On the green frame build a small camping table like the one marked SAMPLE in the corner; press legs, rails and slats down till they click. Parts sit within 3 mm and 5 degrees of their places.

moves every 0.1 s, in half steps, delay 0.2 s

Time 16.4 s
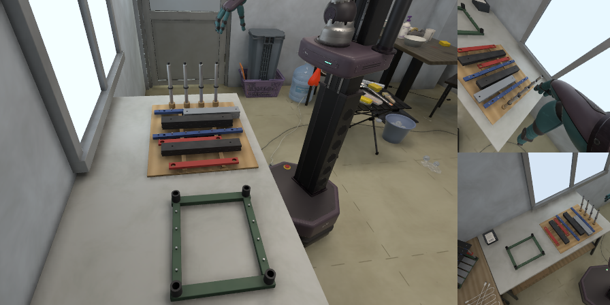C538 R505576559500600500414500449096t515488623i521606624m504606625r487607622l472604602e591467556

hold
R502486501
R502466501
R502450501
R501444498
R501454498
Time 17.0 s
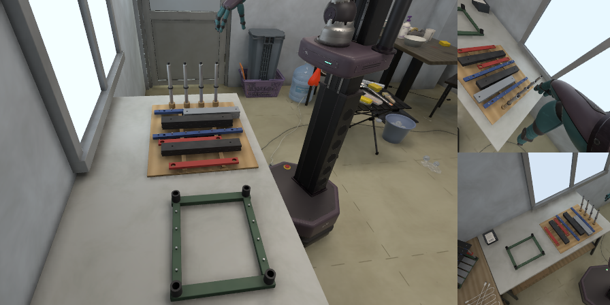C538 R505573559500600500414500449096t515488623i521606624m504606625r487607622l472604602e592466553

R501470498
hold
hold
hold
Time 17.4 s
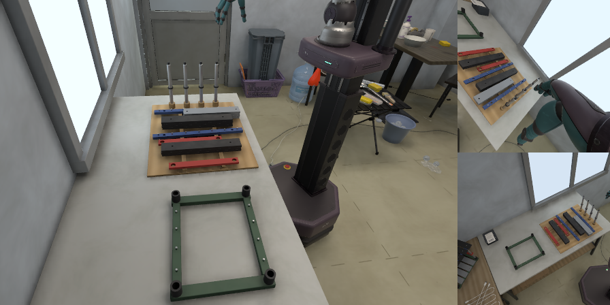C538 R505567559500600500414500449096t515488623i521606624m504606625r487607622l472604602e594465550

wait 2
R502508501e500508500
R502522501e500522500
R502540501e499540502
R500556500e498552503
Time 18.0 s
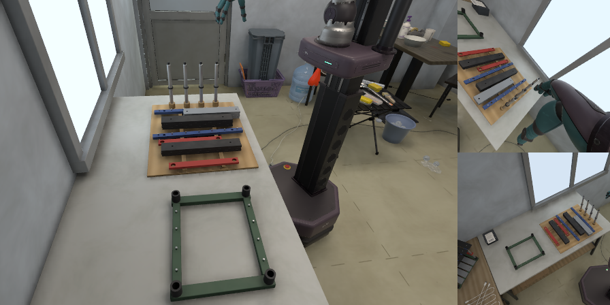C538 R506569559500600500414500449096t515488623i521606624m504606625r487607622l472604602e594466550

R500568500e496560507
R501570498e496562507
R503566499e498560503
R502560501e500558500
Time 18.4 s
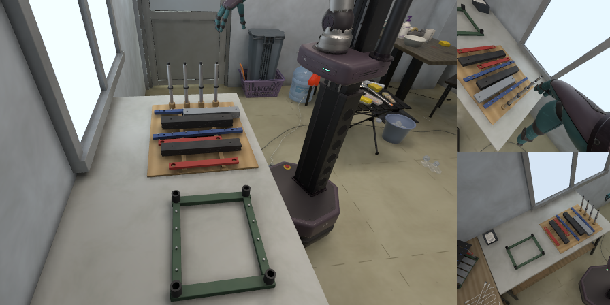C538 R505577559500600500414500449096t515488623i521606624m504606625r487607622l472604602e594474551

R502556501e501558498
R500556500e501558498
R500556500e501558498
R501556498e501558498
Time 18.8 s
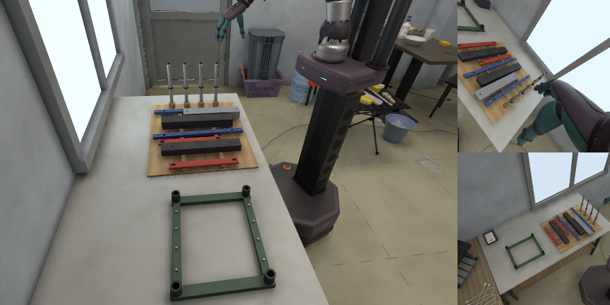C538 R505587559500600500414500449096t515488623i521606624m504606625r487607622l472604602e594483551

R503556499e503558499
R503550499e505558496
R502536501e507550492
hold
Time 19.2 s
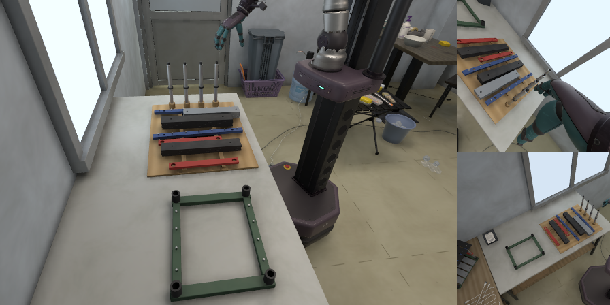C538 R506595559500600500414500449096t515488623i521606624m504606625r487607622l472604602e594492551

R500508500
hold
hold
hold
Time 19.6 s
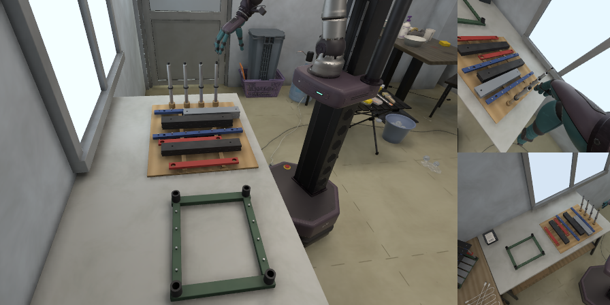C538 R505598559500600500414500449096t515488623i521606624m504606625r487607622l472604602e595496550

hold
hold
B502505496
B505514489
B510526480
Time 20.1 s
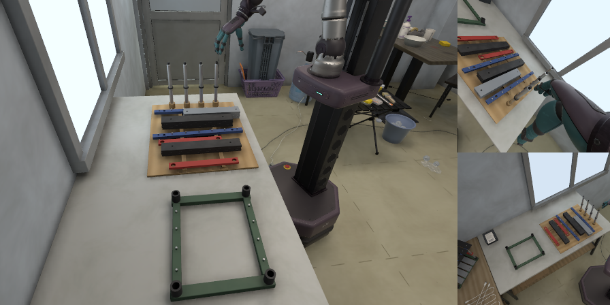C538 R506598559500600500414500449096t515488623i521606624m504606625r487607622l472604602e595496549

B516538471
B520548463
B523555457
B525559453
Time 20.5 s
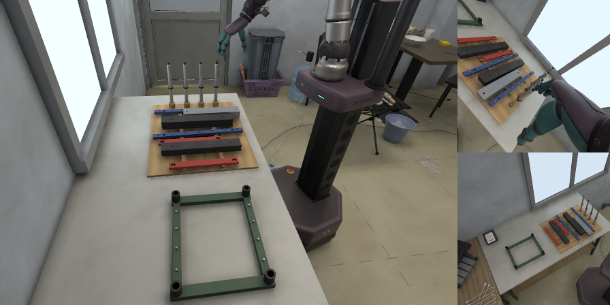C538 R510598551500600500410500457096t515488623i521606624m504606625r487607622l472604602e598496536

B527562451
B527562451
B526559453
B523554457
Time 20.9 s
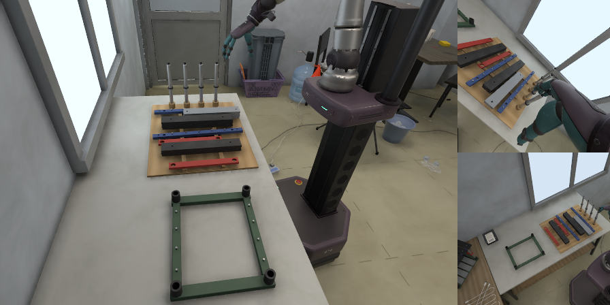C538 R516598538500600500405500470096t515488623i521606624m504606625r487607622l472604602e600496512

B520547463
B515538471
B511527479
B506514488
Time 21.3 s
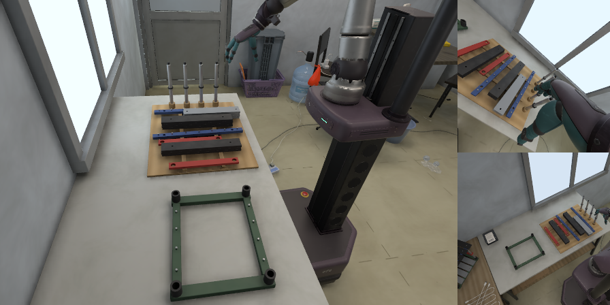C538 R518598529500600500402500479096t515488623i521606624m504606625r487607622l472604602e600496492

hold
hold
hold
hold
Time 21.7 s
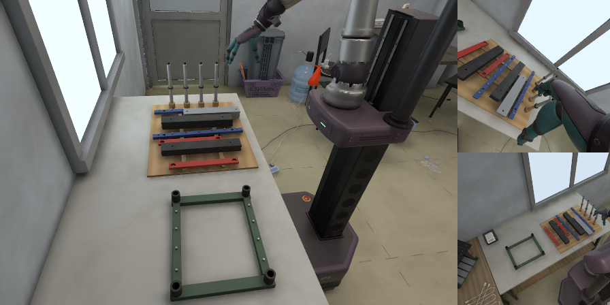C538 R519598528500600500402500481096t515488623i521606624m504606625r487607622l472604602e599496489

hold
hold
hold
hold
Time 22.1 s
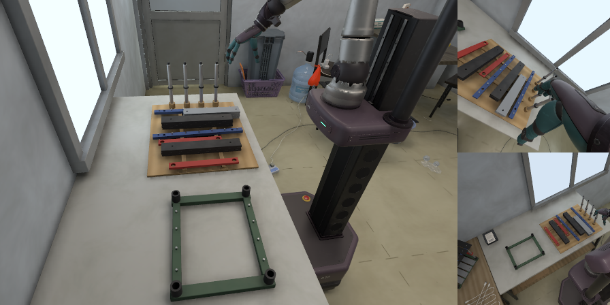C538 R519598528500600500402500481096t515488623i521606624m504606625r487607622l472604602e600496489

Rr500499500
Ri501500500m501500500r500480501l501492504
Ri502500500m502500500r501448487l503463506
Ri502500500r502438457l507439486
Rr502461448l506449460
Rr502488463l504476457
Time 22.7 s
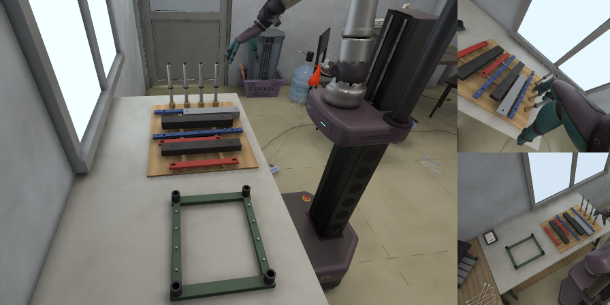C538 R519598528500600500402500481096t515488623i523605624m505606625r488565615l474577609e600496489

Rr501499488l500497472
Rr500500498l500500492
R500500500500502500500t500505501i500493501m500494500r500500497l500500496
R494508497500510500500t500512501i500485501m500488500
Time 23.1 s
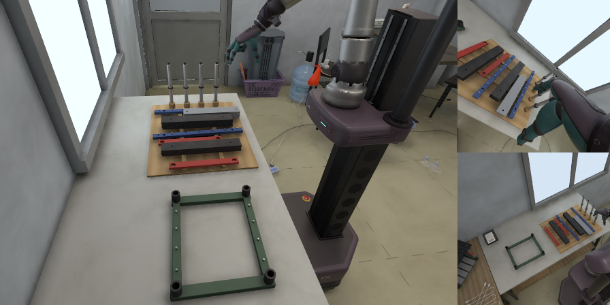C538 R519598528500600500402500481096t515488623i523606624m506606625r490540569l479539562e600496489

R487518494500522500500t500514501i500486501m500488500
R473534490500538500500t500513500i501489500m500488500
R464546486500552500500t500512500i501489500m500488500
R454558482500564500500t500506500i500497500m500489500
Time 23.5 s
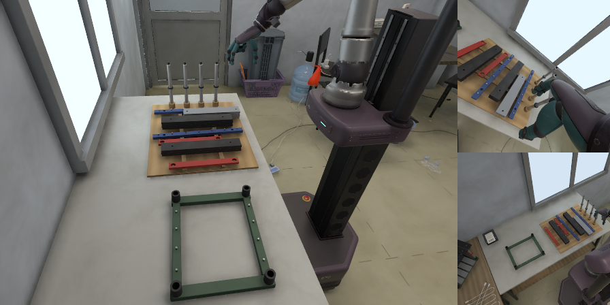C538 R517600527500600500400500490073t515503624i523589626m506592625r490540566l478539560e599496489

R452562482500570500500t500505500i500496500m500495500
R456556483502564500500t500504500
R462546486502556500500t501519498i499489499m500493498r500501498l501501498
R468540487502548502500t500506500i500497500m500496500r500501500l500500499
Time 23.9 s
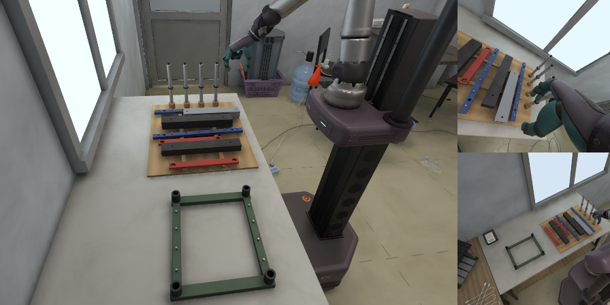C538 R511608525501600499402501520058t515510624i524583626m506583625r490540566l478539560e592497489

R470536487502544502500t500497500i500502500m501500500
R471534489502540502500r500500501l500500501
R473534490502540500500m500502500
R473532490502540500500
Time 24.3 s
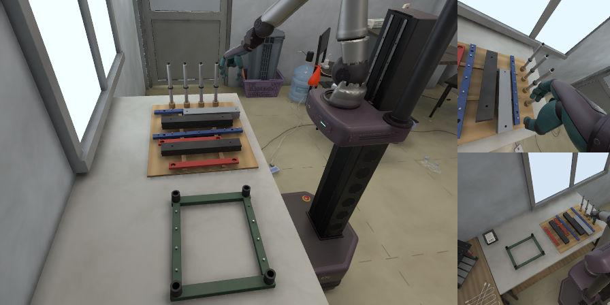C538 R506615523500600499411501545049t515516624i524580626m506580625r490541566l478539559e581498483

R471534489502542500500e406530402
R468540487502548500500e397546384
R462546486502554500500e386566362
R458552485502562500500e378596337
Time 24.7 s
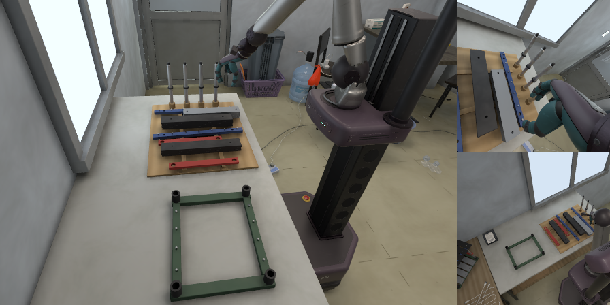C538 R501622521500600499424501565053t515513624i524581625m506581625r490540566l479539560e567502470

R452556484502568500500
R448560482502572500500
R448562482504570501500
R454564483504560503500
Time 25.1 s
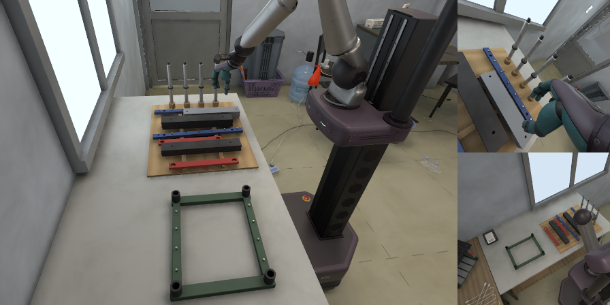C538 R495629520501600499447502585053t515513624i524581625m506581625r490540566l479539560e548518446

R466564486504548503500
R479552493502530502500
R490538498500518500500
hold
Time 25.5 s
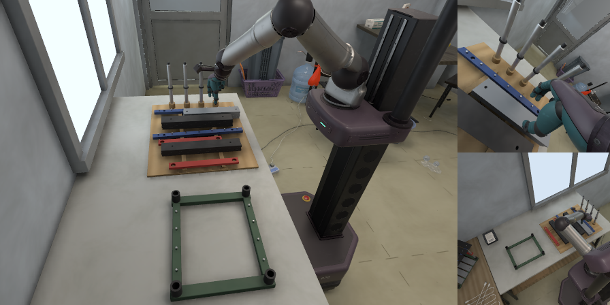C538 R488639517500600500476500597053t515513624i524581625m506581625r490540566l479539560e538540429

R502510500
R502504500
hold
hold
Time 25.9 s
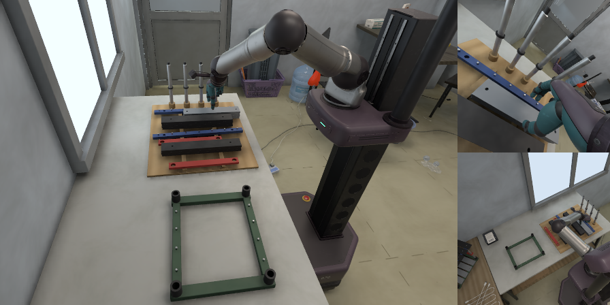C538 R487643517500600500481500598053t515513624i524581625m506581625r490540566l479539560e536543428

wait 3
R504498503
hold
hold
R502498502
hold
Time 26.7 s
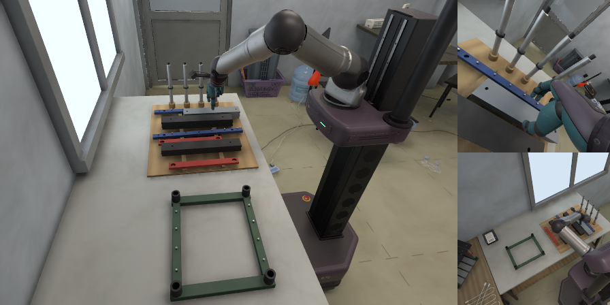C538 R487643517500600500481500598053t515513624i524581625m506581625r490540566l479539560e536543428

hold
R502514502
R503528505
R504536503
R504532503
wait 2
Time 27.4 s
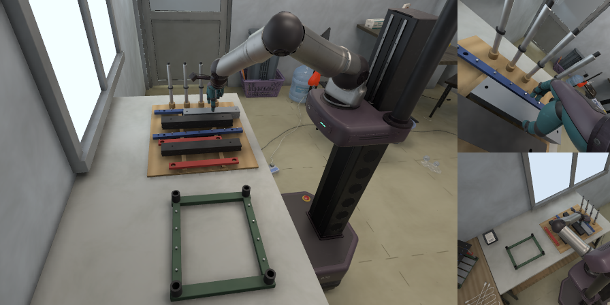C538 R487647517500600500481500598053t515513624i524581625m506581625r490540566l479539560e535546429

R503504496
R504500490
R504500490
hold
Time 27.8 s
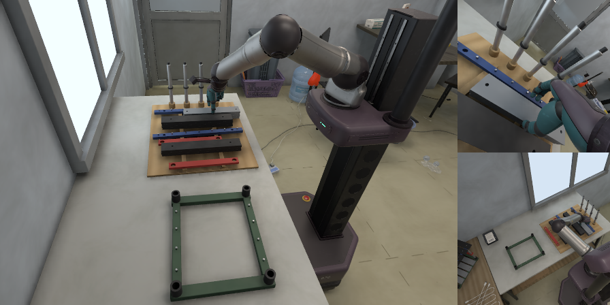C538 R487649517500600500481500598053t515513624i524581625m506581625r490540566l479539560e535546429

R502502500
R502504502
R501508504
R502510502t499499500
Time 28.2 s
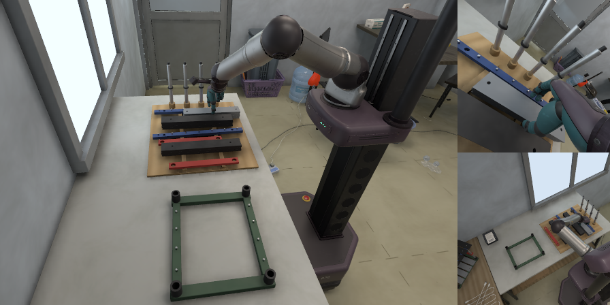C538 R488649516500600500481500598052t515513624i524581625m506581625r490540566l479539560e535546428

hold
hold
hold
Rt500505500i500495500m500495500
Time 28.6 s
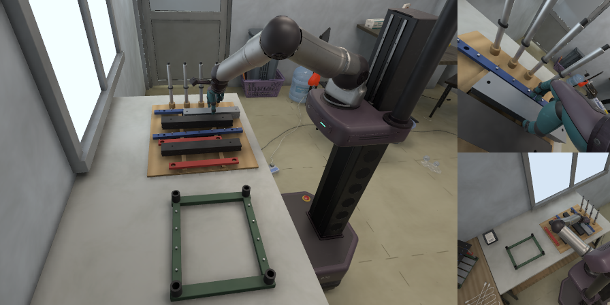C538 R488650516500600500481500598052t515513624i524581625m506581625r490540566l479539560e534547429

hold
Ri500495500m500496500
Rt500499500i500495500
Rt501504500i500498500
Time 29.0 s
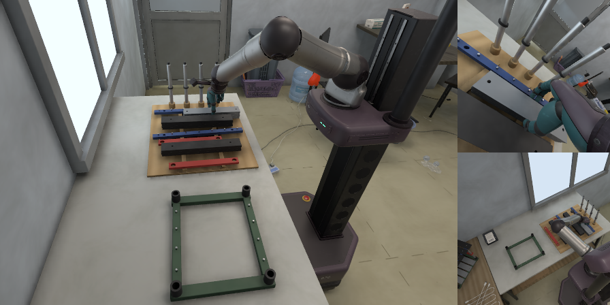C538 R488650516500600500481500598046t515516624i524577626m506577625r490540566l479539560e534547428

Rt501512498i499495499m500495499r500500497l500500498
Rt502521496i499492498m500492498l501500497
Rt501521496i499491498m500491498r500500497
Rt501520496i499489498m500489497r500500497l501501497
R502492502
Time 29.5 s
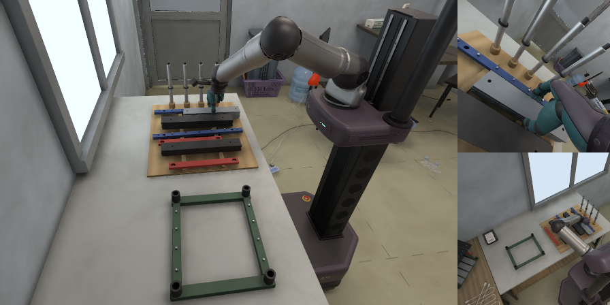C538 R488650516500600500481500598043t515518624i523576625m506576625r490540563l479539557e534547428

R502484502r500500497l500500498
R502472502r500500497l500500498
R502464500
R500460500r500501497l500501498
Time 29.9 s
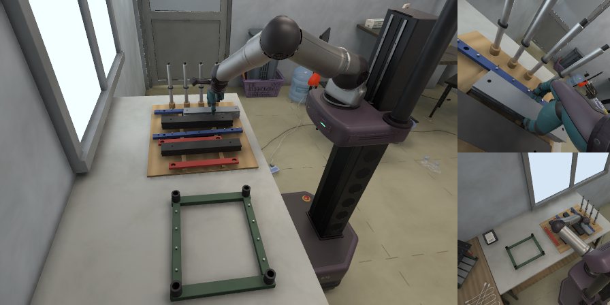C538 R488648516500600500481500598043t515518624i523576625m506576625r491540559l479540554e535546428

R502462500
R502472500
Rr499501499l500501499
hold
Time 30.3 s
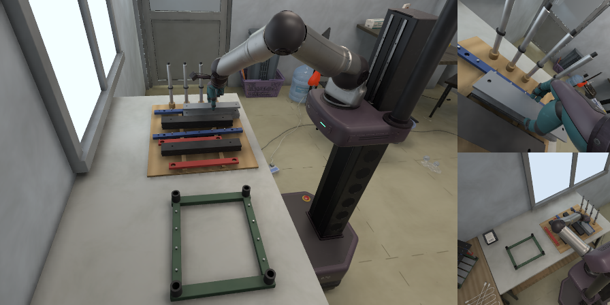C538 R488643516500600500481500598043t515518624i523576625m506576625r491541557l479541552e537543428

hold
R502498502r500501499
hold
R502498498500498500500
R503498480500488502500
R505498456500476502500
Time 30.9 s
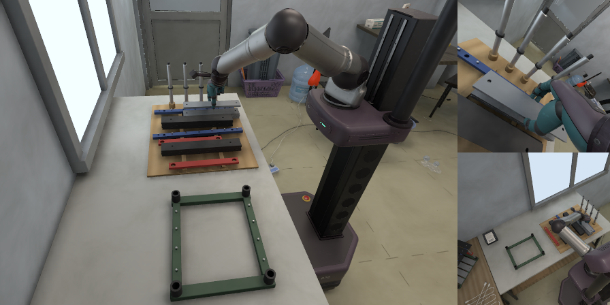C538 R488642516500600500480500598043t515518624i523576625m506576625r490543556l478542551e537542428

R509496418499460504500
R512494388499444504500
R516494363499432506500
R518494351499424506500
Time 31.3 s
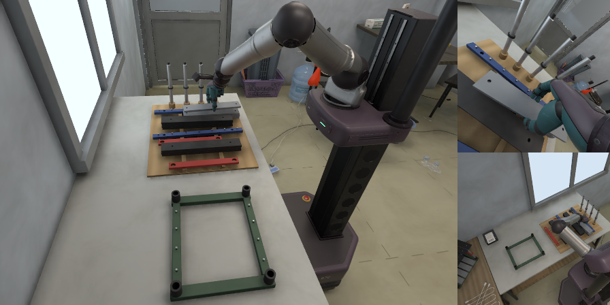C538 R489642504499600500460500592043t515518624i523576625m506576625r490543556l478542551e543535426

R519496345499422506500
R519494343499420506500
R520496341499420506500
R520496341497420506500
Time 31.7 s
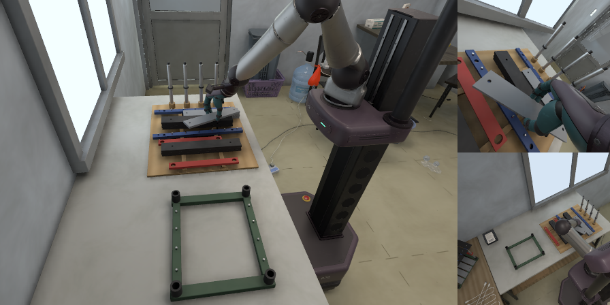C538 R491642483496600499430498572043t515518624i523575625m506575625r490543556l478542551e554521429

R519496343497420506500
R517496343497420506500
R517498343497420508500
R517498343497420508500
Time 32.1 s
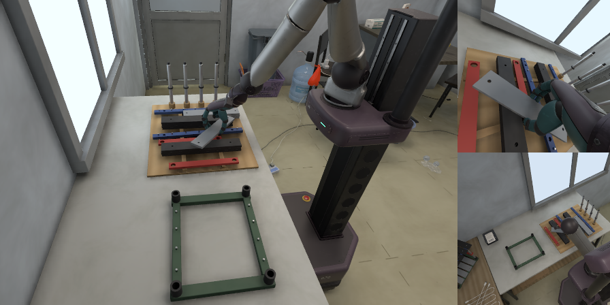C538 R493641459495600497407496537043t515518624i523575625m506575625r490543556l478542551e560513436

R519500343497420506500
R519500343497420506500
R517500343497420506500
R517500345497420506500
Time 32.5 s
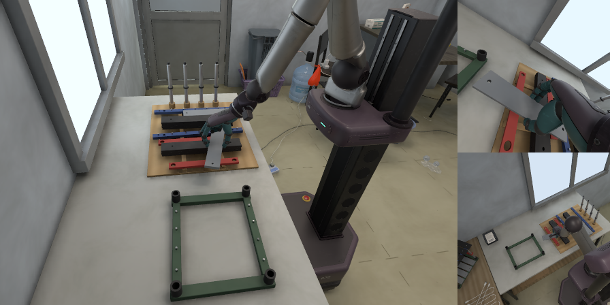C538 R496641431493600493401493490043t515518624i523575625m506575625r490543556l478542551e560511440

R517500345497420506500
R517502345497420506500
R517502345497420506500
R515502344497420506500
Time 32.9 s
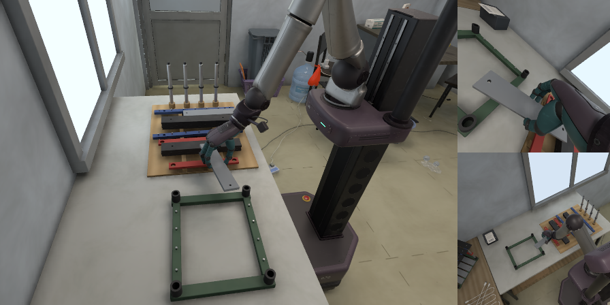C538 R498642409494599490412490454043t515518624i523575625m506575625r490543556l478542551e556512444

R517502345499420504500e427548541
R516502349499422504500
R514502362499430504500
R509504380497438506500
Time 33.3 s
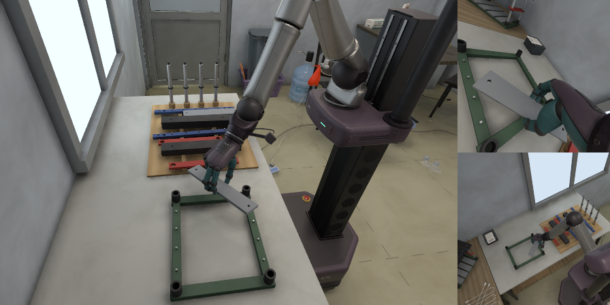C538 R501642385497599488439489421043t515518624i523575625m506575625r490543556l478542551e546519449

R503502393497446506500
R500500389497444506500e373696609
R499498380497440506500e389724571
R501500370495434505500
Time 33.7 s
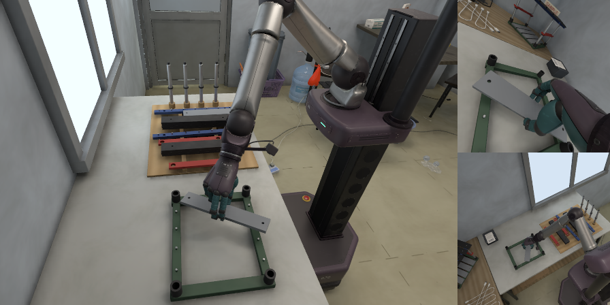C538 R503644363498599488472488405043t515518624i523575625m506575625r490543556l478542551e528538463

R507508367495432503500
R510522386495440503500
R510536414498454502500
R508542449498470502500
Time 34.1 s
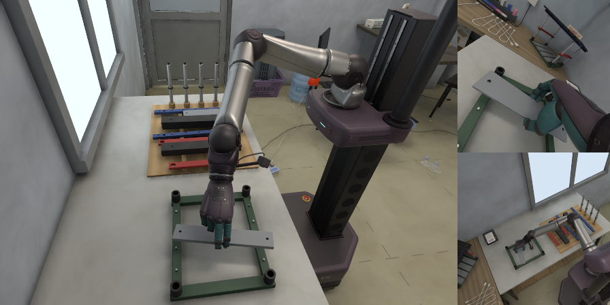C538 R504645345500599486502486401043t515518624i523575625m506575625r490543556l478542551e517571462

R506536475
R504526490
R502514498
R502506500
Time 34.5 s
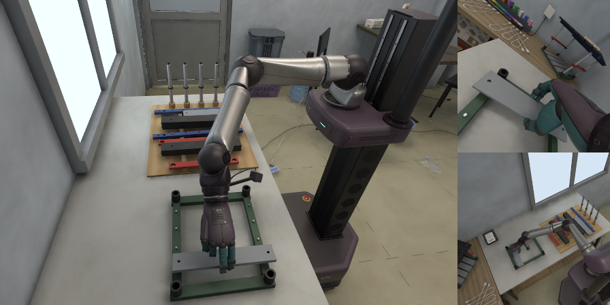C538 R504651338502599486515486402043t515518624i523575625m506575625r490543556l478542551e518582455

hold
hold
hold
R496504501
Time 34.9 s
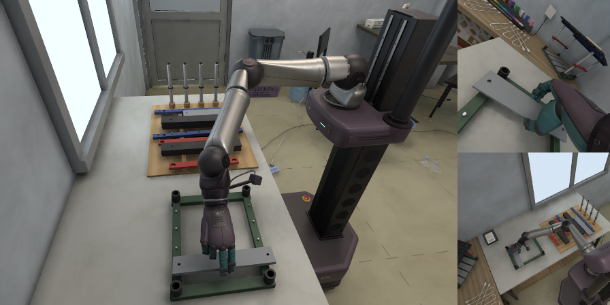C538 R504652338501599486515486402043t515518624i523575625m506575625r490543556l478542551e518583455

R490510500500498500500
R490510500
R492506501
R496504501
R500506502
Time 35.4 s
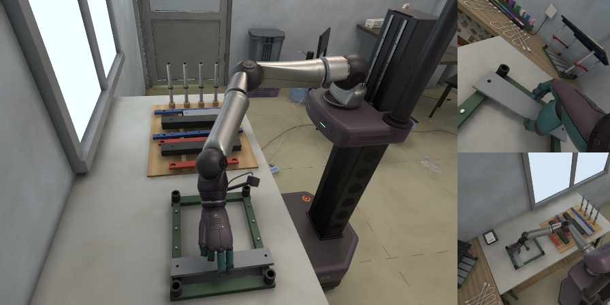C538 R503654338502599486516486402043t515518624i523575625m506575625r490543556l478542551e518585454

R502510502
R502510502
hold
hold
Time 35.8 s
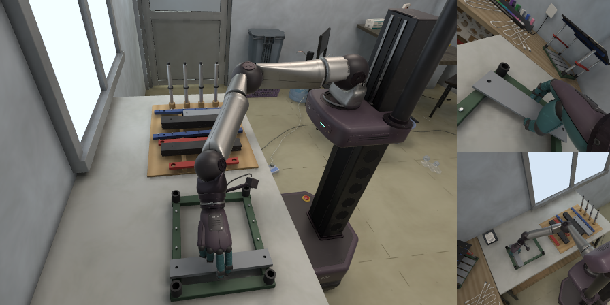C538 R503655338502599486516486402043t515518624i523575625m506575625r490543556l478542551e518585454

hold
R502498502
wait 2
Rt501510499i500495500m499495499
Rt500499500i500499500m500499500
Rt500498500i500502500m500502500
Rt500497500i500503500m500503500
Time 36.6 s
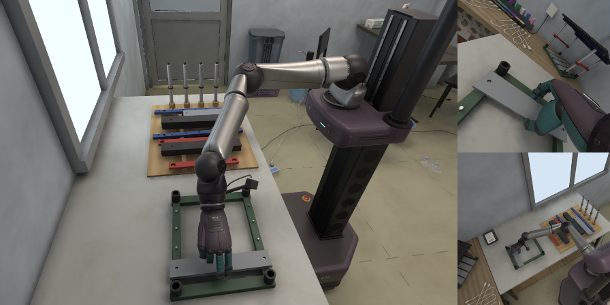C538 R503656338502599486516486402045t515516624i524576626m506576625r490543556l478542551e518586454

Ri500503500m500503500
Rr500500501l500500501
R502490500r500500503
R502476498r500499503l501498505
R505468483r500498507l500499503
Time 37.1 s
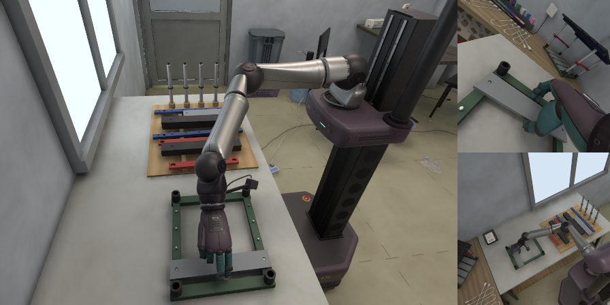C538 R503656338502599486516486402050t515514624i524579625m506579625r490542557l478542552e518586454

R508470461498500500500l501497504
R510482449r500500504l501498503
R510496453498500498500m500501500r500500502l501499503
R507510469r500500502e510520465
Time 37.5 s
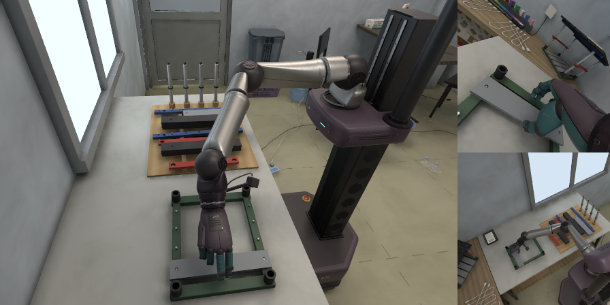C538 R503652335502599485516485402051t515514624i524579625m506579625r490540564l479539556e519584450

R505518485e507528483
R503522494l500500501e505526493
R502528500
R502530500t500502500
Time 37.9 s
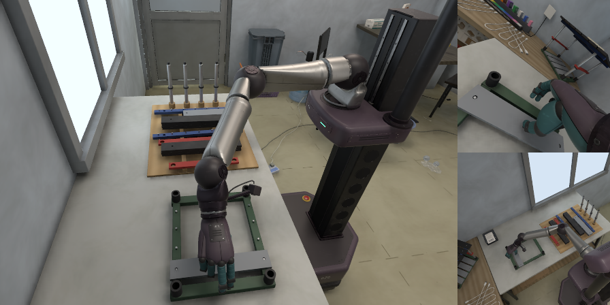C538 R504653329503599485516485402052t515512624i524579625m506580625r490540566l479539559e520586446

R502530500
Rt500503501
hold
Rt499503501
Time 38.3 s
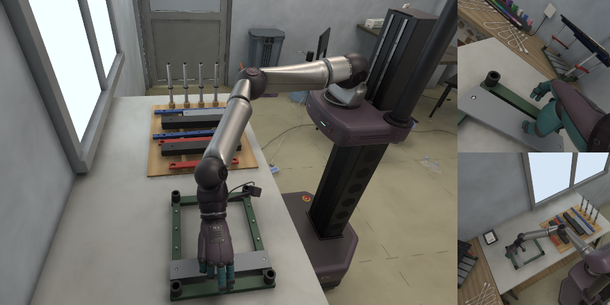C538 R504653329503599486516486402052t516512624i524579625m506580625r490540566l479538559e520586445

hold
Rt498503501
R505516505t498502501i500502500m500501500
R505496509494502499500
R502476527494512499500t498502501
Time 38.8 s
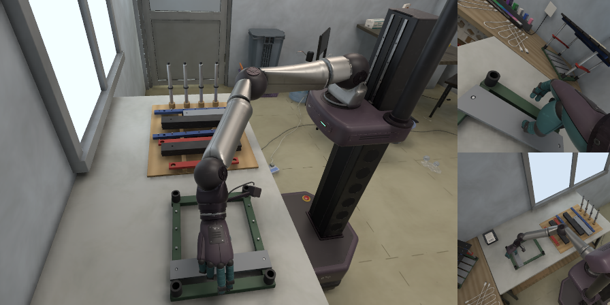C538 R504653329502599487516487402052t516513625i524580625m506581625r490540566l479538559e520586444

R497464556494526499500
R493456592496544497500t499500500
R491466628498558498500t500499499
R491482642499564496500t501498499
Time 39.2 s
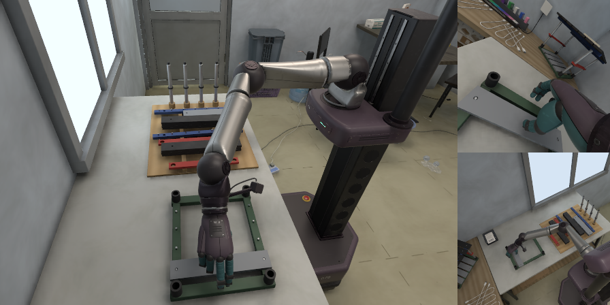C538 R503649335501599485505485401051t514515625i524581625m506581625r490540566l479538559e518578453

R494494641499564494500
R495498633499560492500
R493494635501562492500
R485490643501566492500e627334403
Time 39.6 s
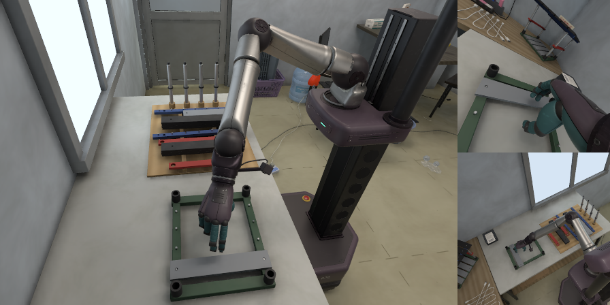C538 R502648355499599485473485405053t515513624i524581625m506581625r490540566l479538559e524547458

R479484655501572494500e625370413
R474482662501576496500e608404434
R476484664500578498500e591430450
R478486665503580496500
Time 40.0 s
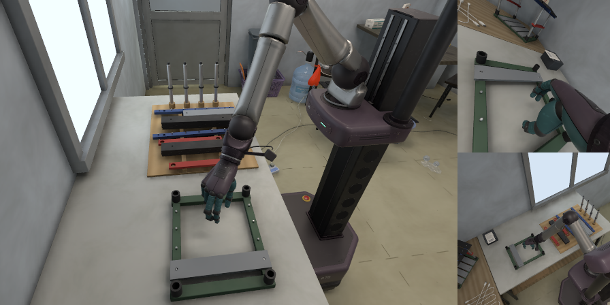C538 R500646381498599486437487424053t515513624i524581625m506581625r490540566l479538559e543524445

R482490665503580496500
R484492665503578494500
R486494666503578494500
R486496666503578492500
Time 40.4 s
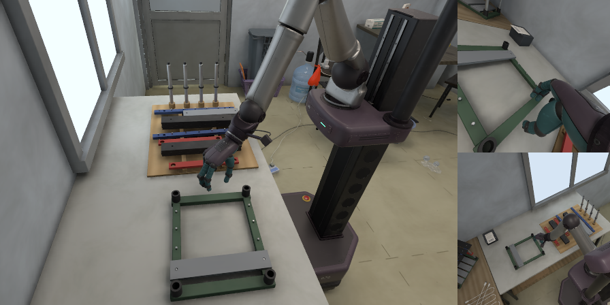C538 R497645402494599487413489452053t515513624i524581625m506581625r490540566l479538559e553516441

R488496664503578492500
R488496664503578492500
R488496664503576492500
R488496664503576492500
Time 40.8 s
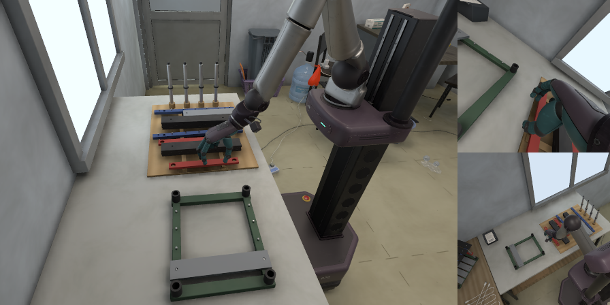C538 R495643428493599490401492491053t515513624i524581625m506581625r490540566l479538559e558513440

R488496662503578492500
R486496662503578492500
R486496662503578492500
R486496662503576492500
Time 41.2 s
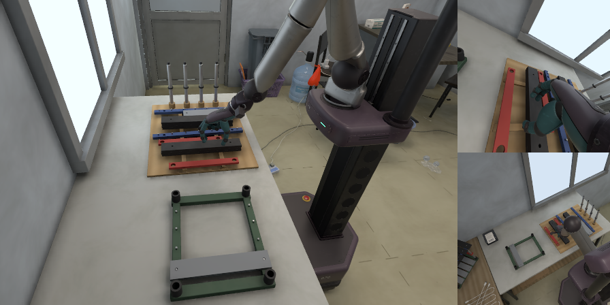C538 R492642456493600494407496536053t515513624i524581625m506581625r490540566l479538559e559513438

R486496662503576492500
R486496662503576492500
R484496660501576492500
R482496661501576492500e436590455
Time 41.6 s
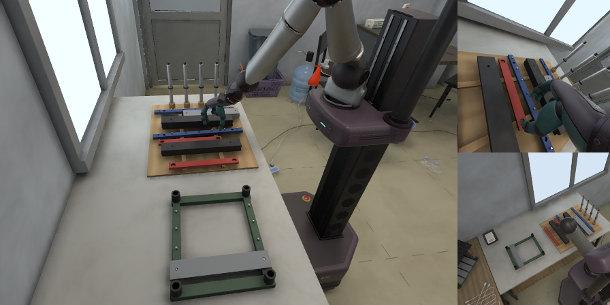C538 R490641481495600497429498570053t515513624i524581625m506581625r490540566l479538559e555519432

R483496657501576492500e428596468
R485496656503574494500
R488506636503564494500
R493520608503550496500
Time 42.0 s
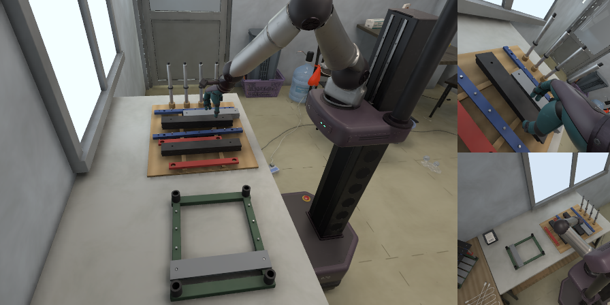C538 R487641505498600499462500593053t515513624i524581625m506581625r490540566l479538559e545532427

R494528572501534496500
R500526540
R501518518
hold
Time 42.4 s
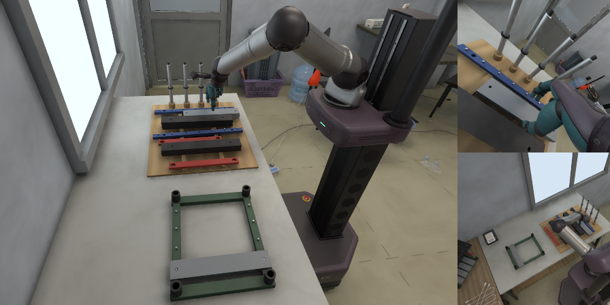C538 R487644517500600499480501598053t515513624i524581625m506581625r490540566l479538559e536543429

hold
hold
hold
R500514502
R500530502
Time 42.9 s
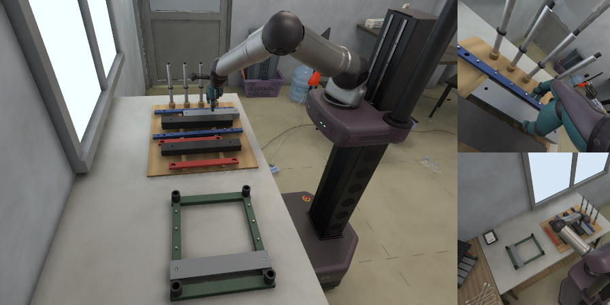C538 R487645517500600500481500598053t515513624i524581625m506581625r490540566l479538559e535544429

R500536502502502500500
R502534502
hold
R502510500500500500500
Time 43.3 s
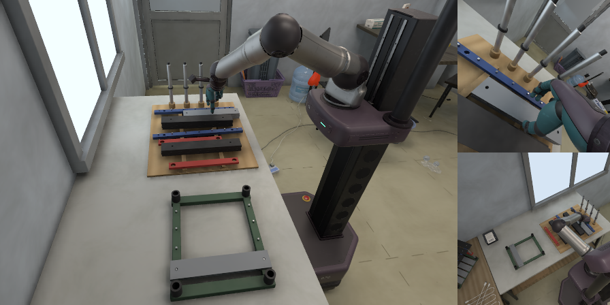C538 R486650517500600500481500598053t515513624i524581625m506581625r490540566l479538559e534548429

R503504496
R504502490
R504500490
hold
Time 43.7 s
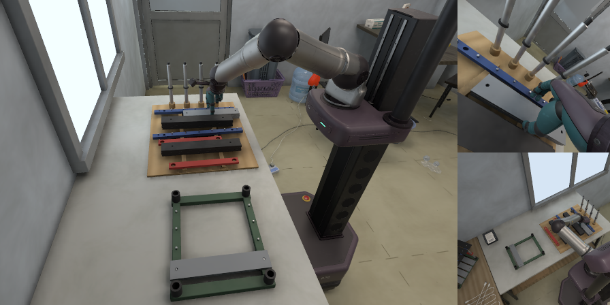C538 R486651517500600500481500598054t515512624i524581625m506581625r490540566l479538559e533549429

R502502498
R502504502
R501508504t500498500
R502510502
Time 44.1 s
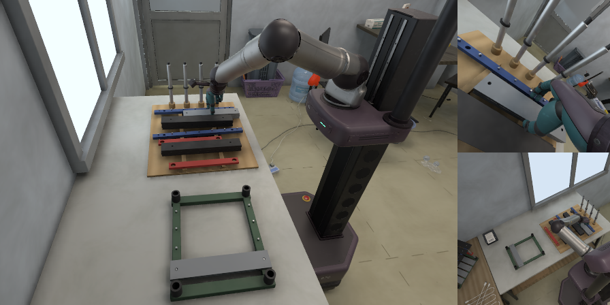C538 R487651516500600500481500598052t515514624i524581625m506581625r490540566l479538559e534549428

hold
R502506500
Rt500498500
Rt500504500i500495500m500495500
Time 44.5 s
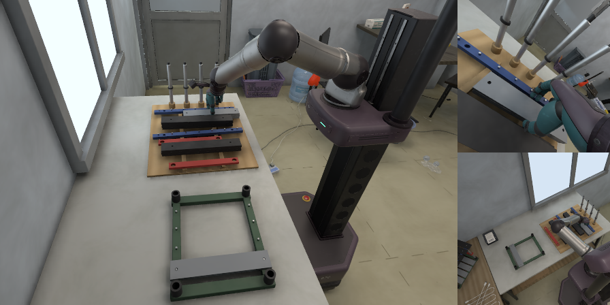C538 R487652516500600500481500598052t515513624i524581625m506581625r490540566l479538559e533549429

Rt500505500
Ri500495500m500495500
Rt500499500i500495500m500495500
Rt500503500i500498500m500499500
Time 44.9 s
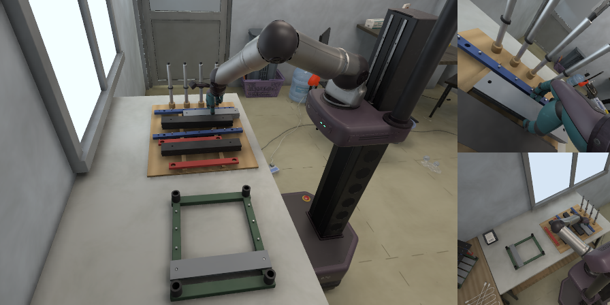C538 R487653516500600500481500598046t515516624i524577626m506577625r490540566l479538559e533550429

Rt501512498i500496499m500496499r500500498l500501499
Rt502521496i499493498m500494498r500500497l501500497
Rt501521496i499491498m500492497r500500497l501500497
R502494502t501521496i499489498m500490497r500500497l501501497
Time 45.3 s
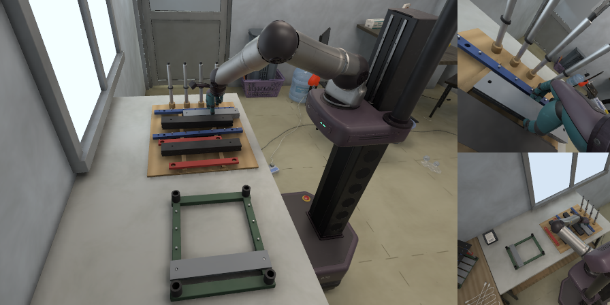C538 R487653516500600500481500598043t515518624i524576625m506576625r490540564l479539557e533550428

R502488502t501520496r500500497l501500497
R502478502r500500497l500500498
R502468500r500500497l500500498
R502462500
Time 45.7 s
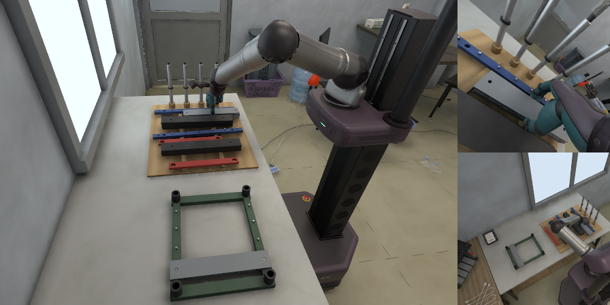C538 R487651516500600500481500598043t515518624i524576625m507576625r490540560l479539554e533549428

R502460500r500501497l500501498
R502466502
hold
Rr499501499l500501499
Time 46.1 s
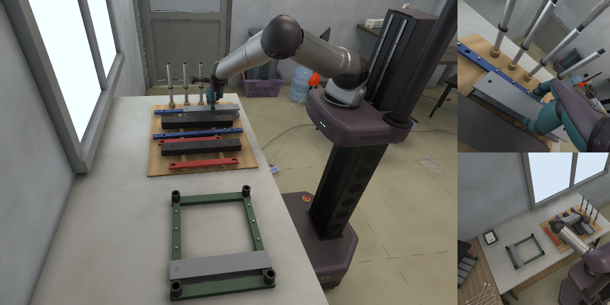C538 R487646516500600500481500598043t515518624i524576625m507576625r491541557l479540552e535545428

hold
hold
R503490484500490502500t502520496r500502499l500501500
R504484462500480502500
R507484428499462504500
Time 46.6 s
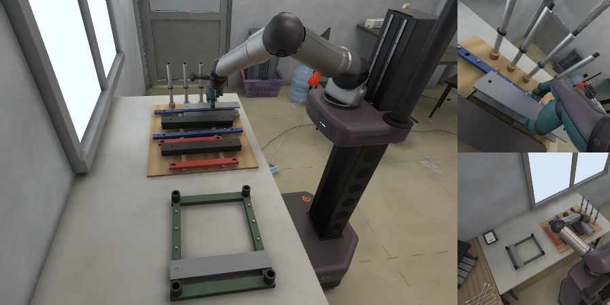C538 R487645516500600500481500598043t515518624i524576625m507576625r490542556l478541551e536544428

R512486401499446504500
R514490375499432504500
R516492363499424506500
R517494355499420506500
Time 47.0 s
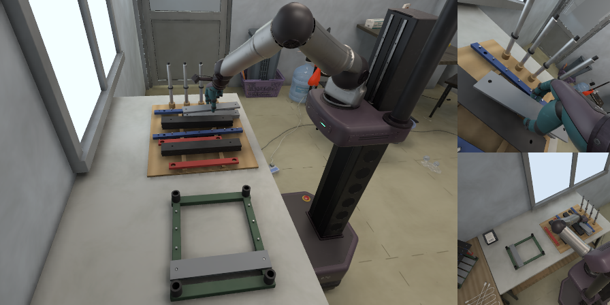C538 R488643503498600500458499591043t515518624i524576625m507576625r490543556l478542551e544533427

R518494353499418506500
R516492353497418506500
R516492353497418506500
R515494355497418506500
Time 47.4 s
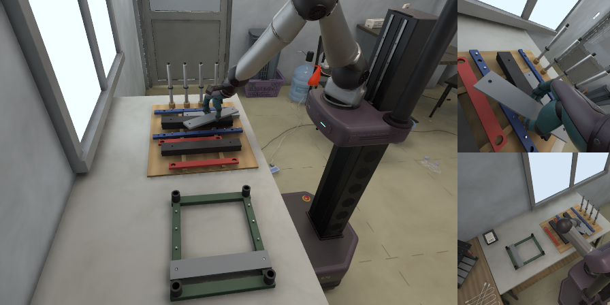C538 R490642480496600499424498565043t515518624i524576625m507576625r490543556l478542551e554519434

R516496353497418508500
R516498353497420508500
R516500353497420506500
R516500353497420506500
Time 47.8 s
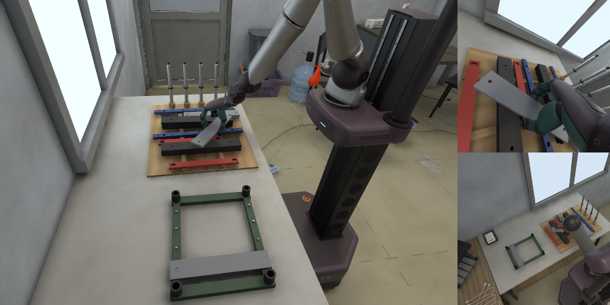C538 R492642458494600496404496527043t515518624i524576625m507576625r490543556l478542551e557512443

R515500355497418506500
R515500355497418506500
R515500355497418506500
R515502355497420506500
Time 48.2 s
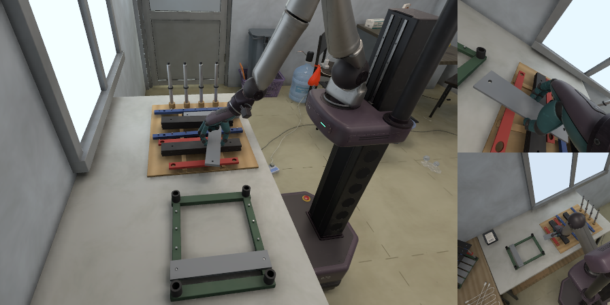C538 R494642438494600493401493490043t515518624i524576625m507576625r490543556l478542551e556511448

R515502357497420506500
R513502356497420504500
R513502356497418504500
R515504357497418504500
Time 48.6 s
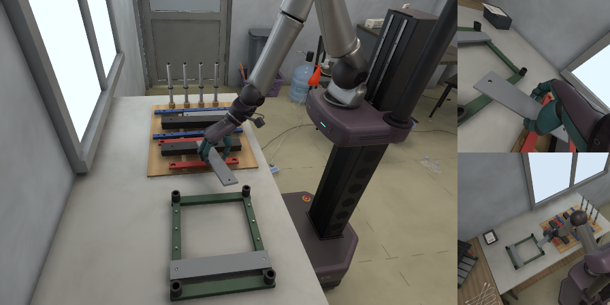C538 R496642415494599490415490449043t515518624i524576625m507576625r490543556l478542551e551514453

R515504359497420504500
R512504374497430504500
R505500393497440506500
R496494410497450508500e396678633
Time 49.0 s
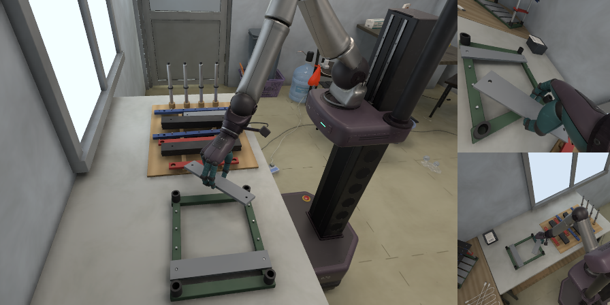C538 R499644392498599488445489417043t515518624i524575625m507576625r490543556l478542551e538524465

R494494412497452508500e411692601
R497496406495448505500e426696555
R503508393497440504500e439702502
R509516384497434504500e452694456
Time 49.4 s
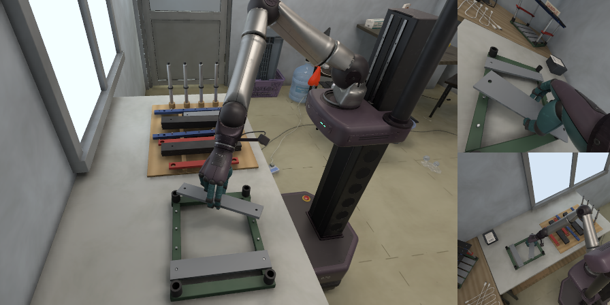C538 R499644376498599488471488405043t515518624i524575625m507576625r490543556l478542551e523551482

R511528392497438504500
R512538413498450502500
R509540443498466502500
R507534469
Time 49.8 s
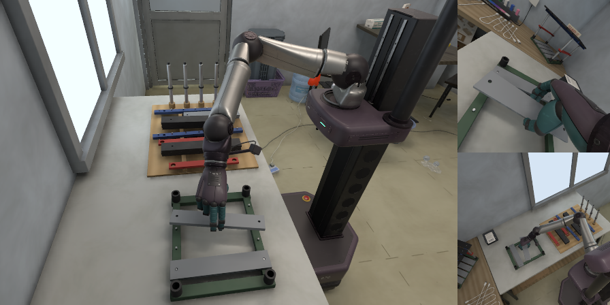C538 R500646359501599487504487401043t515518624i524575625m507576625r490543556l478542551e517577474

R504524486
R503514496
R502508500
hold
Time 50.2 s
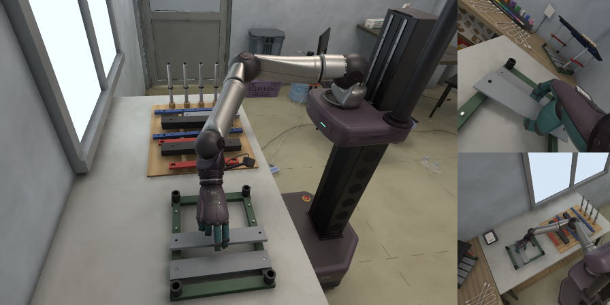C538 R501652353502599486515486402043t515518624i524575625m507576625r490543556l478542551e517584469

hold
hold
R500504502498498500500
R500508502
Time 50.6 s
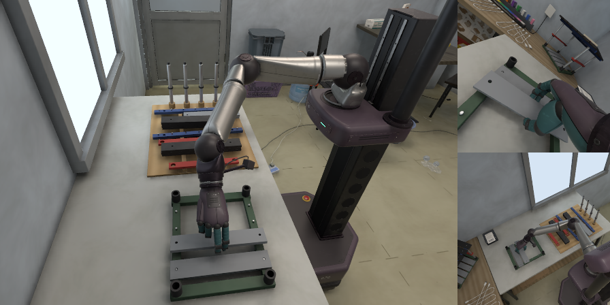C538 R501653353502599486515486402043t515518624i524575625m507576625r490543556l478542551e517584469

R498512502
R500512502
R500512502
R502510502
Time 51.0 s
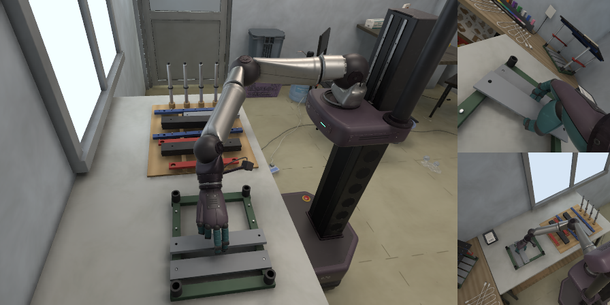C538 R501654353502599485516485402043t515518624i524575625m507576625r490543556l478542551e517586469

R502508502
hold
R502500502
hold
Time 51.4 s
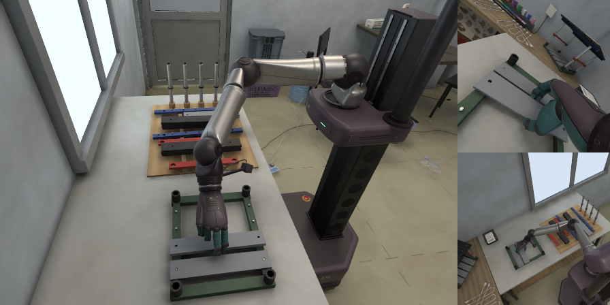C538 R501656353502599485516485402043t515518624i524575625m507576625r490543556l478542551e517587469

hold
Rt501510499i499495500m500495499
Rt499500500i500499500m500499500
Rt500498500i500502500m500502500
Rt500497500i500503500m500503500
hold
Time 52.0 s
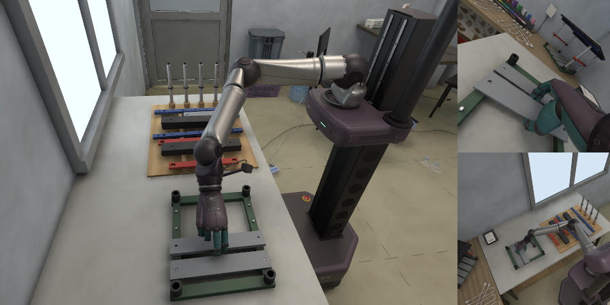C538 R501656353502599485516485402046t515516624i524577625m507577625r490543556l478542551e517587469

hold
R502490500r500499502l500499501
R502474498
R505466485i500501500l500499501
R506468461498498500500m500501500r500497504l501498505e501494468
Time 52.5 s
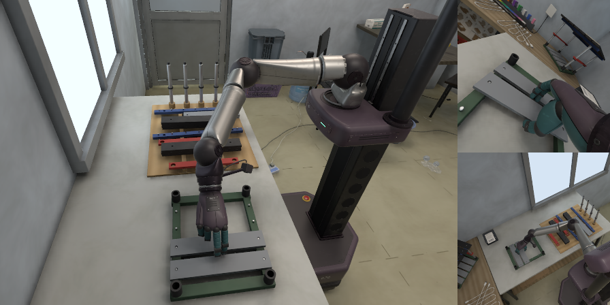C538 R501656353502599485515485402050t515514624i524579625m507579625r490543557l478541551e517587469

R508482449r500497504e502504452
R508498451r500497504e503514454
R505508466r500500502l500500502e503514466
R505516483r500500502l500500502e503516480
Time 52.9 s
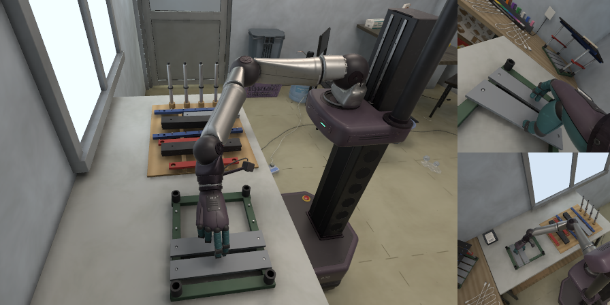C538 R501652347502599485516485403051t515514624i524579625m507580625r490540561l479539556e517586463

R503522494r500500502e502518486
R502528500r500500502l501500502e503520496
R502532500e503522496
Rt500502501r500501501e502522500
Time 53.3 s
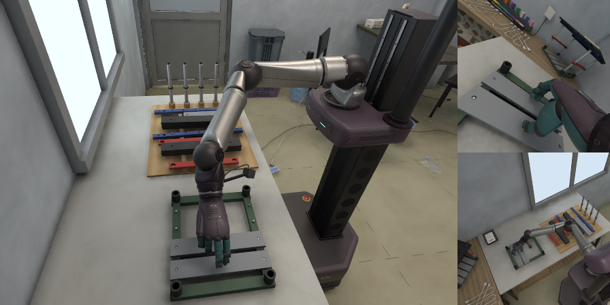C538 R502653344503599485516485403052t515513624i524579625m507580625r490539564l478539558e517587461

Rr500501501
Rt499502501
hold
Rt498503501
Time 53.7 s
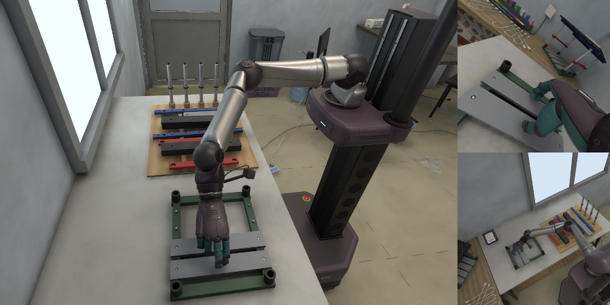C538 R501653344502599486516486402052t516513624i524579625m507580625r490540566l479539560e517586460

hold
R503518505496500499500t498502501i500501500m500501500
R503496509496502499500
R500478526494512499500i500501500
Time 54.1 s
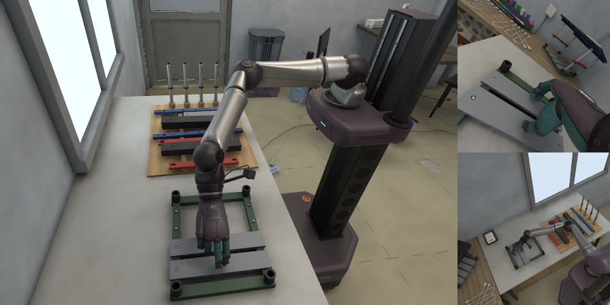C538 R501653344502599487516487402052t516513625i524580625m507580625r490540566l479539560e517586459

R498464552494526499500
R494458586496544497500t499499500e499406591
R493466616499558496500t501498499e512360591
R493482629499564496500e527332569
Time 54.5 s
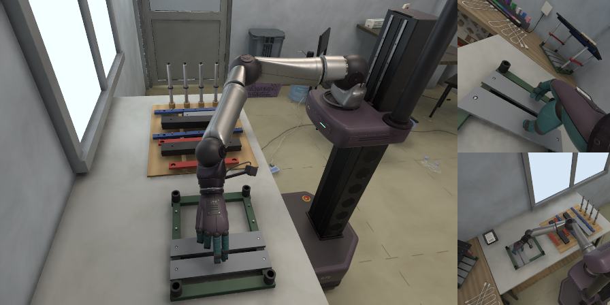C538 R501649349501599485505485401051t514514625i524580625m507581625r490540566l479539560e517579467

R494492623499560496500e545310523
R498498611499554494500
R499498605501552492500e592294407
R494494611501556492500e609312376
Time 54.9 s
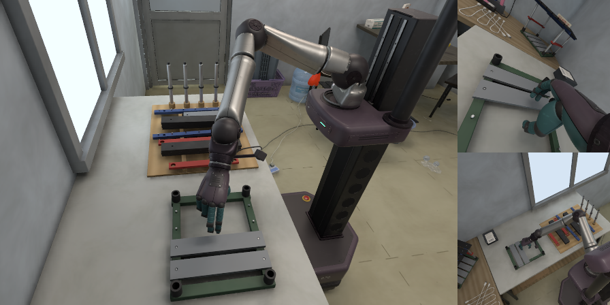C538 R500648370498599485471485406053t515513624i524580625m507581625r490540566l479539560e522551474

R487488619501562496500e613348378
R479484632500568498500e605386401
R477484644500574498500e591416426
R480486651501576496500
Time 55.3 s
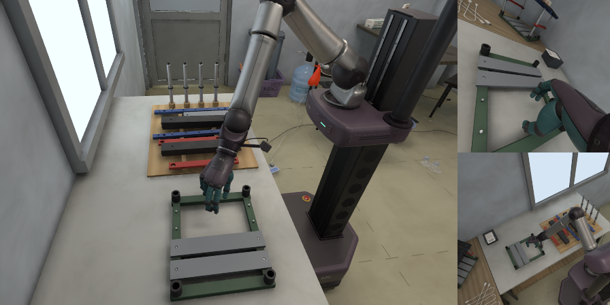C538 R499647387498599486442487420053t515513624i524580625m507581625r490540566l479539560e538525456

R483490653503578496500
R485492654503578494500
R487494654503578494500
R487496654503578494500
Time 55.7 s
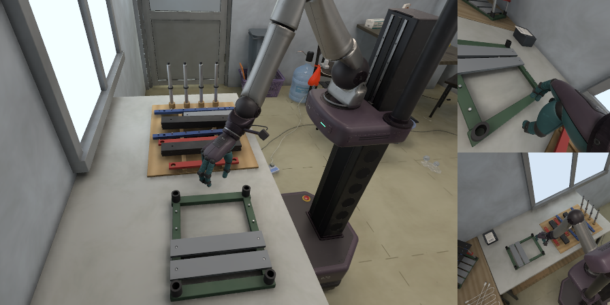C538 R496645407495599487417489445053t515513624i524580625m507581625r490540566l479539560e549516449

R490496652503578494500
R490498652503578492500
R490496650503578492500
R490498650503578492500
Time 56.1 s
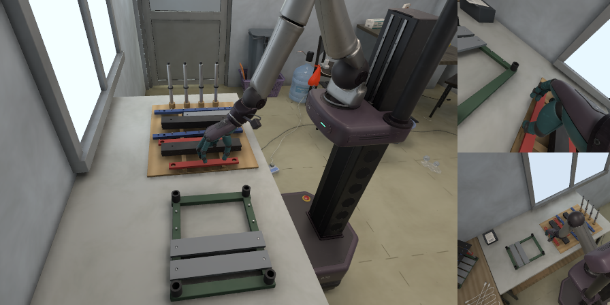C538 R494644430493599490402491483053t515513624i524580625m507581625r490540566l479539560e554513447

R490498650503576492500
R490498650503576492500
R490498652503576492500
R490498650503578492500
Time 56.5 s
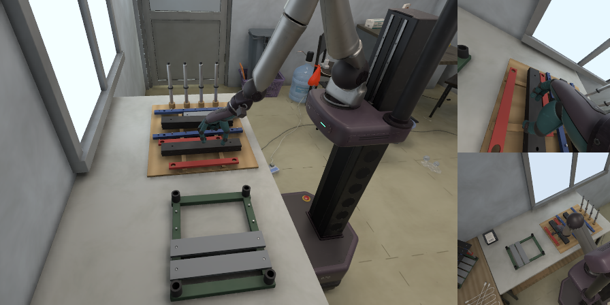C538 R492643454493600494403495524053t515513624i524580625m507581625r490540566l479539560e556513444

R490498650501578492500
R488498648501578492500
R488500648501576492500
R488500648501576492500
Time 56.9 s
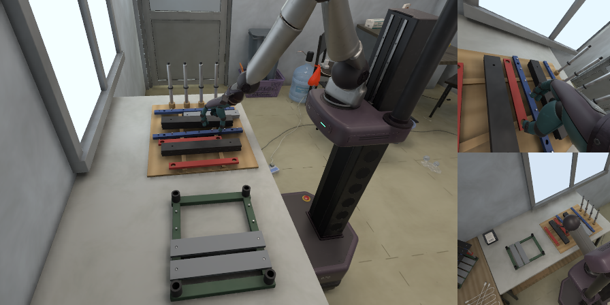C538 R490642477494600497421498561053t515513624i524580625m507581625r490540566l479539560e554517437

R486500648503576492500e439602436
R487500646503574492500e433612451
R488502640503572492500
R491514618503560494500
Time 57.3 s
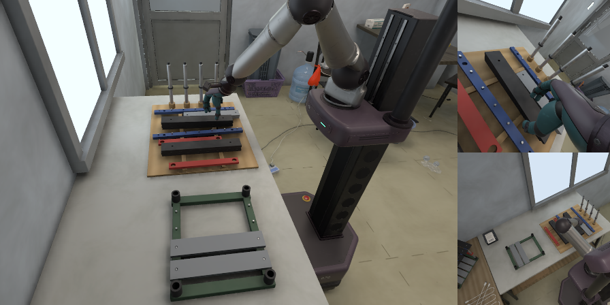C538 R488642502498600499456500590053t515513624i524580625m507581625r490540566l479539560e546530428

R494526590501546496500
R497530556500528498500
R501526531500516498500
hold
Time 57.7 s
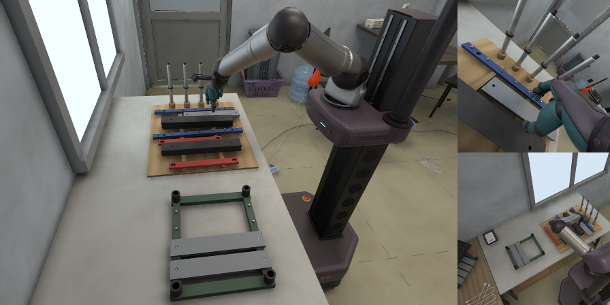C538 R487645515500600500477500597053t515513624i524580625m507581625r490540566l479539560e536544428

hold
R502502502
hold
hold
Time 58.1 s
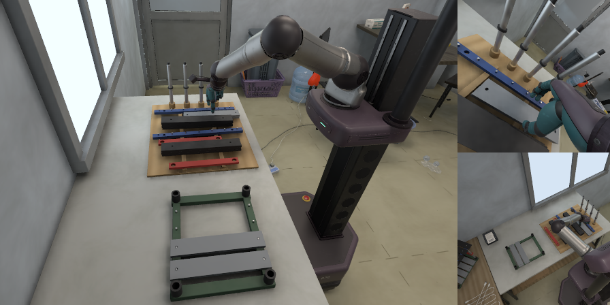C538 R487647517500600500481500598053t515513624i524580625m507581625r490540566l479539560e535547428

R502516502
R502530502
R502538502
R502534502
hold
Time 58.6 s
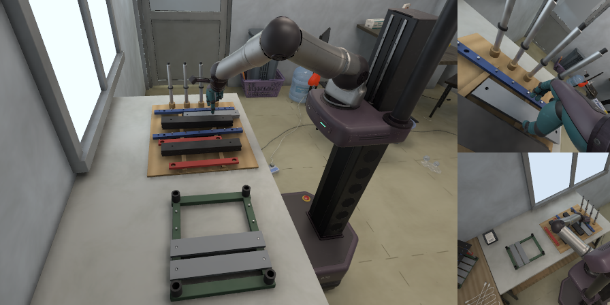C538 R487650517500600500480500598053t515513624i524580625m507581625r490540566l479539560e534549429

hold
R503502496
R504502490
hold
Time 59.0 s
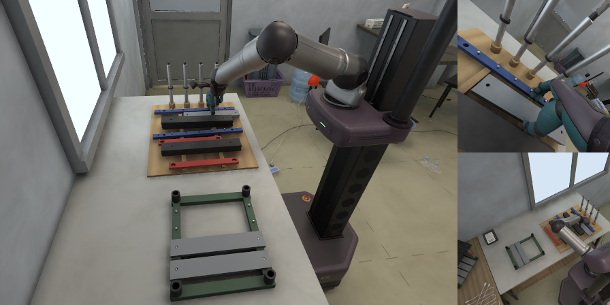C538 R487653517500600500480500598053t515512624i524580625m507581625r490540566l479539560e533550429

hold
R502502498
R502504502
R502508502t500497501
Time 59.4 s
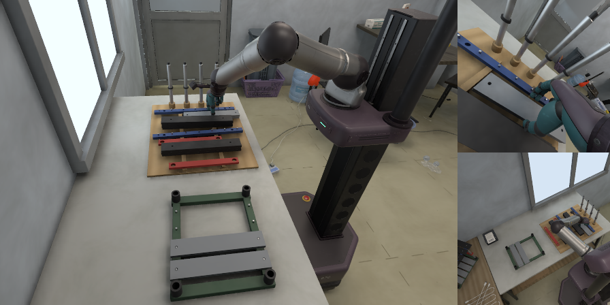C538 R487653516500600500481500598051t515514624i524580625m507581625r490540566l479539560e533550428

R502510502t500504501i500495500m500495500
R502510500t500505500
R502508500t500499500i500495500m500495500
Rt500503499i500499500m500499500
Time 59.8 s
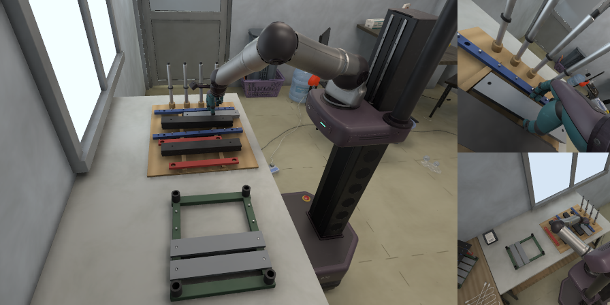C538 R487654516500600500481500598046t515516625i524577625m507577625r490540566l479539560e533551429

Rt501512498i499495499m499496499r500500498l500500498
Rt501520496i499492498m499493498r500500497
Rt502521496i499490499m499491498r500500497l501500497
R502494502i499490499m500490498r500500497
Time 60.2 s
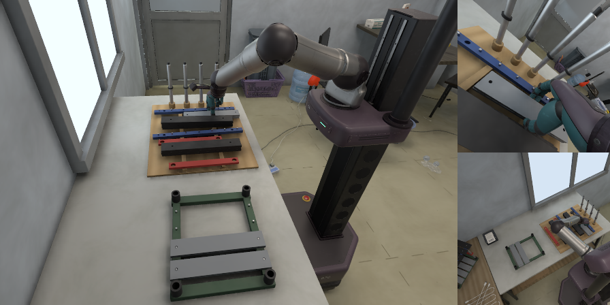C538 R487655516500600500480500598043t515518624i524576625m506576625r490540564l479539558e533551428

R502484502r500500497l501500497
R502474502r500500497
R502464502t501520496r500500497l500500498
R502460500r500501497l500500498
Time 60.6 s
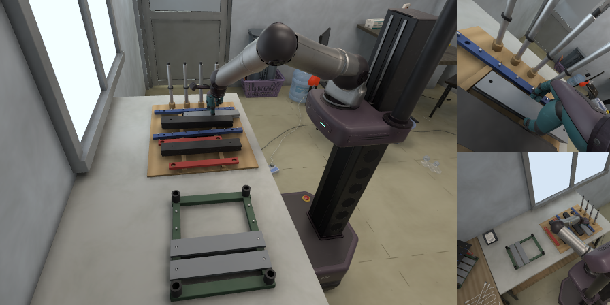C538 R487653516500600500480500598043t515518624i523576625m506576625r491540560l479539555e533550428

R502460500
R502470500l500501498
Rr499501499
hold
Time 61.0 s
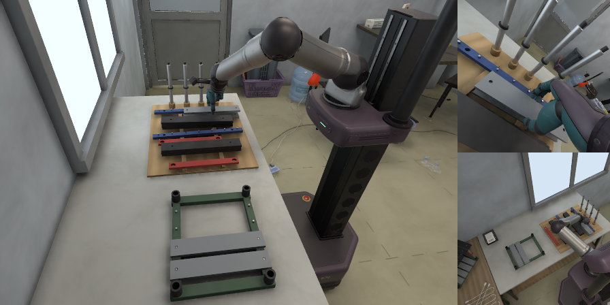C538 R487648516500600500481500598043t515518624i523576625m506576625r491541558l479540553e535547428

hold
Rr500501499l500501499
hold
R500496500
R502486490500494502500
R504474474500484502500
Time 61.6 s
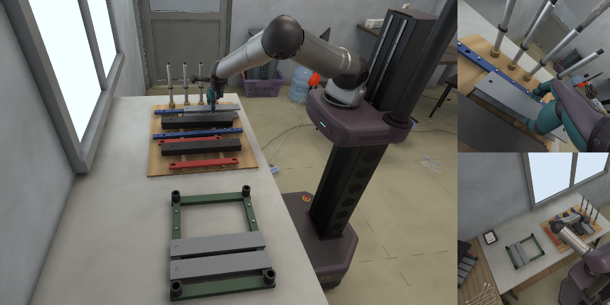C538 R487647516500600500481500598043t515518624i523576625m506576625r490542556l478541551e535546427

R507470446500468502500
R511476421499452504500
R511484396499438504500
R513490385499430506500
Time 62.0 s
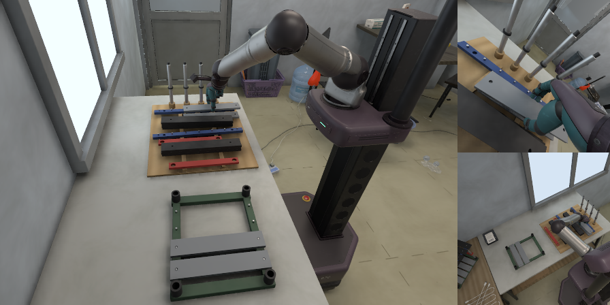C538 R487643510499600500468500595043t515518624i523576625m506576625r490542556l478541551e540538427

R514492377499424506500
R514492375499422506500
R512492372499422506500
R512490372499422506500
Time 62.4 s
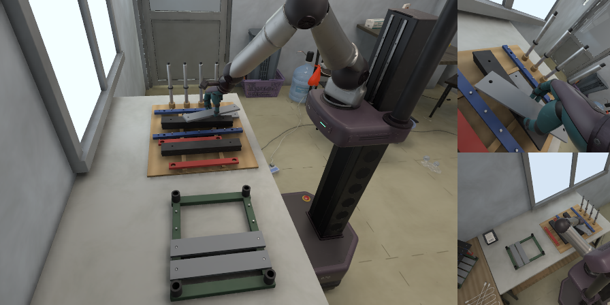C538 R489642494497600499439499579043t515518624i523576625m506576625r490542556l478541551e550522434

R512490372497422506500
R512492372497422508500
R512494372497422508500
R512496372497422508500
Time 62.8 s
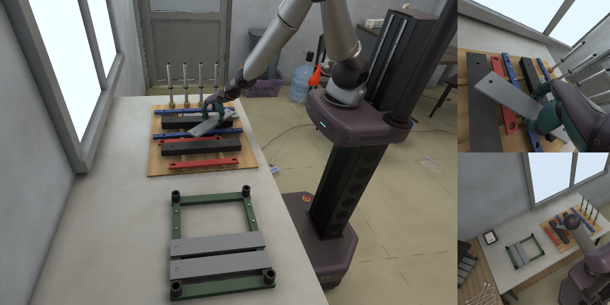C538 R491641472495600497410497543043t515518624i523576625m506576625r490542556l478541551e555513446

R512498372497422506500
R512500374497422506500
R512502374497422504500
R512502374497424506500
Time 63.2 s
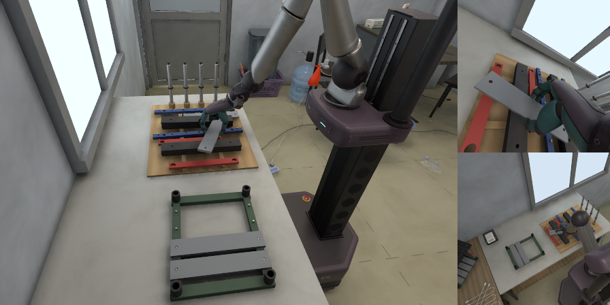C538 R492641454494600495401494509043t515518624i523576625m506576625r490542556l478541551e556510454

R514504375497424504500
R512504374497424506500
R512504376497422506500
R512504376497422506500
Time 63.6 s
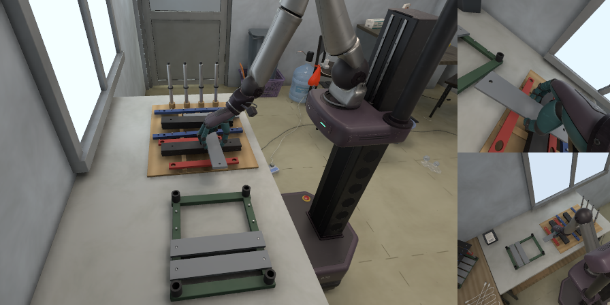C538 R494641434494599492406491468043t515518624i523576625m506576625r490542556l478541551e552511461

R512504376497422504500
R511504378497424504500
R509502394497434504500
R508502414499446504500
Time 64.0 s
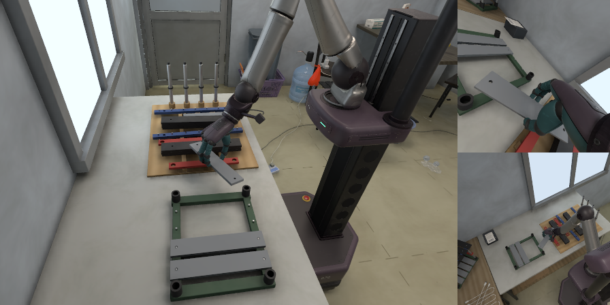C538 R495642414496599489427489432043t515518624i523576625m506576625r490542556l478541551e545517469

R506502428499454504500
R503502432499458504500
R500498423497454506500
R498492413497448506500
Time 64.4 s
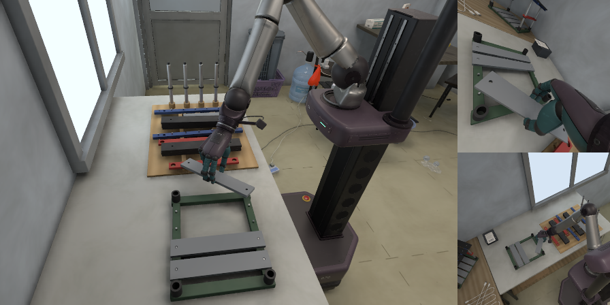C538 R498644398498599488454489412043t515518624i523576625m506576625r490542556l478541551e534532486

R501492403495442505500
R506496398495438503500
R510506398495436503500
R512518401497438504500
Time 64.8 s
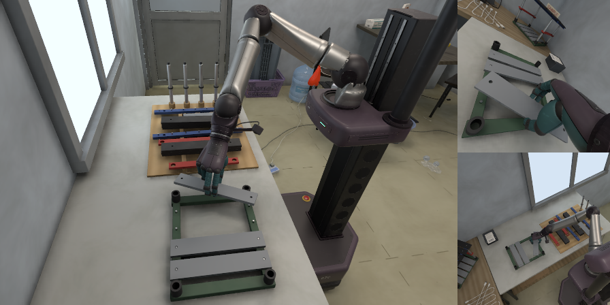C538 R497643386499599487477487404043t515518624i523576625m506576625r490542556l478541551e523564498

R511532417497448504500
R510542437497460504500
R506542461498474502500e492566452
R505532481e497548471
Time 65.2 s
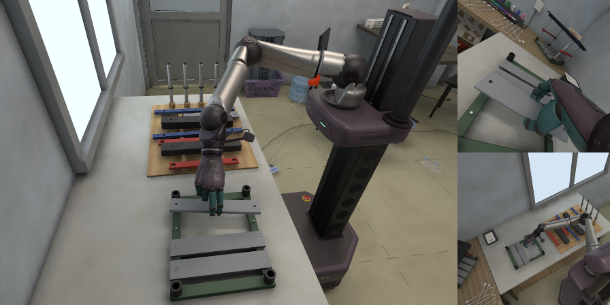C538 R498647371502599486510486402043t515518624i523576625m506576625r490542556l478541551e519582487

R503522492
R502512498
R500506500500500502500
hold
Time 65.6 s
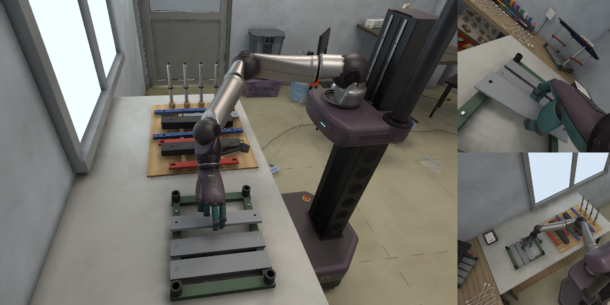C538 R499652368502599485516485402043t515518624i523576625m506576625r490542556l478541551e518588484

R502500502
hold
hold
hold
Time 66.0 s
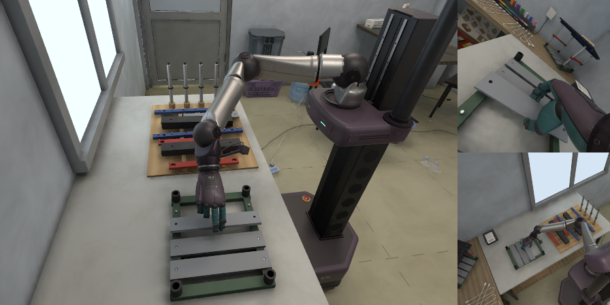C538 R499652368502599485516485402043t515518624i523576625m506576625r490542556l478541551e518588484

R500502502
R499508504
R499512504
R500512502
R500512502
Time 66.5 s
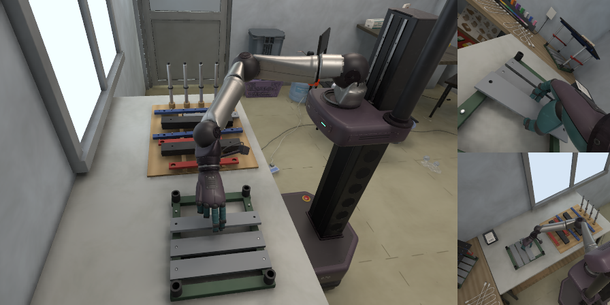C538 R499653368502599485516485402043t515518624i523576625m506576625r490542556l478541551e518589484

R502510502
R502508502
hold
hold
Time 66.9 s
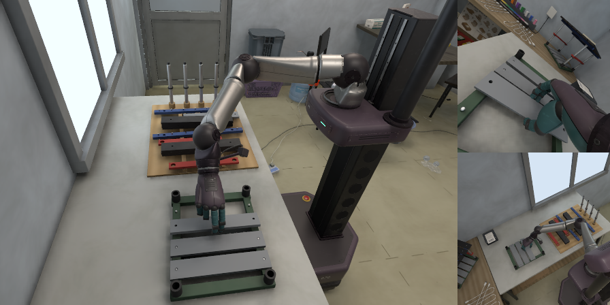C538 R498655368502599485516485402043t515518624i523576625m506576625r490542556l478541551e518590483

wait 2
Rt500510498i500495499m500495498
Rt500499500i500499500m500499500
Rt500498500i500502500m500502500
Rt500497500i500504500m500504500
Rm500503500
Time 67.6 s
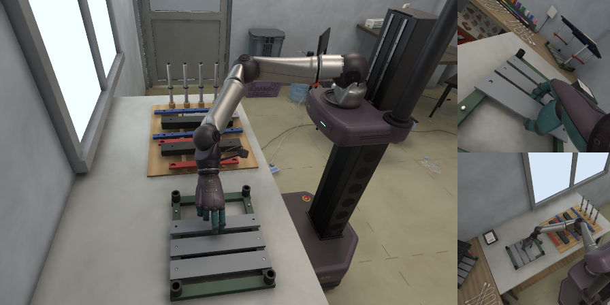C538 R498656368502599485516485402045t515517624i524577626m506577625r490542556l478541551e518590483

Rt500498500
R502490500r500498503l501498502
R503476496i500499500r500498506l500498505
R503468480500500498500r500499505l500499504
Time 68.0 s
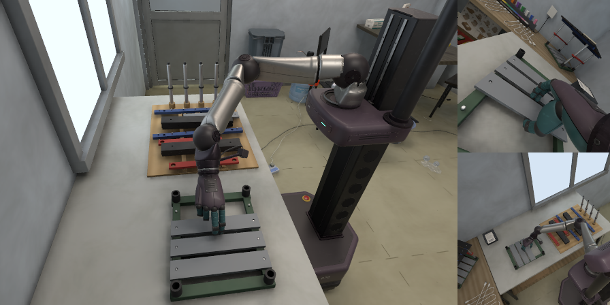C538 R498656368502599485516485402051t515514624i524580625m506580625r490541557l479541551e518590483

R505472458r500500503l500500502
R507484446498500498500r500500502l500501503
R508498451r500500502
R505510466r500500502e499518469
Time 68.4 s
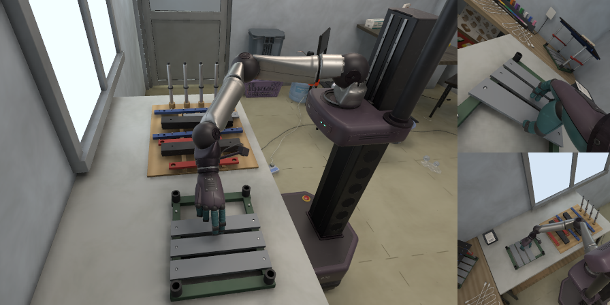C538 R499652363502599486516485402051t515514624i524580625m506580625r490540562l478540556e517587479

R503518484r500500502l500500501
R503522494r500500502
R502528500r500500502
R502532500l501499501
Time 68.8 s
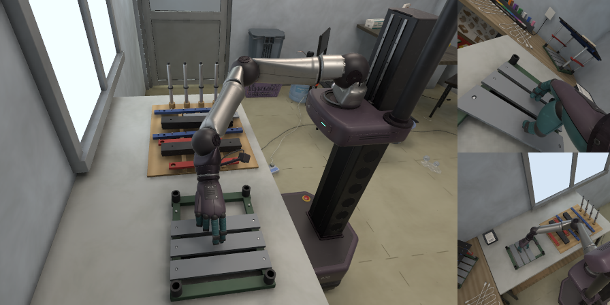C538 R499653359503599485516485402052t515513624i524580625m506580625r490540565l478540558e517589475

Rt500502501
hold
hold
R504506503496500499500t499495501i500506500m500506500
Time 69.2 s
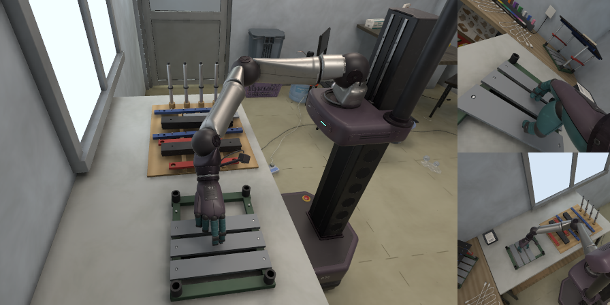C538 R499653359502599486516486402051t516513624i524580625m506580625r490540566l479539559e517588474

R504484511496504499500t499481501i500518500m500518500
R501466533496518499500t499469497i500525499m500525500
R498456561496532497500t500466493
R495456592496550497500t500486495e515404596
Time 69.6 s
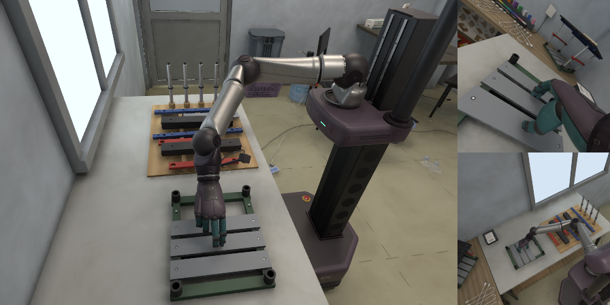C538 R499652360502599487514487402086t515497625i524598626m507598626r490540566l479539559e517586476

R494470612499562496500t500501501e525374593
R493484616499564496500
R496492613499562496500t500504502
R500500601501556494500
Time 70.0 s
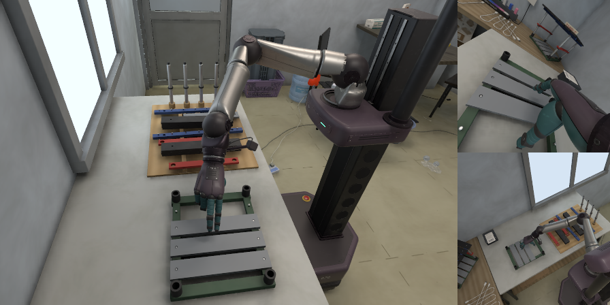C538 R498647374499599485485486402096t515485622i524605625m507606625r490540566l479539559e520569490

R502500585501546494500
R501494571501538494500e579306359
R496488560499534496500e578354367
R491486557498532498500
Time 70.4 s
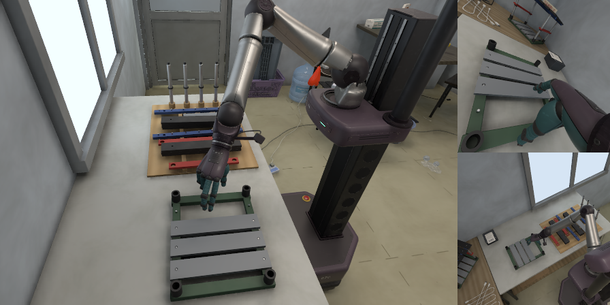C538 R498647388498599486460487409096t515487623i524605625m507606625r490540566l479539559e529537479

R490490559500534500500
R490492577500544498500
R492492602501558496500
R488492624503570496500
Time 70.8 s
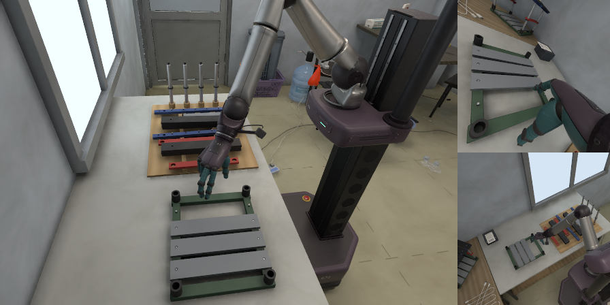C538 R497646397498599486444487418096t515487623i524605625m507606625r490540566l479539559e539523465

R488490636503576496500
R488490638503578496500
R490492640503578496500
R490492640503578494500
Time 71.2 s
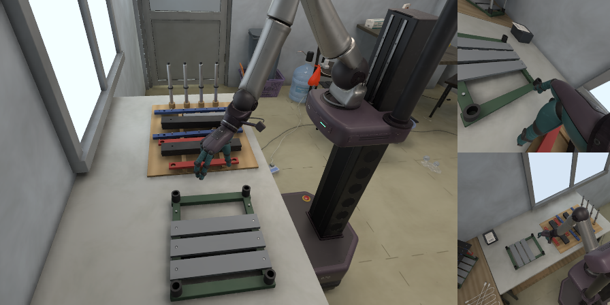C538 R495644419495599488415489449096t515487623i524605625m507606625r490540566l479539559e548516457

R492494638503578494500
R490494638501578494500
R492494638501578494500
R492494638501578494500
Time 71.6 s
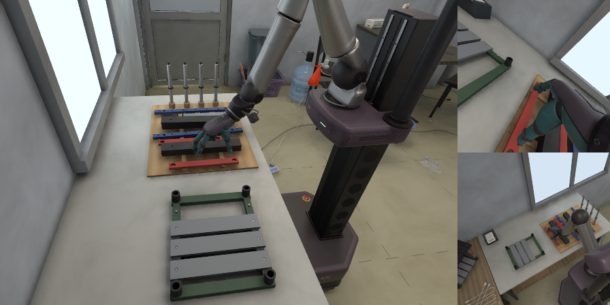C538 R493643440493599491401492488096t515487623i524605625m507606625r490540566l479539559e553512453

R492494638503578492500
R492496636503578492500
R490496636503578492500
R490494636501578494500
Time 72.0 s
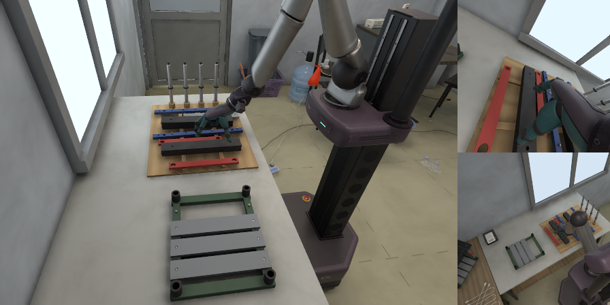C538 R491643459493600494403495524096t515487623i524605625m507606625r490540566l479539559e555512449

R490494636501578494500
R490494636501578494500
R488494636503578492500
R488494636503576492500e455588412
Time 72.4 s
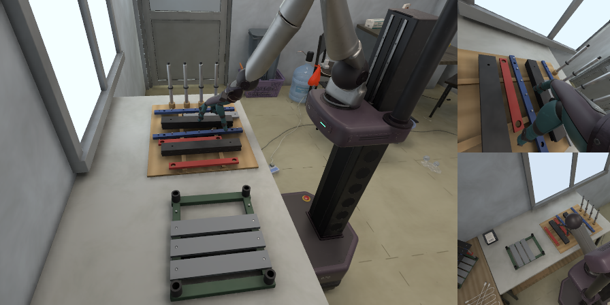C538 R490642480495600497421498561096t515487623i524605625m507606625r490540566l479539559e554516440

R489494634503576494500e446600422
R489494632503574494500e438608443
R490498626503572494500e433612463
R491510608503560494500e436604482
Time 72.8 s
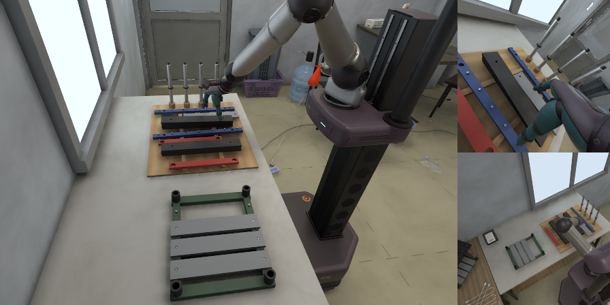C538 R488641503498600499456500590096t515487623i524605625m507606625r490540566l479539559e546529429

R495522582501548496500e442590497
R498526552500530498500e459564502
R499524530e473542504
Re488522502
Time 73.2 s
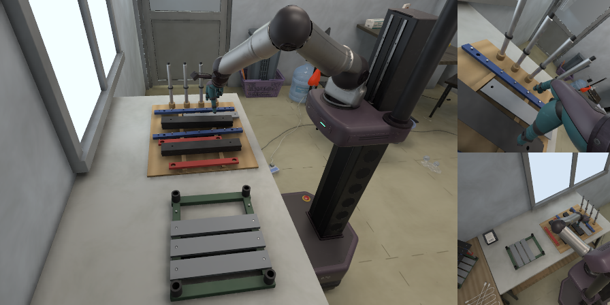C538 R487643515500600500478500598096t515487623i524605625m507606625r490540566l479539559e537543427

hold
hold
hold
R502500500
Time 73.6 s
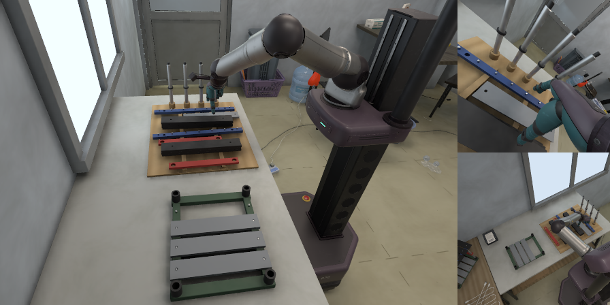C538 R487645516500600500481500598096t515487623i524605625m507606625r490540566l479539559e536546428

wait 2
Ri499501499m499495500
Ri496501499m498475496
Ri494502499m499449478
Ri493503498m501447455
Rm501468460
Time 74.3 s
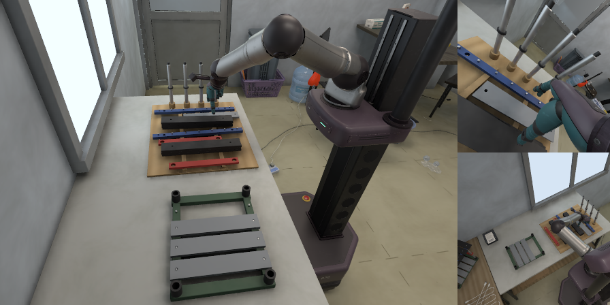C538 R487645516500600500481500598087t515487623i520603625m505575619r490540566l479539559e536546427

Rm501490478
Rm500498493
Rm500500494
hold
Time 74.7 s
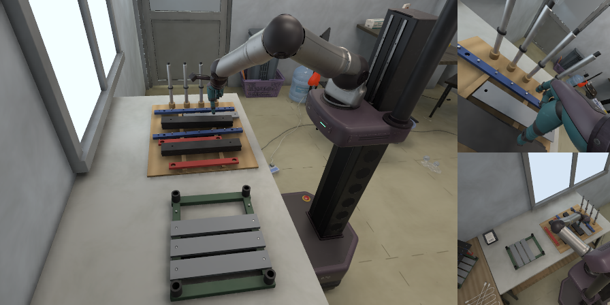C538 R487645516500600500481500598072t515487623i515605623m506544579r490540566l479539559e536546427

hold
Rt500510502i500484502
Rt500512502i500481502
Rt500513501i500484501
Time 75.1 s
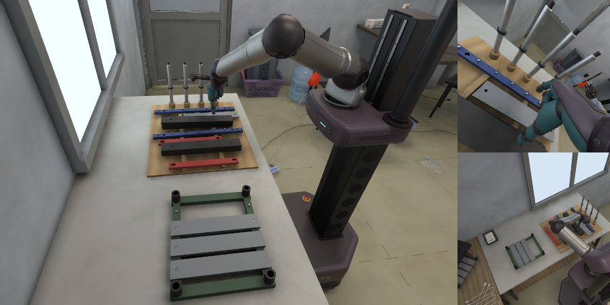C538 R487645516500600500481500598067t515490624i515601624m506544574r490540566l479539559e536546427

Rt500511500i500488500
Rt500509499i500495500
Rt500510500i500495500
Rt500501500i500497500
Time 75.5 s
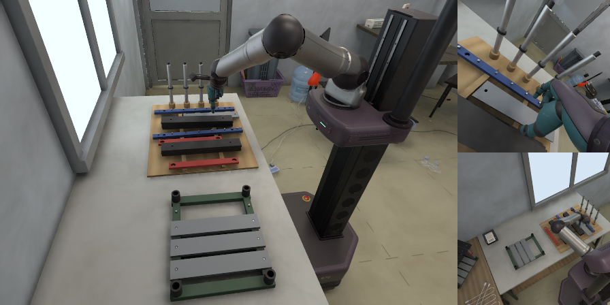C538 R487645516500600500481500598040t515507624i515582625m506544574r490540566l479539559e536546427

Rt501506500i501490499m500500499r500500498l500500499
Rt500503500i500499500m500499500r499500500l500500501
Rt500504500r500500501l500500501
Rt500502500m500500501r500500501
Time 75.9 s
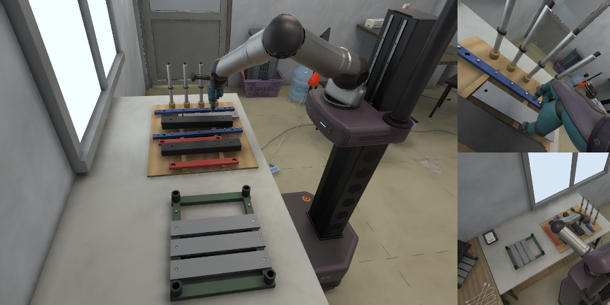C538 R487645516500600500481500598032t515512625i515575625m506544574r490540565l479539559e536546427

Rt500502500
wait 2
R500516502
R500532502
R500546502
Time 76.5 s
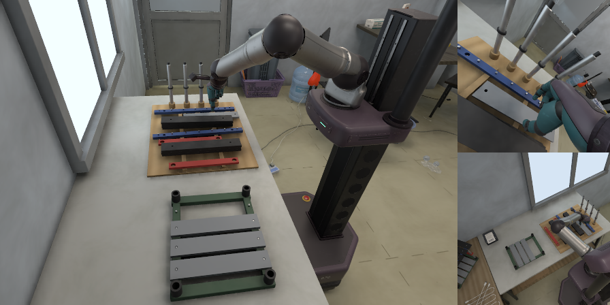C538 R487645516500600500481500598031t515515625i515579625m506544575r490540566l479539560e536546428

R500550502
R502544502
R502534502
R502520502
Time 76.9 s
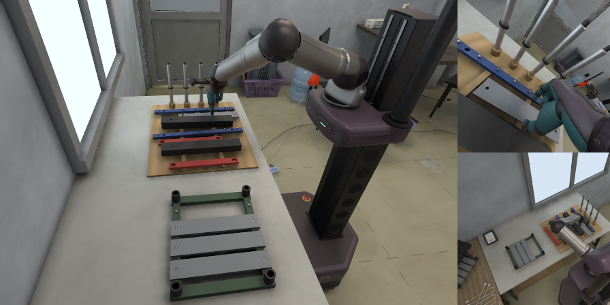C538 R486653516500600500481500598031t515515625i515579625m506544575r490540566l479539560e533550428

Rt500498500i500502500
R503504496i500503500
R503502494t500498500
Rt500498500
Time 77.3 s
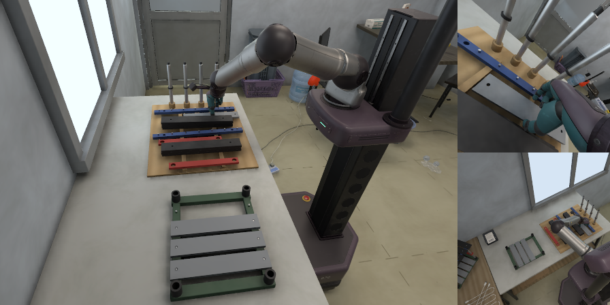C538 R486655516500600500481500598032t515514625i515579625m506544575r490540566l479539560e532552429

Ri500502500
Rt500497500i500501500
R502504502i500499500
R500506502i500499500
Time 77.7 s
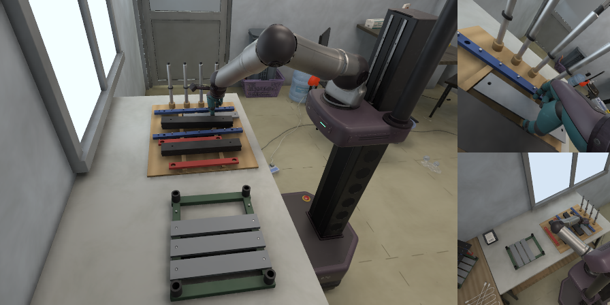C538 R487655516500600500481500598034t515514624i515582625m506544575r490540566l479539560e532552428

R500510502t500504500i500495500
Ri500495500
R502508500t500505500i500495500
Rt500498500i500495500
Rt500502500i500497500
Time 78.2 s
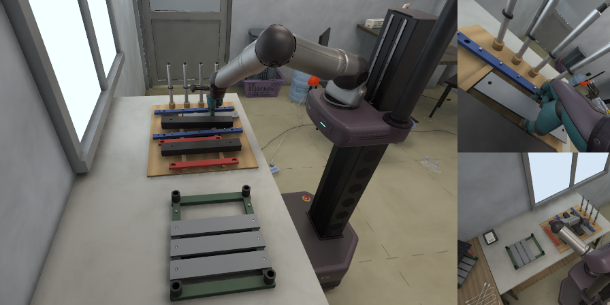C538 R486657516500600500481500598029t515516625i515578625m506544575r490540566l479539560e532552429

Rt501510499i501489499m500500498r500500498l500500498
Rt501519497i502483497m500500497r500500497l501500497
Rt502521496i503480496m500500497r500500497
R502502500t502521495i503478495m500500497r500500497l501501497
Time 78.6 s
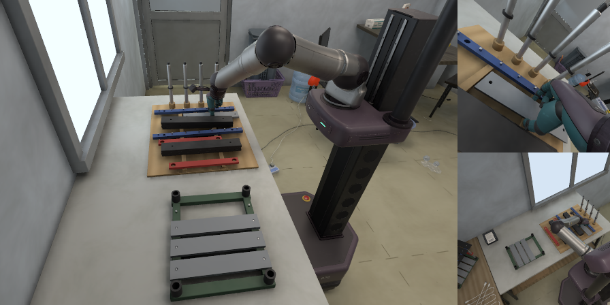C538 R486657516499600500481500598027t515518624i515576625m506544573r490540565l479539558e532553429

R502494500m500500497r500500497
R502484500m500500497r500500497l500500498
R502464500t501520496m500500497r500500497l500500498
R502446502
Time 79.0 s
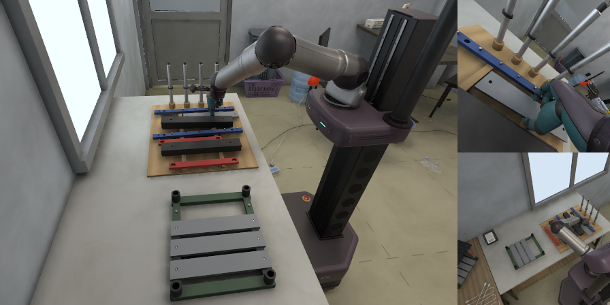C538 R486656516500600500481500598026t515519624i516576625m506544569r490540561l479540555e532552428

R502440502m500500497r500501497l500501498
R502442502
R502458502m500500497l500501498
Rm500501498r500501499
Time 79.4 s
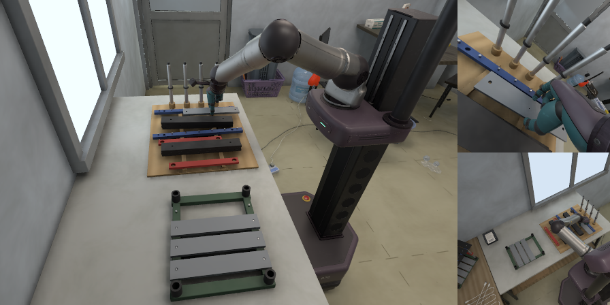C538 R487648516500600500481500598026t515519624i516576625m506544565r490541558l479541553e535547428

hold
hold
R502498500m500501499r499501499l500501499
hold
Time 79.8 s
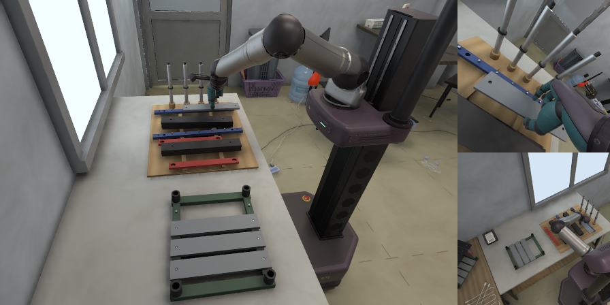C538 R487645516500600500481500598027t515519624i516576625m506545563r490542556l478542551e536546427

R502498498
R502490488500492500500
R504482472500482500500
R507478446500464502500
R508480422499448504500
R509486404499436506500
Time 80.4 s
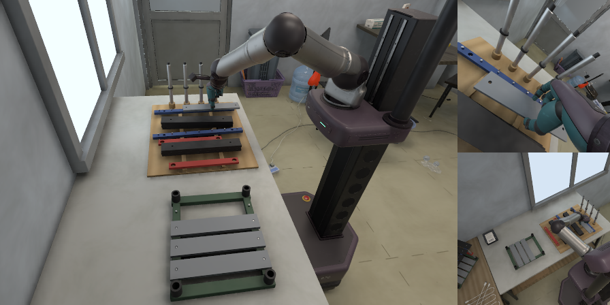C538 R487643513500600500474500596027t515519624i516576625m506546563r490542556l478542551e538541427

R511490394499428506500
R512490388499424506500
R512490386499422506500
R511490384499422506500
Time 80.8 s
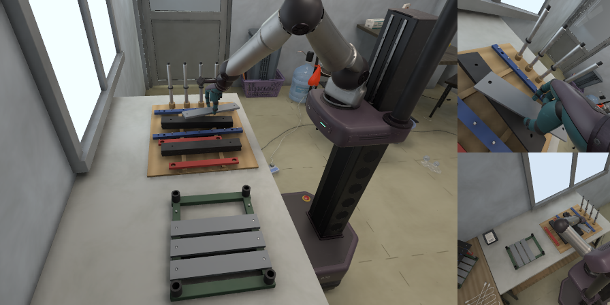C538 R488642497498600499442499581027t515519624i516576625m506546563r490542556l478542551e547525433

R511490384499422506500t503520496r500501500
R509490384499422508500
R509492384497422508500
R509492384497422508500
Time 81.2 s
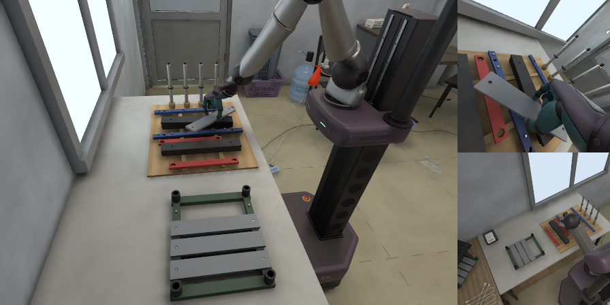C538 R489641479496600498414497551027t516518624i516576625m506546563r490543556l478542551e554513447

R511492384497420506500
R511496384497420506500
R511498384497422506500
R510502386497422506500
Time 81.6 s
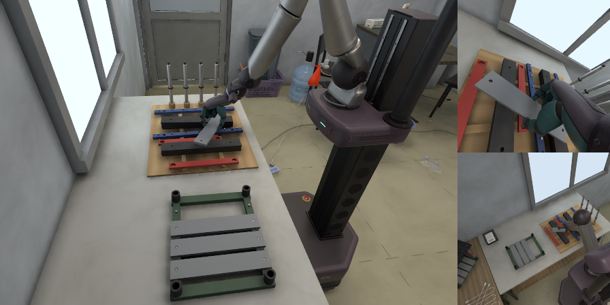C538 R490640464494600496402495517027t516518624i516575625m506546563r490543556l478542551e555509459

R510502386497422506500
R512504386497422506500
R512506386497422504500
R512506386497422504500
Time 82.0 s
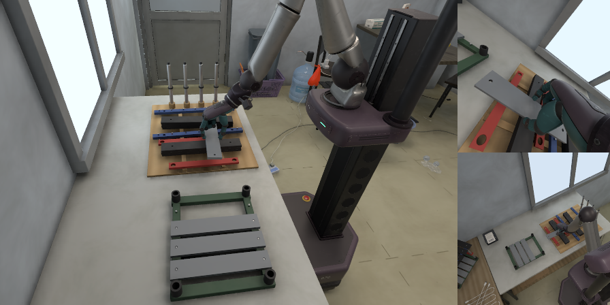C538 R492640443493599492405491470027t516518624i516575625m506546563r490543556l478542551e553510468

R510506388497422504500e451544575
R510506390497424504500e445560592
R513510393497426504500
R515514407498436502500t500521495
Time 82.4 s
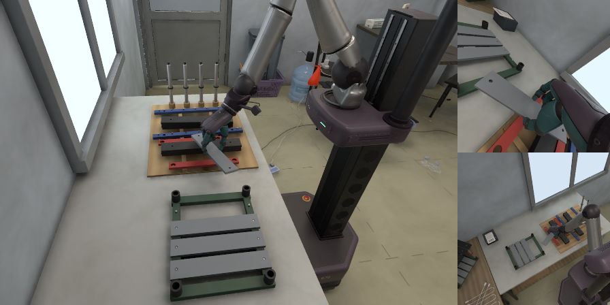C538 R493641427495599489422490438027t516518624i516575625m506546563r490543556l478542551e547516478

R504502428497450504500
R492494448497462506500
R487486457497470508500
R493490452497466506500
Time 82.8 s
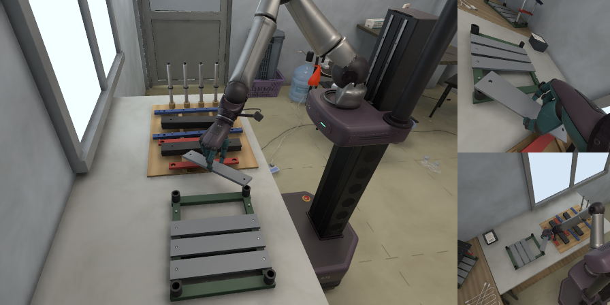C538 R496644412499599488448489415027t515519624i516576625m506546563r490543556l478542551e537537503

R503498430497452504500
R507502408497438504500
R509504396497428504500
R511504394497428506500t502520496
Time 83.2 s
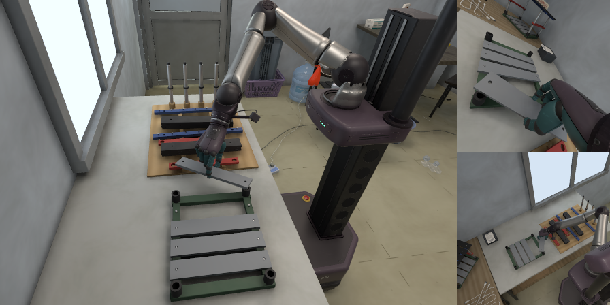C538 R494642402498599487470487405027t515519624i516576625m506546563r490543556l478542551e531562512

R511510407497436506500
R510518423497448504500e467588428
R509534447498464502500e477570442
R507544469500478502500e488558462
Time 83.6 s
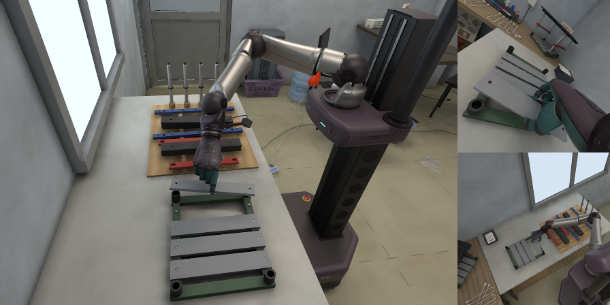C538 R495644387501599486505486401027t515518624i516576625m506546563r490543556l478542551e523580502

R505542485500488502500e494540477
R503532494
R500520500
R502512502
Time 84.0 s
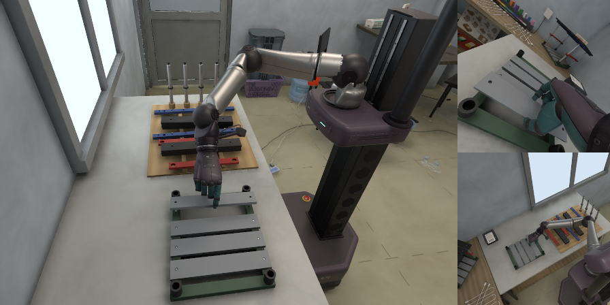C538 R496650383502599486515485402027t515518624i516576625m506546563r490543556l478542551e522588497

hold
hold
R502498500
hold
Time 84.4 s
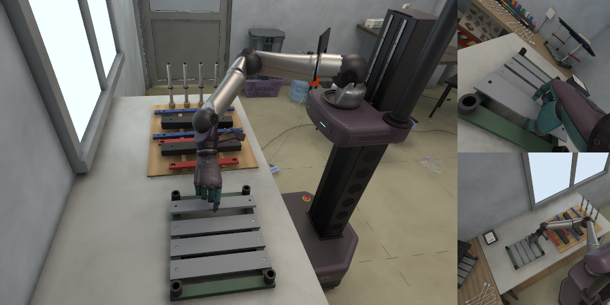C538 R496652383501599485515485402027t515518624i516576625m506546563r490543556l478542551e522589497

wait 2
R500504500
R500510502
R500514502
R502512502
R502512500
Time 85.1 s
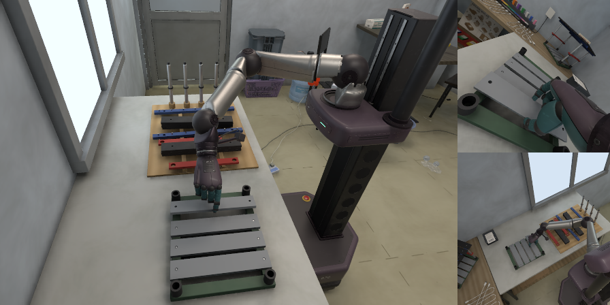C538 R496653383501599485515485402027t515518624i516576625m506546563r490543556l478542551e522589497

R502510500
hold
Rt503521496
hold
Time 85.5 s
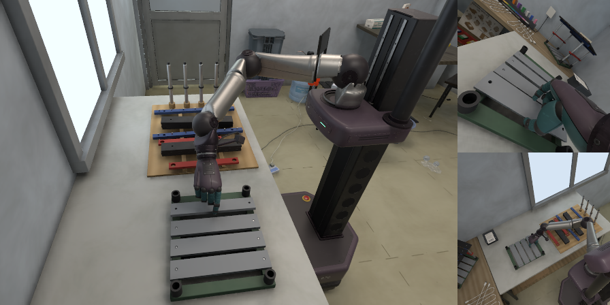C538 R496655383501599485515485402027t515518624i516576625m506546563r490543556l478542551e522590496

R502500502
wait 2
Rt501511498i500489498
Rt500499500i500499500
Rt500498500i500502500
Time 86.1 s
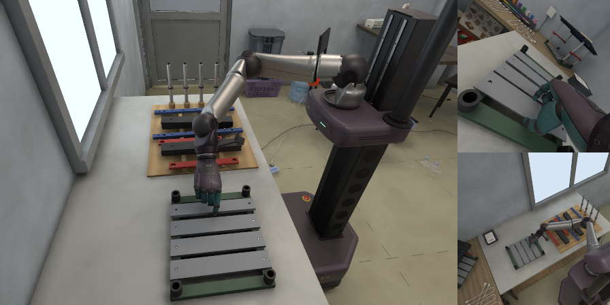C538 R496655383501599485515485402028t515517624i515576625m506546563r490543556l478542551e522591496

Rt500496500i500504500
Ri500503500
Rt500497500i500501500m500500501
R502492498
R501478494t500496500
R503472478498498498500
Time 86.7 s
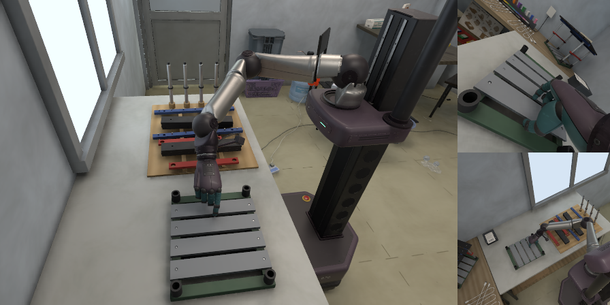C538 R496655383501599485515485402032t515515624i515580625m506545563r490543556l478542551e522590496

R505474456t500499500m500499503r500499502l500498503
R507486446t500501500m500498507r500498506l500499503e487502453
R506500452m500498508r500499505l501498506
R505510468m500500506l501499503
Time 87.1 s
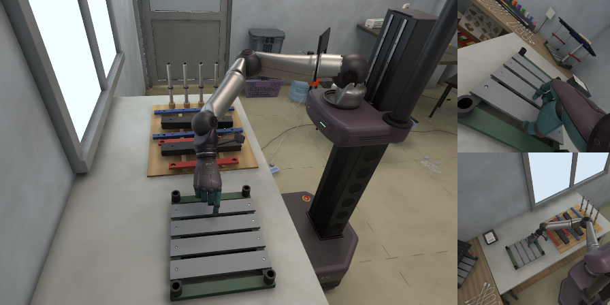C538 R496652379502599485516485402035t515512624i516580625m506545565r490542558l478541552e520589492

R503518484t500501500m500500504r500500502
R503522494r500500502l500500502
R502530498r500500502
R502532500t499503500r500500502
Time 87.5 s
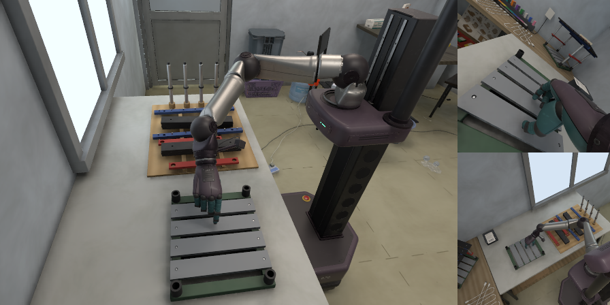C538 R496653374503599485516485402035t516511624i516580625m506543574r490541563l478540556e519590489

R502532498t499504500l500500501
Rr500499501
R504530499t498505501r500499501l501500501
hold
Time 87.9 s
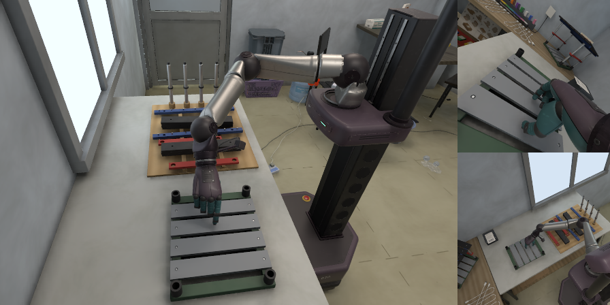C538 R496653374502599487515487402035t516511624i516580625m506543574r490541565l478540558e519589487

Rt498506501
Rt497506501
R504516501t497492501i500513500l500499501
R506494503t497479500i500524499
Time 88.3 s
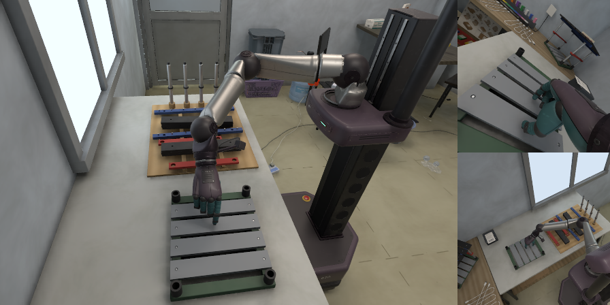C538 R496653374502599487515487402034t516512624i516580625m506543574r490540565l479540559e519588487

R502470523494502499500t497472496i500523498r500500501e508498536
R499448557496508499500t498470493
R496428597496514499500t500486495
R499428632500520500500t502500501
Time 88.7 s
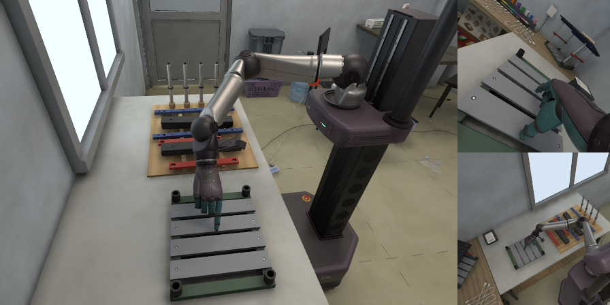C538 R496649377502599486514486402076t513483621i515606624m506543574r490540566l479539560e520587490

R497438656502524498500t502505503e559448639
R497446668505526497500e572450641
R496448674505526497500e585460639
R496448676505526497500e594458631
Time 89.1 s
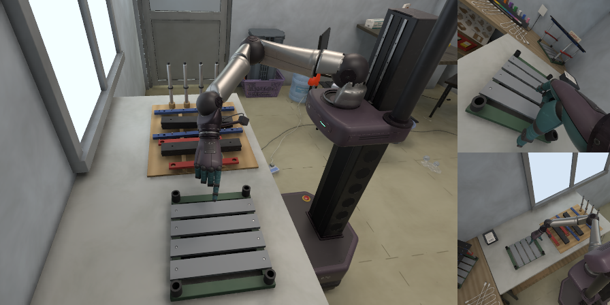C538 R495639400501599487501487401072t515487623i515606624m506543574r490540566l479539560e527579511

R496448676504526499500e604460622
R494448673504526499500e609466613
R496448674506526499500e615466602
R494448673507528497500e615472589
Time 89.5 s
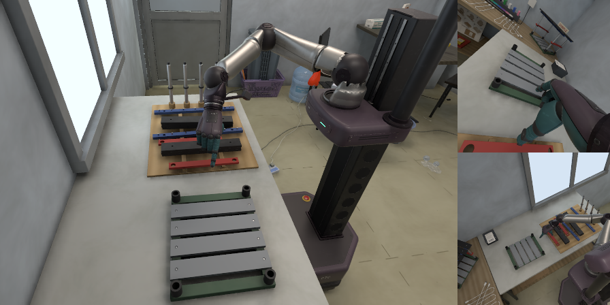C538 R495632424500599488489488401072t515487623i515606624m506543574r490540566l479539560e543572531

R496448674507528497500
R494448673505526497500
R494448673504526499500e616480559
R494448673504526499500e608484548
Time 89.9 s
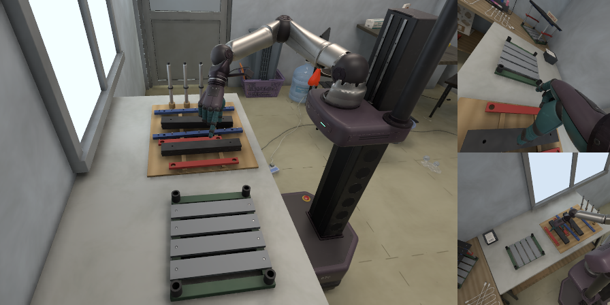C538 R494623454499600491473491404072t515487623i515606624m506543574r490540566l479539560e561568544

R494448673506526499500e603484539
R495448671507526497500e593480529
R497448672507528497500e584480522
R497448672505528497500e574480516
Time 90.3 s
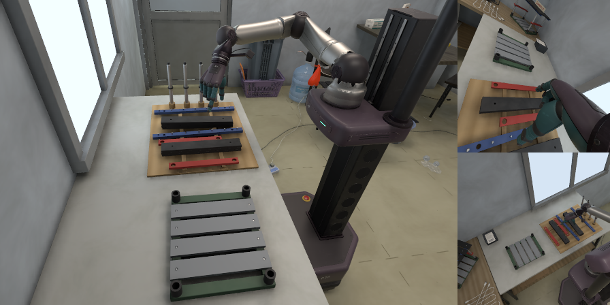C538 R492617478499600493461493408072t515487623i515606624m506543574r490540566l479539560e578566551

R497448672504528499500e567484513
R495446671504526499500e555486509
R495448671506526499500e542486505
R494448673506526499500
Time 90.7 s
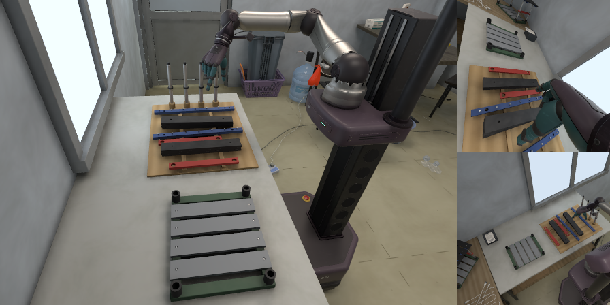C538 R492609504499600496448496415072t515487623i515606624m506543574r490540566l479539560e589563553

R497448670506526499500
R496450663506526499500
R497464641504522499500e505488497
R498488611504518499500e496500499
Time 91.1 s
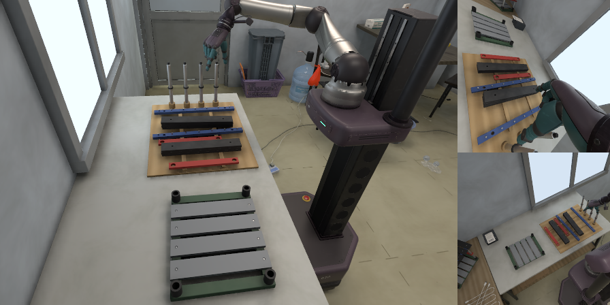C538 R491600534499600499435499424072t515487623i515606624m506543574r490540566l479539560e593560553

R500506575502512498500e498510502
R500514540
R501512518
R501508504
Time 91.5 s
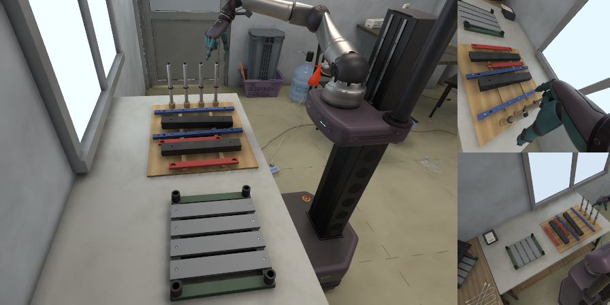C538 R490600546500600499430500428072t515487623i515606624m506543574r490540566l479539560e593561553

hold
R502502498502500500500
hold
hold
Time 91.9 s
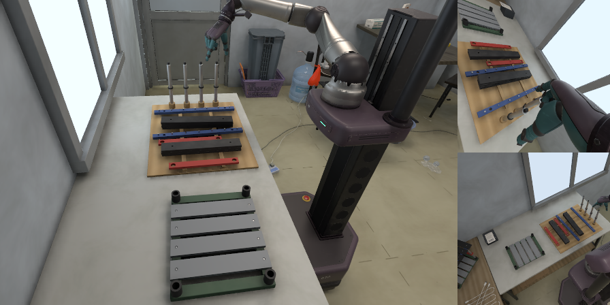C538 R490601547500600500430500428072t515487623i515606624m506543574r490540566l479539560e593561553

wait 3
R501498496
hold
hold
R503498496m500500501
Ri502500500m500501512
Ri505500501m499510532
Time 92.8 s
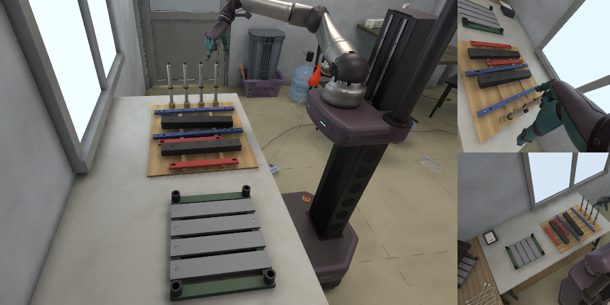C538 R490601546500600500430500428072t515487623i515606624m506543574r490540566l479539560e593561553

Ri507501500m499538546
Ri506501500m501559536
Rm501545516
Rm501527501
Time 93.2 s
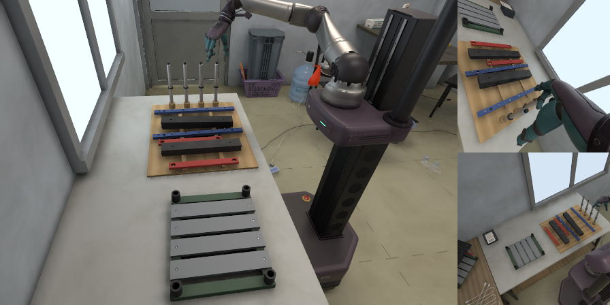C538 R490601546500600500430500428096t515487623i523606624m506590626r490540566l479539560e593561553

hold
hold
Rt500512501i500489501m500488500
hold
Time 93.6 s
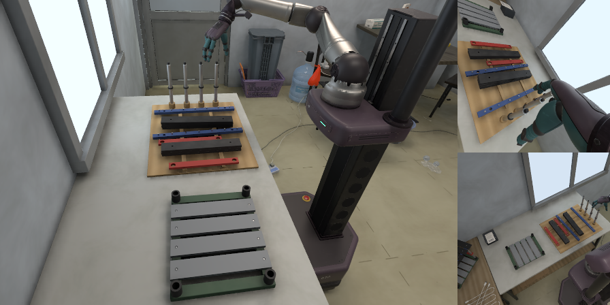C538 R490601546500600500430500428096t515488623i524605625m506605625r490540566l479539560e593561553

Rt500514501i500488500m500488500
Rt500513500i500489500m500488500
Rt500513500i500488500m500488500
Rt500512500i500488500m500488500
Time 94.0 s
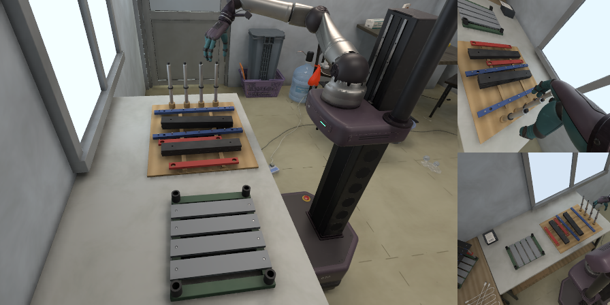C538 R490601546500600500430500428065t515507624i524587626m506587625r490540566l479539560e593561553

Rt500511500i500489500m500488500
Rt500510500i500488500m500488500
Rt500509500i500495500m500495500
Rt500502500i500495500m500496500
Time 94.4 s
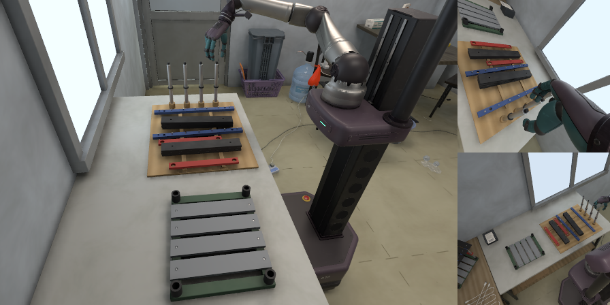C538 R490601546500600500430500428036t515520624i524572626m506572625r490540566l479539560e593561553

Rt500503500
Rt500503499i500496499m500497499r500500499l500500499
Rt500502500i500499500m500499500r500500499l500501500
Rt500506499i500496499m500497499l500501499
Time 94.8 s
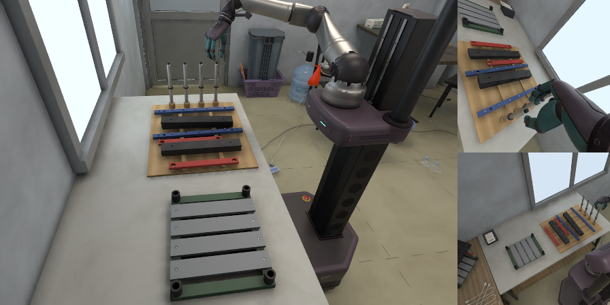C538 R490601546500600500430500428028t515525624i524568625m506569625r490540566l478539559e593561553

Rt500499500i500501500m500501500r500500501l501500500
Rt500499500i500501500m500501500
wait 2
R503516496
R503538496
R505566497
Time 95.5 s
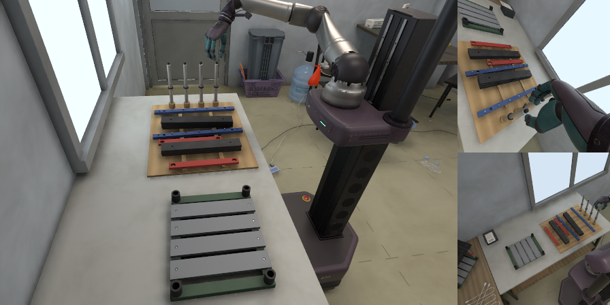C538 R490601546500600500430500428028t515525624i524568625m506569625r490540566l479539559e593561553

R502584498e507544509
R502596498e509552509
R502598498e507556509
R502588498
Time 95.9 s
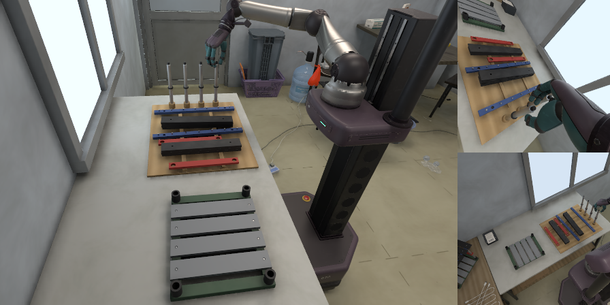C538 R491613546500600500430500428028t515525624i524568625m506569625r490540566l479539559e594566554

R503572496
R502554498
R502538498
R502522498
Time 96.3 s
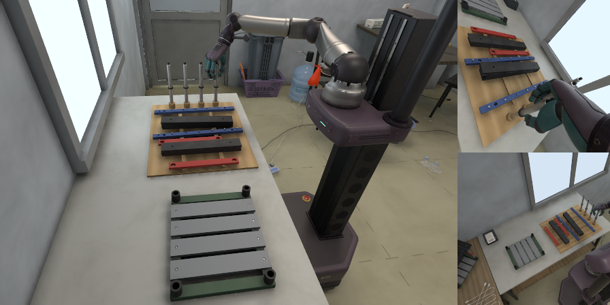C538 R491626546500600500430500428028t515525624i524568625m506569625r490540566l479539559e594573555

hold
R500504498
Rt500504500i500496500m500496500
hold
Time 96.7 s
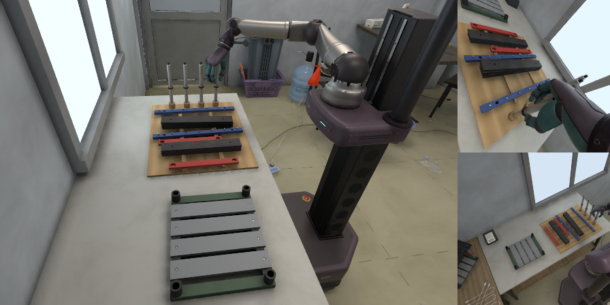C538 R491628546500600500430500428028t515525624i524568625m506569625r490540566l479539559e594574555

Rt500504500i500496500m500496500
Rt500503500i500496500m500496500
Rt500503500i500496500m500496500
Rt499503500i500496500m500496500
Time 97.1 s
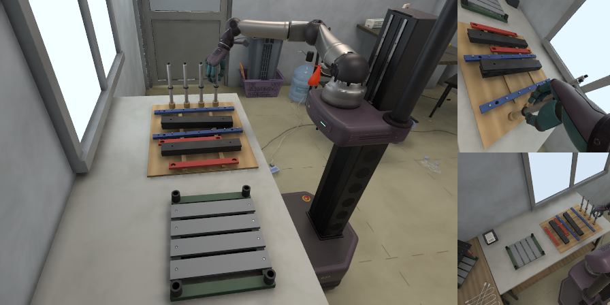C538 R491628546500600500430500428019t516530624i524563625m506564625r490540566l479539559e594574555

Rt499503500i500496500m500496500
Rt500499500i500496500m500496500
Ri500495500m500496500
Ri500495500m500501500
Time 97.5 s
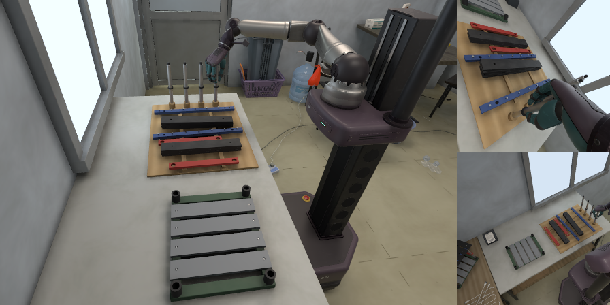C538 R491628546500600500430500428012t515532624i524558625m506559625r490540566l479539559e594574555

Ri500495500m500501500
Rm501500500
Rt500507499i499498499m500496499r500500499l500500499
Rt501511497i499497498m500494498r500500497l500500497
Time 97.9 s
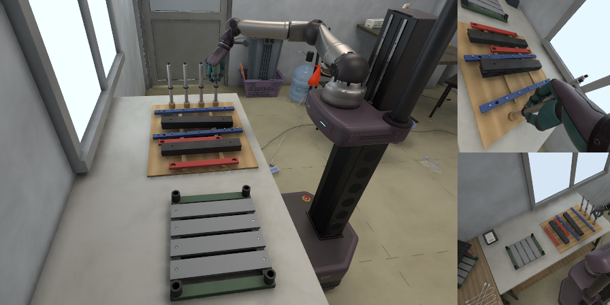C538 R491628546500600500430500428011t515530624i524553626m507559625r490540566l479539559e594574555

R502498498t501509498m499496499
R502490498t500509497m500496498r500500497l501500497
R502480498t500510497i499496498m500495498r500500497
R502464498t500511496r500500497l501501498
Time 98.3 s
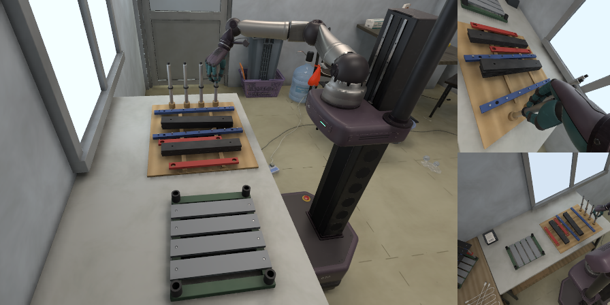C538 R491628546500600500430500428008t516532624i524553625m506557625r490540563l479539556e594574555

R502452498t500512497i499495499m499494498r500500497l500500498
R500446498r500500497l500500498
R500448498m500493497l500500498e498482498
R500462498e500488498
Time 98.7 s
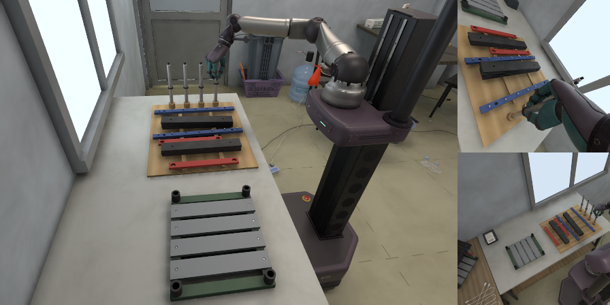C538 R491621546500600500430500428007t515533624i524552625m506557625r490540559l479539553e594571555

Rr500501498l500501499
hold
hold
Ri499497498r499501499l500501499
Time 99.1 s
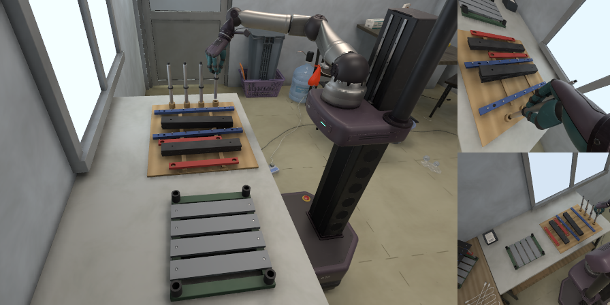C538 R491618546500600500430500428007t515533624i524552625m507557625r490540557l479540552e594569555

hold
R502496498
R503478496r500502499
R501458492
R501450480
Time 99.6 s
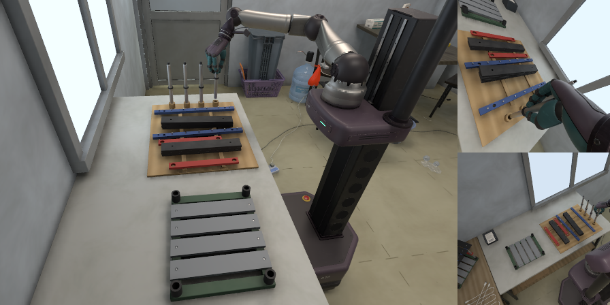C538 R491617546500600500430500428007t516533624i524552625m507557625r490542556l478541551e594569555

R500456462
R498470427e501478496
R495482392e499478496
R494490359e493478495
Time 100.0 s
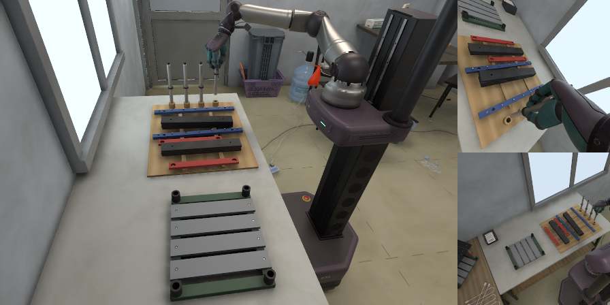C538 R490611541500600500430500428007t516533624i524552625m507557625r490543556l478541551e594564554

R494496337500498500500
R494498325
R495498319e460456481
R493498317t500514496m499492496e449452476
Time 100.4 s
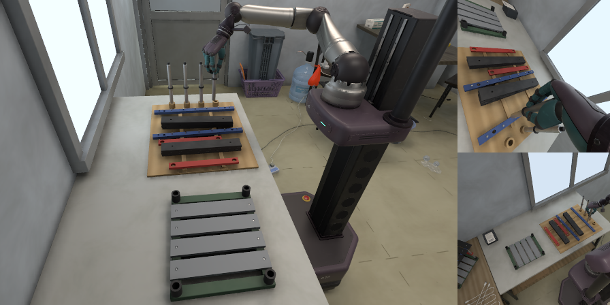C538 R489610515500600501431501428007t516533624i524552625m507557625r490543556l478541551e592560553

R495498317t500515495i498495499m499491496e438452470
R495498317500498500500t500517494i498494498m499490495e429448464
R495498317
R495498317t500514495i499496498m499491496l500501500
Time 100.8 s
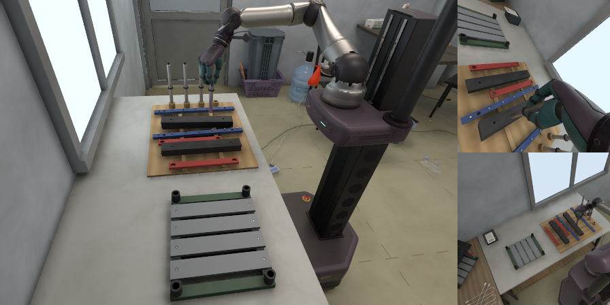C538 R487610488501600501431501427006t515533624i523552625m506557625r490543556l478541551e584552549

R495500317t500516494i499495498m499490495e405440434
R495498317498498500500e403442424
R495498319e401444411
R495498319e401444399
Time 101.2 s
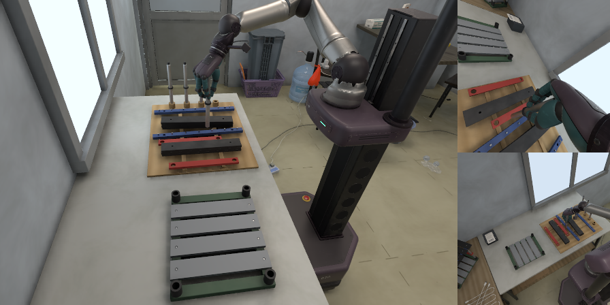C538 R486610463501600501432502427006t516534624i524552625m505557625r490543556l478542551e570543539

R495498319500498502500e402448389
R495498319e404454379
R495496319500498502500e409462372
R495496319e412472364
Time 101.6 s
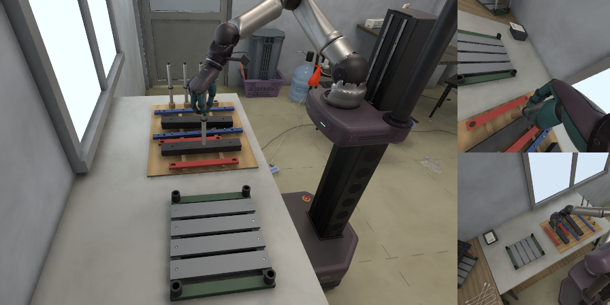C538 R484610432502600501433502426006t516534624i524552625m505557625r490543556l478542551e554535523

R493496319500498500500e419482359
R493496319e424492356
R495498319e430504353
R495498319500498502500e437514352
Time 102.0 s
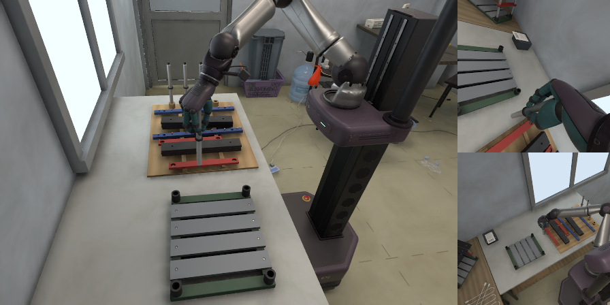C538 R483610408502600501433502426006t516534624i524552625m505557625r490543556l478542551e541531503

R495498319e445524351
R494496321e451532348
R494498321
R494498321500498500500t499516494
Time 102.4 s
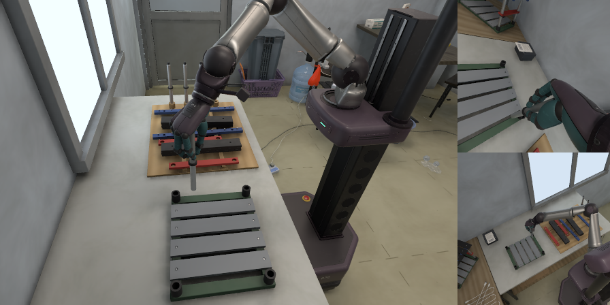C538 R481610380502600501434502425006t516534624i524552625m505557625r490543556l478542551e531534480

R494498321
R494498321e491568332
R494498323e503578328
R493500331
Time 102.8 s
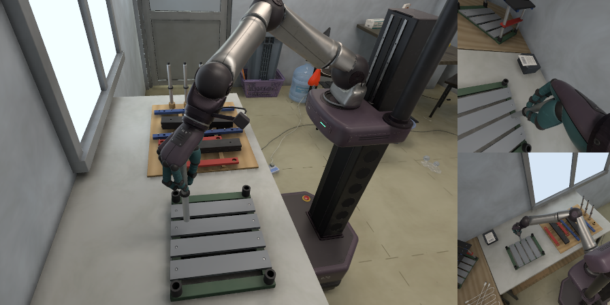C538 R480610352503600502435503424006t515534624i524552625m505557625r490543556l478542551e527542455

R495504343
R497516378500498502500
R498526415
R497528453
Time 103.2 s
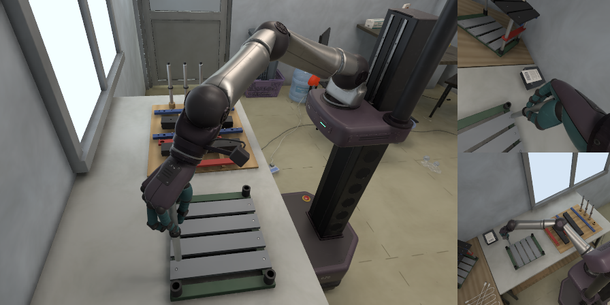C538 R478611324503600502435503424006t515534624i524552625m505557625r490543556l478542551e531554429

R498524477t498513496i499497499
R499516492t497510497i499498499m500492496
R500510498
Rt498511496
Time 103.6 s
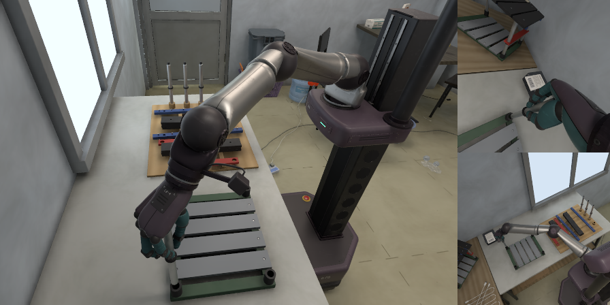C538 R478615320502600502435503424006t515533624i523552625m505557625r490543556l478542551e534560421

hold
hold
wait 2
R503498505
R503498507
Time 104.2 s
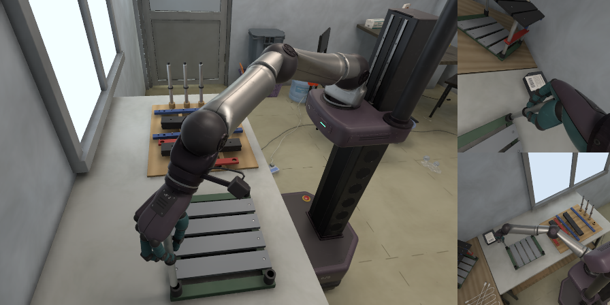C538 R478615320502600502435502424007t514533624i523552625m506557625r490543556l478542551e534560421

R503496509
hold
hold
hold
R504504503498500500500
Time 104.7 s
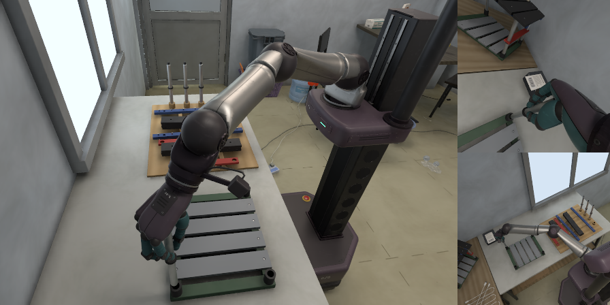C538 R478615320502600502435502424007t514533624i523552625m506557625r490543556l478542551e533560422

R506510503498500498500
hold
R504506503
R502506502
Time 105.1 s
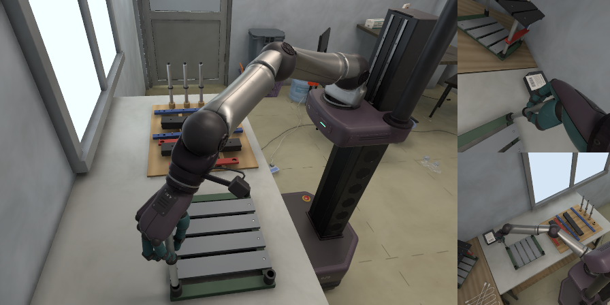C538 R478617320503600501435503424007t514533624i523552625m506557625r490543556l478542551e533560422

R502510502
R502516502
R502516502
R502512502t500512497i500499500
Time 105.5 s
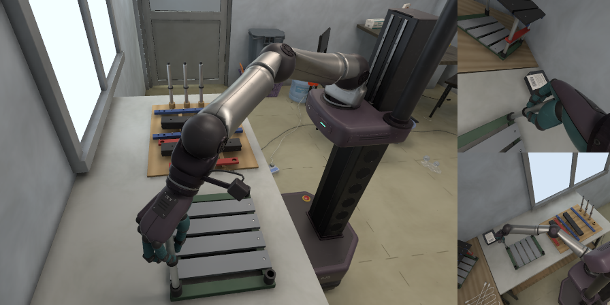C538 R478619320503600501435503424007t514533624i523552625m506557625r490543556l478542551e533561422

hold
hold
hold
hold
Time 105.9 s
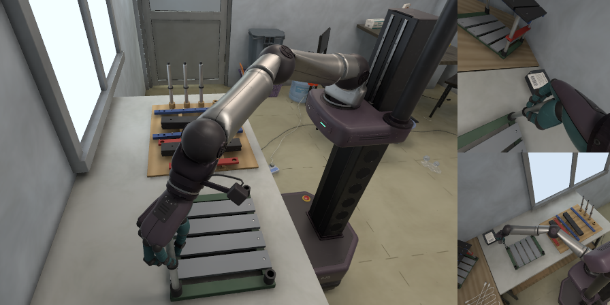C538 R478620320503600501435503424007t514533624i524553625m506557625r490543556l478542551e533562422

R504512503
R504526503
R503534505
R502534502
R502528502
R502526502
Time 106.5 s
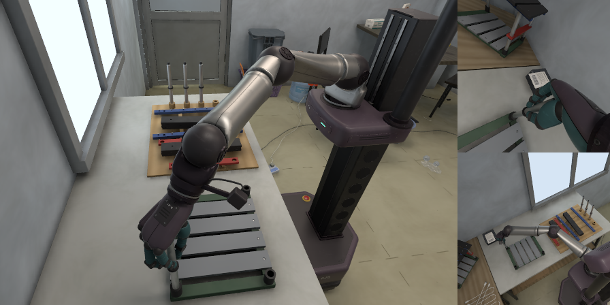C538 R478624320503600501435503424007t514533624i524553625m506557625r490543556l478542551e532563422

R504526503e498520502
R504530503t499513496i499497499m500491496
R502532502t500515494m500490495
Rt502518494i498493497m500492497
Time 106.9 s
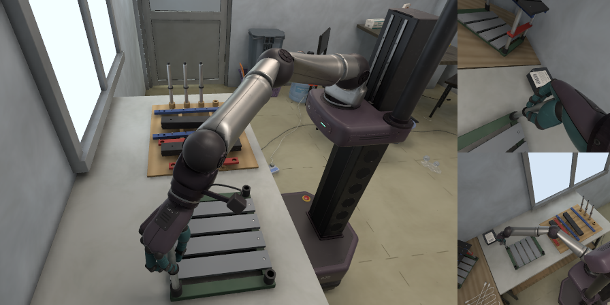C538 R478626320502600500435502424006t514533624i523552625m506557624r490543556l478542551e532565422

R503528505
Rt502518494
hold
hold
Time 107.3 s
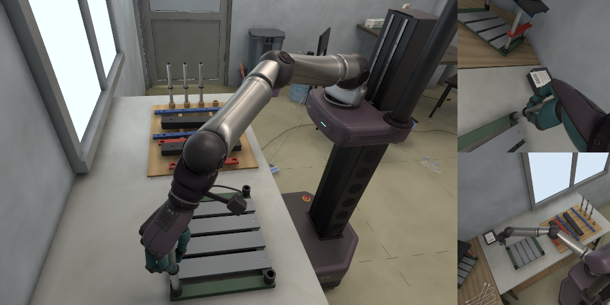C538 R478626320502600500435502424006t515532624i523551624m506556624r490543556l478542551e532565422

R503518505
R503510505t502513496i499496498m500494498
R504508503t500504499i500498499m500498499
Rt500499500i500501500m500501500
Rt500497500i500503500m500503500
R503508505t500495500i500505500m500505500
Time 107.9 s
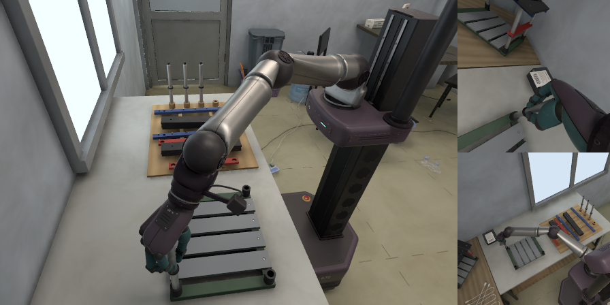C538 R478626320502600501435502424007t515532624i523552625m506557624r490543556l478542551e532565422

Rt500490500i500517500m500511500r500498504l501498503
Rt500494501m500509501r500499504l501497504
Rt500499500i500510501r500498507l500499503
Rl500500502
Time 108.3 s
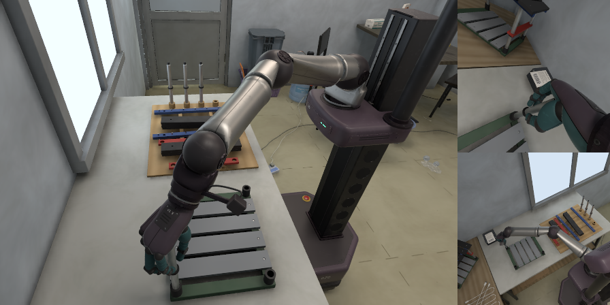C538 R478626320503600501435502424025t515524624i523563625m506566624r490542558l478541553e532565422

Rr500500503l500500502
Rr500500502
Rr500500502l500500502
hold
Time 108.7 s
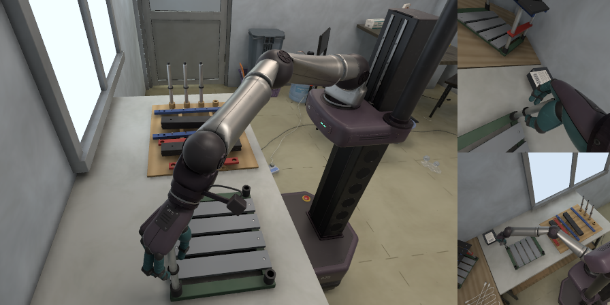C538 R478626320503600501435502424029t515525624i523569626m506569625r490540565l478540557e532565422

Rr500500501l500500502
Rr500500501
R504504503l501500501
R504484503
R504456503l501499501
R502412502
R501372504
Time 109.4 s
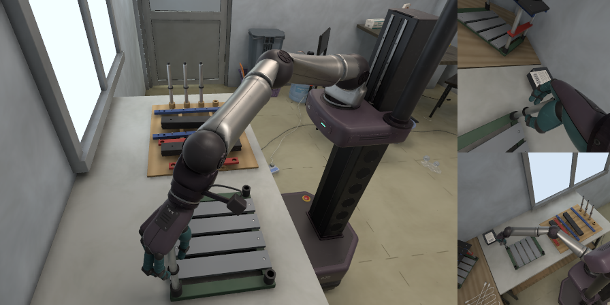C538 R478625320503600501435503424029t515525624i523569626m506569625r490540566l479540559e532564422

R502356511
R502360523e513448508
R502392553500502500500e492442551
R500426589e472434597
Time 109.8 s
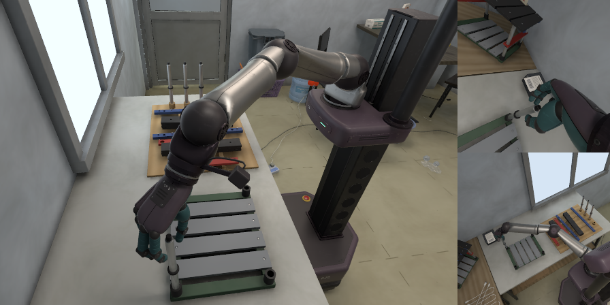C538 R478606321503600501435502424029t515525624i523569626m506569625r490540566l479539560e535556422

R497460631e461426642
R497478659500504500500e467424667
R498492676500504500500e478430675
R499496680500504500500e492438673
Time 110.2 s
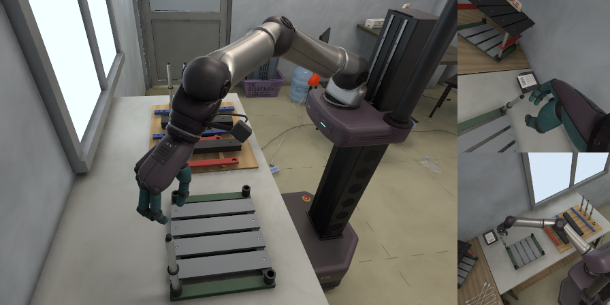C538 R477596337502600501434502425029t515525624i523569626m506569625r490540566l479539560e530544440

R501500682500504500500e506446667
R499500684e518452663
R499500684500504500500e528460656
R499500684e536468652
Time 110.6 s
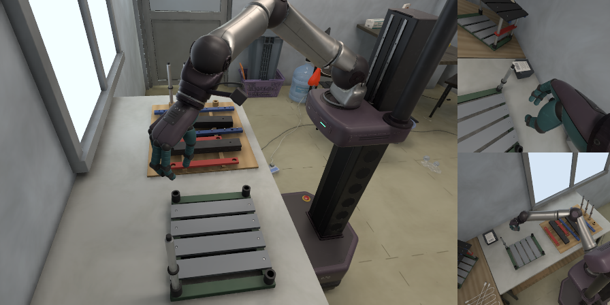C538 R477596364501600500433501426029t515525624i523569626m506569625r490540566l479539560e530535467

R499500682500504500500e543476647
R497500682e550486644
R497500684500504498500e557494639
R497498684e561502635
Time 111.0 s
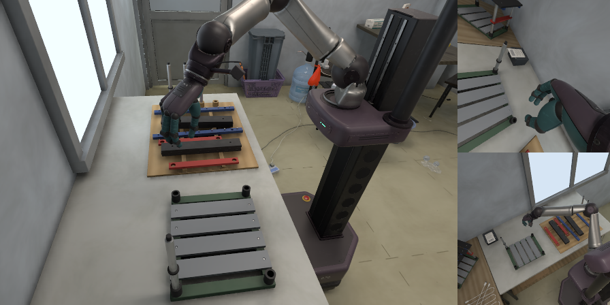C538 R477596392501600500431501427029t515525624i523569626m506569625r490540566l479539560e537530490

R497498682500504498500e566510630
R497498682500504500500e569516625
R497500682e572524619
R499498682500504500500e575532613
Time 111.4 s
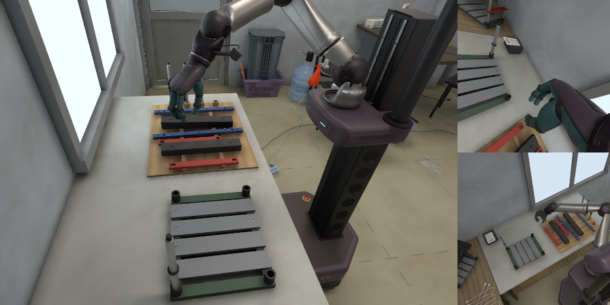C538 R476596420501600500430501429029t515525624i523569626m506569625r490540566l479539560e547530511

R499500682e576538607
R499498680500504500500e576542597
R497500680500504500500e575546589
R497498680500504500500e572550580
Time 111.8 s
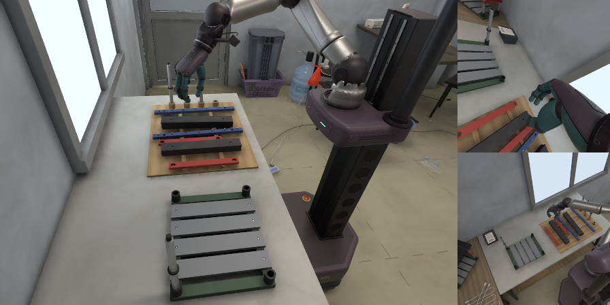C538 R475596448501600500428501430029t515525624i523569626m506569625r490540566l479539560e558535528

R497500680502504500500e569552572
R497498680502504500500
R497500680
R497498680500504500500e554548545
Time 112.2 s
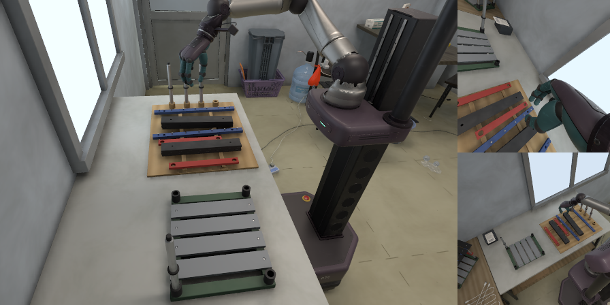C538 R475596475501600500427500432029t515525624i523569626m506569625r490540566l479539560e570543540

R499498680500504500500e546548540
R499500680500504500500e537548534
R499500680500504500500e528544527
R498500678500504500500e517538519
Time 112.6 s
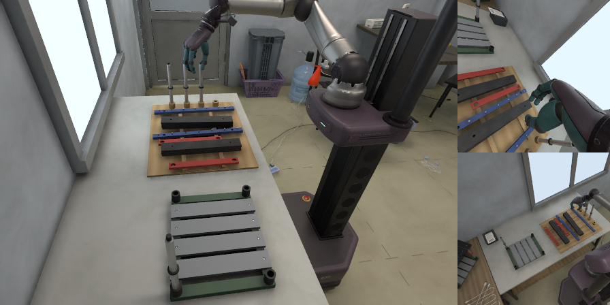C538 R474596503500600500426500433029t515525624i523569626m506569625r490540566l479539560e577551546

R498500674e506536513
R500502664502504500500e496534510
R501514634
R500526599
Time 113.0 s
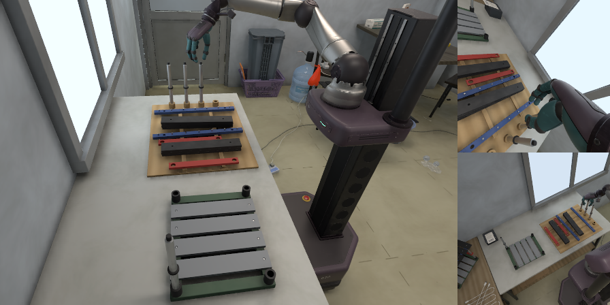C538 R473596530500600499424500435029t515525624i523569626m506569625r490540566l479539560e579557549

R501528557
R501524529
hold
hold
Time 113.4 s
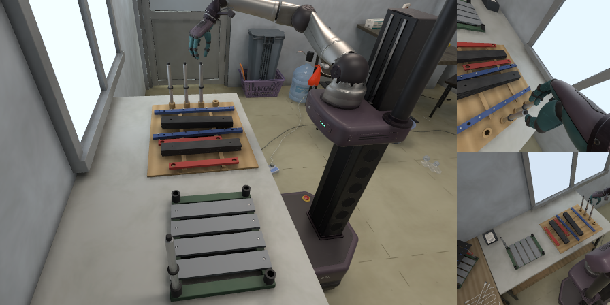C538 R473601543500600500424500435029t515525624i523569626m506569625r490540566l479539560e578560550

hold
R502500498
hold
hold
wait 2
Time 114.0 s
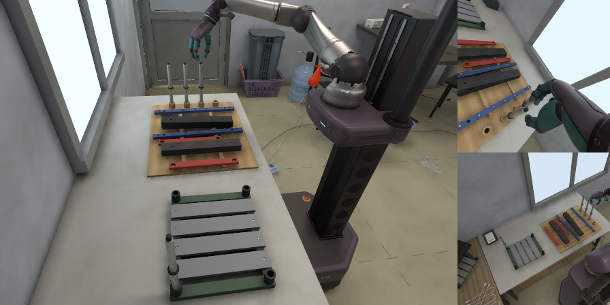C538 R473601544500600500424500435029t515525624i523569626m506569625r490540566l479539560e578561550

R503498494
R503498492
hold
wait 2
R502502498
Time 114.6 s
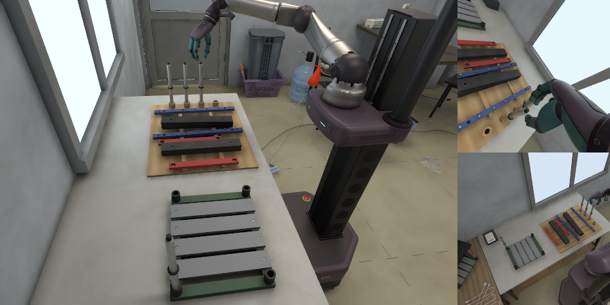C538 R473601543500600500424500435029t515525624i523569626m506569625r490540566l479539560e578561550

R503516496
R505536495
R505562495
R505582497
R502596498e508552511
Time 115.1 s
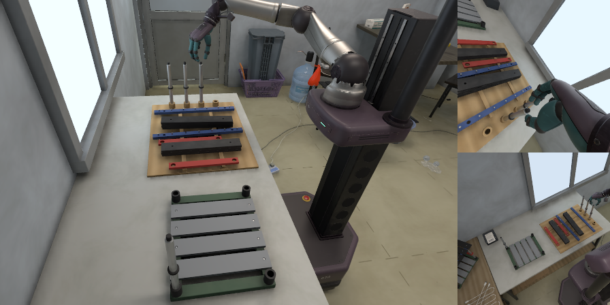C538 R474606542500600500424501435029t515525624i523569626m506569625r490540566l479539560e579562550

R502600498e504556511
R502588498
R502572498
R502554498
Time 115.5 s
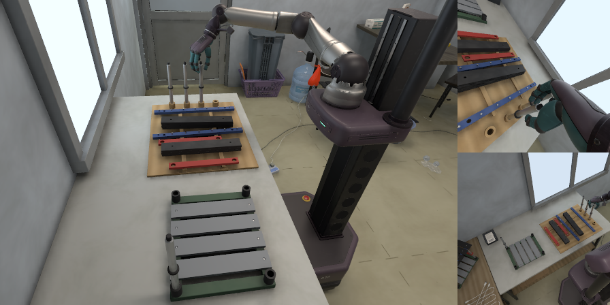C538 R474619542500600500424500435029t515525624i523569626m506569625r490540566l479539560e580570552

R503538496
hold
R502510498
hold
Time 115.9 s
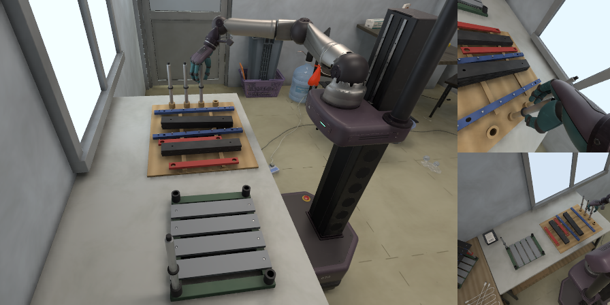C538 R474628542500600500424500435029t515525624i523569626m506569625r490540566l479539560e580573552

Rt500504500i500494500m500495500
hold
Rt500504500i500494500m500495500
Rt500503500i500494500m500495500
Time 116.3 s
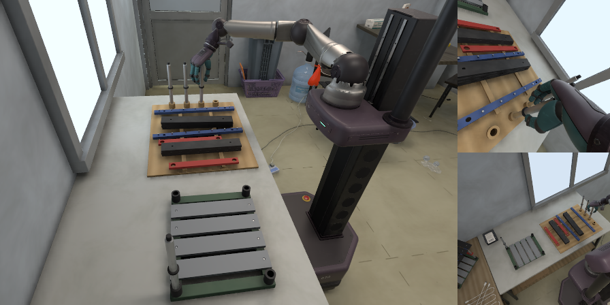C538 R474628542500600500424500435024t515527624i523566626m506566625r490540566l479539560e580574552

Rt500503500i500494500m500495500
Rt500503500i500494499m500495500
Rt500504500i500494499m500495500
Rt500499500i500495500m500495500
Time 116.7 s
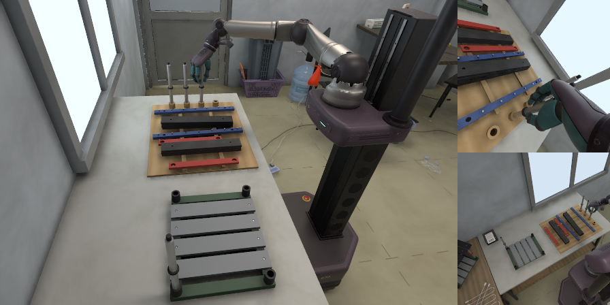C538 R474628542500600500424500435012t515531624i523557626m506559625r490540566l479539560e580574552

Ri500496500m500500499
Rt500503500i500499500m500498499
Rt501511497i499498498m500496498r500500499l500500499
Rt501517495i499496497m500493497r500500497l500500497
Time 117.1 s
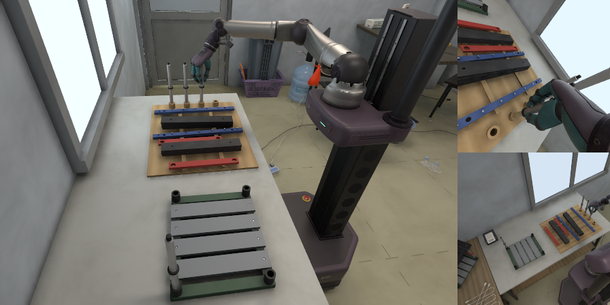C538 R474628542500600500424500435011t515529624i523553625m506557625r490540566l479539560e580574552

R502496498t501514496l501500497
R502490498r500500497
R502480498i499496499r500500497l501501497
R502464498r500500497
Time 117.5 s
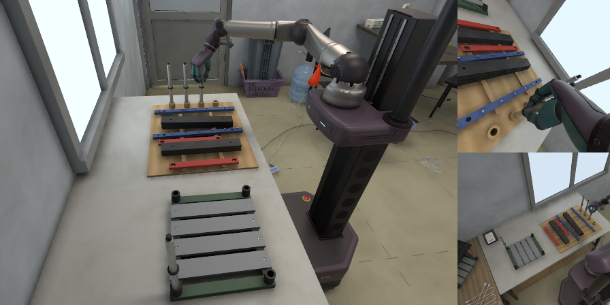C538 R474629542500600500424501435007t516533624i523552624m507557625r490540564l479539557e580573552

R502452498r500500497l500500498
R500446498r500500497l500500498
R500448498e498486498
R500462498e500490498
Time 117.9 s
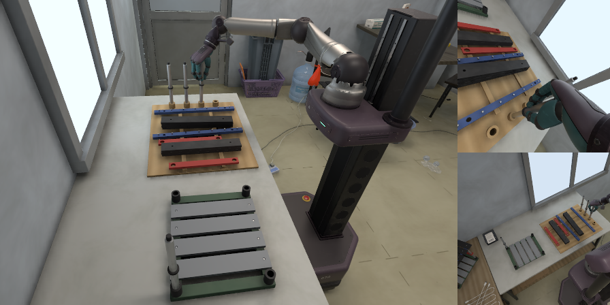C538 R474624542500600500424501435007t516533624i523552624m507557625r490540560l479540554e580570552

R502476498t500513496i499497499r500501498l500501499
hold
hold
Rr499501499l500501499
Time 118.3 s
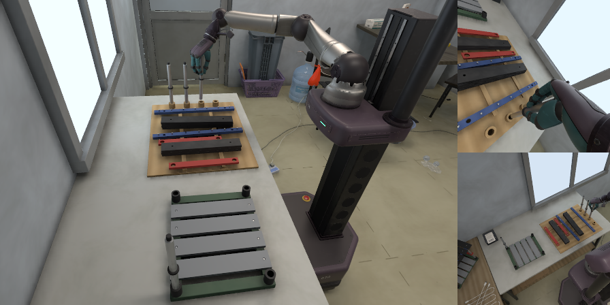C538 R474618542500600500424500435007t516533624i523552625m507557625r490541558l479540552e580569552

R502498498
R503496496
R506478489r500502499
R510460475
R520454438500498500500
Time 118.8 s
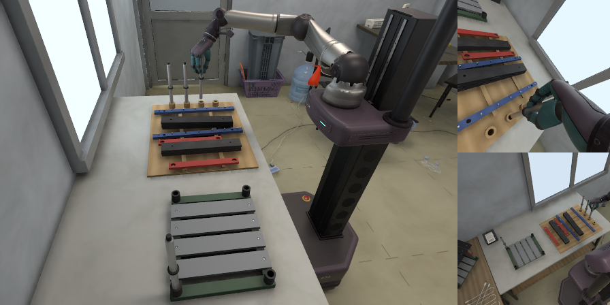C538 R474617542500600500424500435007t515533624i523552625m507557625r490542556l478542551e580568552

R531460398500494500500e528466501
R541472361500492500500e532466501
R548482338500490500500e529464499
R551490324500490500500e523460496
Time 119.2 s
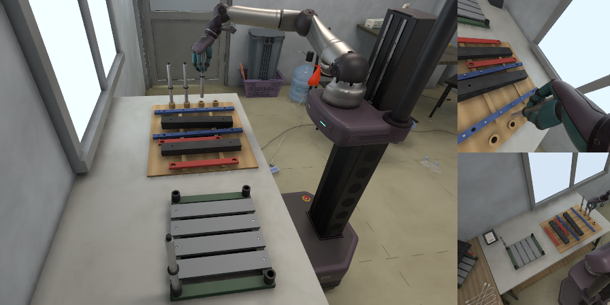C538 R477611530500600500425501434007t515533624i523552625m507557625r490543556l478542551e583563552

R554492318500490500500t500514496m499493497e510454489
R554496316498490500500t500513496e498452486
R556496317498490500500t500514495i499496498m499492496e485444477
R556498317498490498500t500516495i499495498m500491496e474444474
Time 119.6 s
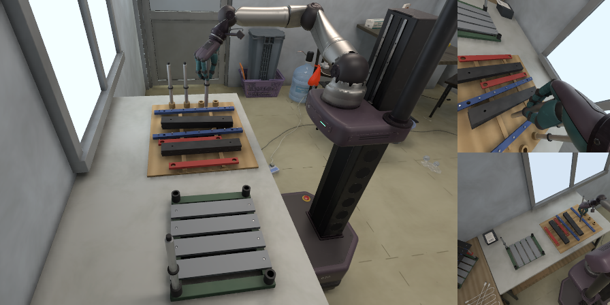C538 R485610499500600501429501430007t515533624i523552625m506557625r490543556l478542551e586556550

R556498317500490498500t500518494m500490496e461440465
R554498316500490500500i499495498e450436458
R554498316500490500500t499512496i499498499m499493497e442432448
R554498316500490500500e433428437
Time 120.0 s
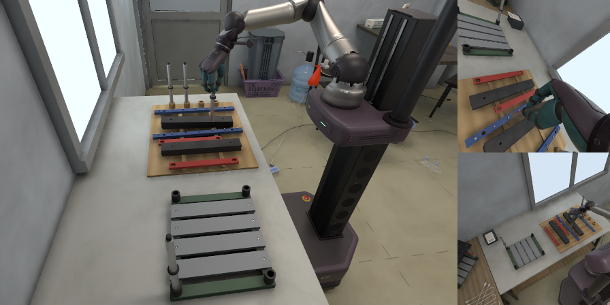C538 R493610471501600501433502426006t515533624i523552624m507557626r490543556l478542551e580547546

R556498317498490500500e426424419
R556498317498490500500t500514495i499496498m500491496e422422406
R556498317498490500500t499513496i500496499m500492497e420422392
R556498317500490500500t500515495m499491496e420426380
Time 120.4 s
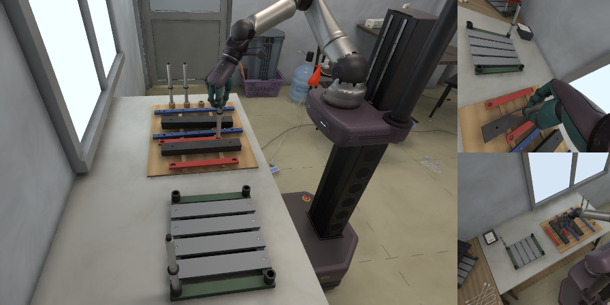C538 R500610447501600501436502423007t515533624i523553624m506557626r490543556l478542551e569535534

R556498319500492500500t500517494i499495498m499490495e422430366
R556498319500490500500
R556496319500490500500t500518494m500489495
R556496319498490500500e440458344
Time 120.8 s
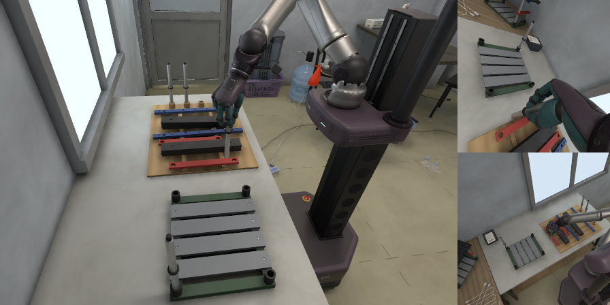C538 R508610415502600502441503420006t515534624i523551624m506557625r490543556l478542551e557524515

R556496319500490500500e444472343
R554496318498492500500e446488345
R554496318500490500500e450502346
R554496318498490500500e454514347
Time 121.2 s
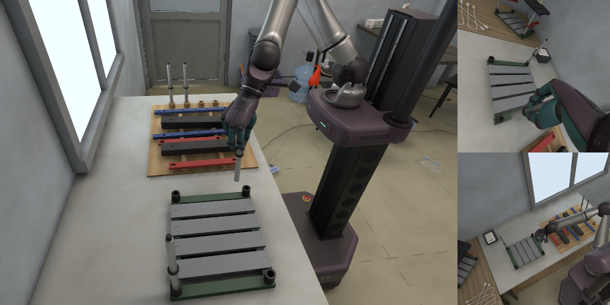C538 R515610391502600502444503417006t515534624i523551624m507557625r490543556l478542551e547519491

R556496319500490500500e458524345
R556496319500490500500e464534344
R555496320500490502500e472544344
R555498324500492502500e482550347
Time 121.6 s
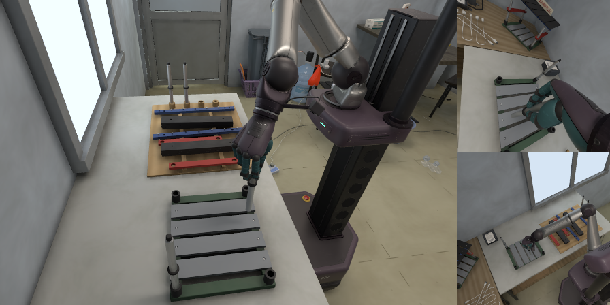C538 R524609359503600503449504414006t515534624i523551624m507557625r490543556l478542551e540522468

R551500336498492502500
R542510367498494500500
R532522402498494500500
R519526442
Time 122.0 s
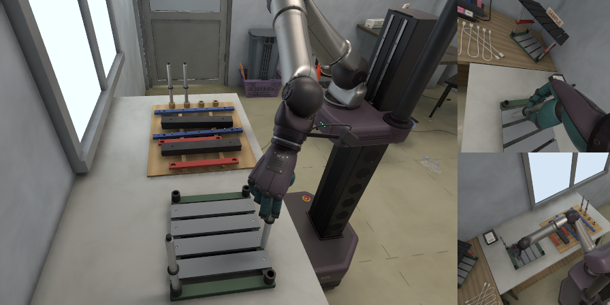C538 R531610334503600503453504412006t515534624i523551624m507557625r490543556l478542551e538529445

R511526469
R506518489t499515495i500498500m499490496
R503512496t499513496i500499500m499491496
hold
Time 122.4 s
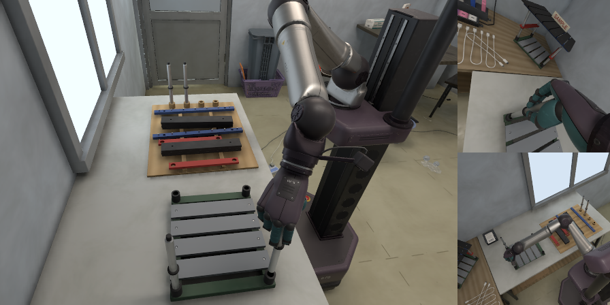C538 R532614329503600502454503411006t515534624i523552624m507557626r490543556l478542551e538533438

hold
R502498502
hold
hold
hold
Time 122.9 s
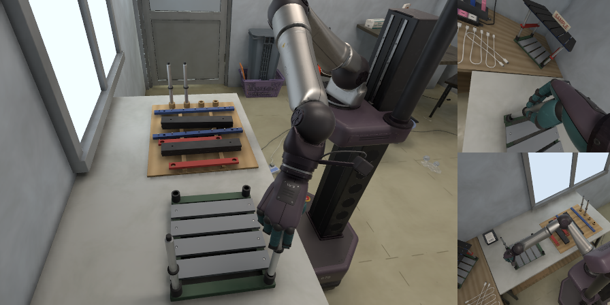C538 R532615328503600502454503411006t515533624i524552625m506558626r490543556l478542551e538534437

hold
R501498506
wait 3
R501498504
hold
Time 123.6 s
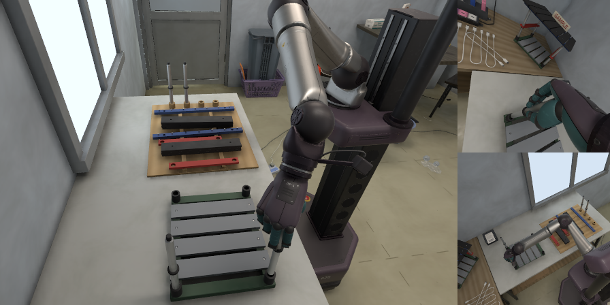C538 R532615329503600502454503411006t515533624i524552625m506558626r490543556l478542551e538533438

hold
R503504505
R505512505502500500500
R505512505
R505510505
R504508503
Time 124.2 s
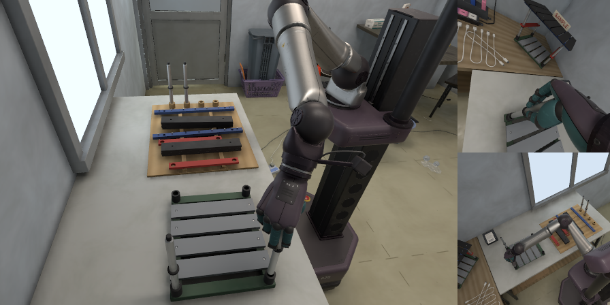C538 R533616329503600503454504411006t515533624i524552625m506558626r490543556l478542551e538534438

R502512502e494510497
R502516502e493514495
R502516502
R502512502
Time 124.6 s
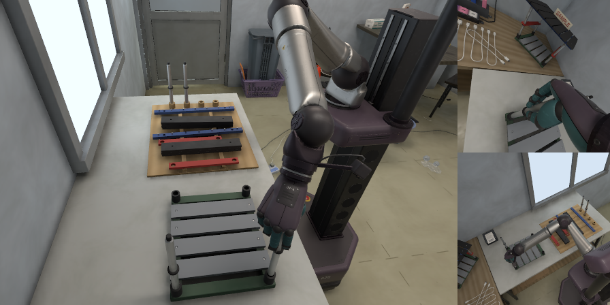C538 R533618329503600503454504411006t515533624i524552625m506558626r490543556l478542551e537534437

hold
hold
hold
hold
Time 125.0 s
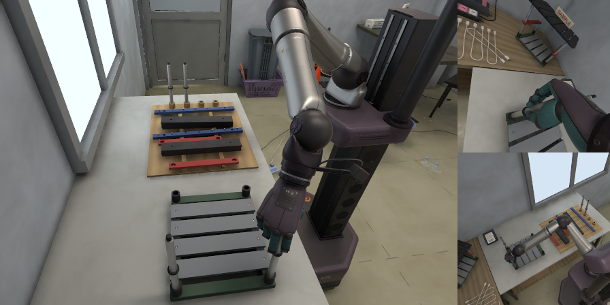C538 R533620329503600503454504411006t515534624i524552625m506558626r490543556l478542551e537535437

R502512502
R501524504
R502532502
R502532502
R502528502
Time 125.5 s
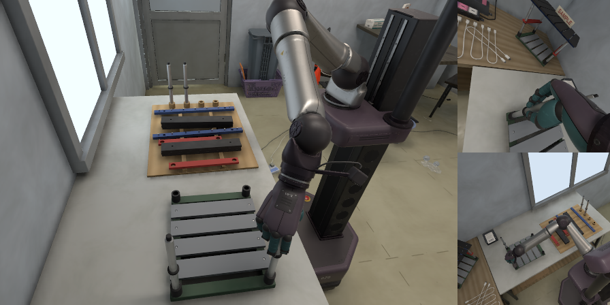C538 R533623329503600503454504411006t515534624i524552625m506558626r490543556l478542551e537536436

R502526502
R502522502t498513496i500499500
R501526504t498515495m500490496
R499528504t498517494i499498499m500490496
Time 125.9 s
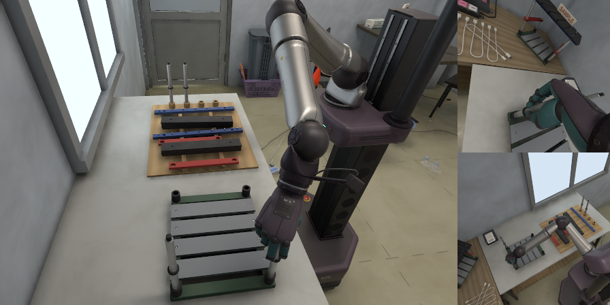C538 R533626329502600503454503411006t515533624i524552625m506557625r490543556l478542551e537537435

Rt502519494i498494497
Rm499490496
hold
R501522506
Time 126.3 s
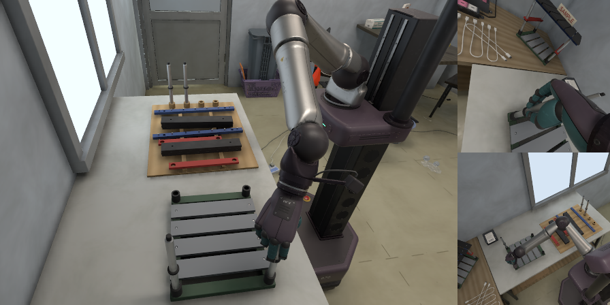C538 R533626329502600502454503411005t516533624i523550624m506556625r490543556l478542551e536538434

hold
R501520506
R501512506
R501504506t501514495i499496498m500493497
Rt500505499i500499500m500497499
Rt500499500i500501500m500501500
Rt500497500i500503500m500503500
Rt500495500i500505500m500505500
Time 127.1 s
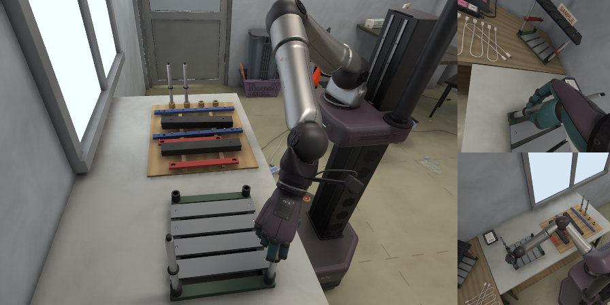C538 R533626329503600503454504411008t516531625i523551624m506558625r490543556l478542551e537537434

Rt499490500i501517501m500512500r500498504l500499504
Rt499494500i500518501m500510500r500499503l500499503
Rt499498500i500511501m500506501r500498506l501498506
Ri500502500m500501500r500499504l500499503
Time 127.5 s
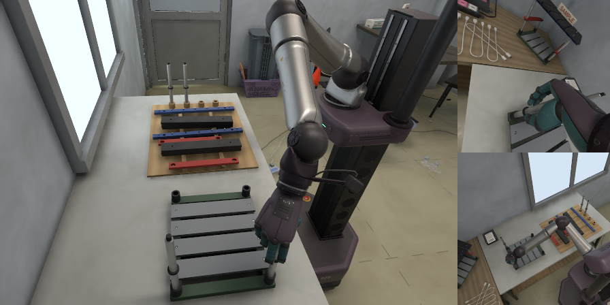C538 R533626329503600503454504411029t516524625i524566625m507568625r490542559l478541554e537537435

Ri500499500r500500504l500500503
Rr500500502l500500502
Rr500500502
Rr500500502
Rr500500502l501500501
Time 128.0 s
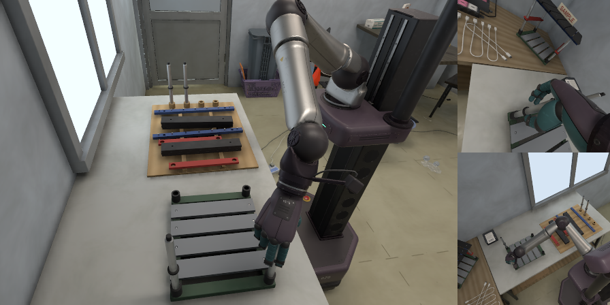C538 R533626329503600503454504411029t515524625i524569625m507569625r490541565l478539559e537537434

Rr500499501
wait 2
R501480504e499498508
R501452504e502488514
R501408504e506472525
R501370504e513458532
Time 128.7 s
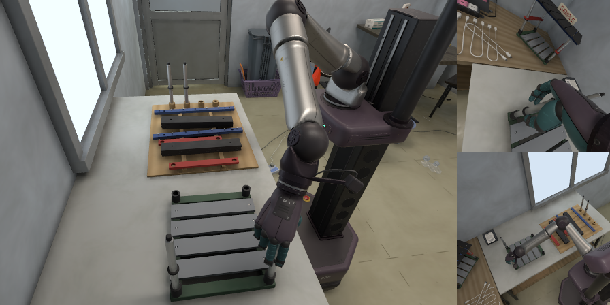C538 R533625329503600503454504411029t515524625i524569625m507569625r490540566l479539559e537537435

R500356510e516454537
R497360522500502500500e518454541
R486392550500506500500e514452561
R472426585500512500500e513450581
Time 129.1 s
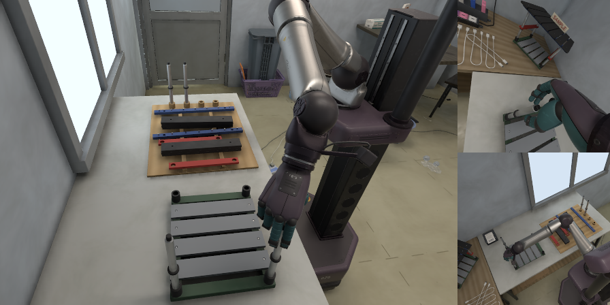C538 R532605330502600503454504411029t515524625i524569625m507569625r490540566l479539559e539530441

R458462623500518500500e513448607
R448482648500520500500e520446625
R443492663500522500500e527448632
R440498671500524500500e537452634
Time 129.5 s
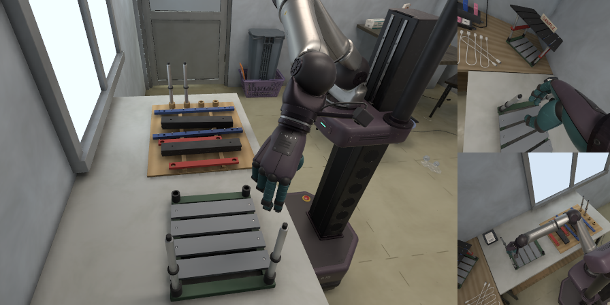C538 R527596345502600502447503415029t515524625i524569625m507569625r490540566l479539559e541522456

R440500671500524500500e544458631
R440500673500524500500e550466628
R440500673500524500500e555474624
R442500673502524500500e560480619
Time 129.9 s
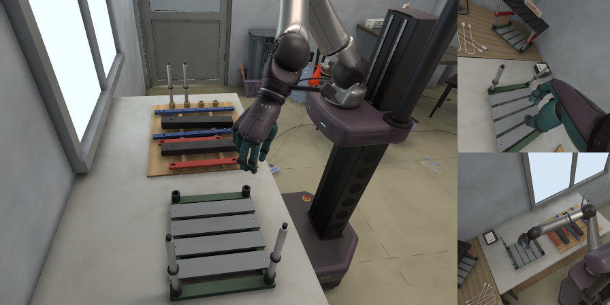C538 R516596374502600501436502423029t515524625i524569625m507569625r490540566l479539559e548515476

R442500673502524500500e562488615
R440500673502524500500e561496611
R440498673500524502500e562502607
R440498673500524502500e560510605
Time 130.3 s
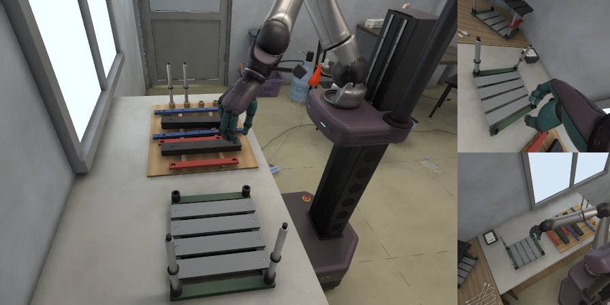C538 R507596400502600501427502432029t515524625i524569625m507569625r490540566l479539559e557512494

R440500673500524500500
R440500671500524500500
R440500671500524500500e552528589
R440498671502524502500e551534583
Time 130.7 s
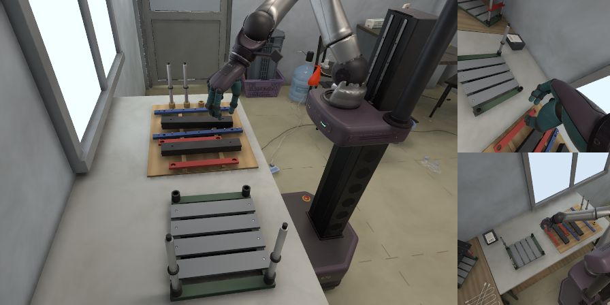C538 R497596427502600500419502442029t515524625i524569625m507569625r490540566l479539559e566514510

R440498673502524502500e548538581
R440498673502524500500
R440500673500524500500
R440500671500524500500
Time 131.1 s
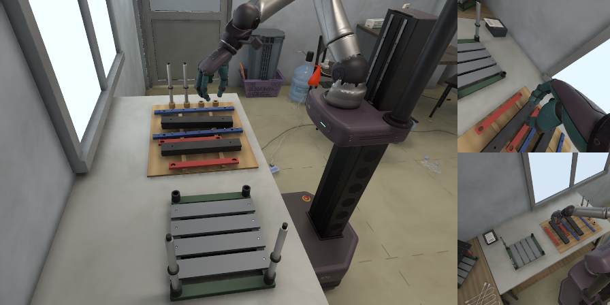C538 R488596453501600501412501453029t515524625i524569625m507569625r490540566l479539559e574519523

R440500671500522502500e530544555
R440498671500524502500e522546550
R442500671502524502500e517548547
R442498671502524502500
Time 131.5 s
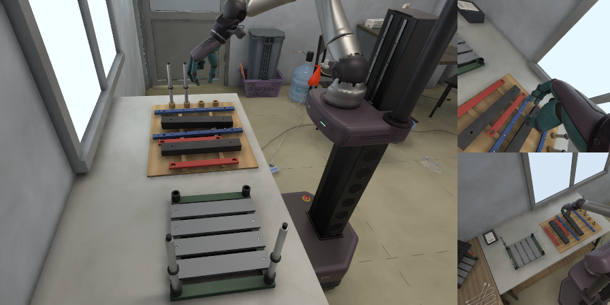C538 R479596476501600500407501462029t515524625i524569625m507569625r490540566l479539559e579526532

R442500671502524500500
R440500671500524500500e493546531
R440500669500524500500e485548528
R440500669500524502500e478550525
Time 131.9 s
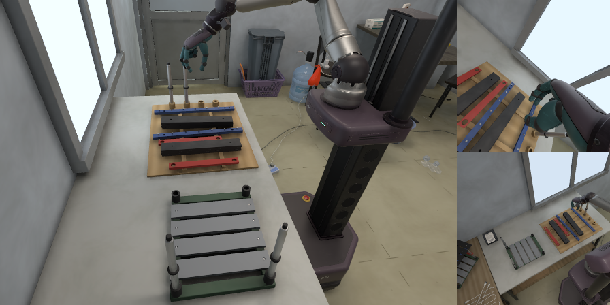C538 R470596502501600500403501475029t515524625i524569625m507569625r490540566l479539559e580533537

R443500665502524502500e471548518
R447502655502522502500e466548513
R457514627502518500500e468546511
R469526592502514502500e472540510
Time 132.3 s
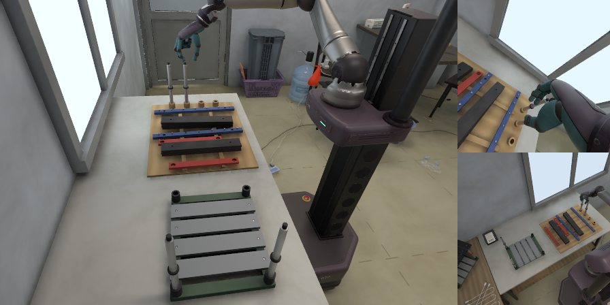C538 R461596528500600499401500487029t515524625i524569625m507569625r490540566l479539559e576541541

R483528554e483528507
R492524527e491516505
hold
R502506502500500500500
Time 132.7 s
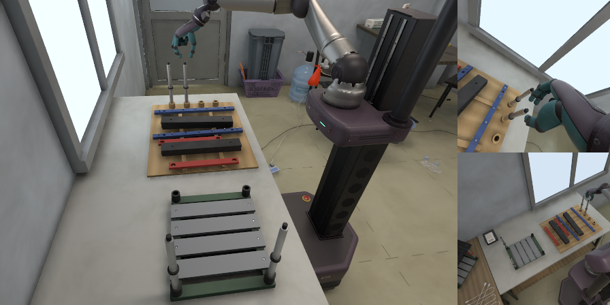C538 R457600540500600500400500493029t515524625i524569625m507569625r490540566l479539559e573546542

hold
hold
hold
hold
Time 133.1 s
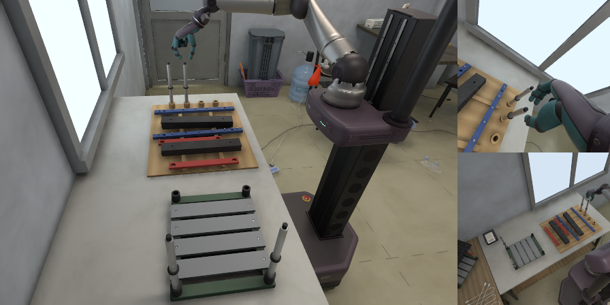C538 R457601540500600500400500493029t515524625i524569625m507569625r490540566l479539559e572547543

hold
hold
R503496494
R503496492
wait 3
R503516496
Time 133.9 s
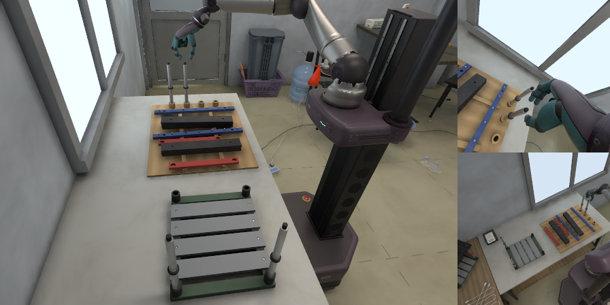C538 R457601540500600500400500493029t515524625i524569625m507569625r490540566l479539559e572546542

R503536494
R503566494
R503584496
R503598496e494540513
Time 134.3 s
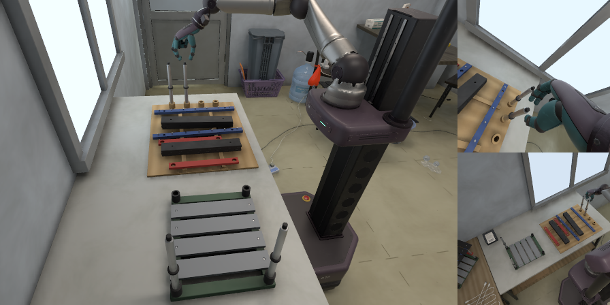C538 R456604539500600500400500493029t515524625i524569625m507569625r490540566l479539559e572547543

R502600498e492542513
R502588498e492538511
R502572498e492534509
R502552498e495526507
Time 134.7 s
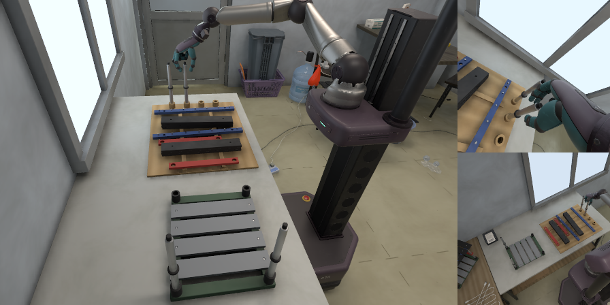C538 R456619539500600500400500493029t515524625i524569625m507569625r490540566l479539559e571553545

R502538498
R502522498
hold
hold
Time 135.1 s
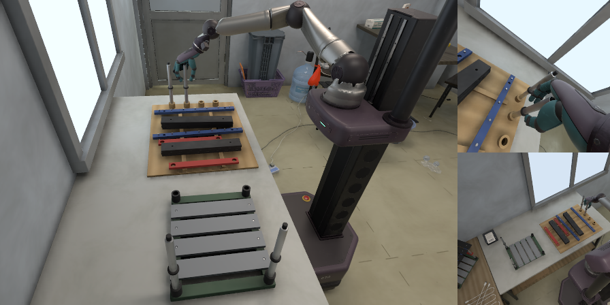C538 R456628539500600500400500493029t515524625i524569625m507569625r490540566l479539559e570557546

Rt500506499i500496500m500496500
R502500498
Rt500505500i500496500m500496500
Rt500503500i500496500m500496500
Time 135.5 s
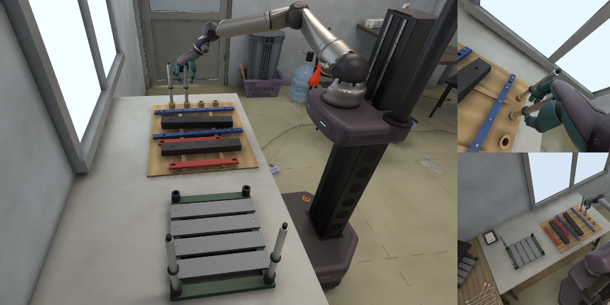C538 R456628539500600500400500493022t515529624i524566625m507566625r490540566l479539559e570557546

Rt500503500i500496500m500496500
Rt500503500i500496500m500495500
Rt500503500i500495500m500495500
Rt500503500i500495500m500495500
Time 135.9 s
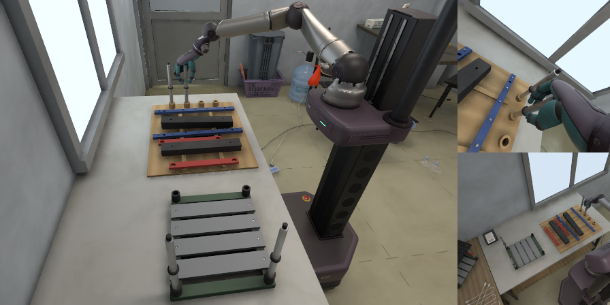C538 R456628539500600500400500493014t515532624i524561625m507561625r490540566l479539559e570557546

Rt500499500i500495500m500501500
Ri500495500
Ri500495500
Rt500503499i499499499m500498499
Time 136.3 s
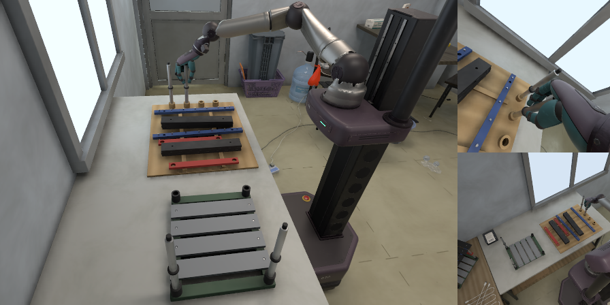C538 R456628539500600500400500493011t515532625i524556625m507560626r490540566l479539559e570557546

Rt500508498i499498498m499495498r500500499l500500499
Rt501510498i499498499r500500497l500500497
R502496498i499497499m500496499
R502490498t500510497i499495498m500495498r500500497l501500497
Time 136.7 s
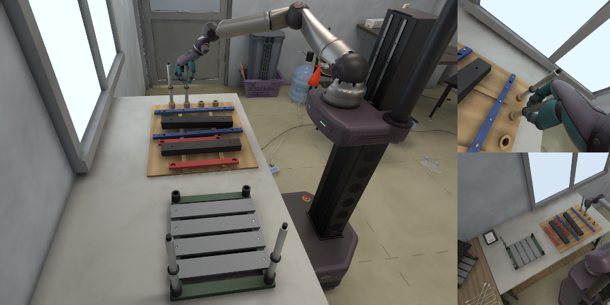C538 R456628539500600500400500493008t515533624i523554625m506559625r490540565l479539559e570557546

R502480498t500512496m500494498r500500497
R502464498l501501498
R502450498i499495498m500493497r500500497l500500498
R502444498l500500498
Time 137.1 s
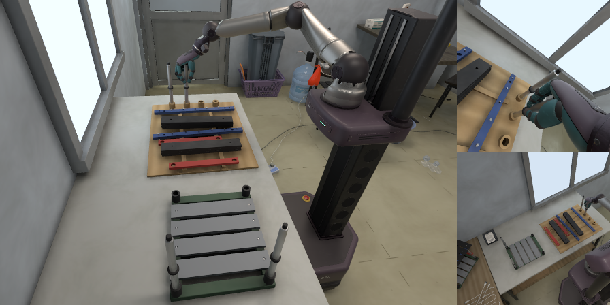C538 R456626539500600500400500493006t515534624i524553624m506559625r490540561l479540555e570556545

R502448498r500501497l500500498
R502462498
hold
Rr499501499l500501499
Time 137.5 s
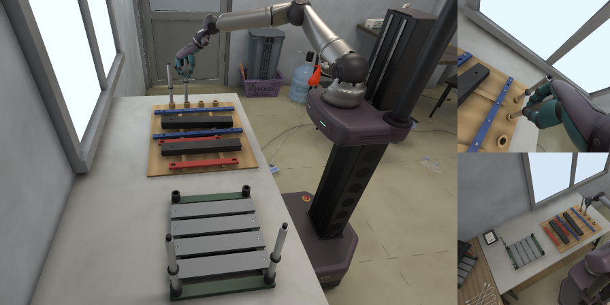C538 R456619539500600500400500493006t515534624i524553624m507559625r490541558l479540552e571552544

R502494498
hold
Rt500512496i499496499r500501499l500501499
R502492498
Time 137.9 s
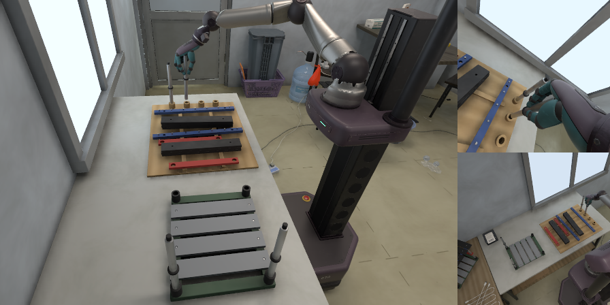C538 R456618539500600500400500493006t515534624i524553624m507559625r490541557l478541551e571552544

R502474498e504496499
R503452496e505486497
R504440488e505478493
R506442477500498500500e504472490
R506458450500496500500e502470488
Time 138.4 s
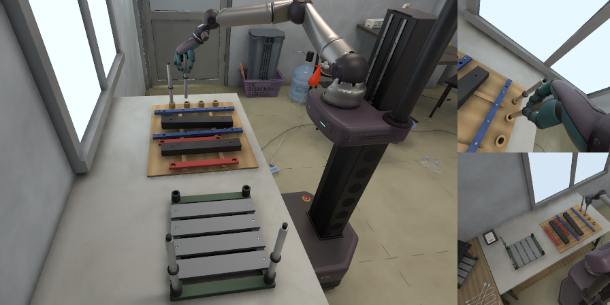C538 R456614539500600500400500493006t515534624i524553625m507559625r490542556l478542551e572550544

R509474420500494500500e498468486
R511488384500490500500e493462479
R514496352500488498500e486458471
R515498332500486498500e479454464
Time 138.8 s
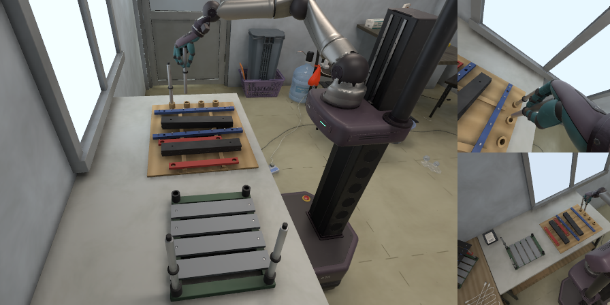C538 R457608529500600500400500490006t515534624i524553625m507559625r490542556l478542551e572545542

R516500324500484498500e472452457
R517500320500484500500e465454452
R517500320500484500500e460456447
R517500320500484500500e455460442
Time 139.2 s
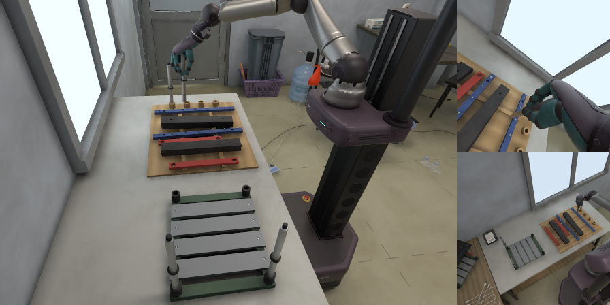C538 R458608507501600500401501483006t515534624i524553625m507559625r490542556l478542551e568538536

R517502320500484498500e449462437
R517502320498484498500e444466432
R517500318498486498500e441470426
R517500320498486500500e440476421
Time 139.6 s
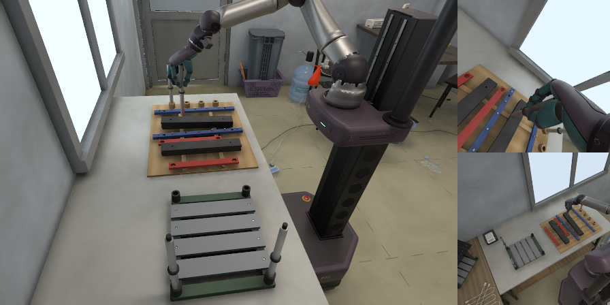C538 R460608479501600500403501475006t515534624i524553625m507559625r490542556l478542551e561532526

R517500320500486500500e438482417
R517500320500484500500e437488415
R517500320500484500500e434494408
R517500320500484500500e434500404
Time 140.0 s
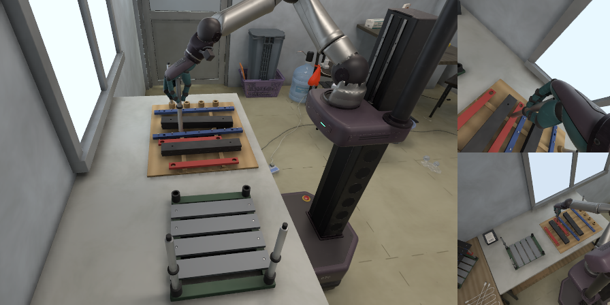C538 R462608452502600500405502468006t515534624i524553625m507559625r490542556l478542551e551528514

R517500320500484500500e435506400
R517500320500484500500e436514396
R516502322498484500500e438520393
R515502328498486500500e442524393
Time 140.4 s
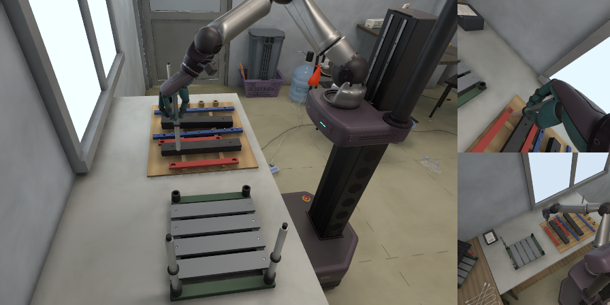C538 R464609424503600500408503460006t515534624i524553625m507559625r490542556l478542551e541529499

R515506342498488500500e450528397
R512514376500490500500e459528414
R510524412500492500500e470526434
R506526450e480522460
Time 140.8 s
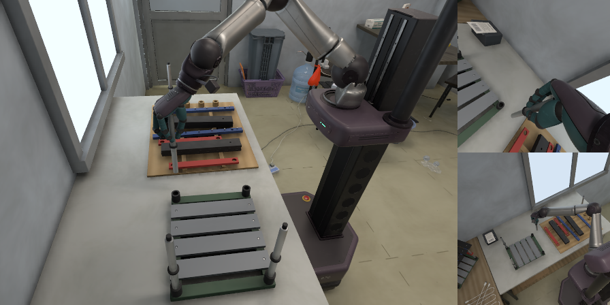C538 R466610396503600500412503452006t515534624i524553625m507559625r490542556l478542551e533533484

R504524476
R504516490
R502510498
hold
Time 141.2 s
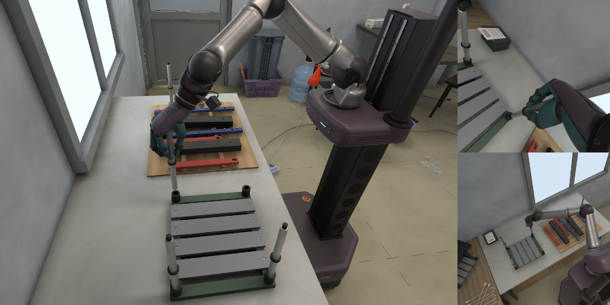C538 R467614389503600500413503451006t515534624i524553625m507559625r490542556l478542551e530535479

hold
hold
hold
hold
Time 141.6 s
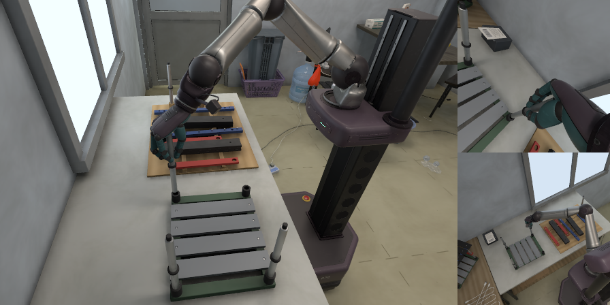C538 R467615389503600500413503451006t515534624i524553625m507559625r490542556l478542551e530535479

hold
R501498504
R501498506
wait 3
R502506502
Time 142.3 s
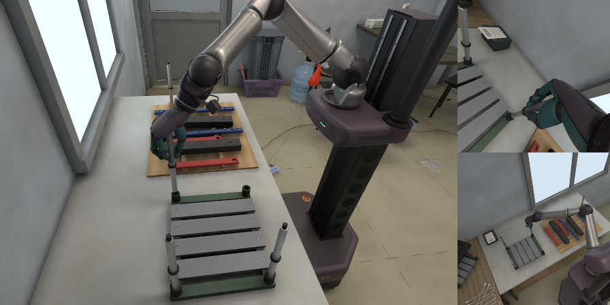C538 R467615390503600500413503451006t515534624i524553625m507559625r490542556l478542551e530535479

R504512503
R504518503
R504520503
R502520500
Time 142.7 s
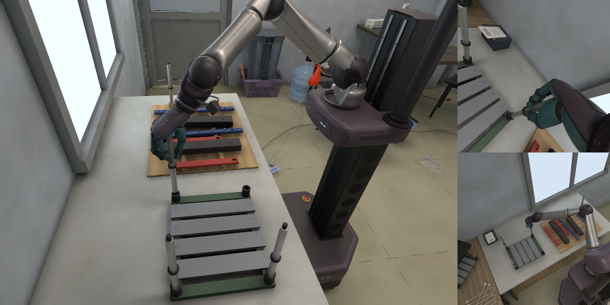C538 R467617390503600500413503451006t515534624i524553625m507559625r490542556l478542551e530536479

R502518500
hold
hold
hold
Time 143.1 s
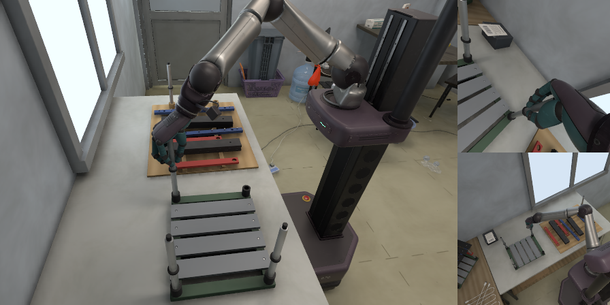C538 R467620390503600500413503451006t515534624i524553625m507559625r490542556l478542551e530537478

hold
R502514502
R502528502
R502536502e488518496
R502534502e488518496
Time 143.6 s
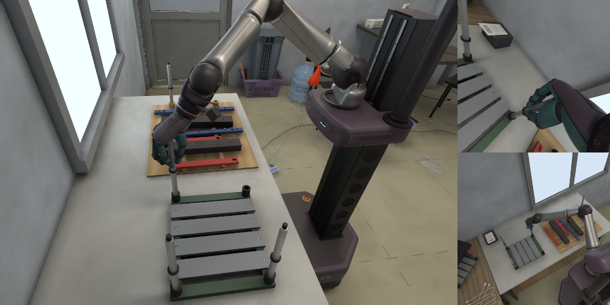C538 R467621390503600500413503451006t515534624i524553625m507559625r490542556l478542551e529537478

R502530502e488518496
R502528502
R502528502t500513496m499492497r500501500
R501532504t500515495m499491496
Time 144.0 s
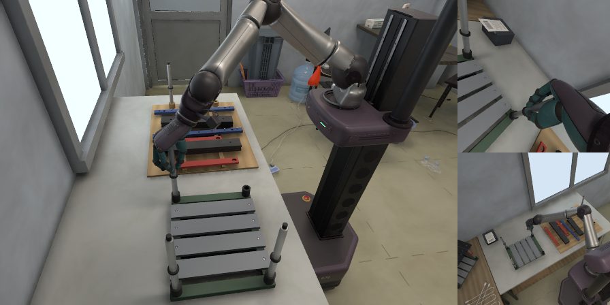C538 R467625389503600500413503451006t515534624i524552625m507559625r490542556l478542551e528539477

R501532504t502517494i498494497m499492497
Rt502518493
hold
Rt501518494
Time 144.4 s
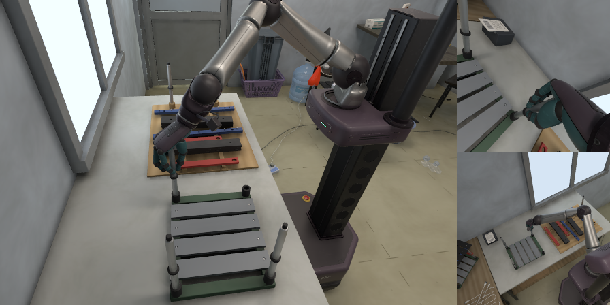C538 R467626389503600499413502450005t516534624i523551624m505557624r490543556l478542551e527540477

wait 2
R503518507
R503510507t500514496i499496499m500495498
Rt500505499i500499500m500498500
R501510504502500500500t500499500i500501500m500501500
Rt500497500i500503500m500503500
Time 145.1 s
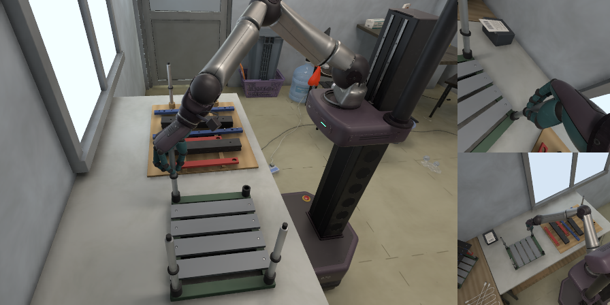C538 R467626389503600500413502450006t516534624i523551624m505558624r490543556l478542551e528539477

Rt500495500i500505500m500505500
Rt499490499i501516500m500511500r500499502l500498504
R503508505t499492500i501518500m501508501r500498506l500499503
Rt499497500i500511501r500499504l501498506
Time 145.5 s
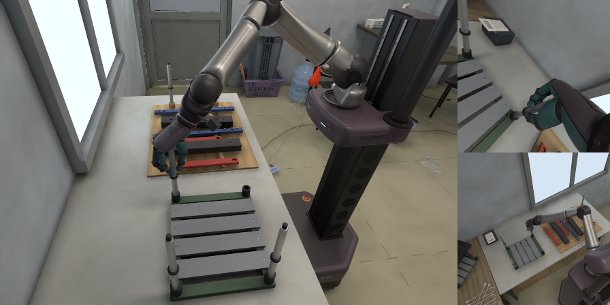C538 R467626389502600500413502450024t516526624i524563624m505567624r490542558l478541553e528539477

Ri500503501l501500503
Ri500499501r500500502l500500503
Rl500500502
Rr500500502
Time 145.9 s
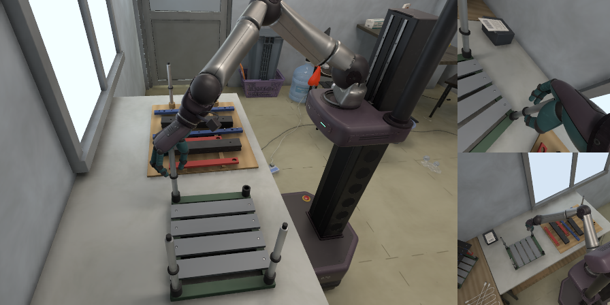C538 R467626389502600500413502450029t516525624i524569626m506569625r490541563l478540558e528539477

Rr500500502
Rr500500502l500500501
Rr500500502
R503506505
R503486505r500499501l501499501
R503460505r500499501
R502416502e516474515
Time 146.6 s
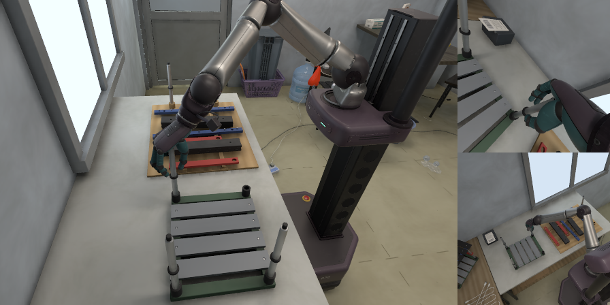C538 R467626389502600500413502450029t515525624i524569626m506569625r490541565l478539559e528539477

R502376502e525464520
R501358508e529458521
R499360518500502500500e531458521
R494388548500508500500e533462534
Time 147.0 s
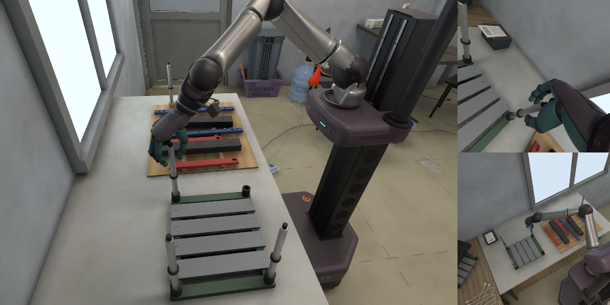C538 R467609390502600500413502451029t515525624i524569626m506569625r490540566l479539560e531534479

R487424579500514500500e535466548
R479458618500520500500e538470565
R474480648500526500500e544472576
R471492666500530500500e547478583
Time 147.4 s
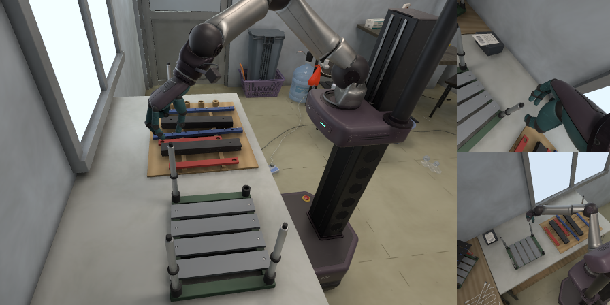C538 R464597402502600500410502457029t515525624i524569626m506569625r490540566l479539560e537528486

R470496673500530500500e550482581
R468498675500530500500e548486577
R468498675502530500500e547488570
R468498675502532500500e544494566
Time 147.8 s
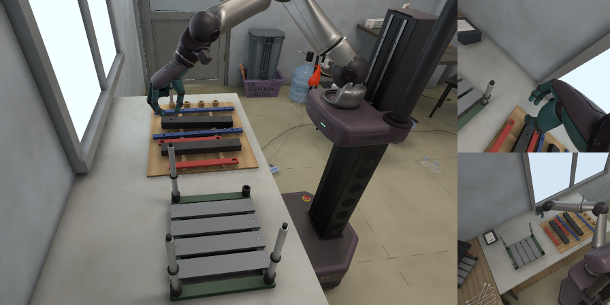C538 R460596428502600500404502472029t515525624i524569626m506569625r490540566l479539560e545524499

R468498675502532502500e543498562
R468498675500532502500e539502557
R468498675500532502500e536504552
R468498675500530500500e532508550
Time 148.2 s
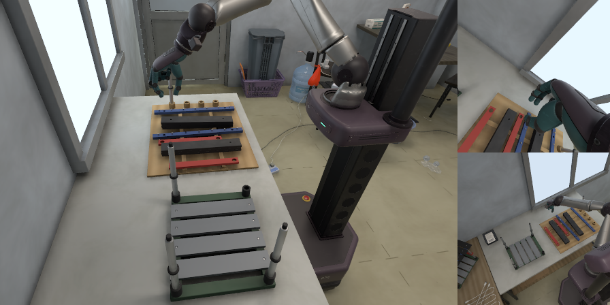C538 R454596455501600500401501489029t515525624i524569626m506569625r490540566l479539560e552524508

R468498675502530500500e527514547
R470500675502530500500e521518544
R470500675502532502500e516522541
R470498675502532502500e512524538
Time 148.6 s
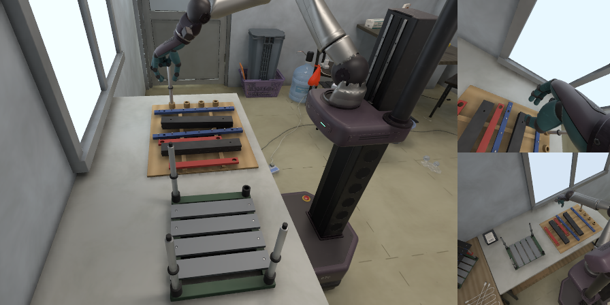C538 R449596481501600500400501505029t515525624i524569626m506569625r490540566l479539560e556525516

R470498675502532502500e504530535
R468498675500532500500e499534532
R468498673500532502500e491538529
R469500669500530502500e486542526
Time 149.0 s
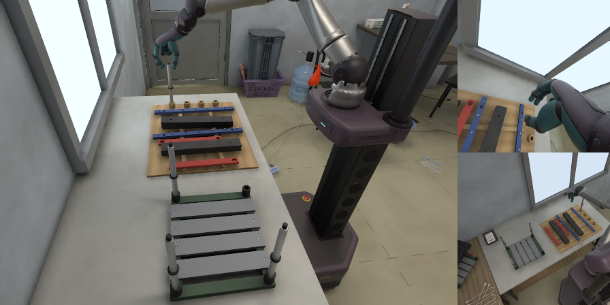C538 R445596505501600500402501519029t515525624i524569626m506569625r490540566l479539560e558530522

R472504660502528502500e482544521
R479514628502522500500e481542517
R487526593502516500500e482538513
R493528554502510500500
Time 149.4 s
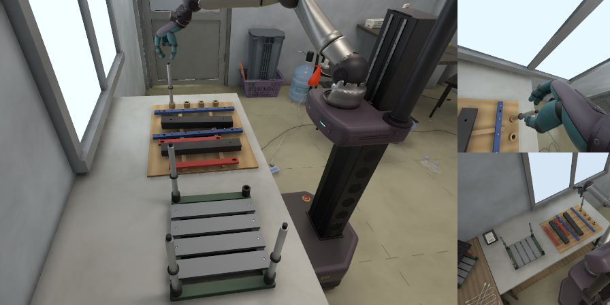C538 R440597530500600499406500534029t515525624i524569626m506569625r490540566l479539560e555536526

R496522526
hold
R502504502
hold
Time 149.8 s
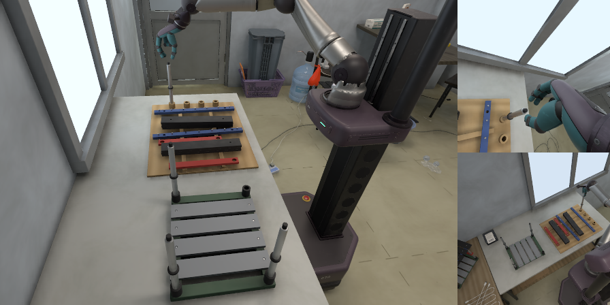C538 R439601537500600500408500538029t515525624i524569626m506569625r490540566l479539560e554540527

R502500498
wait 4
R503496494
hold
hold
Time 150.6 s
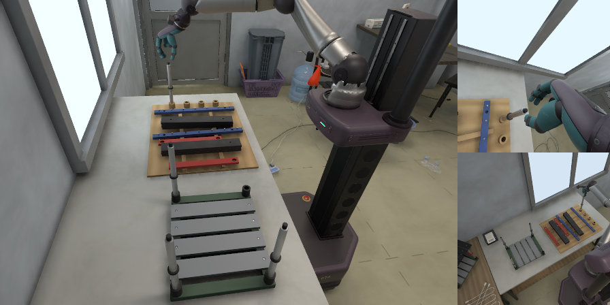C538 R439601537500600500408500538029t515525624i524569626m506569625r490540566l479539560e554540527

R503498496
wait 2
R505516497
R505536495
R505564495
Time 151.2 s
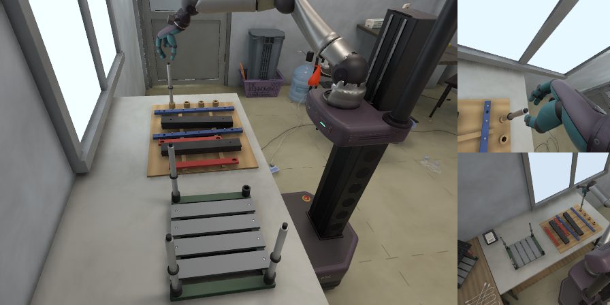C538 R439601537500600500408500538029t515525624i524569626m506569625r490540566l479539560e554539527

R503584496
R502598498e486536512
R502600498e486540514
R502590498
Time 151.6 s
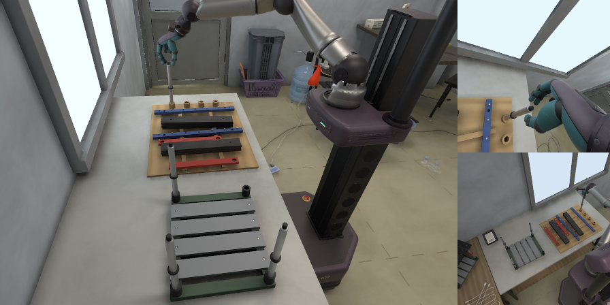C538 R439611536500600500408500538029t515525624i524569626m506569625r490540566l479539560e552542528

R502574498
R503556496
R502538498
R502522498
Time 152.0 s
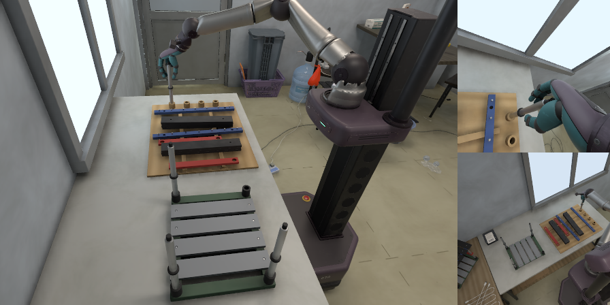C538 R439625536500600500408500538029t515525624i524569626m506569625r490540566l479539560e550547529

hold
hold
Rt500504500i500494500m500495500
hold
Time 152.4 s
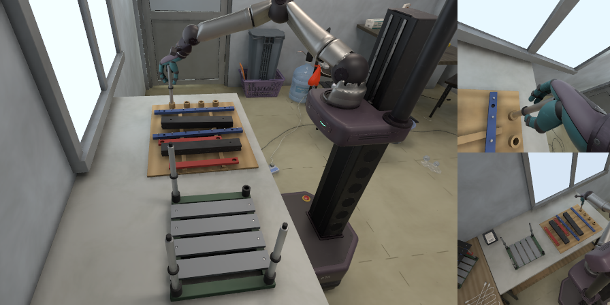C538 R439628536500600500408500538029t515525624i524569626m506569625r490540566l479539560e550548529

Rt499504500i500494500m500495500
Rt499504500i500494500m500495500
Ri500494500m500495500
Rt500504500i500494500m500495500
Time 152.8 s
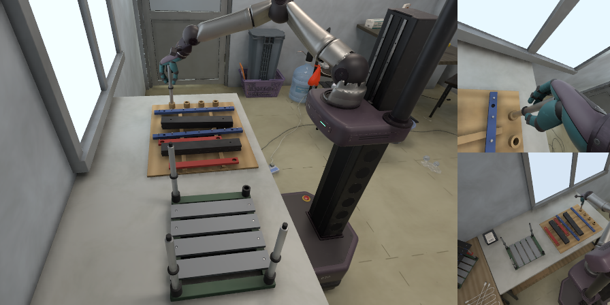C538 R439628536500600500408500538017t515530624i524561626m506562625r490540566l479539560e550548529

Rt500504500i500494500m500495500
Rt500504500i500493500m500499500
Rt500503499i499497499m500498499
Rt501510497i498496497m499495497r500500498l500501498
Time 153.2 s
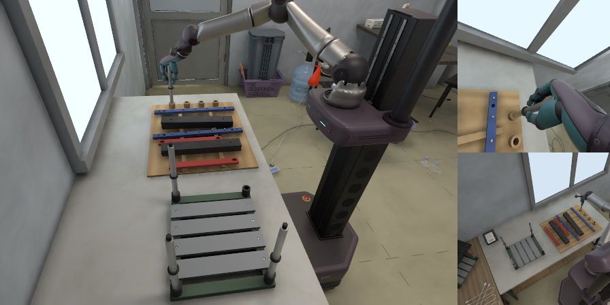C538 R439628536500600500408500538009t515532625i524555627m507559626r490540566l479539560e550548529

Rt502517494i498493496m499491496r500500497l501500497
Rt502513496i499496497m500494497r500500497l501500497
R502496498r500500497l501500497
R502490498r500500497
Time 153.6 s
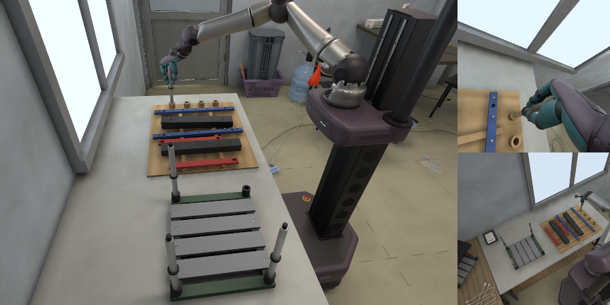C538 R439628536500600500408500538007t515534624i524553625m506558625r490540563l479539557e550548529

R502480498t501511496r500500497l500500498
R502464498r500500497l500500498
R502450500
R502444500t500511497r500501497l500501498
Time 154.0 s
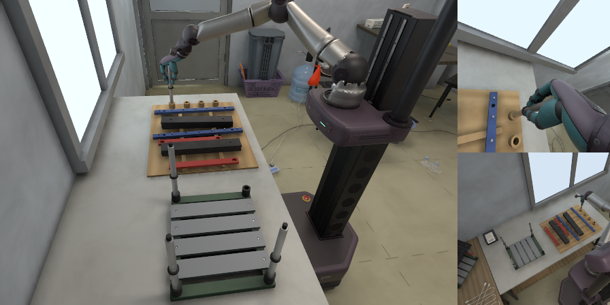C538 R439627536500600500408500538007t516534624i524554625m507558625r490540560l479539555e550547529

R502446498
R502460498
Rr499501499l500501499e504500503
hold
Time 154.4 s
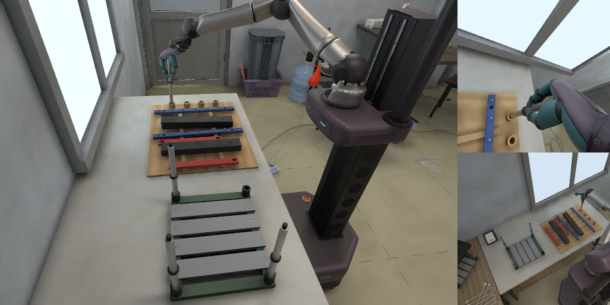C538 R439619536500600500408500538007t515534624i524554625m507558625r491541557l479540552e552544528

R502496498
Rr500502499l500501499
hold
R505496495
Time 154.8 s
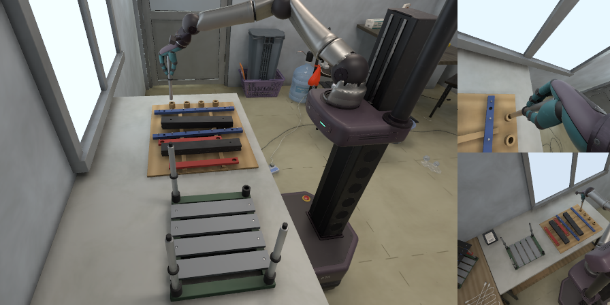C538 R439618536500600500408500538007t515534624i524554625m507558625r490542556l478542551e552545529

R513488482500498500500
R524478461500496500500
R544470428500492500500
R563468397500488500500e543428483
R580468369500484500500e551418476
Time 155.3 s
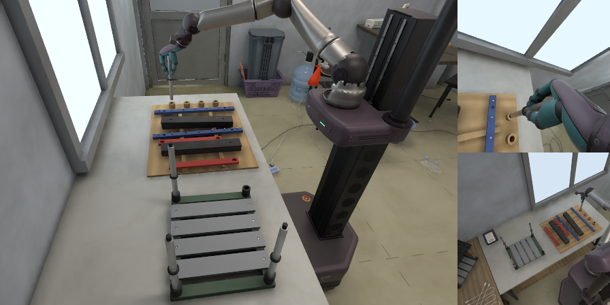C538 R441616533500600500407500537007t515534624i524554625m507558625r490543556l478542551e554541528

R590470354500482498500t499513496i499495498m499493497e552416468
R595476347500482498500t499515495i499494498m499492497e549416459
R598480346498482498500t500516494i498494497m499491496e544420452
R598488342498482498500e539426448
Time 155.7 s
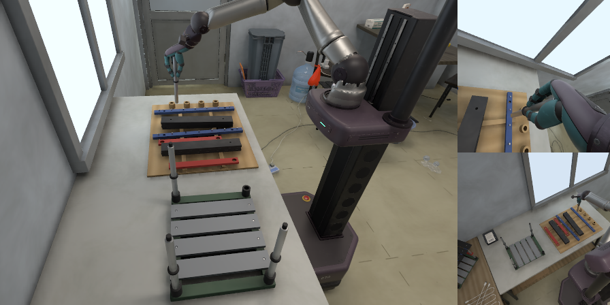C538 R454611511500600501404500528006t515534624i524553625m506558625r490543556l478542551e562528523

R598492342498482498500t500517494i498493498m500490496e533434445
R596496341498480498500e528440440
R598498342500480498500e524446437
R598498344500480498500e520450436
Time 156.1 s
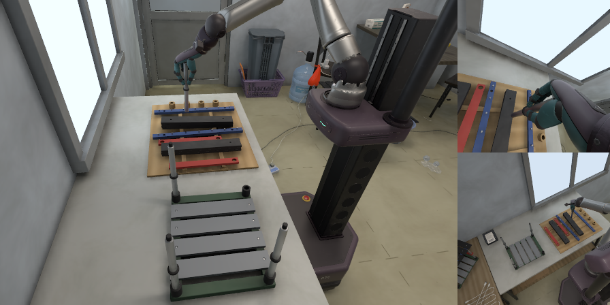C538 R466610490500600500402500520006t515535624i523553625m506558625r490543556l478542551e568516515

R598500344500482498500e516456436
R598500344498482498500e512460435
R598500344498482498500e509466435
R598500344498480498500t500516495i499495498e504472436
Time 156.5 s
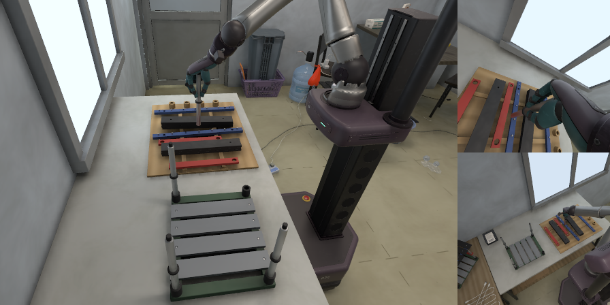C538 R482610462501600500400501509006t514534624i523552625m506558625r490543556l478542551e571509504

R598498346500480498500t500517494i499494497e498478437
R596498345500480498500e490482438
R596498345500482498500e482488438
R596498343498482498500i498495498e474494437
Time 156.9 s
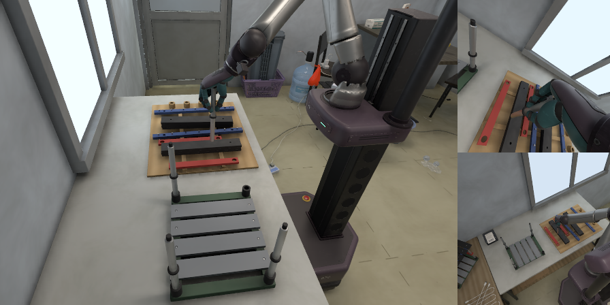C538 R495610441502600500400502500006t514534624i524552625m506558625r490543556l478542551e571505494

R598498346498482498500e464502435
R595500351498482498500e458506434
R587502362500482500500e452512434
R570512390500486500500
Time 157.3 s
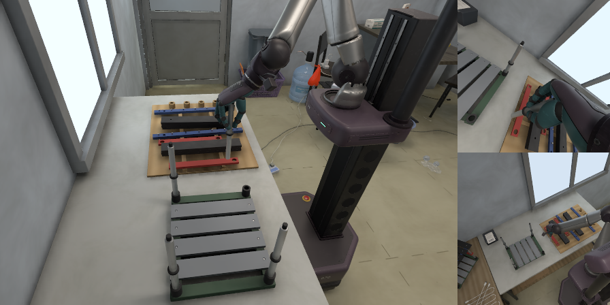C538 R511610414503600500401503489006t514534624i524552625m506558625r490543556l478542551e566504485

R552522419500490500500
R532528452
R518524477t500512496i499497499m500492497
R509518491498498500500
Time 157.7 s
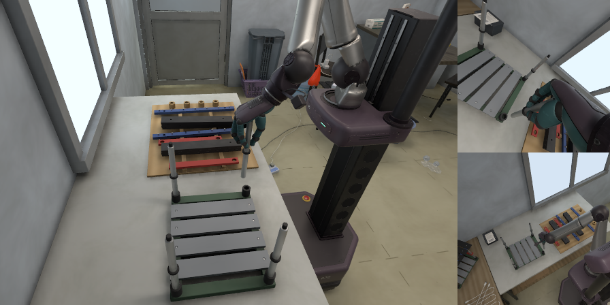C538 R520612400503600501401503483006t514534624i524552625m506558625r490543556l478542551e559507476

hold
R502506502
R502502502
hold
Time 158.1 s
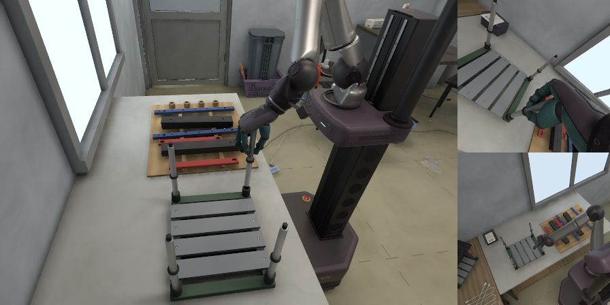C538 R521615398503600500402503483006t514534624i524553625m507558626r490543556l478542551e557508474

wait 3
R501498504
R501498506
hold
hold
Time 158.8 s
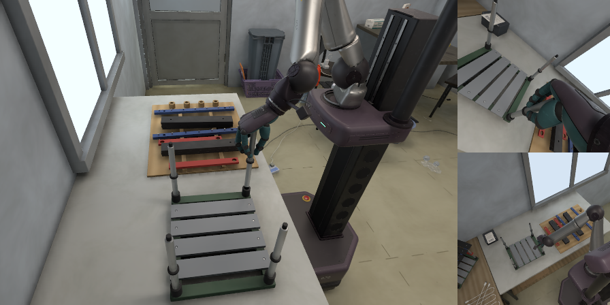C538 R521615398503600500402503482006t514534624i524553625m507558626r490543556l478542551e557508474

hold
R501506504
R503512505
R504518503
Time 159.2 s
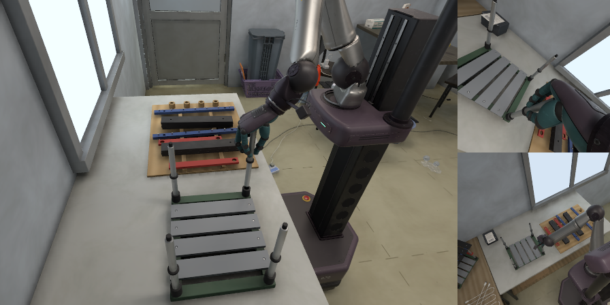C538 R521615398503600500402503482006t514534624i524553625m507558626r490543556l478542551e557508474

R504520503
R502520502
R502518502
R502512502
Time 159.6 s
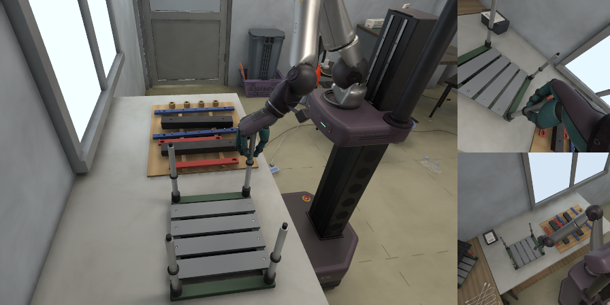C538 R521618398503600500402503482006t514534624i524553625m507558626r490543556l478542551e555509473

hold
Ri499498499m499491496
hold
hold
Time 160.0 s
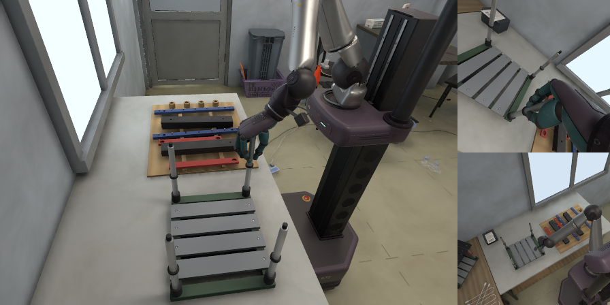C538 R521620398503600500402503482006t514534624i524553625m506558626r490543556l478542551e554510473

R502514502
R502528502e475518492
R502536502e469524489
R502534502e471522489
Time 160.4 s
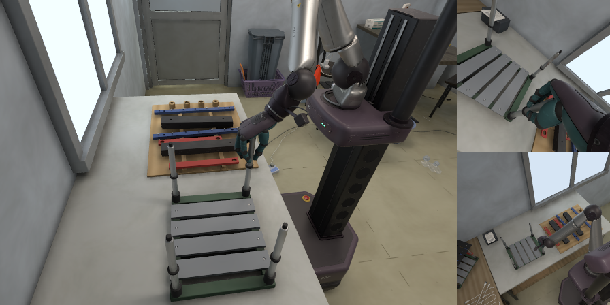C538 R521623398503600500402503482007t515534624i523554625m506558625r490543556l478542551e553510472

R502530502e475518490
R502526502
R503526505t500513496i500497499m500491496
R503532505t500515495i500497499m500491496
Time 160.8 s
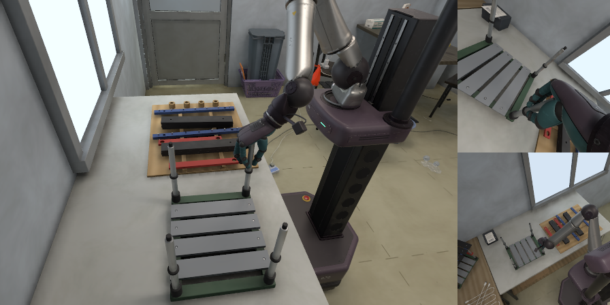C538 R521626398503600500402503482006t515534624i523553625m506558625r490543556l478542551e549513471

Rt502517494i498492497
R503528505t502518494
hold
hold
hold
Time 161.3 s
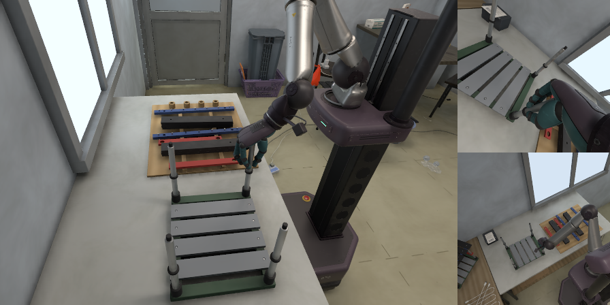C538 R521626398502600500402502482006t515533624i523551625m506557624r490543556l478542551e548514470

R503518505
R503510505t502514496i499495498m500494498
R503508505t500505499i500498499m500498499
Rt500499500i500501500m500501500
Rt500497500i500503500m500503500
Rt500495500i500505500m500505500
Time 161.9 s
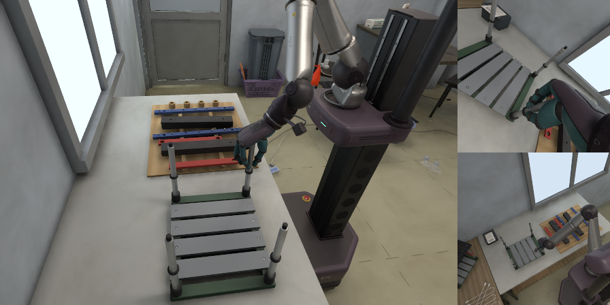C538 R521626398503600500402503482009t515532624i524553625m506558624r490543556l478542551e549513470

Rt500490500i501516500m500511500r500498504l500498504
Rt500494500i500517500m500509501r500499504l500499503
Rt500498500i499510501m500505501r500498506l501498505
Rr500500504l501500503
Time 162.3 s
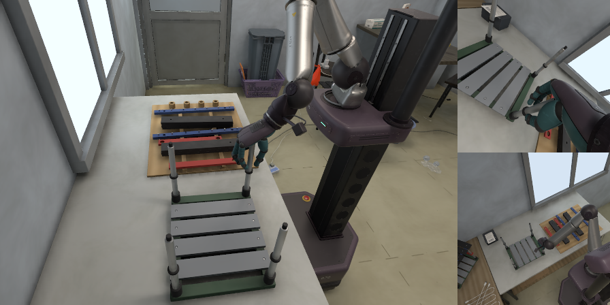C538 R521626398503600500402503482028t515524624i524567625m506568625r490542559l478540554e549513470

Ri500499500r500500504l500500503
Rr500500502l500500502
Rr500500502
Rl500500501
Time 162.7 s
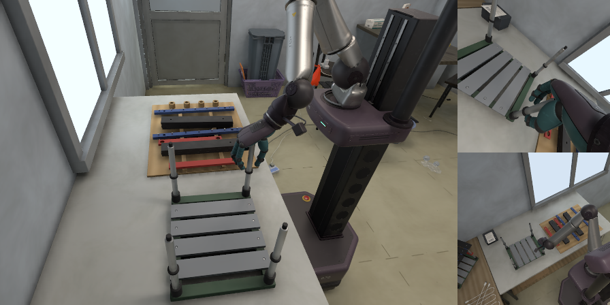C538 R521626398503600500402503482029t515525624i524569625m506569625r490541564l478540558e549513470

Rr500499501l500500501
Rr500499501
hold
Rr500500501
R504504503t500496500i500504500m500505500l501499501
R504486503
R504460503
R504416503m500501500e562458532
R502378502e588444545
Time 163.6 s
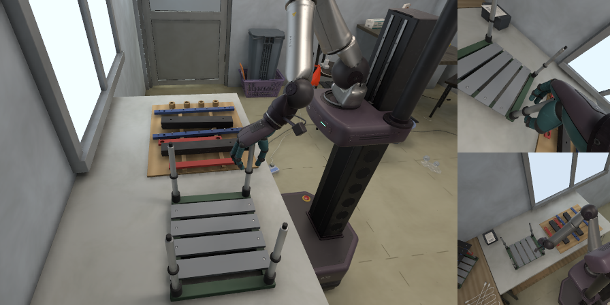C538 R521626398503600501402503482036t515521624i524572625m506573625r490540566l479539560e550512471

R501358504500498500500e599444552
R497362508500494500500e595452552
R490394515500484500500e572470554
R480430523500470500500e543488562
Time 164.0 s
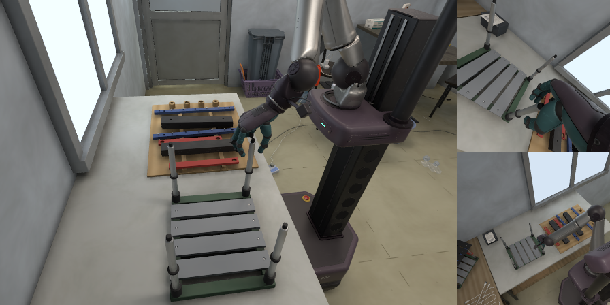C538 R521609399503600500402503482037t515521624i524573625m506574625r490540566l479539560e564504478

R468478535498454500500e504512576
R456516546498442502500e469538592
R447550554498432502500
R442568560498428502500
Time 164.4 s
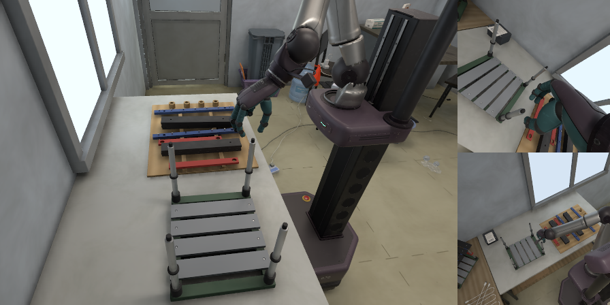C538 R518598402503600501406503467037t515521624i524573625m506574625r490540566l479539560e568504488

R441580561498424502500
R441586561498424502500
R442590560498424502500e410676629
R442592560498424502500e420698621
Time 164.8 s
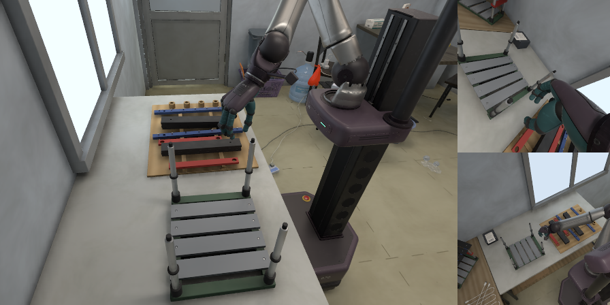C538 R508610412503600501428503430037t515521624i524573625m506574625r490540566l479539560e555520507

R442592560498424502500e434712605
R444592560497422504500e451708579
R444594560497422504500e461700552
R444592558497422504500e469678527
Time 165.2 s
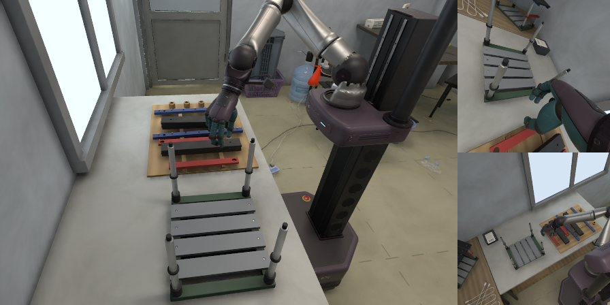C538 R498624421502600501461502408037t515521624i524573625m506574625r490540566l479539560e543550524

R444592556500424502500e467656501
R449592553500428502500
R459586542500442502500
R473578532498458502500
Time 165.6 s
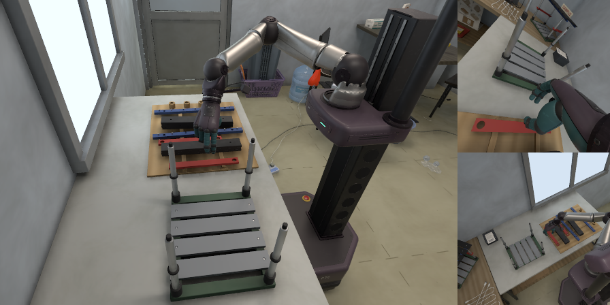C538 R490636429501600501495501400037t515521624i524573625m506574625r490540566l479539560e539576527

R485558518500474502500
R492536509
R497518504
R500508502
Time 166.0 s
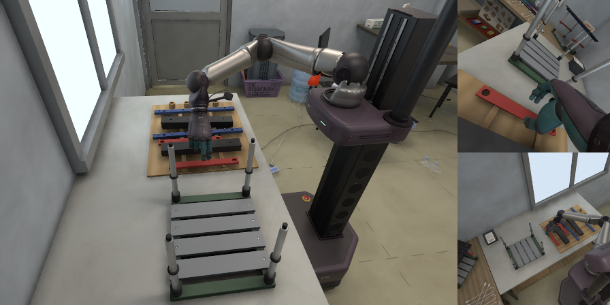C538 R485648434500600500518500402037t515521624i524573625m506574625r490540566l479539560e536585524

hold
hold
hold
hold
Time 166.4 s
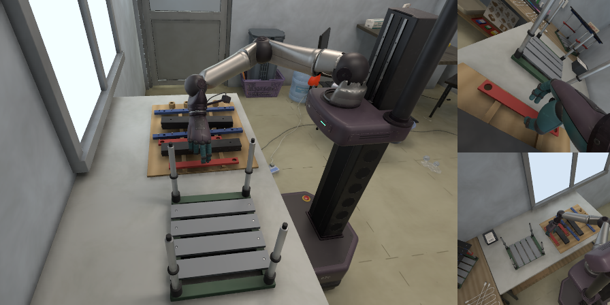C538 R485650434500600500519500402037t515521624i524573625m506574625r490540566l479539560e536585524

hold
R502498498
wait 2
R502518498
R502536498e499528496
R504546499
R502540500
R502526500
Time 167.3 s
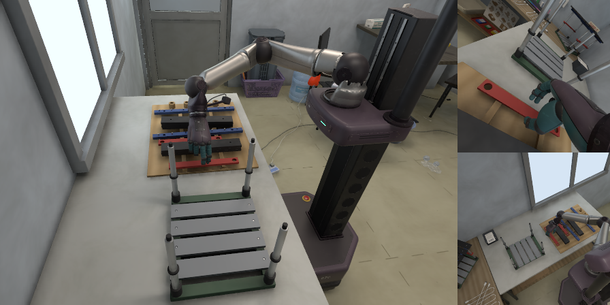C538 R485653434500600500519500402037t515521624i524573625m506574625r490540566l479539560e536588523

R502512500500500500500
hold
Rt500505500i500496500m500495500
hold
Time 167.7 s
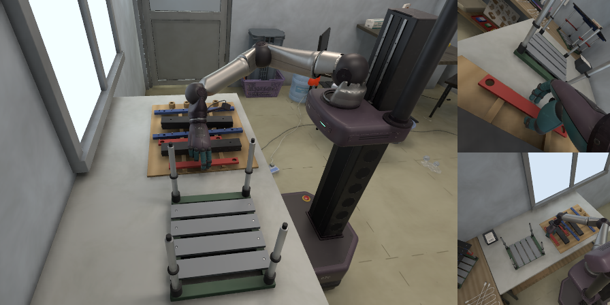C538 R485657434500600500519500402037t515521624i524573625m506574625r490540566l479539560e536590523

Rt500505500i500496500m500495500
Rt500504500i500496500m500495500
Rt500504500i500496500m500495500
Rt500499500i500496500m500499500
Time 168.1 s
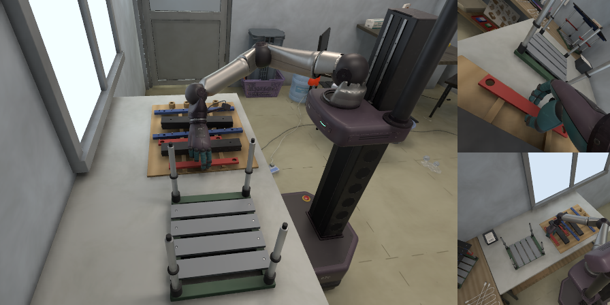C538 R485657434500600500519500402027t515526624i524568625m506568625r490540566l479539560e536590523

Rt500504499i500499500m500498499
Rt501513497i499497499m500494498r500500498l500501498
Rt502520494i499493498m499491497r500500497l501500497
Rt502520494i499492497m499490496r500500497l501500497
Rt502520494i499490497m499489496r500500497l501500497
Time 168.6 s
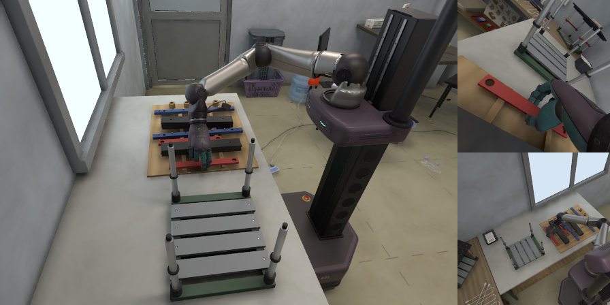C538 R485657434500600500519500402024t515527624i524566625m507566626r490540565l479539559e536590523

R502492500r500500497
R502484500r500500497l500500498
R502472500r500500497l500500498
R502464500
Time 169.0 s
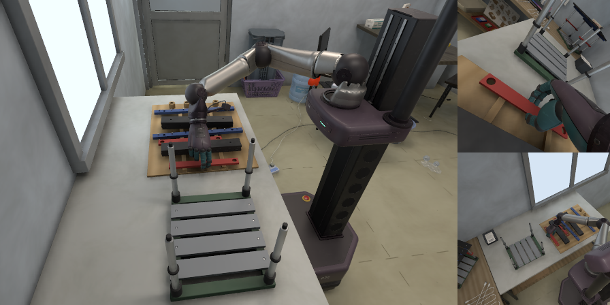C538 R485656434500600500519500402023t515528624i524566625m506566625r490540561l479539555e536590523

R500460500r500501497l500501498
R502462500
R502472500
R502482500t501520494r499501499l500501499
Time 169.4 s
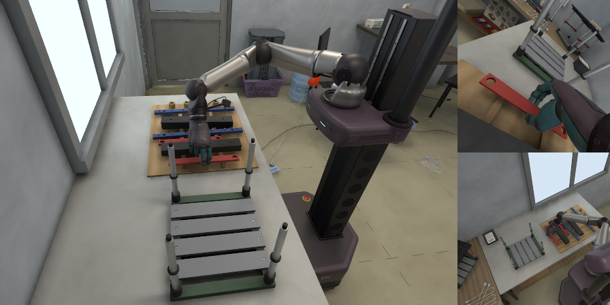C538 R485651434500600500519500402023t515528624i524566625m506566625r491541558l479540552e536586524

hold
hold
Rr500501499l500501499
hold
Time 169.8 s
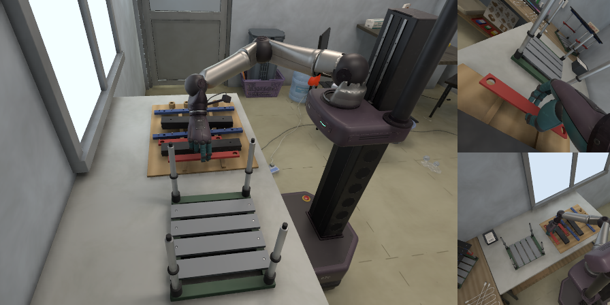C538 R485649434500600500519500402023t515528624i524566625m506566625r490542557l478541551e536585524

R503496496
R504478486
R506454473e490480488
R510416451
R515386432e477446468
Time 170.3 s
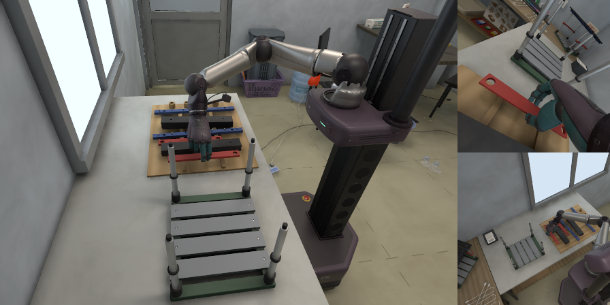C538 R486647432500600500519500402023t515528624i524566625m506566625r490542556l478542551e536584523

R518360416
R521348408
R521342406e473416441
R521344406
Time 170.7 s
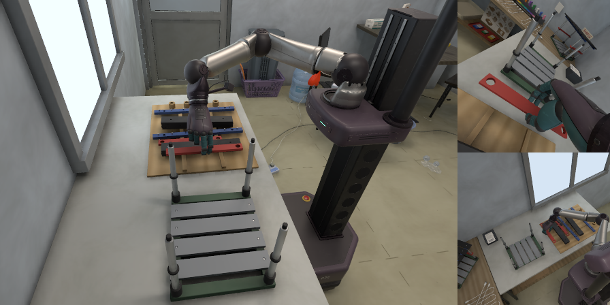C538 R487628421500600500519501402023t515528624i524566625m506566625r490542556l478542551e532574518

R521354410
R520370416498502500500
R519400422e484450439
R518432424
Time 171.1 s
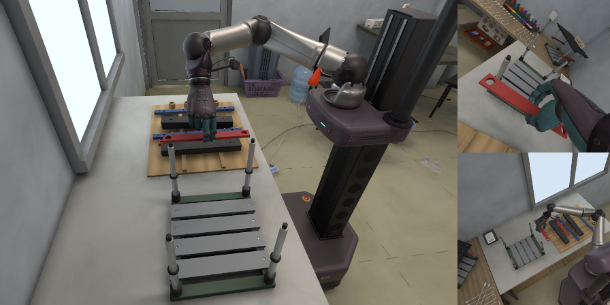C538 R490603405500600500519500402023t515528624i524566625m506566625r490542556l478542551e528561508

R522458402
R526476375
R533484347e469482378
R536488329e472488360
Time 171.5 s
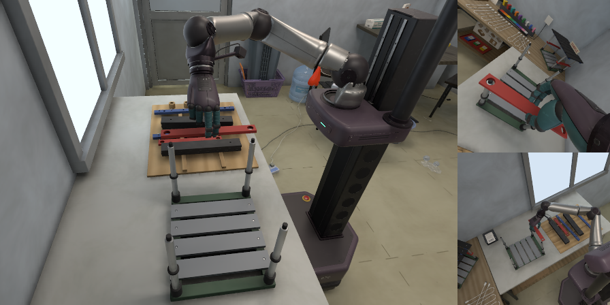C538 R493596390500600500518500402023t515528624i524566625m506566625r490542556l478542551e525556497

R537490322e480490349
R537492320500502502500e489494340
R539492320e498500334
R539492320
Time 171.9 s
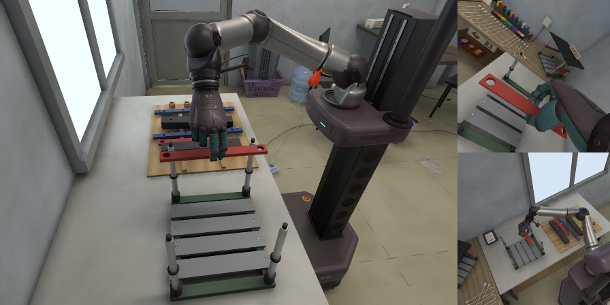C538 R498595366500600500518500402023t515528624i524566625m506566625r490542556l478542551e521553474

R538492324
R535496335497502504500
R529506367
R522518402
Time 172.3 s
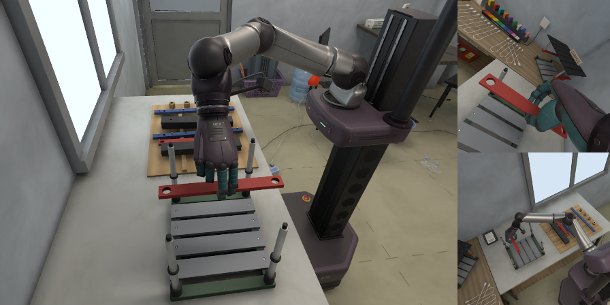C538 R503594335500600500518500402023t515528624i524566625m506566625r490542556l478542551e524554448

R513524443
R507522471e505524466
R504518490
R502512498
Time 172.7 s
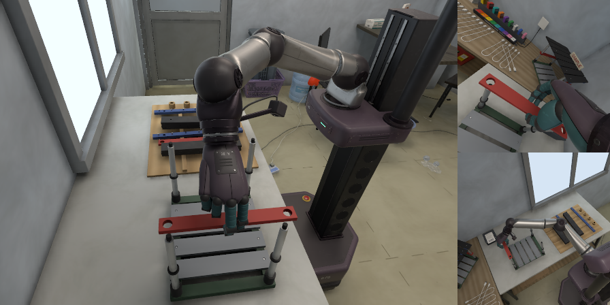C538 R505598326499600500517500401023t515528624i524566625m506566625r490542556l478542551e527556436

hold
hold
hold
hold
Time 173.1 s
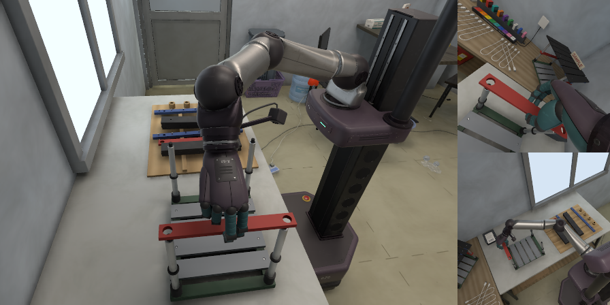C538 R505599325499600499517500401023t515528624i524566625m506566625r490542556l478542551e527558435

hold
hold
R503496505
hold
hold
R501498504t500519494r500501500
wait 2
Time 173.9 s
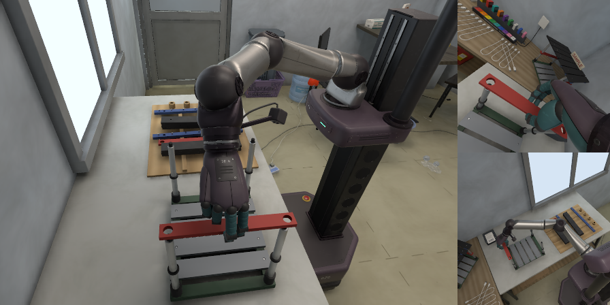C538 R505599325499600499517500401023t515528624i524566625m506566625r490542556l478542551e527558436

R501506504
R501516504502500500500
R501524504
R502528502
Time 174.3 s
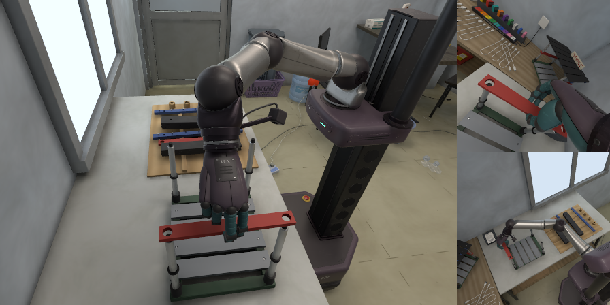C538 R505600326499600500517500401023t514528624i524566625m506566625r490543556l478542551e526558436

R502528502
R502528502
hold
R502514502
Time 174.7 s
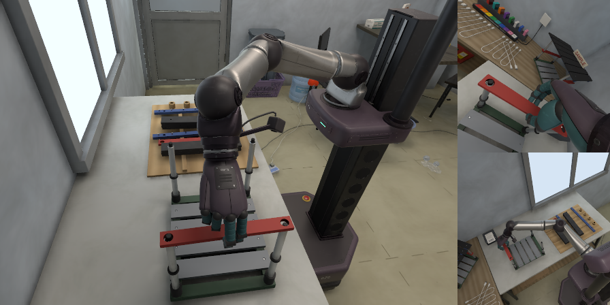C538 R505604325499600500517500401023t514528624i524566625m506566625r490543556l478542551e526560436

Rt503520494
hold
hold
R501498504
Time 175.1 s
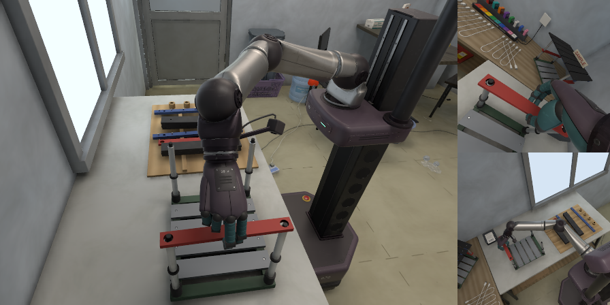C538 R505605325498600500517500401022t514528624i524565625m506565625r490543556l478542551e526560436

R501484504
R501478504
R501476504
hold
R504488503
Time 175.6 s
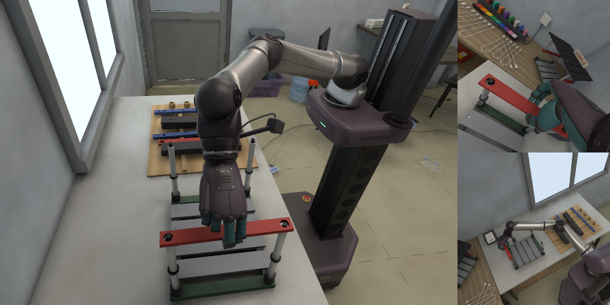C538 R505604325499600501517501401023t514528624i524566625m506566625r490543556l478542551e526559436

hold
hold
hold
hold
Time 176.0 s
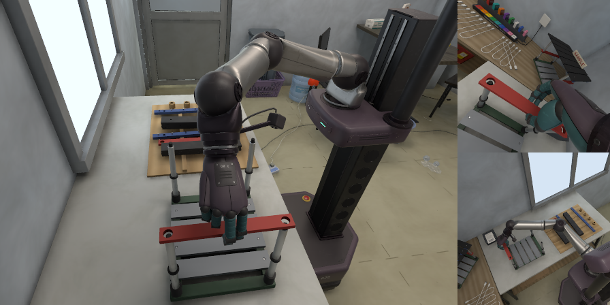C538 R505602326499600500517501401023t514528624i524566625m506566625r490543556l478542551e526558436

R502498502498502500500
R502498502496502501500
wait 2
R504508503
R502516502
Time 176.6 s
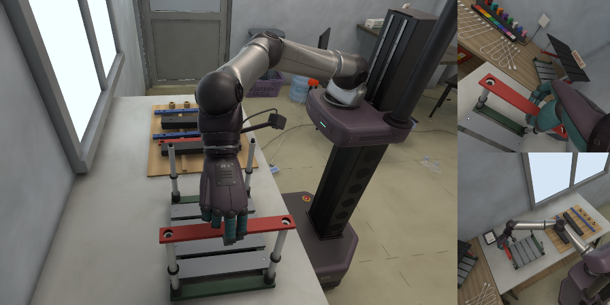C538 R505602325498600499516499401023t514528624i524566625m506566625r490543556l478542551e526558437

R501526504
R501526504
R501520504
hold
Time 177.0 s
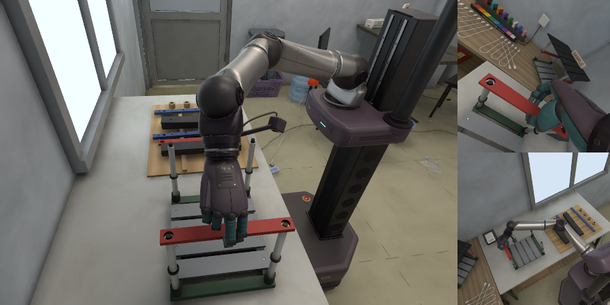C538 R505605325498600499516499401023t514528624i524566625m506566625r490543556l478542551e525559437

hold
hold
hold
R504516503
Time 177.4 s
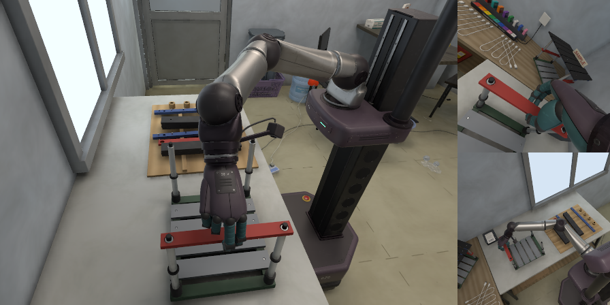C538 R505607326498600499516499401023t514528624i524566625m506566625r490543556l478542551e525560437

R504536503e494526501
R502560502
R502574502
R502580502
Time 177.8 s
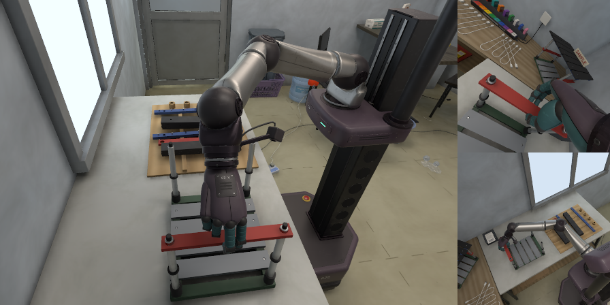C538 R505613326498600499516499401023t514528624i524566625m506566625r490543556l478542551e525562438

R502582502
R502572502
R502562502
R502544502
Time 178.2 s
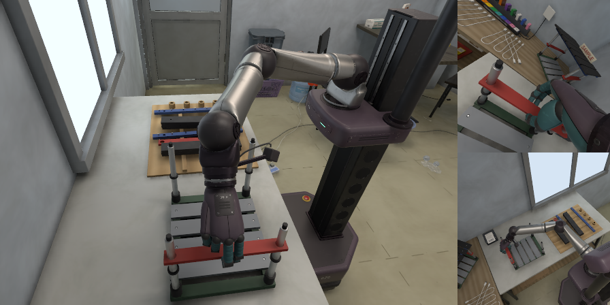C538 R505625325498600499516499401023t514528624i524566625m506566625r490543556l478542551e523568438

R502532502
hold
hold
hold
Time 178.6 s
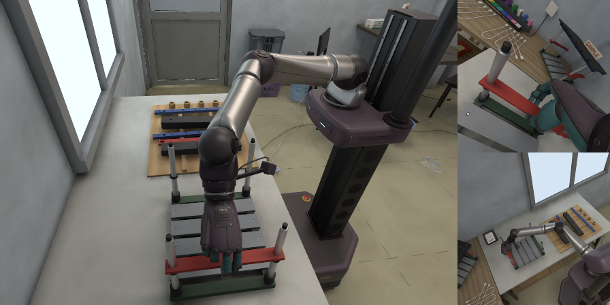C538 R505630325498600499516499401023t514528624i524566625m506566625r490543556l478542551e523571438

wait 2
Rt501510498i499495499m500495498
R502498502t501500500i500499500m500499500
Rt500498500i500502500m500502500
Rt500497500i500504500m500504500
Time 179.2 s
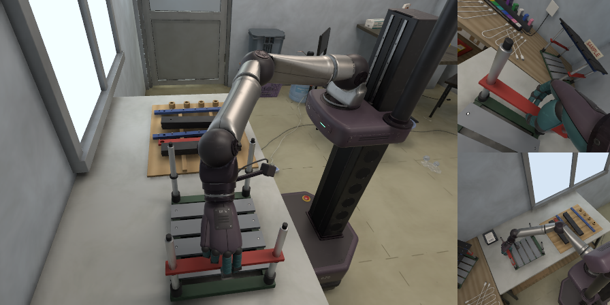C538 R505630325498600499516499401024t515527624i524566625m506566625r490543556l478542551e523571438

Rt500494500i500507500m500508500r500499502l500499501
Ri500505500m500506500r500500504l501497503
Rt500497500r500499504l500499504
Rr500497504l500499503
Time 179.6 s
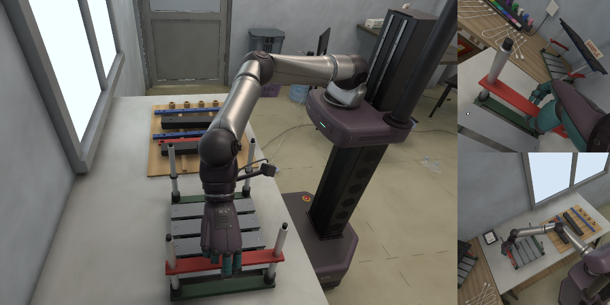C538 R505630325498600499516499401035t515522624i524572625m506572626r490542557l478541551e523571438

Rr500498504l501499505
Rr500498503
Rr500500502l501500504
Rr500500502
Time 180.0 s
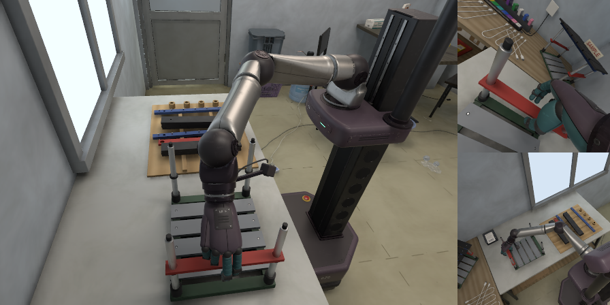C538 R505630325498600499516499401038t515520624i524573625m506574625r490540563l479539558e523571438

Rl500500501
Rr500500502
hold
R500488510t500488500i500512500m500512500
R496472526t500476500i500524500m500523500e492494523
R491458545t501470498i500529499m500530499
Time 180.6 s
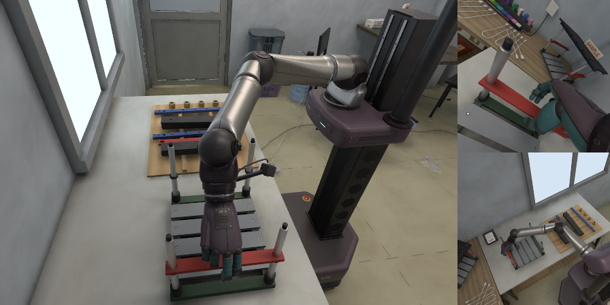C538 R505630325498600499516499401044t514518625i524576625m506577626r490540566l479539560e523571438

R486452563m500520499
R480460584
R475474603i500503500
R469490627m500501500e479492616
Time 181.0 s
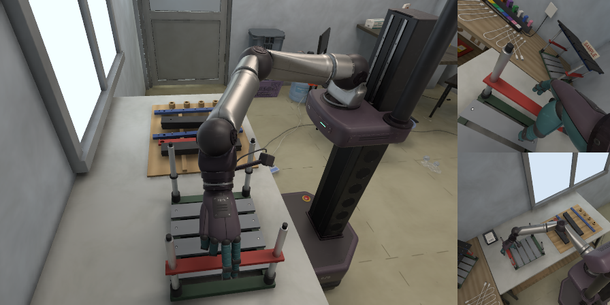C538 R504625332498600499516499401096t515489623i524604624m506605625r490540566l479539560e521568446

R465502644e483502633
R460514658500498498500e488514640
R459520668e497514645
R458524672e505522645
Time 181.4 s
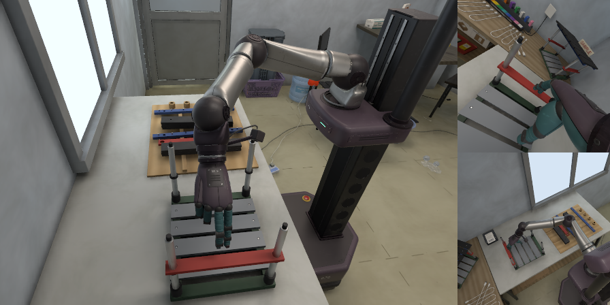C538 R498624353498600498516499401096t515488623i524606624m506606625r490540566l479539560e518566465

R458526674e514526642
R458526674e522526637
R458528674502498498500e530530630
R458528674e535528621
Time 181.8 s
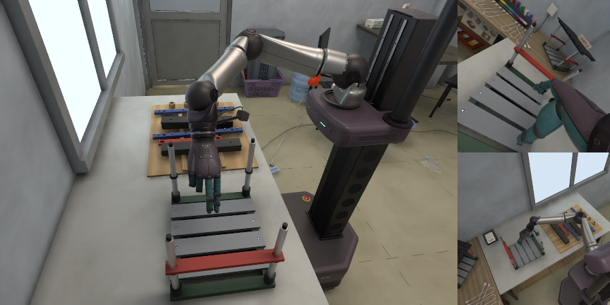C538 R491628380498600498517499401096t515488623i524606624m506606625r490540566l479539560e519570488

R458526674e540530614
R456526671e544528604
R456526671e545532596
R456528671e550532591
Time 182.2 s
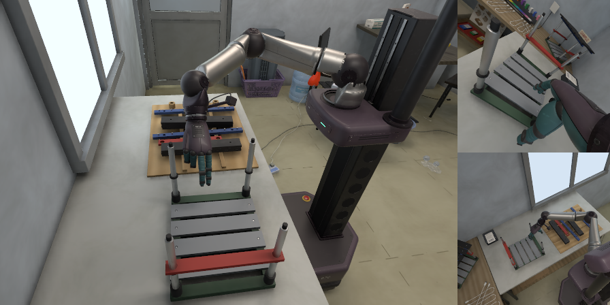C538 R485632406499600499518499402096t515488623i524606624m506606625r490540566l479539560e526574507

R458528674500498498500e546530578
R458530674e547528570
R458528672502498498500e543526560
R459528670e537524548
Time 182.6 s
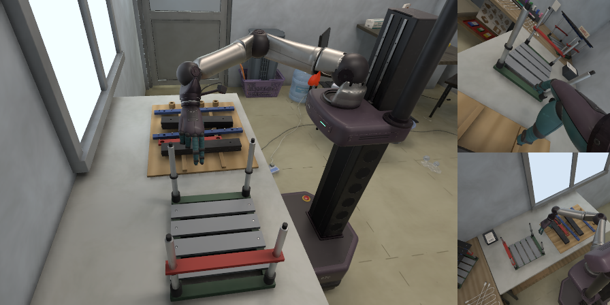C538 R478637432499600499518499402096t515488623i524606624m506606625r490540566l479539560e533579520

R459528664e532522540
R465532642e524526528
R474540611
R485540570
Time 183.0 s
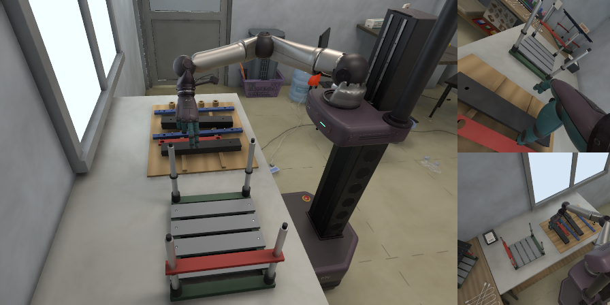C538 R472641455500600499519499402096t515488623i524606624m506606625r490540566l479539560e539583528

R492534539
R497522516
hold
hold
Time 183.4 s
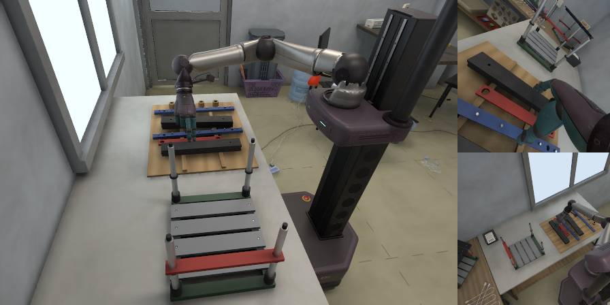C538 R469647467500600499519500402096t515488623i524606624m506606625r490540566l479539560e541586529

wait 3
R502498498
R503498496
hold
R503498496
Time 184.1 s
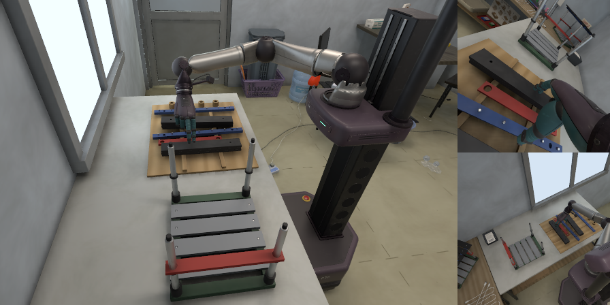C538 R469647467500600500519500402096t515488623i524606624m506606625r490540566l479539560e541586529

hold
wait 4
Ri499500500m500498500
Ri497500500m499480499
Ri494500500m499456486
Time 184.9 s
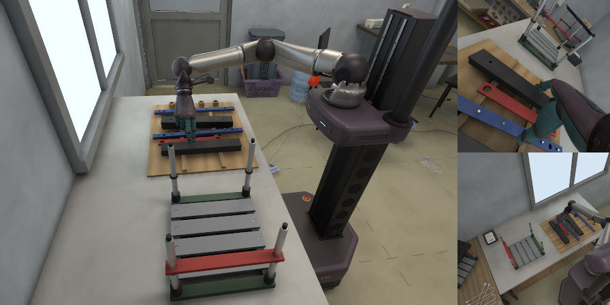C538 R469647467500600500519500402096t515488623i524606624m506606625r490540566l479539560e541586529

Ri493500500m500446463
Rm501461457
Rm501484470
hold
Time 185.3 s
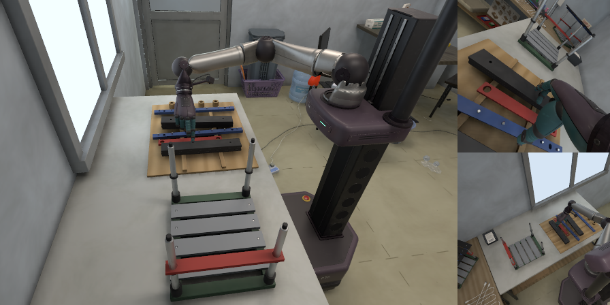C538 R469647467500600500519500402073t515488623i516605624m505547590r490540566l479539560e541586529

Rm500499494
Rm500500496
hold
Rt499504502i499498501
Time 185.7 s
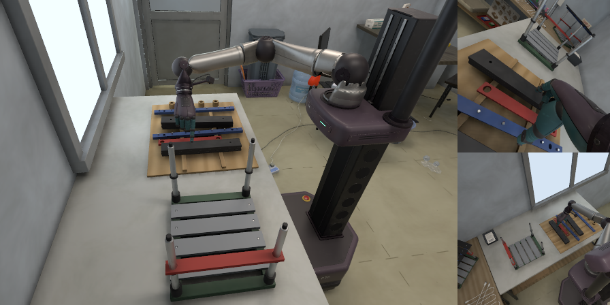C538 R469647467500600500519500402071t515488623i516604624m506543576r490540566l479539560e541586529

Rt499518502i499488501
hold
Rt500512500i500488500
Rt500510500i500489500
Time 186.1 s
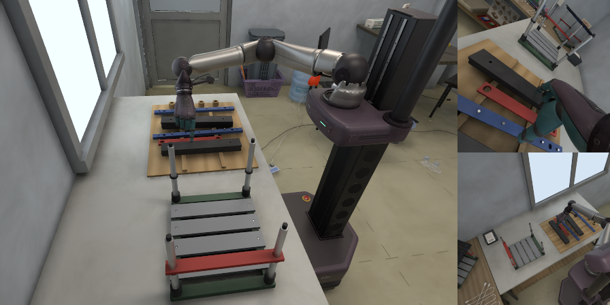C538 R469647467500600500519500402051t515502625i515593626m506544575r490540566l479539560e541586529

Rt500512500i500488500
Rt500512500i500489500
Rt500510500i500488500
Rt500498500i500499500
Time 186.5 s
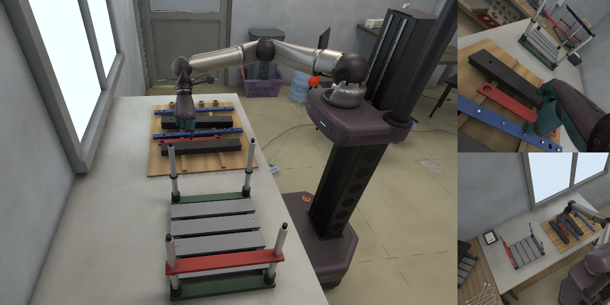C538 R469647467500600500519500402031t515516625i515579626m506543575r490540566l479539560e541586529

Rt501505499i501493499m500500498r500501499l500500499
Rt501503500i500496500m500500499r500501500l501500500
Rt500505500l500500501
Rt500504499i500496499l500501500
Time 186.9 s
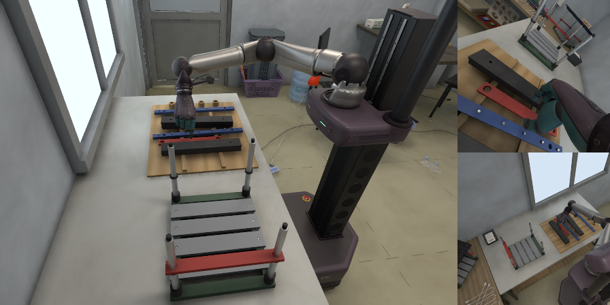C538 R469647467500600500519500402023t515520624i516572625m506543574r490540566l479539559e541586529

Rt500501500i500499500m500500501l499500500
Rl500500499
Rl500499500
Rl501500500
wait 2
R502514498500500498500
R502530498
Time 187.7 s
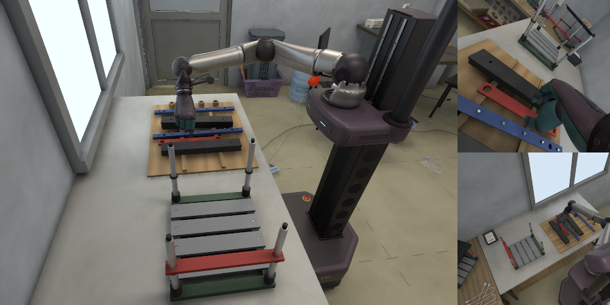C538 R469647467500600500519500402019t515523625i515571626m506543574r490541566l479539559e541586529

R502544498
R502546500
R502540500
R502532500
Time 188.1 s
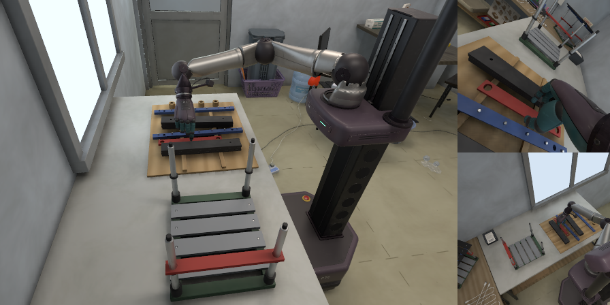C538 R469653467501600500519500402019t515523625i516570626m506543574r490541566l479539559e540588528

R502522498i499502500
Rt500506500i499496500
hold
Rt500505500i500495500
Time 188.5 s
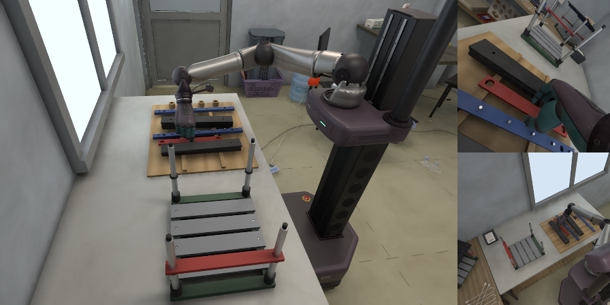C538 R469656466501600499519499402016t515524625i515568625m506543574r490541566l479539559e540590527

Rt500504499
Rt501512497i502490497m500500498r500500498l500500498
Rt502519494i503483494m500500497r500500497
R502496500t502521493i503481493m500500497l500500497
R504488501m500500497r500500497
R504476501m500500497r500500497l501501498
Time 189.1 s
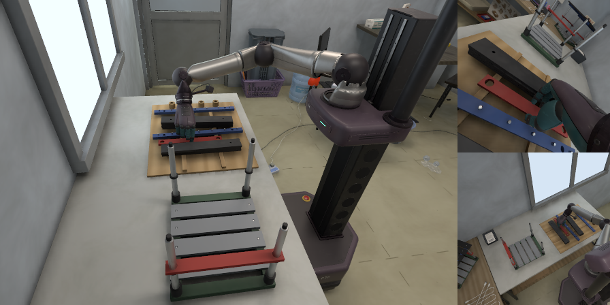C538 R469657466501600500519500402012t516527624i516565625m506543572r490541564l479539558e540590527

R502462500t501520494i502481493m500500497r500500497l501501498e503488505
R502452500i503480493m500500497r500500497l500501498
R500450498
R500456498m500500497r500501497l500500498
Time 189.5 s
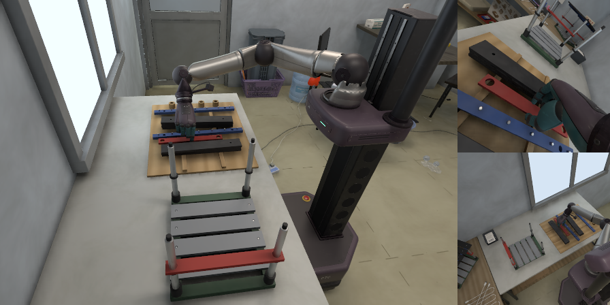C538 R469654467501600500519500402011t515528624i515565625m506543568r490541561l479540555e540589528

hold
Rt502520494m500500497r499501498l500501498
hold
Rm500501498r499501499
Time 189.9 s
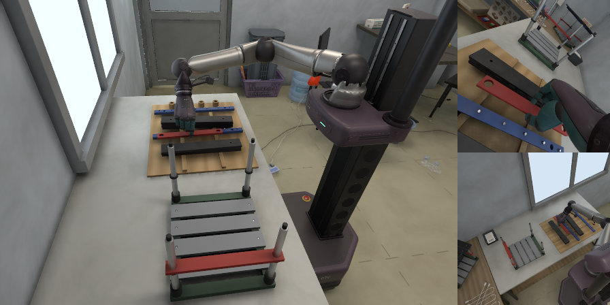C538 R469648466501600500519500402011t515528624i516565625m506543565r491541558l479540552e540586528

hold
hold
R506480489
R512462474
R523438443
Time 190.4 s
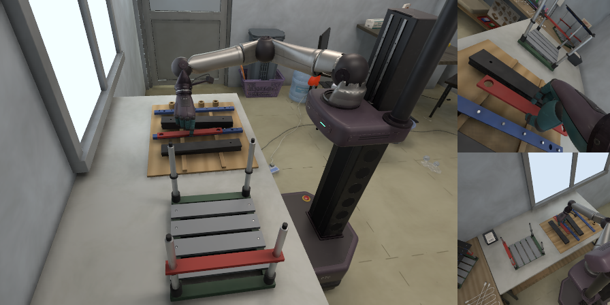C538 R469647466501600500519500402012t515528624i516565625m506544563r490542557l478541551e540586528

R532424414e493464493
R540412389500502502500
R546406376
R549404370500504500500
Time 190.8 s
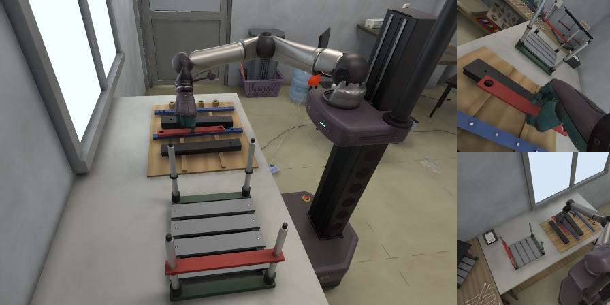C538 R472639458501600500519500402012t515528624i516565625m506544563r490542557l478541551e539580527

R550402366498504500500e477440464
R550402366498504500500e471442453
R550400366e472440447
R550400366498504500500t503520494m500501500r500501499e471438441
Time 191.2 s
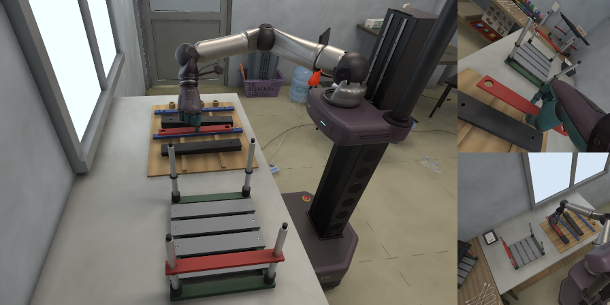C538 R480622436500600500516500401012t515528624i516565625m506544563r490542557l478541551e536571523

R552400367e470436432
R552402367e471436427
R549404370500504500500e474436421
R545416382e478444424
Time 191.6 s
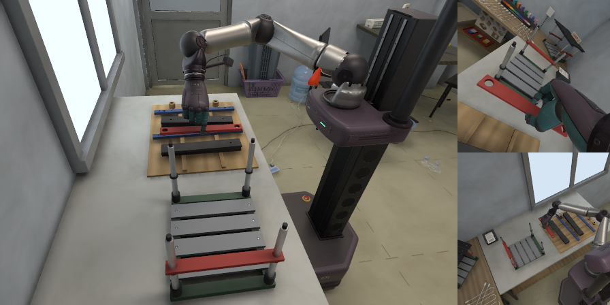C538 R486609417500600499515499401012t516528624i516565625m506545562r490543556l478541551e531561513

R539432399
R530464426
R520492451
R513512472
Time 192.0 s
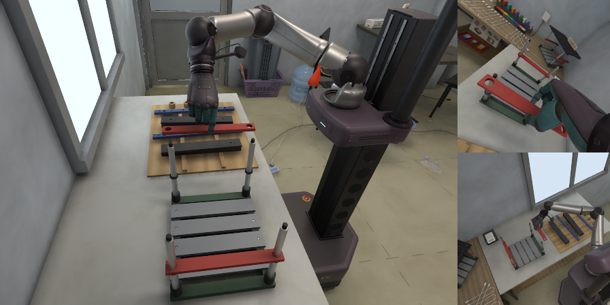C538 R493596398500600500513500401012t516528624i516565625m506545562r490543556l478541551e528553502

R508518487
R505514495
R504510501
hold
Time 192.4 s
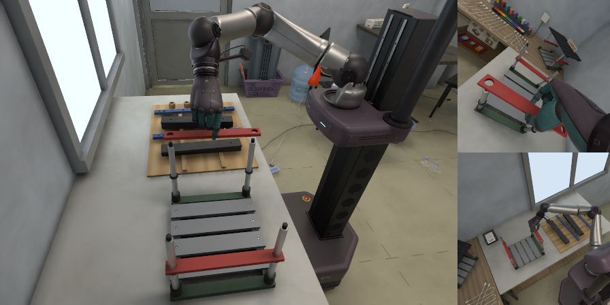C538 R494598394500600500513500401012t516528624i516565625m506545562r490543556l478541551e527553500

hold
hold
hold
hold
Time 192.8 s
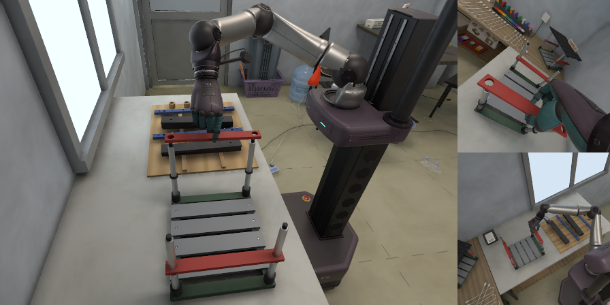C538 R494599394500600500513500401012t516528624i516565625m506545562r490543556l478541551e527553500

hold
R502498502
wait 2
R500508502500498502500
R500516502500496502500
R500516502
R500512502
R500514500
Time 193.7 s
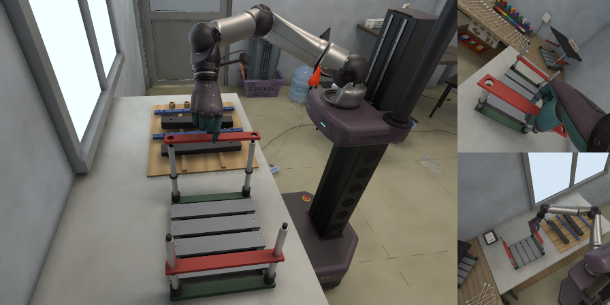C538 R494601395500600500515500401012t516528624i516565625m506545562r490543556l478541551e527554500

R502520500
R502526500
R502526502
R502520502
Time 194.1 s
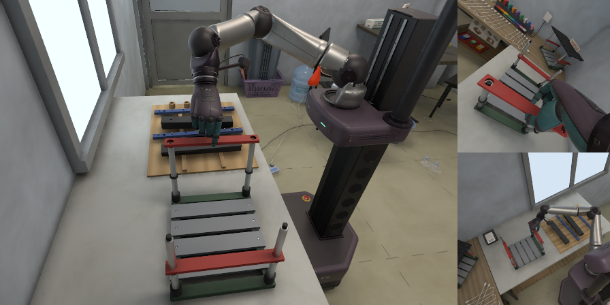C538 R494604395500600500515500401012t516528624i516565625m506545562r490543556l478541551e527555500

Re496516501
hold
hold
hold
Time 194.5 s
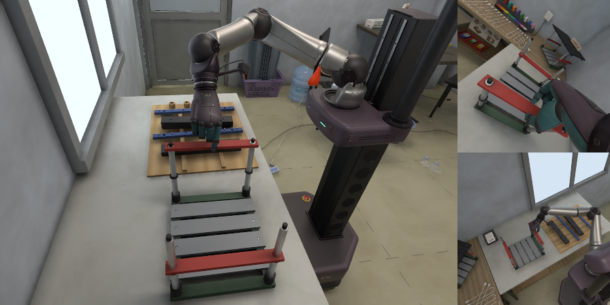C538 R494607395500600500515500401012t516528624i516565625m506545562r490543556l478541551e526557500

hold
R502516500
R502536500
R502558500
R502572502
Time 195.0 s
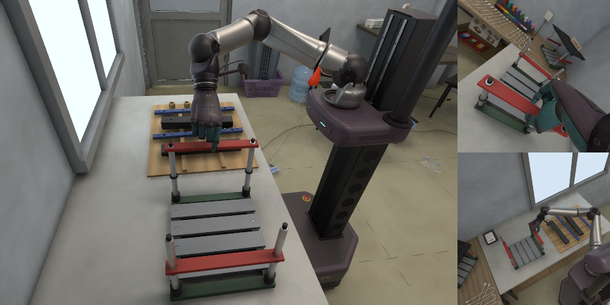C538 R494607395500600500515500401012t516528624i516565625m506545562r490543556l478541551e526558501

R502580502
R502582502
R502574500e491544503
R502562500e493540503
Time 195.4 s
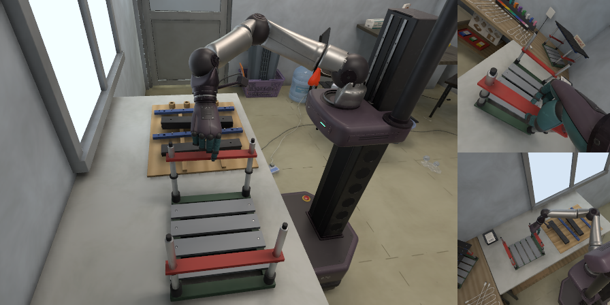C538 R494620395500600500515500401012t516528624i516565625m506545562r490543556l478541551e525563501

R502546500e495532503
R502532502e498518502
R502518502
hold
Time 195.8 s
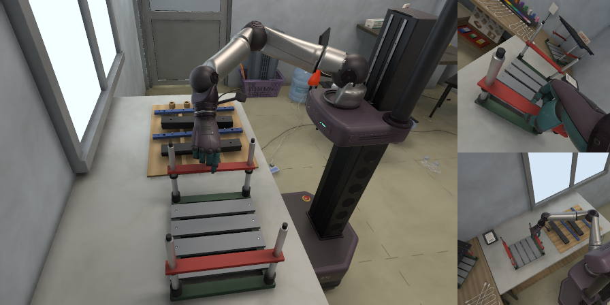C538 R494628395500600499515500401012t516528624i516565625m506545562r490543556l478541551e524568501

hold
hold
hold
Rt502510497i501490497
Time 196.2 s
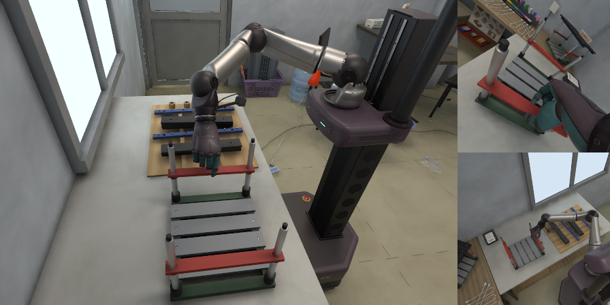C538 R494630395500600500515500401013t516527624i516565625m506545562r490543556l478541551e524568501

Rt500499500i500499500
Rt500498500i500502500
Rt500496500i500504500
Rt500494500i500506500m500499503r500499502l500499502
Ri500506500m500499506r500497503l500499504
Rt499497500i499503500m500500506r500498506l500499503
Rm500500506r500499503l501498503
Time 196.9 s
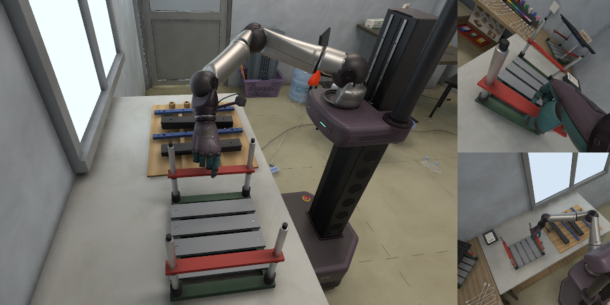C538 R494630395500600500515500401022t516521624i516572625m506544566r490541558l478541553e524568501

Rm500499505r500500502l501498503
Rm500500502r500500502l501499503
Rm500500502
Rm500500502r500500502l500500502
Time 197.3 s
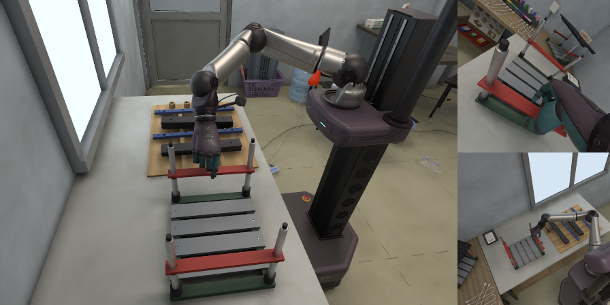C538 R494630395500600500515500401023t515520624i515573625m506544572r490540562l479538557e524568501

Rr500500502
Rr500500502
Rr500500502
R501490508t500488500i500512500
R498474522t500476500i500524500
R494462538t500471499i500528499
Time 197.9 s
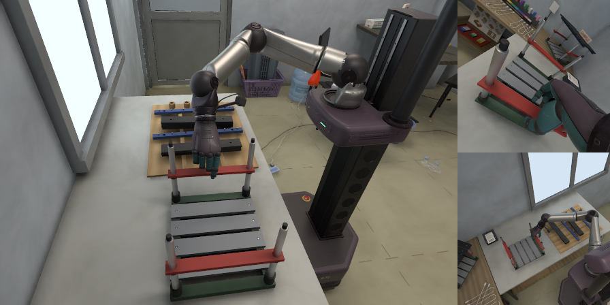C538 R494630395500600500515500401027t515517624i515576626m506544574r490540566l478538559e524568501

R492456549498498500500t500479498i500520497
R488464561i500509498
R486476575
R484488585500498500500e528510555
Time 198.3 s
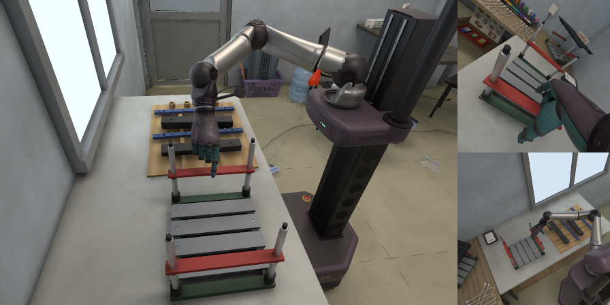C538 R492624402500600499516499401072t515488623i515606623m506544574r490540566l478538559e526566506

R483498591e528516555
R482508596502498500500e530520555
R478518610502496500500e535526560
R475528628e540532565
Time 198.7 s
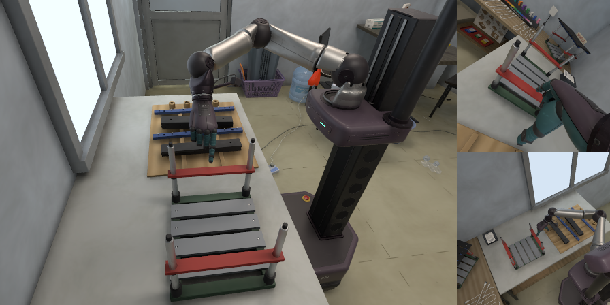C538 R490623414499600499517499401072t515488623i515606624m506544574r490540566l478538559e531568515

R471536645
R469540655500496500500
R468544661e551538563
R468544663500496498500e548538554
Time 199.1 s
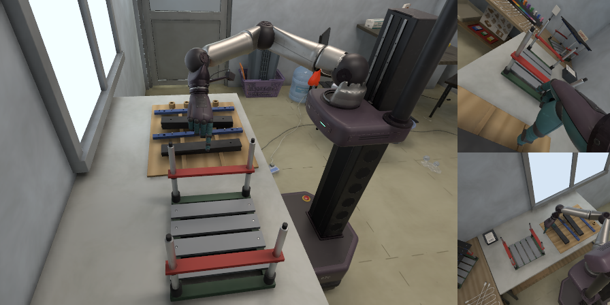C538 R485629438499600499519499402072t515488623i515606624m506544574r490540566l478538559e538572525

R467544665502496498500e543536545
R468544661e540532539
R469546655502496500500e531534531
R475548632
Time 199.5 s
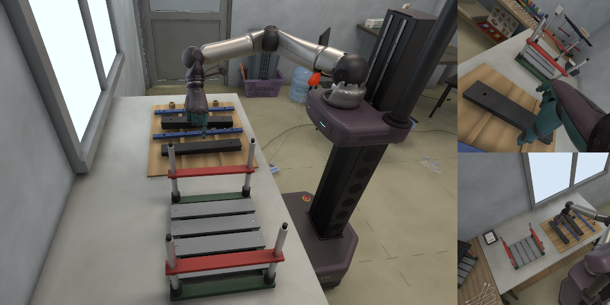C538 R480635460500600499520499402072t515488623i515606624m506544574r490540566l478538559e545578533

R482552600
R490546563
R495534532
R500520512
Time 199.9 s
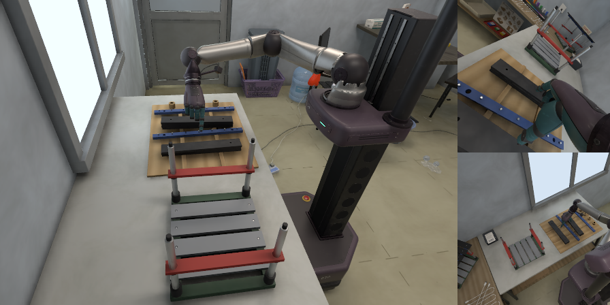C538 R477643478500600499521500402072t515488623i515606624m506544574r490540566l478538559e549583536

R501510504
R502504500
hold
hold
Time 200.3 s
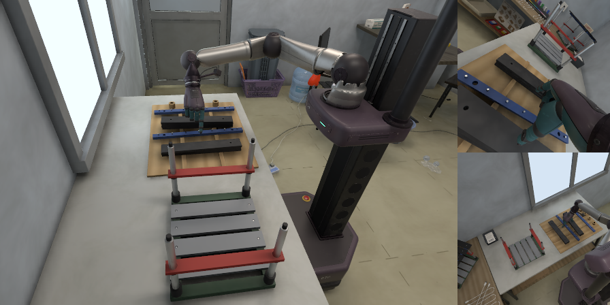C538 R476645480500600500521500402072t515488623i515606624m506544574r490540566l478538559e549584536

hold
hold
hold
R503498496
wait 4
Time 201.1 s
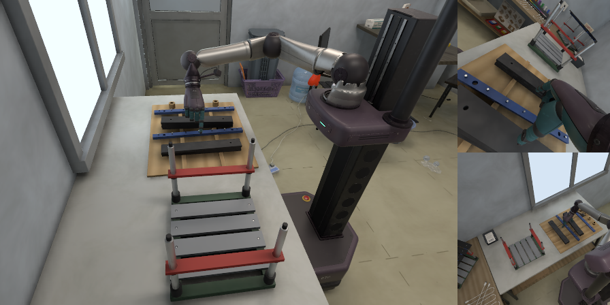C538 R476646479500600500521500402072t515488623i515606624m506544574r490540566l478538559e549584536

Ri501500500m500500501
Ri503500500m499501512
Ri506500500m499512533
Ri507502500m499541546
Ri506504499m501554535
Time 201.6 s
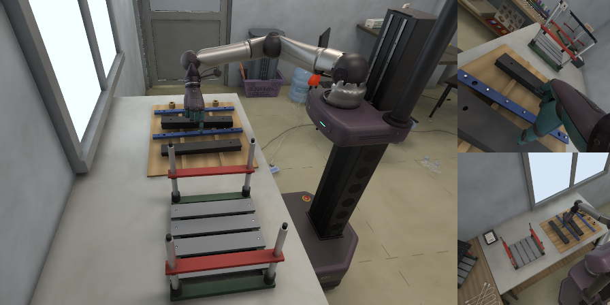C538 R476646479500600500521500402073t515488623i519602625m505549600r490540566l478538559e549584536

Rm501543516
Rm501526502
hold
hold
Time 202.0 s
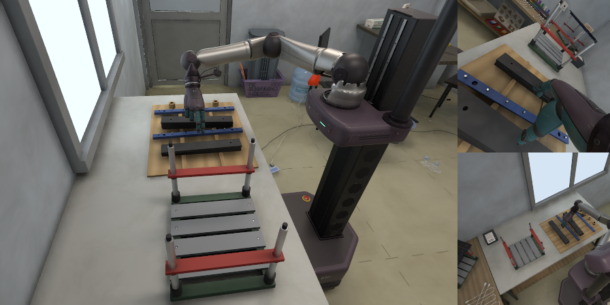C538 R476645479500600500521500402096t515487623i524605624m506603626r490540566l478538559e549584536

hold
hold
Rt500516502i500489501m500489500
Rt500517502i500488501m500488500
Rt500514501i500488500m500488500
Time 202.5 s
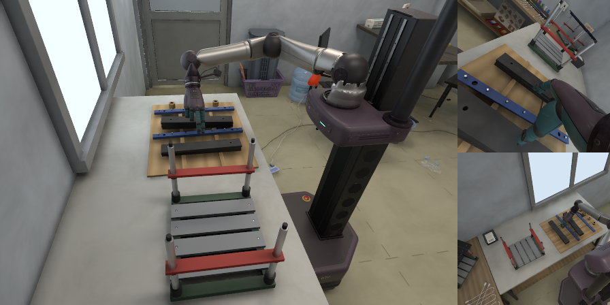C538 R476646479500600500521500402087t515496625i524598626m506600625r490540566l478538559e549584536

Rt500510500i500490500m500488500
Rt500511500i500489500m500488500
Rt500512500i500489500m500488500
Rt500510500i500489500m500488500
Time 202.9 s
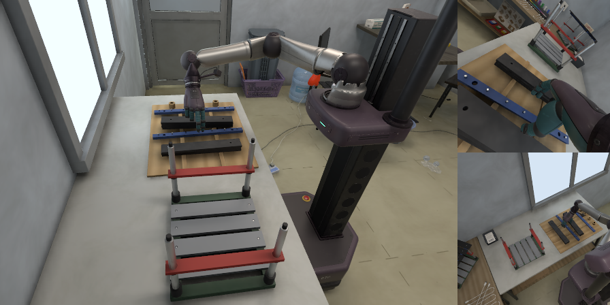C538 R476645479500600500521500402057t515512625i524584626m506584625r490540566l478538559e549584536

Rt500509500i500488500m500488500
Rt500501500i500496500m500496500
Rt500505499i500497499m500497499r500500499l501501500
Rt500503500i500496500m500496500r500500501
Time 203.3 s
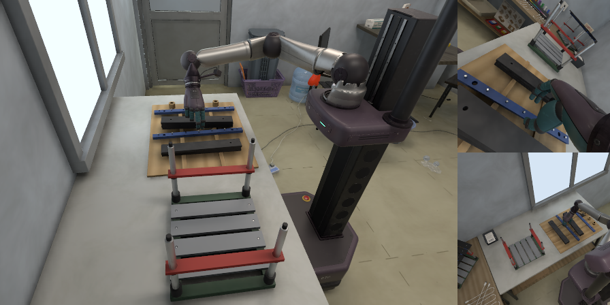C538 R476645479500600500521500402038t515520625i524573626m506573625r490540566l478538559e549584536

Rt500504499i500496500m500497500r500500499
Rt501511498i499493499m500494499r500500498l500500498
Rt500504499i500498499m500498499r500500499l500499500
Rt501509498i500496499m500496499r500500499l500500499
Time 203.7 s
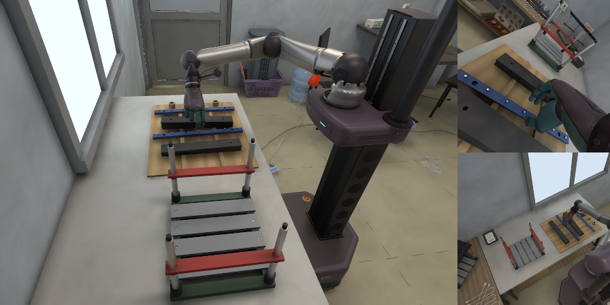C538 R476645479500600500521500402023t516529623i523566625m506567625r490540565l479539558e549584536

Rt499495501i500503501m500502501r500500502l500500501
Rl500500501
Rr500500501
hold
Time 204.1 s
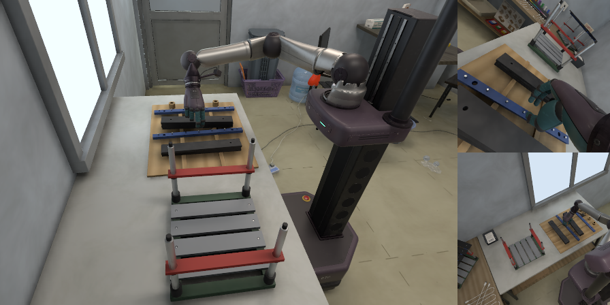C538 R476646479500600500521500402026t515527624i523568625m506568625r490540566l479539559e549584536

hold
R502516498500498500500
R502536498
R502552498
R502556498e499532496
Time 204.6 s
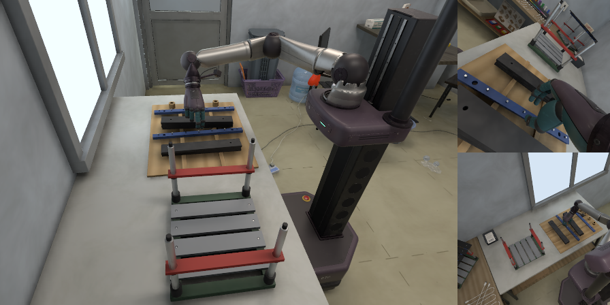C538 R476648479500600500522500402029t515525624i523569625m506569625r490540566l478539559e548585536

R502548498e501534496
R502538500e499526496
R502522498
R502512500
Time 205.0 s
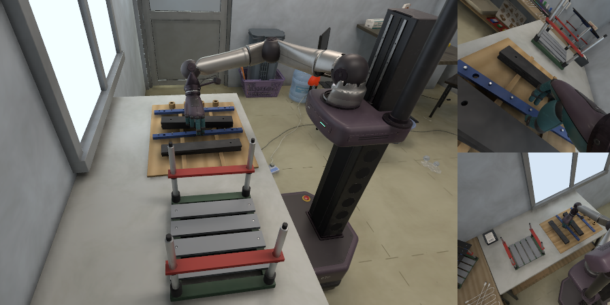C538 R476655479500600500522500403029t515525624i523569625m506569625r490540566l478539559e548590535

hold
Rt500505500i500495500m500495500
hold
Ri500494500m500495500
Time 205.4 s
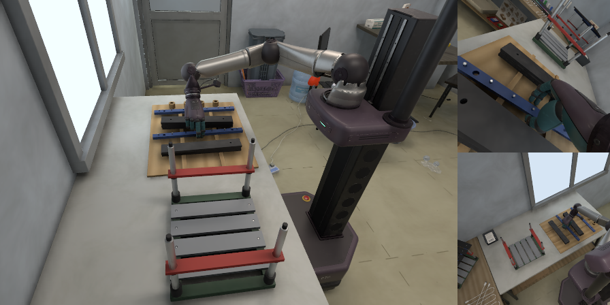C538 R476657479500600500522500403024t515527624i523566626m506566625r490540566l478539559e548590535

Rt500499500i500494500m500495500
Ri500499500m500495500
Rt501507499i500497499m500498499r500500499
Rt502517496i499495498m500497498r500500497l501501498
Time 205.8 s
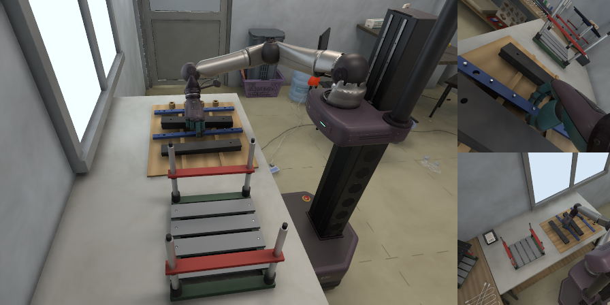C538 R476657479500600500522500403020t515526624i523562626m506561626r490540566l478539559e548590535

Rt502522493i499491497m500494496
R502496498m500492496r500500497l501500497
R502490498t502519494i498488496m499490496r500500497l500500498
R502478498r500500497l500500498
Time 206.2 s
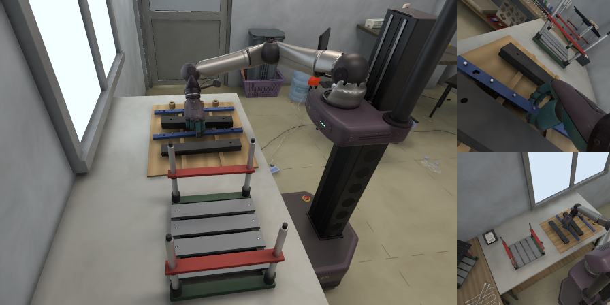C538 R476657479500600500522500403017t515531624i524562626m507563625r490540563l479539557e548590535

R502462498r500500497l500500498
R502448500
R502440500r500501497l501501498
R502444498
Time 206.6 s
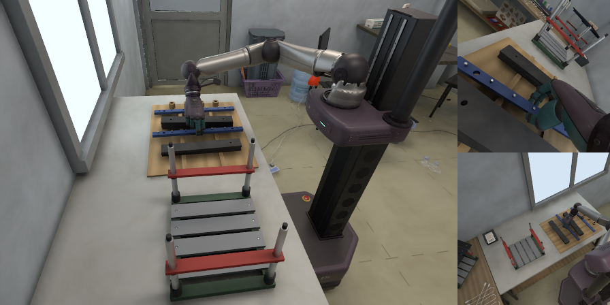C538 R476652479500600500522500402017t515530624i523562625m506562625r490540559l479540554e548588536

R502458498l500501498
hold
Rr500501499l500501499
hold
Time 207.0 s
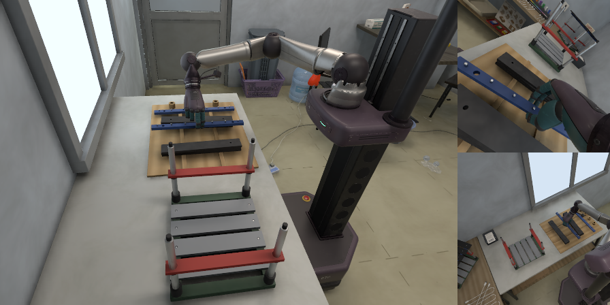C538 R476646479500600500522500403017t515530624i523562625m506562625r490541557l479541552e548584536

hold
Rr499501499l500500499
R503494496500502500500
R500478486500506500500e500496500
R501456468500512500500e498484500
R500430435500524500500
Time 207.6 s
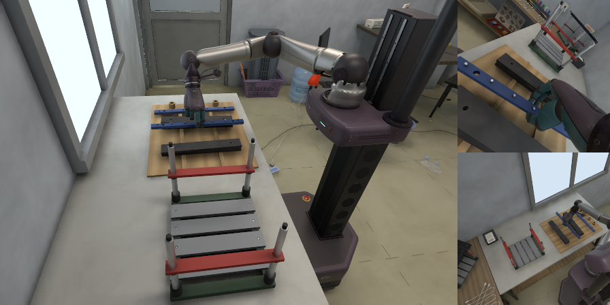C538 R476645479500600500522500402017t515530624i523562625m506562625r490542556l478542551e548583536

R500410401500538500500
R500394372500548500500e488430486
R499388358498554500500e483420477
R500386350498556500500e483408469
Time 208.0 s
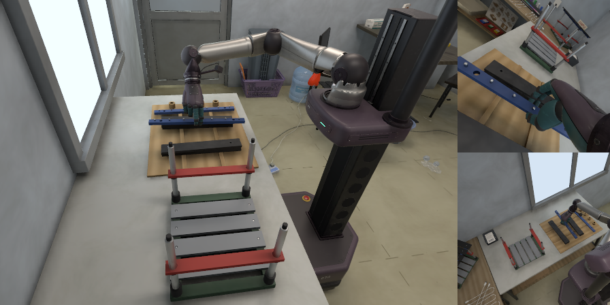C538 R476633467500600500505500400017t515530624i523562625m506562625r490542556l478542551e548576536

R500384350498558502500e479394456
R500384346498558502500
R500386346498558502500
R501394342498560500500
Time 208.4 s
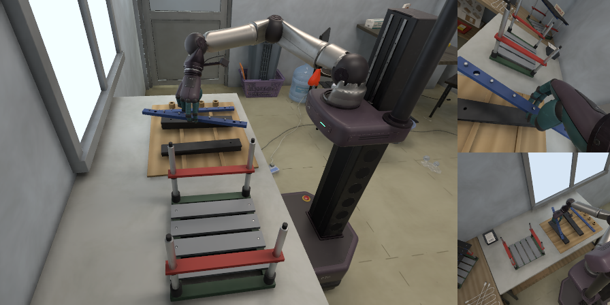C538 R475618447500600500479500402017t515530624i523562625m506562625r490542556l478542551e545561530

R500406336498562500500e483360382
R499426328498566502500e485362356
R499444319498568502500e489372330
R499462316498570502500e494384309
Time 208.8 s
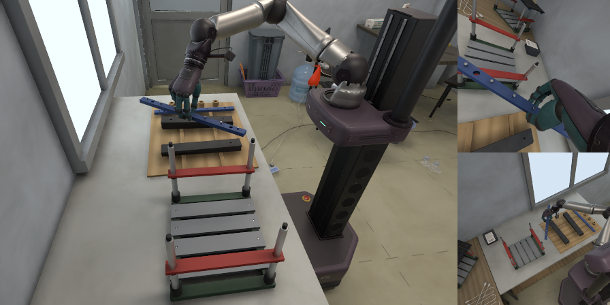C538 R474601419501600500446500416017t515530624i523562625m506562625r490542556l478542551e541539513

R498470313498572502500e499408293
R498476311497574504500e498438287
R498478311497574504500
R497482317497572504500
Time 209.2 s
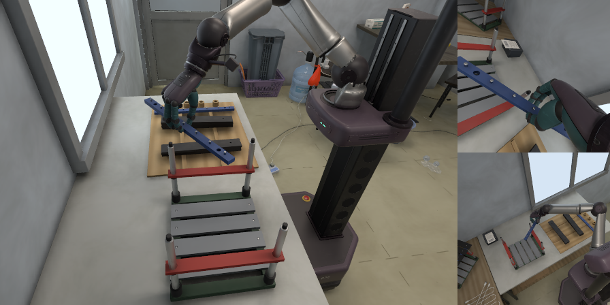C538 R474597395501600500422501437017t515530624i523562625m506562625r490542556l478542551e540524483

R497486327497568504500
R499500358499556504500
R501514395500542502500
R502524438500526502500e493542416
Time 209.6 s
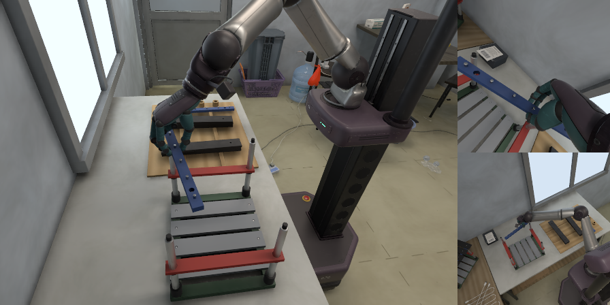C538 R473595364500600498404499473017t515530624i523562625m506562625r490542556l478542551e539525452

R501524470500514502500
R502518488
R500512498
Rt501520494m500491497r500501500
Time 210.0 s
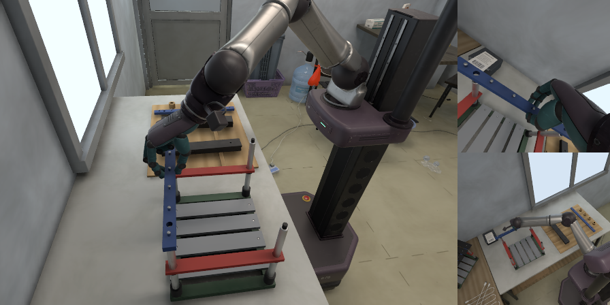C538 R473598355499600498401499484017t515530624i523562625m506562625r490542556l478542551e538530442

hold
R502500502
hold
hold
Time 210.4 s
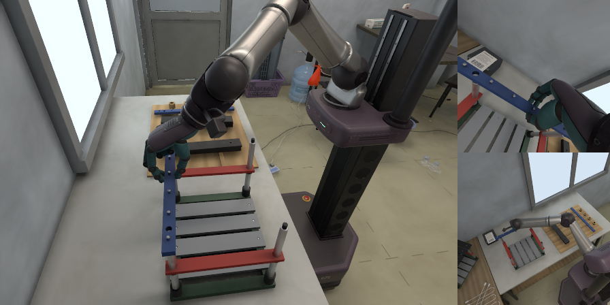C538 R472599355499600498401498485017t514530624i523562625m506562626r490543556l478541551e538530442

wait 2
R501498506
hold
R501496506
hold
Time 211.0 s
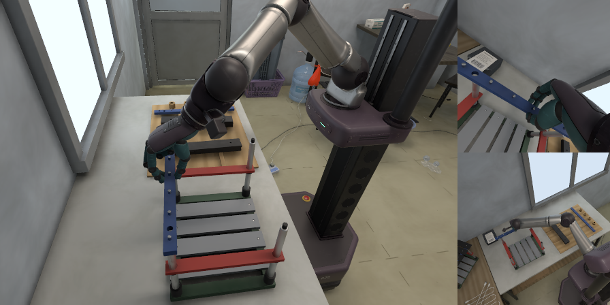C538 R472600355499600498401498485017t514530624i523562625m506562626r490543556l478541551e538530442

hold
hold
R502500502504502503500
R502502502505504505500
hold
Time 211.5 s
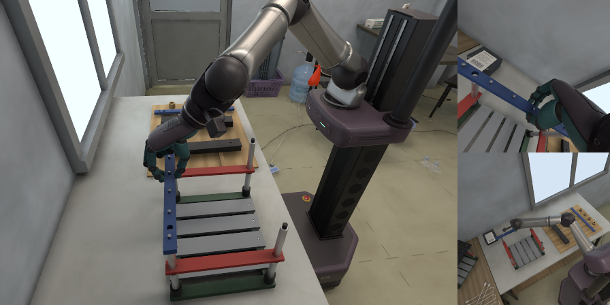C538 R472600356498600499401498485017t514530624i523562625m506562626r490543556l478541551e538530442

hold
R502504502
R502510502
R502516500
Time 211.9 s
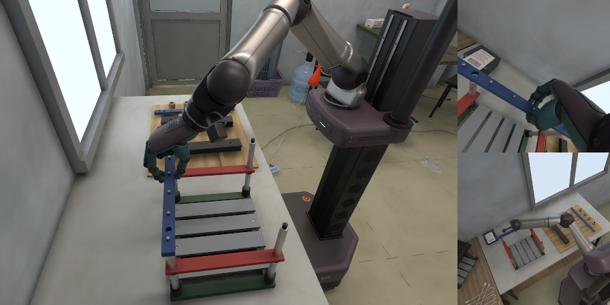C538 R472600356497600501401497486017t514530624i523562625m506562626r490543556l478541551e539530441

R502516500
R502512502
hold
hold
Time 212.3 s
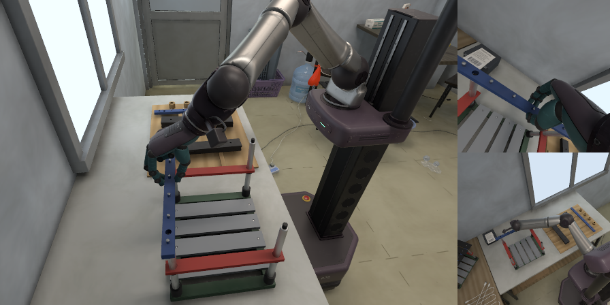C538 R472603355497600501401497486017t514530624i523562625m506562626r490543556l478541551e539531440

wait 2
R502498502t501510497i500495498m500495498
Rt500499500i500499500m500499500
Rt500498500i500502500m500502500
Rt500496500i499504500m500504500
Rt500494500i500508500m500508500r500499502l500499501
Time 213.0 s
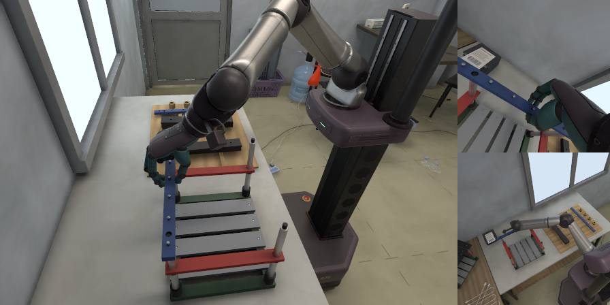C538 R472603355497600501401497486021t514528625i523563626m506564626r490543556l478541551e538531440

Rr500500504l501497503
Rt501498500m500504500r500499503l501498505
Ri500501500r500497504
R500490502r500498504l500500502
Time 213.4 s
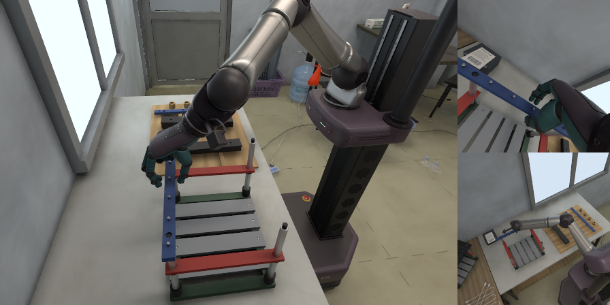C538 R472603355497600501401497486033t514523625i523571626m506571626r490542560l479539554e538531440

R498474498m500499500r500498504l500500502
R490468486500500502500r500500502
R477470468497496506500r500500502l500500502
R470486461497496508500
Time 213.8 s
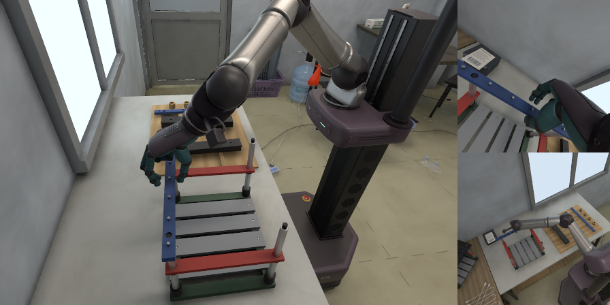C538 R472601355497600501401497486032t515523624i523571626m506570626r490539564l478539557e539531440

R473502467r500500502l501500502
R485512479497498504500
R493520493
R500524498
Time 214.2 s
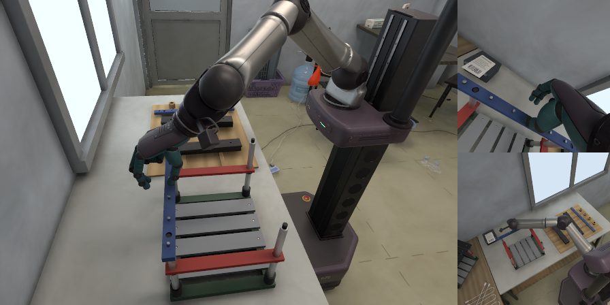C538 R467600349494600499401494485032t515523624i523571626m506570626r490540566l479539559e538535435

R502532500
R502536502
hold
hold
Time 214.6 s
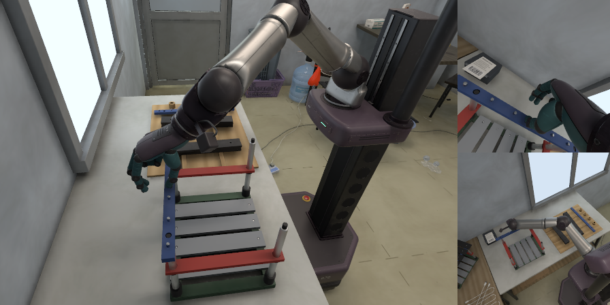C538 R467600349494600498401493484032t513523624i523571626m506570626r490540566l479539559e538536434

Rt503500501
R498532502
hold
Rt504499502
R500518502e496506501
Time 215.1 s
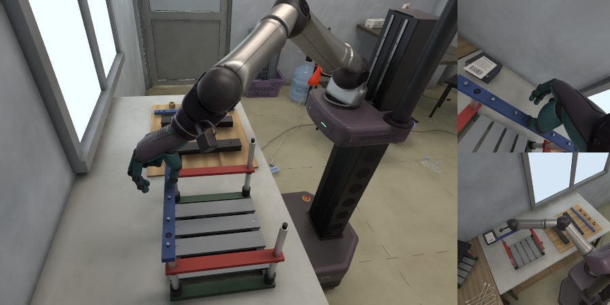C538 R467601349494600498401494484032t513524624i523571626m506570626r490540566l479539559e537536434

R500496502e499498504
R499474506t504499501e503490507
R500456512501502504500e509480509
R503448531499508504500t503500500
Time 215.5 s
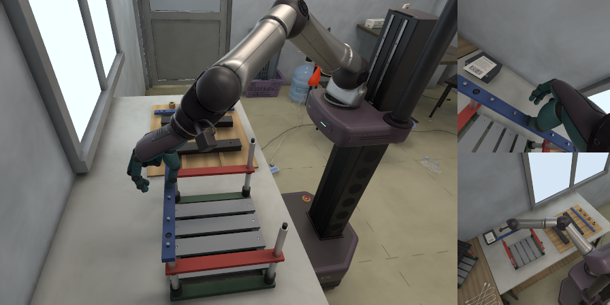C538 R467600349495600499401495484032t515523625i523571626m506570626r490540566l479539559e537536435

R505458559500514502500t499500499
R503478598498524500500t498500499
R501492634498532500500e514440577
R500498662498540498500e522434591
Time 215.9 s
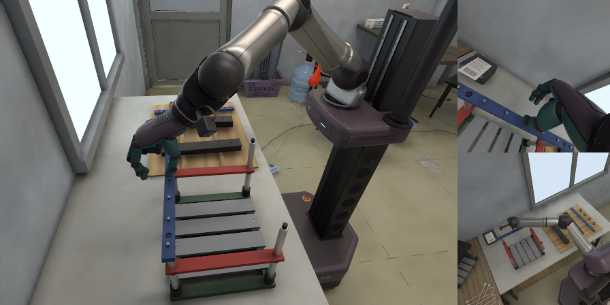C538 R467594358493600499401493492032t516523625i523571626m506570626r490540566l479539559e539530440

R501498681500544498500e527434594
R502500689500546498500e536438589
R502502691500546498500e539444585
R502514689498546498500e540452577
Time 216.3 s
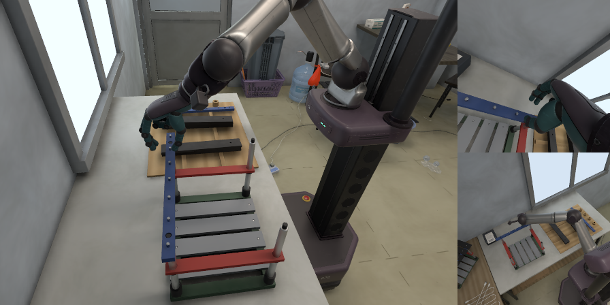C538 R467594381494600499401494512033t516523624i523571626m506570626r490540566l479539559e543520454

R502530687499546496500e533462570
R503546683501546496500e527474561
R503558681501546496500
R502566679500544498500
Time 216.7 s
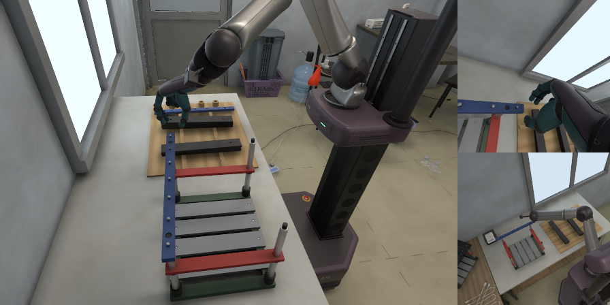C538 R467597409495600500407495535033t516523624i523571626m506570626r490540566l479539559e549513465

R502568679498544498500
R502570679498544498500e503500545
R504570679498544498500e497506546
R504570677500544498500e490512547
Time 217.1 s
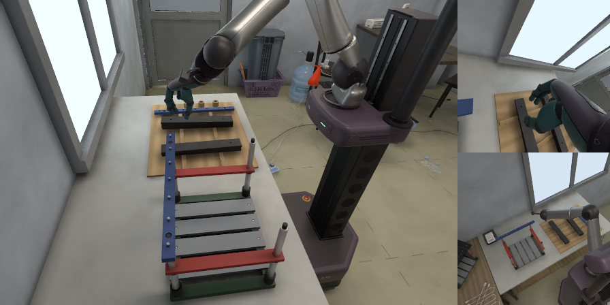C538 R467609440496600500419497559033t516523624i523571626m506570626r490540566l479539559e552511472

R504570677500542498500e487516544
R502570675500542498500e482520546
R502570677500544498500e478526547
R502570677498544498500e474532548
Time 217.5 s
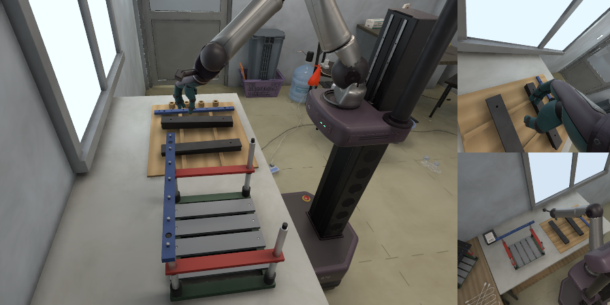C538 R467619463498600501432498574033t516523624i523571626m506570626r490540566l479539559e550513480

R502570677498544498500e471536552
R502570677498544498500e469542554
R502570675500544500500e468550558
R503570673500542500500
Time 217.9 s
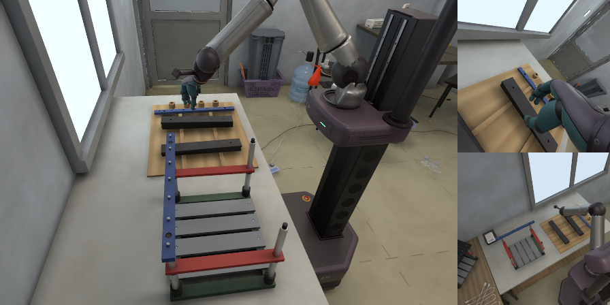C538 R468631494499600500454500589033t516523624i523571626m506570626r490540566l479539559e546518488

R503570671500542500500
R504568651500536498500
R503568618500528498500
R504560576500518500500e473552532
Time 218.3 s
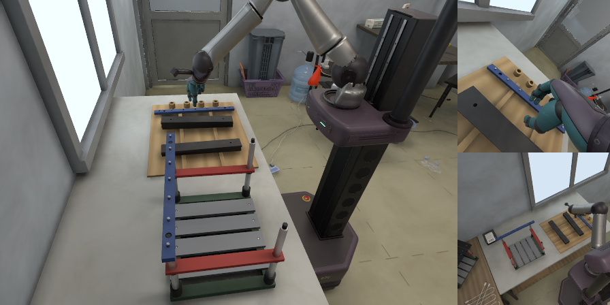C538 R468641516500600500472500596033t516523624i523571626m506570626r490540566l479539559e541527496

R504544541
R501526516
R501512506502502500500
hold
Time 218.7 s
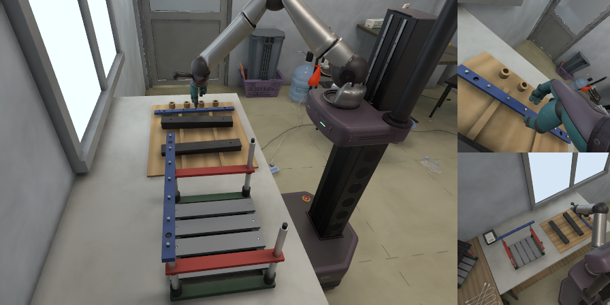C538 R468649526500600499479501598033t516523624i523571626m506570626r490540566l479539559e538533501

hold
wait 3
R502498498
R501498496
hold
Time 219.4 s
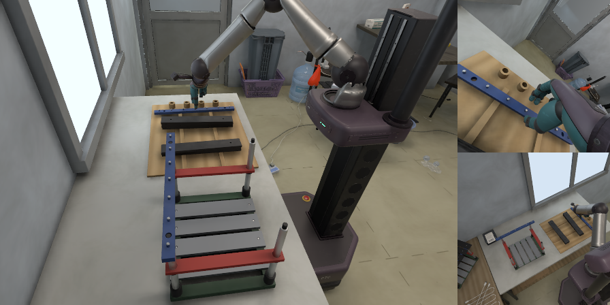C538 R468650526500600500480500598033t516523624i523571626m506570626r490540566l479539559e538534500

R501498496
hold
R502498498
hold
hold
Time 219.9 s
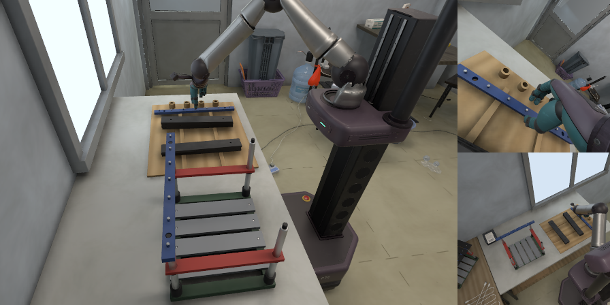C538 R468649526500600500480500598033t516523624i523571626m506570626r490540566l479539559e538534500

R502518498
R502536498
R502544498
R500540500
R502526500
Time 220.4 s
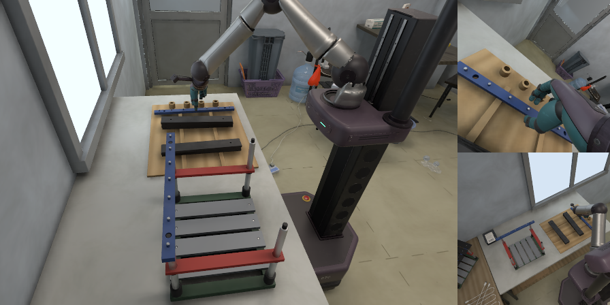C538 R468654525500600500480500598033t516523624i523571626m506570626r490540566l479539559e536536500

hold
hold
Rt499505500i500494500m500494500
hold
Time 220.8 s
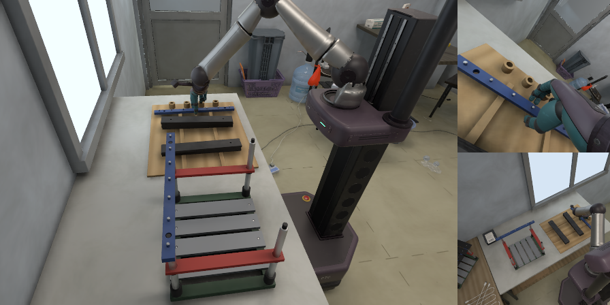C538 R468657525500600500480500598033t516523624i523571626m506570626r490540566l479539559e534538500

Rt500505500i500494500m500494500
Rt500505500i500494500m500494499
Rt500504500i500494500m500494499
Rt500501499i500498499m500498499
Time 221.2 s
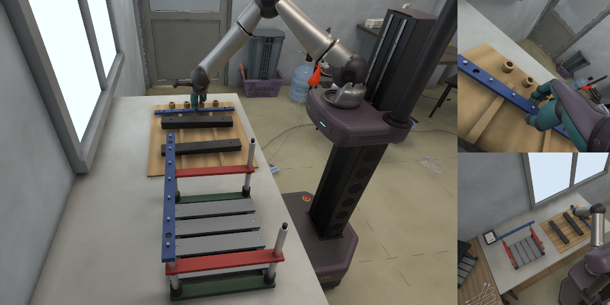C538 R468657525500600500480500598019t515528625i524563626m506563626r490540566l479539559e534538500

Rt501509497i500496498m500496498r500501499l500500499
Rt501517495i499493497m500493497r500500497l500500498
R502496500t502521493i498491497m499491496l501500497
R502490500t502520494r500500497
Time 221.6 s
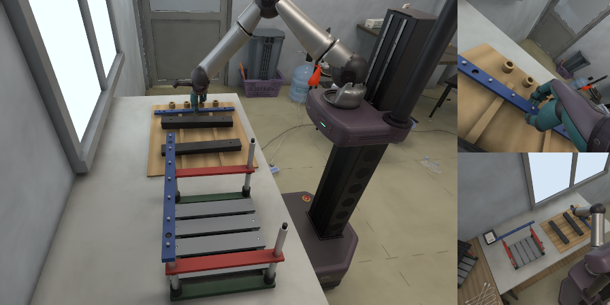C538 R468657525500600500480500598018t515529624i524562625m507562625r490540565l479539558e534539500

R502482500i499490497m499490496r500500497l501501497
R502472500i499490497r500500497
R502464500r500500497l500500498e515482506
R502460500r500500497l500500498
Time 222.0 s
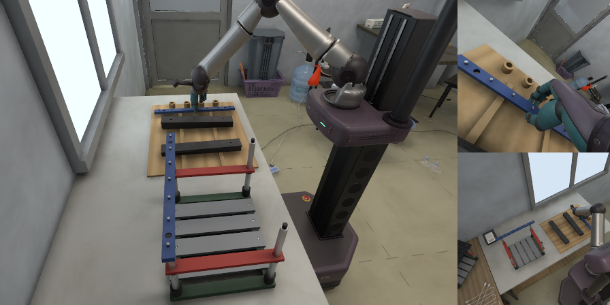C538 R468655525500600500480500598017t515530624i524562625m506562625r490540561l479540554e535537499

R502460500
R502470500
Rr500501498l500501499
hold
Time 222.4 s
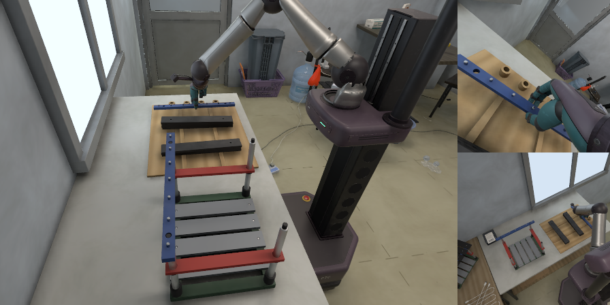C538 R468649526500600500480500598017t515530624i524562625m506561625r490540558l479540553e538534500

hold
Rr499501499l500501499
hold
R503496496
R509486479500496502500r500502499
R517474458500490502500
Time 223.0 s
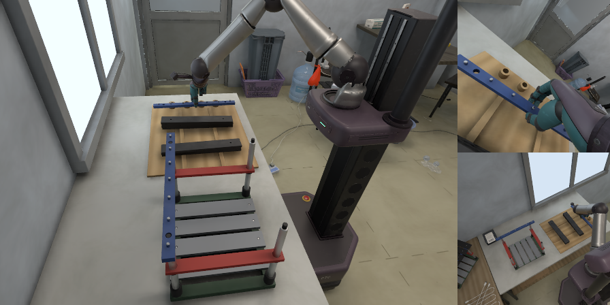C538 R468649525500600500480500598017t515530624i524562625m506561625r490541556l478542551e538534500

R528452426500480502500
R539434399500472500500e545428463
R548420376500466500500e558418457
R552414365500464500500e566416452
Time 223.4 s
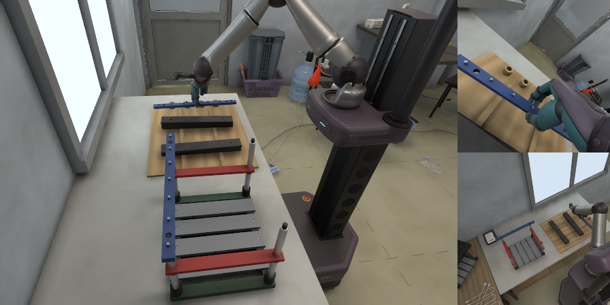C538 R471643517499600500472500596017t515530624i524562625m506561625r490543556l478542551e542527496

R555410357500462500500e573418449
R555410357500460500500e577422450
R558408355500460500500e581428450
R558410355500460500500e583434453
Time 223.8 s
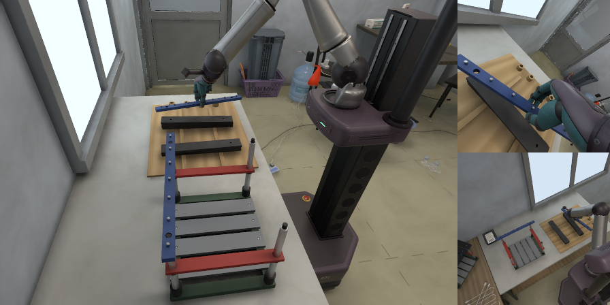C538 R479628493499600500451499587017t515530624i524562625m506561625r490543556l478542551e552514488

R558410355500460500500e584442455
R556410355500460498500e584448459
R555408357500460498500e585454461
R556408355500460498500e583460465
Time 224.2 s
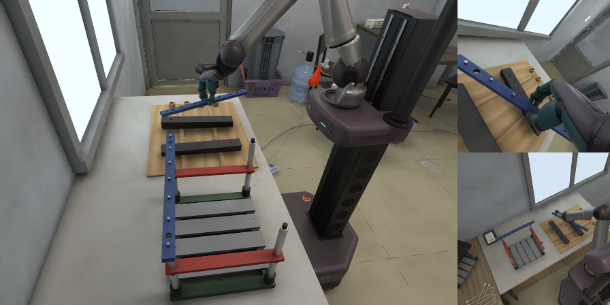C538 R487616473499600500436499577017t515530624i524562625m506561625r490543556l478542551e565504481

R558412355498460500500
R558416351498460500500
R559430349500458500500
R560446343500456500500
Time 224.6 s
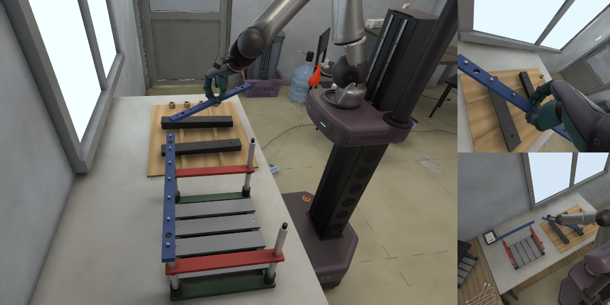C538 R495603451499600500421499562017t515530624i524562625m506561625r490543556l478542551e578498475

R562464340500456500500
R565478336500456500500e491502480
R565486334498456500500e471508479
R565492334498454500500e457512477
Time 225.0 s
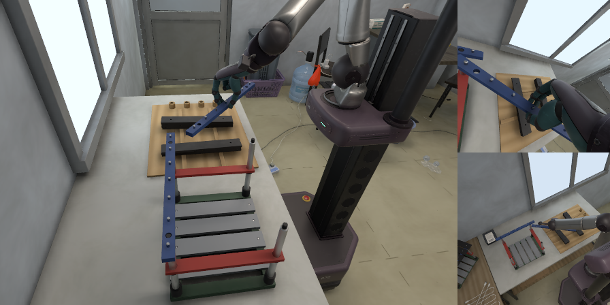C538 R504596426498600501409498542017t515530624i524562625m506561625r490543556l478542551e582497471

R563492334498454500500e449516467
R565492334500454500500e444520459
R565492334500454500500e439526450
R565494336500454500500e439530441
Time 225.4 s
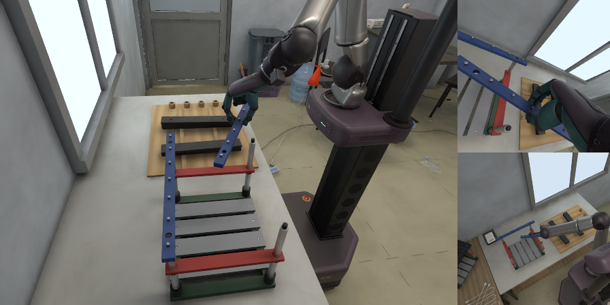C538 R514595397499600500401499516017t515530624i524562625m506561625r490543556l478542551e574499467

R562494344498456502500e441534436
R558498355498460502500
R547510386498468500500
R533520420498478500500
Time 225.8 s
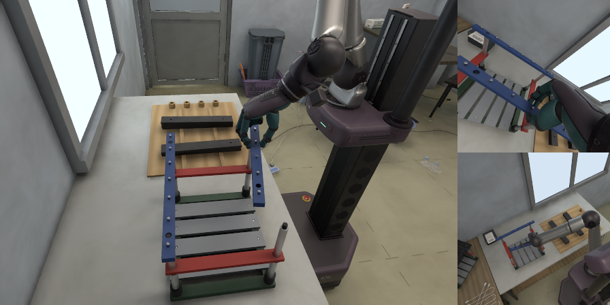C538 R522594375498600500400498496017t515530624i524562625m506561625r490543556l478542551e565504458

R519524455500486500500
R512522478
R507516493
R504510499
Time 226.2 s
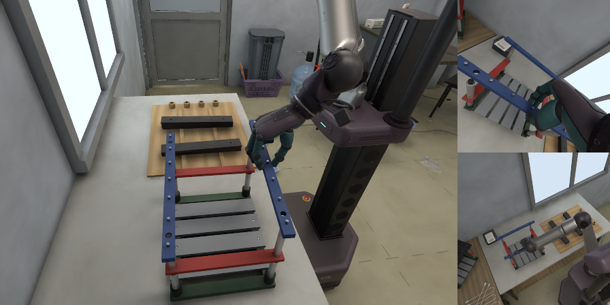C538 R526598364498600500401498486017t515530624i524562625m506561625r490543556l478542551e561507451

R502504502498500500500
hold
Rt501519494
hold
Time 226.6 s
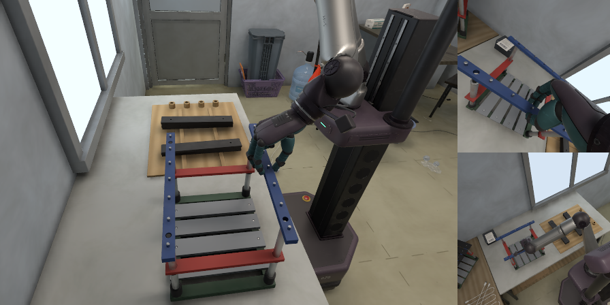C538 R526599364499600499401498485017t515530624i524562625m506561625r490543556l478542551e560508450

R502498502
hold
hold
hold
R501498504
R501498506
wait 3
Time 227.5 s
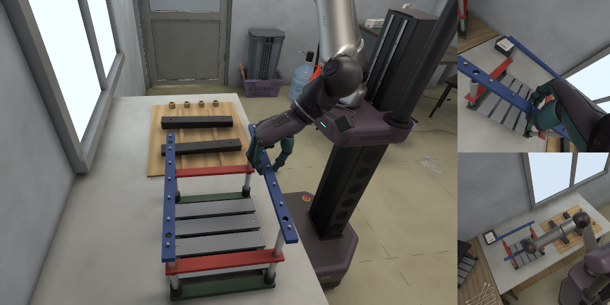C538 R526599364499600499401498485017t515530624i524562625m506561625r490543556l478542551e560508451

hold
R501500504500498502500
R501502504499494504500
hold
R502502502
R504506503
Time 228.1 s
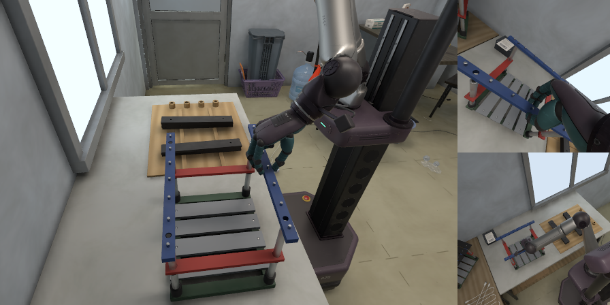C538 R526600365498600499401497484017t515530624i524562625m506561625r490543556l478542551e561507451

R504512503
R502516502
R502516502
R502512502
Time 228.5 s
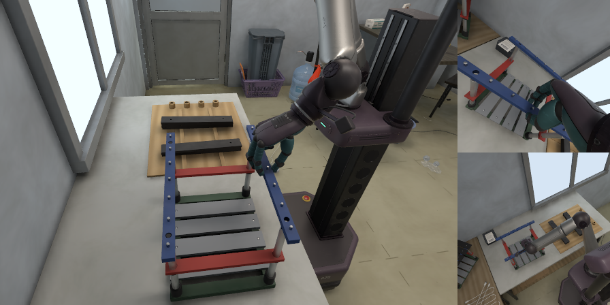C538 R526601365497600499402497483017t515530624i524562625m506561625r490543556l478542551e560508451

hold
hold
hold
hold
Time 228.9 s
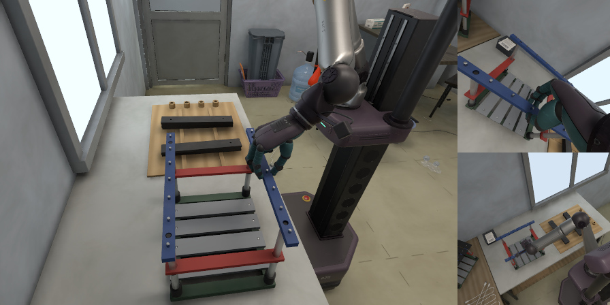C538 R526603365497600499402497483017t515530624i524562625m506561625r490543556l478542551e560508450

Rt500510497i499495498m500495498
Rt501500500i500499500m500499500
Rt500498500i500502500m500502500
Rt500496500i500504500m500504500
Rt500494500i500508500m500509500r500499502l500499501
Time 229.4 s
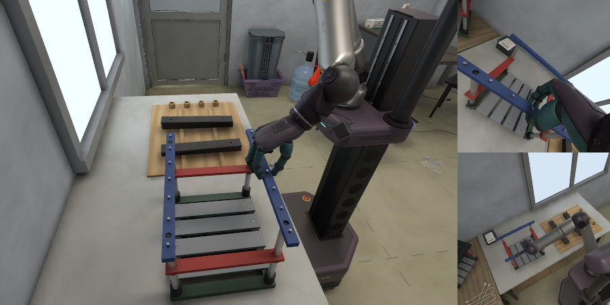C538 R526603365497600499402497483020t515528624i524563626m506563626r490543556l478542551e560508450

Rm500507500r500497503l501497503
Rt500498500i500504500r500498506l501498505
Rr500499504
R500490500t500501500l500500502
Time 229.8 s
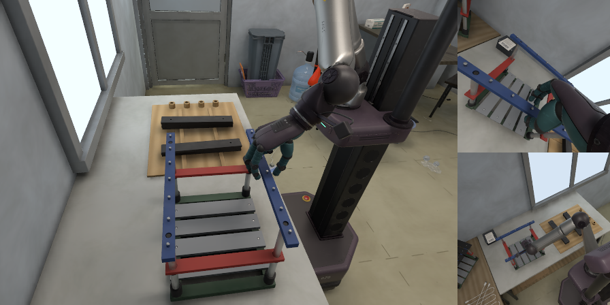C538 R526603365497600499402497483033t515522624i524570626m506570626r490540560l479539554e560508450

R498474498500500502500r500500502l500500502e499498506
R490466484499502504500
R477472466499502506500r500500502l500500502
R470486457499502506500r500500502l500500502
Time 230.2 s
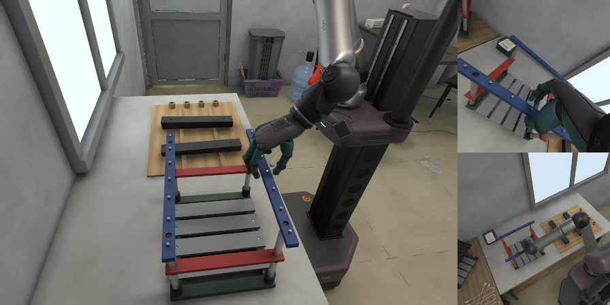C538 R526600364496600499402496483032t515523624i524570625m506571626r490540563l479539557e560508450

R473502463499502506500r500500502
R483514477r500500502
R493520491
R498524498
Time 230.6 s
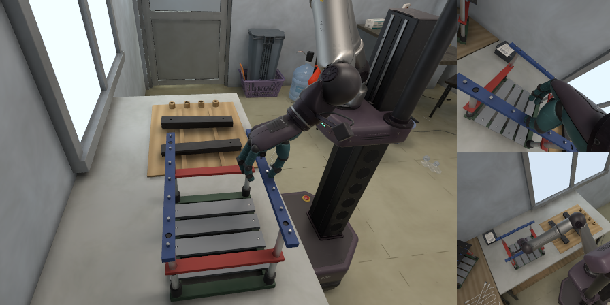C538 R522600358494600499402493484032t515523624i524570625m506571626r490540565l478539559e557511446

R502530502
R500534502
hold
hold
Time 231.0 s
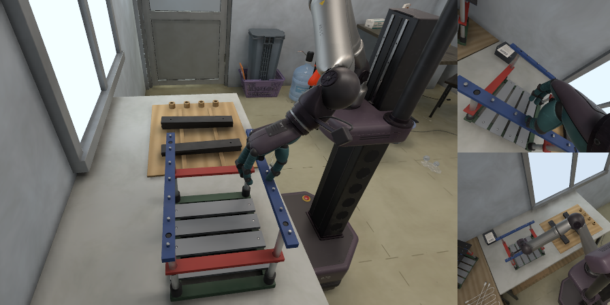C538 R522601357494600498402493484031t513525623i524570625m506571626r490540566l478539559e556512444

Rt503498502
hold
hold
R497506504t504484502i500512500m500512500
R497482506t505481502
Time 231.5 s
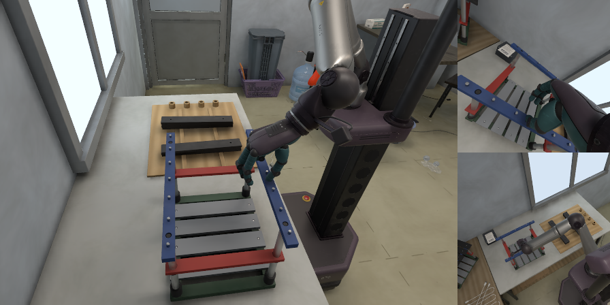C538 R522601357494600498401494484031t513525623i524570625m506571626r490540566l478539559e556512445

R496462510501498504500t505479501e513486518
R499448516501492504500t503480500
R492450539500484502500t499497499
R478468563500472502500t497505500
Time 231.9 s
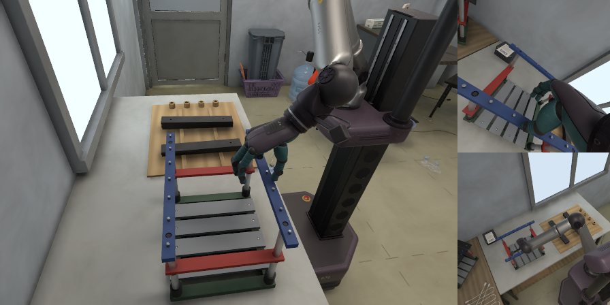C538 R521597358494600499402494483063t518505625i524582625m506582626r490540566l478539559e558510447

R462486595500456500500t497507500
R452496622502442500500t498505500e534464631
R446500637502434498500e532474643
R445504643502432498500e515494648
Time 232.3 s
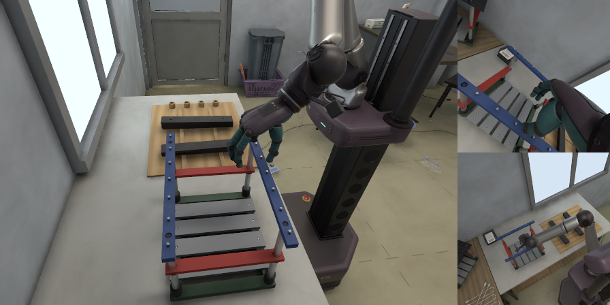C538 R515594372494600498408494460057t515510625i524582625m506583626r490540566l478539559e562505461

R445520641502432498500e485524656
R443536641500434500500e452562675
R441558642500434500500e420610694
R440576644500432500500
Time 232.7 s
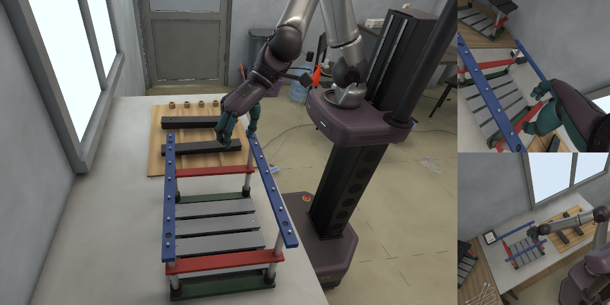C538 R508596391496600498425496434057t515511625i524582625m506583626r490540566l478539559e562506484

R440588644500432500500
R443598643500432500500
R443600643500430500500
R445604641500430500500e474728623
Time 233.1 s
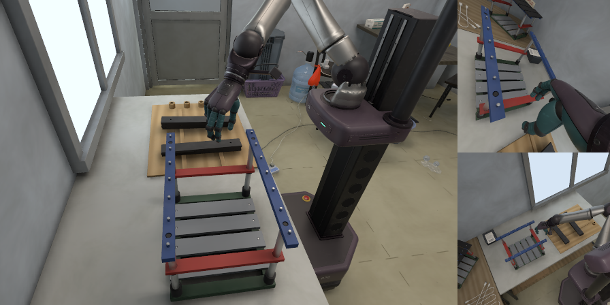C538 R498609412497600497453496412057t515511625i524582625m506583626r490540566l478539559e549532515

R445606641500430500500e488710589
R446606637500430500500e493680556
R446606635502432498500e492652527
R449602626502436498500
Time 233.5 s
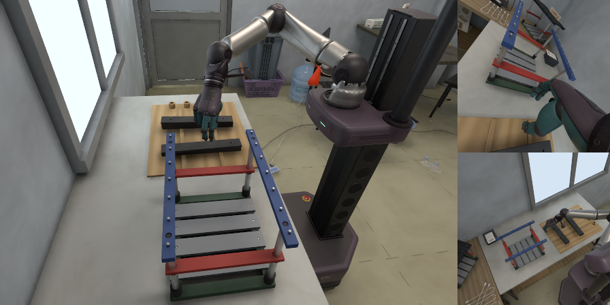C538 R489625434499600497487497401057t515511625i524582625m506583626r490540566l478539559e546564532

R461594601502448498500
R472582571502462500500
R485560540
R493538519
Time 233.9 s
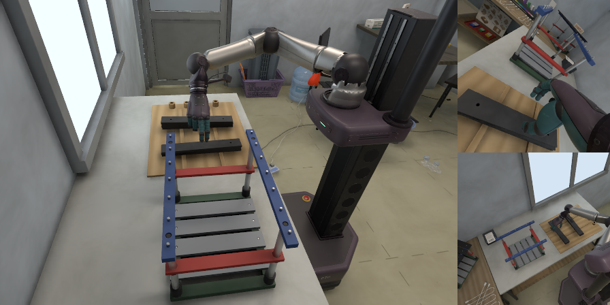C538 R483640451501600497517497401057t515511625i524582625m506583626r490540566l478539559e544581532

R499520508502496500500
hold
hold
hold
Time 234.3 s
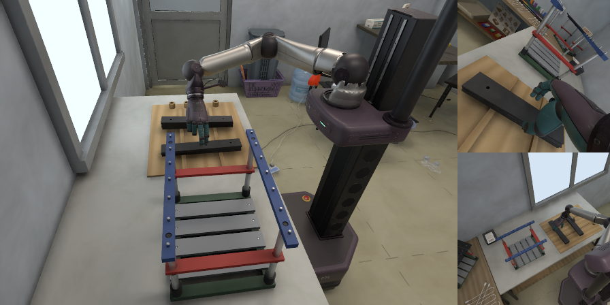C538 R482645454500600498521497402057t515511625i524582625m506583626r490540566l478539559e543583532

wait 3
R503500496
hold
hold
R502498498
hold
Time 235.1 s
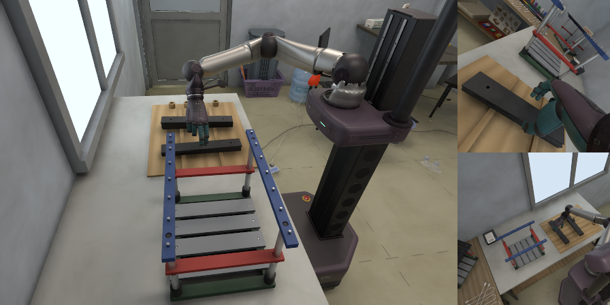C538 R482645453500600498521498402057t515511625i524582625m506583626r490540566l478539559e543583531

hold
R502518498
R502536498
R502546498
R502540498e500528498
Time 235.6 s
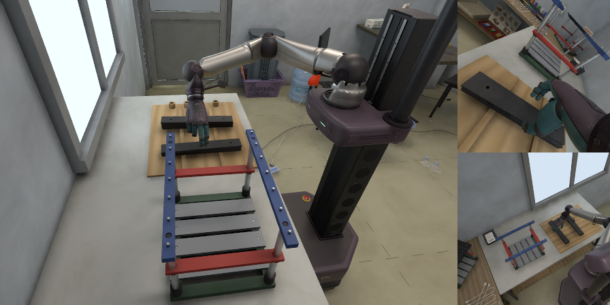C538 R482648453500600498521498402057t515511625i524582625m506583626r490540566l478539559e543584531

R502526498
R502514498
hold
Rt500504500i500495500m500495500
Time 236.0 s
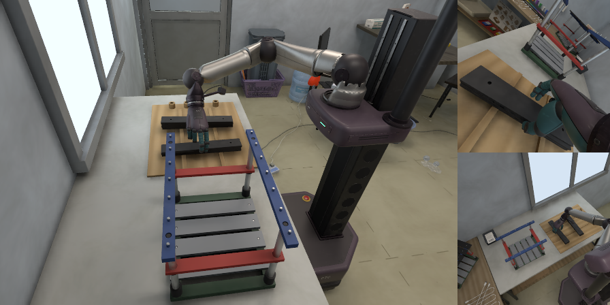C538 R482652453501600498521498402057t515511625i524582625m506583626r490540566l478539559e543588531

hold
Rt500504500i500495500m500495500
Rt500504500i500495500m500494500
Rt500504500i500495500m500494500
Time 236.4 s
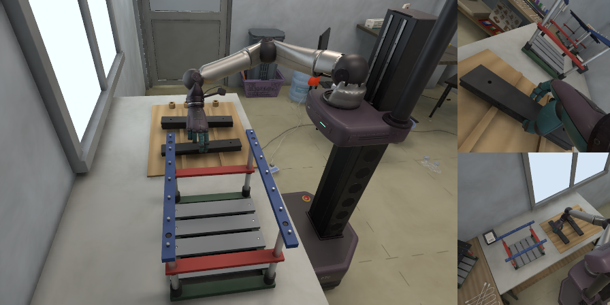C538 R482652453500600498521498402048t515514625i524577625m506578626r490540566l478539559e543588531

Rt500500499i500499500m500499500
Rt501508499i500498500m500497499r500500499
Rt501516498i499494499m500494498r500500497l501500498
R502498500t501522496i499491498m500491497
R502492500t501520496r500500497l501501497
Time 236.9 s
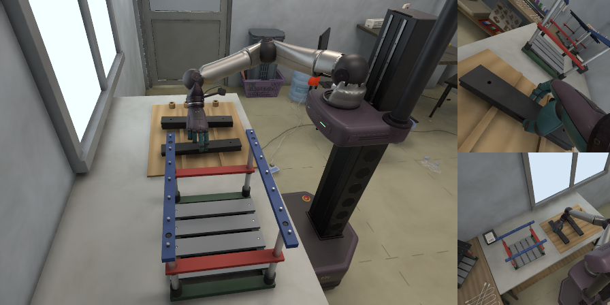C538 R482652453500600498521498402043t515517624i523575626m506575626r490540564l479539558e543588531

R502484500t501521496i499489498m500488497r500500497
R502472500r500500497l501500498
R502464500r500500497l500500498
R502458500
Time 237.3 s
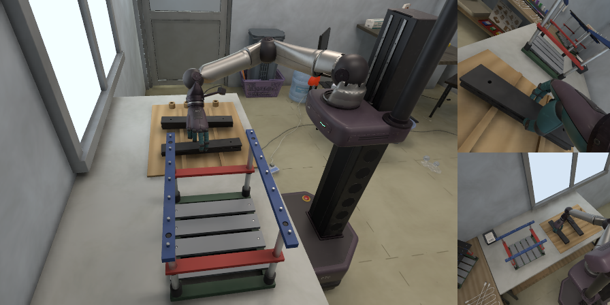C538 R482651453500600498521498402043t515517624i523575625m507575626r490540561l479540556e543587531

R502460498m499489497r500501497l500500498
R502470498
Rl500501498
hold
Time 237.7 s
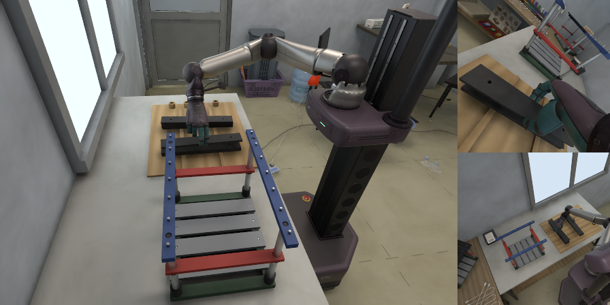C538 R482645453500600498521498402043t515517624i523574625m506574626r490541558l479540553e543583531

Rr499501499
hold
Rr500501499l500501499
R502496498
R505480485
R509456467
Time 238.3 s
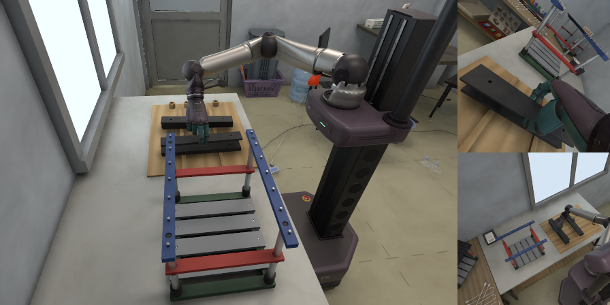C538 R482644453500600498521498402043t515517624i523574625m506574626r490542556l478542551e543583531

R514422439498500500500e484464483
R517394418e478450474
R522374400496502499500e470442463
R524362390e469434456
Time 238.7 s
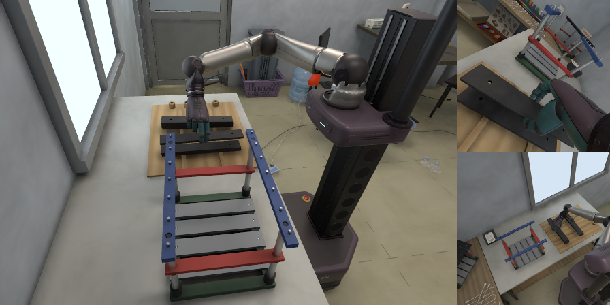C538 R483633444501600497521497402043t515517624i523574625m506574626r490542556l478542551e541578529

R524356386496502499500
R525354384496500499500
R524360386496500499500
R526370389496500499500
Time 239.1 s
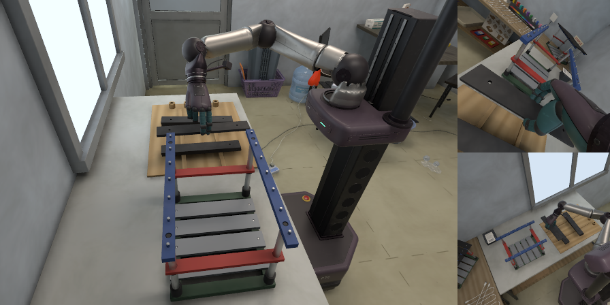C538 R486614429501600496520495402043t515517624i523574625m506574626r490542556l478542551e536567522

R525396393496502499500e472448435
R523426394494502499500
R525454381
R528472361494502501500
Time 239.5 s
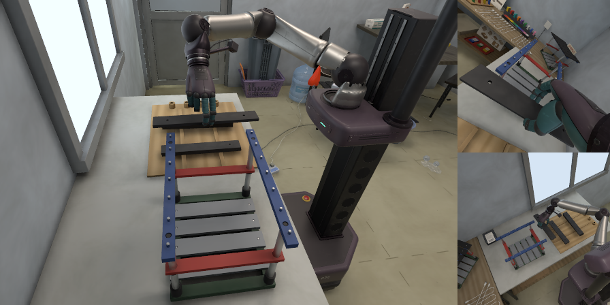C538 R490596410501600493520493402043t515517624i523574625m506574626r490542556l478542551e532558512

R534482339494502501500e458484394
R536488326494502501500
R537490320494502499500
R537490318494502499500e470492361
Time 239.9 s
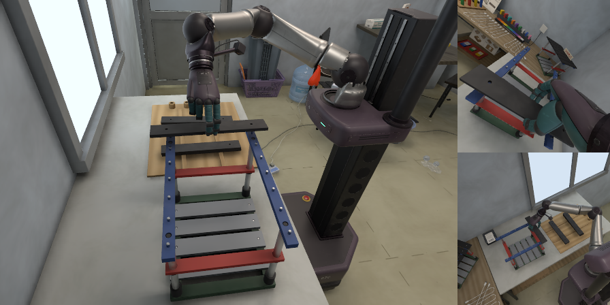C538 R493593389501600491519491402043t515517624i523574625m506574626r490542556l478542551e526555497

R539490318492502501500e477496354
R539490318492502501500e485500352
R537492320492502501500e495504345
R537492320e506508339
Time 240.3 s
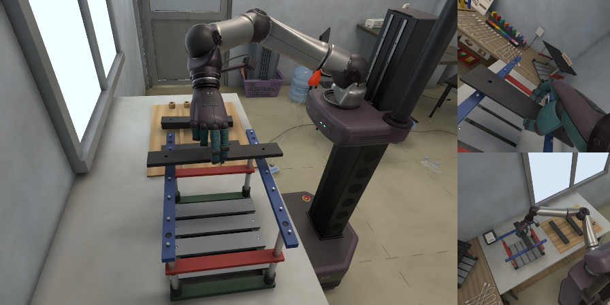C538 R499592361502599488518488402043t515517624i523574625m506574626r490542556l478542551e521553475

R536494326494504501500e516512340
R535496335494504501500
R530506367494502501500
R522518402
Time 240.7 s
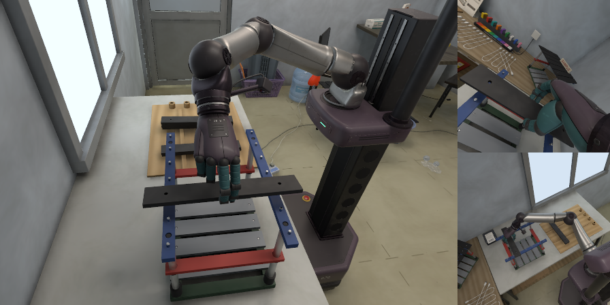C538 R504591333502599485517485403043t515517624i523574625m506574626r490542556l478542551e523554451

R511524443
R507524471
R504516490
R502510498
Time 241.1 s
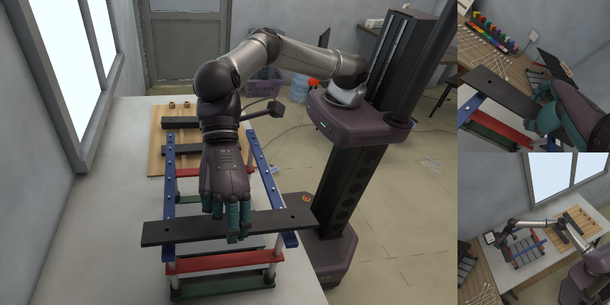C538 R506595320502599484517484403043t515517624i523574625m506574626r490542556l478542551e525557439

hold
R502502502
hold
hold
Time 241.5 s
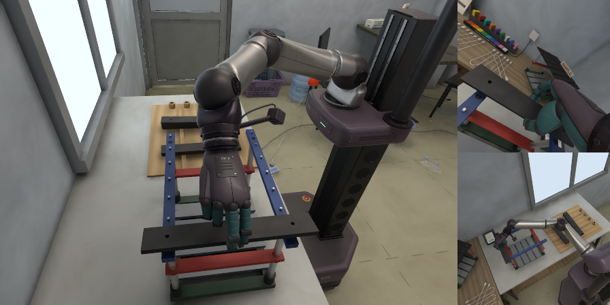C538 R506596320502599483517483403043t515517624i523574625m506574626r490542556l478542551e525558439

hold
hold
hold
R501496504
R501496506
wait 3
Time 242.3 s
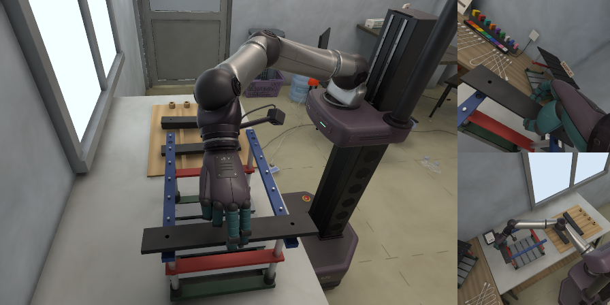C538 R506596320502599483517483403043t515517624i523574625m506574626r490542556l478542551e525558439

hold
R502504502498502500500
R502512502
R502518502
R501520504
R502514502
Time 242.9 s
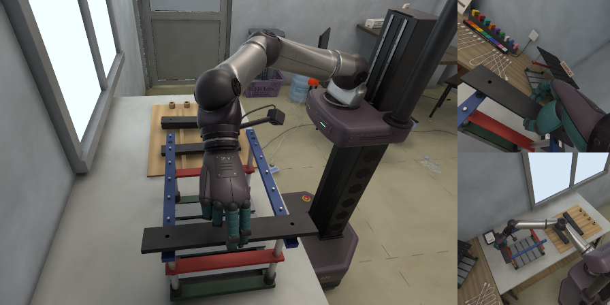C538 R506597320502598483516483403043t515517624i523574625m506574626r490542556l478542551e525558440

hold
hold
hold
hold
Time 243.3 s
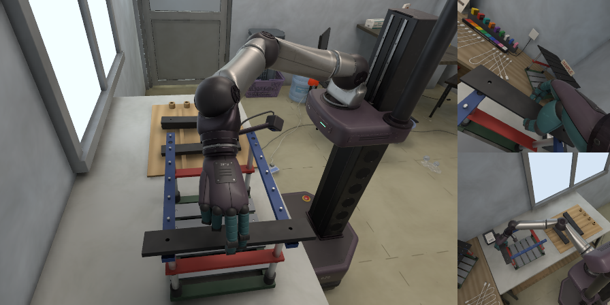C538 R506600320502598483516482403043t515517624i523574625m506574626r490542556l478542551e524559440

Rt500511498i500495499m500494498
Rt501500500i500500501m500499500
Rt500498500i500502500m500502500
Rt500497500i500504500m500504500
Rt500497500m500504500
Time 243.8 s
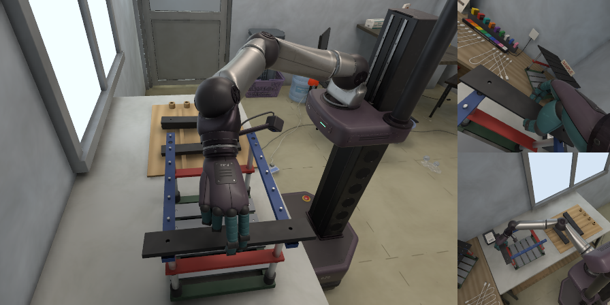C538 R506600320502598483516482403046t515514624i524576626m506576626r490542556l478542551e524559440

Rt500499500i500503500m500504500r500499502l500499501
Rm500502500r500497503l501497503
Rt500501500r500499506l501498505
R502490502r500500504l500499503
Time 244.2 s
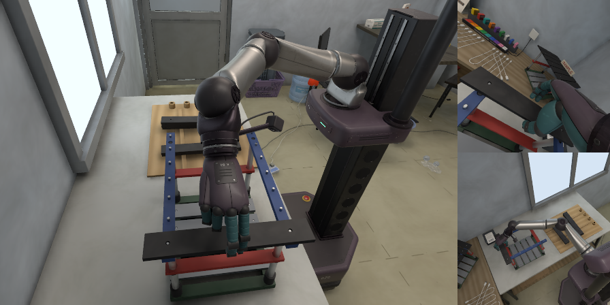C538 R506600320502598483516482403052t515513624i524579626m506580626r490541557l478541552e524559440

R502476498r500499503l500500502
R505468483r500500502l500500502
R506472461502500498500r500500502
R508486451504500499500r500500502
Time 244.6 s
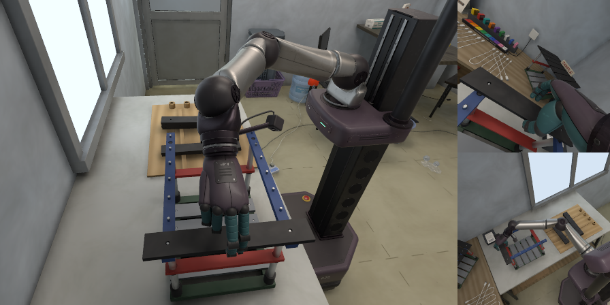C538 R506597319502598482516482403051t515513624i524580626m506580626r490539563l478539556e525558439

R507500455r500500502l501500502
R505510470
R502516486r500501501l500500502
R503520496l500500501
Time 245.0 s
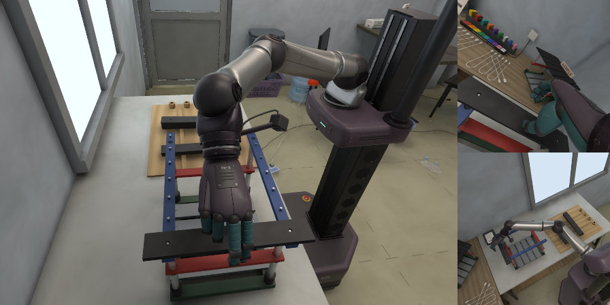C538 R507596312503599484516484403051t515513624i524580626m506580626r490540565l479539559e529559429

R502526500t500501500e496520499
R502530500e494522499
hold
hold
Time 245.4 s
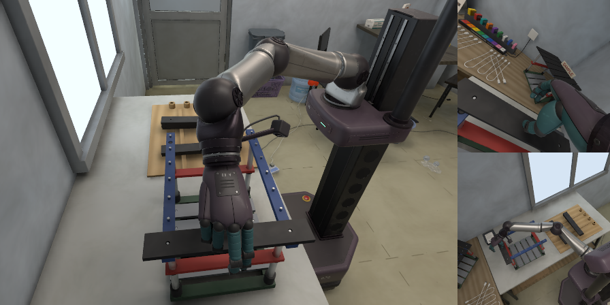C538 R507597312502599485515484402051t515513624i524580626m506580626r490541566l479539560e530560428

hold
hold
R502502500t500497501i500503500m500502500
R500480502
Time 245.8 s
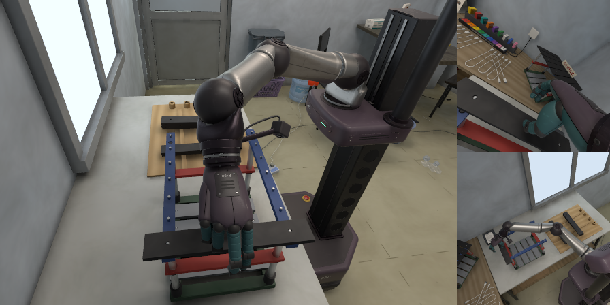C538 R507597312502599486515486402051t515514624i524580626m506580626r490541566l479539560e530560427

R498468512t500496501i500502500
R496460528
R492464560498500500500t500499500
R488480589t500501500e464482585
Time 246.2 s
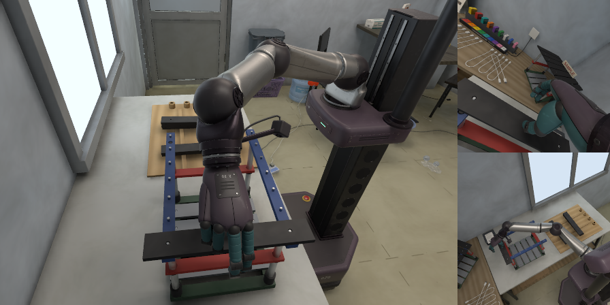C538 R507596312502599486516485402056t515511625i524582626m506582626r490541566l479539560e530559429

R481500620502500500500e457486619
R475512642504498501500e459490639
R474522648e465496640
R477530644504498501500e473504631
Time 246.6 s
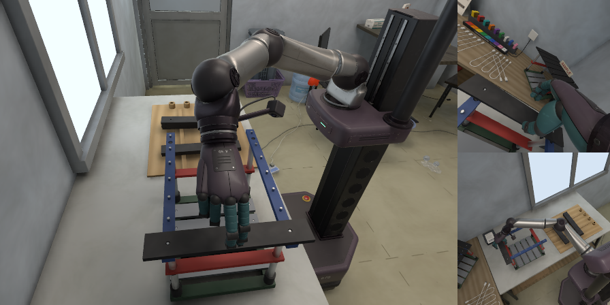C538 R504593325502599485516485402056t515511625i524582626m506582626r490541566l479539560e524555445

R476542646504498501500
R475554656506498501500
R471562666e495524645
R470566671506498499500e505528647
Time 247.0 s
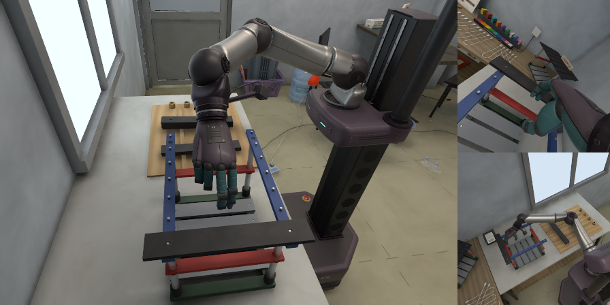C538 R500598347501599487517487402056t515511625i524582626m506582626r490541566l479539560e520556467

R470566673e511536644
R470566673506500499500e520538639
R472566674e527544634
R472568674506498501500
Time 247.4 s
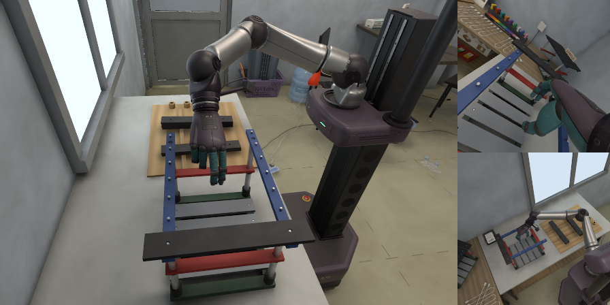C538 R495609377501599490517490402056t515511625i524582626m506582626r490541566l479539560e522561489

R470568673506498501500
R470568673506498501500e547544613
R470570673e550548605
R470572671504498501500e553550598
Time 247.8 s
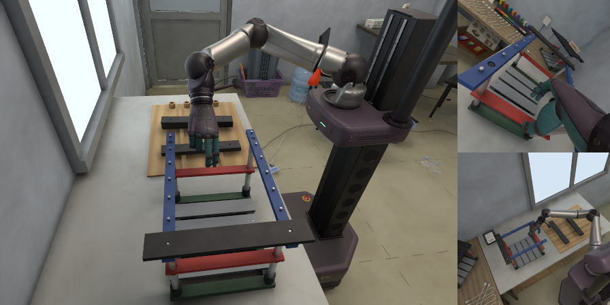C538 R491619400501600492518492402056t515511625i524582626m506582626r490541566l479539560e528567509

R471572669506498501500e555548588
R471572669e554544578
R471574666506500501500e554542569
R475574658e551542561
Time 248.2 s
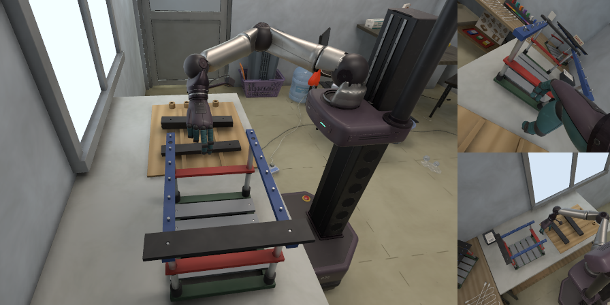C538 R485631430500600495519495402056t515511625i524582626m506582626r490541566l479539560e536574523

R479572628504500501500e538540543
R487568595504498499500e526538526
R491554555
R496536528
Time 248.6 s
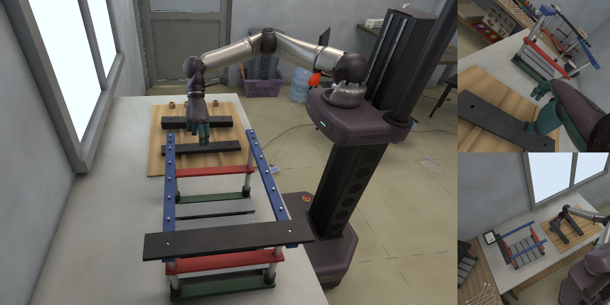C538 R482643451500600496519496402056t515511625i524582626m506582626r490541566l479539560e543581531

R500518510502500500500
hold
hold
hold
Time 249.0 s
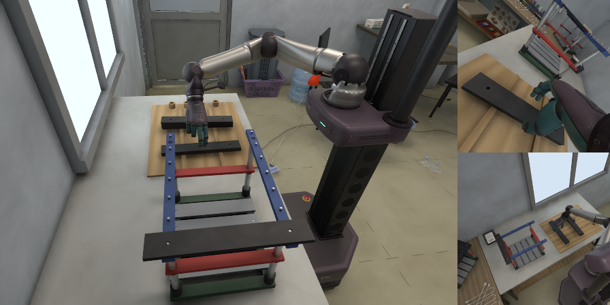C538 R481647455501600498519497402056t515511625i524582626m506582626r490541566l479539560e544583532

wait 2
R501500496
hold
R501500496
hold
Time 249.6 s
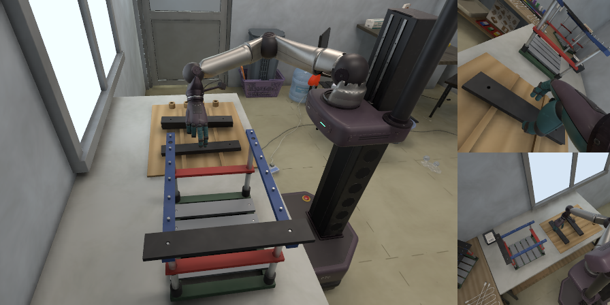C538 R481647454501600498519498402056t515511625i524582626m506582626r490541566l479539560e543583532

R502498498
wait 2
R502518498
R502536498
R502546498
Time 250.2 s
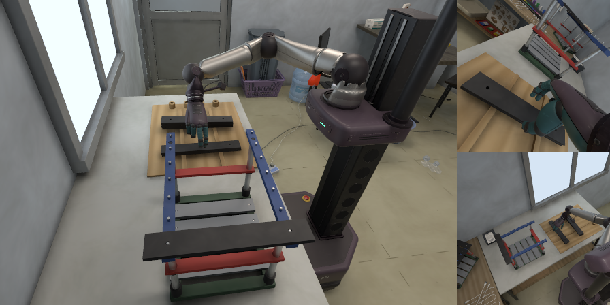C538 R481648454500600498519498402056t515511625i524582626m506582626r490541566l479539560e543583532

R502540498
R502526498
hold
hold
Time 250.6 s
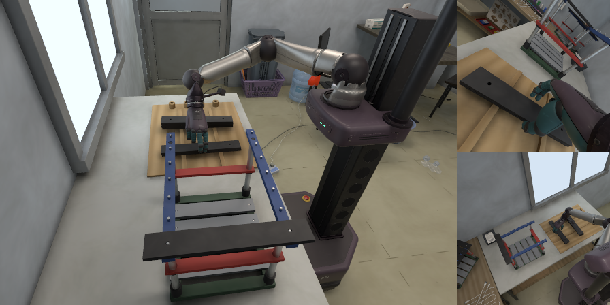C538 R481654454501600498519498402056t515511625i524582626m506582626r490541566l479539560e543586531

Rt500504500i500495500m500495500
R502500500
Rt500504500i500495500m500494500
Rt500504500i500495500m500494500
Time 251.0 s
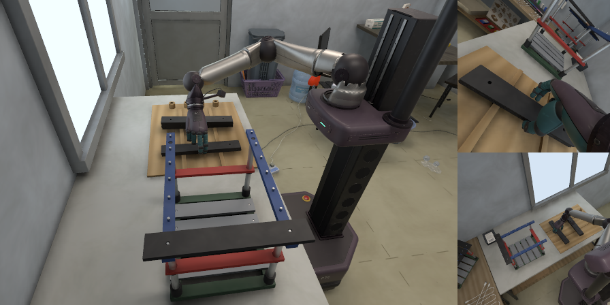C538 R481655454501600498519498402049t515514625i524578626m506578626r490541566l479539560e543587531

Rt500504500i500495500m500494500
Rt500500499i500499500m500499500
Rt501508498i500497499m500496498l500500499
Rt501517497i499494498m500493497r500500497l500500497
R502498500t501522496i499491498m500490497l501500497
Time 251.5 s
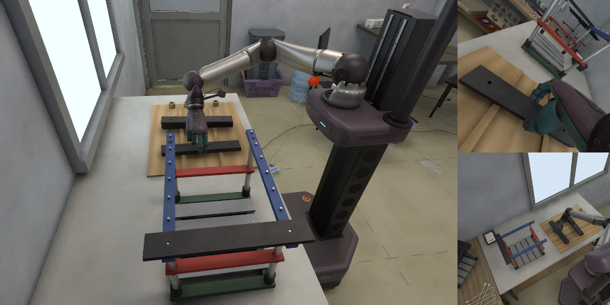C538 R481655454501600498519498402045t515515624i524575626m506575626r490541566l479539559e543587531

R502490500r500500497
R502482500i499490498m500489497r499500497l501501498
R502472498l500500498e502490502
R502464498r500500497l500500498e502488502
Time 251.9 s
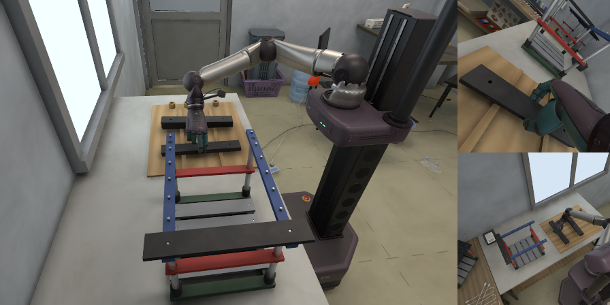C538 R481654454501600498519498402043t515517624i523575625m506574625r491540562l479539556e543586531

R502460498i499490499r500501497l500500498
R502460500
R502472500r500501497l500501498
R502482500
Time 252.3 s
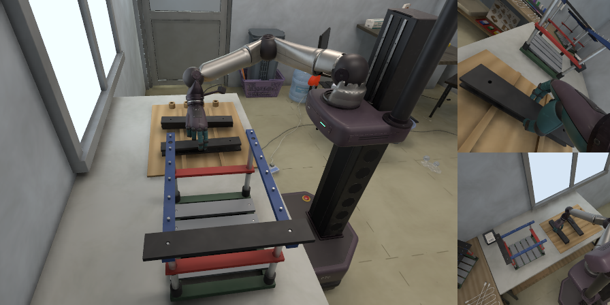C538 R481649454500600498519498402043t515516624i523574625m506574625r490541559l479540554e543584532

hold
Rr500501499l500501499
hold
hold
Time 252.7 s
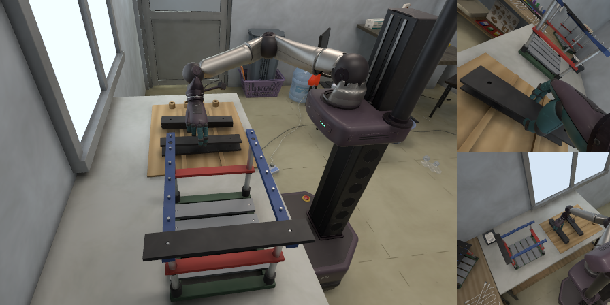C538 R481647454501600498519498402043t515516624i523574625m506574625r490542557l478541552e543583532

R505480485
R507458467
R514426439498500500500
R519400420496500499500e479450476
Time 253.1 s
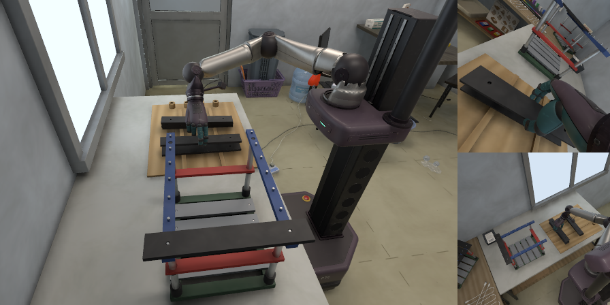C538 R481645452501600498519497402043t515516624i523574625m506574625r490542556l478541551e543581531

R522378402e476444470
R523366392496500499500e472440461
R524360388496500499500
R526360387
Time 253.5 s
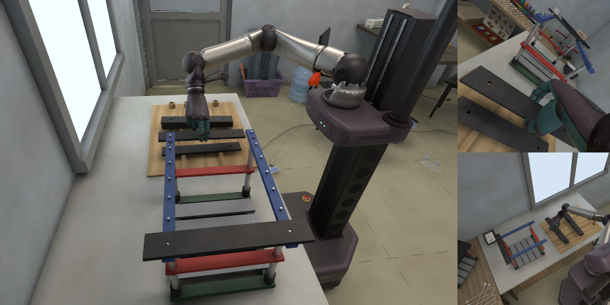C538 R484628439501600496519496402043t515516624i523574625m506574625r490542556l478541551e539573527

R526362387496500499500
R526366391494502499500e472432437
R524386403e475446441
R522408416
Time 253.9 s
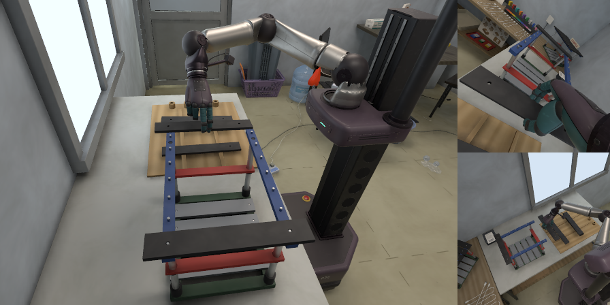C538 R487607422501600494518494402043t515516624i523574625m506574625r490542556l478541551e535562518

R519436420496500497500
R520458412496500497500
R524474386494500499500
R528482361494502499500e462486409
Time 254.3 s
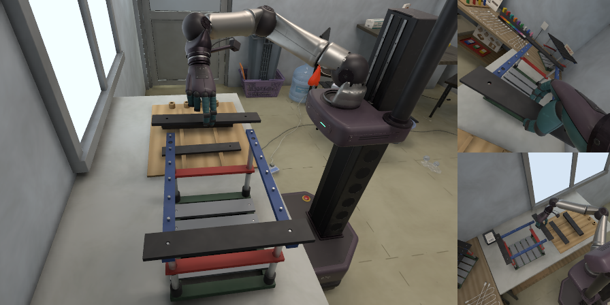C538 R490595408502600492518492402043t515516624i523574625m506574625r490542556l478541551e531555510

R534486339494502499500e459492392
R538490330494502499500
R538490326494502499500
R538490324492502499500
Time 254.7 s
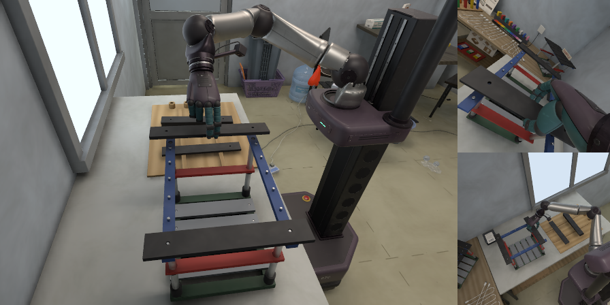C538 R494593386503599490517489402043t515516624i523574625m506574625r490542556l478541551e525553495

R538490324492502499500e478500357
R538490324492500499500e487506354
R537492332492500499500e493512353
R533496343e504514363
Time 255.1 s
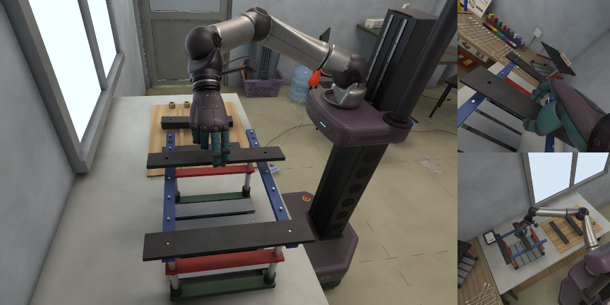C538 R500592355505599486516486402043t515516624i523574625m506574625r490542556l478541551e522552474

R528508375494502499500
R521520410
R513524447
R506522475
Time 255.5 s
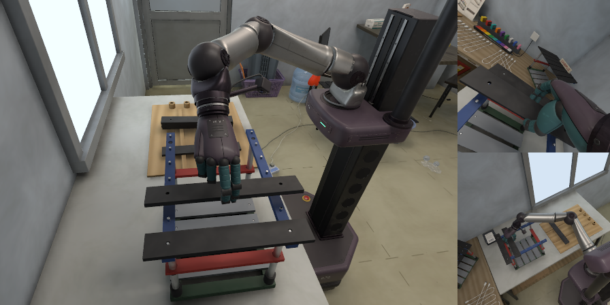C538 R504593336505599484516483403043t515516624i523574625m506574625r490542556l478541551e522554455

R504516490
R502510498498500502500
hold
hold
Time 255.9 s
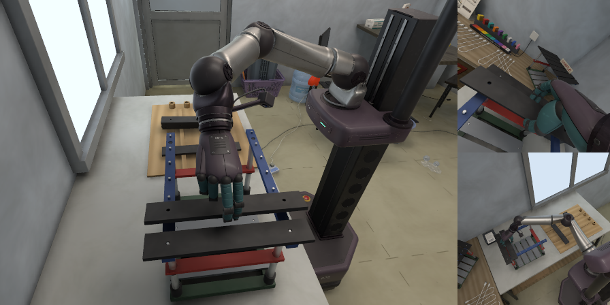C538 R504596333505598483516483403043t515516624i523574625m506574625r490542556l478541551e522556452

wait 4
R501496506
hold
hold
hold
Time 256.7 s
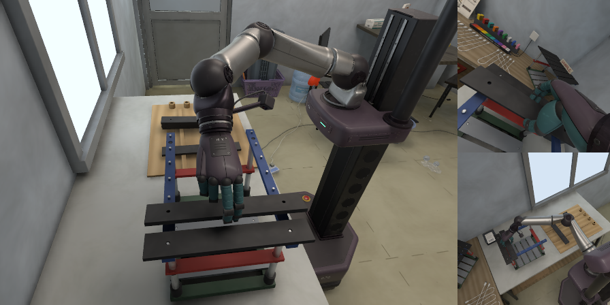C538 R504597333505598483516482403043t515516624i523574625m506574625r490542556l478541551e522556452

hold
R501504504
R501512504498500500500
R499518504
R500520502
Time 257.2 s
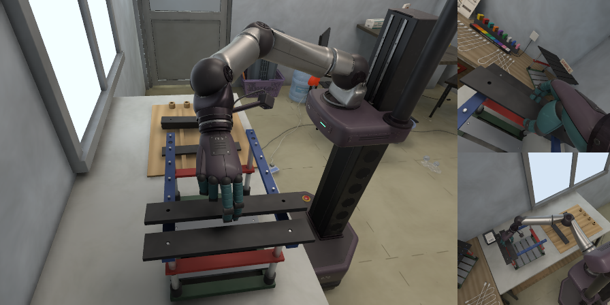C538 R504597333505598483516482403043t515516624i523574625m506574625r490542556l478541551e522556453

R502514502
hold
hold
hold
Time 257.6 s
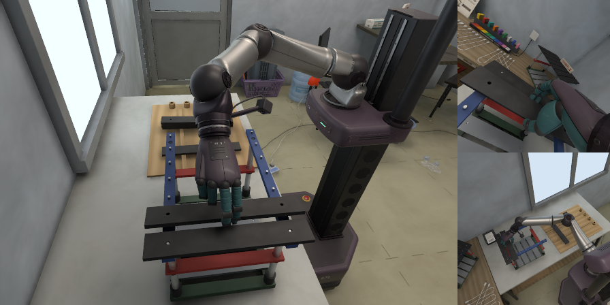C538 R504600333505598482516481403043t515516624i523574625m506574625r490542556l478541551e521558453

hold
Rt501511499i500495499m500495499
Rt500499500i500499500m500499500
Rt500498500i500502500m500502500
Rt500496500i500504500m500504500
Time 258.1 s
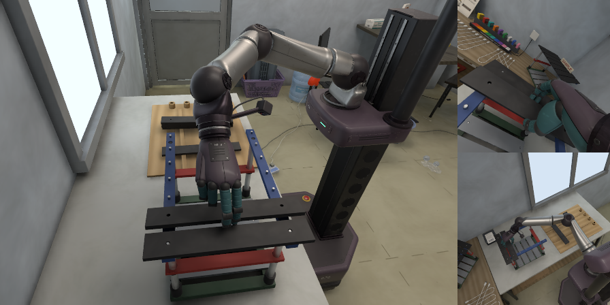C538 R504600333505598482516481403045t515514624i524575626m506575626r490542556l478541551e521558453

hold
Rt500499500
Rt500501500m500503500
hold
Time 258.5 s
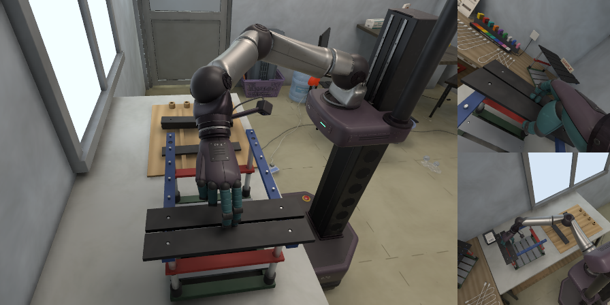C538 R504600334505598482516481403050t515512624i524578625m506577625r490542556l478541551e521558453

R502490500m500503500
R502476498
R505468485502500500500i500502500r500498502l500499502
R506470462504500503500r500498506l501498505
R508482451503500505500t500501500i500501500l500499504
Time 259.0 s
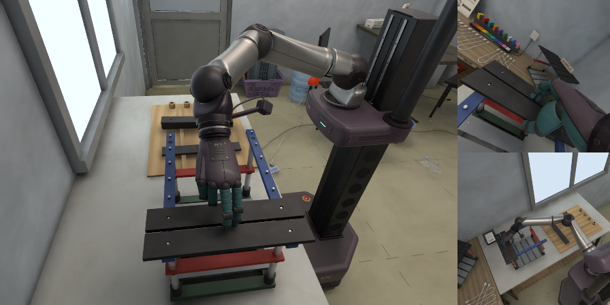C538 R504598333505598482516481403051t515513624i524578625m506580625r490542556l478541551e522557452

R507496455503502505500
R505508470r500500502l500500502
R502516486r500500502e501516482
R503522496500500502500r500500502
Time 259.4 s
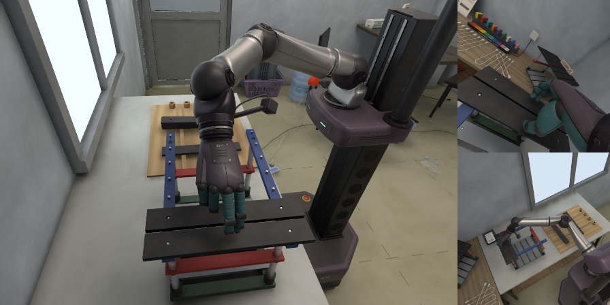C538 R505596326503599484516484403051t515514624i524580625m506580625r490540562l478540556e524556444

R502526500r500500502l500500502
R502530500r500500502
hold
Rl501500501
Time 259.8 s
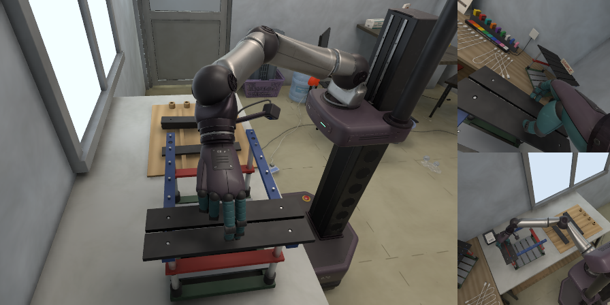C538 R505597325502599485516485402051t515514624i524580625m506580625r490540565l478540558e524557443

hold
hold
R502504498t500496501i500502500m500503500
R502482502
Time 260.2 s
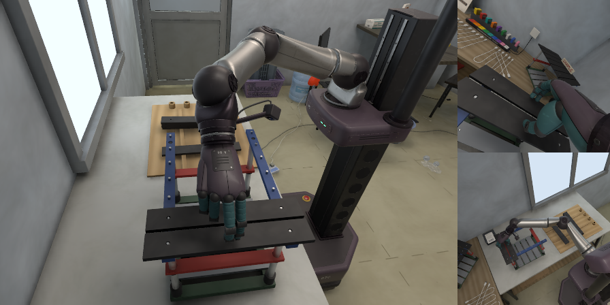C538 R505597326502599486516485402050t515514624i524580625m506580625r490540566l479540559e524557442

R498468510t500495501i500502500
R496460524496500499500
R494464552498500500500t500499500
R489480579t500501500
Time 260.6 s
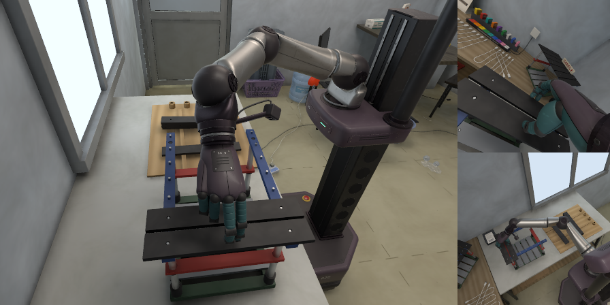C538 R504595326502599485516485402057t515510625i524582625m506583625r490540566l479540559e524555444

R482500615502500500500e481492608
R475512642502502500500e479498630
R470524661504502501500e485504645
R471532669e494508651
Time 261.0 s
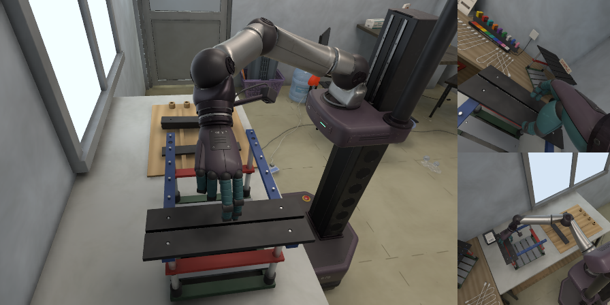C538 R502593340502599485516485402057t515511625i524582625m506583625r490540566l479540559e522553458

R470540671504500499500e502514648
R470546671504500499500e511520646
R470548673504500499500e518526641
R470550673506502501500e525530636
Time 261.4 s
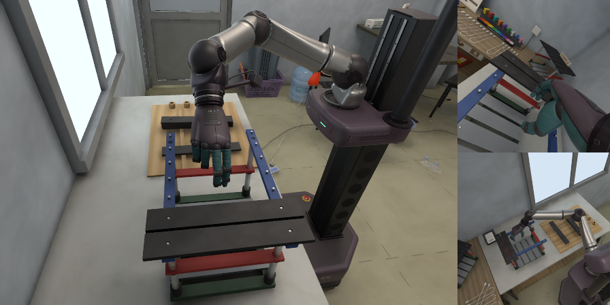C538 R497599366502599487515487402056t515511625i524582625m506583625r490540566l479540559e522554481

R470550673
R470550671
R470550671504500499500
R470550671504500499500e549538609
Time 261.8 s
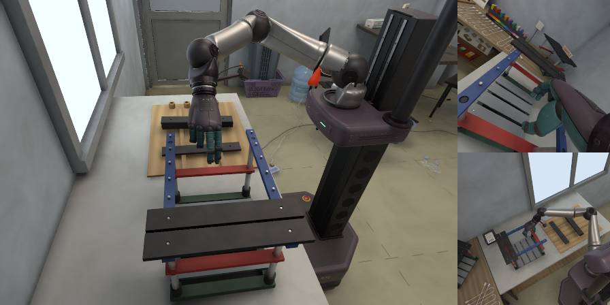C538 R492607392501599489514489402056t515511625i524582625m506583625r490540566l479540559e527559502

R468550671506500499500e553540602
R470550671e554542594
R468548671506502501500e555542586
R468550671
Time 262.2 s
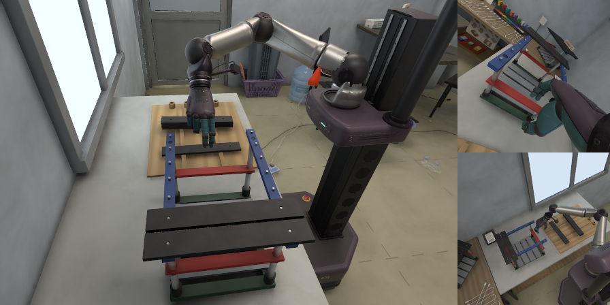C538 R488614415501600491514491401056t515511625i524582625m506583625r490540566l479540559e534565519

R470550671506502501500
R470550671
R471550669e548536552
R471550669504500501500e542536543
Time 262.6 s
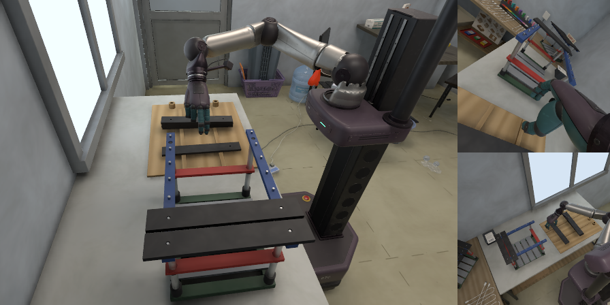C538 R482622445501600493513493401056t515511625i524582625m506583625r490540566l479540559e543570531

R471552669506502501500e537536536
R471552669e532532529
R471550666506502501500e527528523
R473550656e518528515
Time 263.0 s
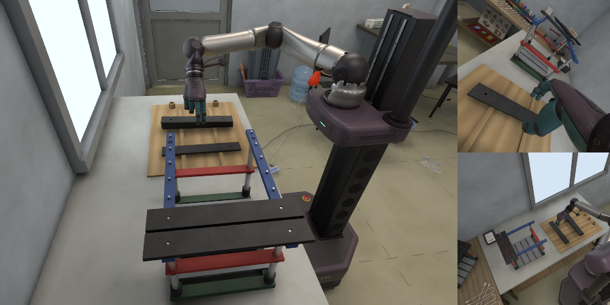C538 R478629468500600495512495401056t515511625i524582625m506583625r490540566l479540559e550576537

R478554624e509530506
R485554591
R494546552
R498530524
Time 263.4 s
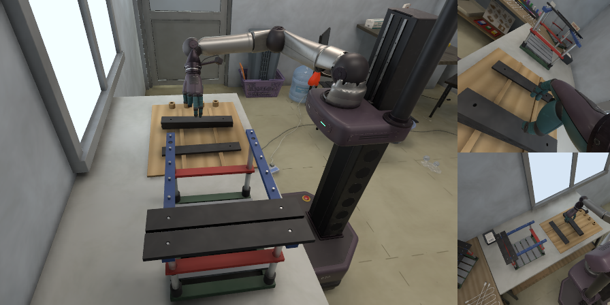C538 R474639493500600496512496401056t515511625i524582625m506583625r490540566l479540559e552581539

R501516508
R502506500502500500500
hold
hold
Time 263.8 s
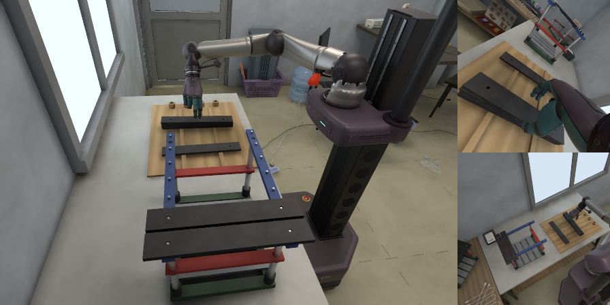C538 R473643496500600497512497401056t515511625i524582625m506583625r490540566l479540559e552583539

hold
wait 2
R501500496
hold
hold
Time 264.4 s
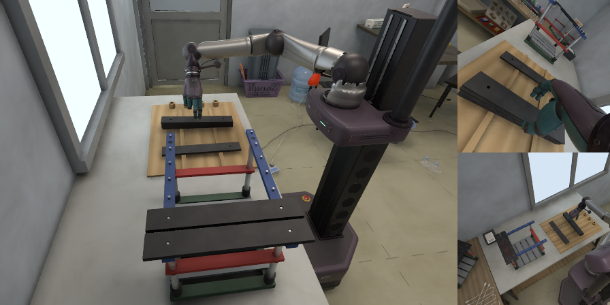C538 R473643496500600497512497401056t515511625i524582625m506583625r490540566l479540559e552582539

R503498496
hold
hold
hold
R502518498
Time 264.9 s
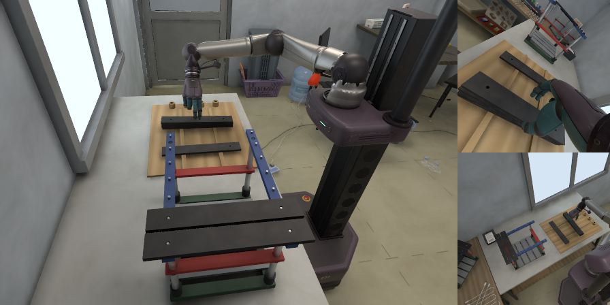C538 R473643495500600497512497401056t515511625i524582625m506583625r490540566l479540559e552582539

R505536497
R505544497
R505540497
hold
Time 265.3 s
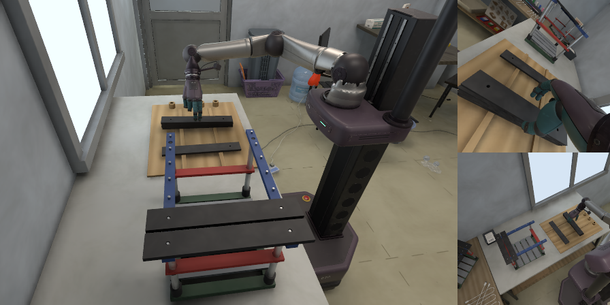C538 R473647495500600497512497401056t515511625i524582625m506583625r490540566l479540559e552584539

R502514498
hold
Rt500504500i500495500m500495500
hold
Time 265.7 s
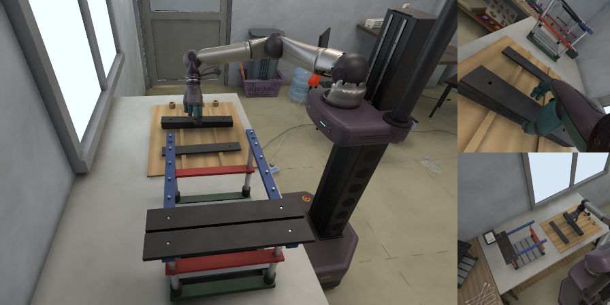C538 R473650495500600497512497401056t515511625i524582625m506583625r490540566l479540559e552586539

Rt500504500i500495500m500495500
Rt500504500i500495500m500495500
Rt500504500i500495500m500495500
Rt500499500i500499500m500495500
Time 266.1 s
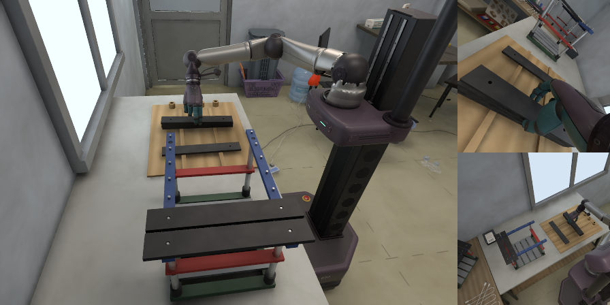C538 R473650495500600497512497401046t515515625i524575626m506576625r490540566l479540559e552586539

Rt500505499i500498499m500499499
Rt501514498i499495499m500496499r500500498l500500498
Rt501522496i499491499m500493498r500500497
Ri499490498m500491497l500500497
R502496498t501521496i499488498m499489497r500500497
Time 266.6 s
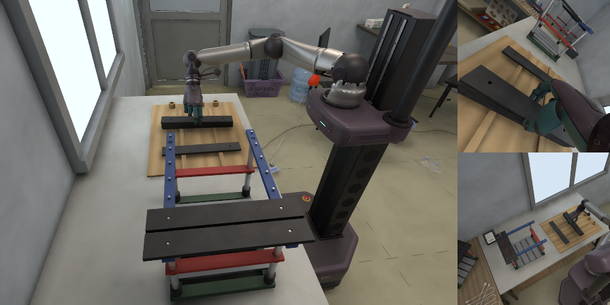C538 R473650495500600497512497401043t515516624i523575625m506575625r490540564l479540558e552586539

R502490498r500500497l501501498
R502482498t502521496r500500497l501501498
R502472500r500500497l500501498
R502464500e502488502
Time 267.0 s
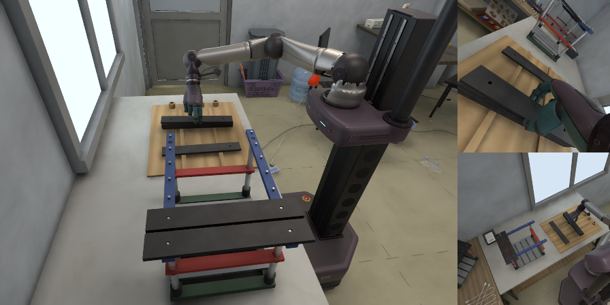C538 R473650495500600497512497401043t515516624i523574625m506574625r491540561l479540555e552585539

R502460500r499501497l500500498e500484502
R502460498e500486502
R502470498l500501498
hold
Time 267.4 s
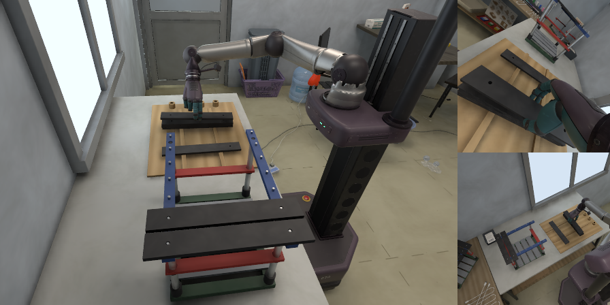C538 R473644495500600497512497401043t515516624i523574625m506574625r490541557l479541553e552583539

Rr500502499
hold
hold
R506486477
R512472453
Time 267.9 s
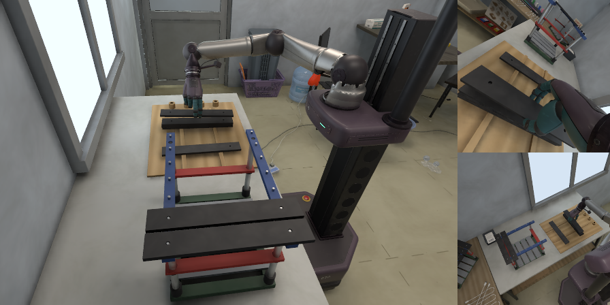C538 R473642495500600497512497401043t515516624i523574625m506574625r490542556l478542551e552582539

R518450416498498500500
R525432384e493468493
R530420361496498499500
R534412350494498499500
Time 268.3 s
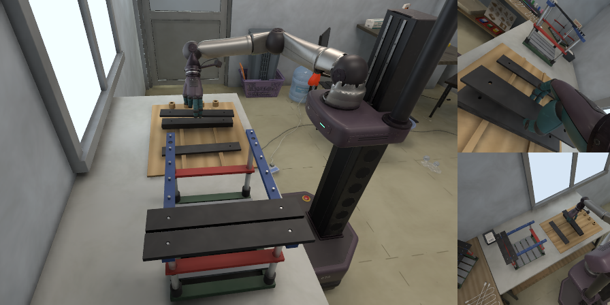C538 R475638488500600497512497401043t515516624i523574625m506574625r490543556l478542551e552579539

R535410344
R536408342494498499500e465454464
R536408340e462452457
R536408340494498499500
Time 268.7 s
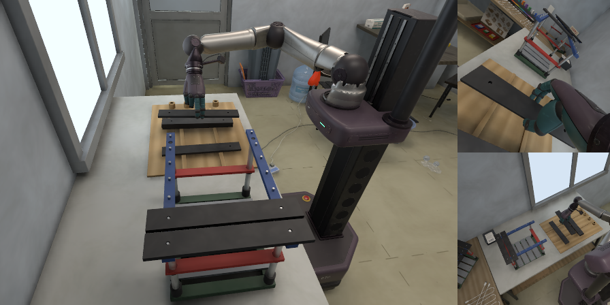C538 R479625465501600495513495401043t515516624i523574625m506574625r490543556l478542551e548571535

R534408339494500499500
R534408339494500499500
R536408340494500499500e453448428
R536410342494498499500e450454419
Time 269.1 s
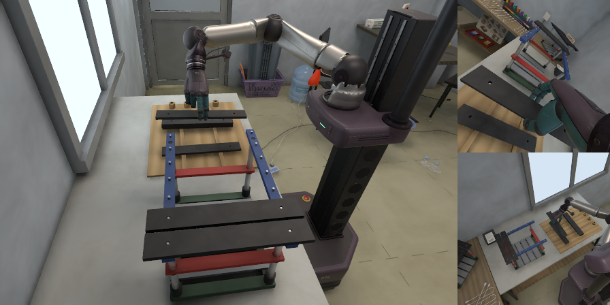C538 R484610437501600492513492401043t515516624i523574625m506574625r490543556l478542551e542563527

R535422346494498499500
R535436348494498499500t500521496
R536454342494498499500
R537470332494498499500e452476393
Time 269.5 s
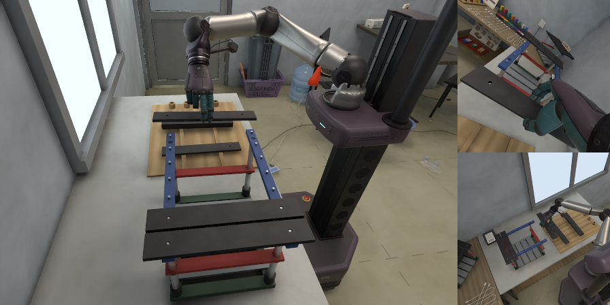C538 R488598416502599490514490402043t515516624i523574625m506574625r490543556l478542551e534556515

R538480324494498499500e450486381
R539486320494498499500e454490371
R539486320494500499500e461492366
R539488322494500501500e468494361
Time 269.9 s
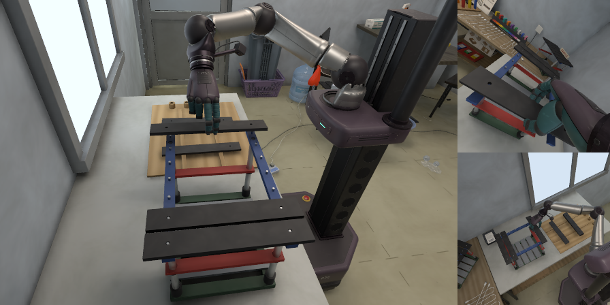C538 R494593387503599487515487402043t514516624i523574625m506574625r490543556l478542551e527552497

R538488326494500501500
R536494338494498501500
R531506367t502522496
R522518402
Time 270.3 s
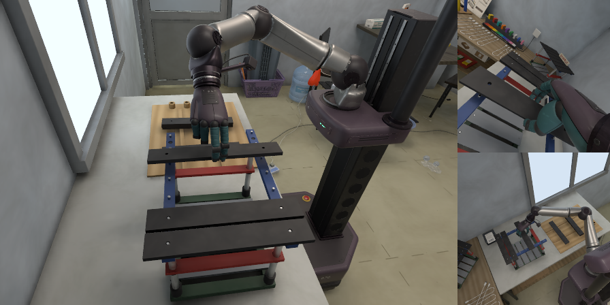C538 R499592363504599485516485402043t514516624i523574625m506574625r490543556l478542551e523551476

R513524443496500499500
R506522473
R504516490
R502510498
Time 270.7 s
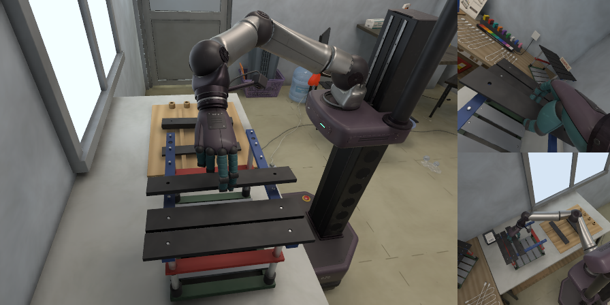C538 R502595347504599484516483403043t514516624i523574625m506574625r490543556l478542551e522553465

hold
hold
hold
hold
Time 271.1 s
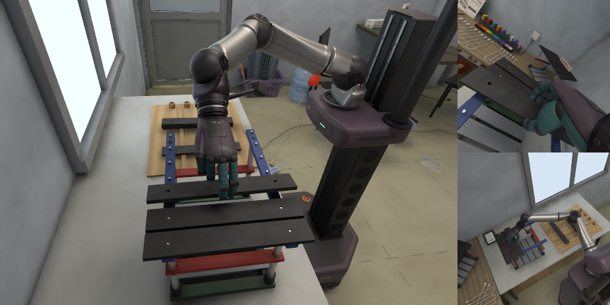C538 R502597346504598483516482403043t514516624i523574625m506574625r490543556l478542551e521554465

hold
R501498504
R501498506t503522496
hold
R501498506
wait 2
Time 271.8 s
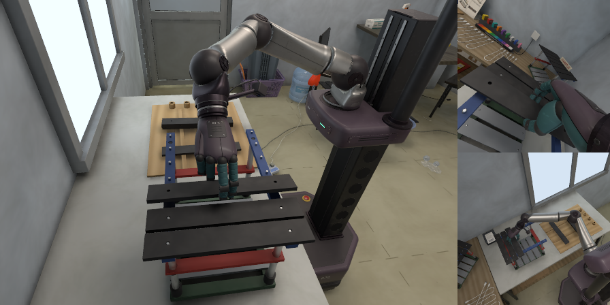C538 R502597346504598483516482403043t515516624i523574625m506574625r490543556l478542551e521554465

hold
R501502504
R501508504
R501514504
R501518504
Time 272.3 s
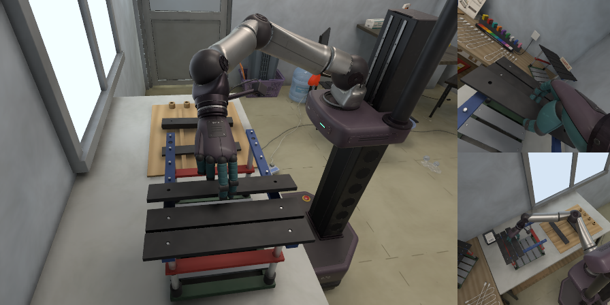C538 R502598347504598483516482403043t515516624i523574625m506574625r490543556l478542551e521554465

R502514502
hold
hold
hold
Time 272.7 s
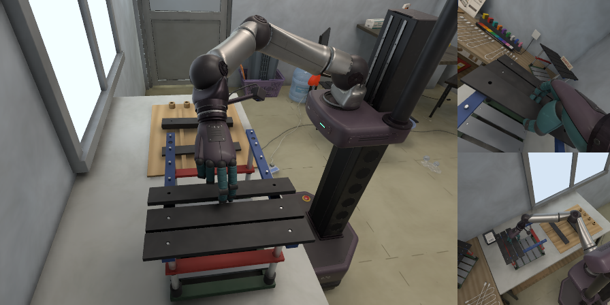C538 R502600347504598483516482403043t515516624i523574625m506574625r490543556l478542551e521555466

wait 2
R502498502
R502496502
R502498500500502502500
hold
R502500500
hold
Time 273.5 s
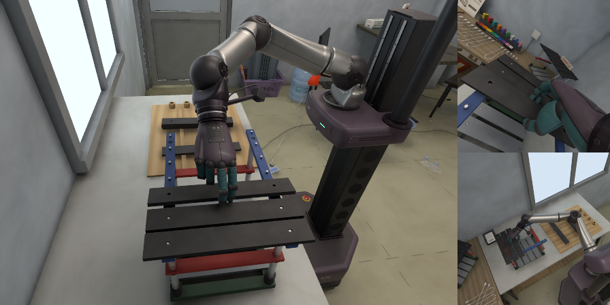C538 R502600347504598483516482403043t515516625i523574625m506574625r490543556l478542551e521555466

R502500502500500500500
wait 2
R502502502t500511499i499494499m500495499
Rt500499500i500499500m500499500
Rt500498500i500502500m500502500
Rt500497500i500505500m500505500
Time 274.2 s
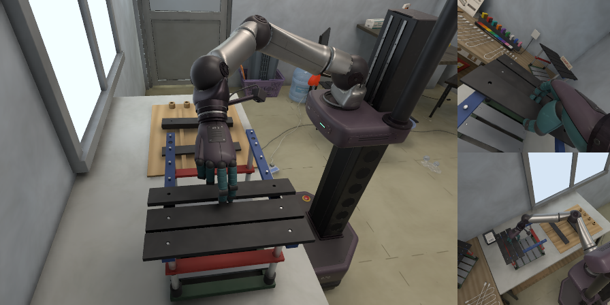C538 R502600347504598482516482403044t515515625i523574625m506574625r490543556l478542551e521555466

hold
Rt500498500
Rt500499499i500503500m500503500
Rm500504501
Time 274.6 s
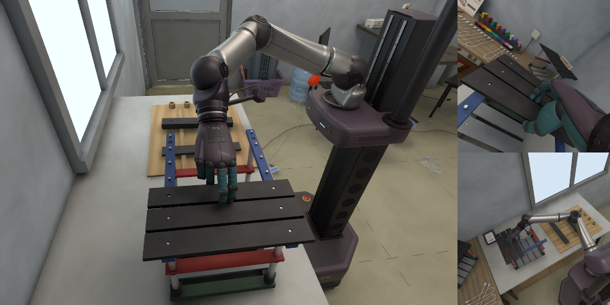C538 R502600347504598482516482403050t515512625i523577625m506576625r490543556l478542551e521555466

R502490498i500503500e499504494
R503476496
R503468482502500500500t500500501i500500501m500504501
R504470462504500503500t500501501i500500501m500501500r500498503l500500502
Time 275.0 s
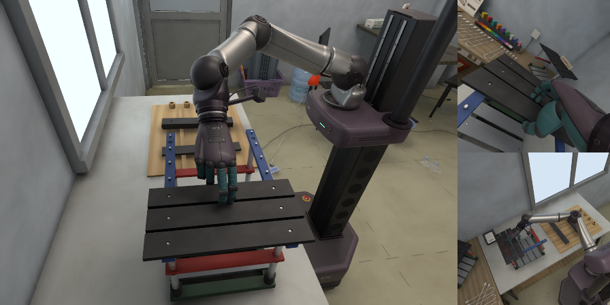C538 R502599346504598483516482403053t515511624i523580625m506580625r490543556l478542551e521555465

R506482452t500502501i500499500m500499500r500498506l501498505
R507498455504500503500t500502500m500499500r500498506l500499503
R505510470r500500502l500498505
R502516486i500501500r500500502
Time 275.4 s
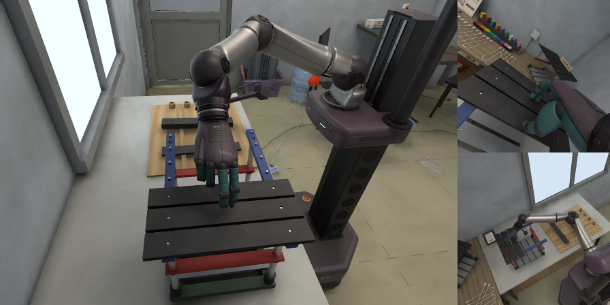C538 R503596339503599485516484403051t515513625i523579626m506580625r490540562l478540555e522554458

R501522496r500500502l501499503
R502528500t500501500
R502532500t500502500r500500502
Rr500500502
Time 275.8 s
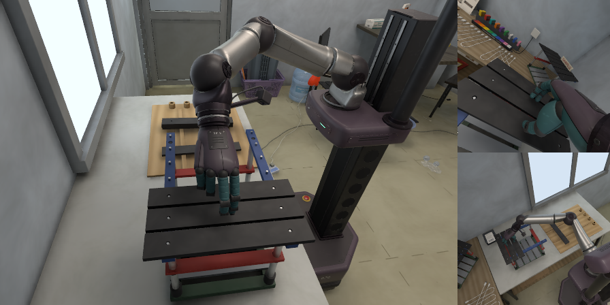C538 R503597338502599485516485402052t515512624i523580626m506580625r490540564l479539559e522554456

hold
hold
R500506500t500499501i500502500m500503500
R500484502
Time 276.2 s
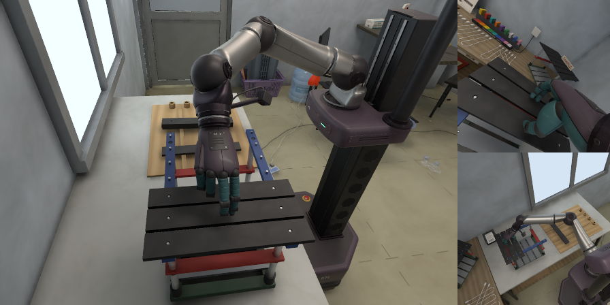C538 R503597339502599487516486402052t515513624i523580626m506580625r490540566l479539559e523553455

R498470510t500498501l500500501e499496516
R498462526e498494528
R495464556498500502500
R488480585
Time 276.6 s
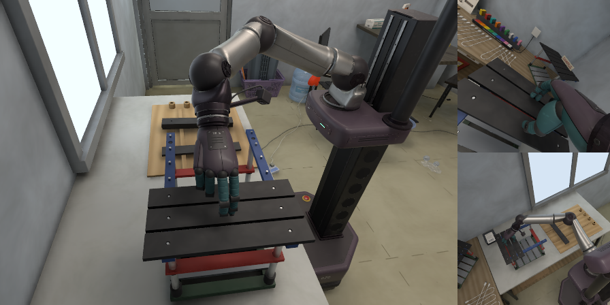C538 R502594340503599486516485402056t515511625i523582626m506582625r490540566l479539560e523553456

R479498616502500500500
R476510634504498501500
R477516632e501508609
R480522622504498501500e504512600
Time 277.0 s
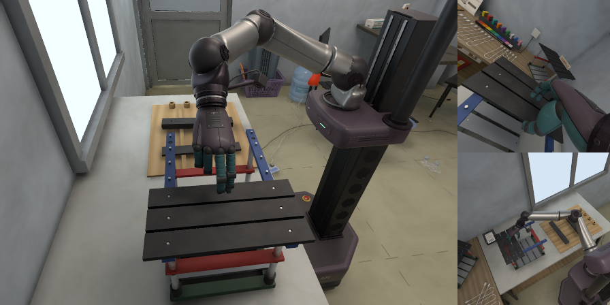C538 R499593354502599486516486402056t515511625i523582626m506583625r490540566l479539560e523551470

R481538618e505522596
R480554624506500499500e508528599
R476570638
R474580650506500501500
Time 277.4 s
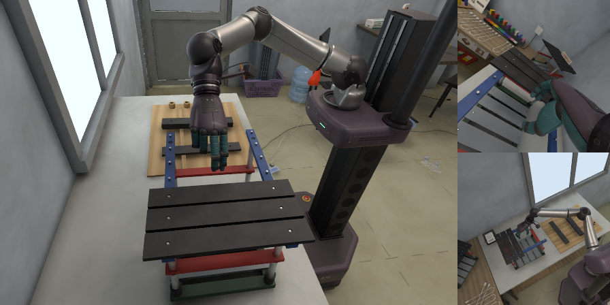C538 R496599373501599488517488402056t515511625i523582626m506583625r490540566l479539560e524553486

R473586656506498501500
R475586658506498501500e533546611
R475588658506498501500e536554605
R474588660506498501500e539558599
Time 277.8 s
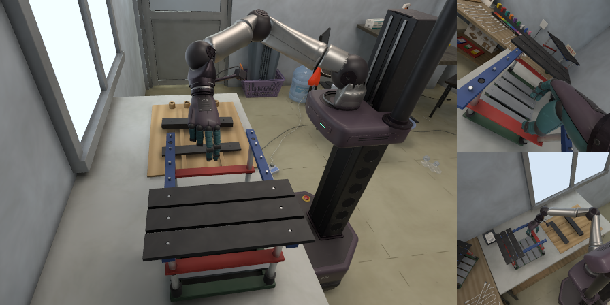C538 R492611396501600491517491402056t515511625i523582626m506583625r490540566l479539560e527559503

R472588660506498501500
R473588658
R473588658506498501500
R473588658506500501500e547552570
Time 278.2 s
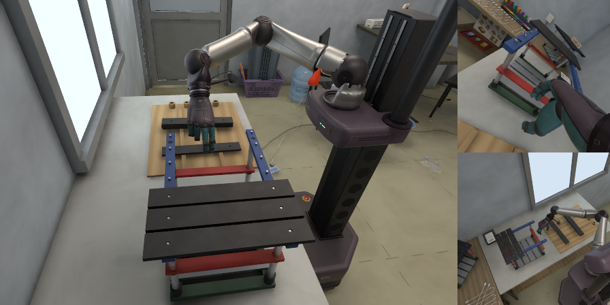C538 R487626423501600494518494402056t515511625i523582626m506583625r490540566l479539560e534567519

R473588654506500501500e543550560
R476586646506500501500e542552553
R481580617e530548537
R489572583504498501500
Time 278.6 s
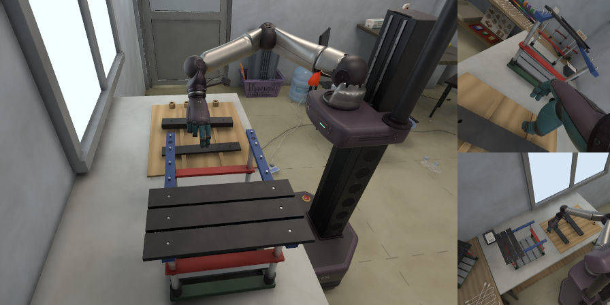C538 R483640447500600496518496402056t515511625i523582626m506583625r490540566l479539560e541575529

R492556547
R498538524
hold
R502508502
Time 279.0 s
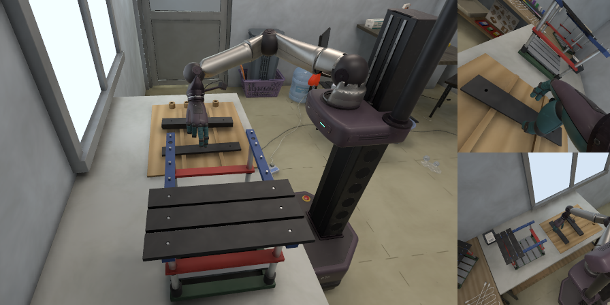C538 R481648455500600497519497402056t515511625i523582626m506583625r490540566l479539560e544581532

hold
hold
hold
hold
hold
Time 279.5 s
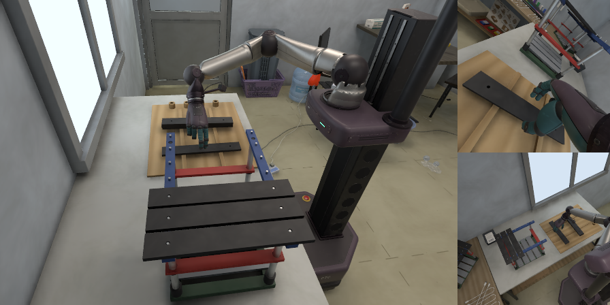C538 R481649455500600498519498402056t515511625i523582626m506583625r490540566l479539560e543581532

R502498498
R503498496
hold
hold
R502500498
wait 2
R502518498
R502536498
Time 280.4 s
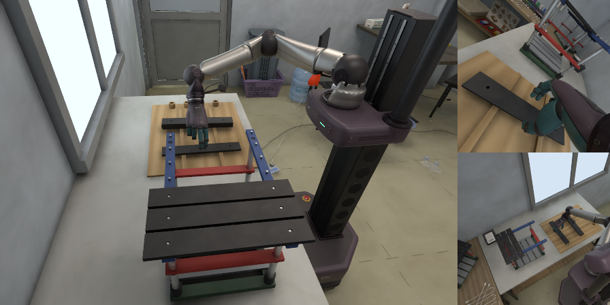C538 R481650455500600498519498402056t515511625i523582626m506583625r490540566l479539560e543581532

R502544498
R502540498
R502526498
hold
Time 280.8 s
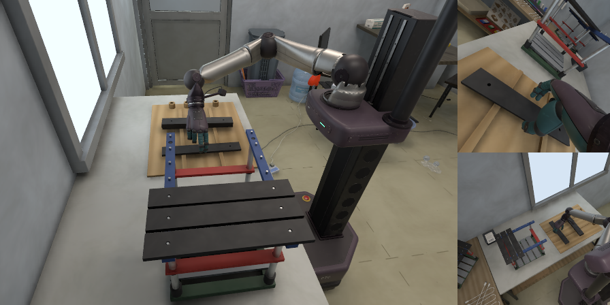C538 R481655454500600498519498402056t515511625i523582626m506583625r490540566l479539560e543584531

hold
Rt500504500i500495500m500495500
hold
Rt500505500i500495500m500495500
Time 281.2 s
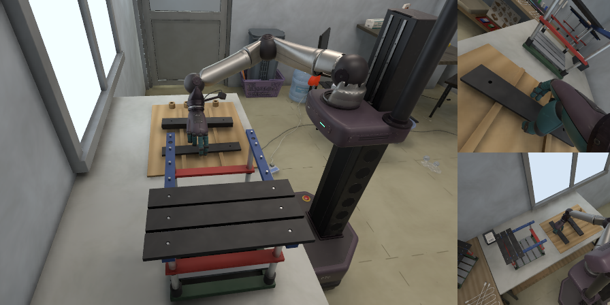C538 R481657454500600498519498402054t515512625i523581626m506581625r490540566l479539560e543585531

Rt500504500i500495500m500495500
Rt500504500i500495500m500495500
Rt500501500i500499500m500499500
Rt500509498i500497499m500497499r500500499l500500499
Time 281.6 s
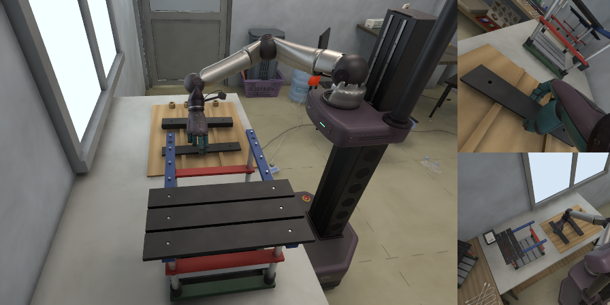C538 R481657454500600498519498402046t515515625i524575626m506576626r490540566l479539560e543585531

Rt501517497i499493499m500494498r500500497l501500497
Rt501521495i499490498m500491497
R502492500t501520496r500500497l501501497
R502484498t501521496i499488498m500489497r500500497l501500497
R502472498r500500497l500500498
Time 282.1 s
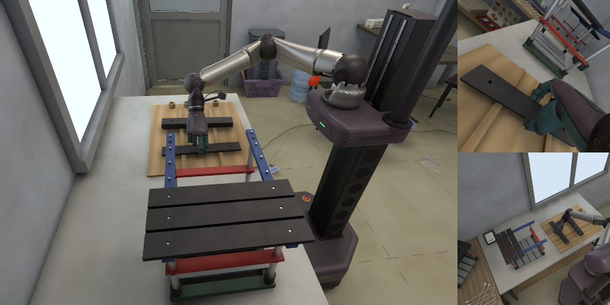C538 R481657454500600498519498402043t515517624i523575625m506575625r490540563l479539557e543585531

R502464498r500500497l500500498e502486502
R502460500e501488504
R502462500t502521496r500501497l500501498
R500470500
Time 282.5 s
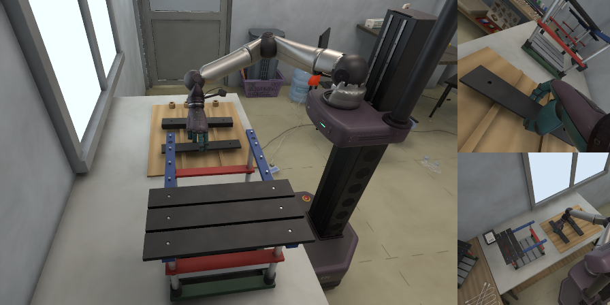C538 R482652454500600498519498402043t515517624i524575625m506575625r490540559l479540554e543583531

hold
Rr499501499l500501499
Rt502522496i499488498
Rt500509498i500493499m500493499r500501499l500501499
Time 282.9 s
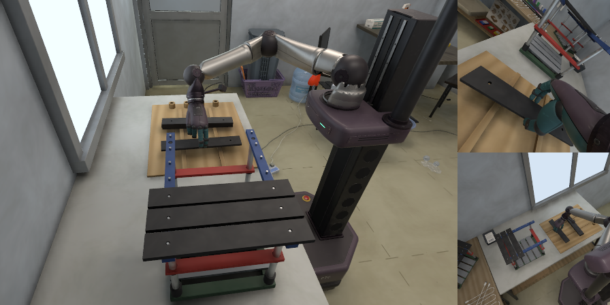C538 R481649454500600498519498402018t516533622i523566624m506566623r490541557l479541552e543581532

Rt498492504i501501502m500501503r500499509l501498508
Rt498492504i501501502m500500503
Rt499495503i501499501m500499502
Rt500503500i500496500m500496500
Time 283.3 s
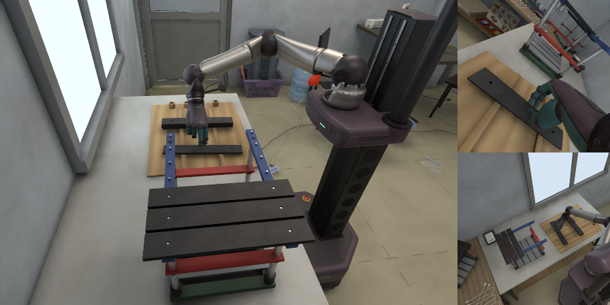C538 R481649454500600498519498402016t515533624i523563625m506564625r490540564l479539558e543581532

Rt500505500i500495500m500495500r500500501
Rt499500500i500500501m500501500
R502500500t500483500i500516500m500515500
R502502502t500476500i500523500m500522500
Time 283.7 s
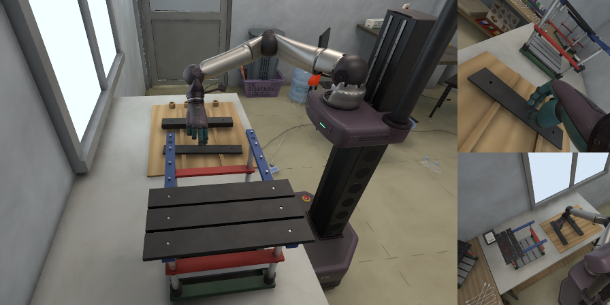C538 R481649454500600498519498402009t515535624i524559626m506560625r490540566l479539560e543581532

R502504502
hold
hold
hold
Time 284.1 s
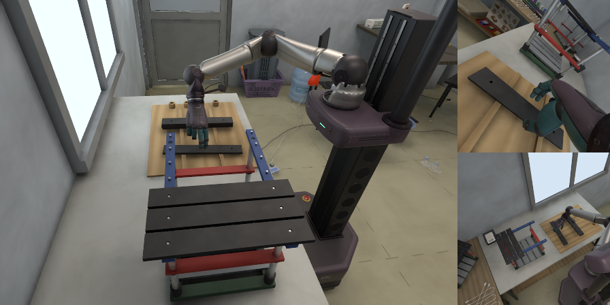C538 R481649455500600498519498402054t515512624i524581626m506582625r490540566l479539560e543582532

hold
hold
R505504497500510500500
R509512493500516500500
R511524494500520500500
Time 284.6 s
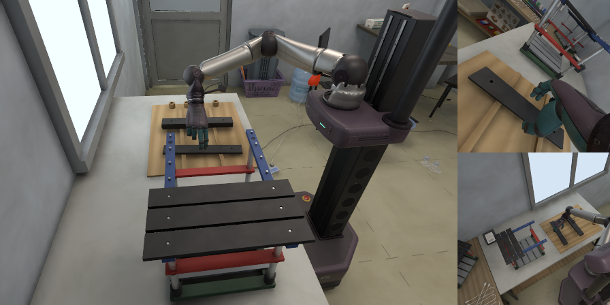C538 R481650455500600498518498402056t515511624i524582626m506582625r490540566l479539560e543582532

R509534493500516500500
R507536495
R505532497500506500500
R502522498
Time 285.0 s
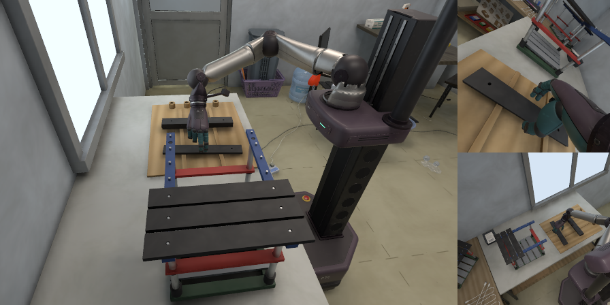C538 R483655454500600498509498400056t515511624i524582626m506582625r490540566l479539560e545582533

hold
R502504500
Rt500506500i500495500m500495500
hold
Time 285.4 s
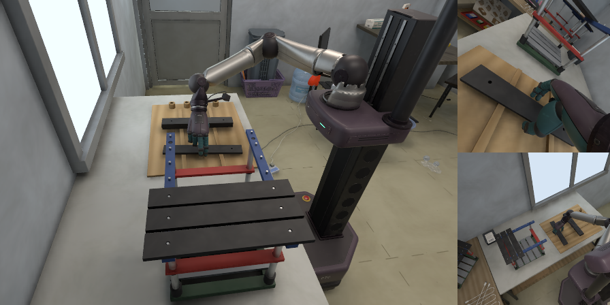C538 R483657454500600498508498400055t515511624i524582626m506582625r490540566l479539560e545584533

Rt500505500i500495500m500495500
Rt500504500i500494500m500495500
Rt500499500i500499500m500499500
Rt500507499i500497499m500497499r500500499l500500499
Rt501516497i499494498m500494498r500500497l500500497
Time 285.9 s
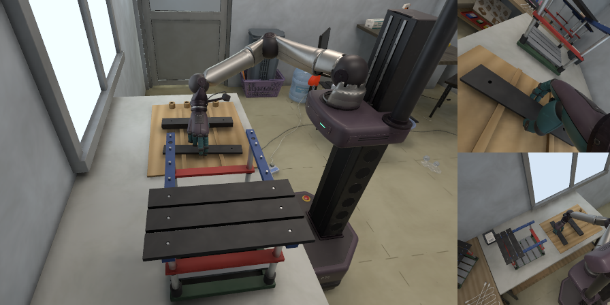C538 R483657454500600498508498400045t515516624i524576626m506576626r490540566l479539560e545584533

Rt502521496i499491498m500491497
Rr500500497l501500497
R502492498t501520496i499489499m500490498r500500497
R502484498l501501498
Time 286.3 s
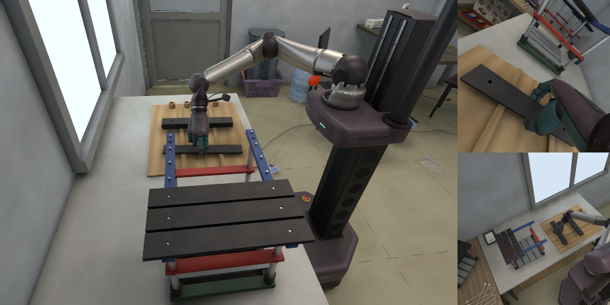C538 R483657454500600498508498400043t515518624i524576625m506576625r490540563l479539557e545584533

R502472500r500500497l500500498
R502464500
R502460500t502521496r500501497l500500498e504484503
R502460498e500486500
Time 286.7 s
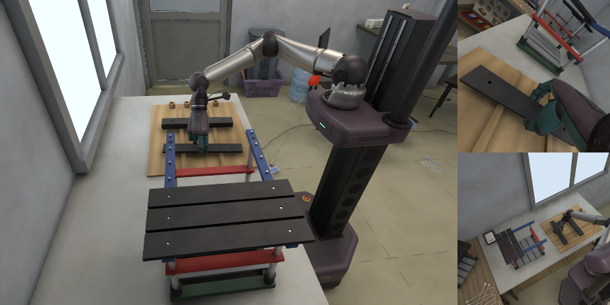C538 R483653454500600498508498400043t515518624i524575626m507575625r490540559l479539554e545582533

R502470498
Rr500501498l500501499
hold
hold
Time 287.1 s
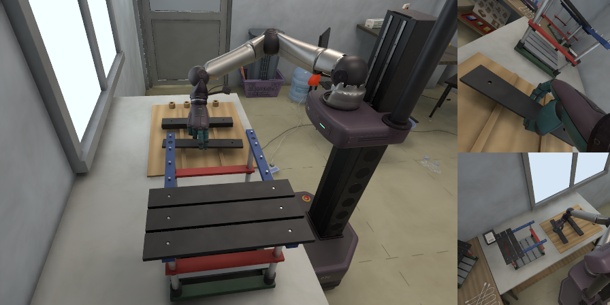C538 R483649454500600498508498400043t515518624i524575626m507575625r490541557l479540552e546580534

Rr499501499l500501499
hold
R503494496
R505478485
R507456469498500500500
R511424445498498500500
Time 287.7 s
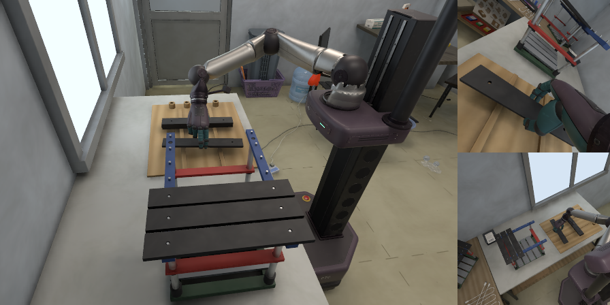C538 R483649453500600498508498400043t515518624i524575626m507575625r490542556l478542551e546579534

R516396424496498499500e480448474
R519372406496498499500e475436466
R523360396494498499500e472436459
R523354394494498499500
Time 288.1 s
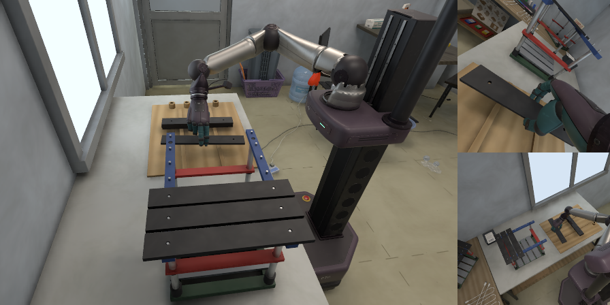C538 R484635443500600496509496400043t515518624i524575626m507575625r490542556l478542551e543572531

R523354392494496499500
R523356392
R523360394496498499500e474432437
R521380406496498499500
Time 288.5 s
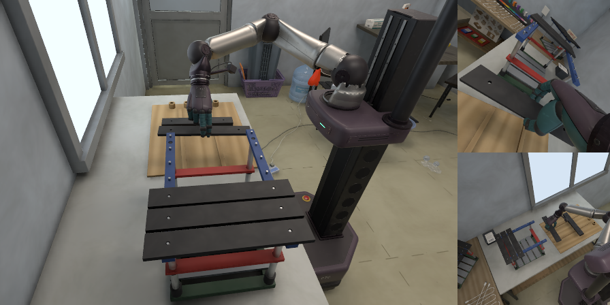C538 R487613427501600494510494401043t515518624i524575626m507575625r490542556l478542551e539561523

R519404418494498499500
R517434418
R521458406494498499500
R525472381494496499500
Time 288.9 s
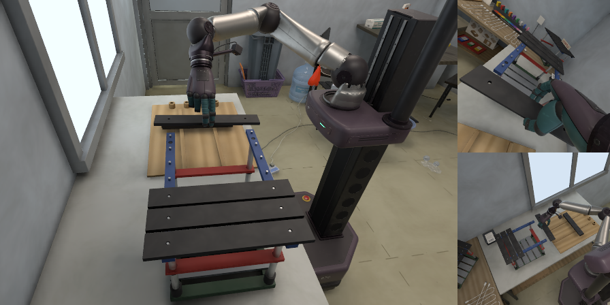C538 R490598414501600492511492401043t515518624i524575626m507575625r490542556l478542551e536553515

R529480355492496499500e454492406
R533484335492496499500e451496389
R534486327492496499500e453500377
R536488329492496499500e460502374
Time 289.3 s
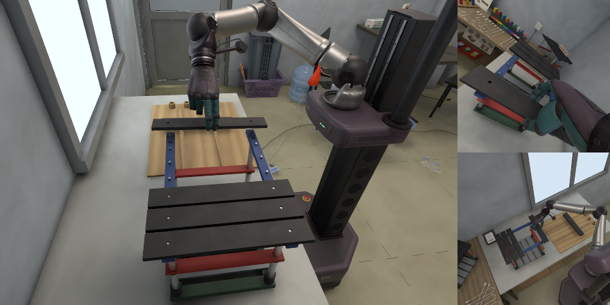C538 R493593393503599488513488402043t515518624i524575626m507575625r490542556l478542551e529551502

R536490342492496499500
R529502371492498501500
R521514406
R513522445
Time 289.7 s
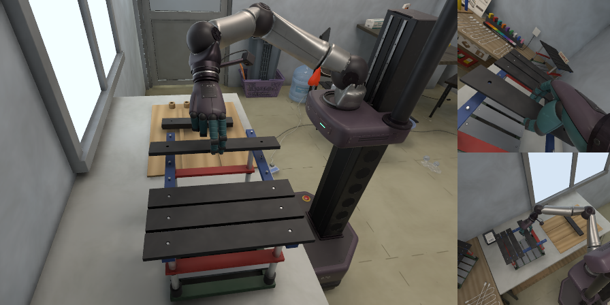C538 R498592367504599485515485402043t515518624i524575626m507575625r490542556l478542551e524551483

R506522473
R504516490
R502510498498500500500
hold
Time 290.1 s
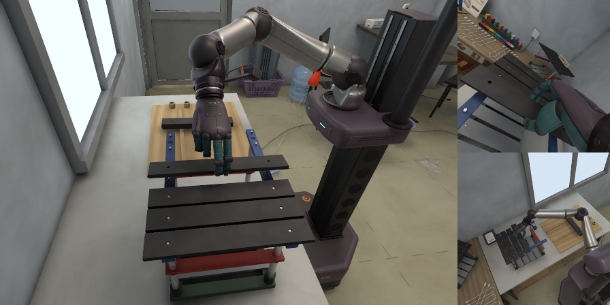C538 R499596360503599484515483403043t515518624i524575626m507575625r490542556l478542551e522552477

hold
hold
hold
hold
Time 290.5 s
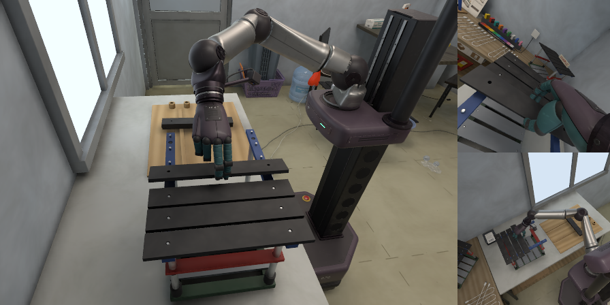C538 R500596360504598483515483403043t515518624i524575626m507575625r490542556l478542551e522553477

hold
R501498504
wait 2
R501504506
R501508506
R501510506
hold
R503508505
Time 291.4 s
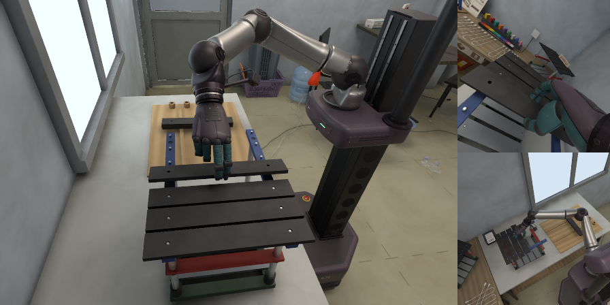C538 R499598360504598483515483403043t515518624i524575626m507575625r490542556l478542551e522553478

R504512503
R504512503
R502508502
hold
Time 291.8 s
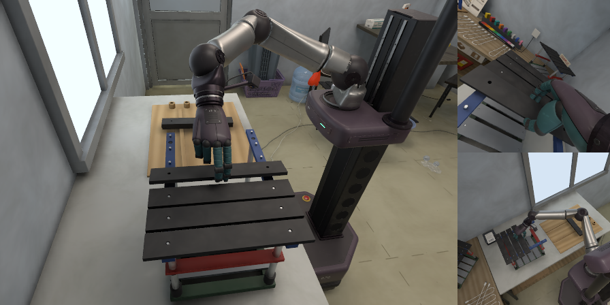C538 R500599361504598483515483403043t515518624i524575626m507575625r490542556l478542551e522554478

hold
Rt502515498i500492499m499492498r500501500
Rt501505500i500497500m500497500r500501500
Rt500499500i500501500m500501500r500499500
Rt500497500i500503500m500503500r500499500
Rt500497500i500504500m500504500
hold
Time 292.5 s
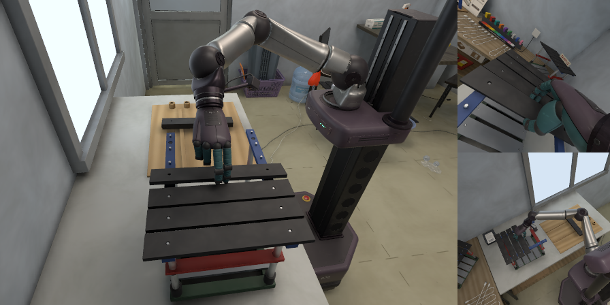C538 R499600361504598483515483403048t515515624i524578626m506578625r490542556l478542551e522554478

hold
hold
R502496500m500503500
R502484498
R504470490
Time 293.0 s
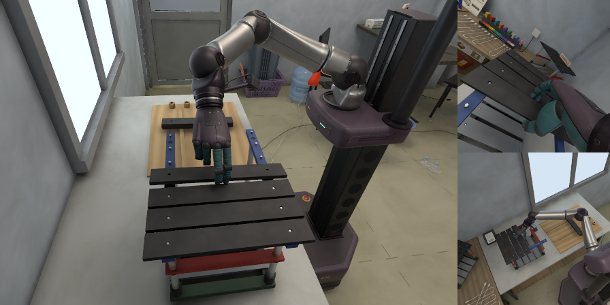C538 R499600361504598483515483403051t515514625i524580626m506579625r490542556l478542551e522554478

R505468470502498502500r500499502l500499502
R508476451m500499500r500499503l500499503e499494445
R509492447504500503500r500499507l501497504e497502443
R507504457l501499505e497506455
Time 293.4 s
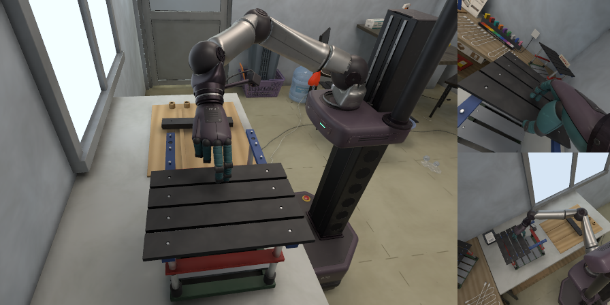C538 R500596356503599484516483403052t515513624i524580626m506581625r490541559l478540553e522552474

R504514476
R502520490r500500502l500501503
R502524498r500500502l500500502
R502530500r500500502
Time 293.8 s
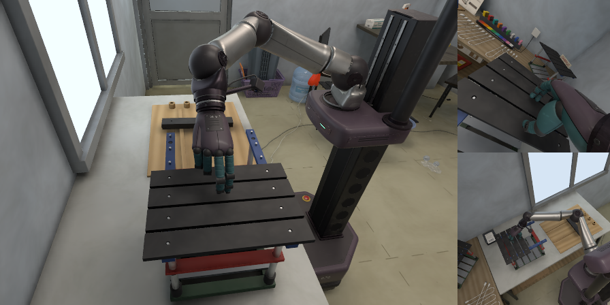C538 R500597352503599485515485402052t515513624i524580626m506580625r490540564l478540558e522553469

R502532500t499501500
Rt500502500
R502528500498498500500l501500500
hold
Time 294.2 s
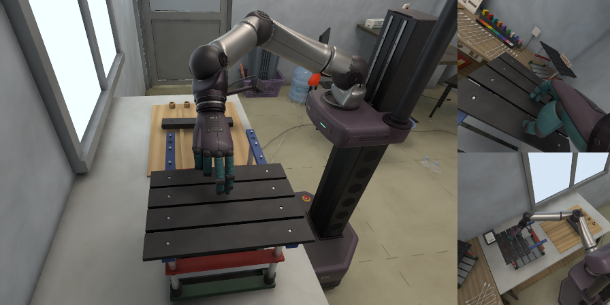C538 R500597352502599486515486402052t515513624i524580626m506580625r490540565l478539559e522552468

Rt500501501
hold
R500524498t500498502i500502500m500502500
R500506500
R500486502
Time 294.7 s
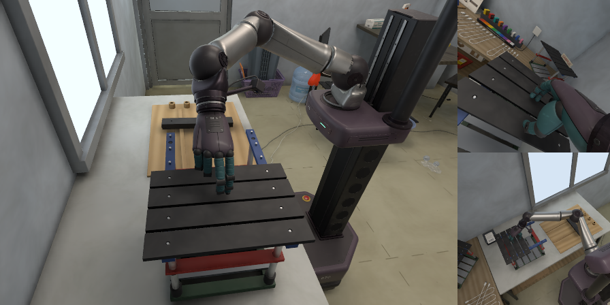C538 R500597352502599486516486402053t515513624i524581626m506581625r490540566l479539559e522552468

R498472510t500498501
R498462522
R496464548t500499499
R490478575500500500500t500500499
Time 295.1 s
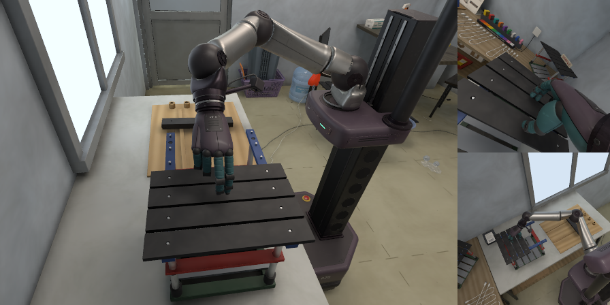C538 R500595352503599486516485402056t515511626i524582626m506582625r490540566l479539559e522551469

R481496606e506500588
R477508630504502501500e509508605
R476518638
R478524636
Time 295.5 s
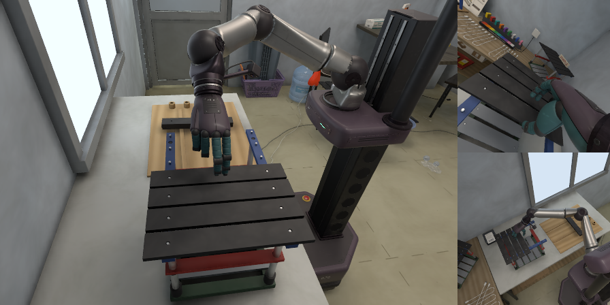C538 R497593368502599486515486402056t515511625i524582626m506582625r490540566l479539559e524550481

R476534636504500501500
R475544642
R474554652506500501500e531534608
R472558660
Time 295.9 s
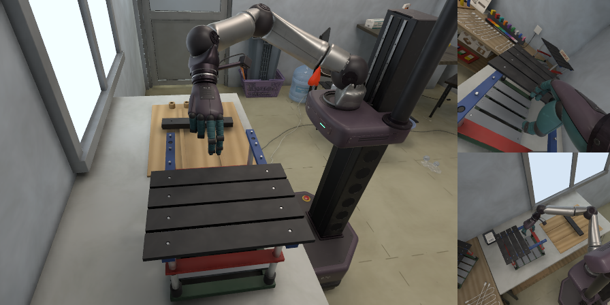C538 R493599389502599488515487402056t515511625i524582626m506582625r490540566l479539559e527553498

R472560662
R472562664504500499500
R472562664506500499500e548544591
R472562664e549542583
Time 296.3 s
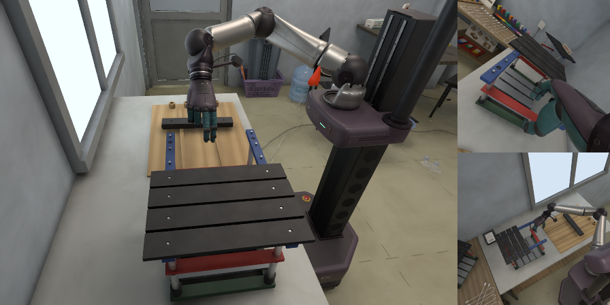C538 R488608414501599489515489402056t515511625i524582626m506582625r490540566l479539559e533559514

R472562664506502501500e550544577
R472562664506502501500e551542571
R472562664e549540563
R472562664506500501500e544542554
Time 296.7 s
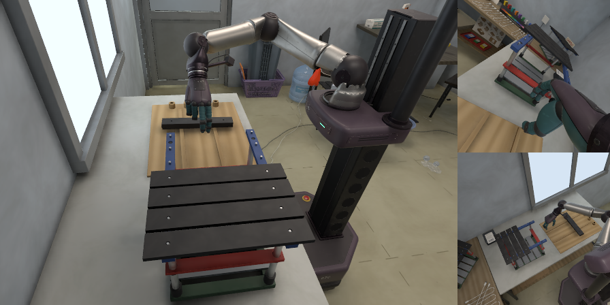C538 R484617436501600492514492401056t515511625i524582626m506582625r490540566l479539559e541566527

R472562662e543540547
R472562662506500501500e534540538
R472562662e529538531
R472562662506502501500e528536527
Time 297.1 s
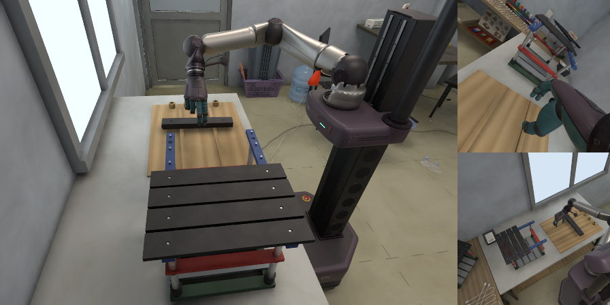C538 R480626461500600494514494401056t515511625i524582626m506582625r490540566l479539559e548572535

R473562658e521534520
R475562646506502501500e512534512
R481562617e501532504
R487558581e498534502
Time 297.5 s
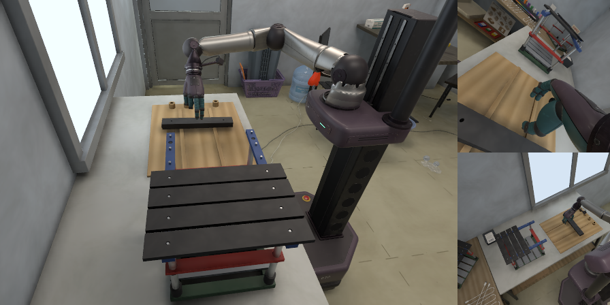C538 R475636486500600496513496401056t515511625i524582626m506582625r490540566l479539559e552578539

R495546546
R498530522
R501516508
hold
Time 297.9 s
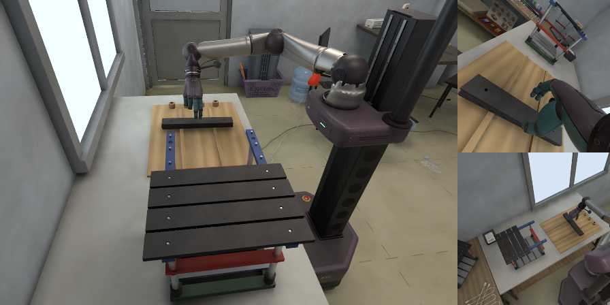C538 R473644497500600497513497401056t515511625i524582626m506582625r490540566l479539559e552582539

hold
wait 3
R503498496
R503498494
hold
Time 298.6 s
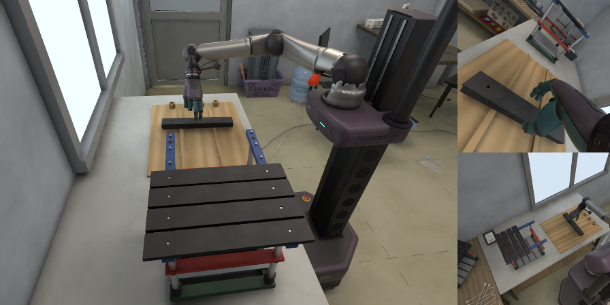C538 R473645497500600497513497401056t515511625i524582626m506582625r490540566l479539559e552582539

hold
hold
hold
R503518496
R503536496
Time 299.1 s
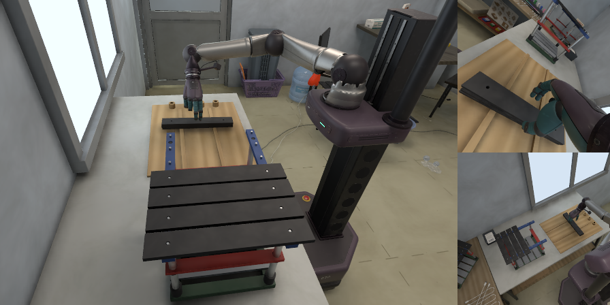C538 R473645496500600497513497401056t515511625i524582626m506582625r490540566l479539559e552582539

R503546494
R503540496
R502526498
hold
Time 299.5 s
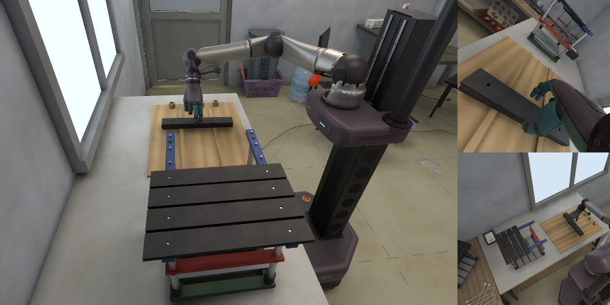C538 R473651496500600497513497401056t515511625i524582626m506582625r490540566l479539559e552585539

R502504498
Rt500505500i500495500m500495500
hold
Rt500505500i500495500m500495500
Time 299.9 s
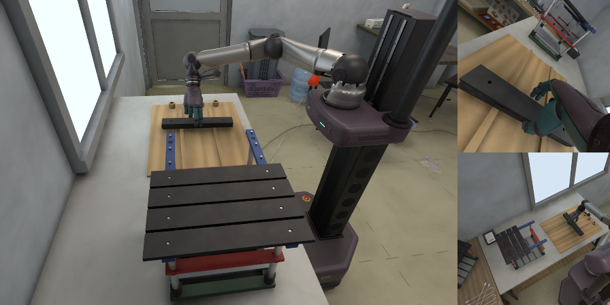C538 R473652496500600497513497401051t515514625i524579626m506579625r490540566l479539559e551586538

Rt500504500i500494500m500495500
Rt500499500i500493500m500495500
Rt500503499i499497499m500498499
Rt501513498i499495498m500497498r500500498l500500498
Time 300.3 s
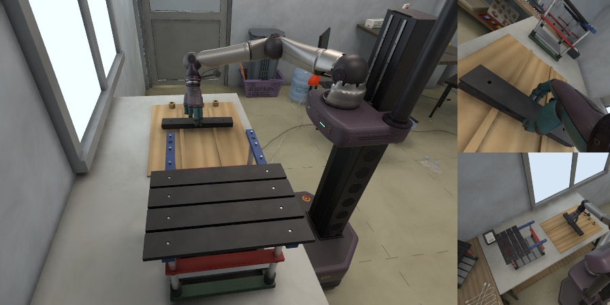C538 R474652496500600497513497401045t515514625i524574626m506575626r490540566l479539559e551586538

Rt501522496i499493498m500494498r500500497
Rt501522496i499491498m500492498r500500497l501500497
R502490498i499489498m499490498r500500497
R502482498r500500497l501501498
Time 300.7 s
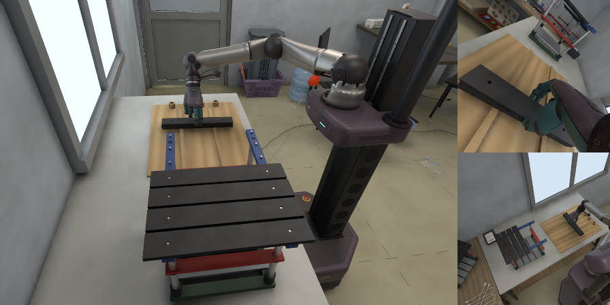C538 R474653496500600497513497401043t515517624i524575625m507575625r490540563l479539557e551586539

R502472498r500500497l500500498
R502464500t502521496r500500497l500500498
R502460500
R502460500r500501498l500501498
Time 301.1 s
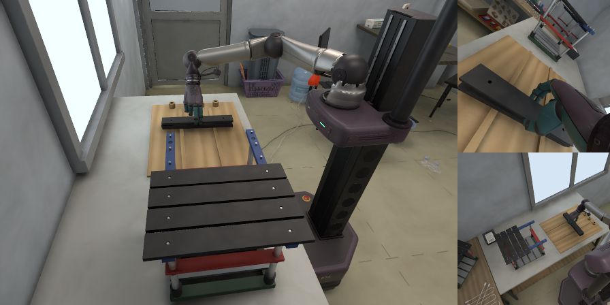C538 R474649496500600497513497401043t515517624i524575625m506575625r490540559l479540554e552584539

R502470498
hold
Rr500501498l500501499
hold
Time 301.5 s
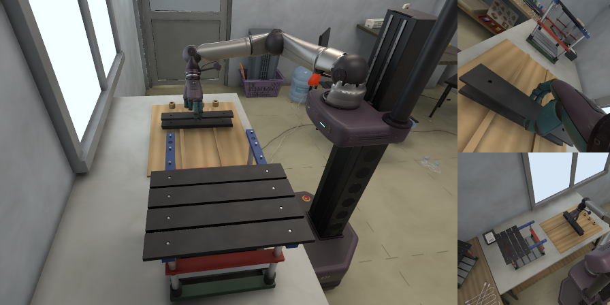C538 R474645496500600497513497401043t515517624i524575625m506575625r490541558l479541552e552581539

hold
R505486481r499502499e498504500
R511474457e500492500
R518454424498498500500e496482497
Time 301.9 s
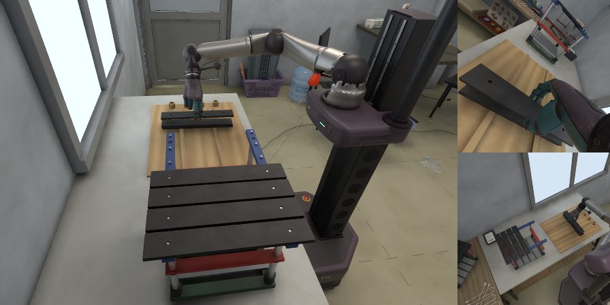C538 R474644495500600497513497401043t515517624i524575625m506575625r490543556l478542551e552581539

R523436394e497470495
R527422373496500499500
R531414359494500499500
R532412353494500501500
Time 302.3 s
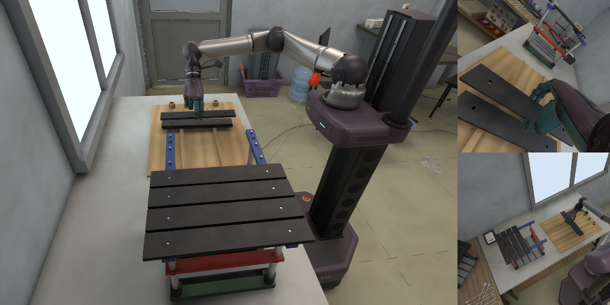C538 R476636482500600497514497401043t515517624i524575625m506575625r490543556l478542551e552578539

R534412352494498501500
R534410350494498501500e471454467
R534410352494500499500e466454460
R534410350494500499500e461456453
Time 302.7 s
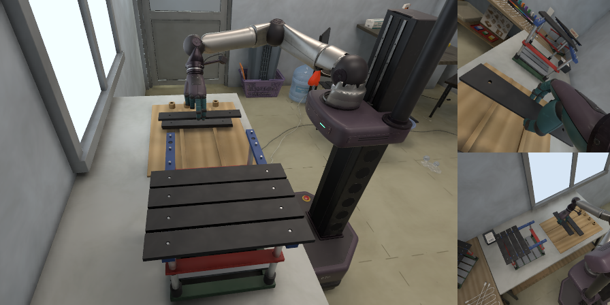C538 R481621457500600494514494401043t515517624i524575625m506575625r490543556l478542551e548569535

R534410352494500499500e460452447
R534412350494498501500e459452441
R534412352494498501500e458452434
R534416353494500501500e459454431
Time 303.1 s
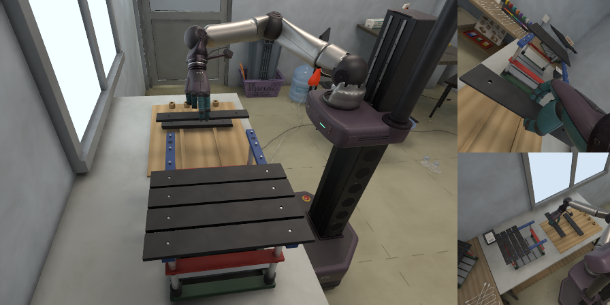C538 R486608434500600491514491401043t515517624i524575625m506575625r490543556l478542551e542562527

R533422357494500501500
R533438355494500499500
R534452352494500501500
R535466346494500501500
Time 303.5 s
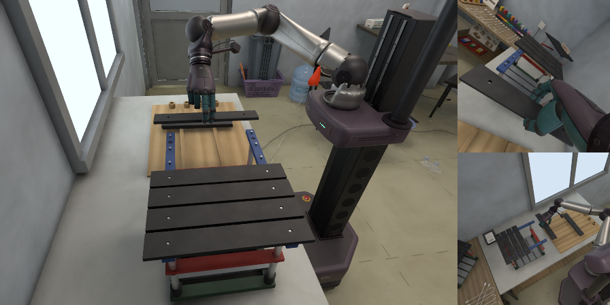C538 R490598414500599488515489402043t515517624i524575625m506575625r490543556l478542551e536555516

R536474340494500501500e456482398
R535480344492498501500e456488394
R534488353e462494397
R527500385
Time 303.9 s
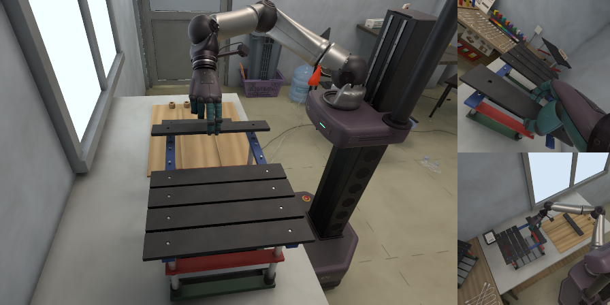C538 R495593387501599485515485402043t515517624i524575625m506575625r490543556l478542551e529551501

R521514418496500501500
R512520453
R507520479
R503514492
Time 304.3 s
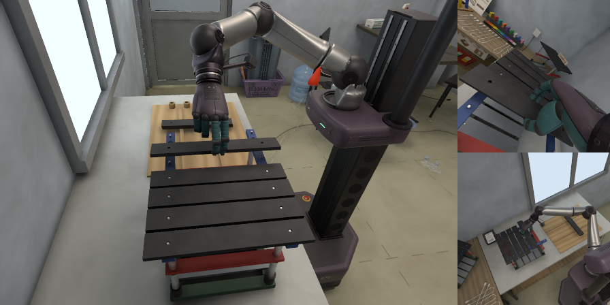C538 R498595374500599484515484403043t515517624i524575625m506575625r490543556l478542551e525550490

R502510498
hold
hold
hold
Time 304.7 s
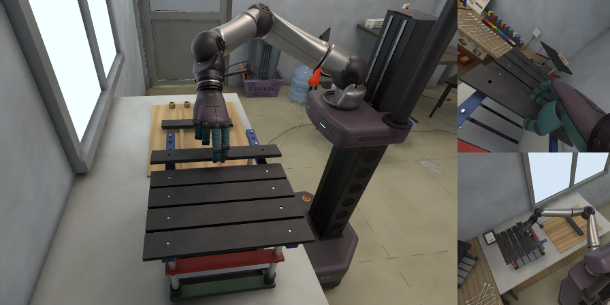C538 R498597373500599483515483403043t515517624i524575625m506575625r490543556l478542551e525551489

hold
hold
R503498505
R503498507
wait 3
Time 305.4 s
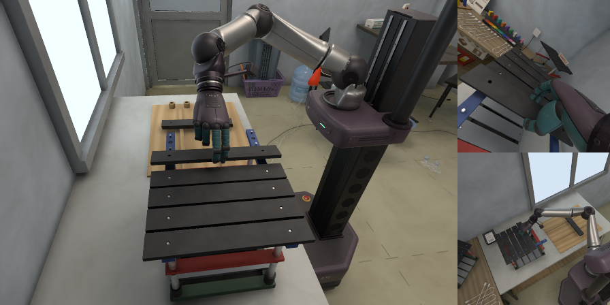C538 R498597373500599483515483403043t515517624i524575625m506575625r490543556l478542551e525551490

hold
R500504502
R500510502
R500516502
R502518502
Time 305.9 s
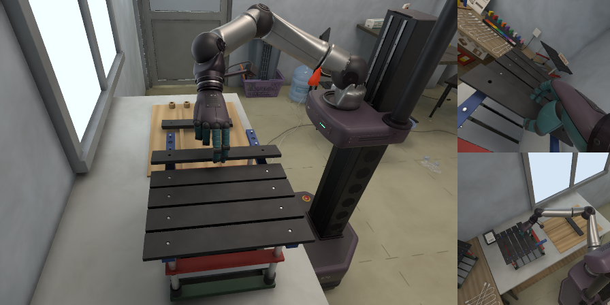C538 R498598373500599483515483403043t515517624i524575625m506575625r490543556l478542551e525552490

R502514502
hold
R502502502498500500500
hold
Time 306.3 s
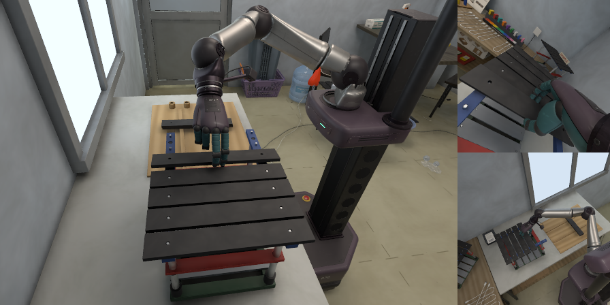C538 R498600373500599483515483403043t515517624i524575625m506575625r490543556l478542551e524553490

hold
hold
Rt501511499i499495500m500495499
Rt499500500i500499500m500499500
Rt500498500i500502500m500502500
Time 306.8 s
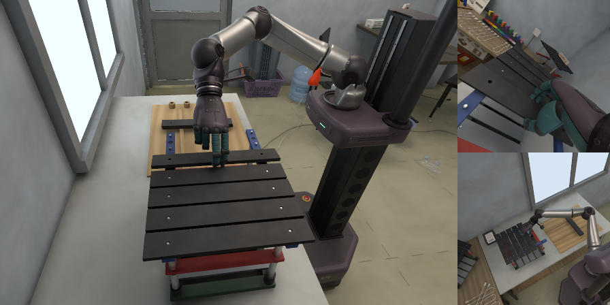C538 R498600374501598482515482403044t515516624i524575625m506575625r490543556l478542551e524553490

Rt500497500i500504500m500504500
hold
hold
Ri500503500
hold
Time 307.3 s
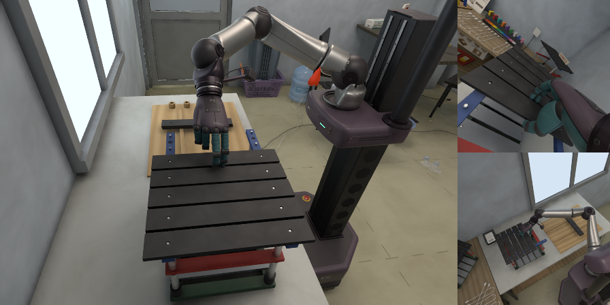C538 R498600374501598482515482403050t515513624i524577625m506579625r490543556l478542551e524553490

R502492498
R503476496
R503468482502500498500m500501500r500500501
R504470460503498496500t500501500l500498504
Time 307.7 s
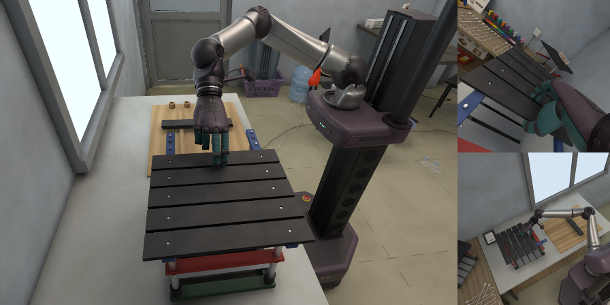C538 R498599373501598482515483403051t515513624i524580625m506579625r490543556l478542551e524553490

R506484448505498497500r500498506l500499503
R506500452r500499504l501498504
R505510468r500498506l501498503e489512466
R502518486r500499505l501499503e492516485
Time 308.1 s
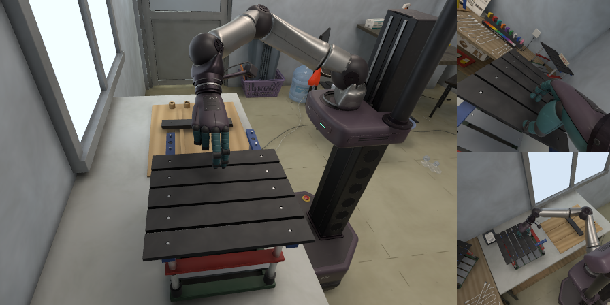C538 R498596366502599485516484403051t515513624i524580625m506579625r490542561l478539556e524551483

R501522496r500498503
R502528500t500501500r500500502l501500502
R502532500
Rt500501500l500500501
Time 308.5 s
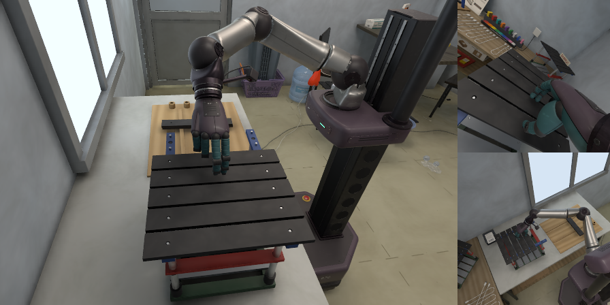C538 R498597365502599485516485402052t515513624i524580625m506579625r490540565l479539558e523552481

hold
Rt500501501
Rt500501501
hold
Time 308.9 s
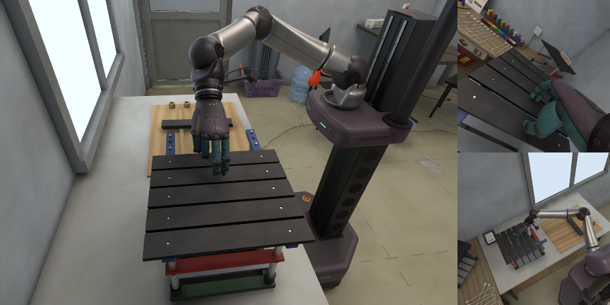C538 R498598365502599487516486402051t515513624i524580625m506579625r490540566l478539559e523552480

hold
R502504500t500498501i500503500m500503500
R502482502t500498502
R498470510i500502500
R496462526496500499500t500498501
R493468556
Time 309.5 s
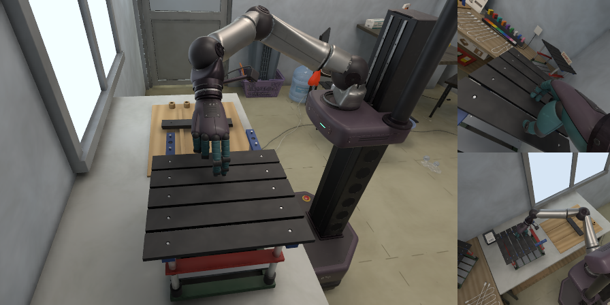C538 R498597365502599487516487402055t515512625i524582625m506582625r490540566l478539559e523551480

R488484587500500500500t500500499e512502567
R480502622502500500500e517512594
R472516649504500501500e525520611
R469532667504500501500e531526621
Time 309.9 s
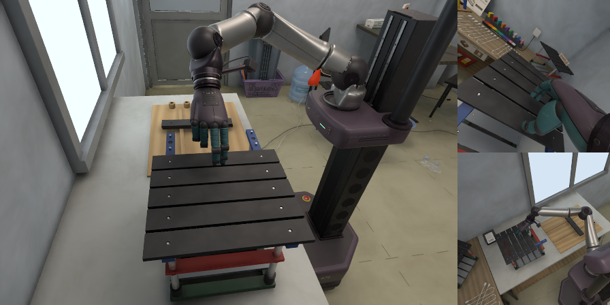C538 R496593376502599486516486402056t515512625i524582625m506582625r490541566l478539559e525550489

R468548673506500499500e537534619
R468562673e540540614
R468568671506500499500e544544606
R471572669506500501500e547546599
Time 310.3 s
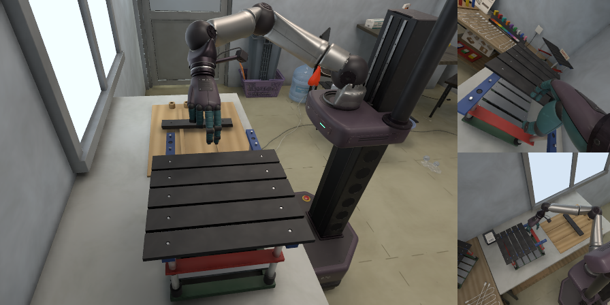C538 R492598398502599488516488402056t515511625i524582625m506582625r490541566l478539559e531555508

R471574668e548548591
R471576668506500501500e549548583
R469576667506500501500e549548575
R469574667506502501500e548546566
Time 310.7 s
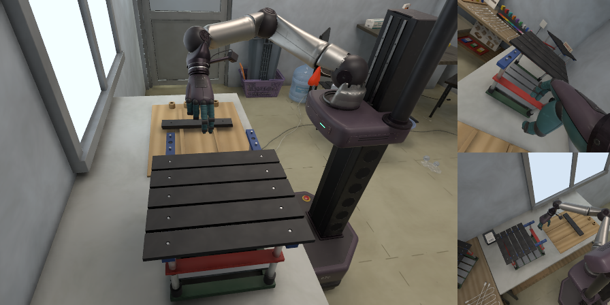C538 R486611427501600490515490402056t515511625i524582625m506582625r490541566l478539559e538562523

R469574667506502501500e543550558
R471576668
R469576669506500501500
R469576667506500501500
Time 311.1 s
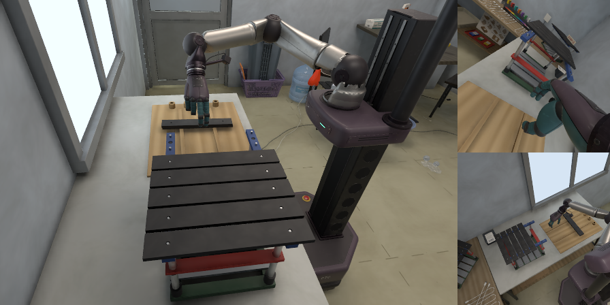C538 R482621450501600493515493401056t515511625i524582625m506582625r490541566l478539559e546570533

R471574668506500501500e524542526
R472574664506500501500e517544519
R473574656506500501500e510544512
R478572626e503542505
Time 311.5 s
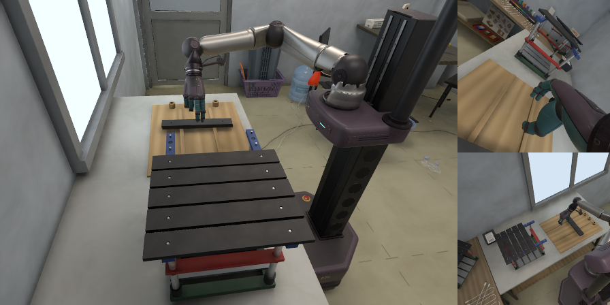C538 R477633476501600495515495401056t515511625i524582625m506582625r490541566l478539559e551576538

R485568591504500501500
R493554554
R498536526
R501518508
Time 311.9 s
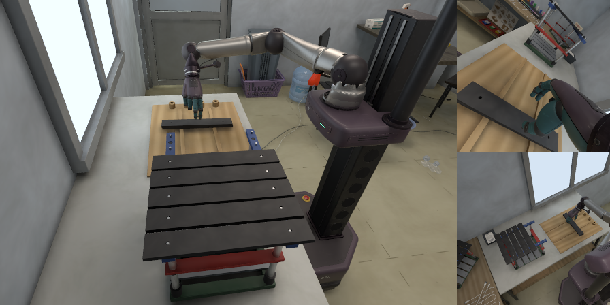C538 R473645496500600497515497401056t515511625i524582625m506582625r490541566l478539559e551582538

R502508500502500500500
hold
hold
hold
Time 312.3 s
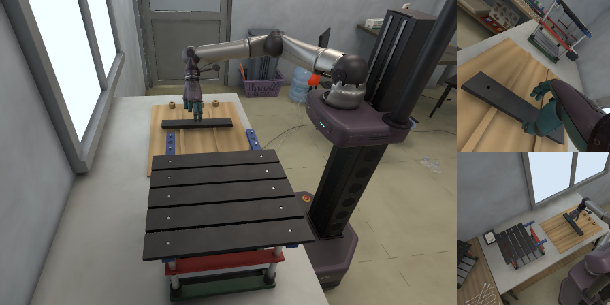C538 R473647497500600498515498401056t515511625i524582625m506582625r490541566l478539559e551583538

hold
hold
hold
R501498496
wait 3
R502498498
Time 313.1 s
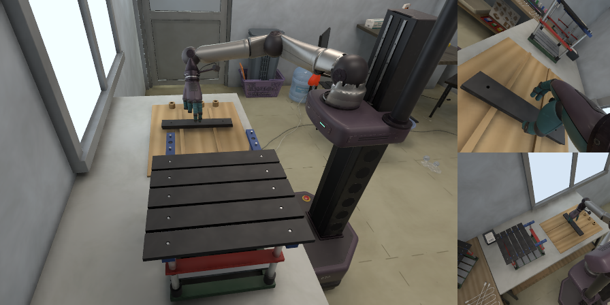C538 R473647497500600498515498401056t515511625i524582625m506582625r490541566l478539559e551583538

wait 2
R502516498
R505534497
R505544497
R503540496
R502526498
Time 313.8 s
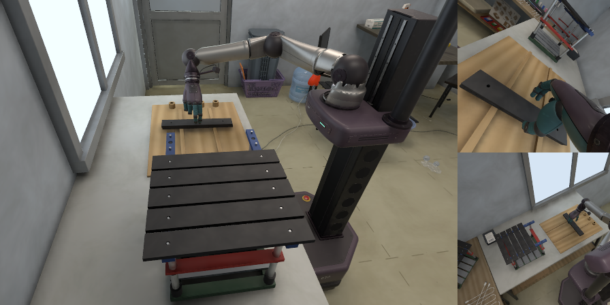C538 R473652497501600498515498401056t515511625i524582625m506582625r490541566l478539559e551585538

hold
hold
Rt500505500i500495500m500495500
hold
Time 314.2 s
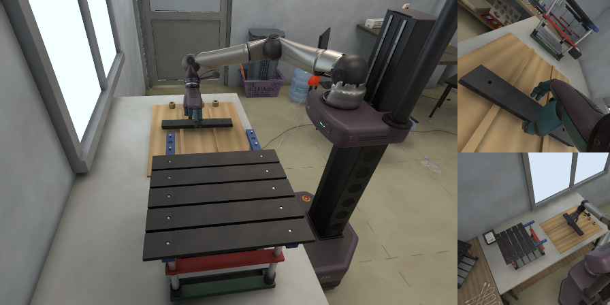C538 R473655497500600498515498401056t515511625i524582625m506582625r490541566l478539559e550587538

Rt500505500i500495500m500495500
Rt500504500i500495500m500495500
Rt500499500i500495500m500495500
Rt500504500i500499500m500499500
Rt501513498i500497499m500497499r500500498l501501498
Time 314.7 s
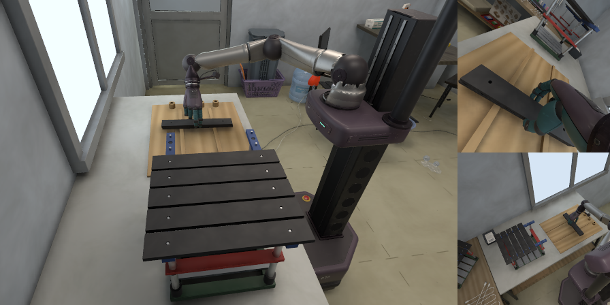C538 R473655497500600498515498401045t515515625i524576625m506576625r490541566l478539559e550587538

Rt502521496i499494499m500494498r500500497
Rt501520496i499491499m500491498r500500497l501501497
R502490498t501520496i499488498m500488497r500500497
R502482498r500500497l500500498
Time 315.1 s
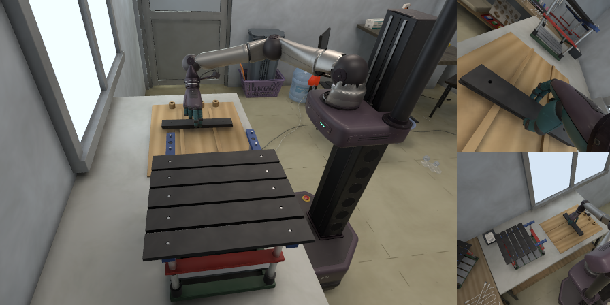C538 R473655497500600498515498401043t515518624i524576625m506576625r490541564l479539557e550587538

R502472498r500500497l500500498
R502464498r500500497l500501498
R500460498e501484504
R500460498t501521496r500501497l500501498e502484502
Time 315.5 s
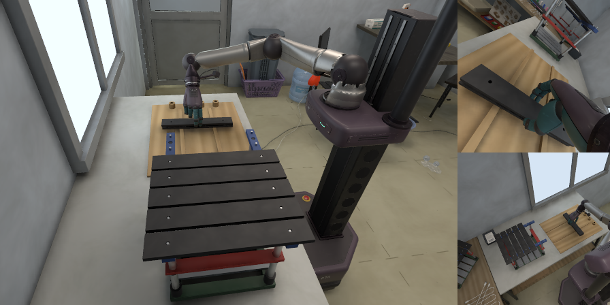C538 R473652497500600498515498401043t515518624i524575625m506575625r490540560l479540554e551585538

R502470498e500490502
Re500494502
Rr500501499l500501499
hold
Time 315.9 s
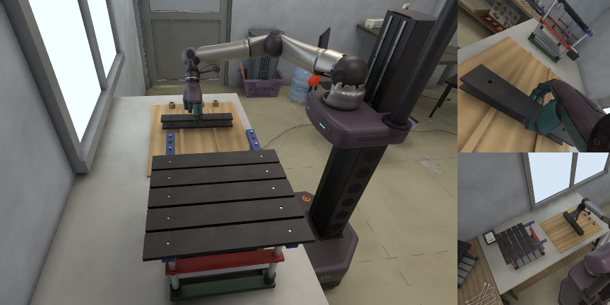C538 R473647497500600498515498401043t515518624i524575625m506575625r490541557l478541552e551583538

hold
R505486481
R511472457498500500500
R516452424
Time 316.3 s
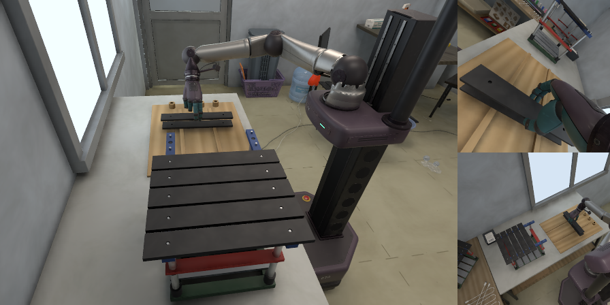C538 R473646496500600498515498401043t515518624i524575625m506575625r490542556l478542551e551583538

R523434394496500499500e498472498
R529422373494500499500
R533414359
R534412353494500499500
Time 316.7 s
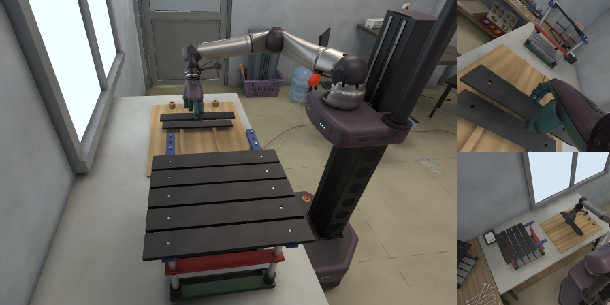C538 R476637480501600496514496401043t515518624i524575625m506575625r490542556l478542551e551578538

R534408350494500499500e476454474
R534408350492500499500e473456469
R536408350e468458462
R536408350492500499500
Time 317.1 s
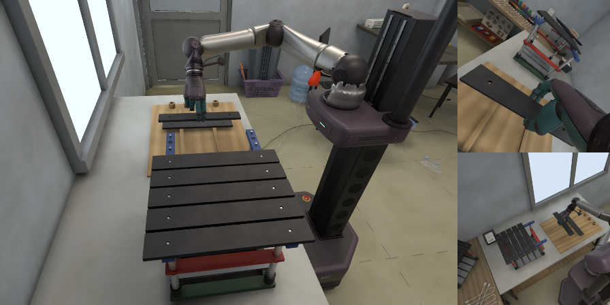C538 R480625460501600493514493401043t515518624i524575625m506575625r490542556l478542551e548571535

R536410350
R534408352492498499500
R534408352e458448434
R534412352492498501500e457454430
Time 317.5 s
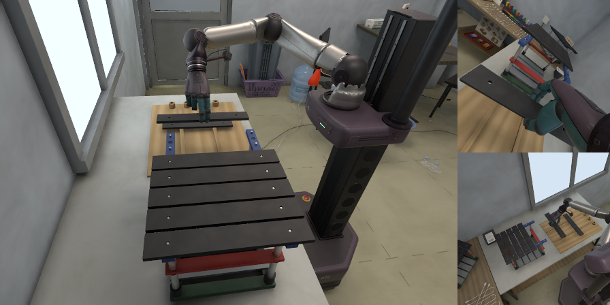C538 R485611437502600490515490402043t515518624i524575625m506575625r490542556l478542551e542563527

R534418353t502521495r500501499e459456427
R533430355492500501500e460462423
R533444357e460468419
R535456360494500499500
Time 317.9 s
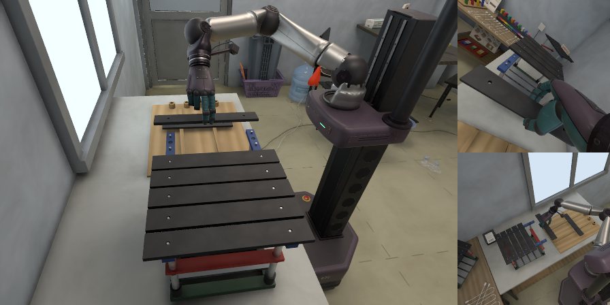C538 R489598414502599487515487402043t515518624i524575625m506575625r490543556l478542551e536556516

R532468363494500499500
R528488387494500499500
R520506416
R514516452
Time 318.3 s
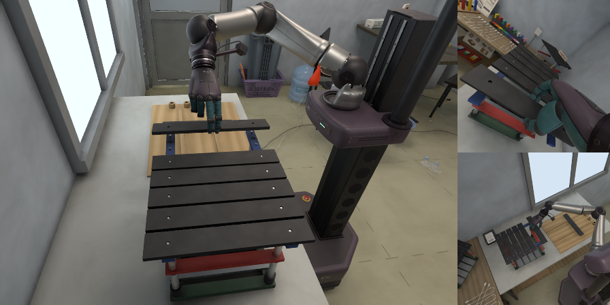C538 R494593393503599485515484402043t515518624i524575625m506575625r490543556l478542551e530552503

R508518477
R506514491
R502510498
hold
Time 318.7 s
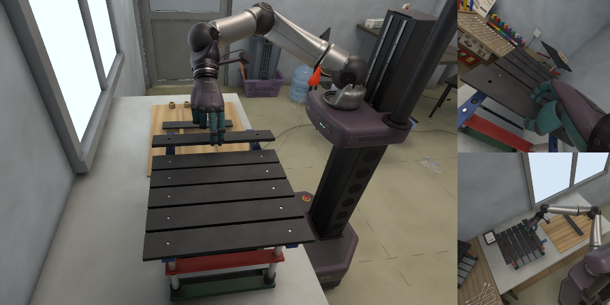C538 R495596387503599484515483403043t515518624i524575625m506575625r490543556l478542551e528552500

hold
hold
hold
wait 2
R503498505
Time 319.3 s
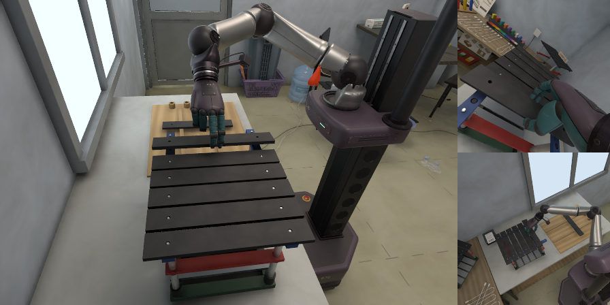C538 R495597387503599483515483403043t515518624i524575625m506575625r490543556l478542551e528553500

hold
hold
R502498502
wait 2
R500504502498500500500
R500510502
R500518502
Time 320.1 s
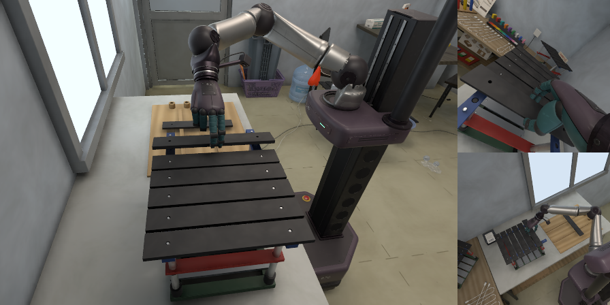C538 R495597387503599483515483403043t515518624i524575625m506575625r490543556l478542551e528553500

R502520502
hold
hold
R502502500
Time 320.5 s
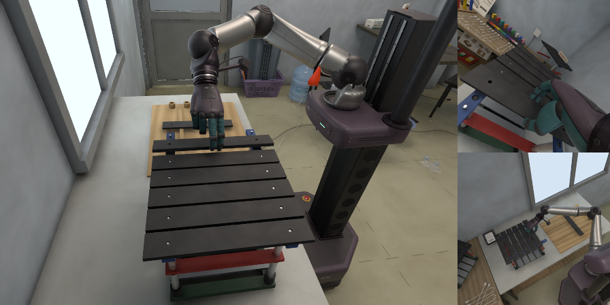C538 R495600387503598483515482403043t515518624i524575625m506575625r490543556l478542551e528554500

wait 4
Rt501511499i499495500m500494499
Rt500501500i500500501m500499500
Rt500498500i500502500m500502500
Rt500497500i500504500m500504500
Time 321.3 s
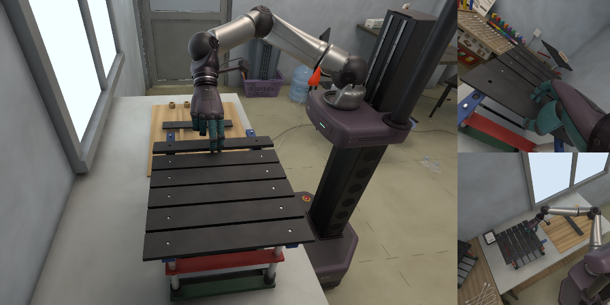C538 R495600387503598482515482403044t515516625i524575626m507575626r490543556l478542551e527555500

hold
Ri500503500m500503500
Ri500501499m500504500
hold
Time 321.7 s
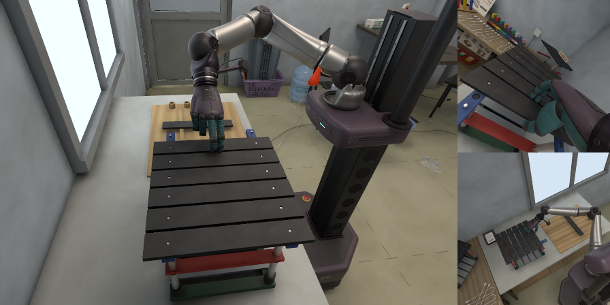C538 R495600387503598482515482403050t515513625i524580626m506577625r490543556l478542551e527555500

R502490498m500504501
R503476496m500502500e499498496
R505468483m500499500r500499501l500499501
R506472461502500500500i500500501r500499502l500500503
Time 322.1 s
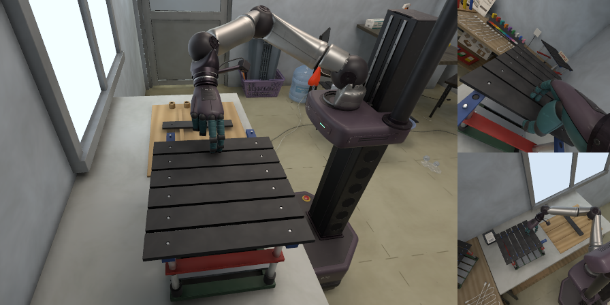C538 R495598386503598482515482403052t515513625i524579625m507581625r490543556l478542551e527554500

R506486448504500501500r500498506l500499504
R506500450r500499504l501497504
R503510466504500501500r500497504l501498504
R505516485r500498503l501499504
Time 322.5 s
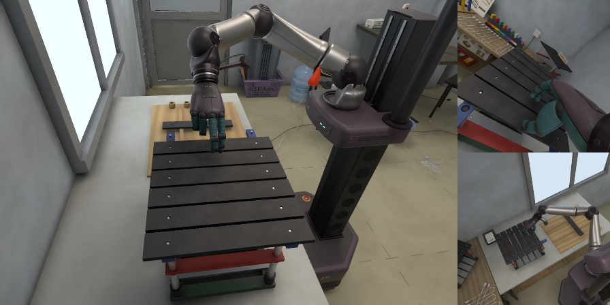C538 R496596380503599484515484403051t515513625i524580626m506580625r490541561l478540555e526552494

R503520494t500501500r500499503l500500502
R502528500l500500502
R502530500r500501501
R502530500r500501501
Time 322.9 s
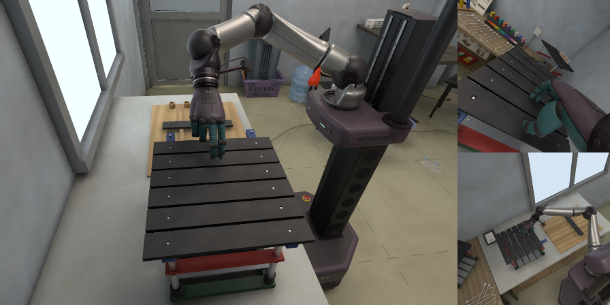C538 R496597378502599485515485402052t515513624i524580626m506580625r490539564l478539559e525552492

R502528498t500502500
Rr500501501
hold
Rt500502501
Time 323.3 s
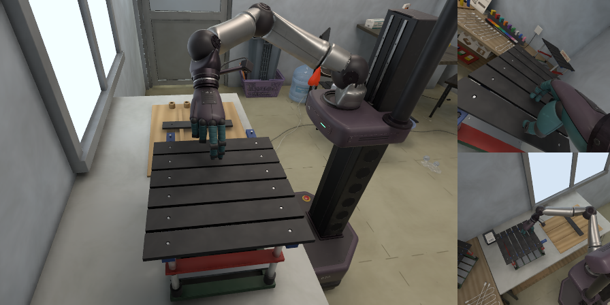C538 R496598379502599487515487402051t515513624i524580626m506580625r490540565l478539560e525551491

hold
R502514498t500499502i500503500m500503500
R502492500
R501476506m500502500
R497466516
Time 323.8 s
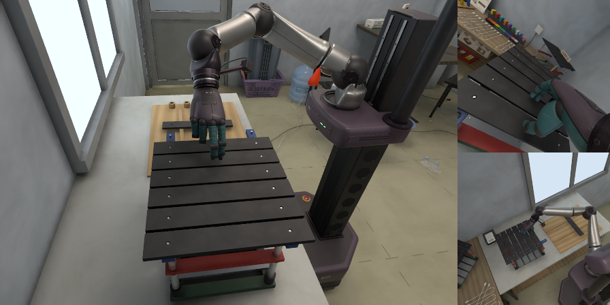C538 R496597378502599487515487402054t515513625i524582626m507582625r490540566l478539560e525551491

R496462540t500499500e509502534
R491474569498500502500t500499499
R484492601502500500500
R475506630504500501500
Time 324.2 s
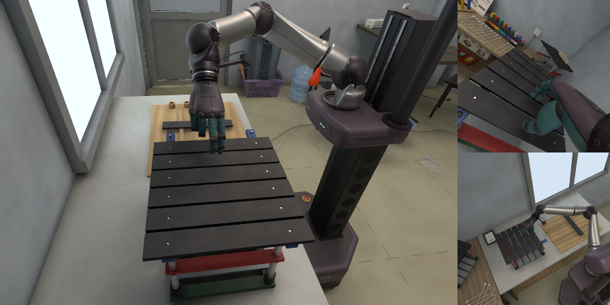C538 R495593382502599485515485402056t515512625i524582626m507582625r490540566l478539560e527550495

R476516638
R477520628504500501500e533522582
R481532620e529530573
R478548622504500501500e531536572
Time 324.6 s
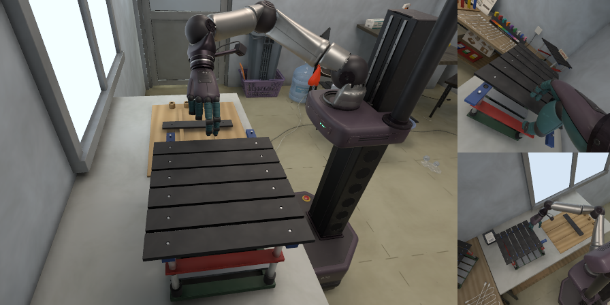C538 R491595404502599487515487402056t515511624i524582626m507582625r490540566l478539560e532552508

R476564636506500501500e535540574
R474578648e538550577
R473584656506500501500e543552576
R470586659506500501500e541554569
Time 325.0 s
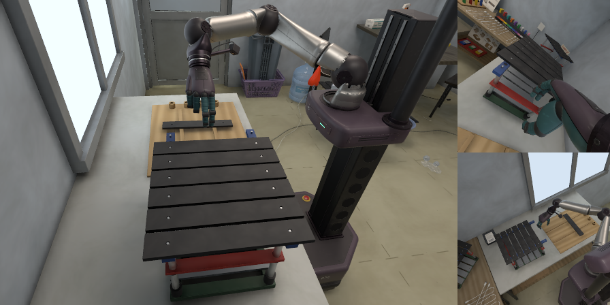C538 R487605425501599489515489402056t515511624i524582626m507582625r490540566l478539560e537558520

R470586659506500501500e542554564
R472586660506500499500
R472588660506500501500
R472588662506500501500
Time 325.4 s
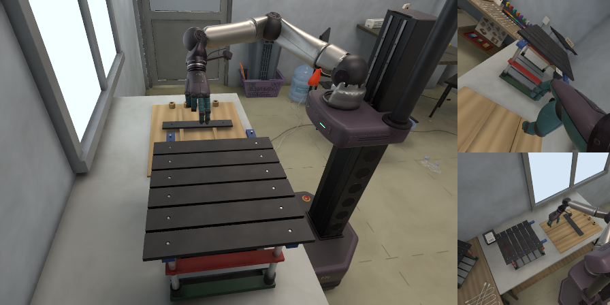C538 R483617446501600492515492402056t515511624i524582626m507582625r490540566l478539560e544567531

R472588662506500501500e533548536
R472588660506500501500e528548529
R471588657506500501500e517550519
R473586654506500501500e508548511
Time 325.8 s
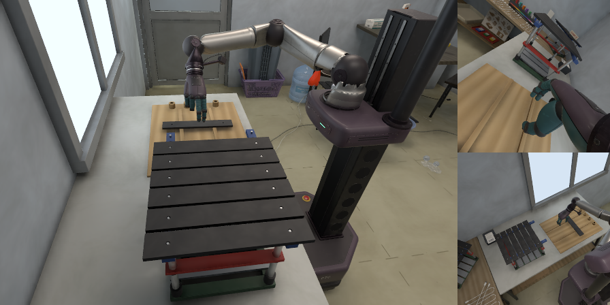C538 R478630471501600494515494401056t515511624i524582626m507582625r490540566l478539560e550574537

R476584634506500501500e503550507
R483576603
R490564565504500501500
R497548534
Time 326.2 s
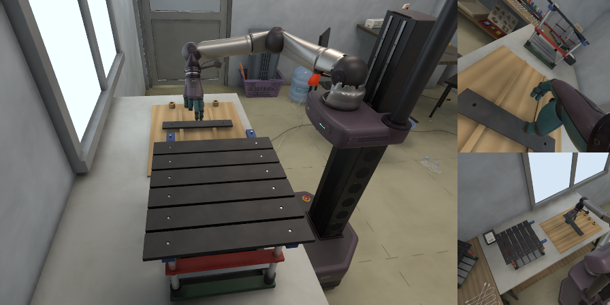C538 R474644494500600496515496401056t515511624i524582626m507582625r490540566l478539560e551581539

R500528514
hold
hold
hold
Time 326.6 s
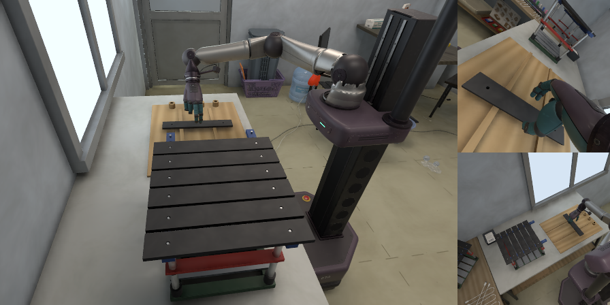C538 R473649497500600497515497401056t515511624i524582626m507582625r490540566l478539560e551584538

hold
hold
hold
R501498496
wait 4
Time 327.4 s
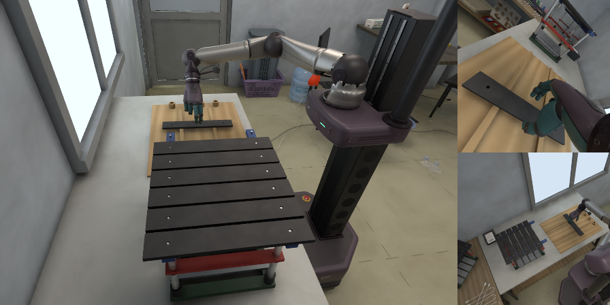C538 R473650497500600498515497401056t515511624i524582626m507582625r490540566l478539560e551584538

R503518496
R503534494
R503544494
R503540496
R502526498
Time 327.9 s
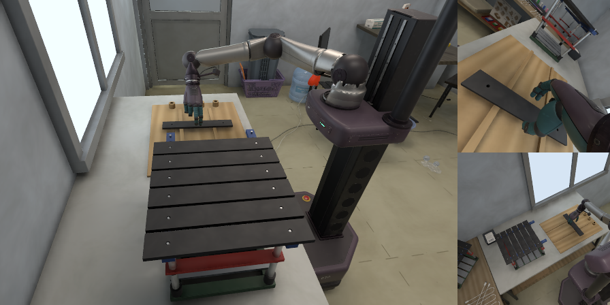C538 R473653497500600498515498401056t515511624i524582626m507582625r490540566l478539560e551586538

hold
hold
Rt500505500i500495500m500495500
hold
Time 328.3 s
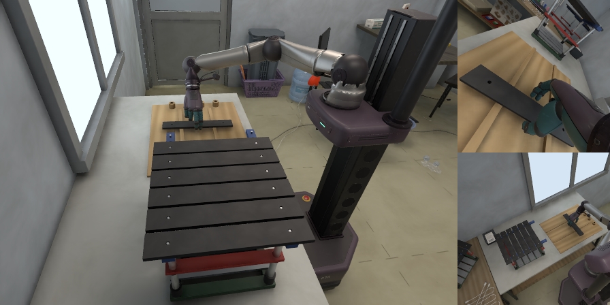C538 R473657497500600498515497401056t515511624i524582626m507582625r490540566l478539560e550588537

Rt500505500i500495500m500495500
Rt500504500i500494500m500495500
Rt500499500i500494500m500495500
Rt500502500i500498500m500499500
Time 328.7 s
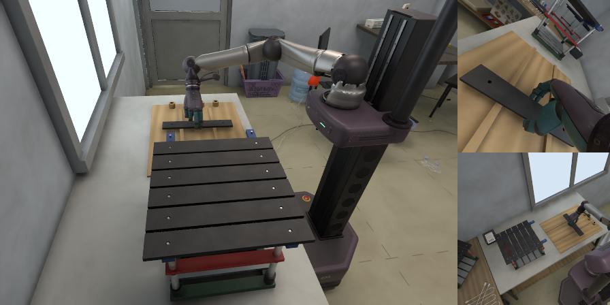C538 R473657497500600498515497401045t515515625i524576626m507576626r490540566l478539560e550588537

Rt501512499i499496499m500497499r500500498l501500498
Rt502521497i499494499m500494498r500500497
Rt502522496i499491498m499492497l501500497
R502492498t502522495i499488498m499489497r500500497
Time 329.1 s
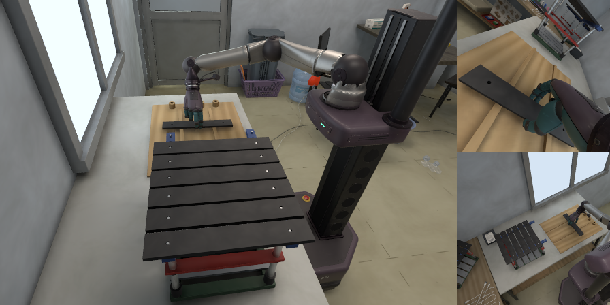C538 R473657497500600498515498401043t515517625i524575626m507575625r491540564l479539558e550588537

R502484498l501500497
R502472498r499500497
R502464498r499500497l500500498
R502460498t501521496l500500498
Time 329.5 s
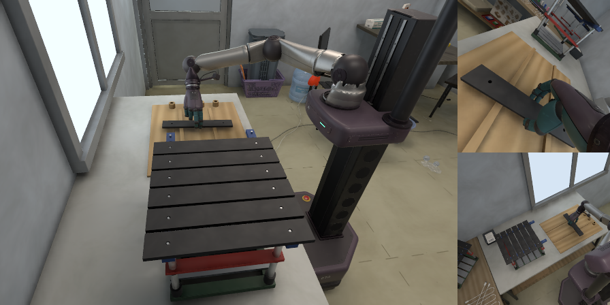C538 R473655497500600498515497401043t515517624i524575626m506575625r490540560l480539555e550587538

R502460498r500501497l500500498e500488502
R502470498
Rl500501499
hold
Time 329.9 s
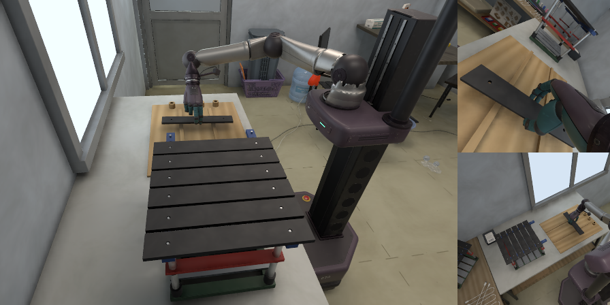C538 R473649497500600497515497401043t515517625i524575626m506575625r490541557l479539552e551584538

Rr500501499l500501499
hold
hold
R505486481t501522495r499502499l500501499
R511472459
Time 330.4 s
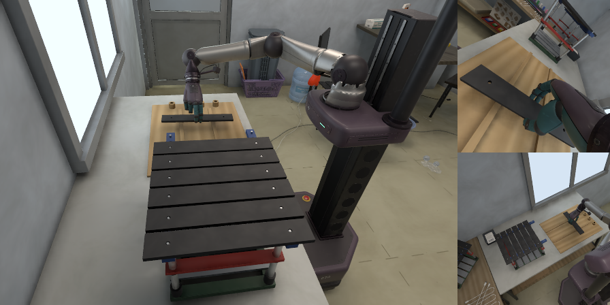C538 R473649497500600498515497401043t515517625i524575626m506575625r490542556l478541551e551584538

R516450426498500500500
R522432398496500499500
R528418375494500499500e491460492
R532410361492500499500e486460488
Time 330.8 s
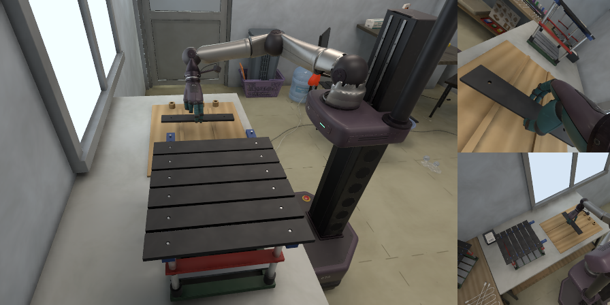C538 R475642486501600497515497401043t515517624i524575626m506575625r489543556l478542551e551581538

R533406355492500499500e482460483
R534406353492500499500e476458476
R533406355e471454469
R533406355494500499500
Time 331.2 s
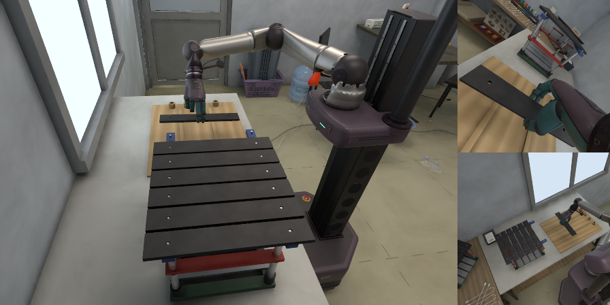C538 R479630467501600493515493401043t515517624i524575626m506575625r489543556l478542551e549574536

R534404353492498499500
R534404353492498499500
R534406353492498499500e458456445
R534406353492500499500
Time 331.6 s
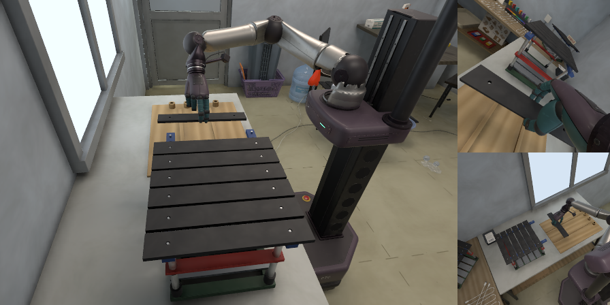C538 R484615444502600490516490402043t515517624i524575626m506575625r489543556l478542551e544566530

R534408353492500499500
R534410353492500499500
R533420357
R532434365494500499500e460468423
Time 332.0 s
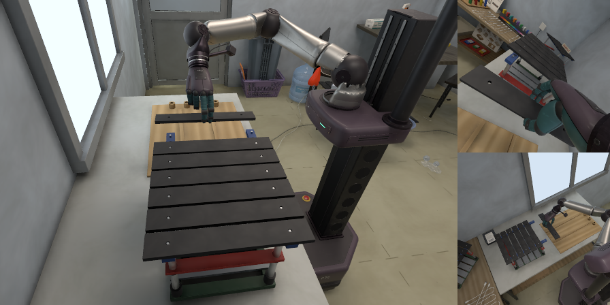C538 R488602422503599487516487402042t515517624i524575626m506575625r489543556l478542551e538558520

R526460391494500499500e466484436
R521486418
R512506451496500499500
R508514475
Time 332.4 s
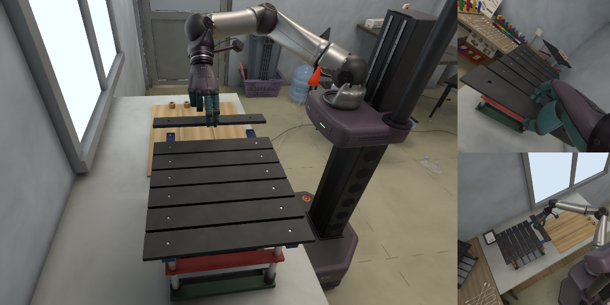C538 R492594403504599484516484403042t515517624i524575626m506575625r489543556l478542551e532554510

R504514490
hold
R502504500
hold
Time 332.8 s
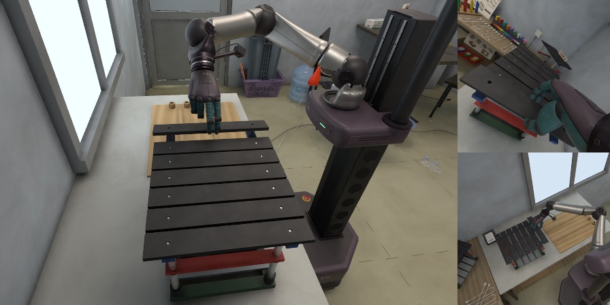C538 R493596400504599483516483403042t515517624i524575626m506575625r489543556l478542551e531555508

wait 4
R503500505
hold
hold
hold
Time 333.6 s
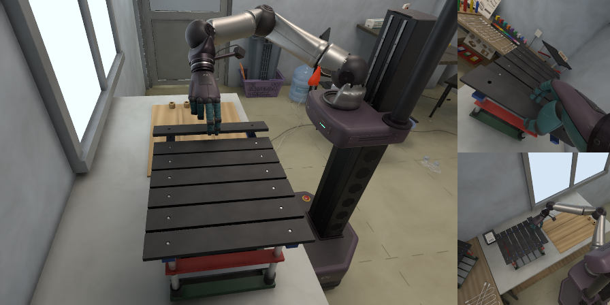C538 R493596400504599483516483403042t515517624i524575626m506575625r489543556l478542551e531555509

R502498500
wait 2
R502504500
R502510502
R504516503
R502520502
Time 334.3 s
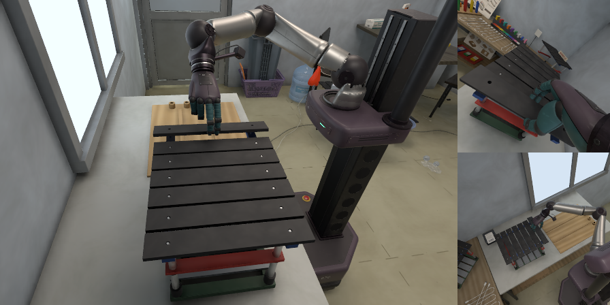C538 R493597400504599483516483403042t515517624i524575626m506575625r489543556l478542551e531556509

hold
hold
R502502500
hold
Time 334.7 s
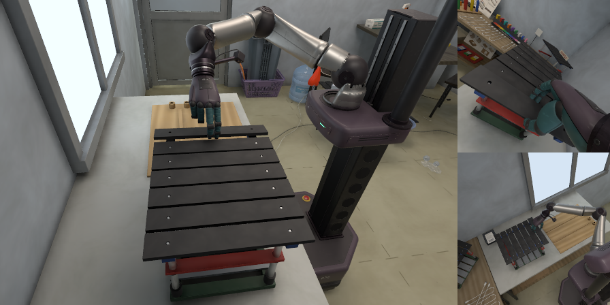C538 R493600400504599483516483403042t515517624i524575626m506575625r489543556l478542551e531557509

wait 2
Rt500516497i499491498m500492498
Rt500505500i500497500m500497500
Rt500499500i500501500m500501500
Rt500497500i500504500m500503500
Rt500497500i500505500m500505500
hold
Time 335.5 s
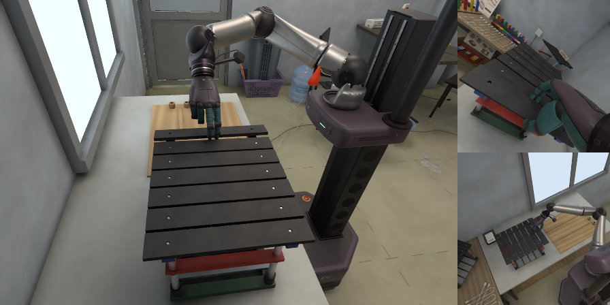C538 R493600400504599483516483403048t515514625i524577626m506576625r489543556l478542551e531557509

hold
Rm500504500
hold
R503484496m500501500r500499501l500499501
R504472490t500501500m500499500r500499502
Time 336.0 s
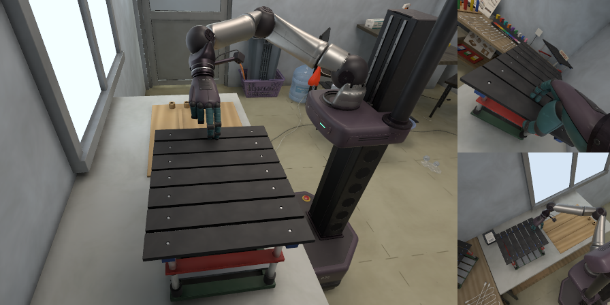C538 R493600400504599483516483403053t515512625i524580626m506580625r489543556l478542551e531557509

R505468470500502502500r500498506l500499504
R508478451502502502500r500499504l501499503
R506492448r500499506l501499506
R507506459r500499505
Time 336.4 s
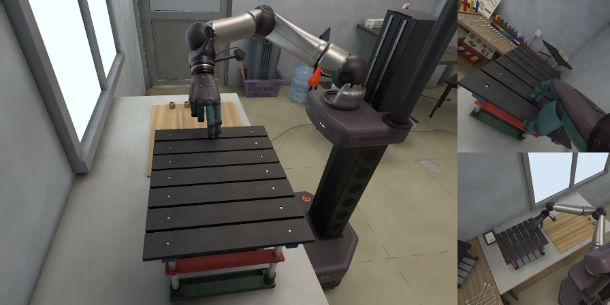C538 R493597398503599483516483403052t515513625i524580626m506580625r490541560l478540553e530554506

R504514476502500500500l501500504
R504520490
R502526498r500500501
R502532500t501502500
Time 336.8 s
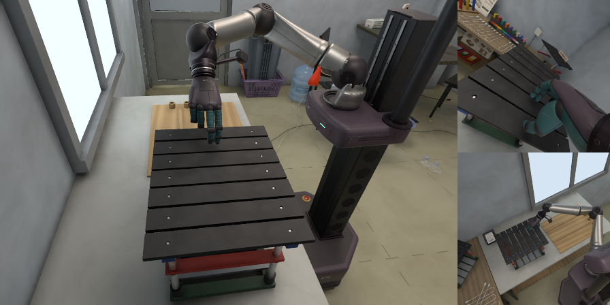C538 R494597392503599485516484402053t515512625i524580626m506580625r490540565l479539559e529553502

hold
R502530498t501502500
Re494526509
hold
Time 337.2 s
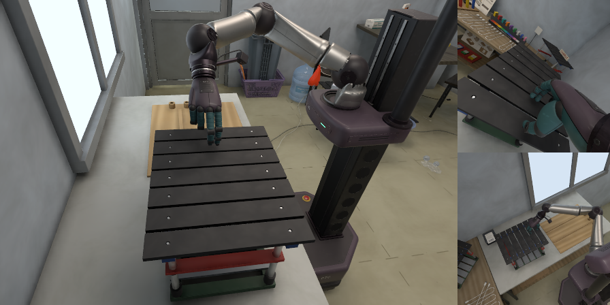C538 R494597392502599486515486402052t515513624i524580626m506580625r490540566l479539559e529552501

Rt501502501
hold
R502524498
R502506498
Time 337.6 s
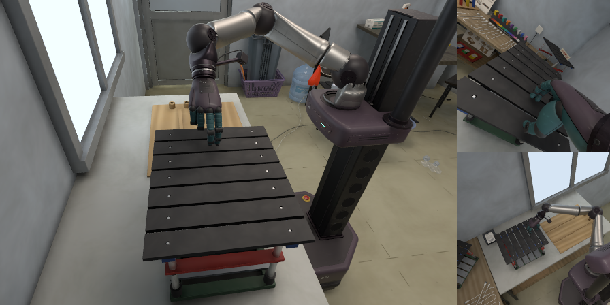C538 R494598392502599487515487402052t515513624i524580626m506580625r490540566l479539559e528553501

R504482499t501496501i500506499m500506500
R512444504496500499500t502482501i500517500m500517500
R526406514498500500500t502480500
R555384537506500503500t500489499e544432527
R584390556514500504500t499499499e560422540
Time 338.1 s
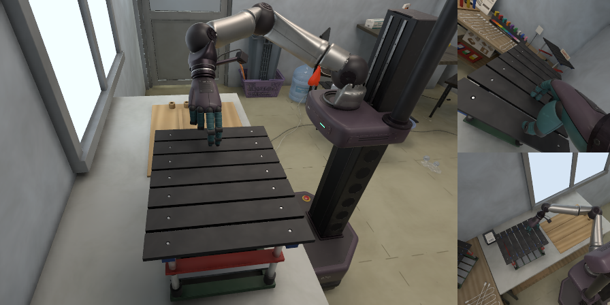C538 R494592392503599486516486402082t516498625i524595626m506594625r490540566l479539559e530550502

R600408569518500503500
R604424569520500503500
R588442559518500503500
R570458546514500500500
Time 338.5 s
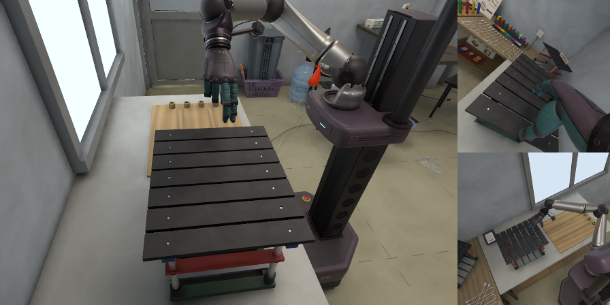C538 R507576401500600494516494401085t515497624i524597626m506597625r490540566l479539559e540538509

R542476529
hold
hold
hold
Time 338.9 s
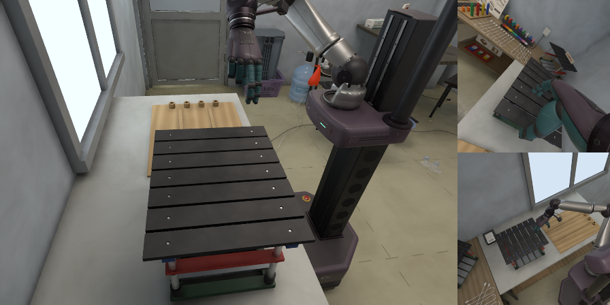C538 R516571407500600499516499401085t515497624i524597626m506597625r490540566l479539559e547532512

R504498501
hold
hold
hold
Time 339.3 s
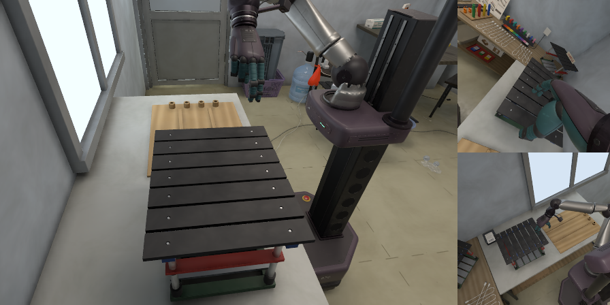C538 R516571407500600500516500401085t515497624i524597626m506597625r490540566l479539559e547532512

hold
hold
hold
hold
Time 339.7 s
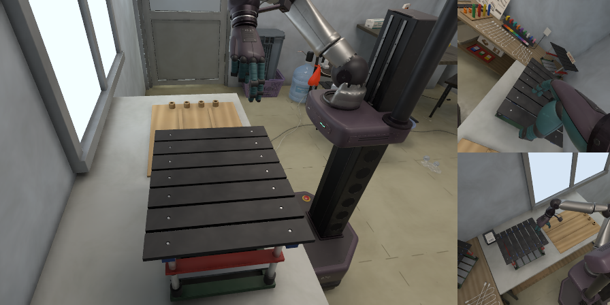C538 R516571407501600500516500401085t515497624i524597626m506597625r490540566l479539559e547532512

done
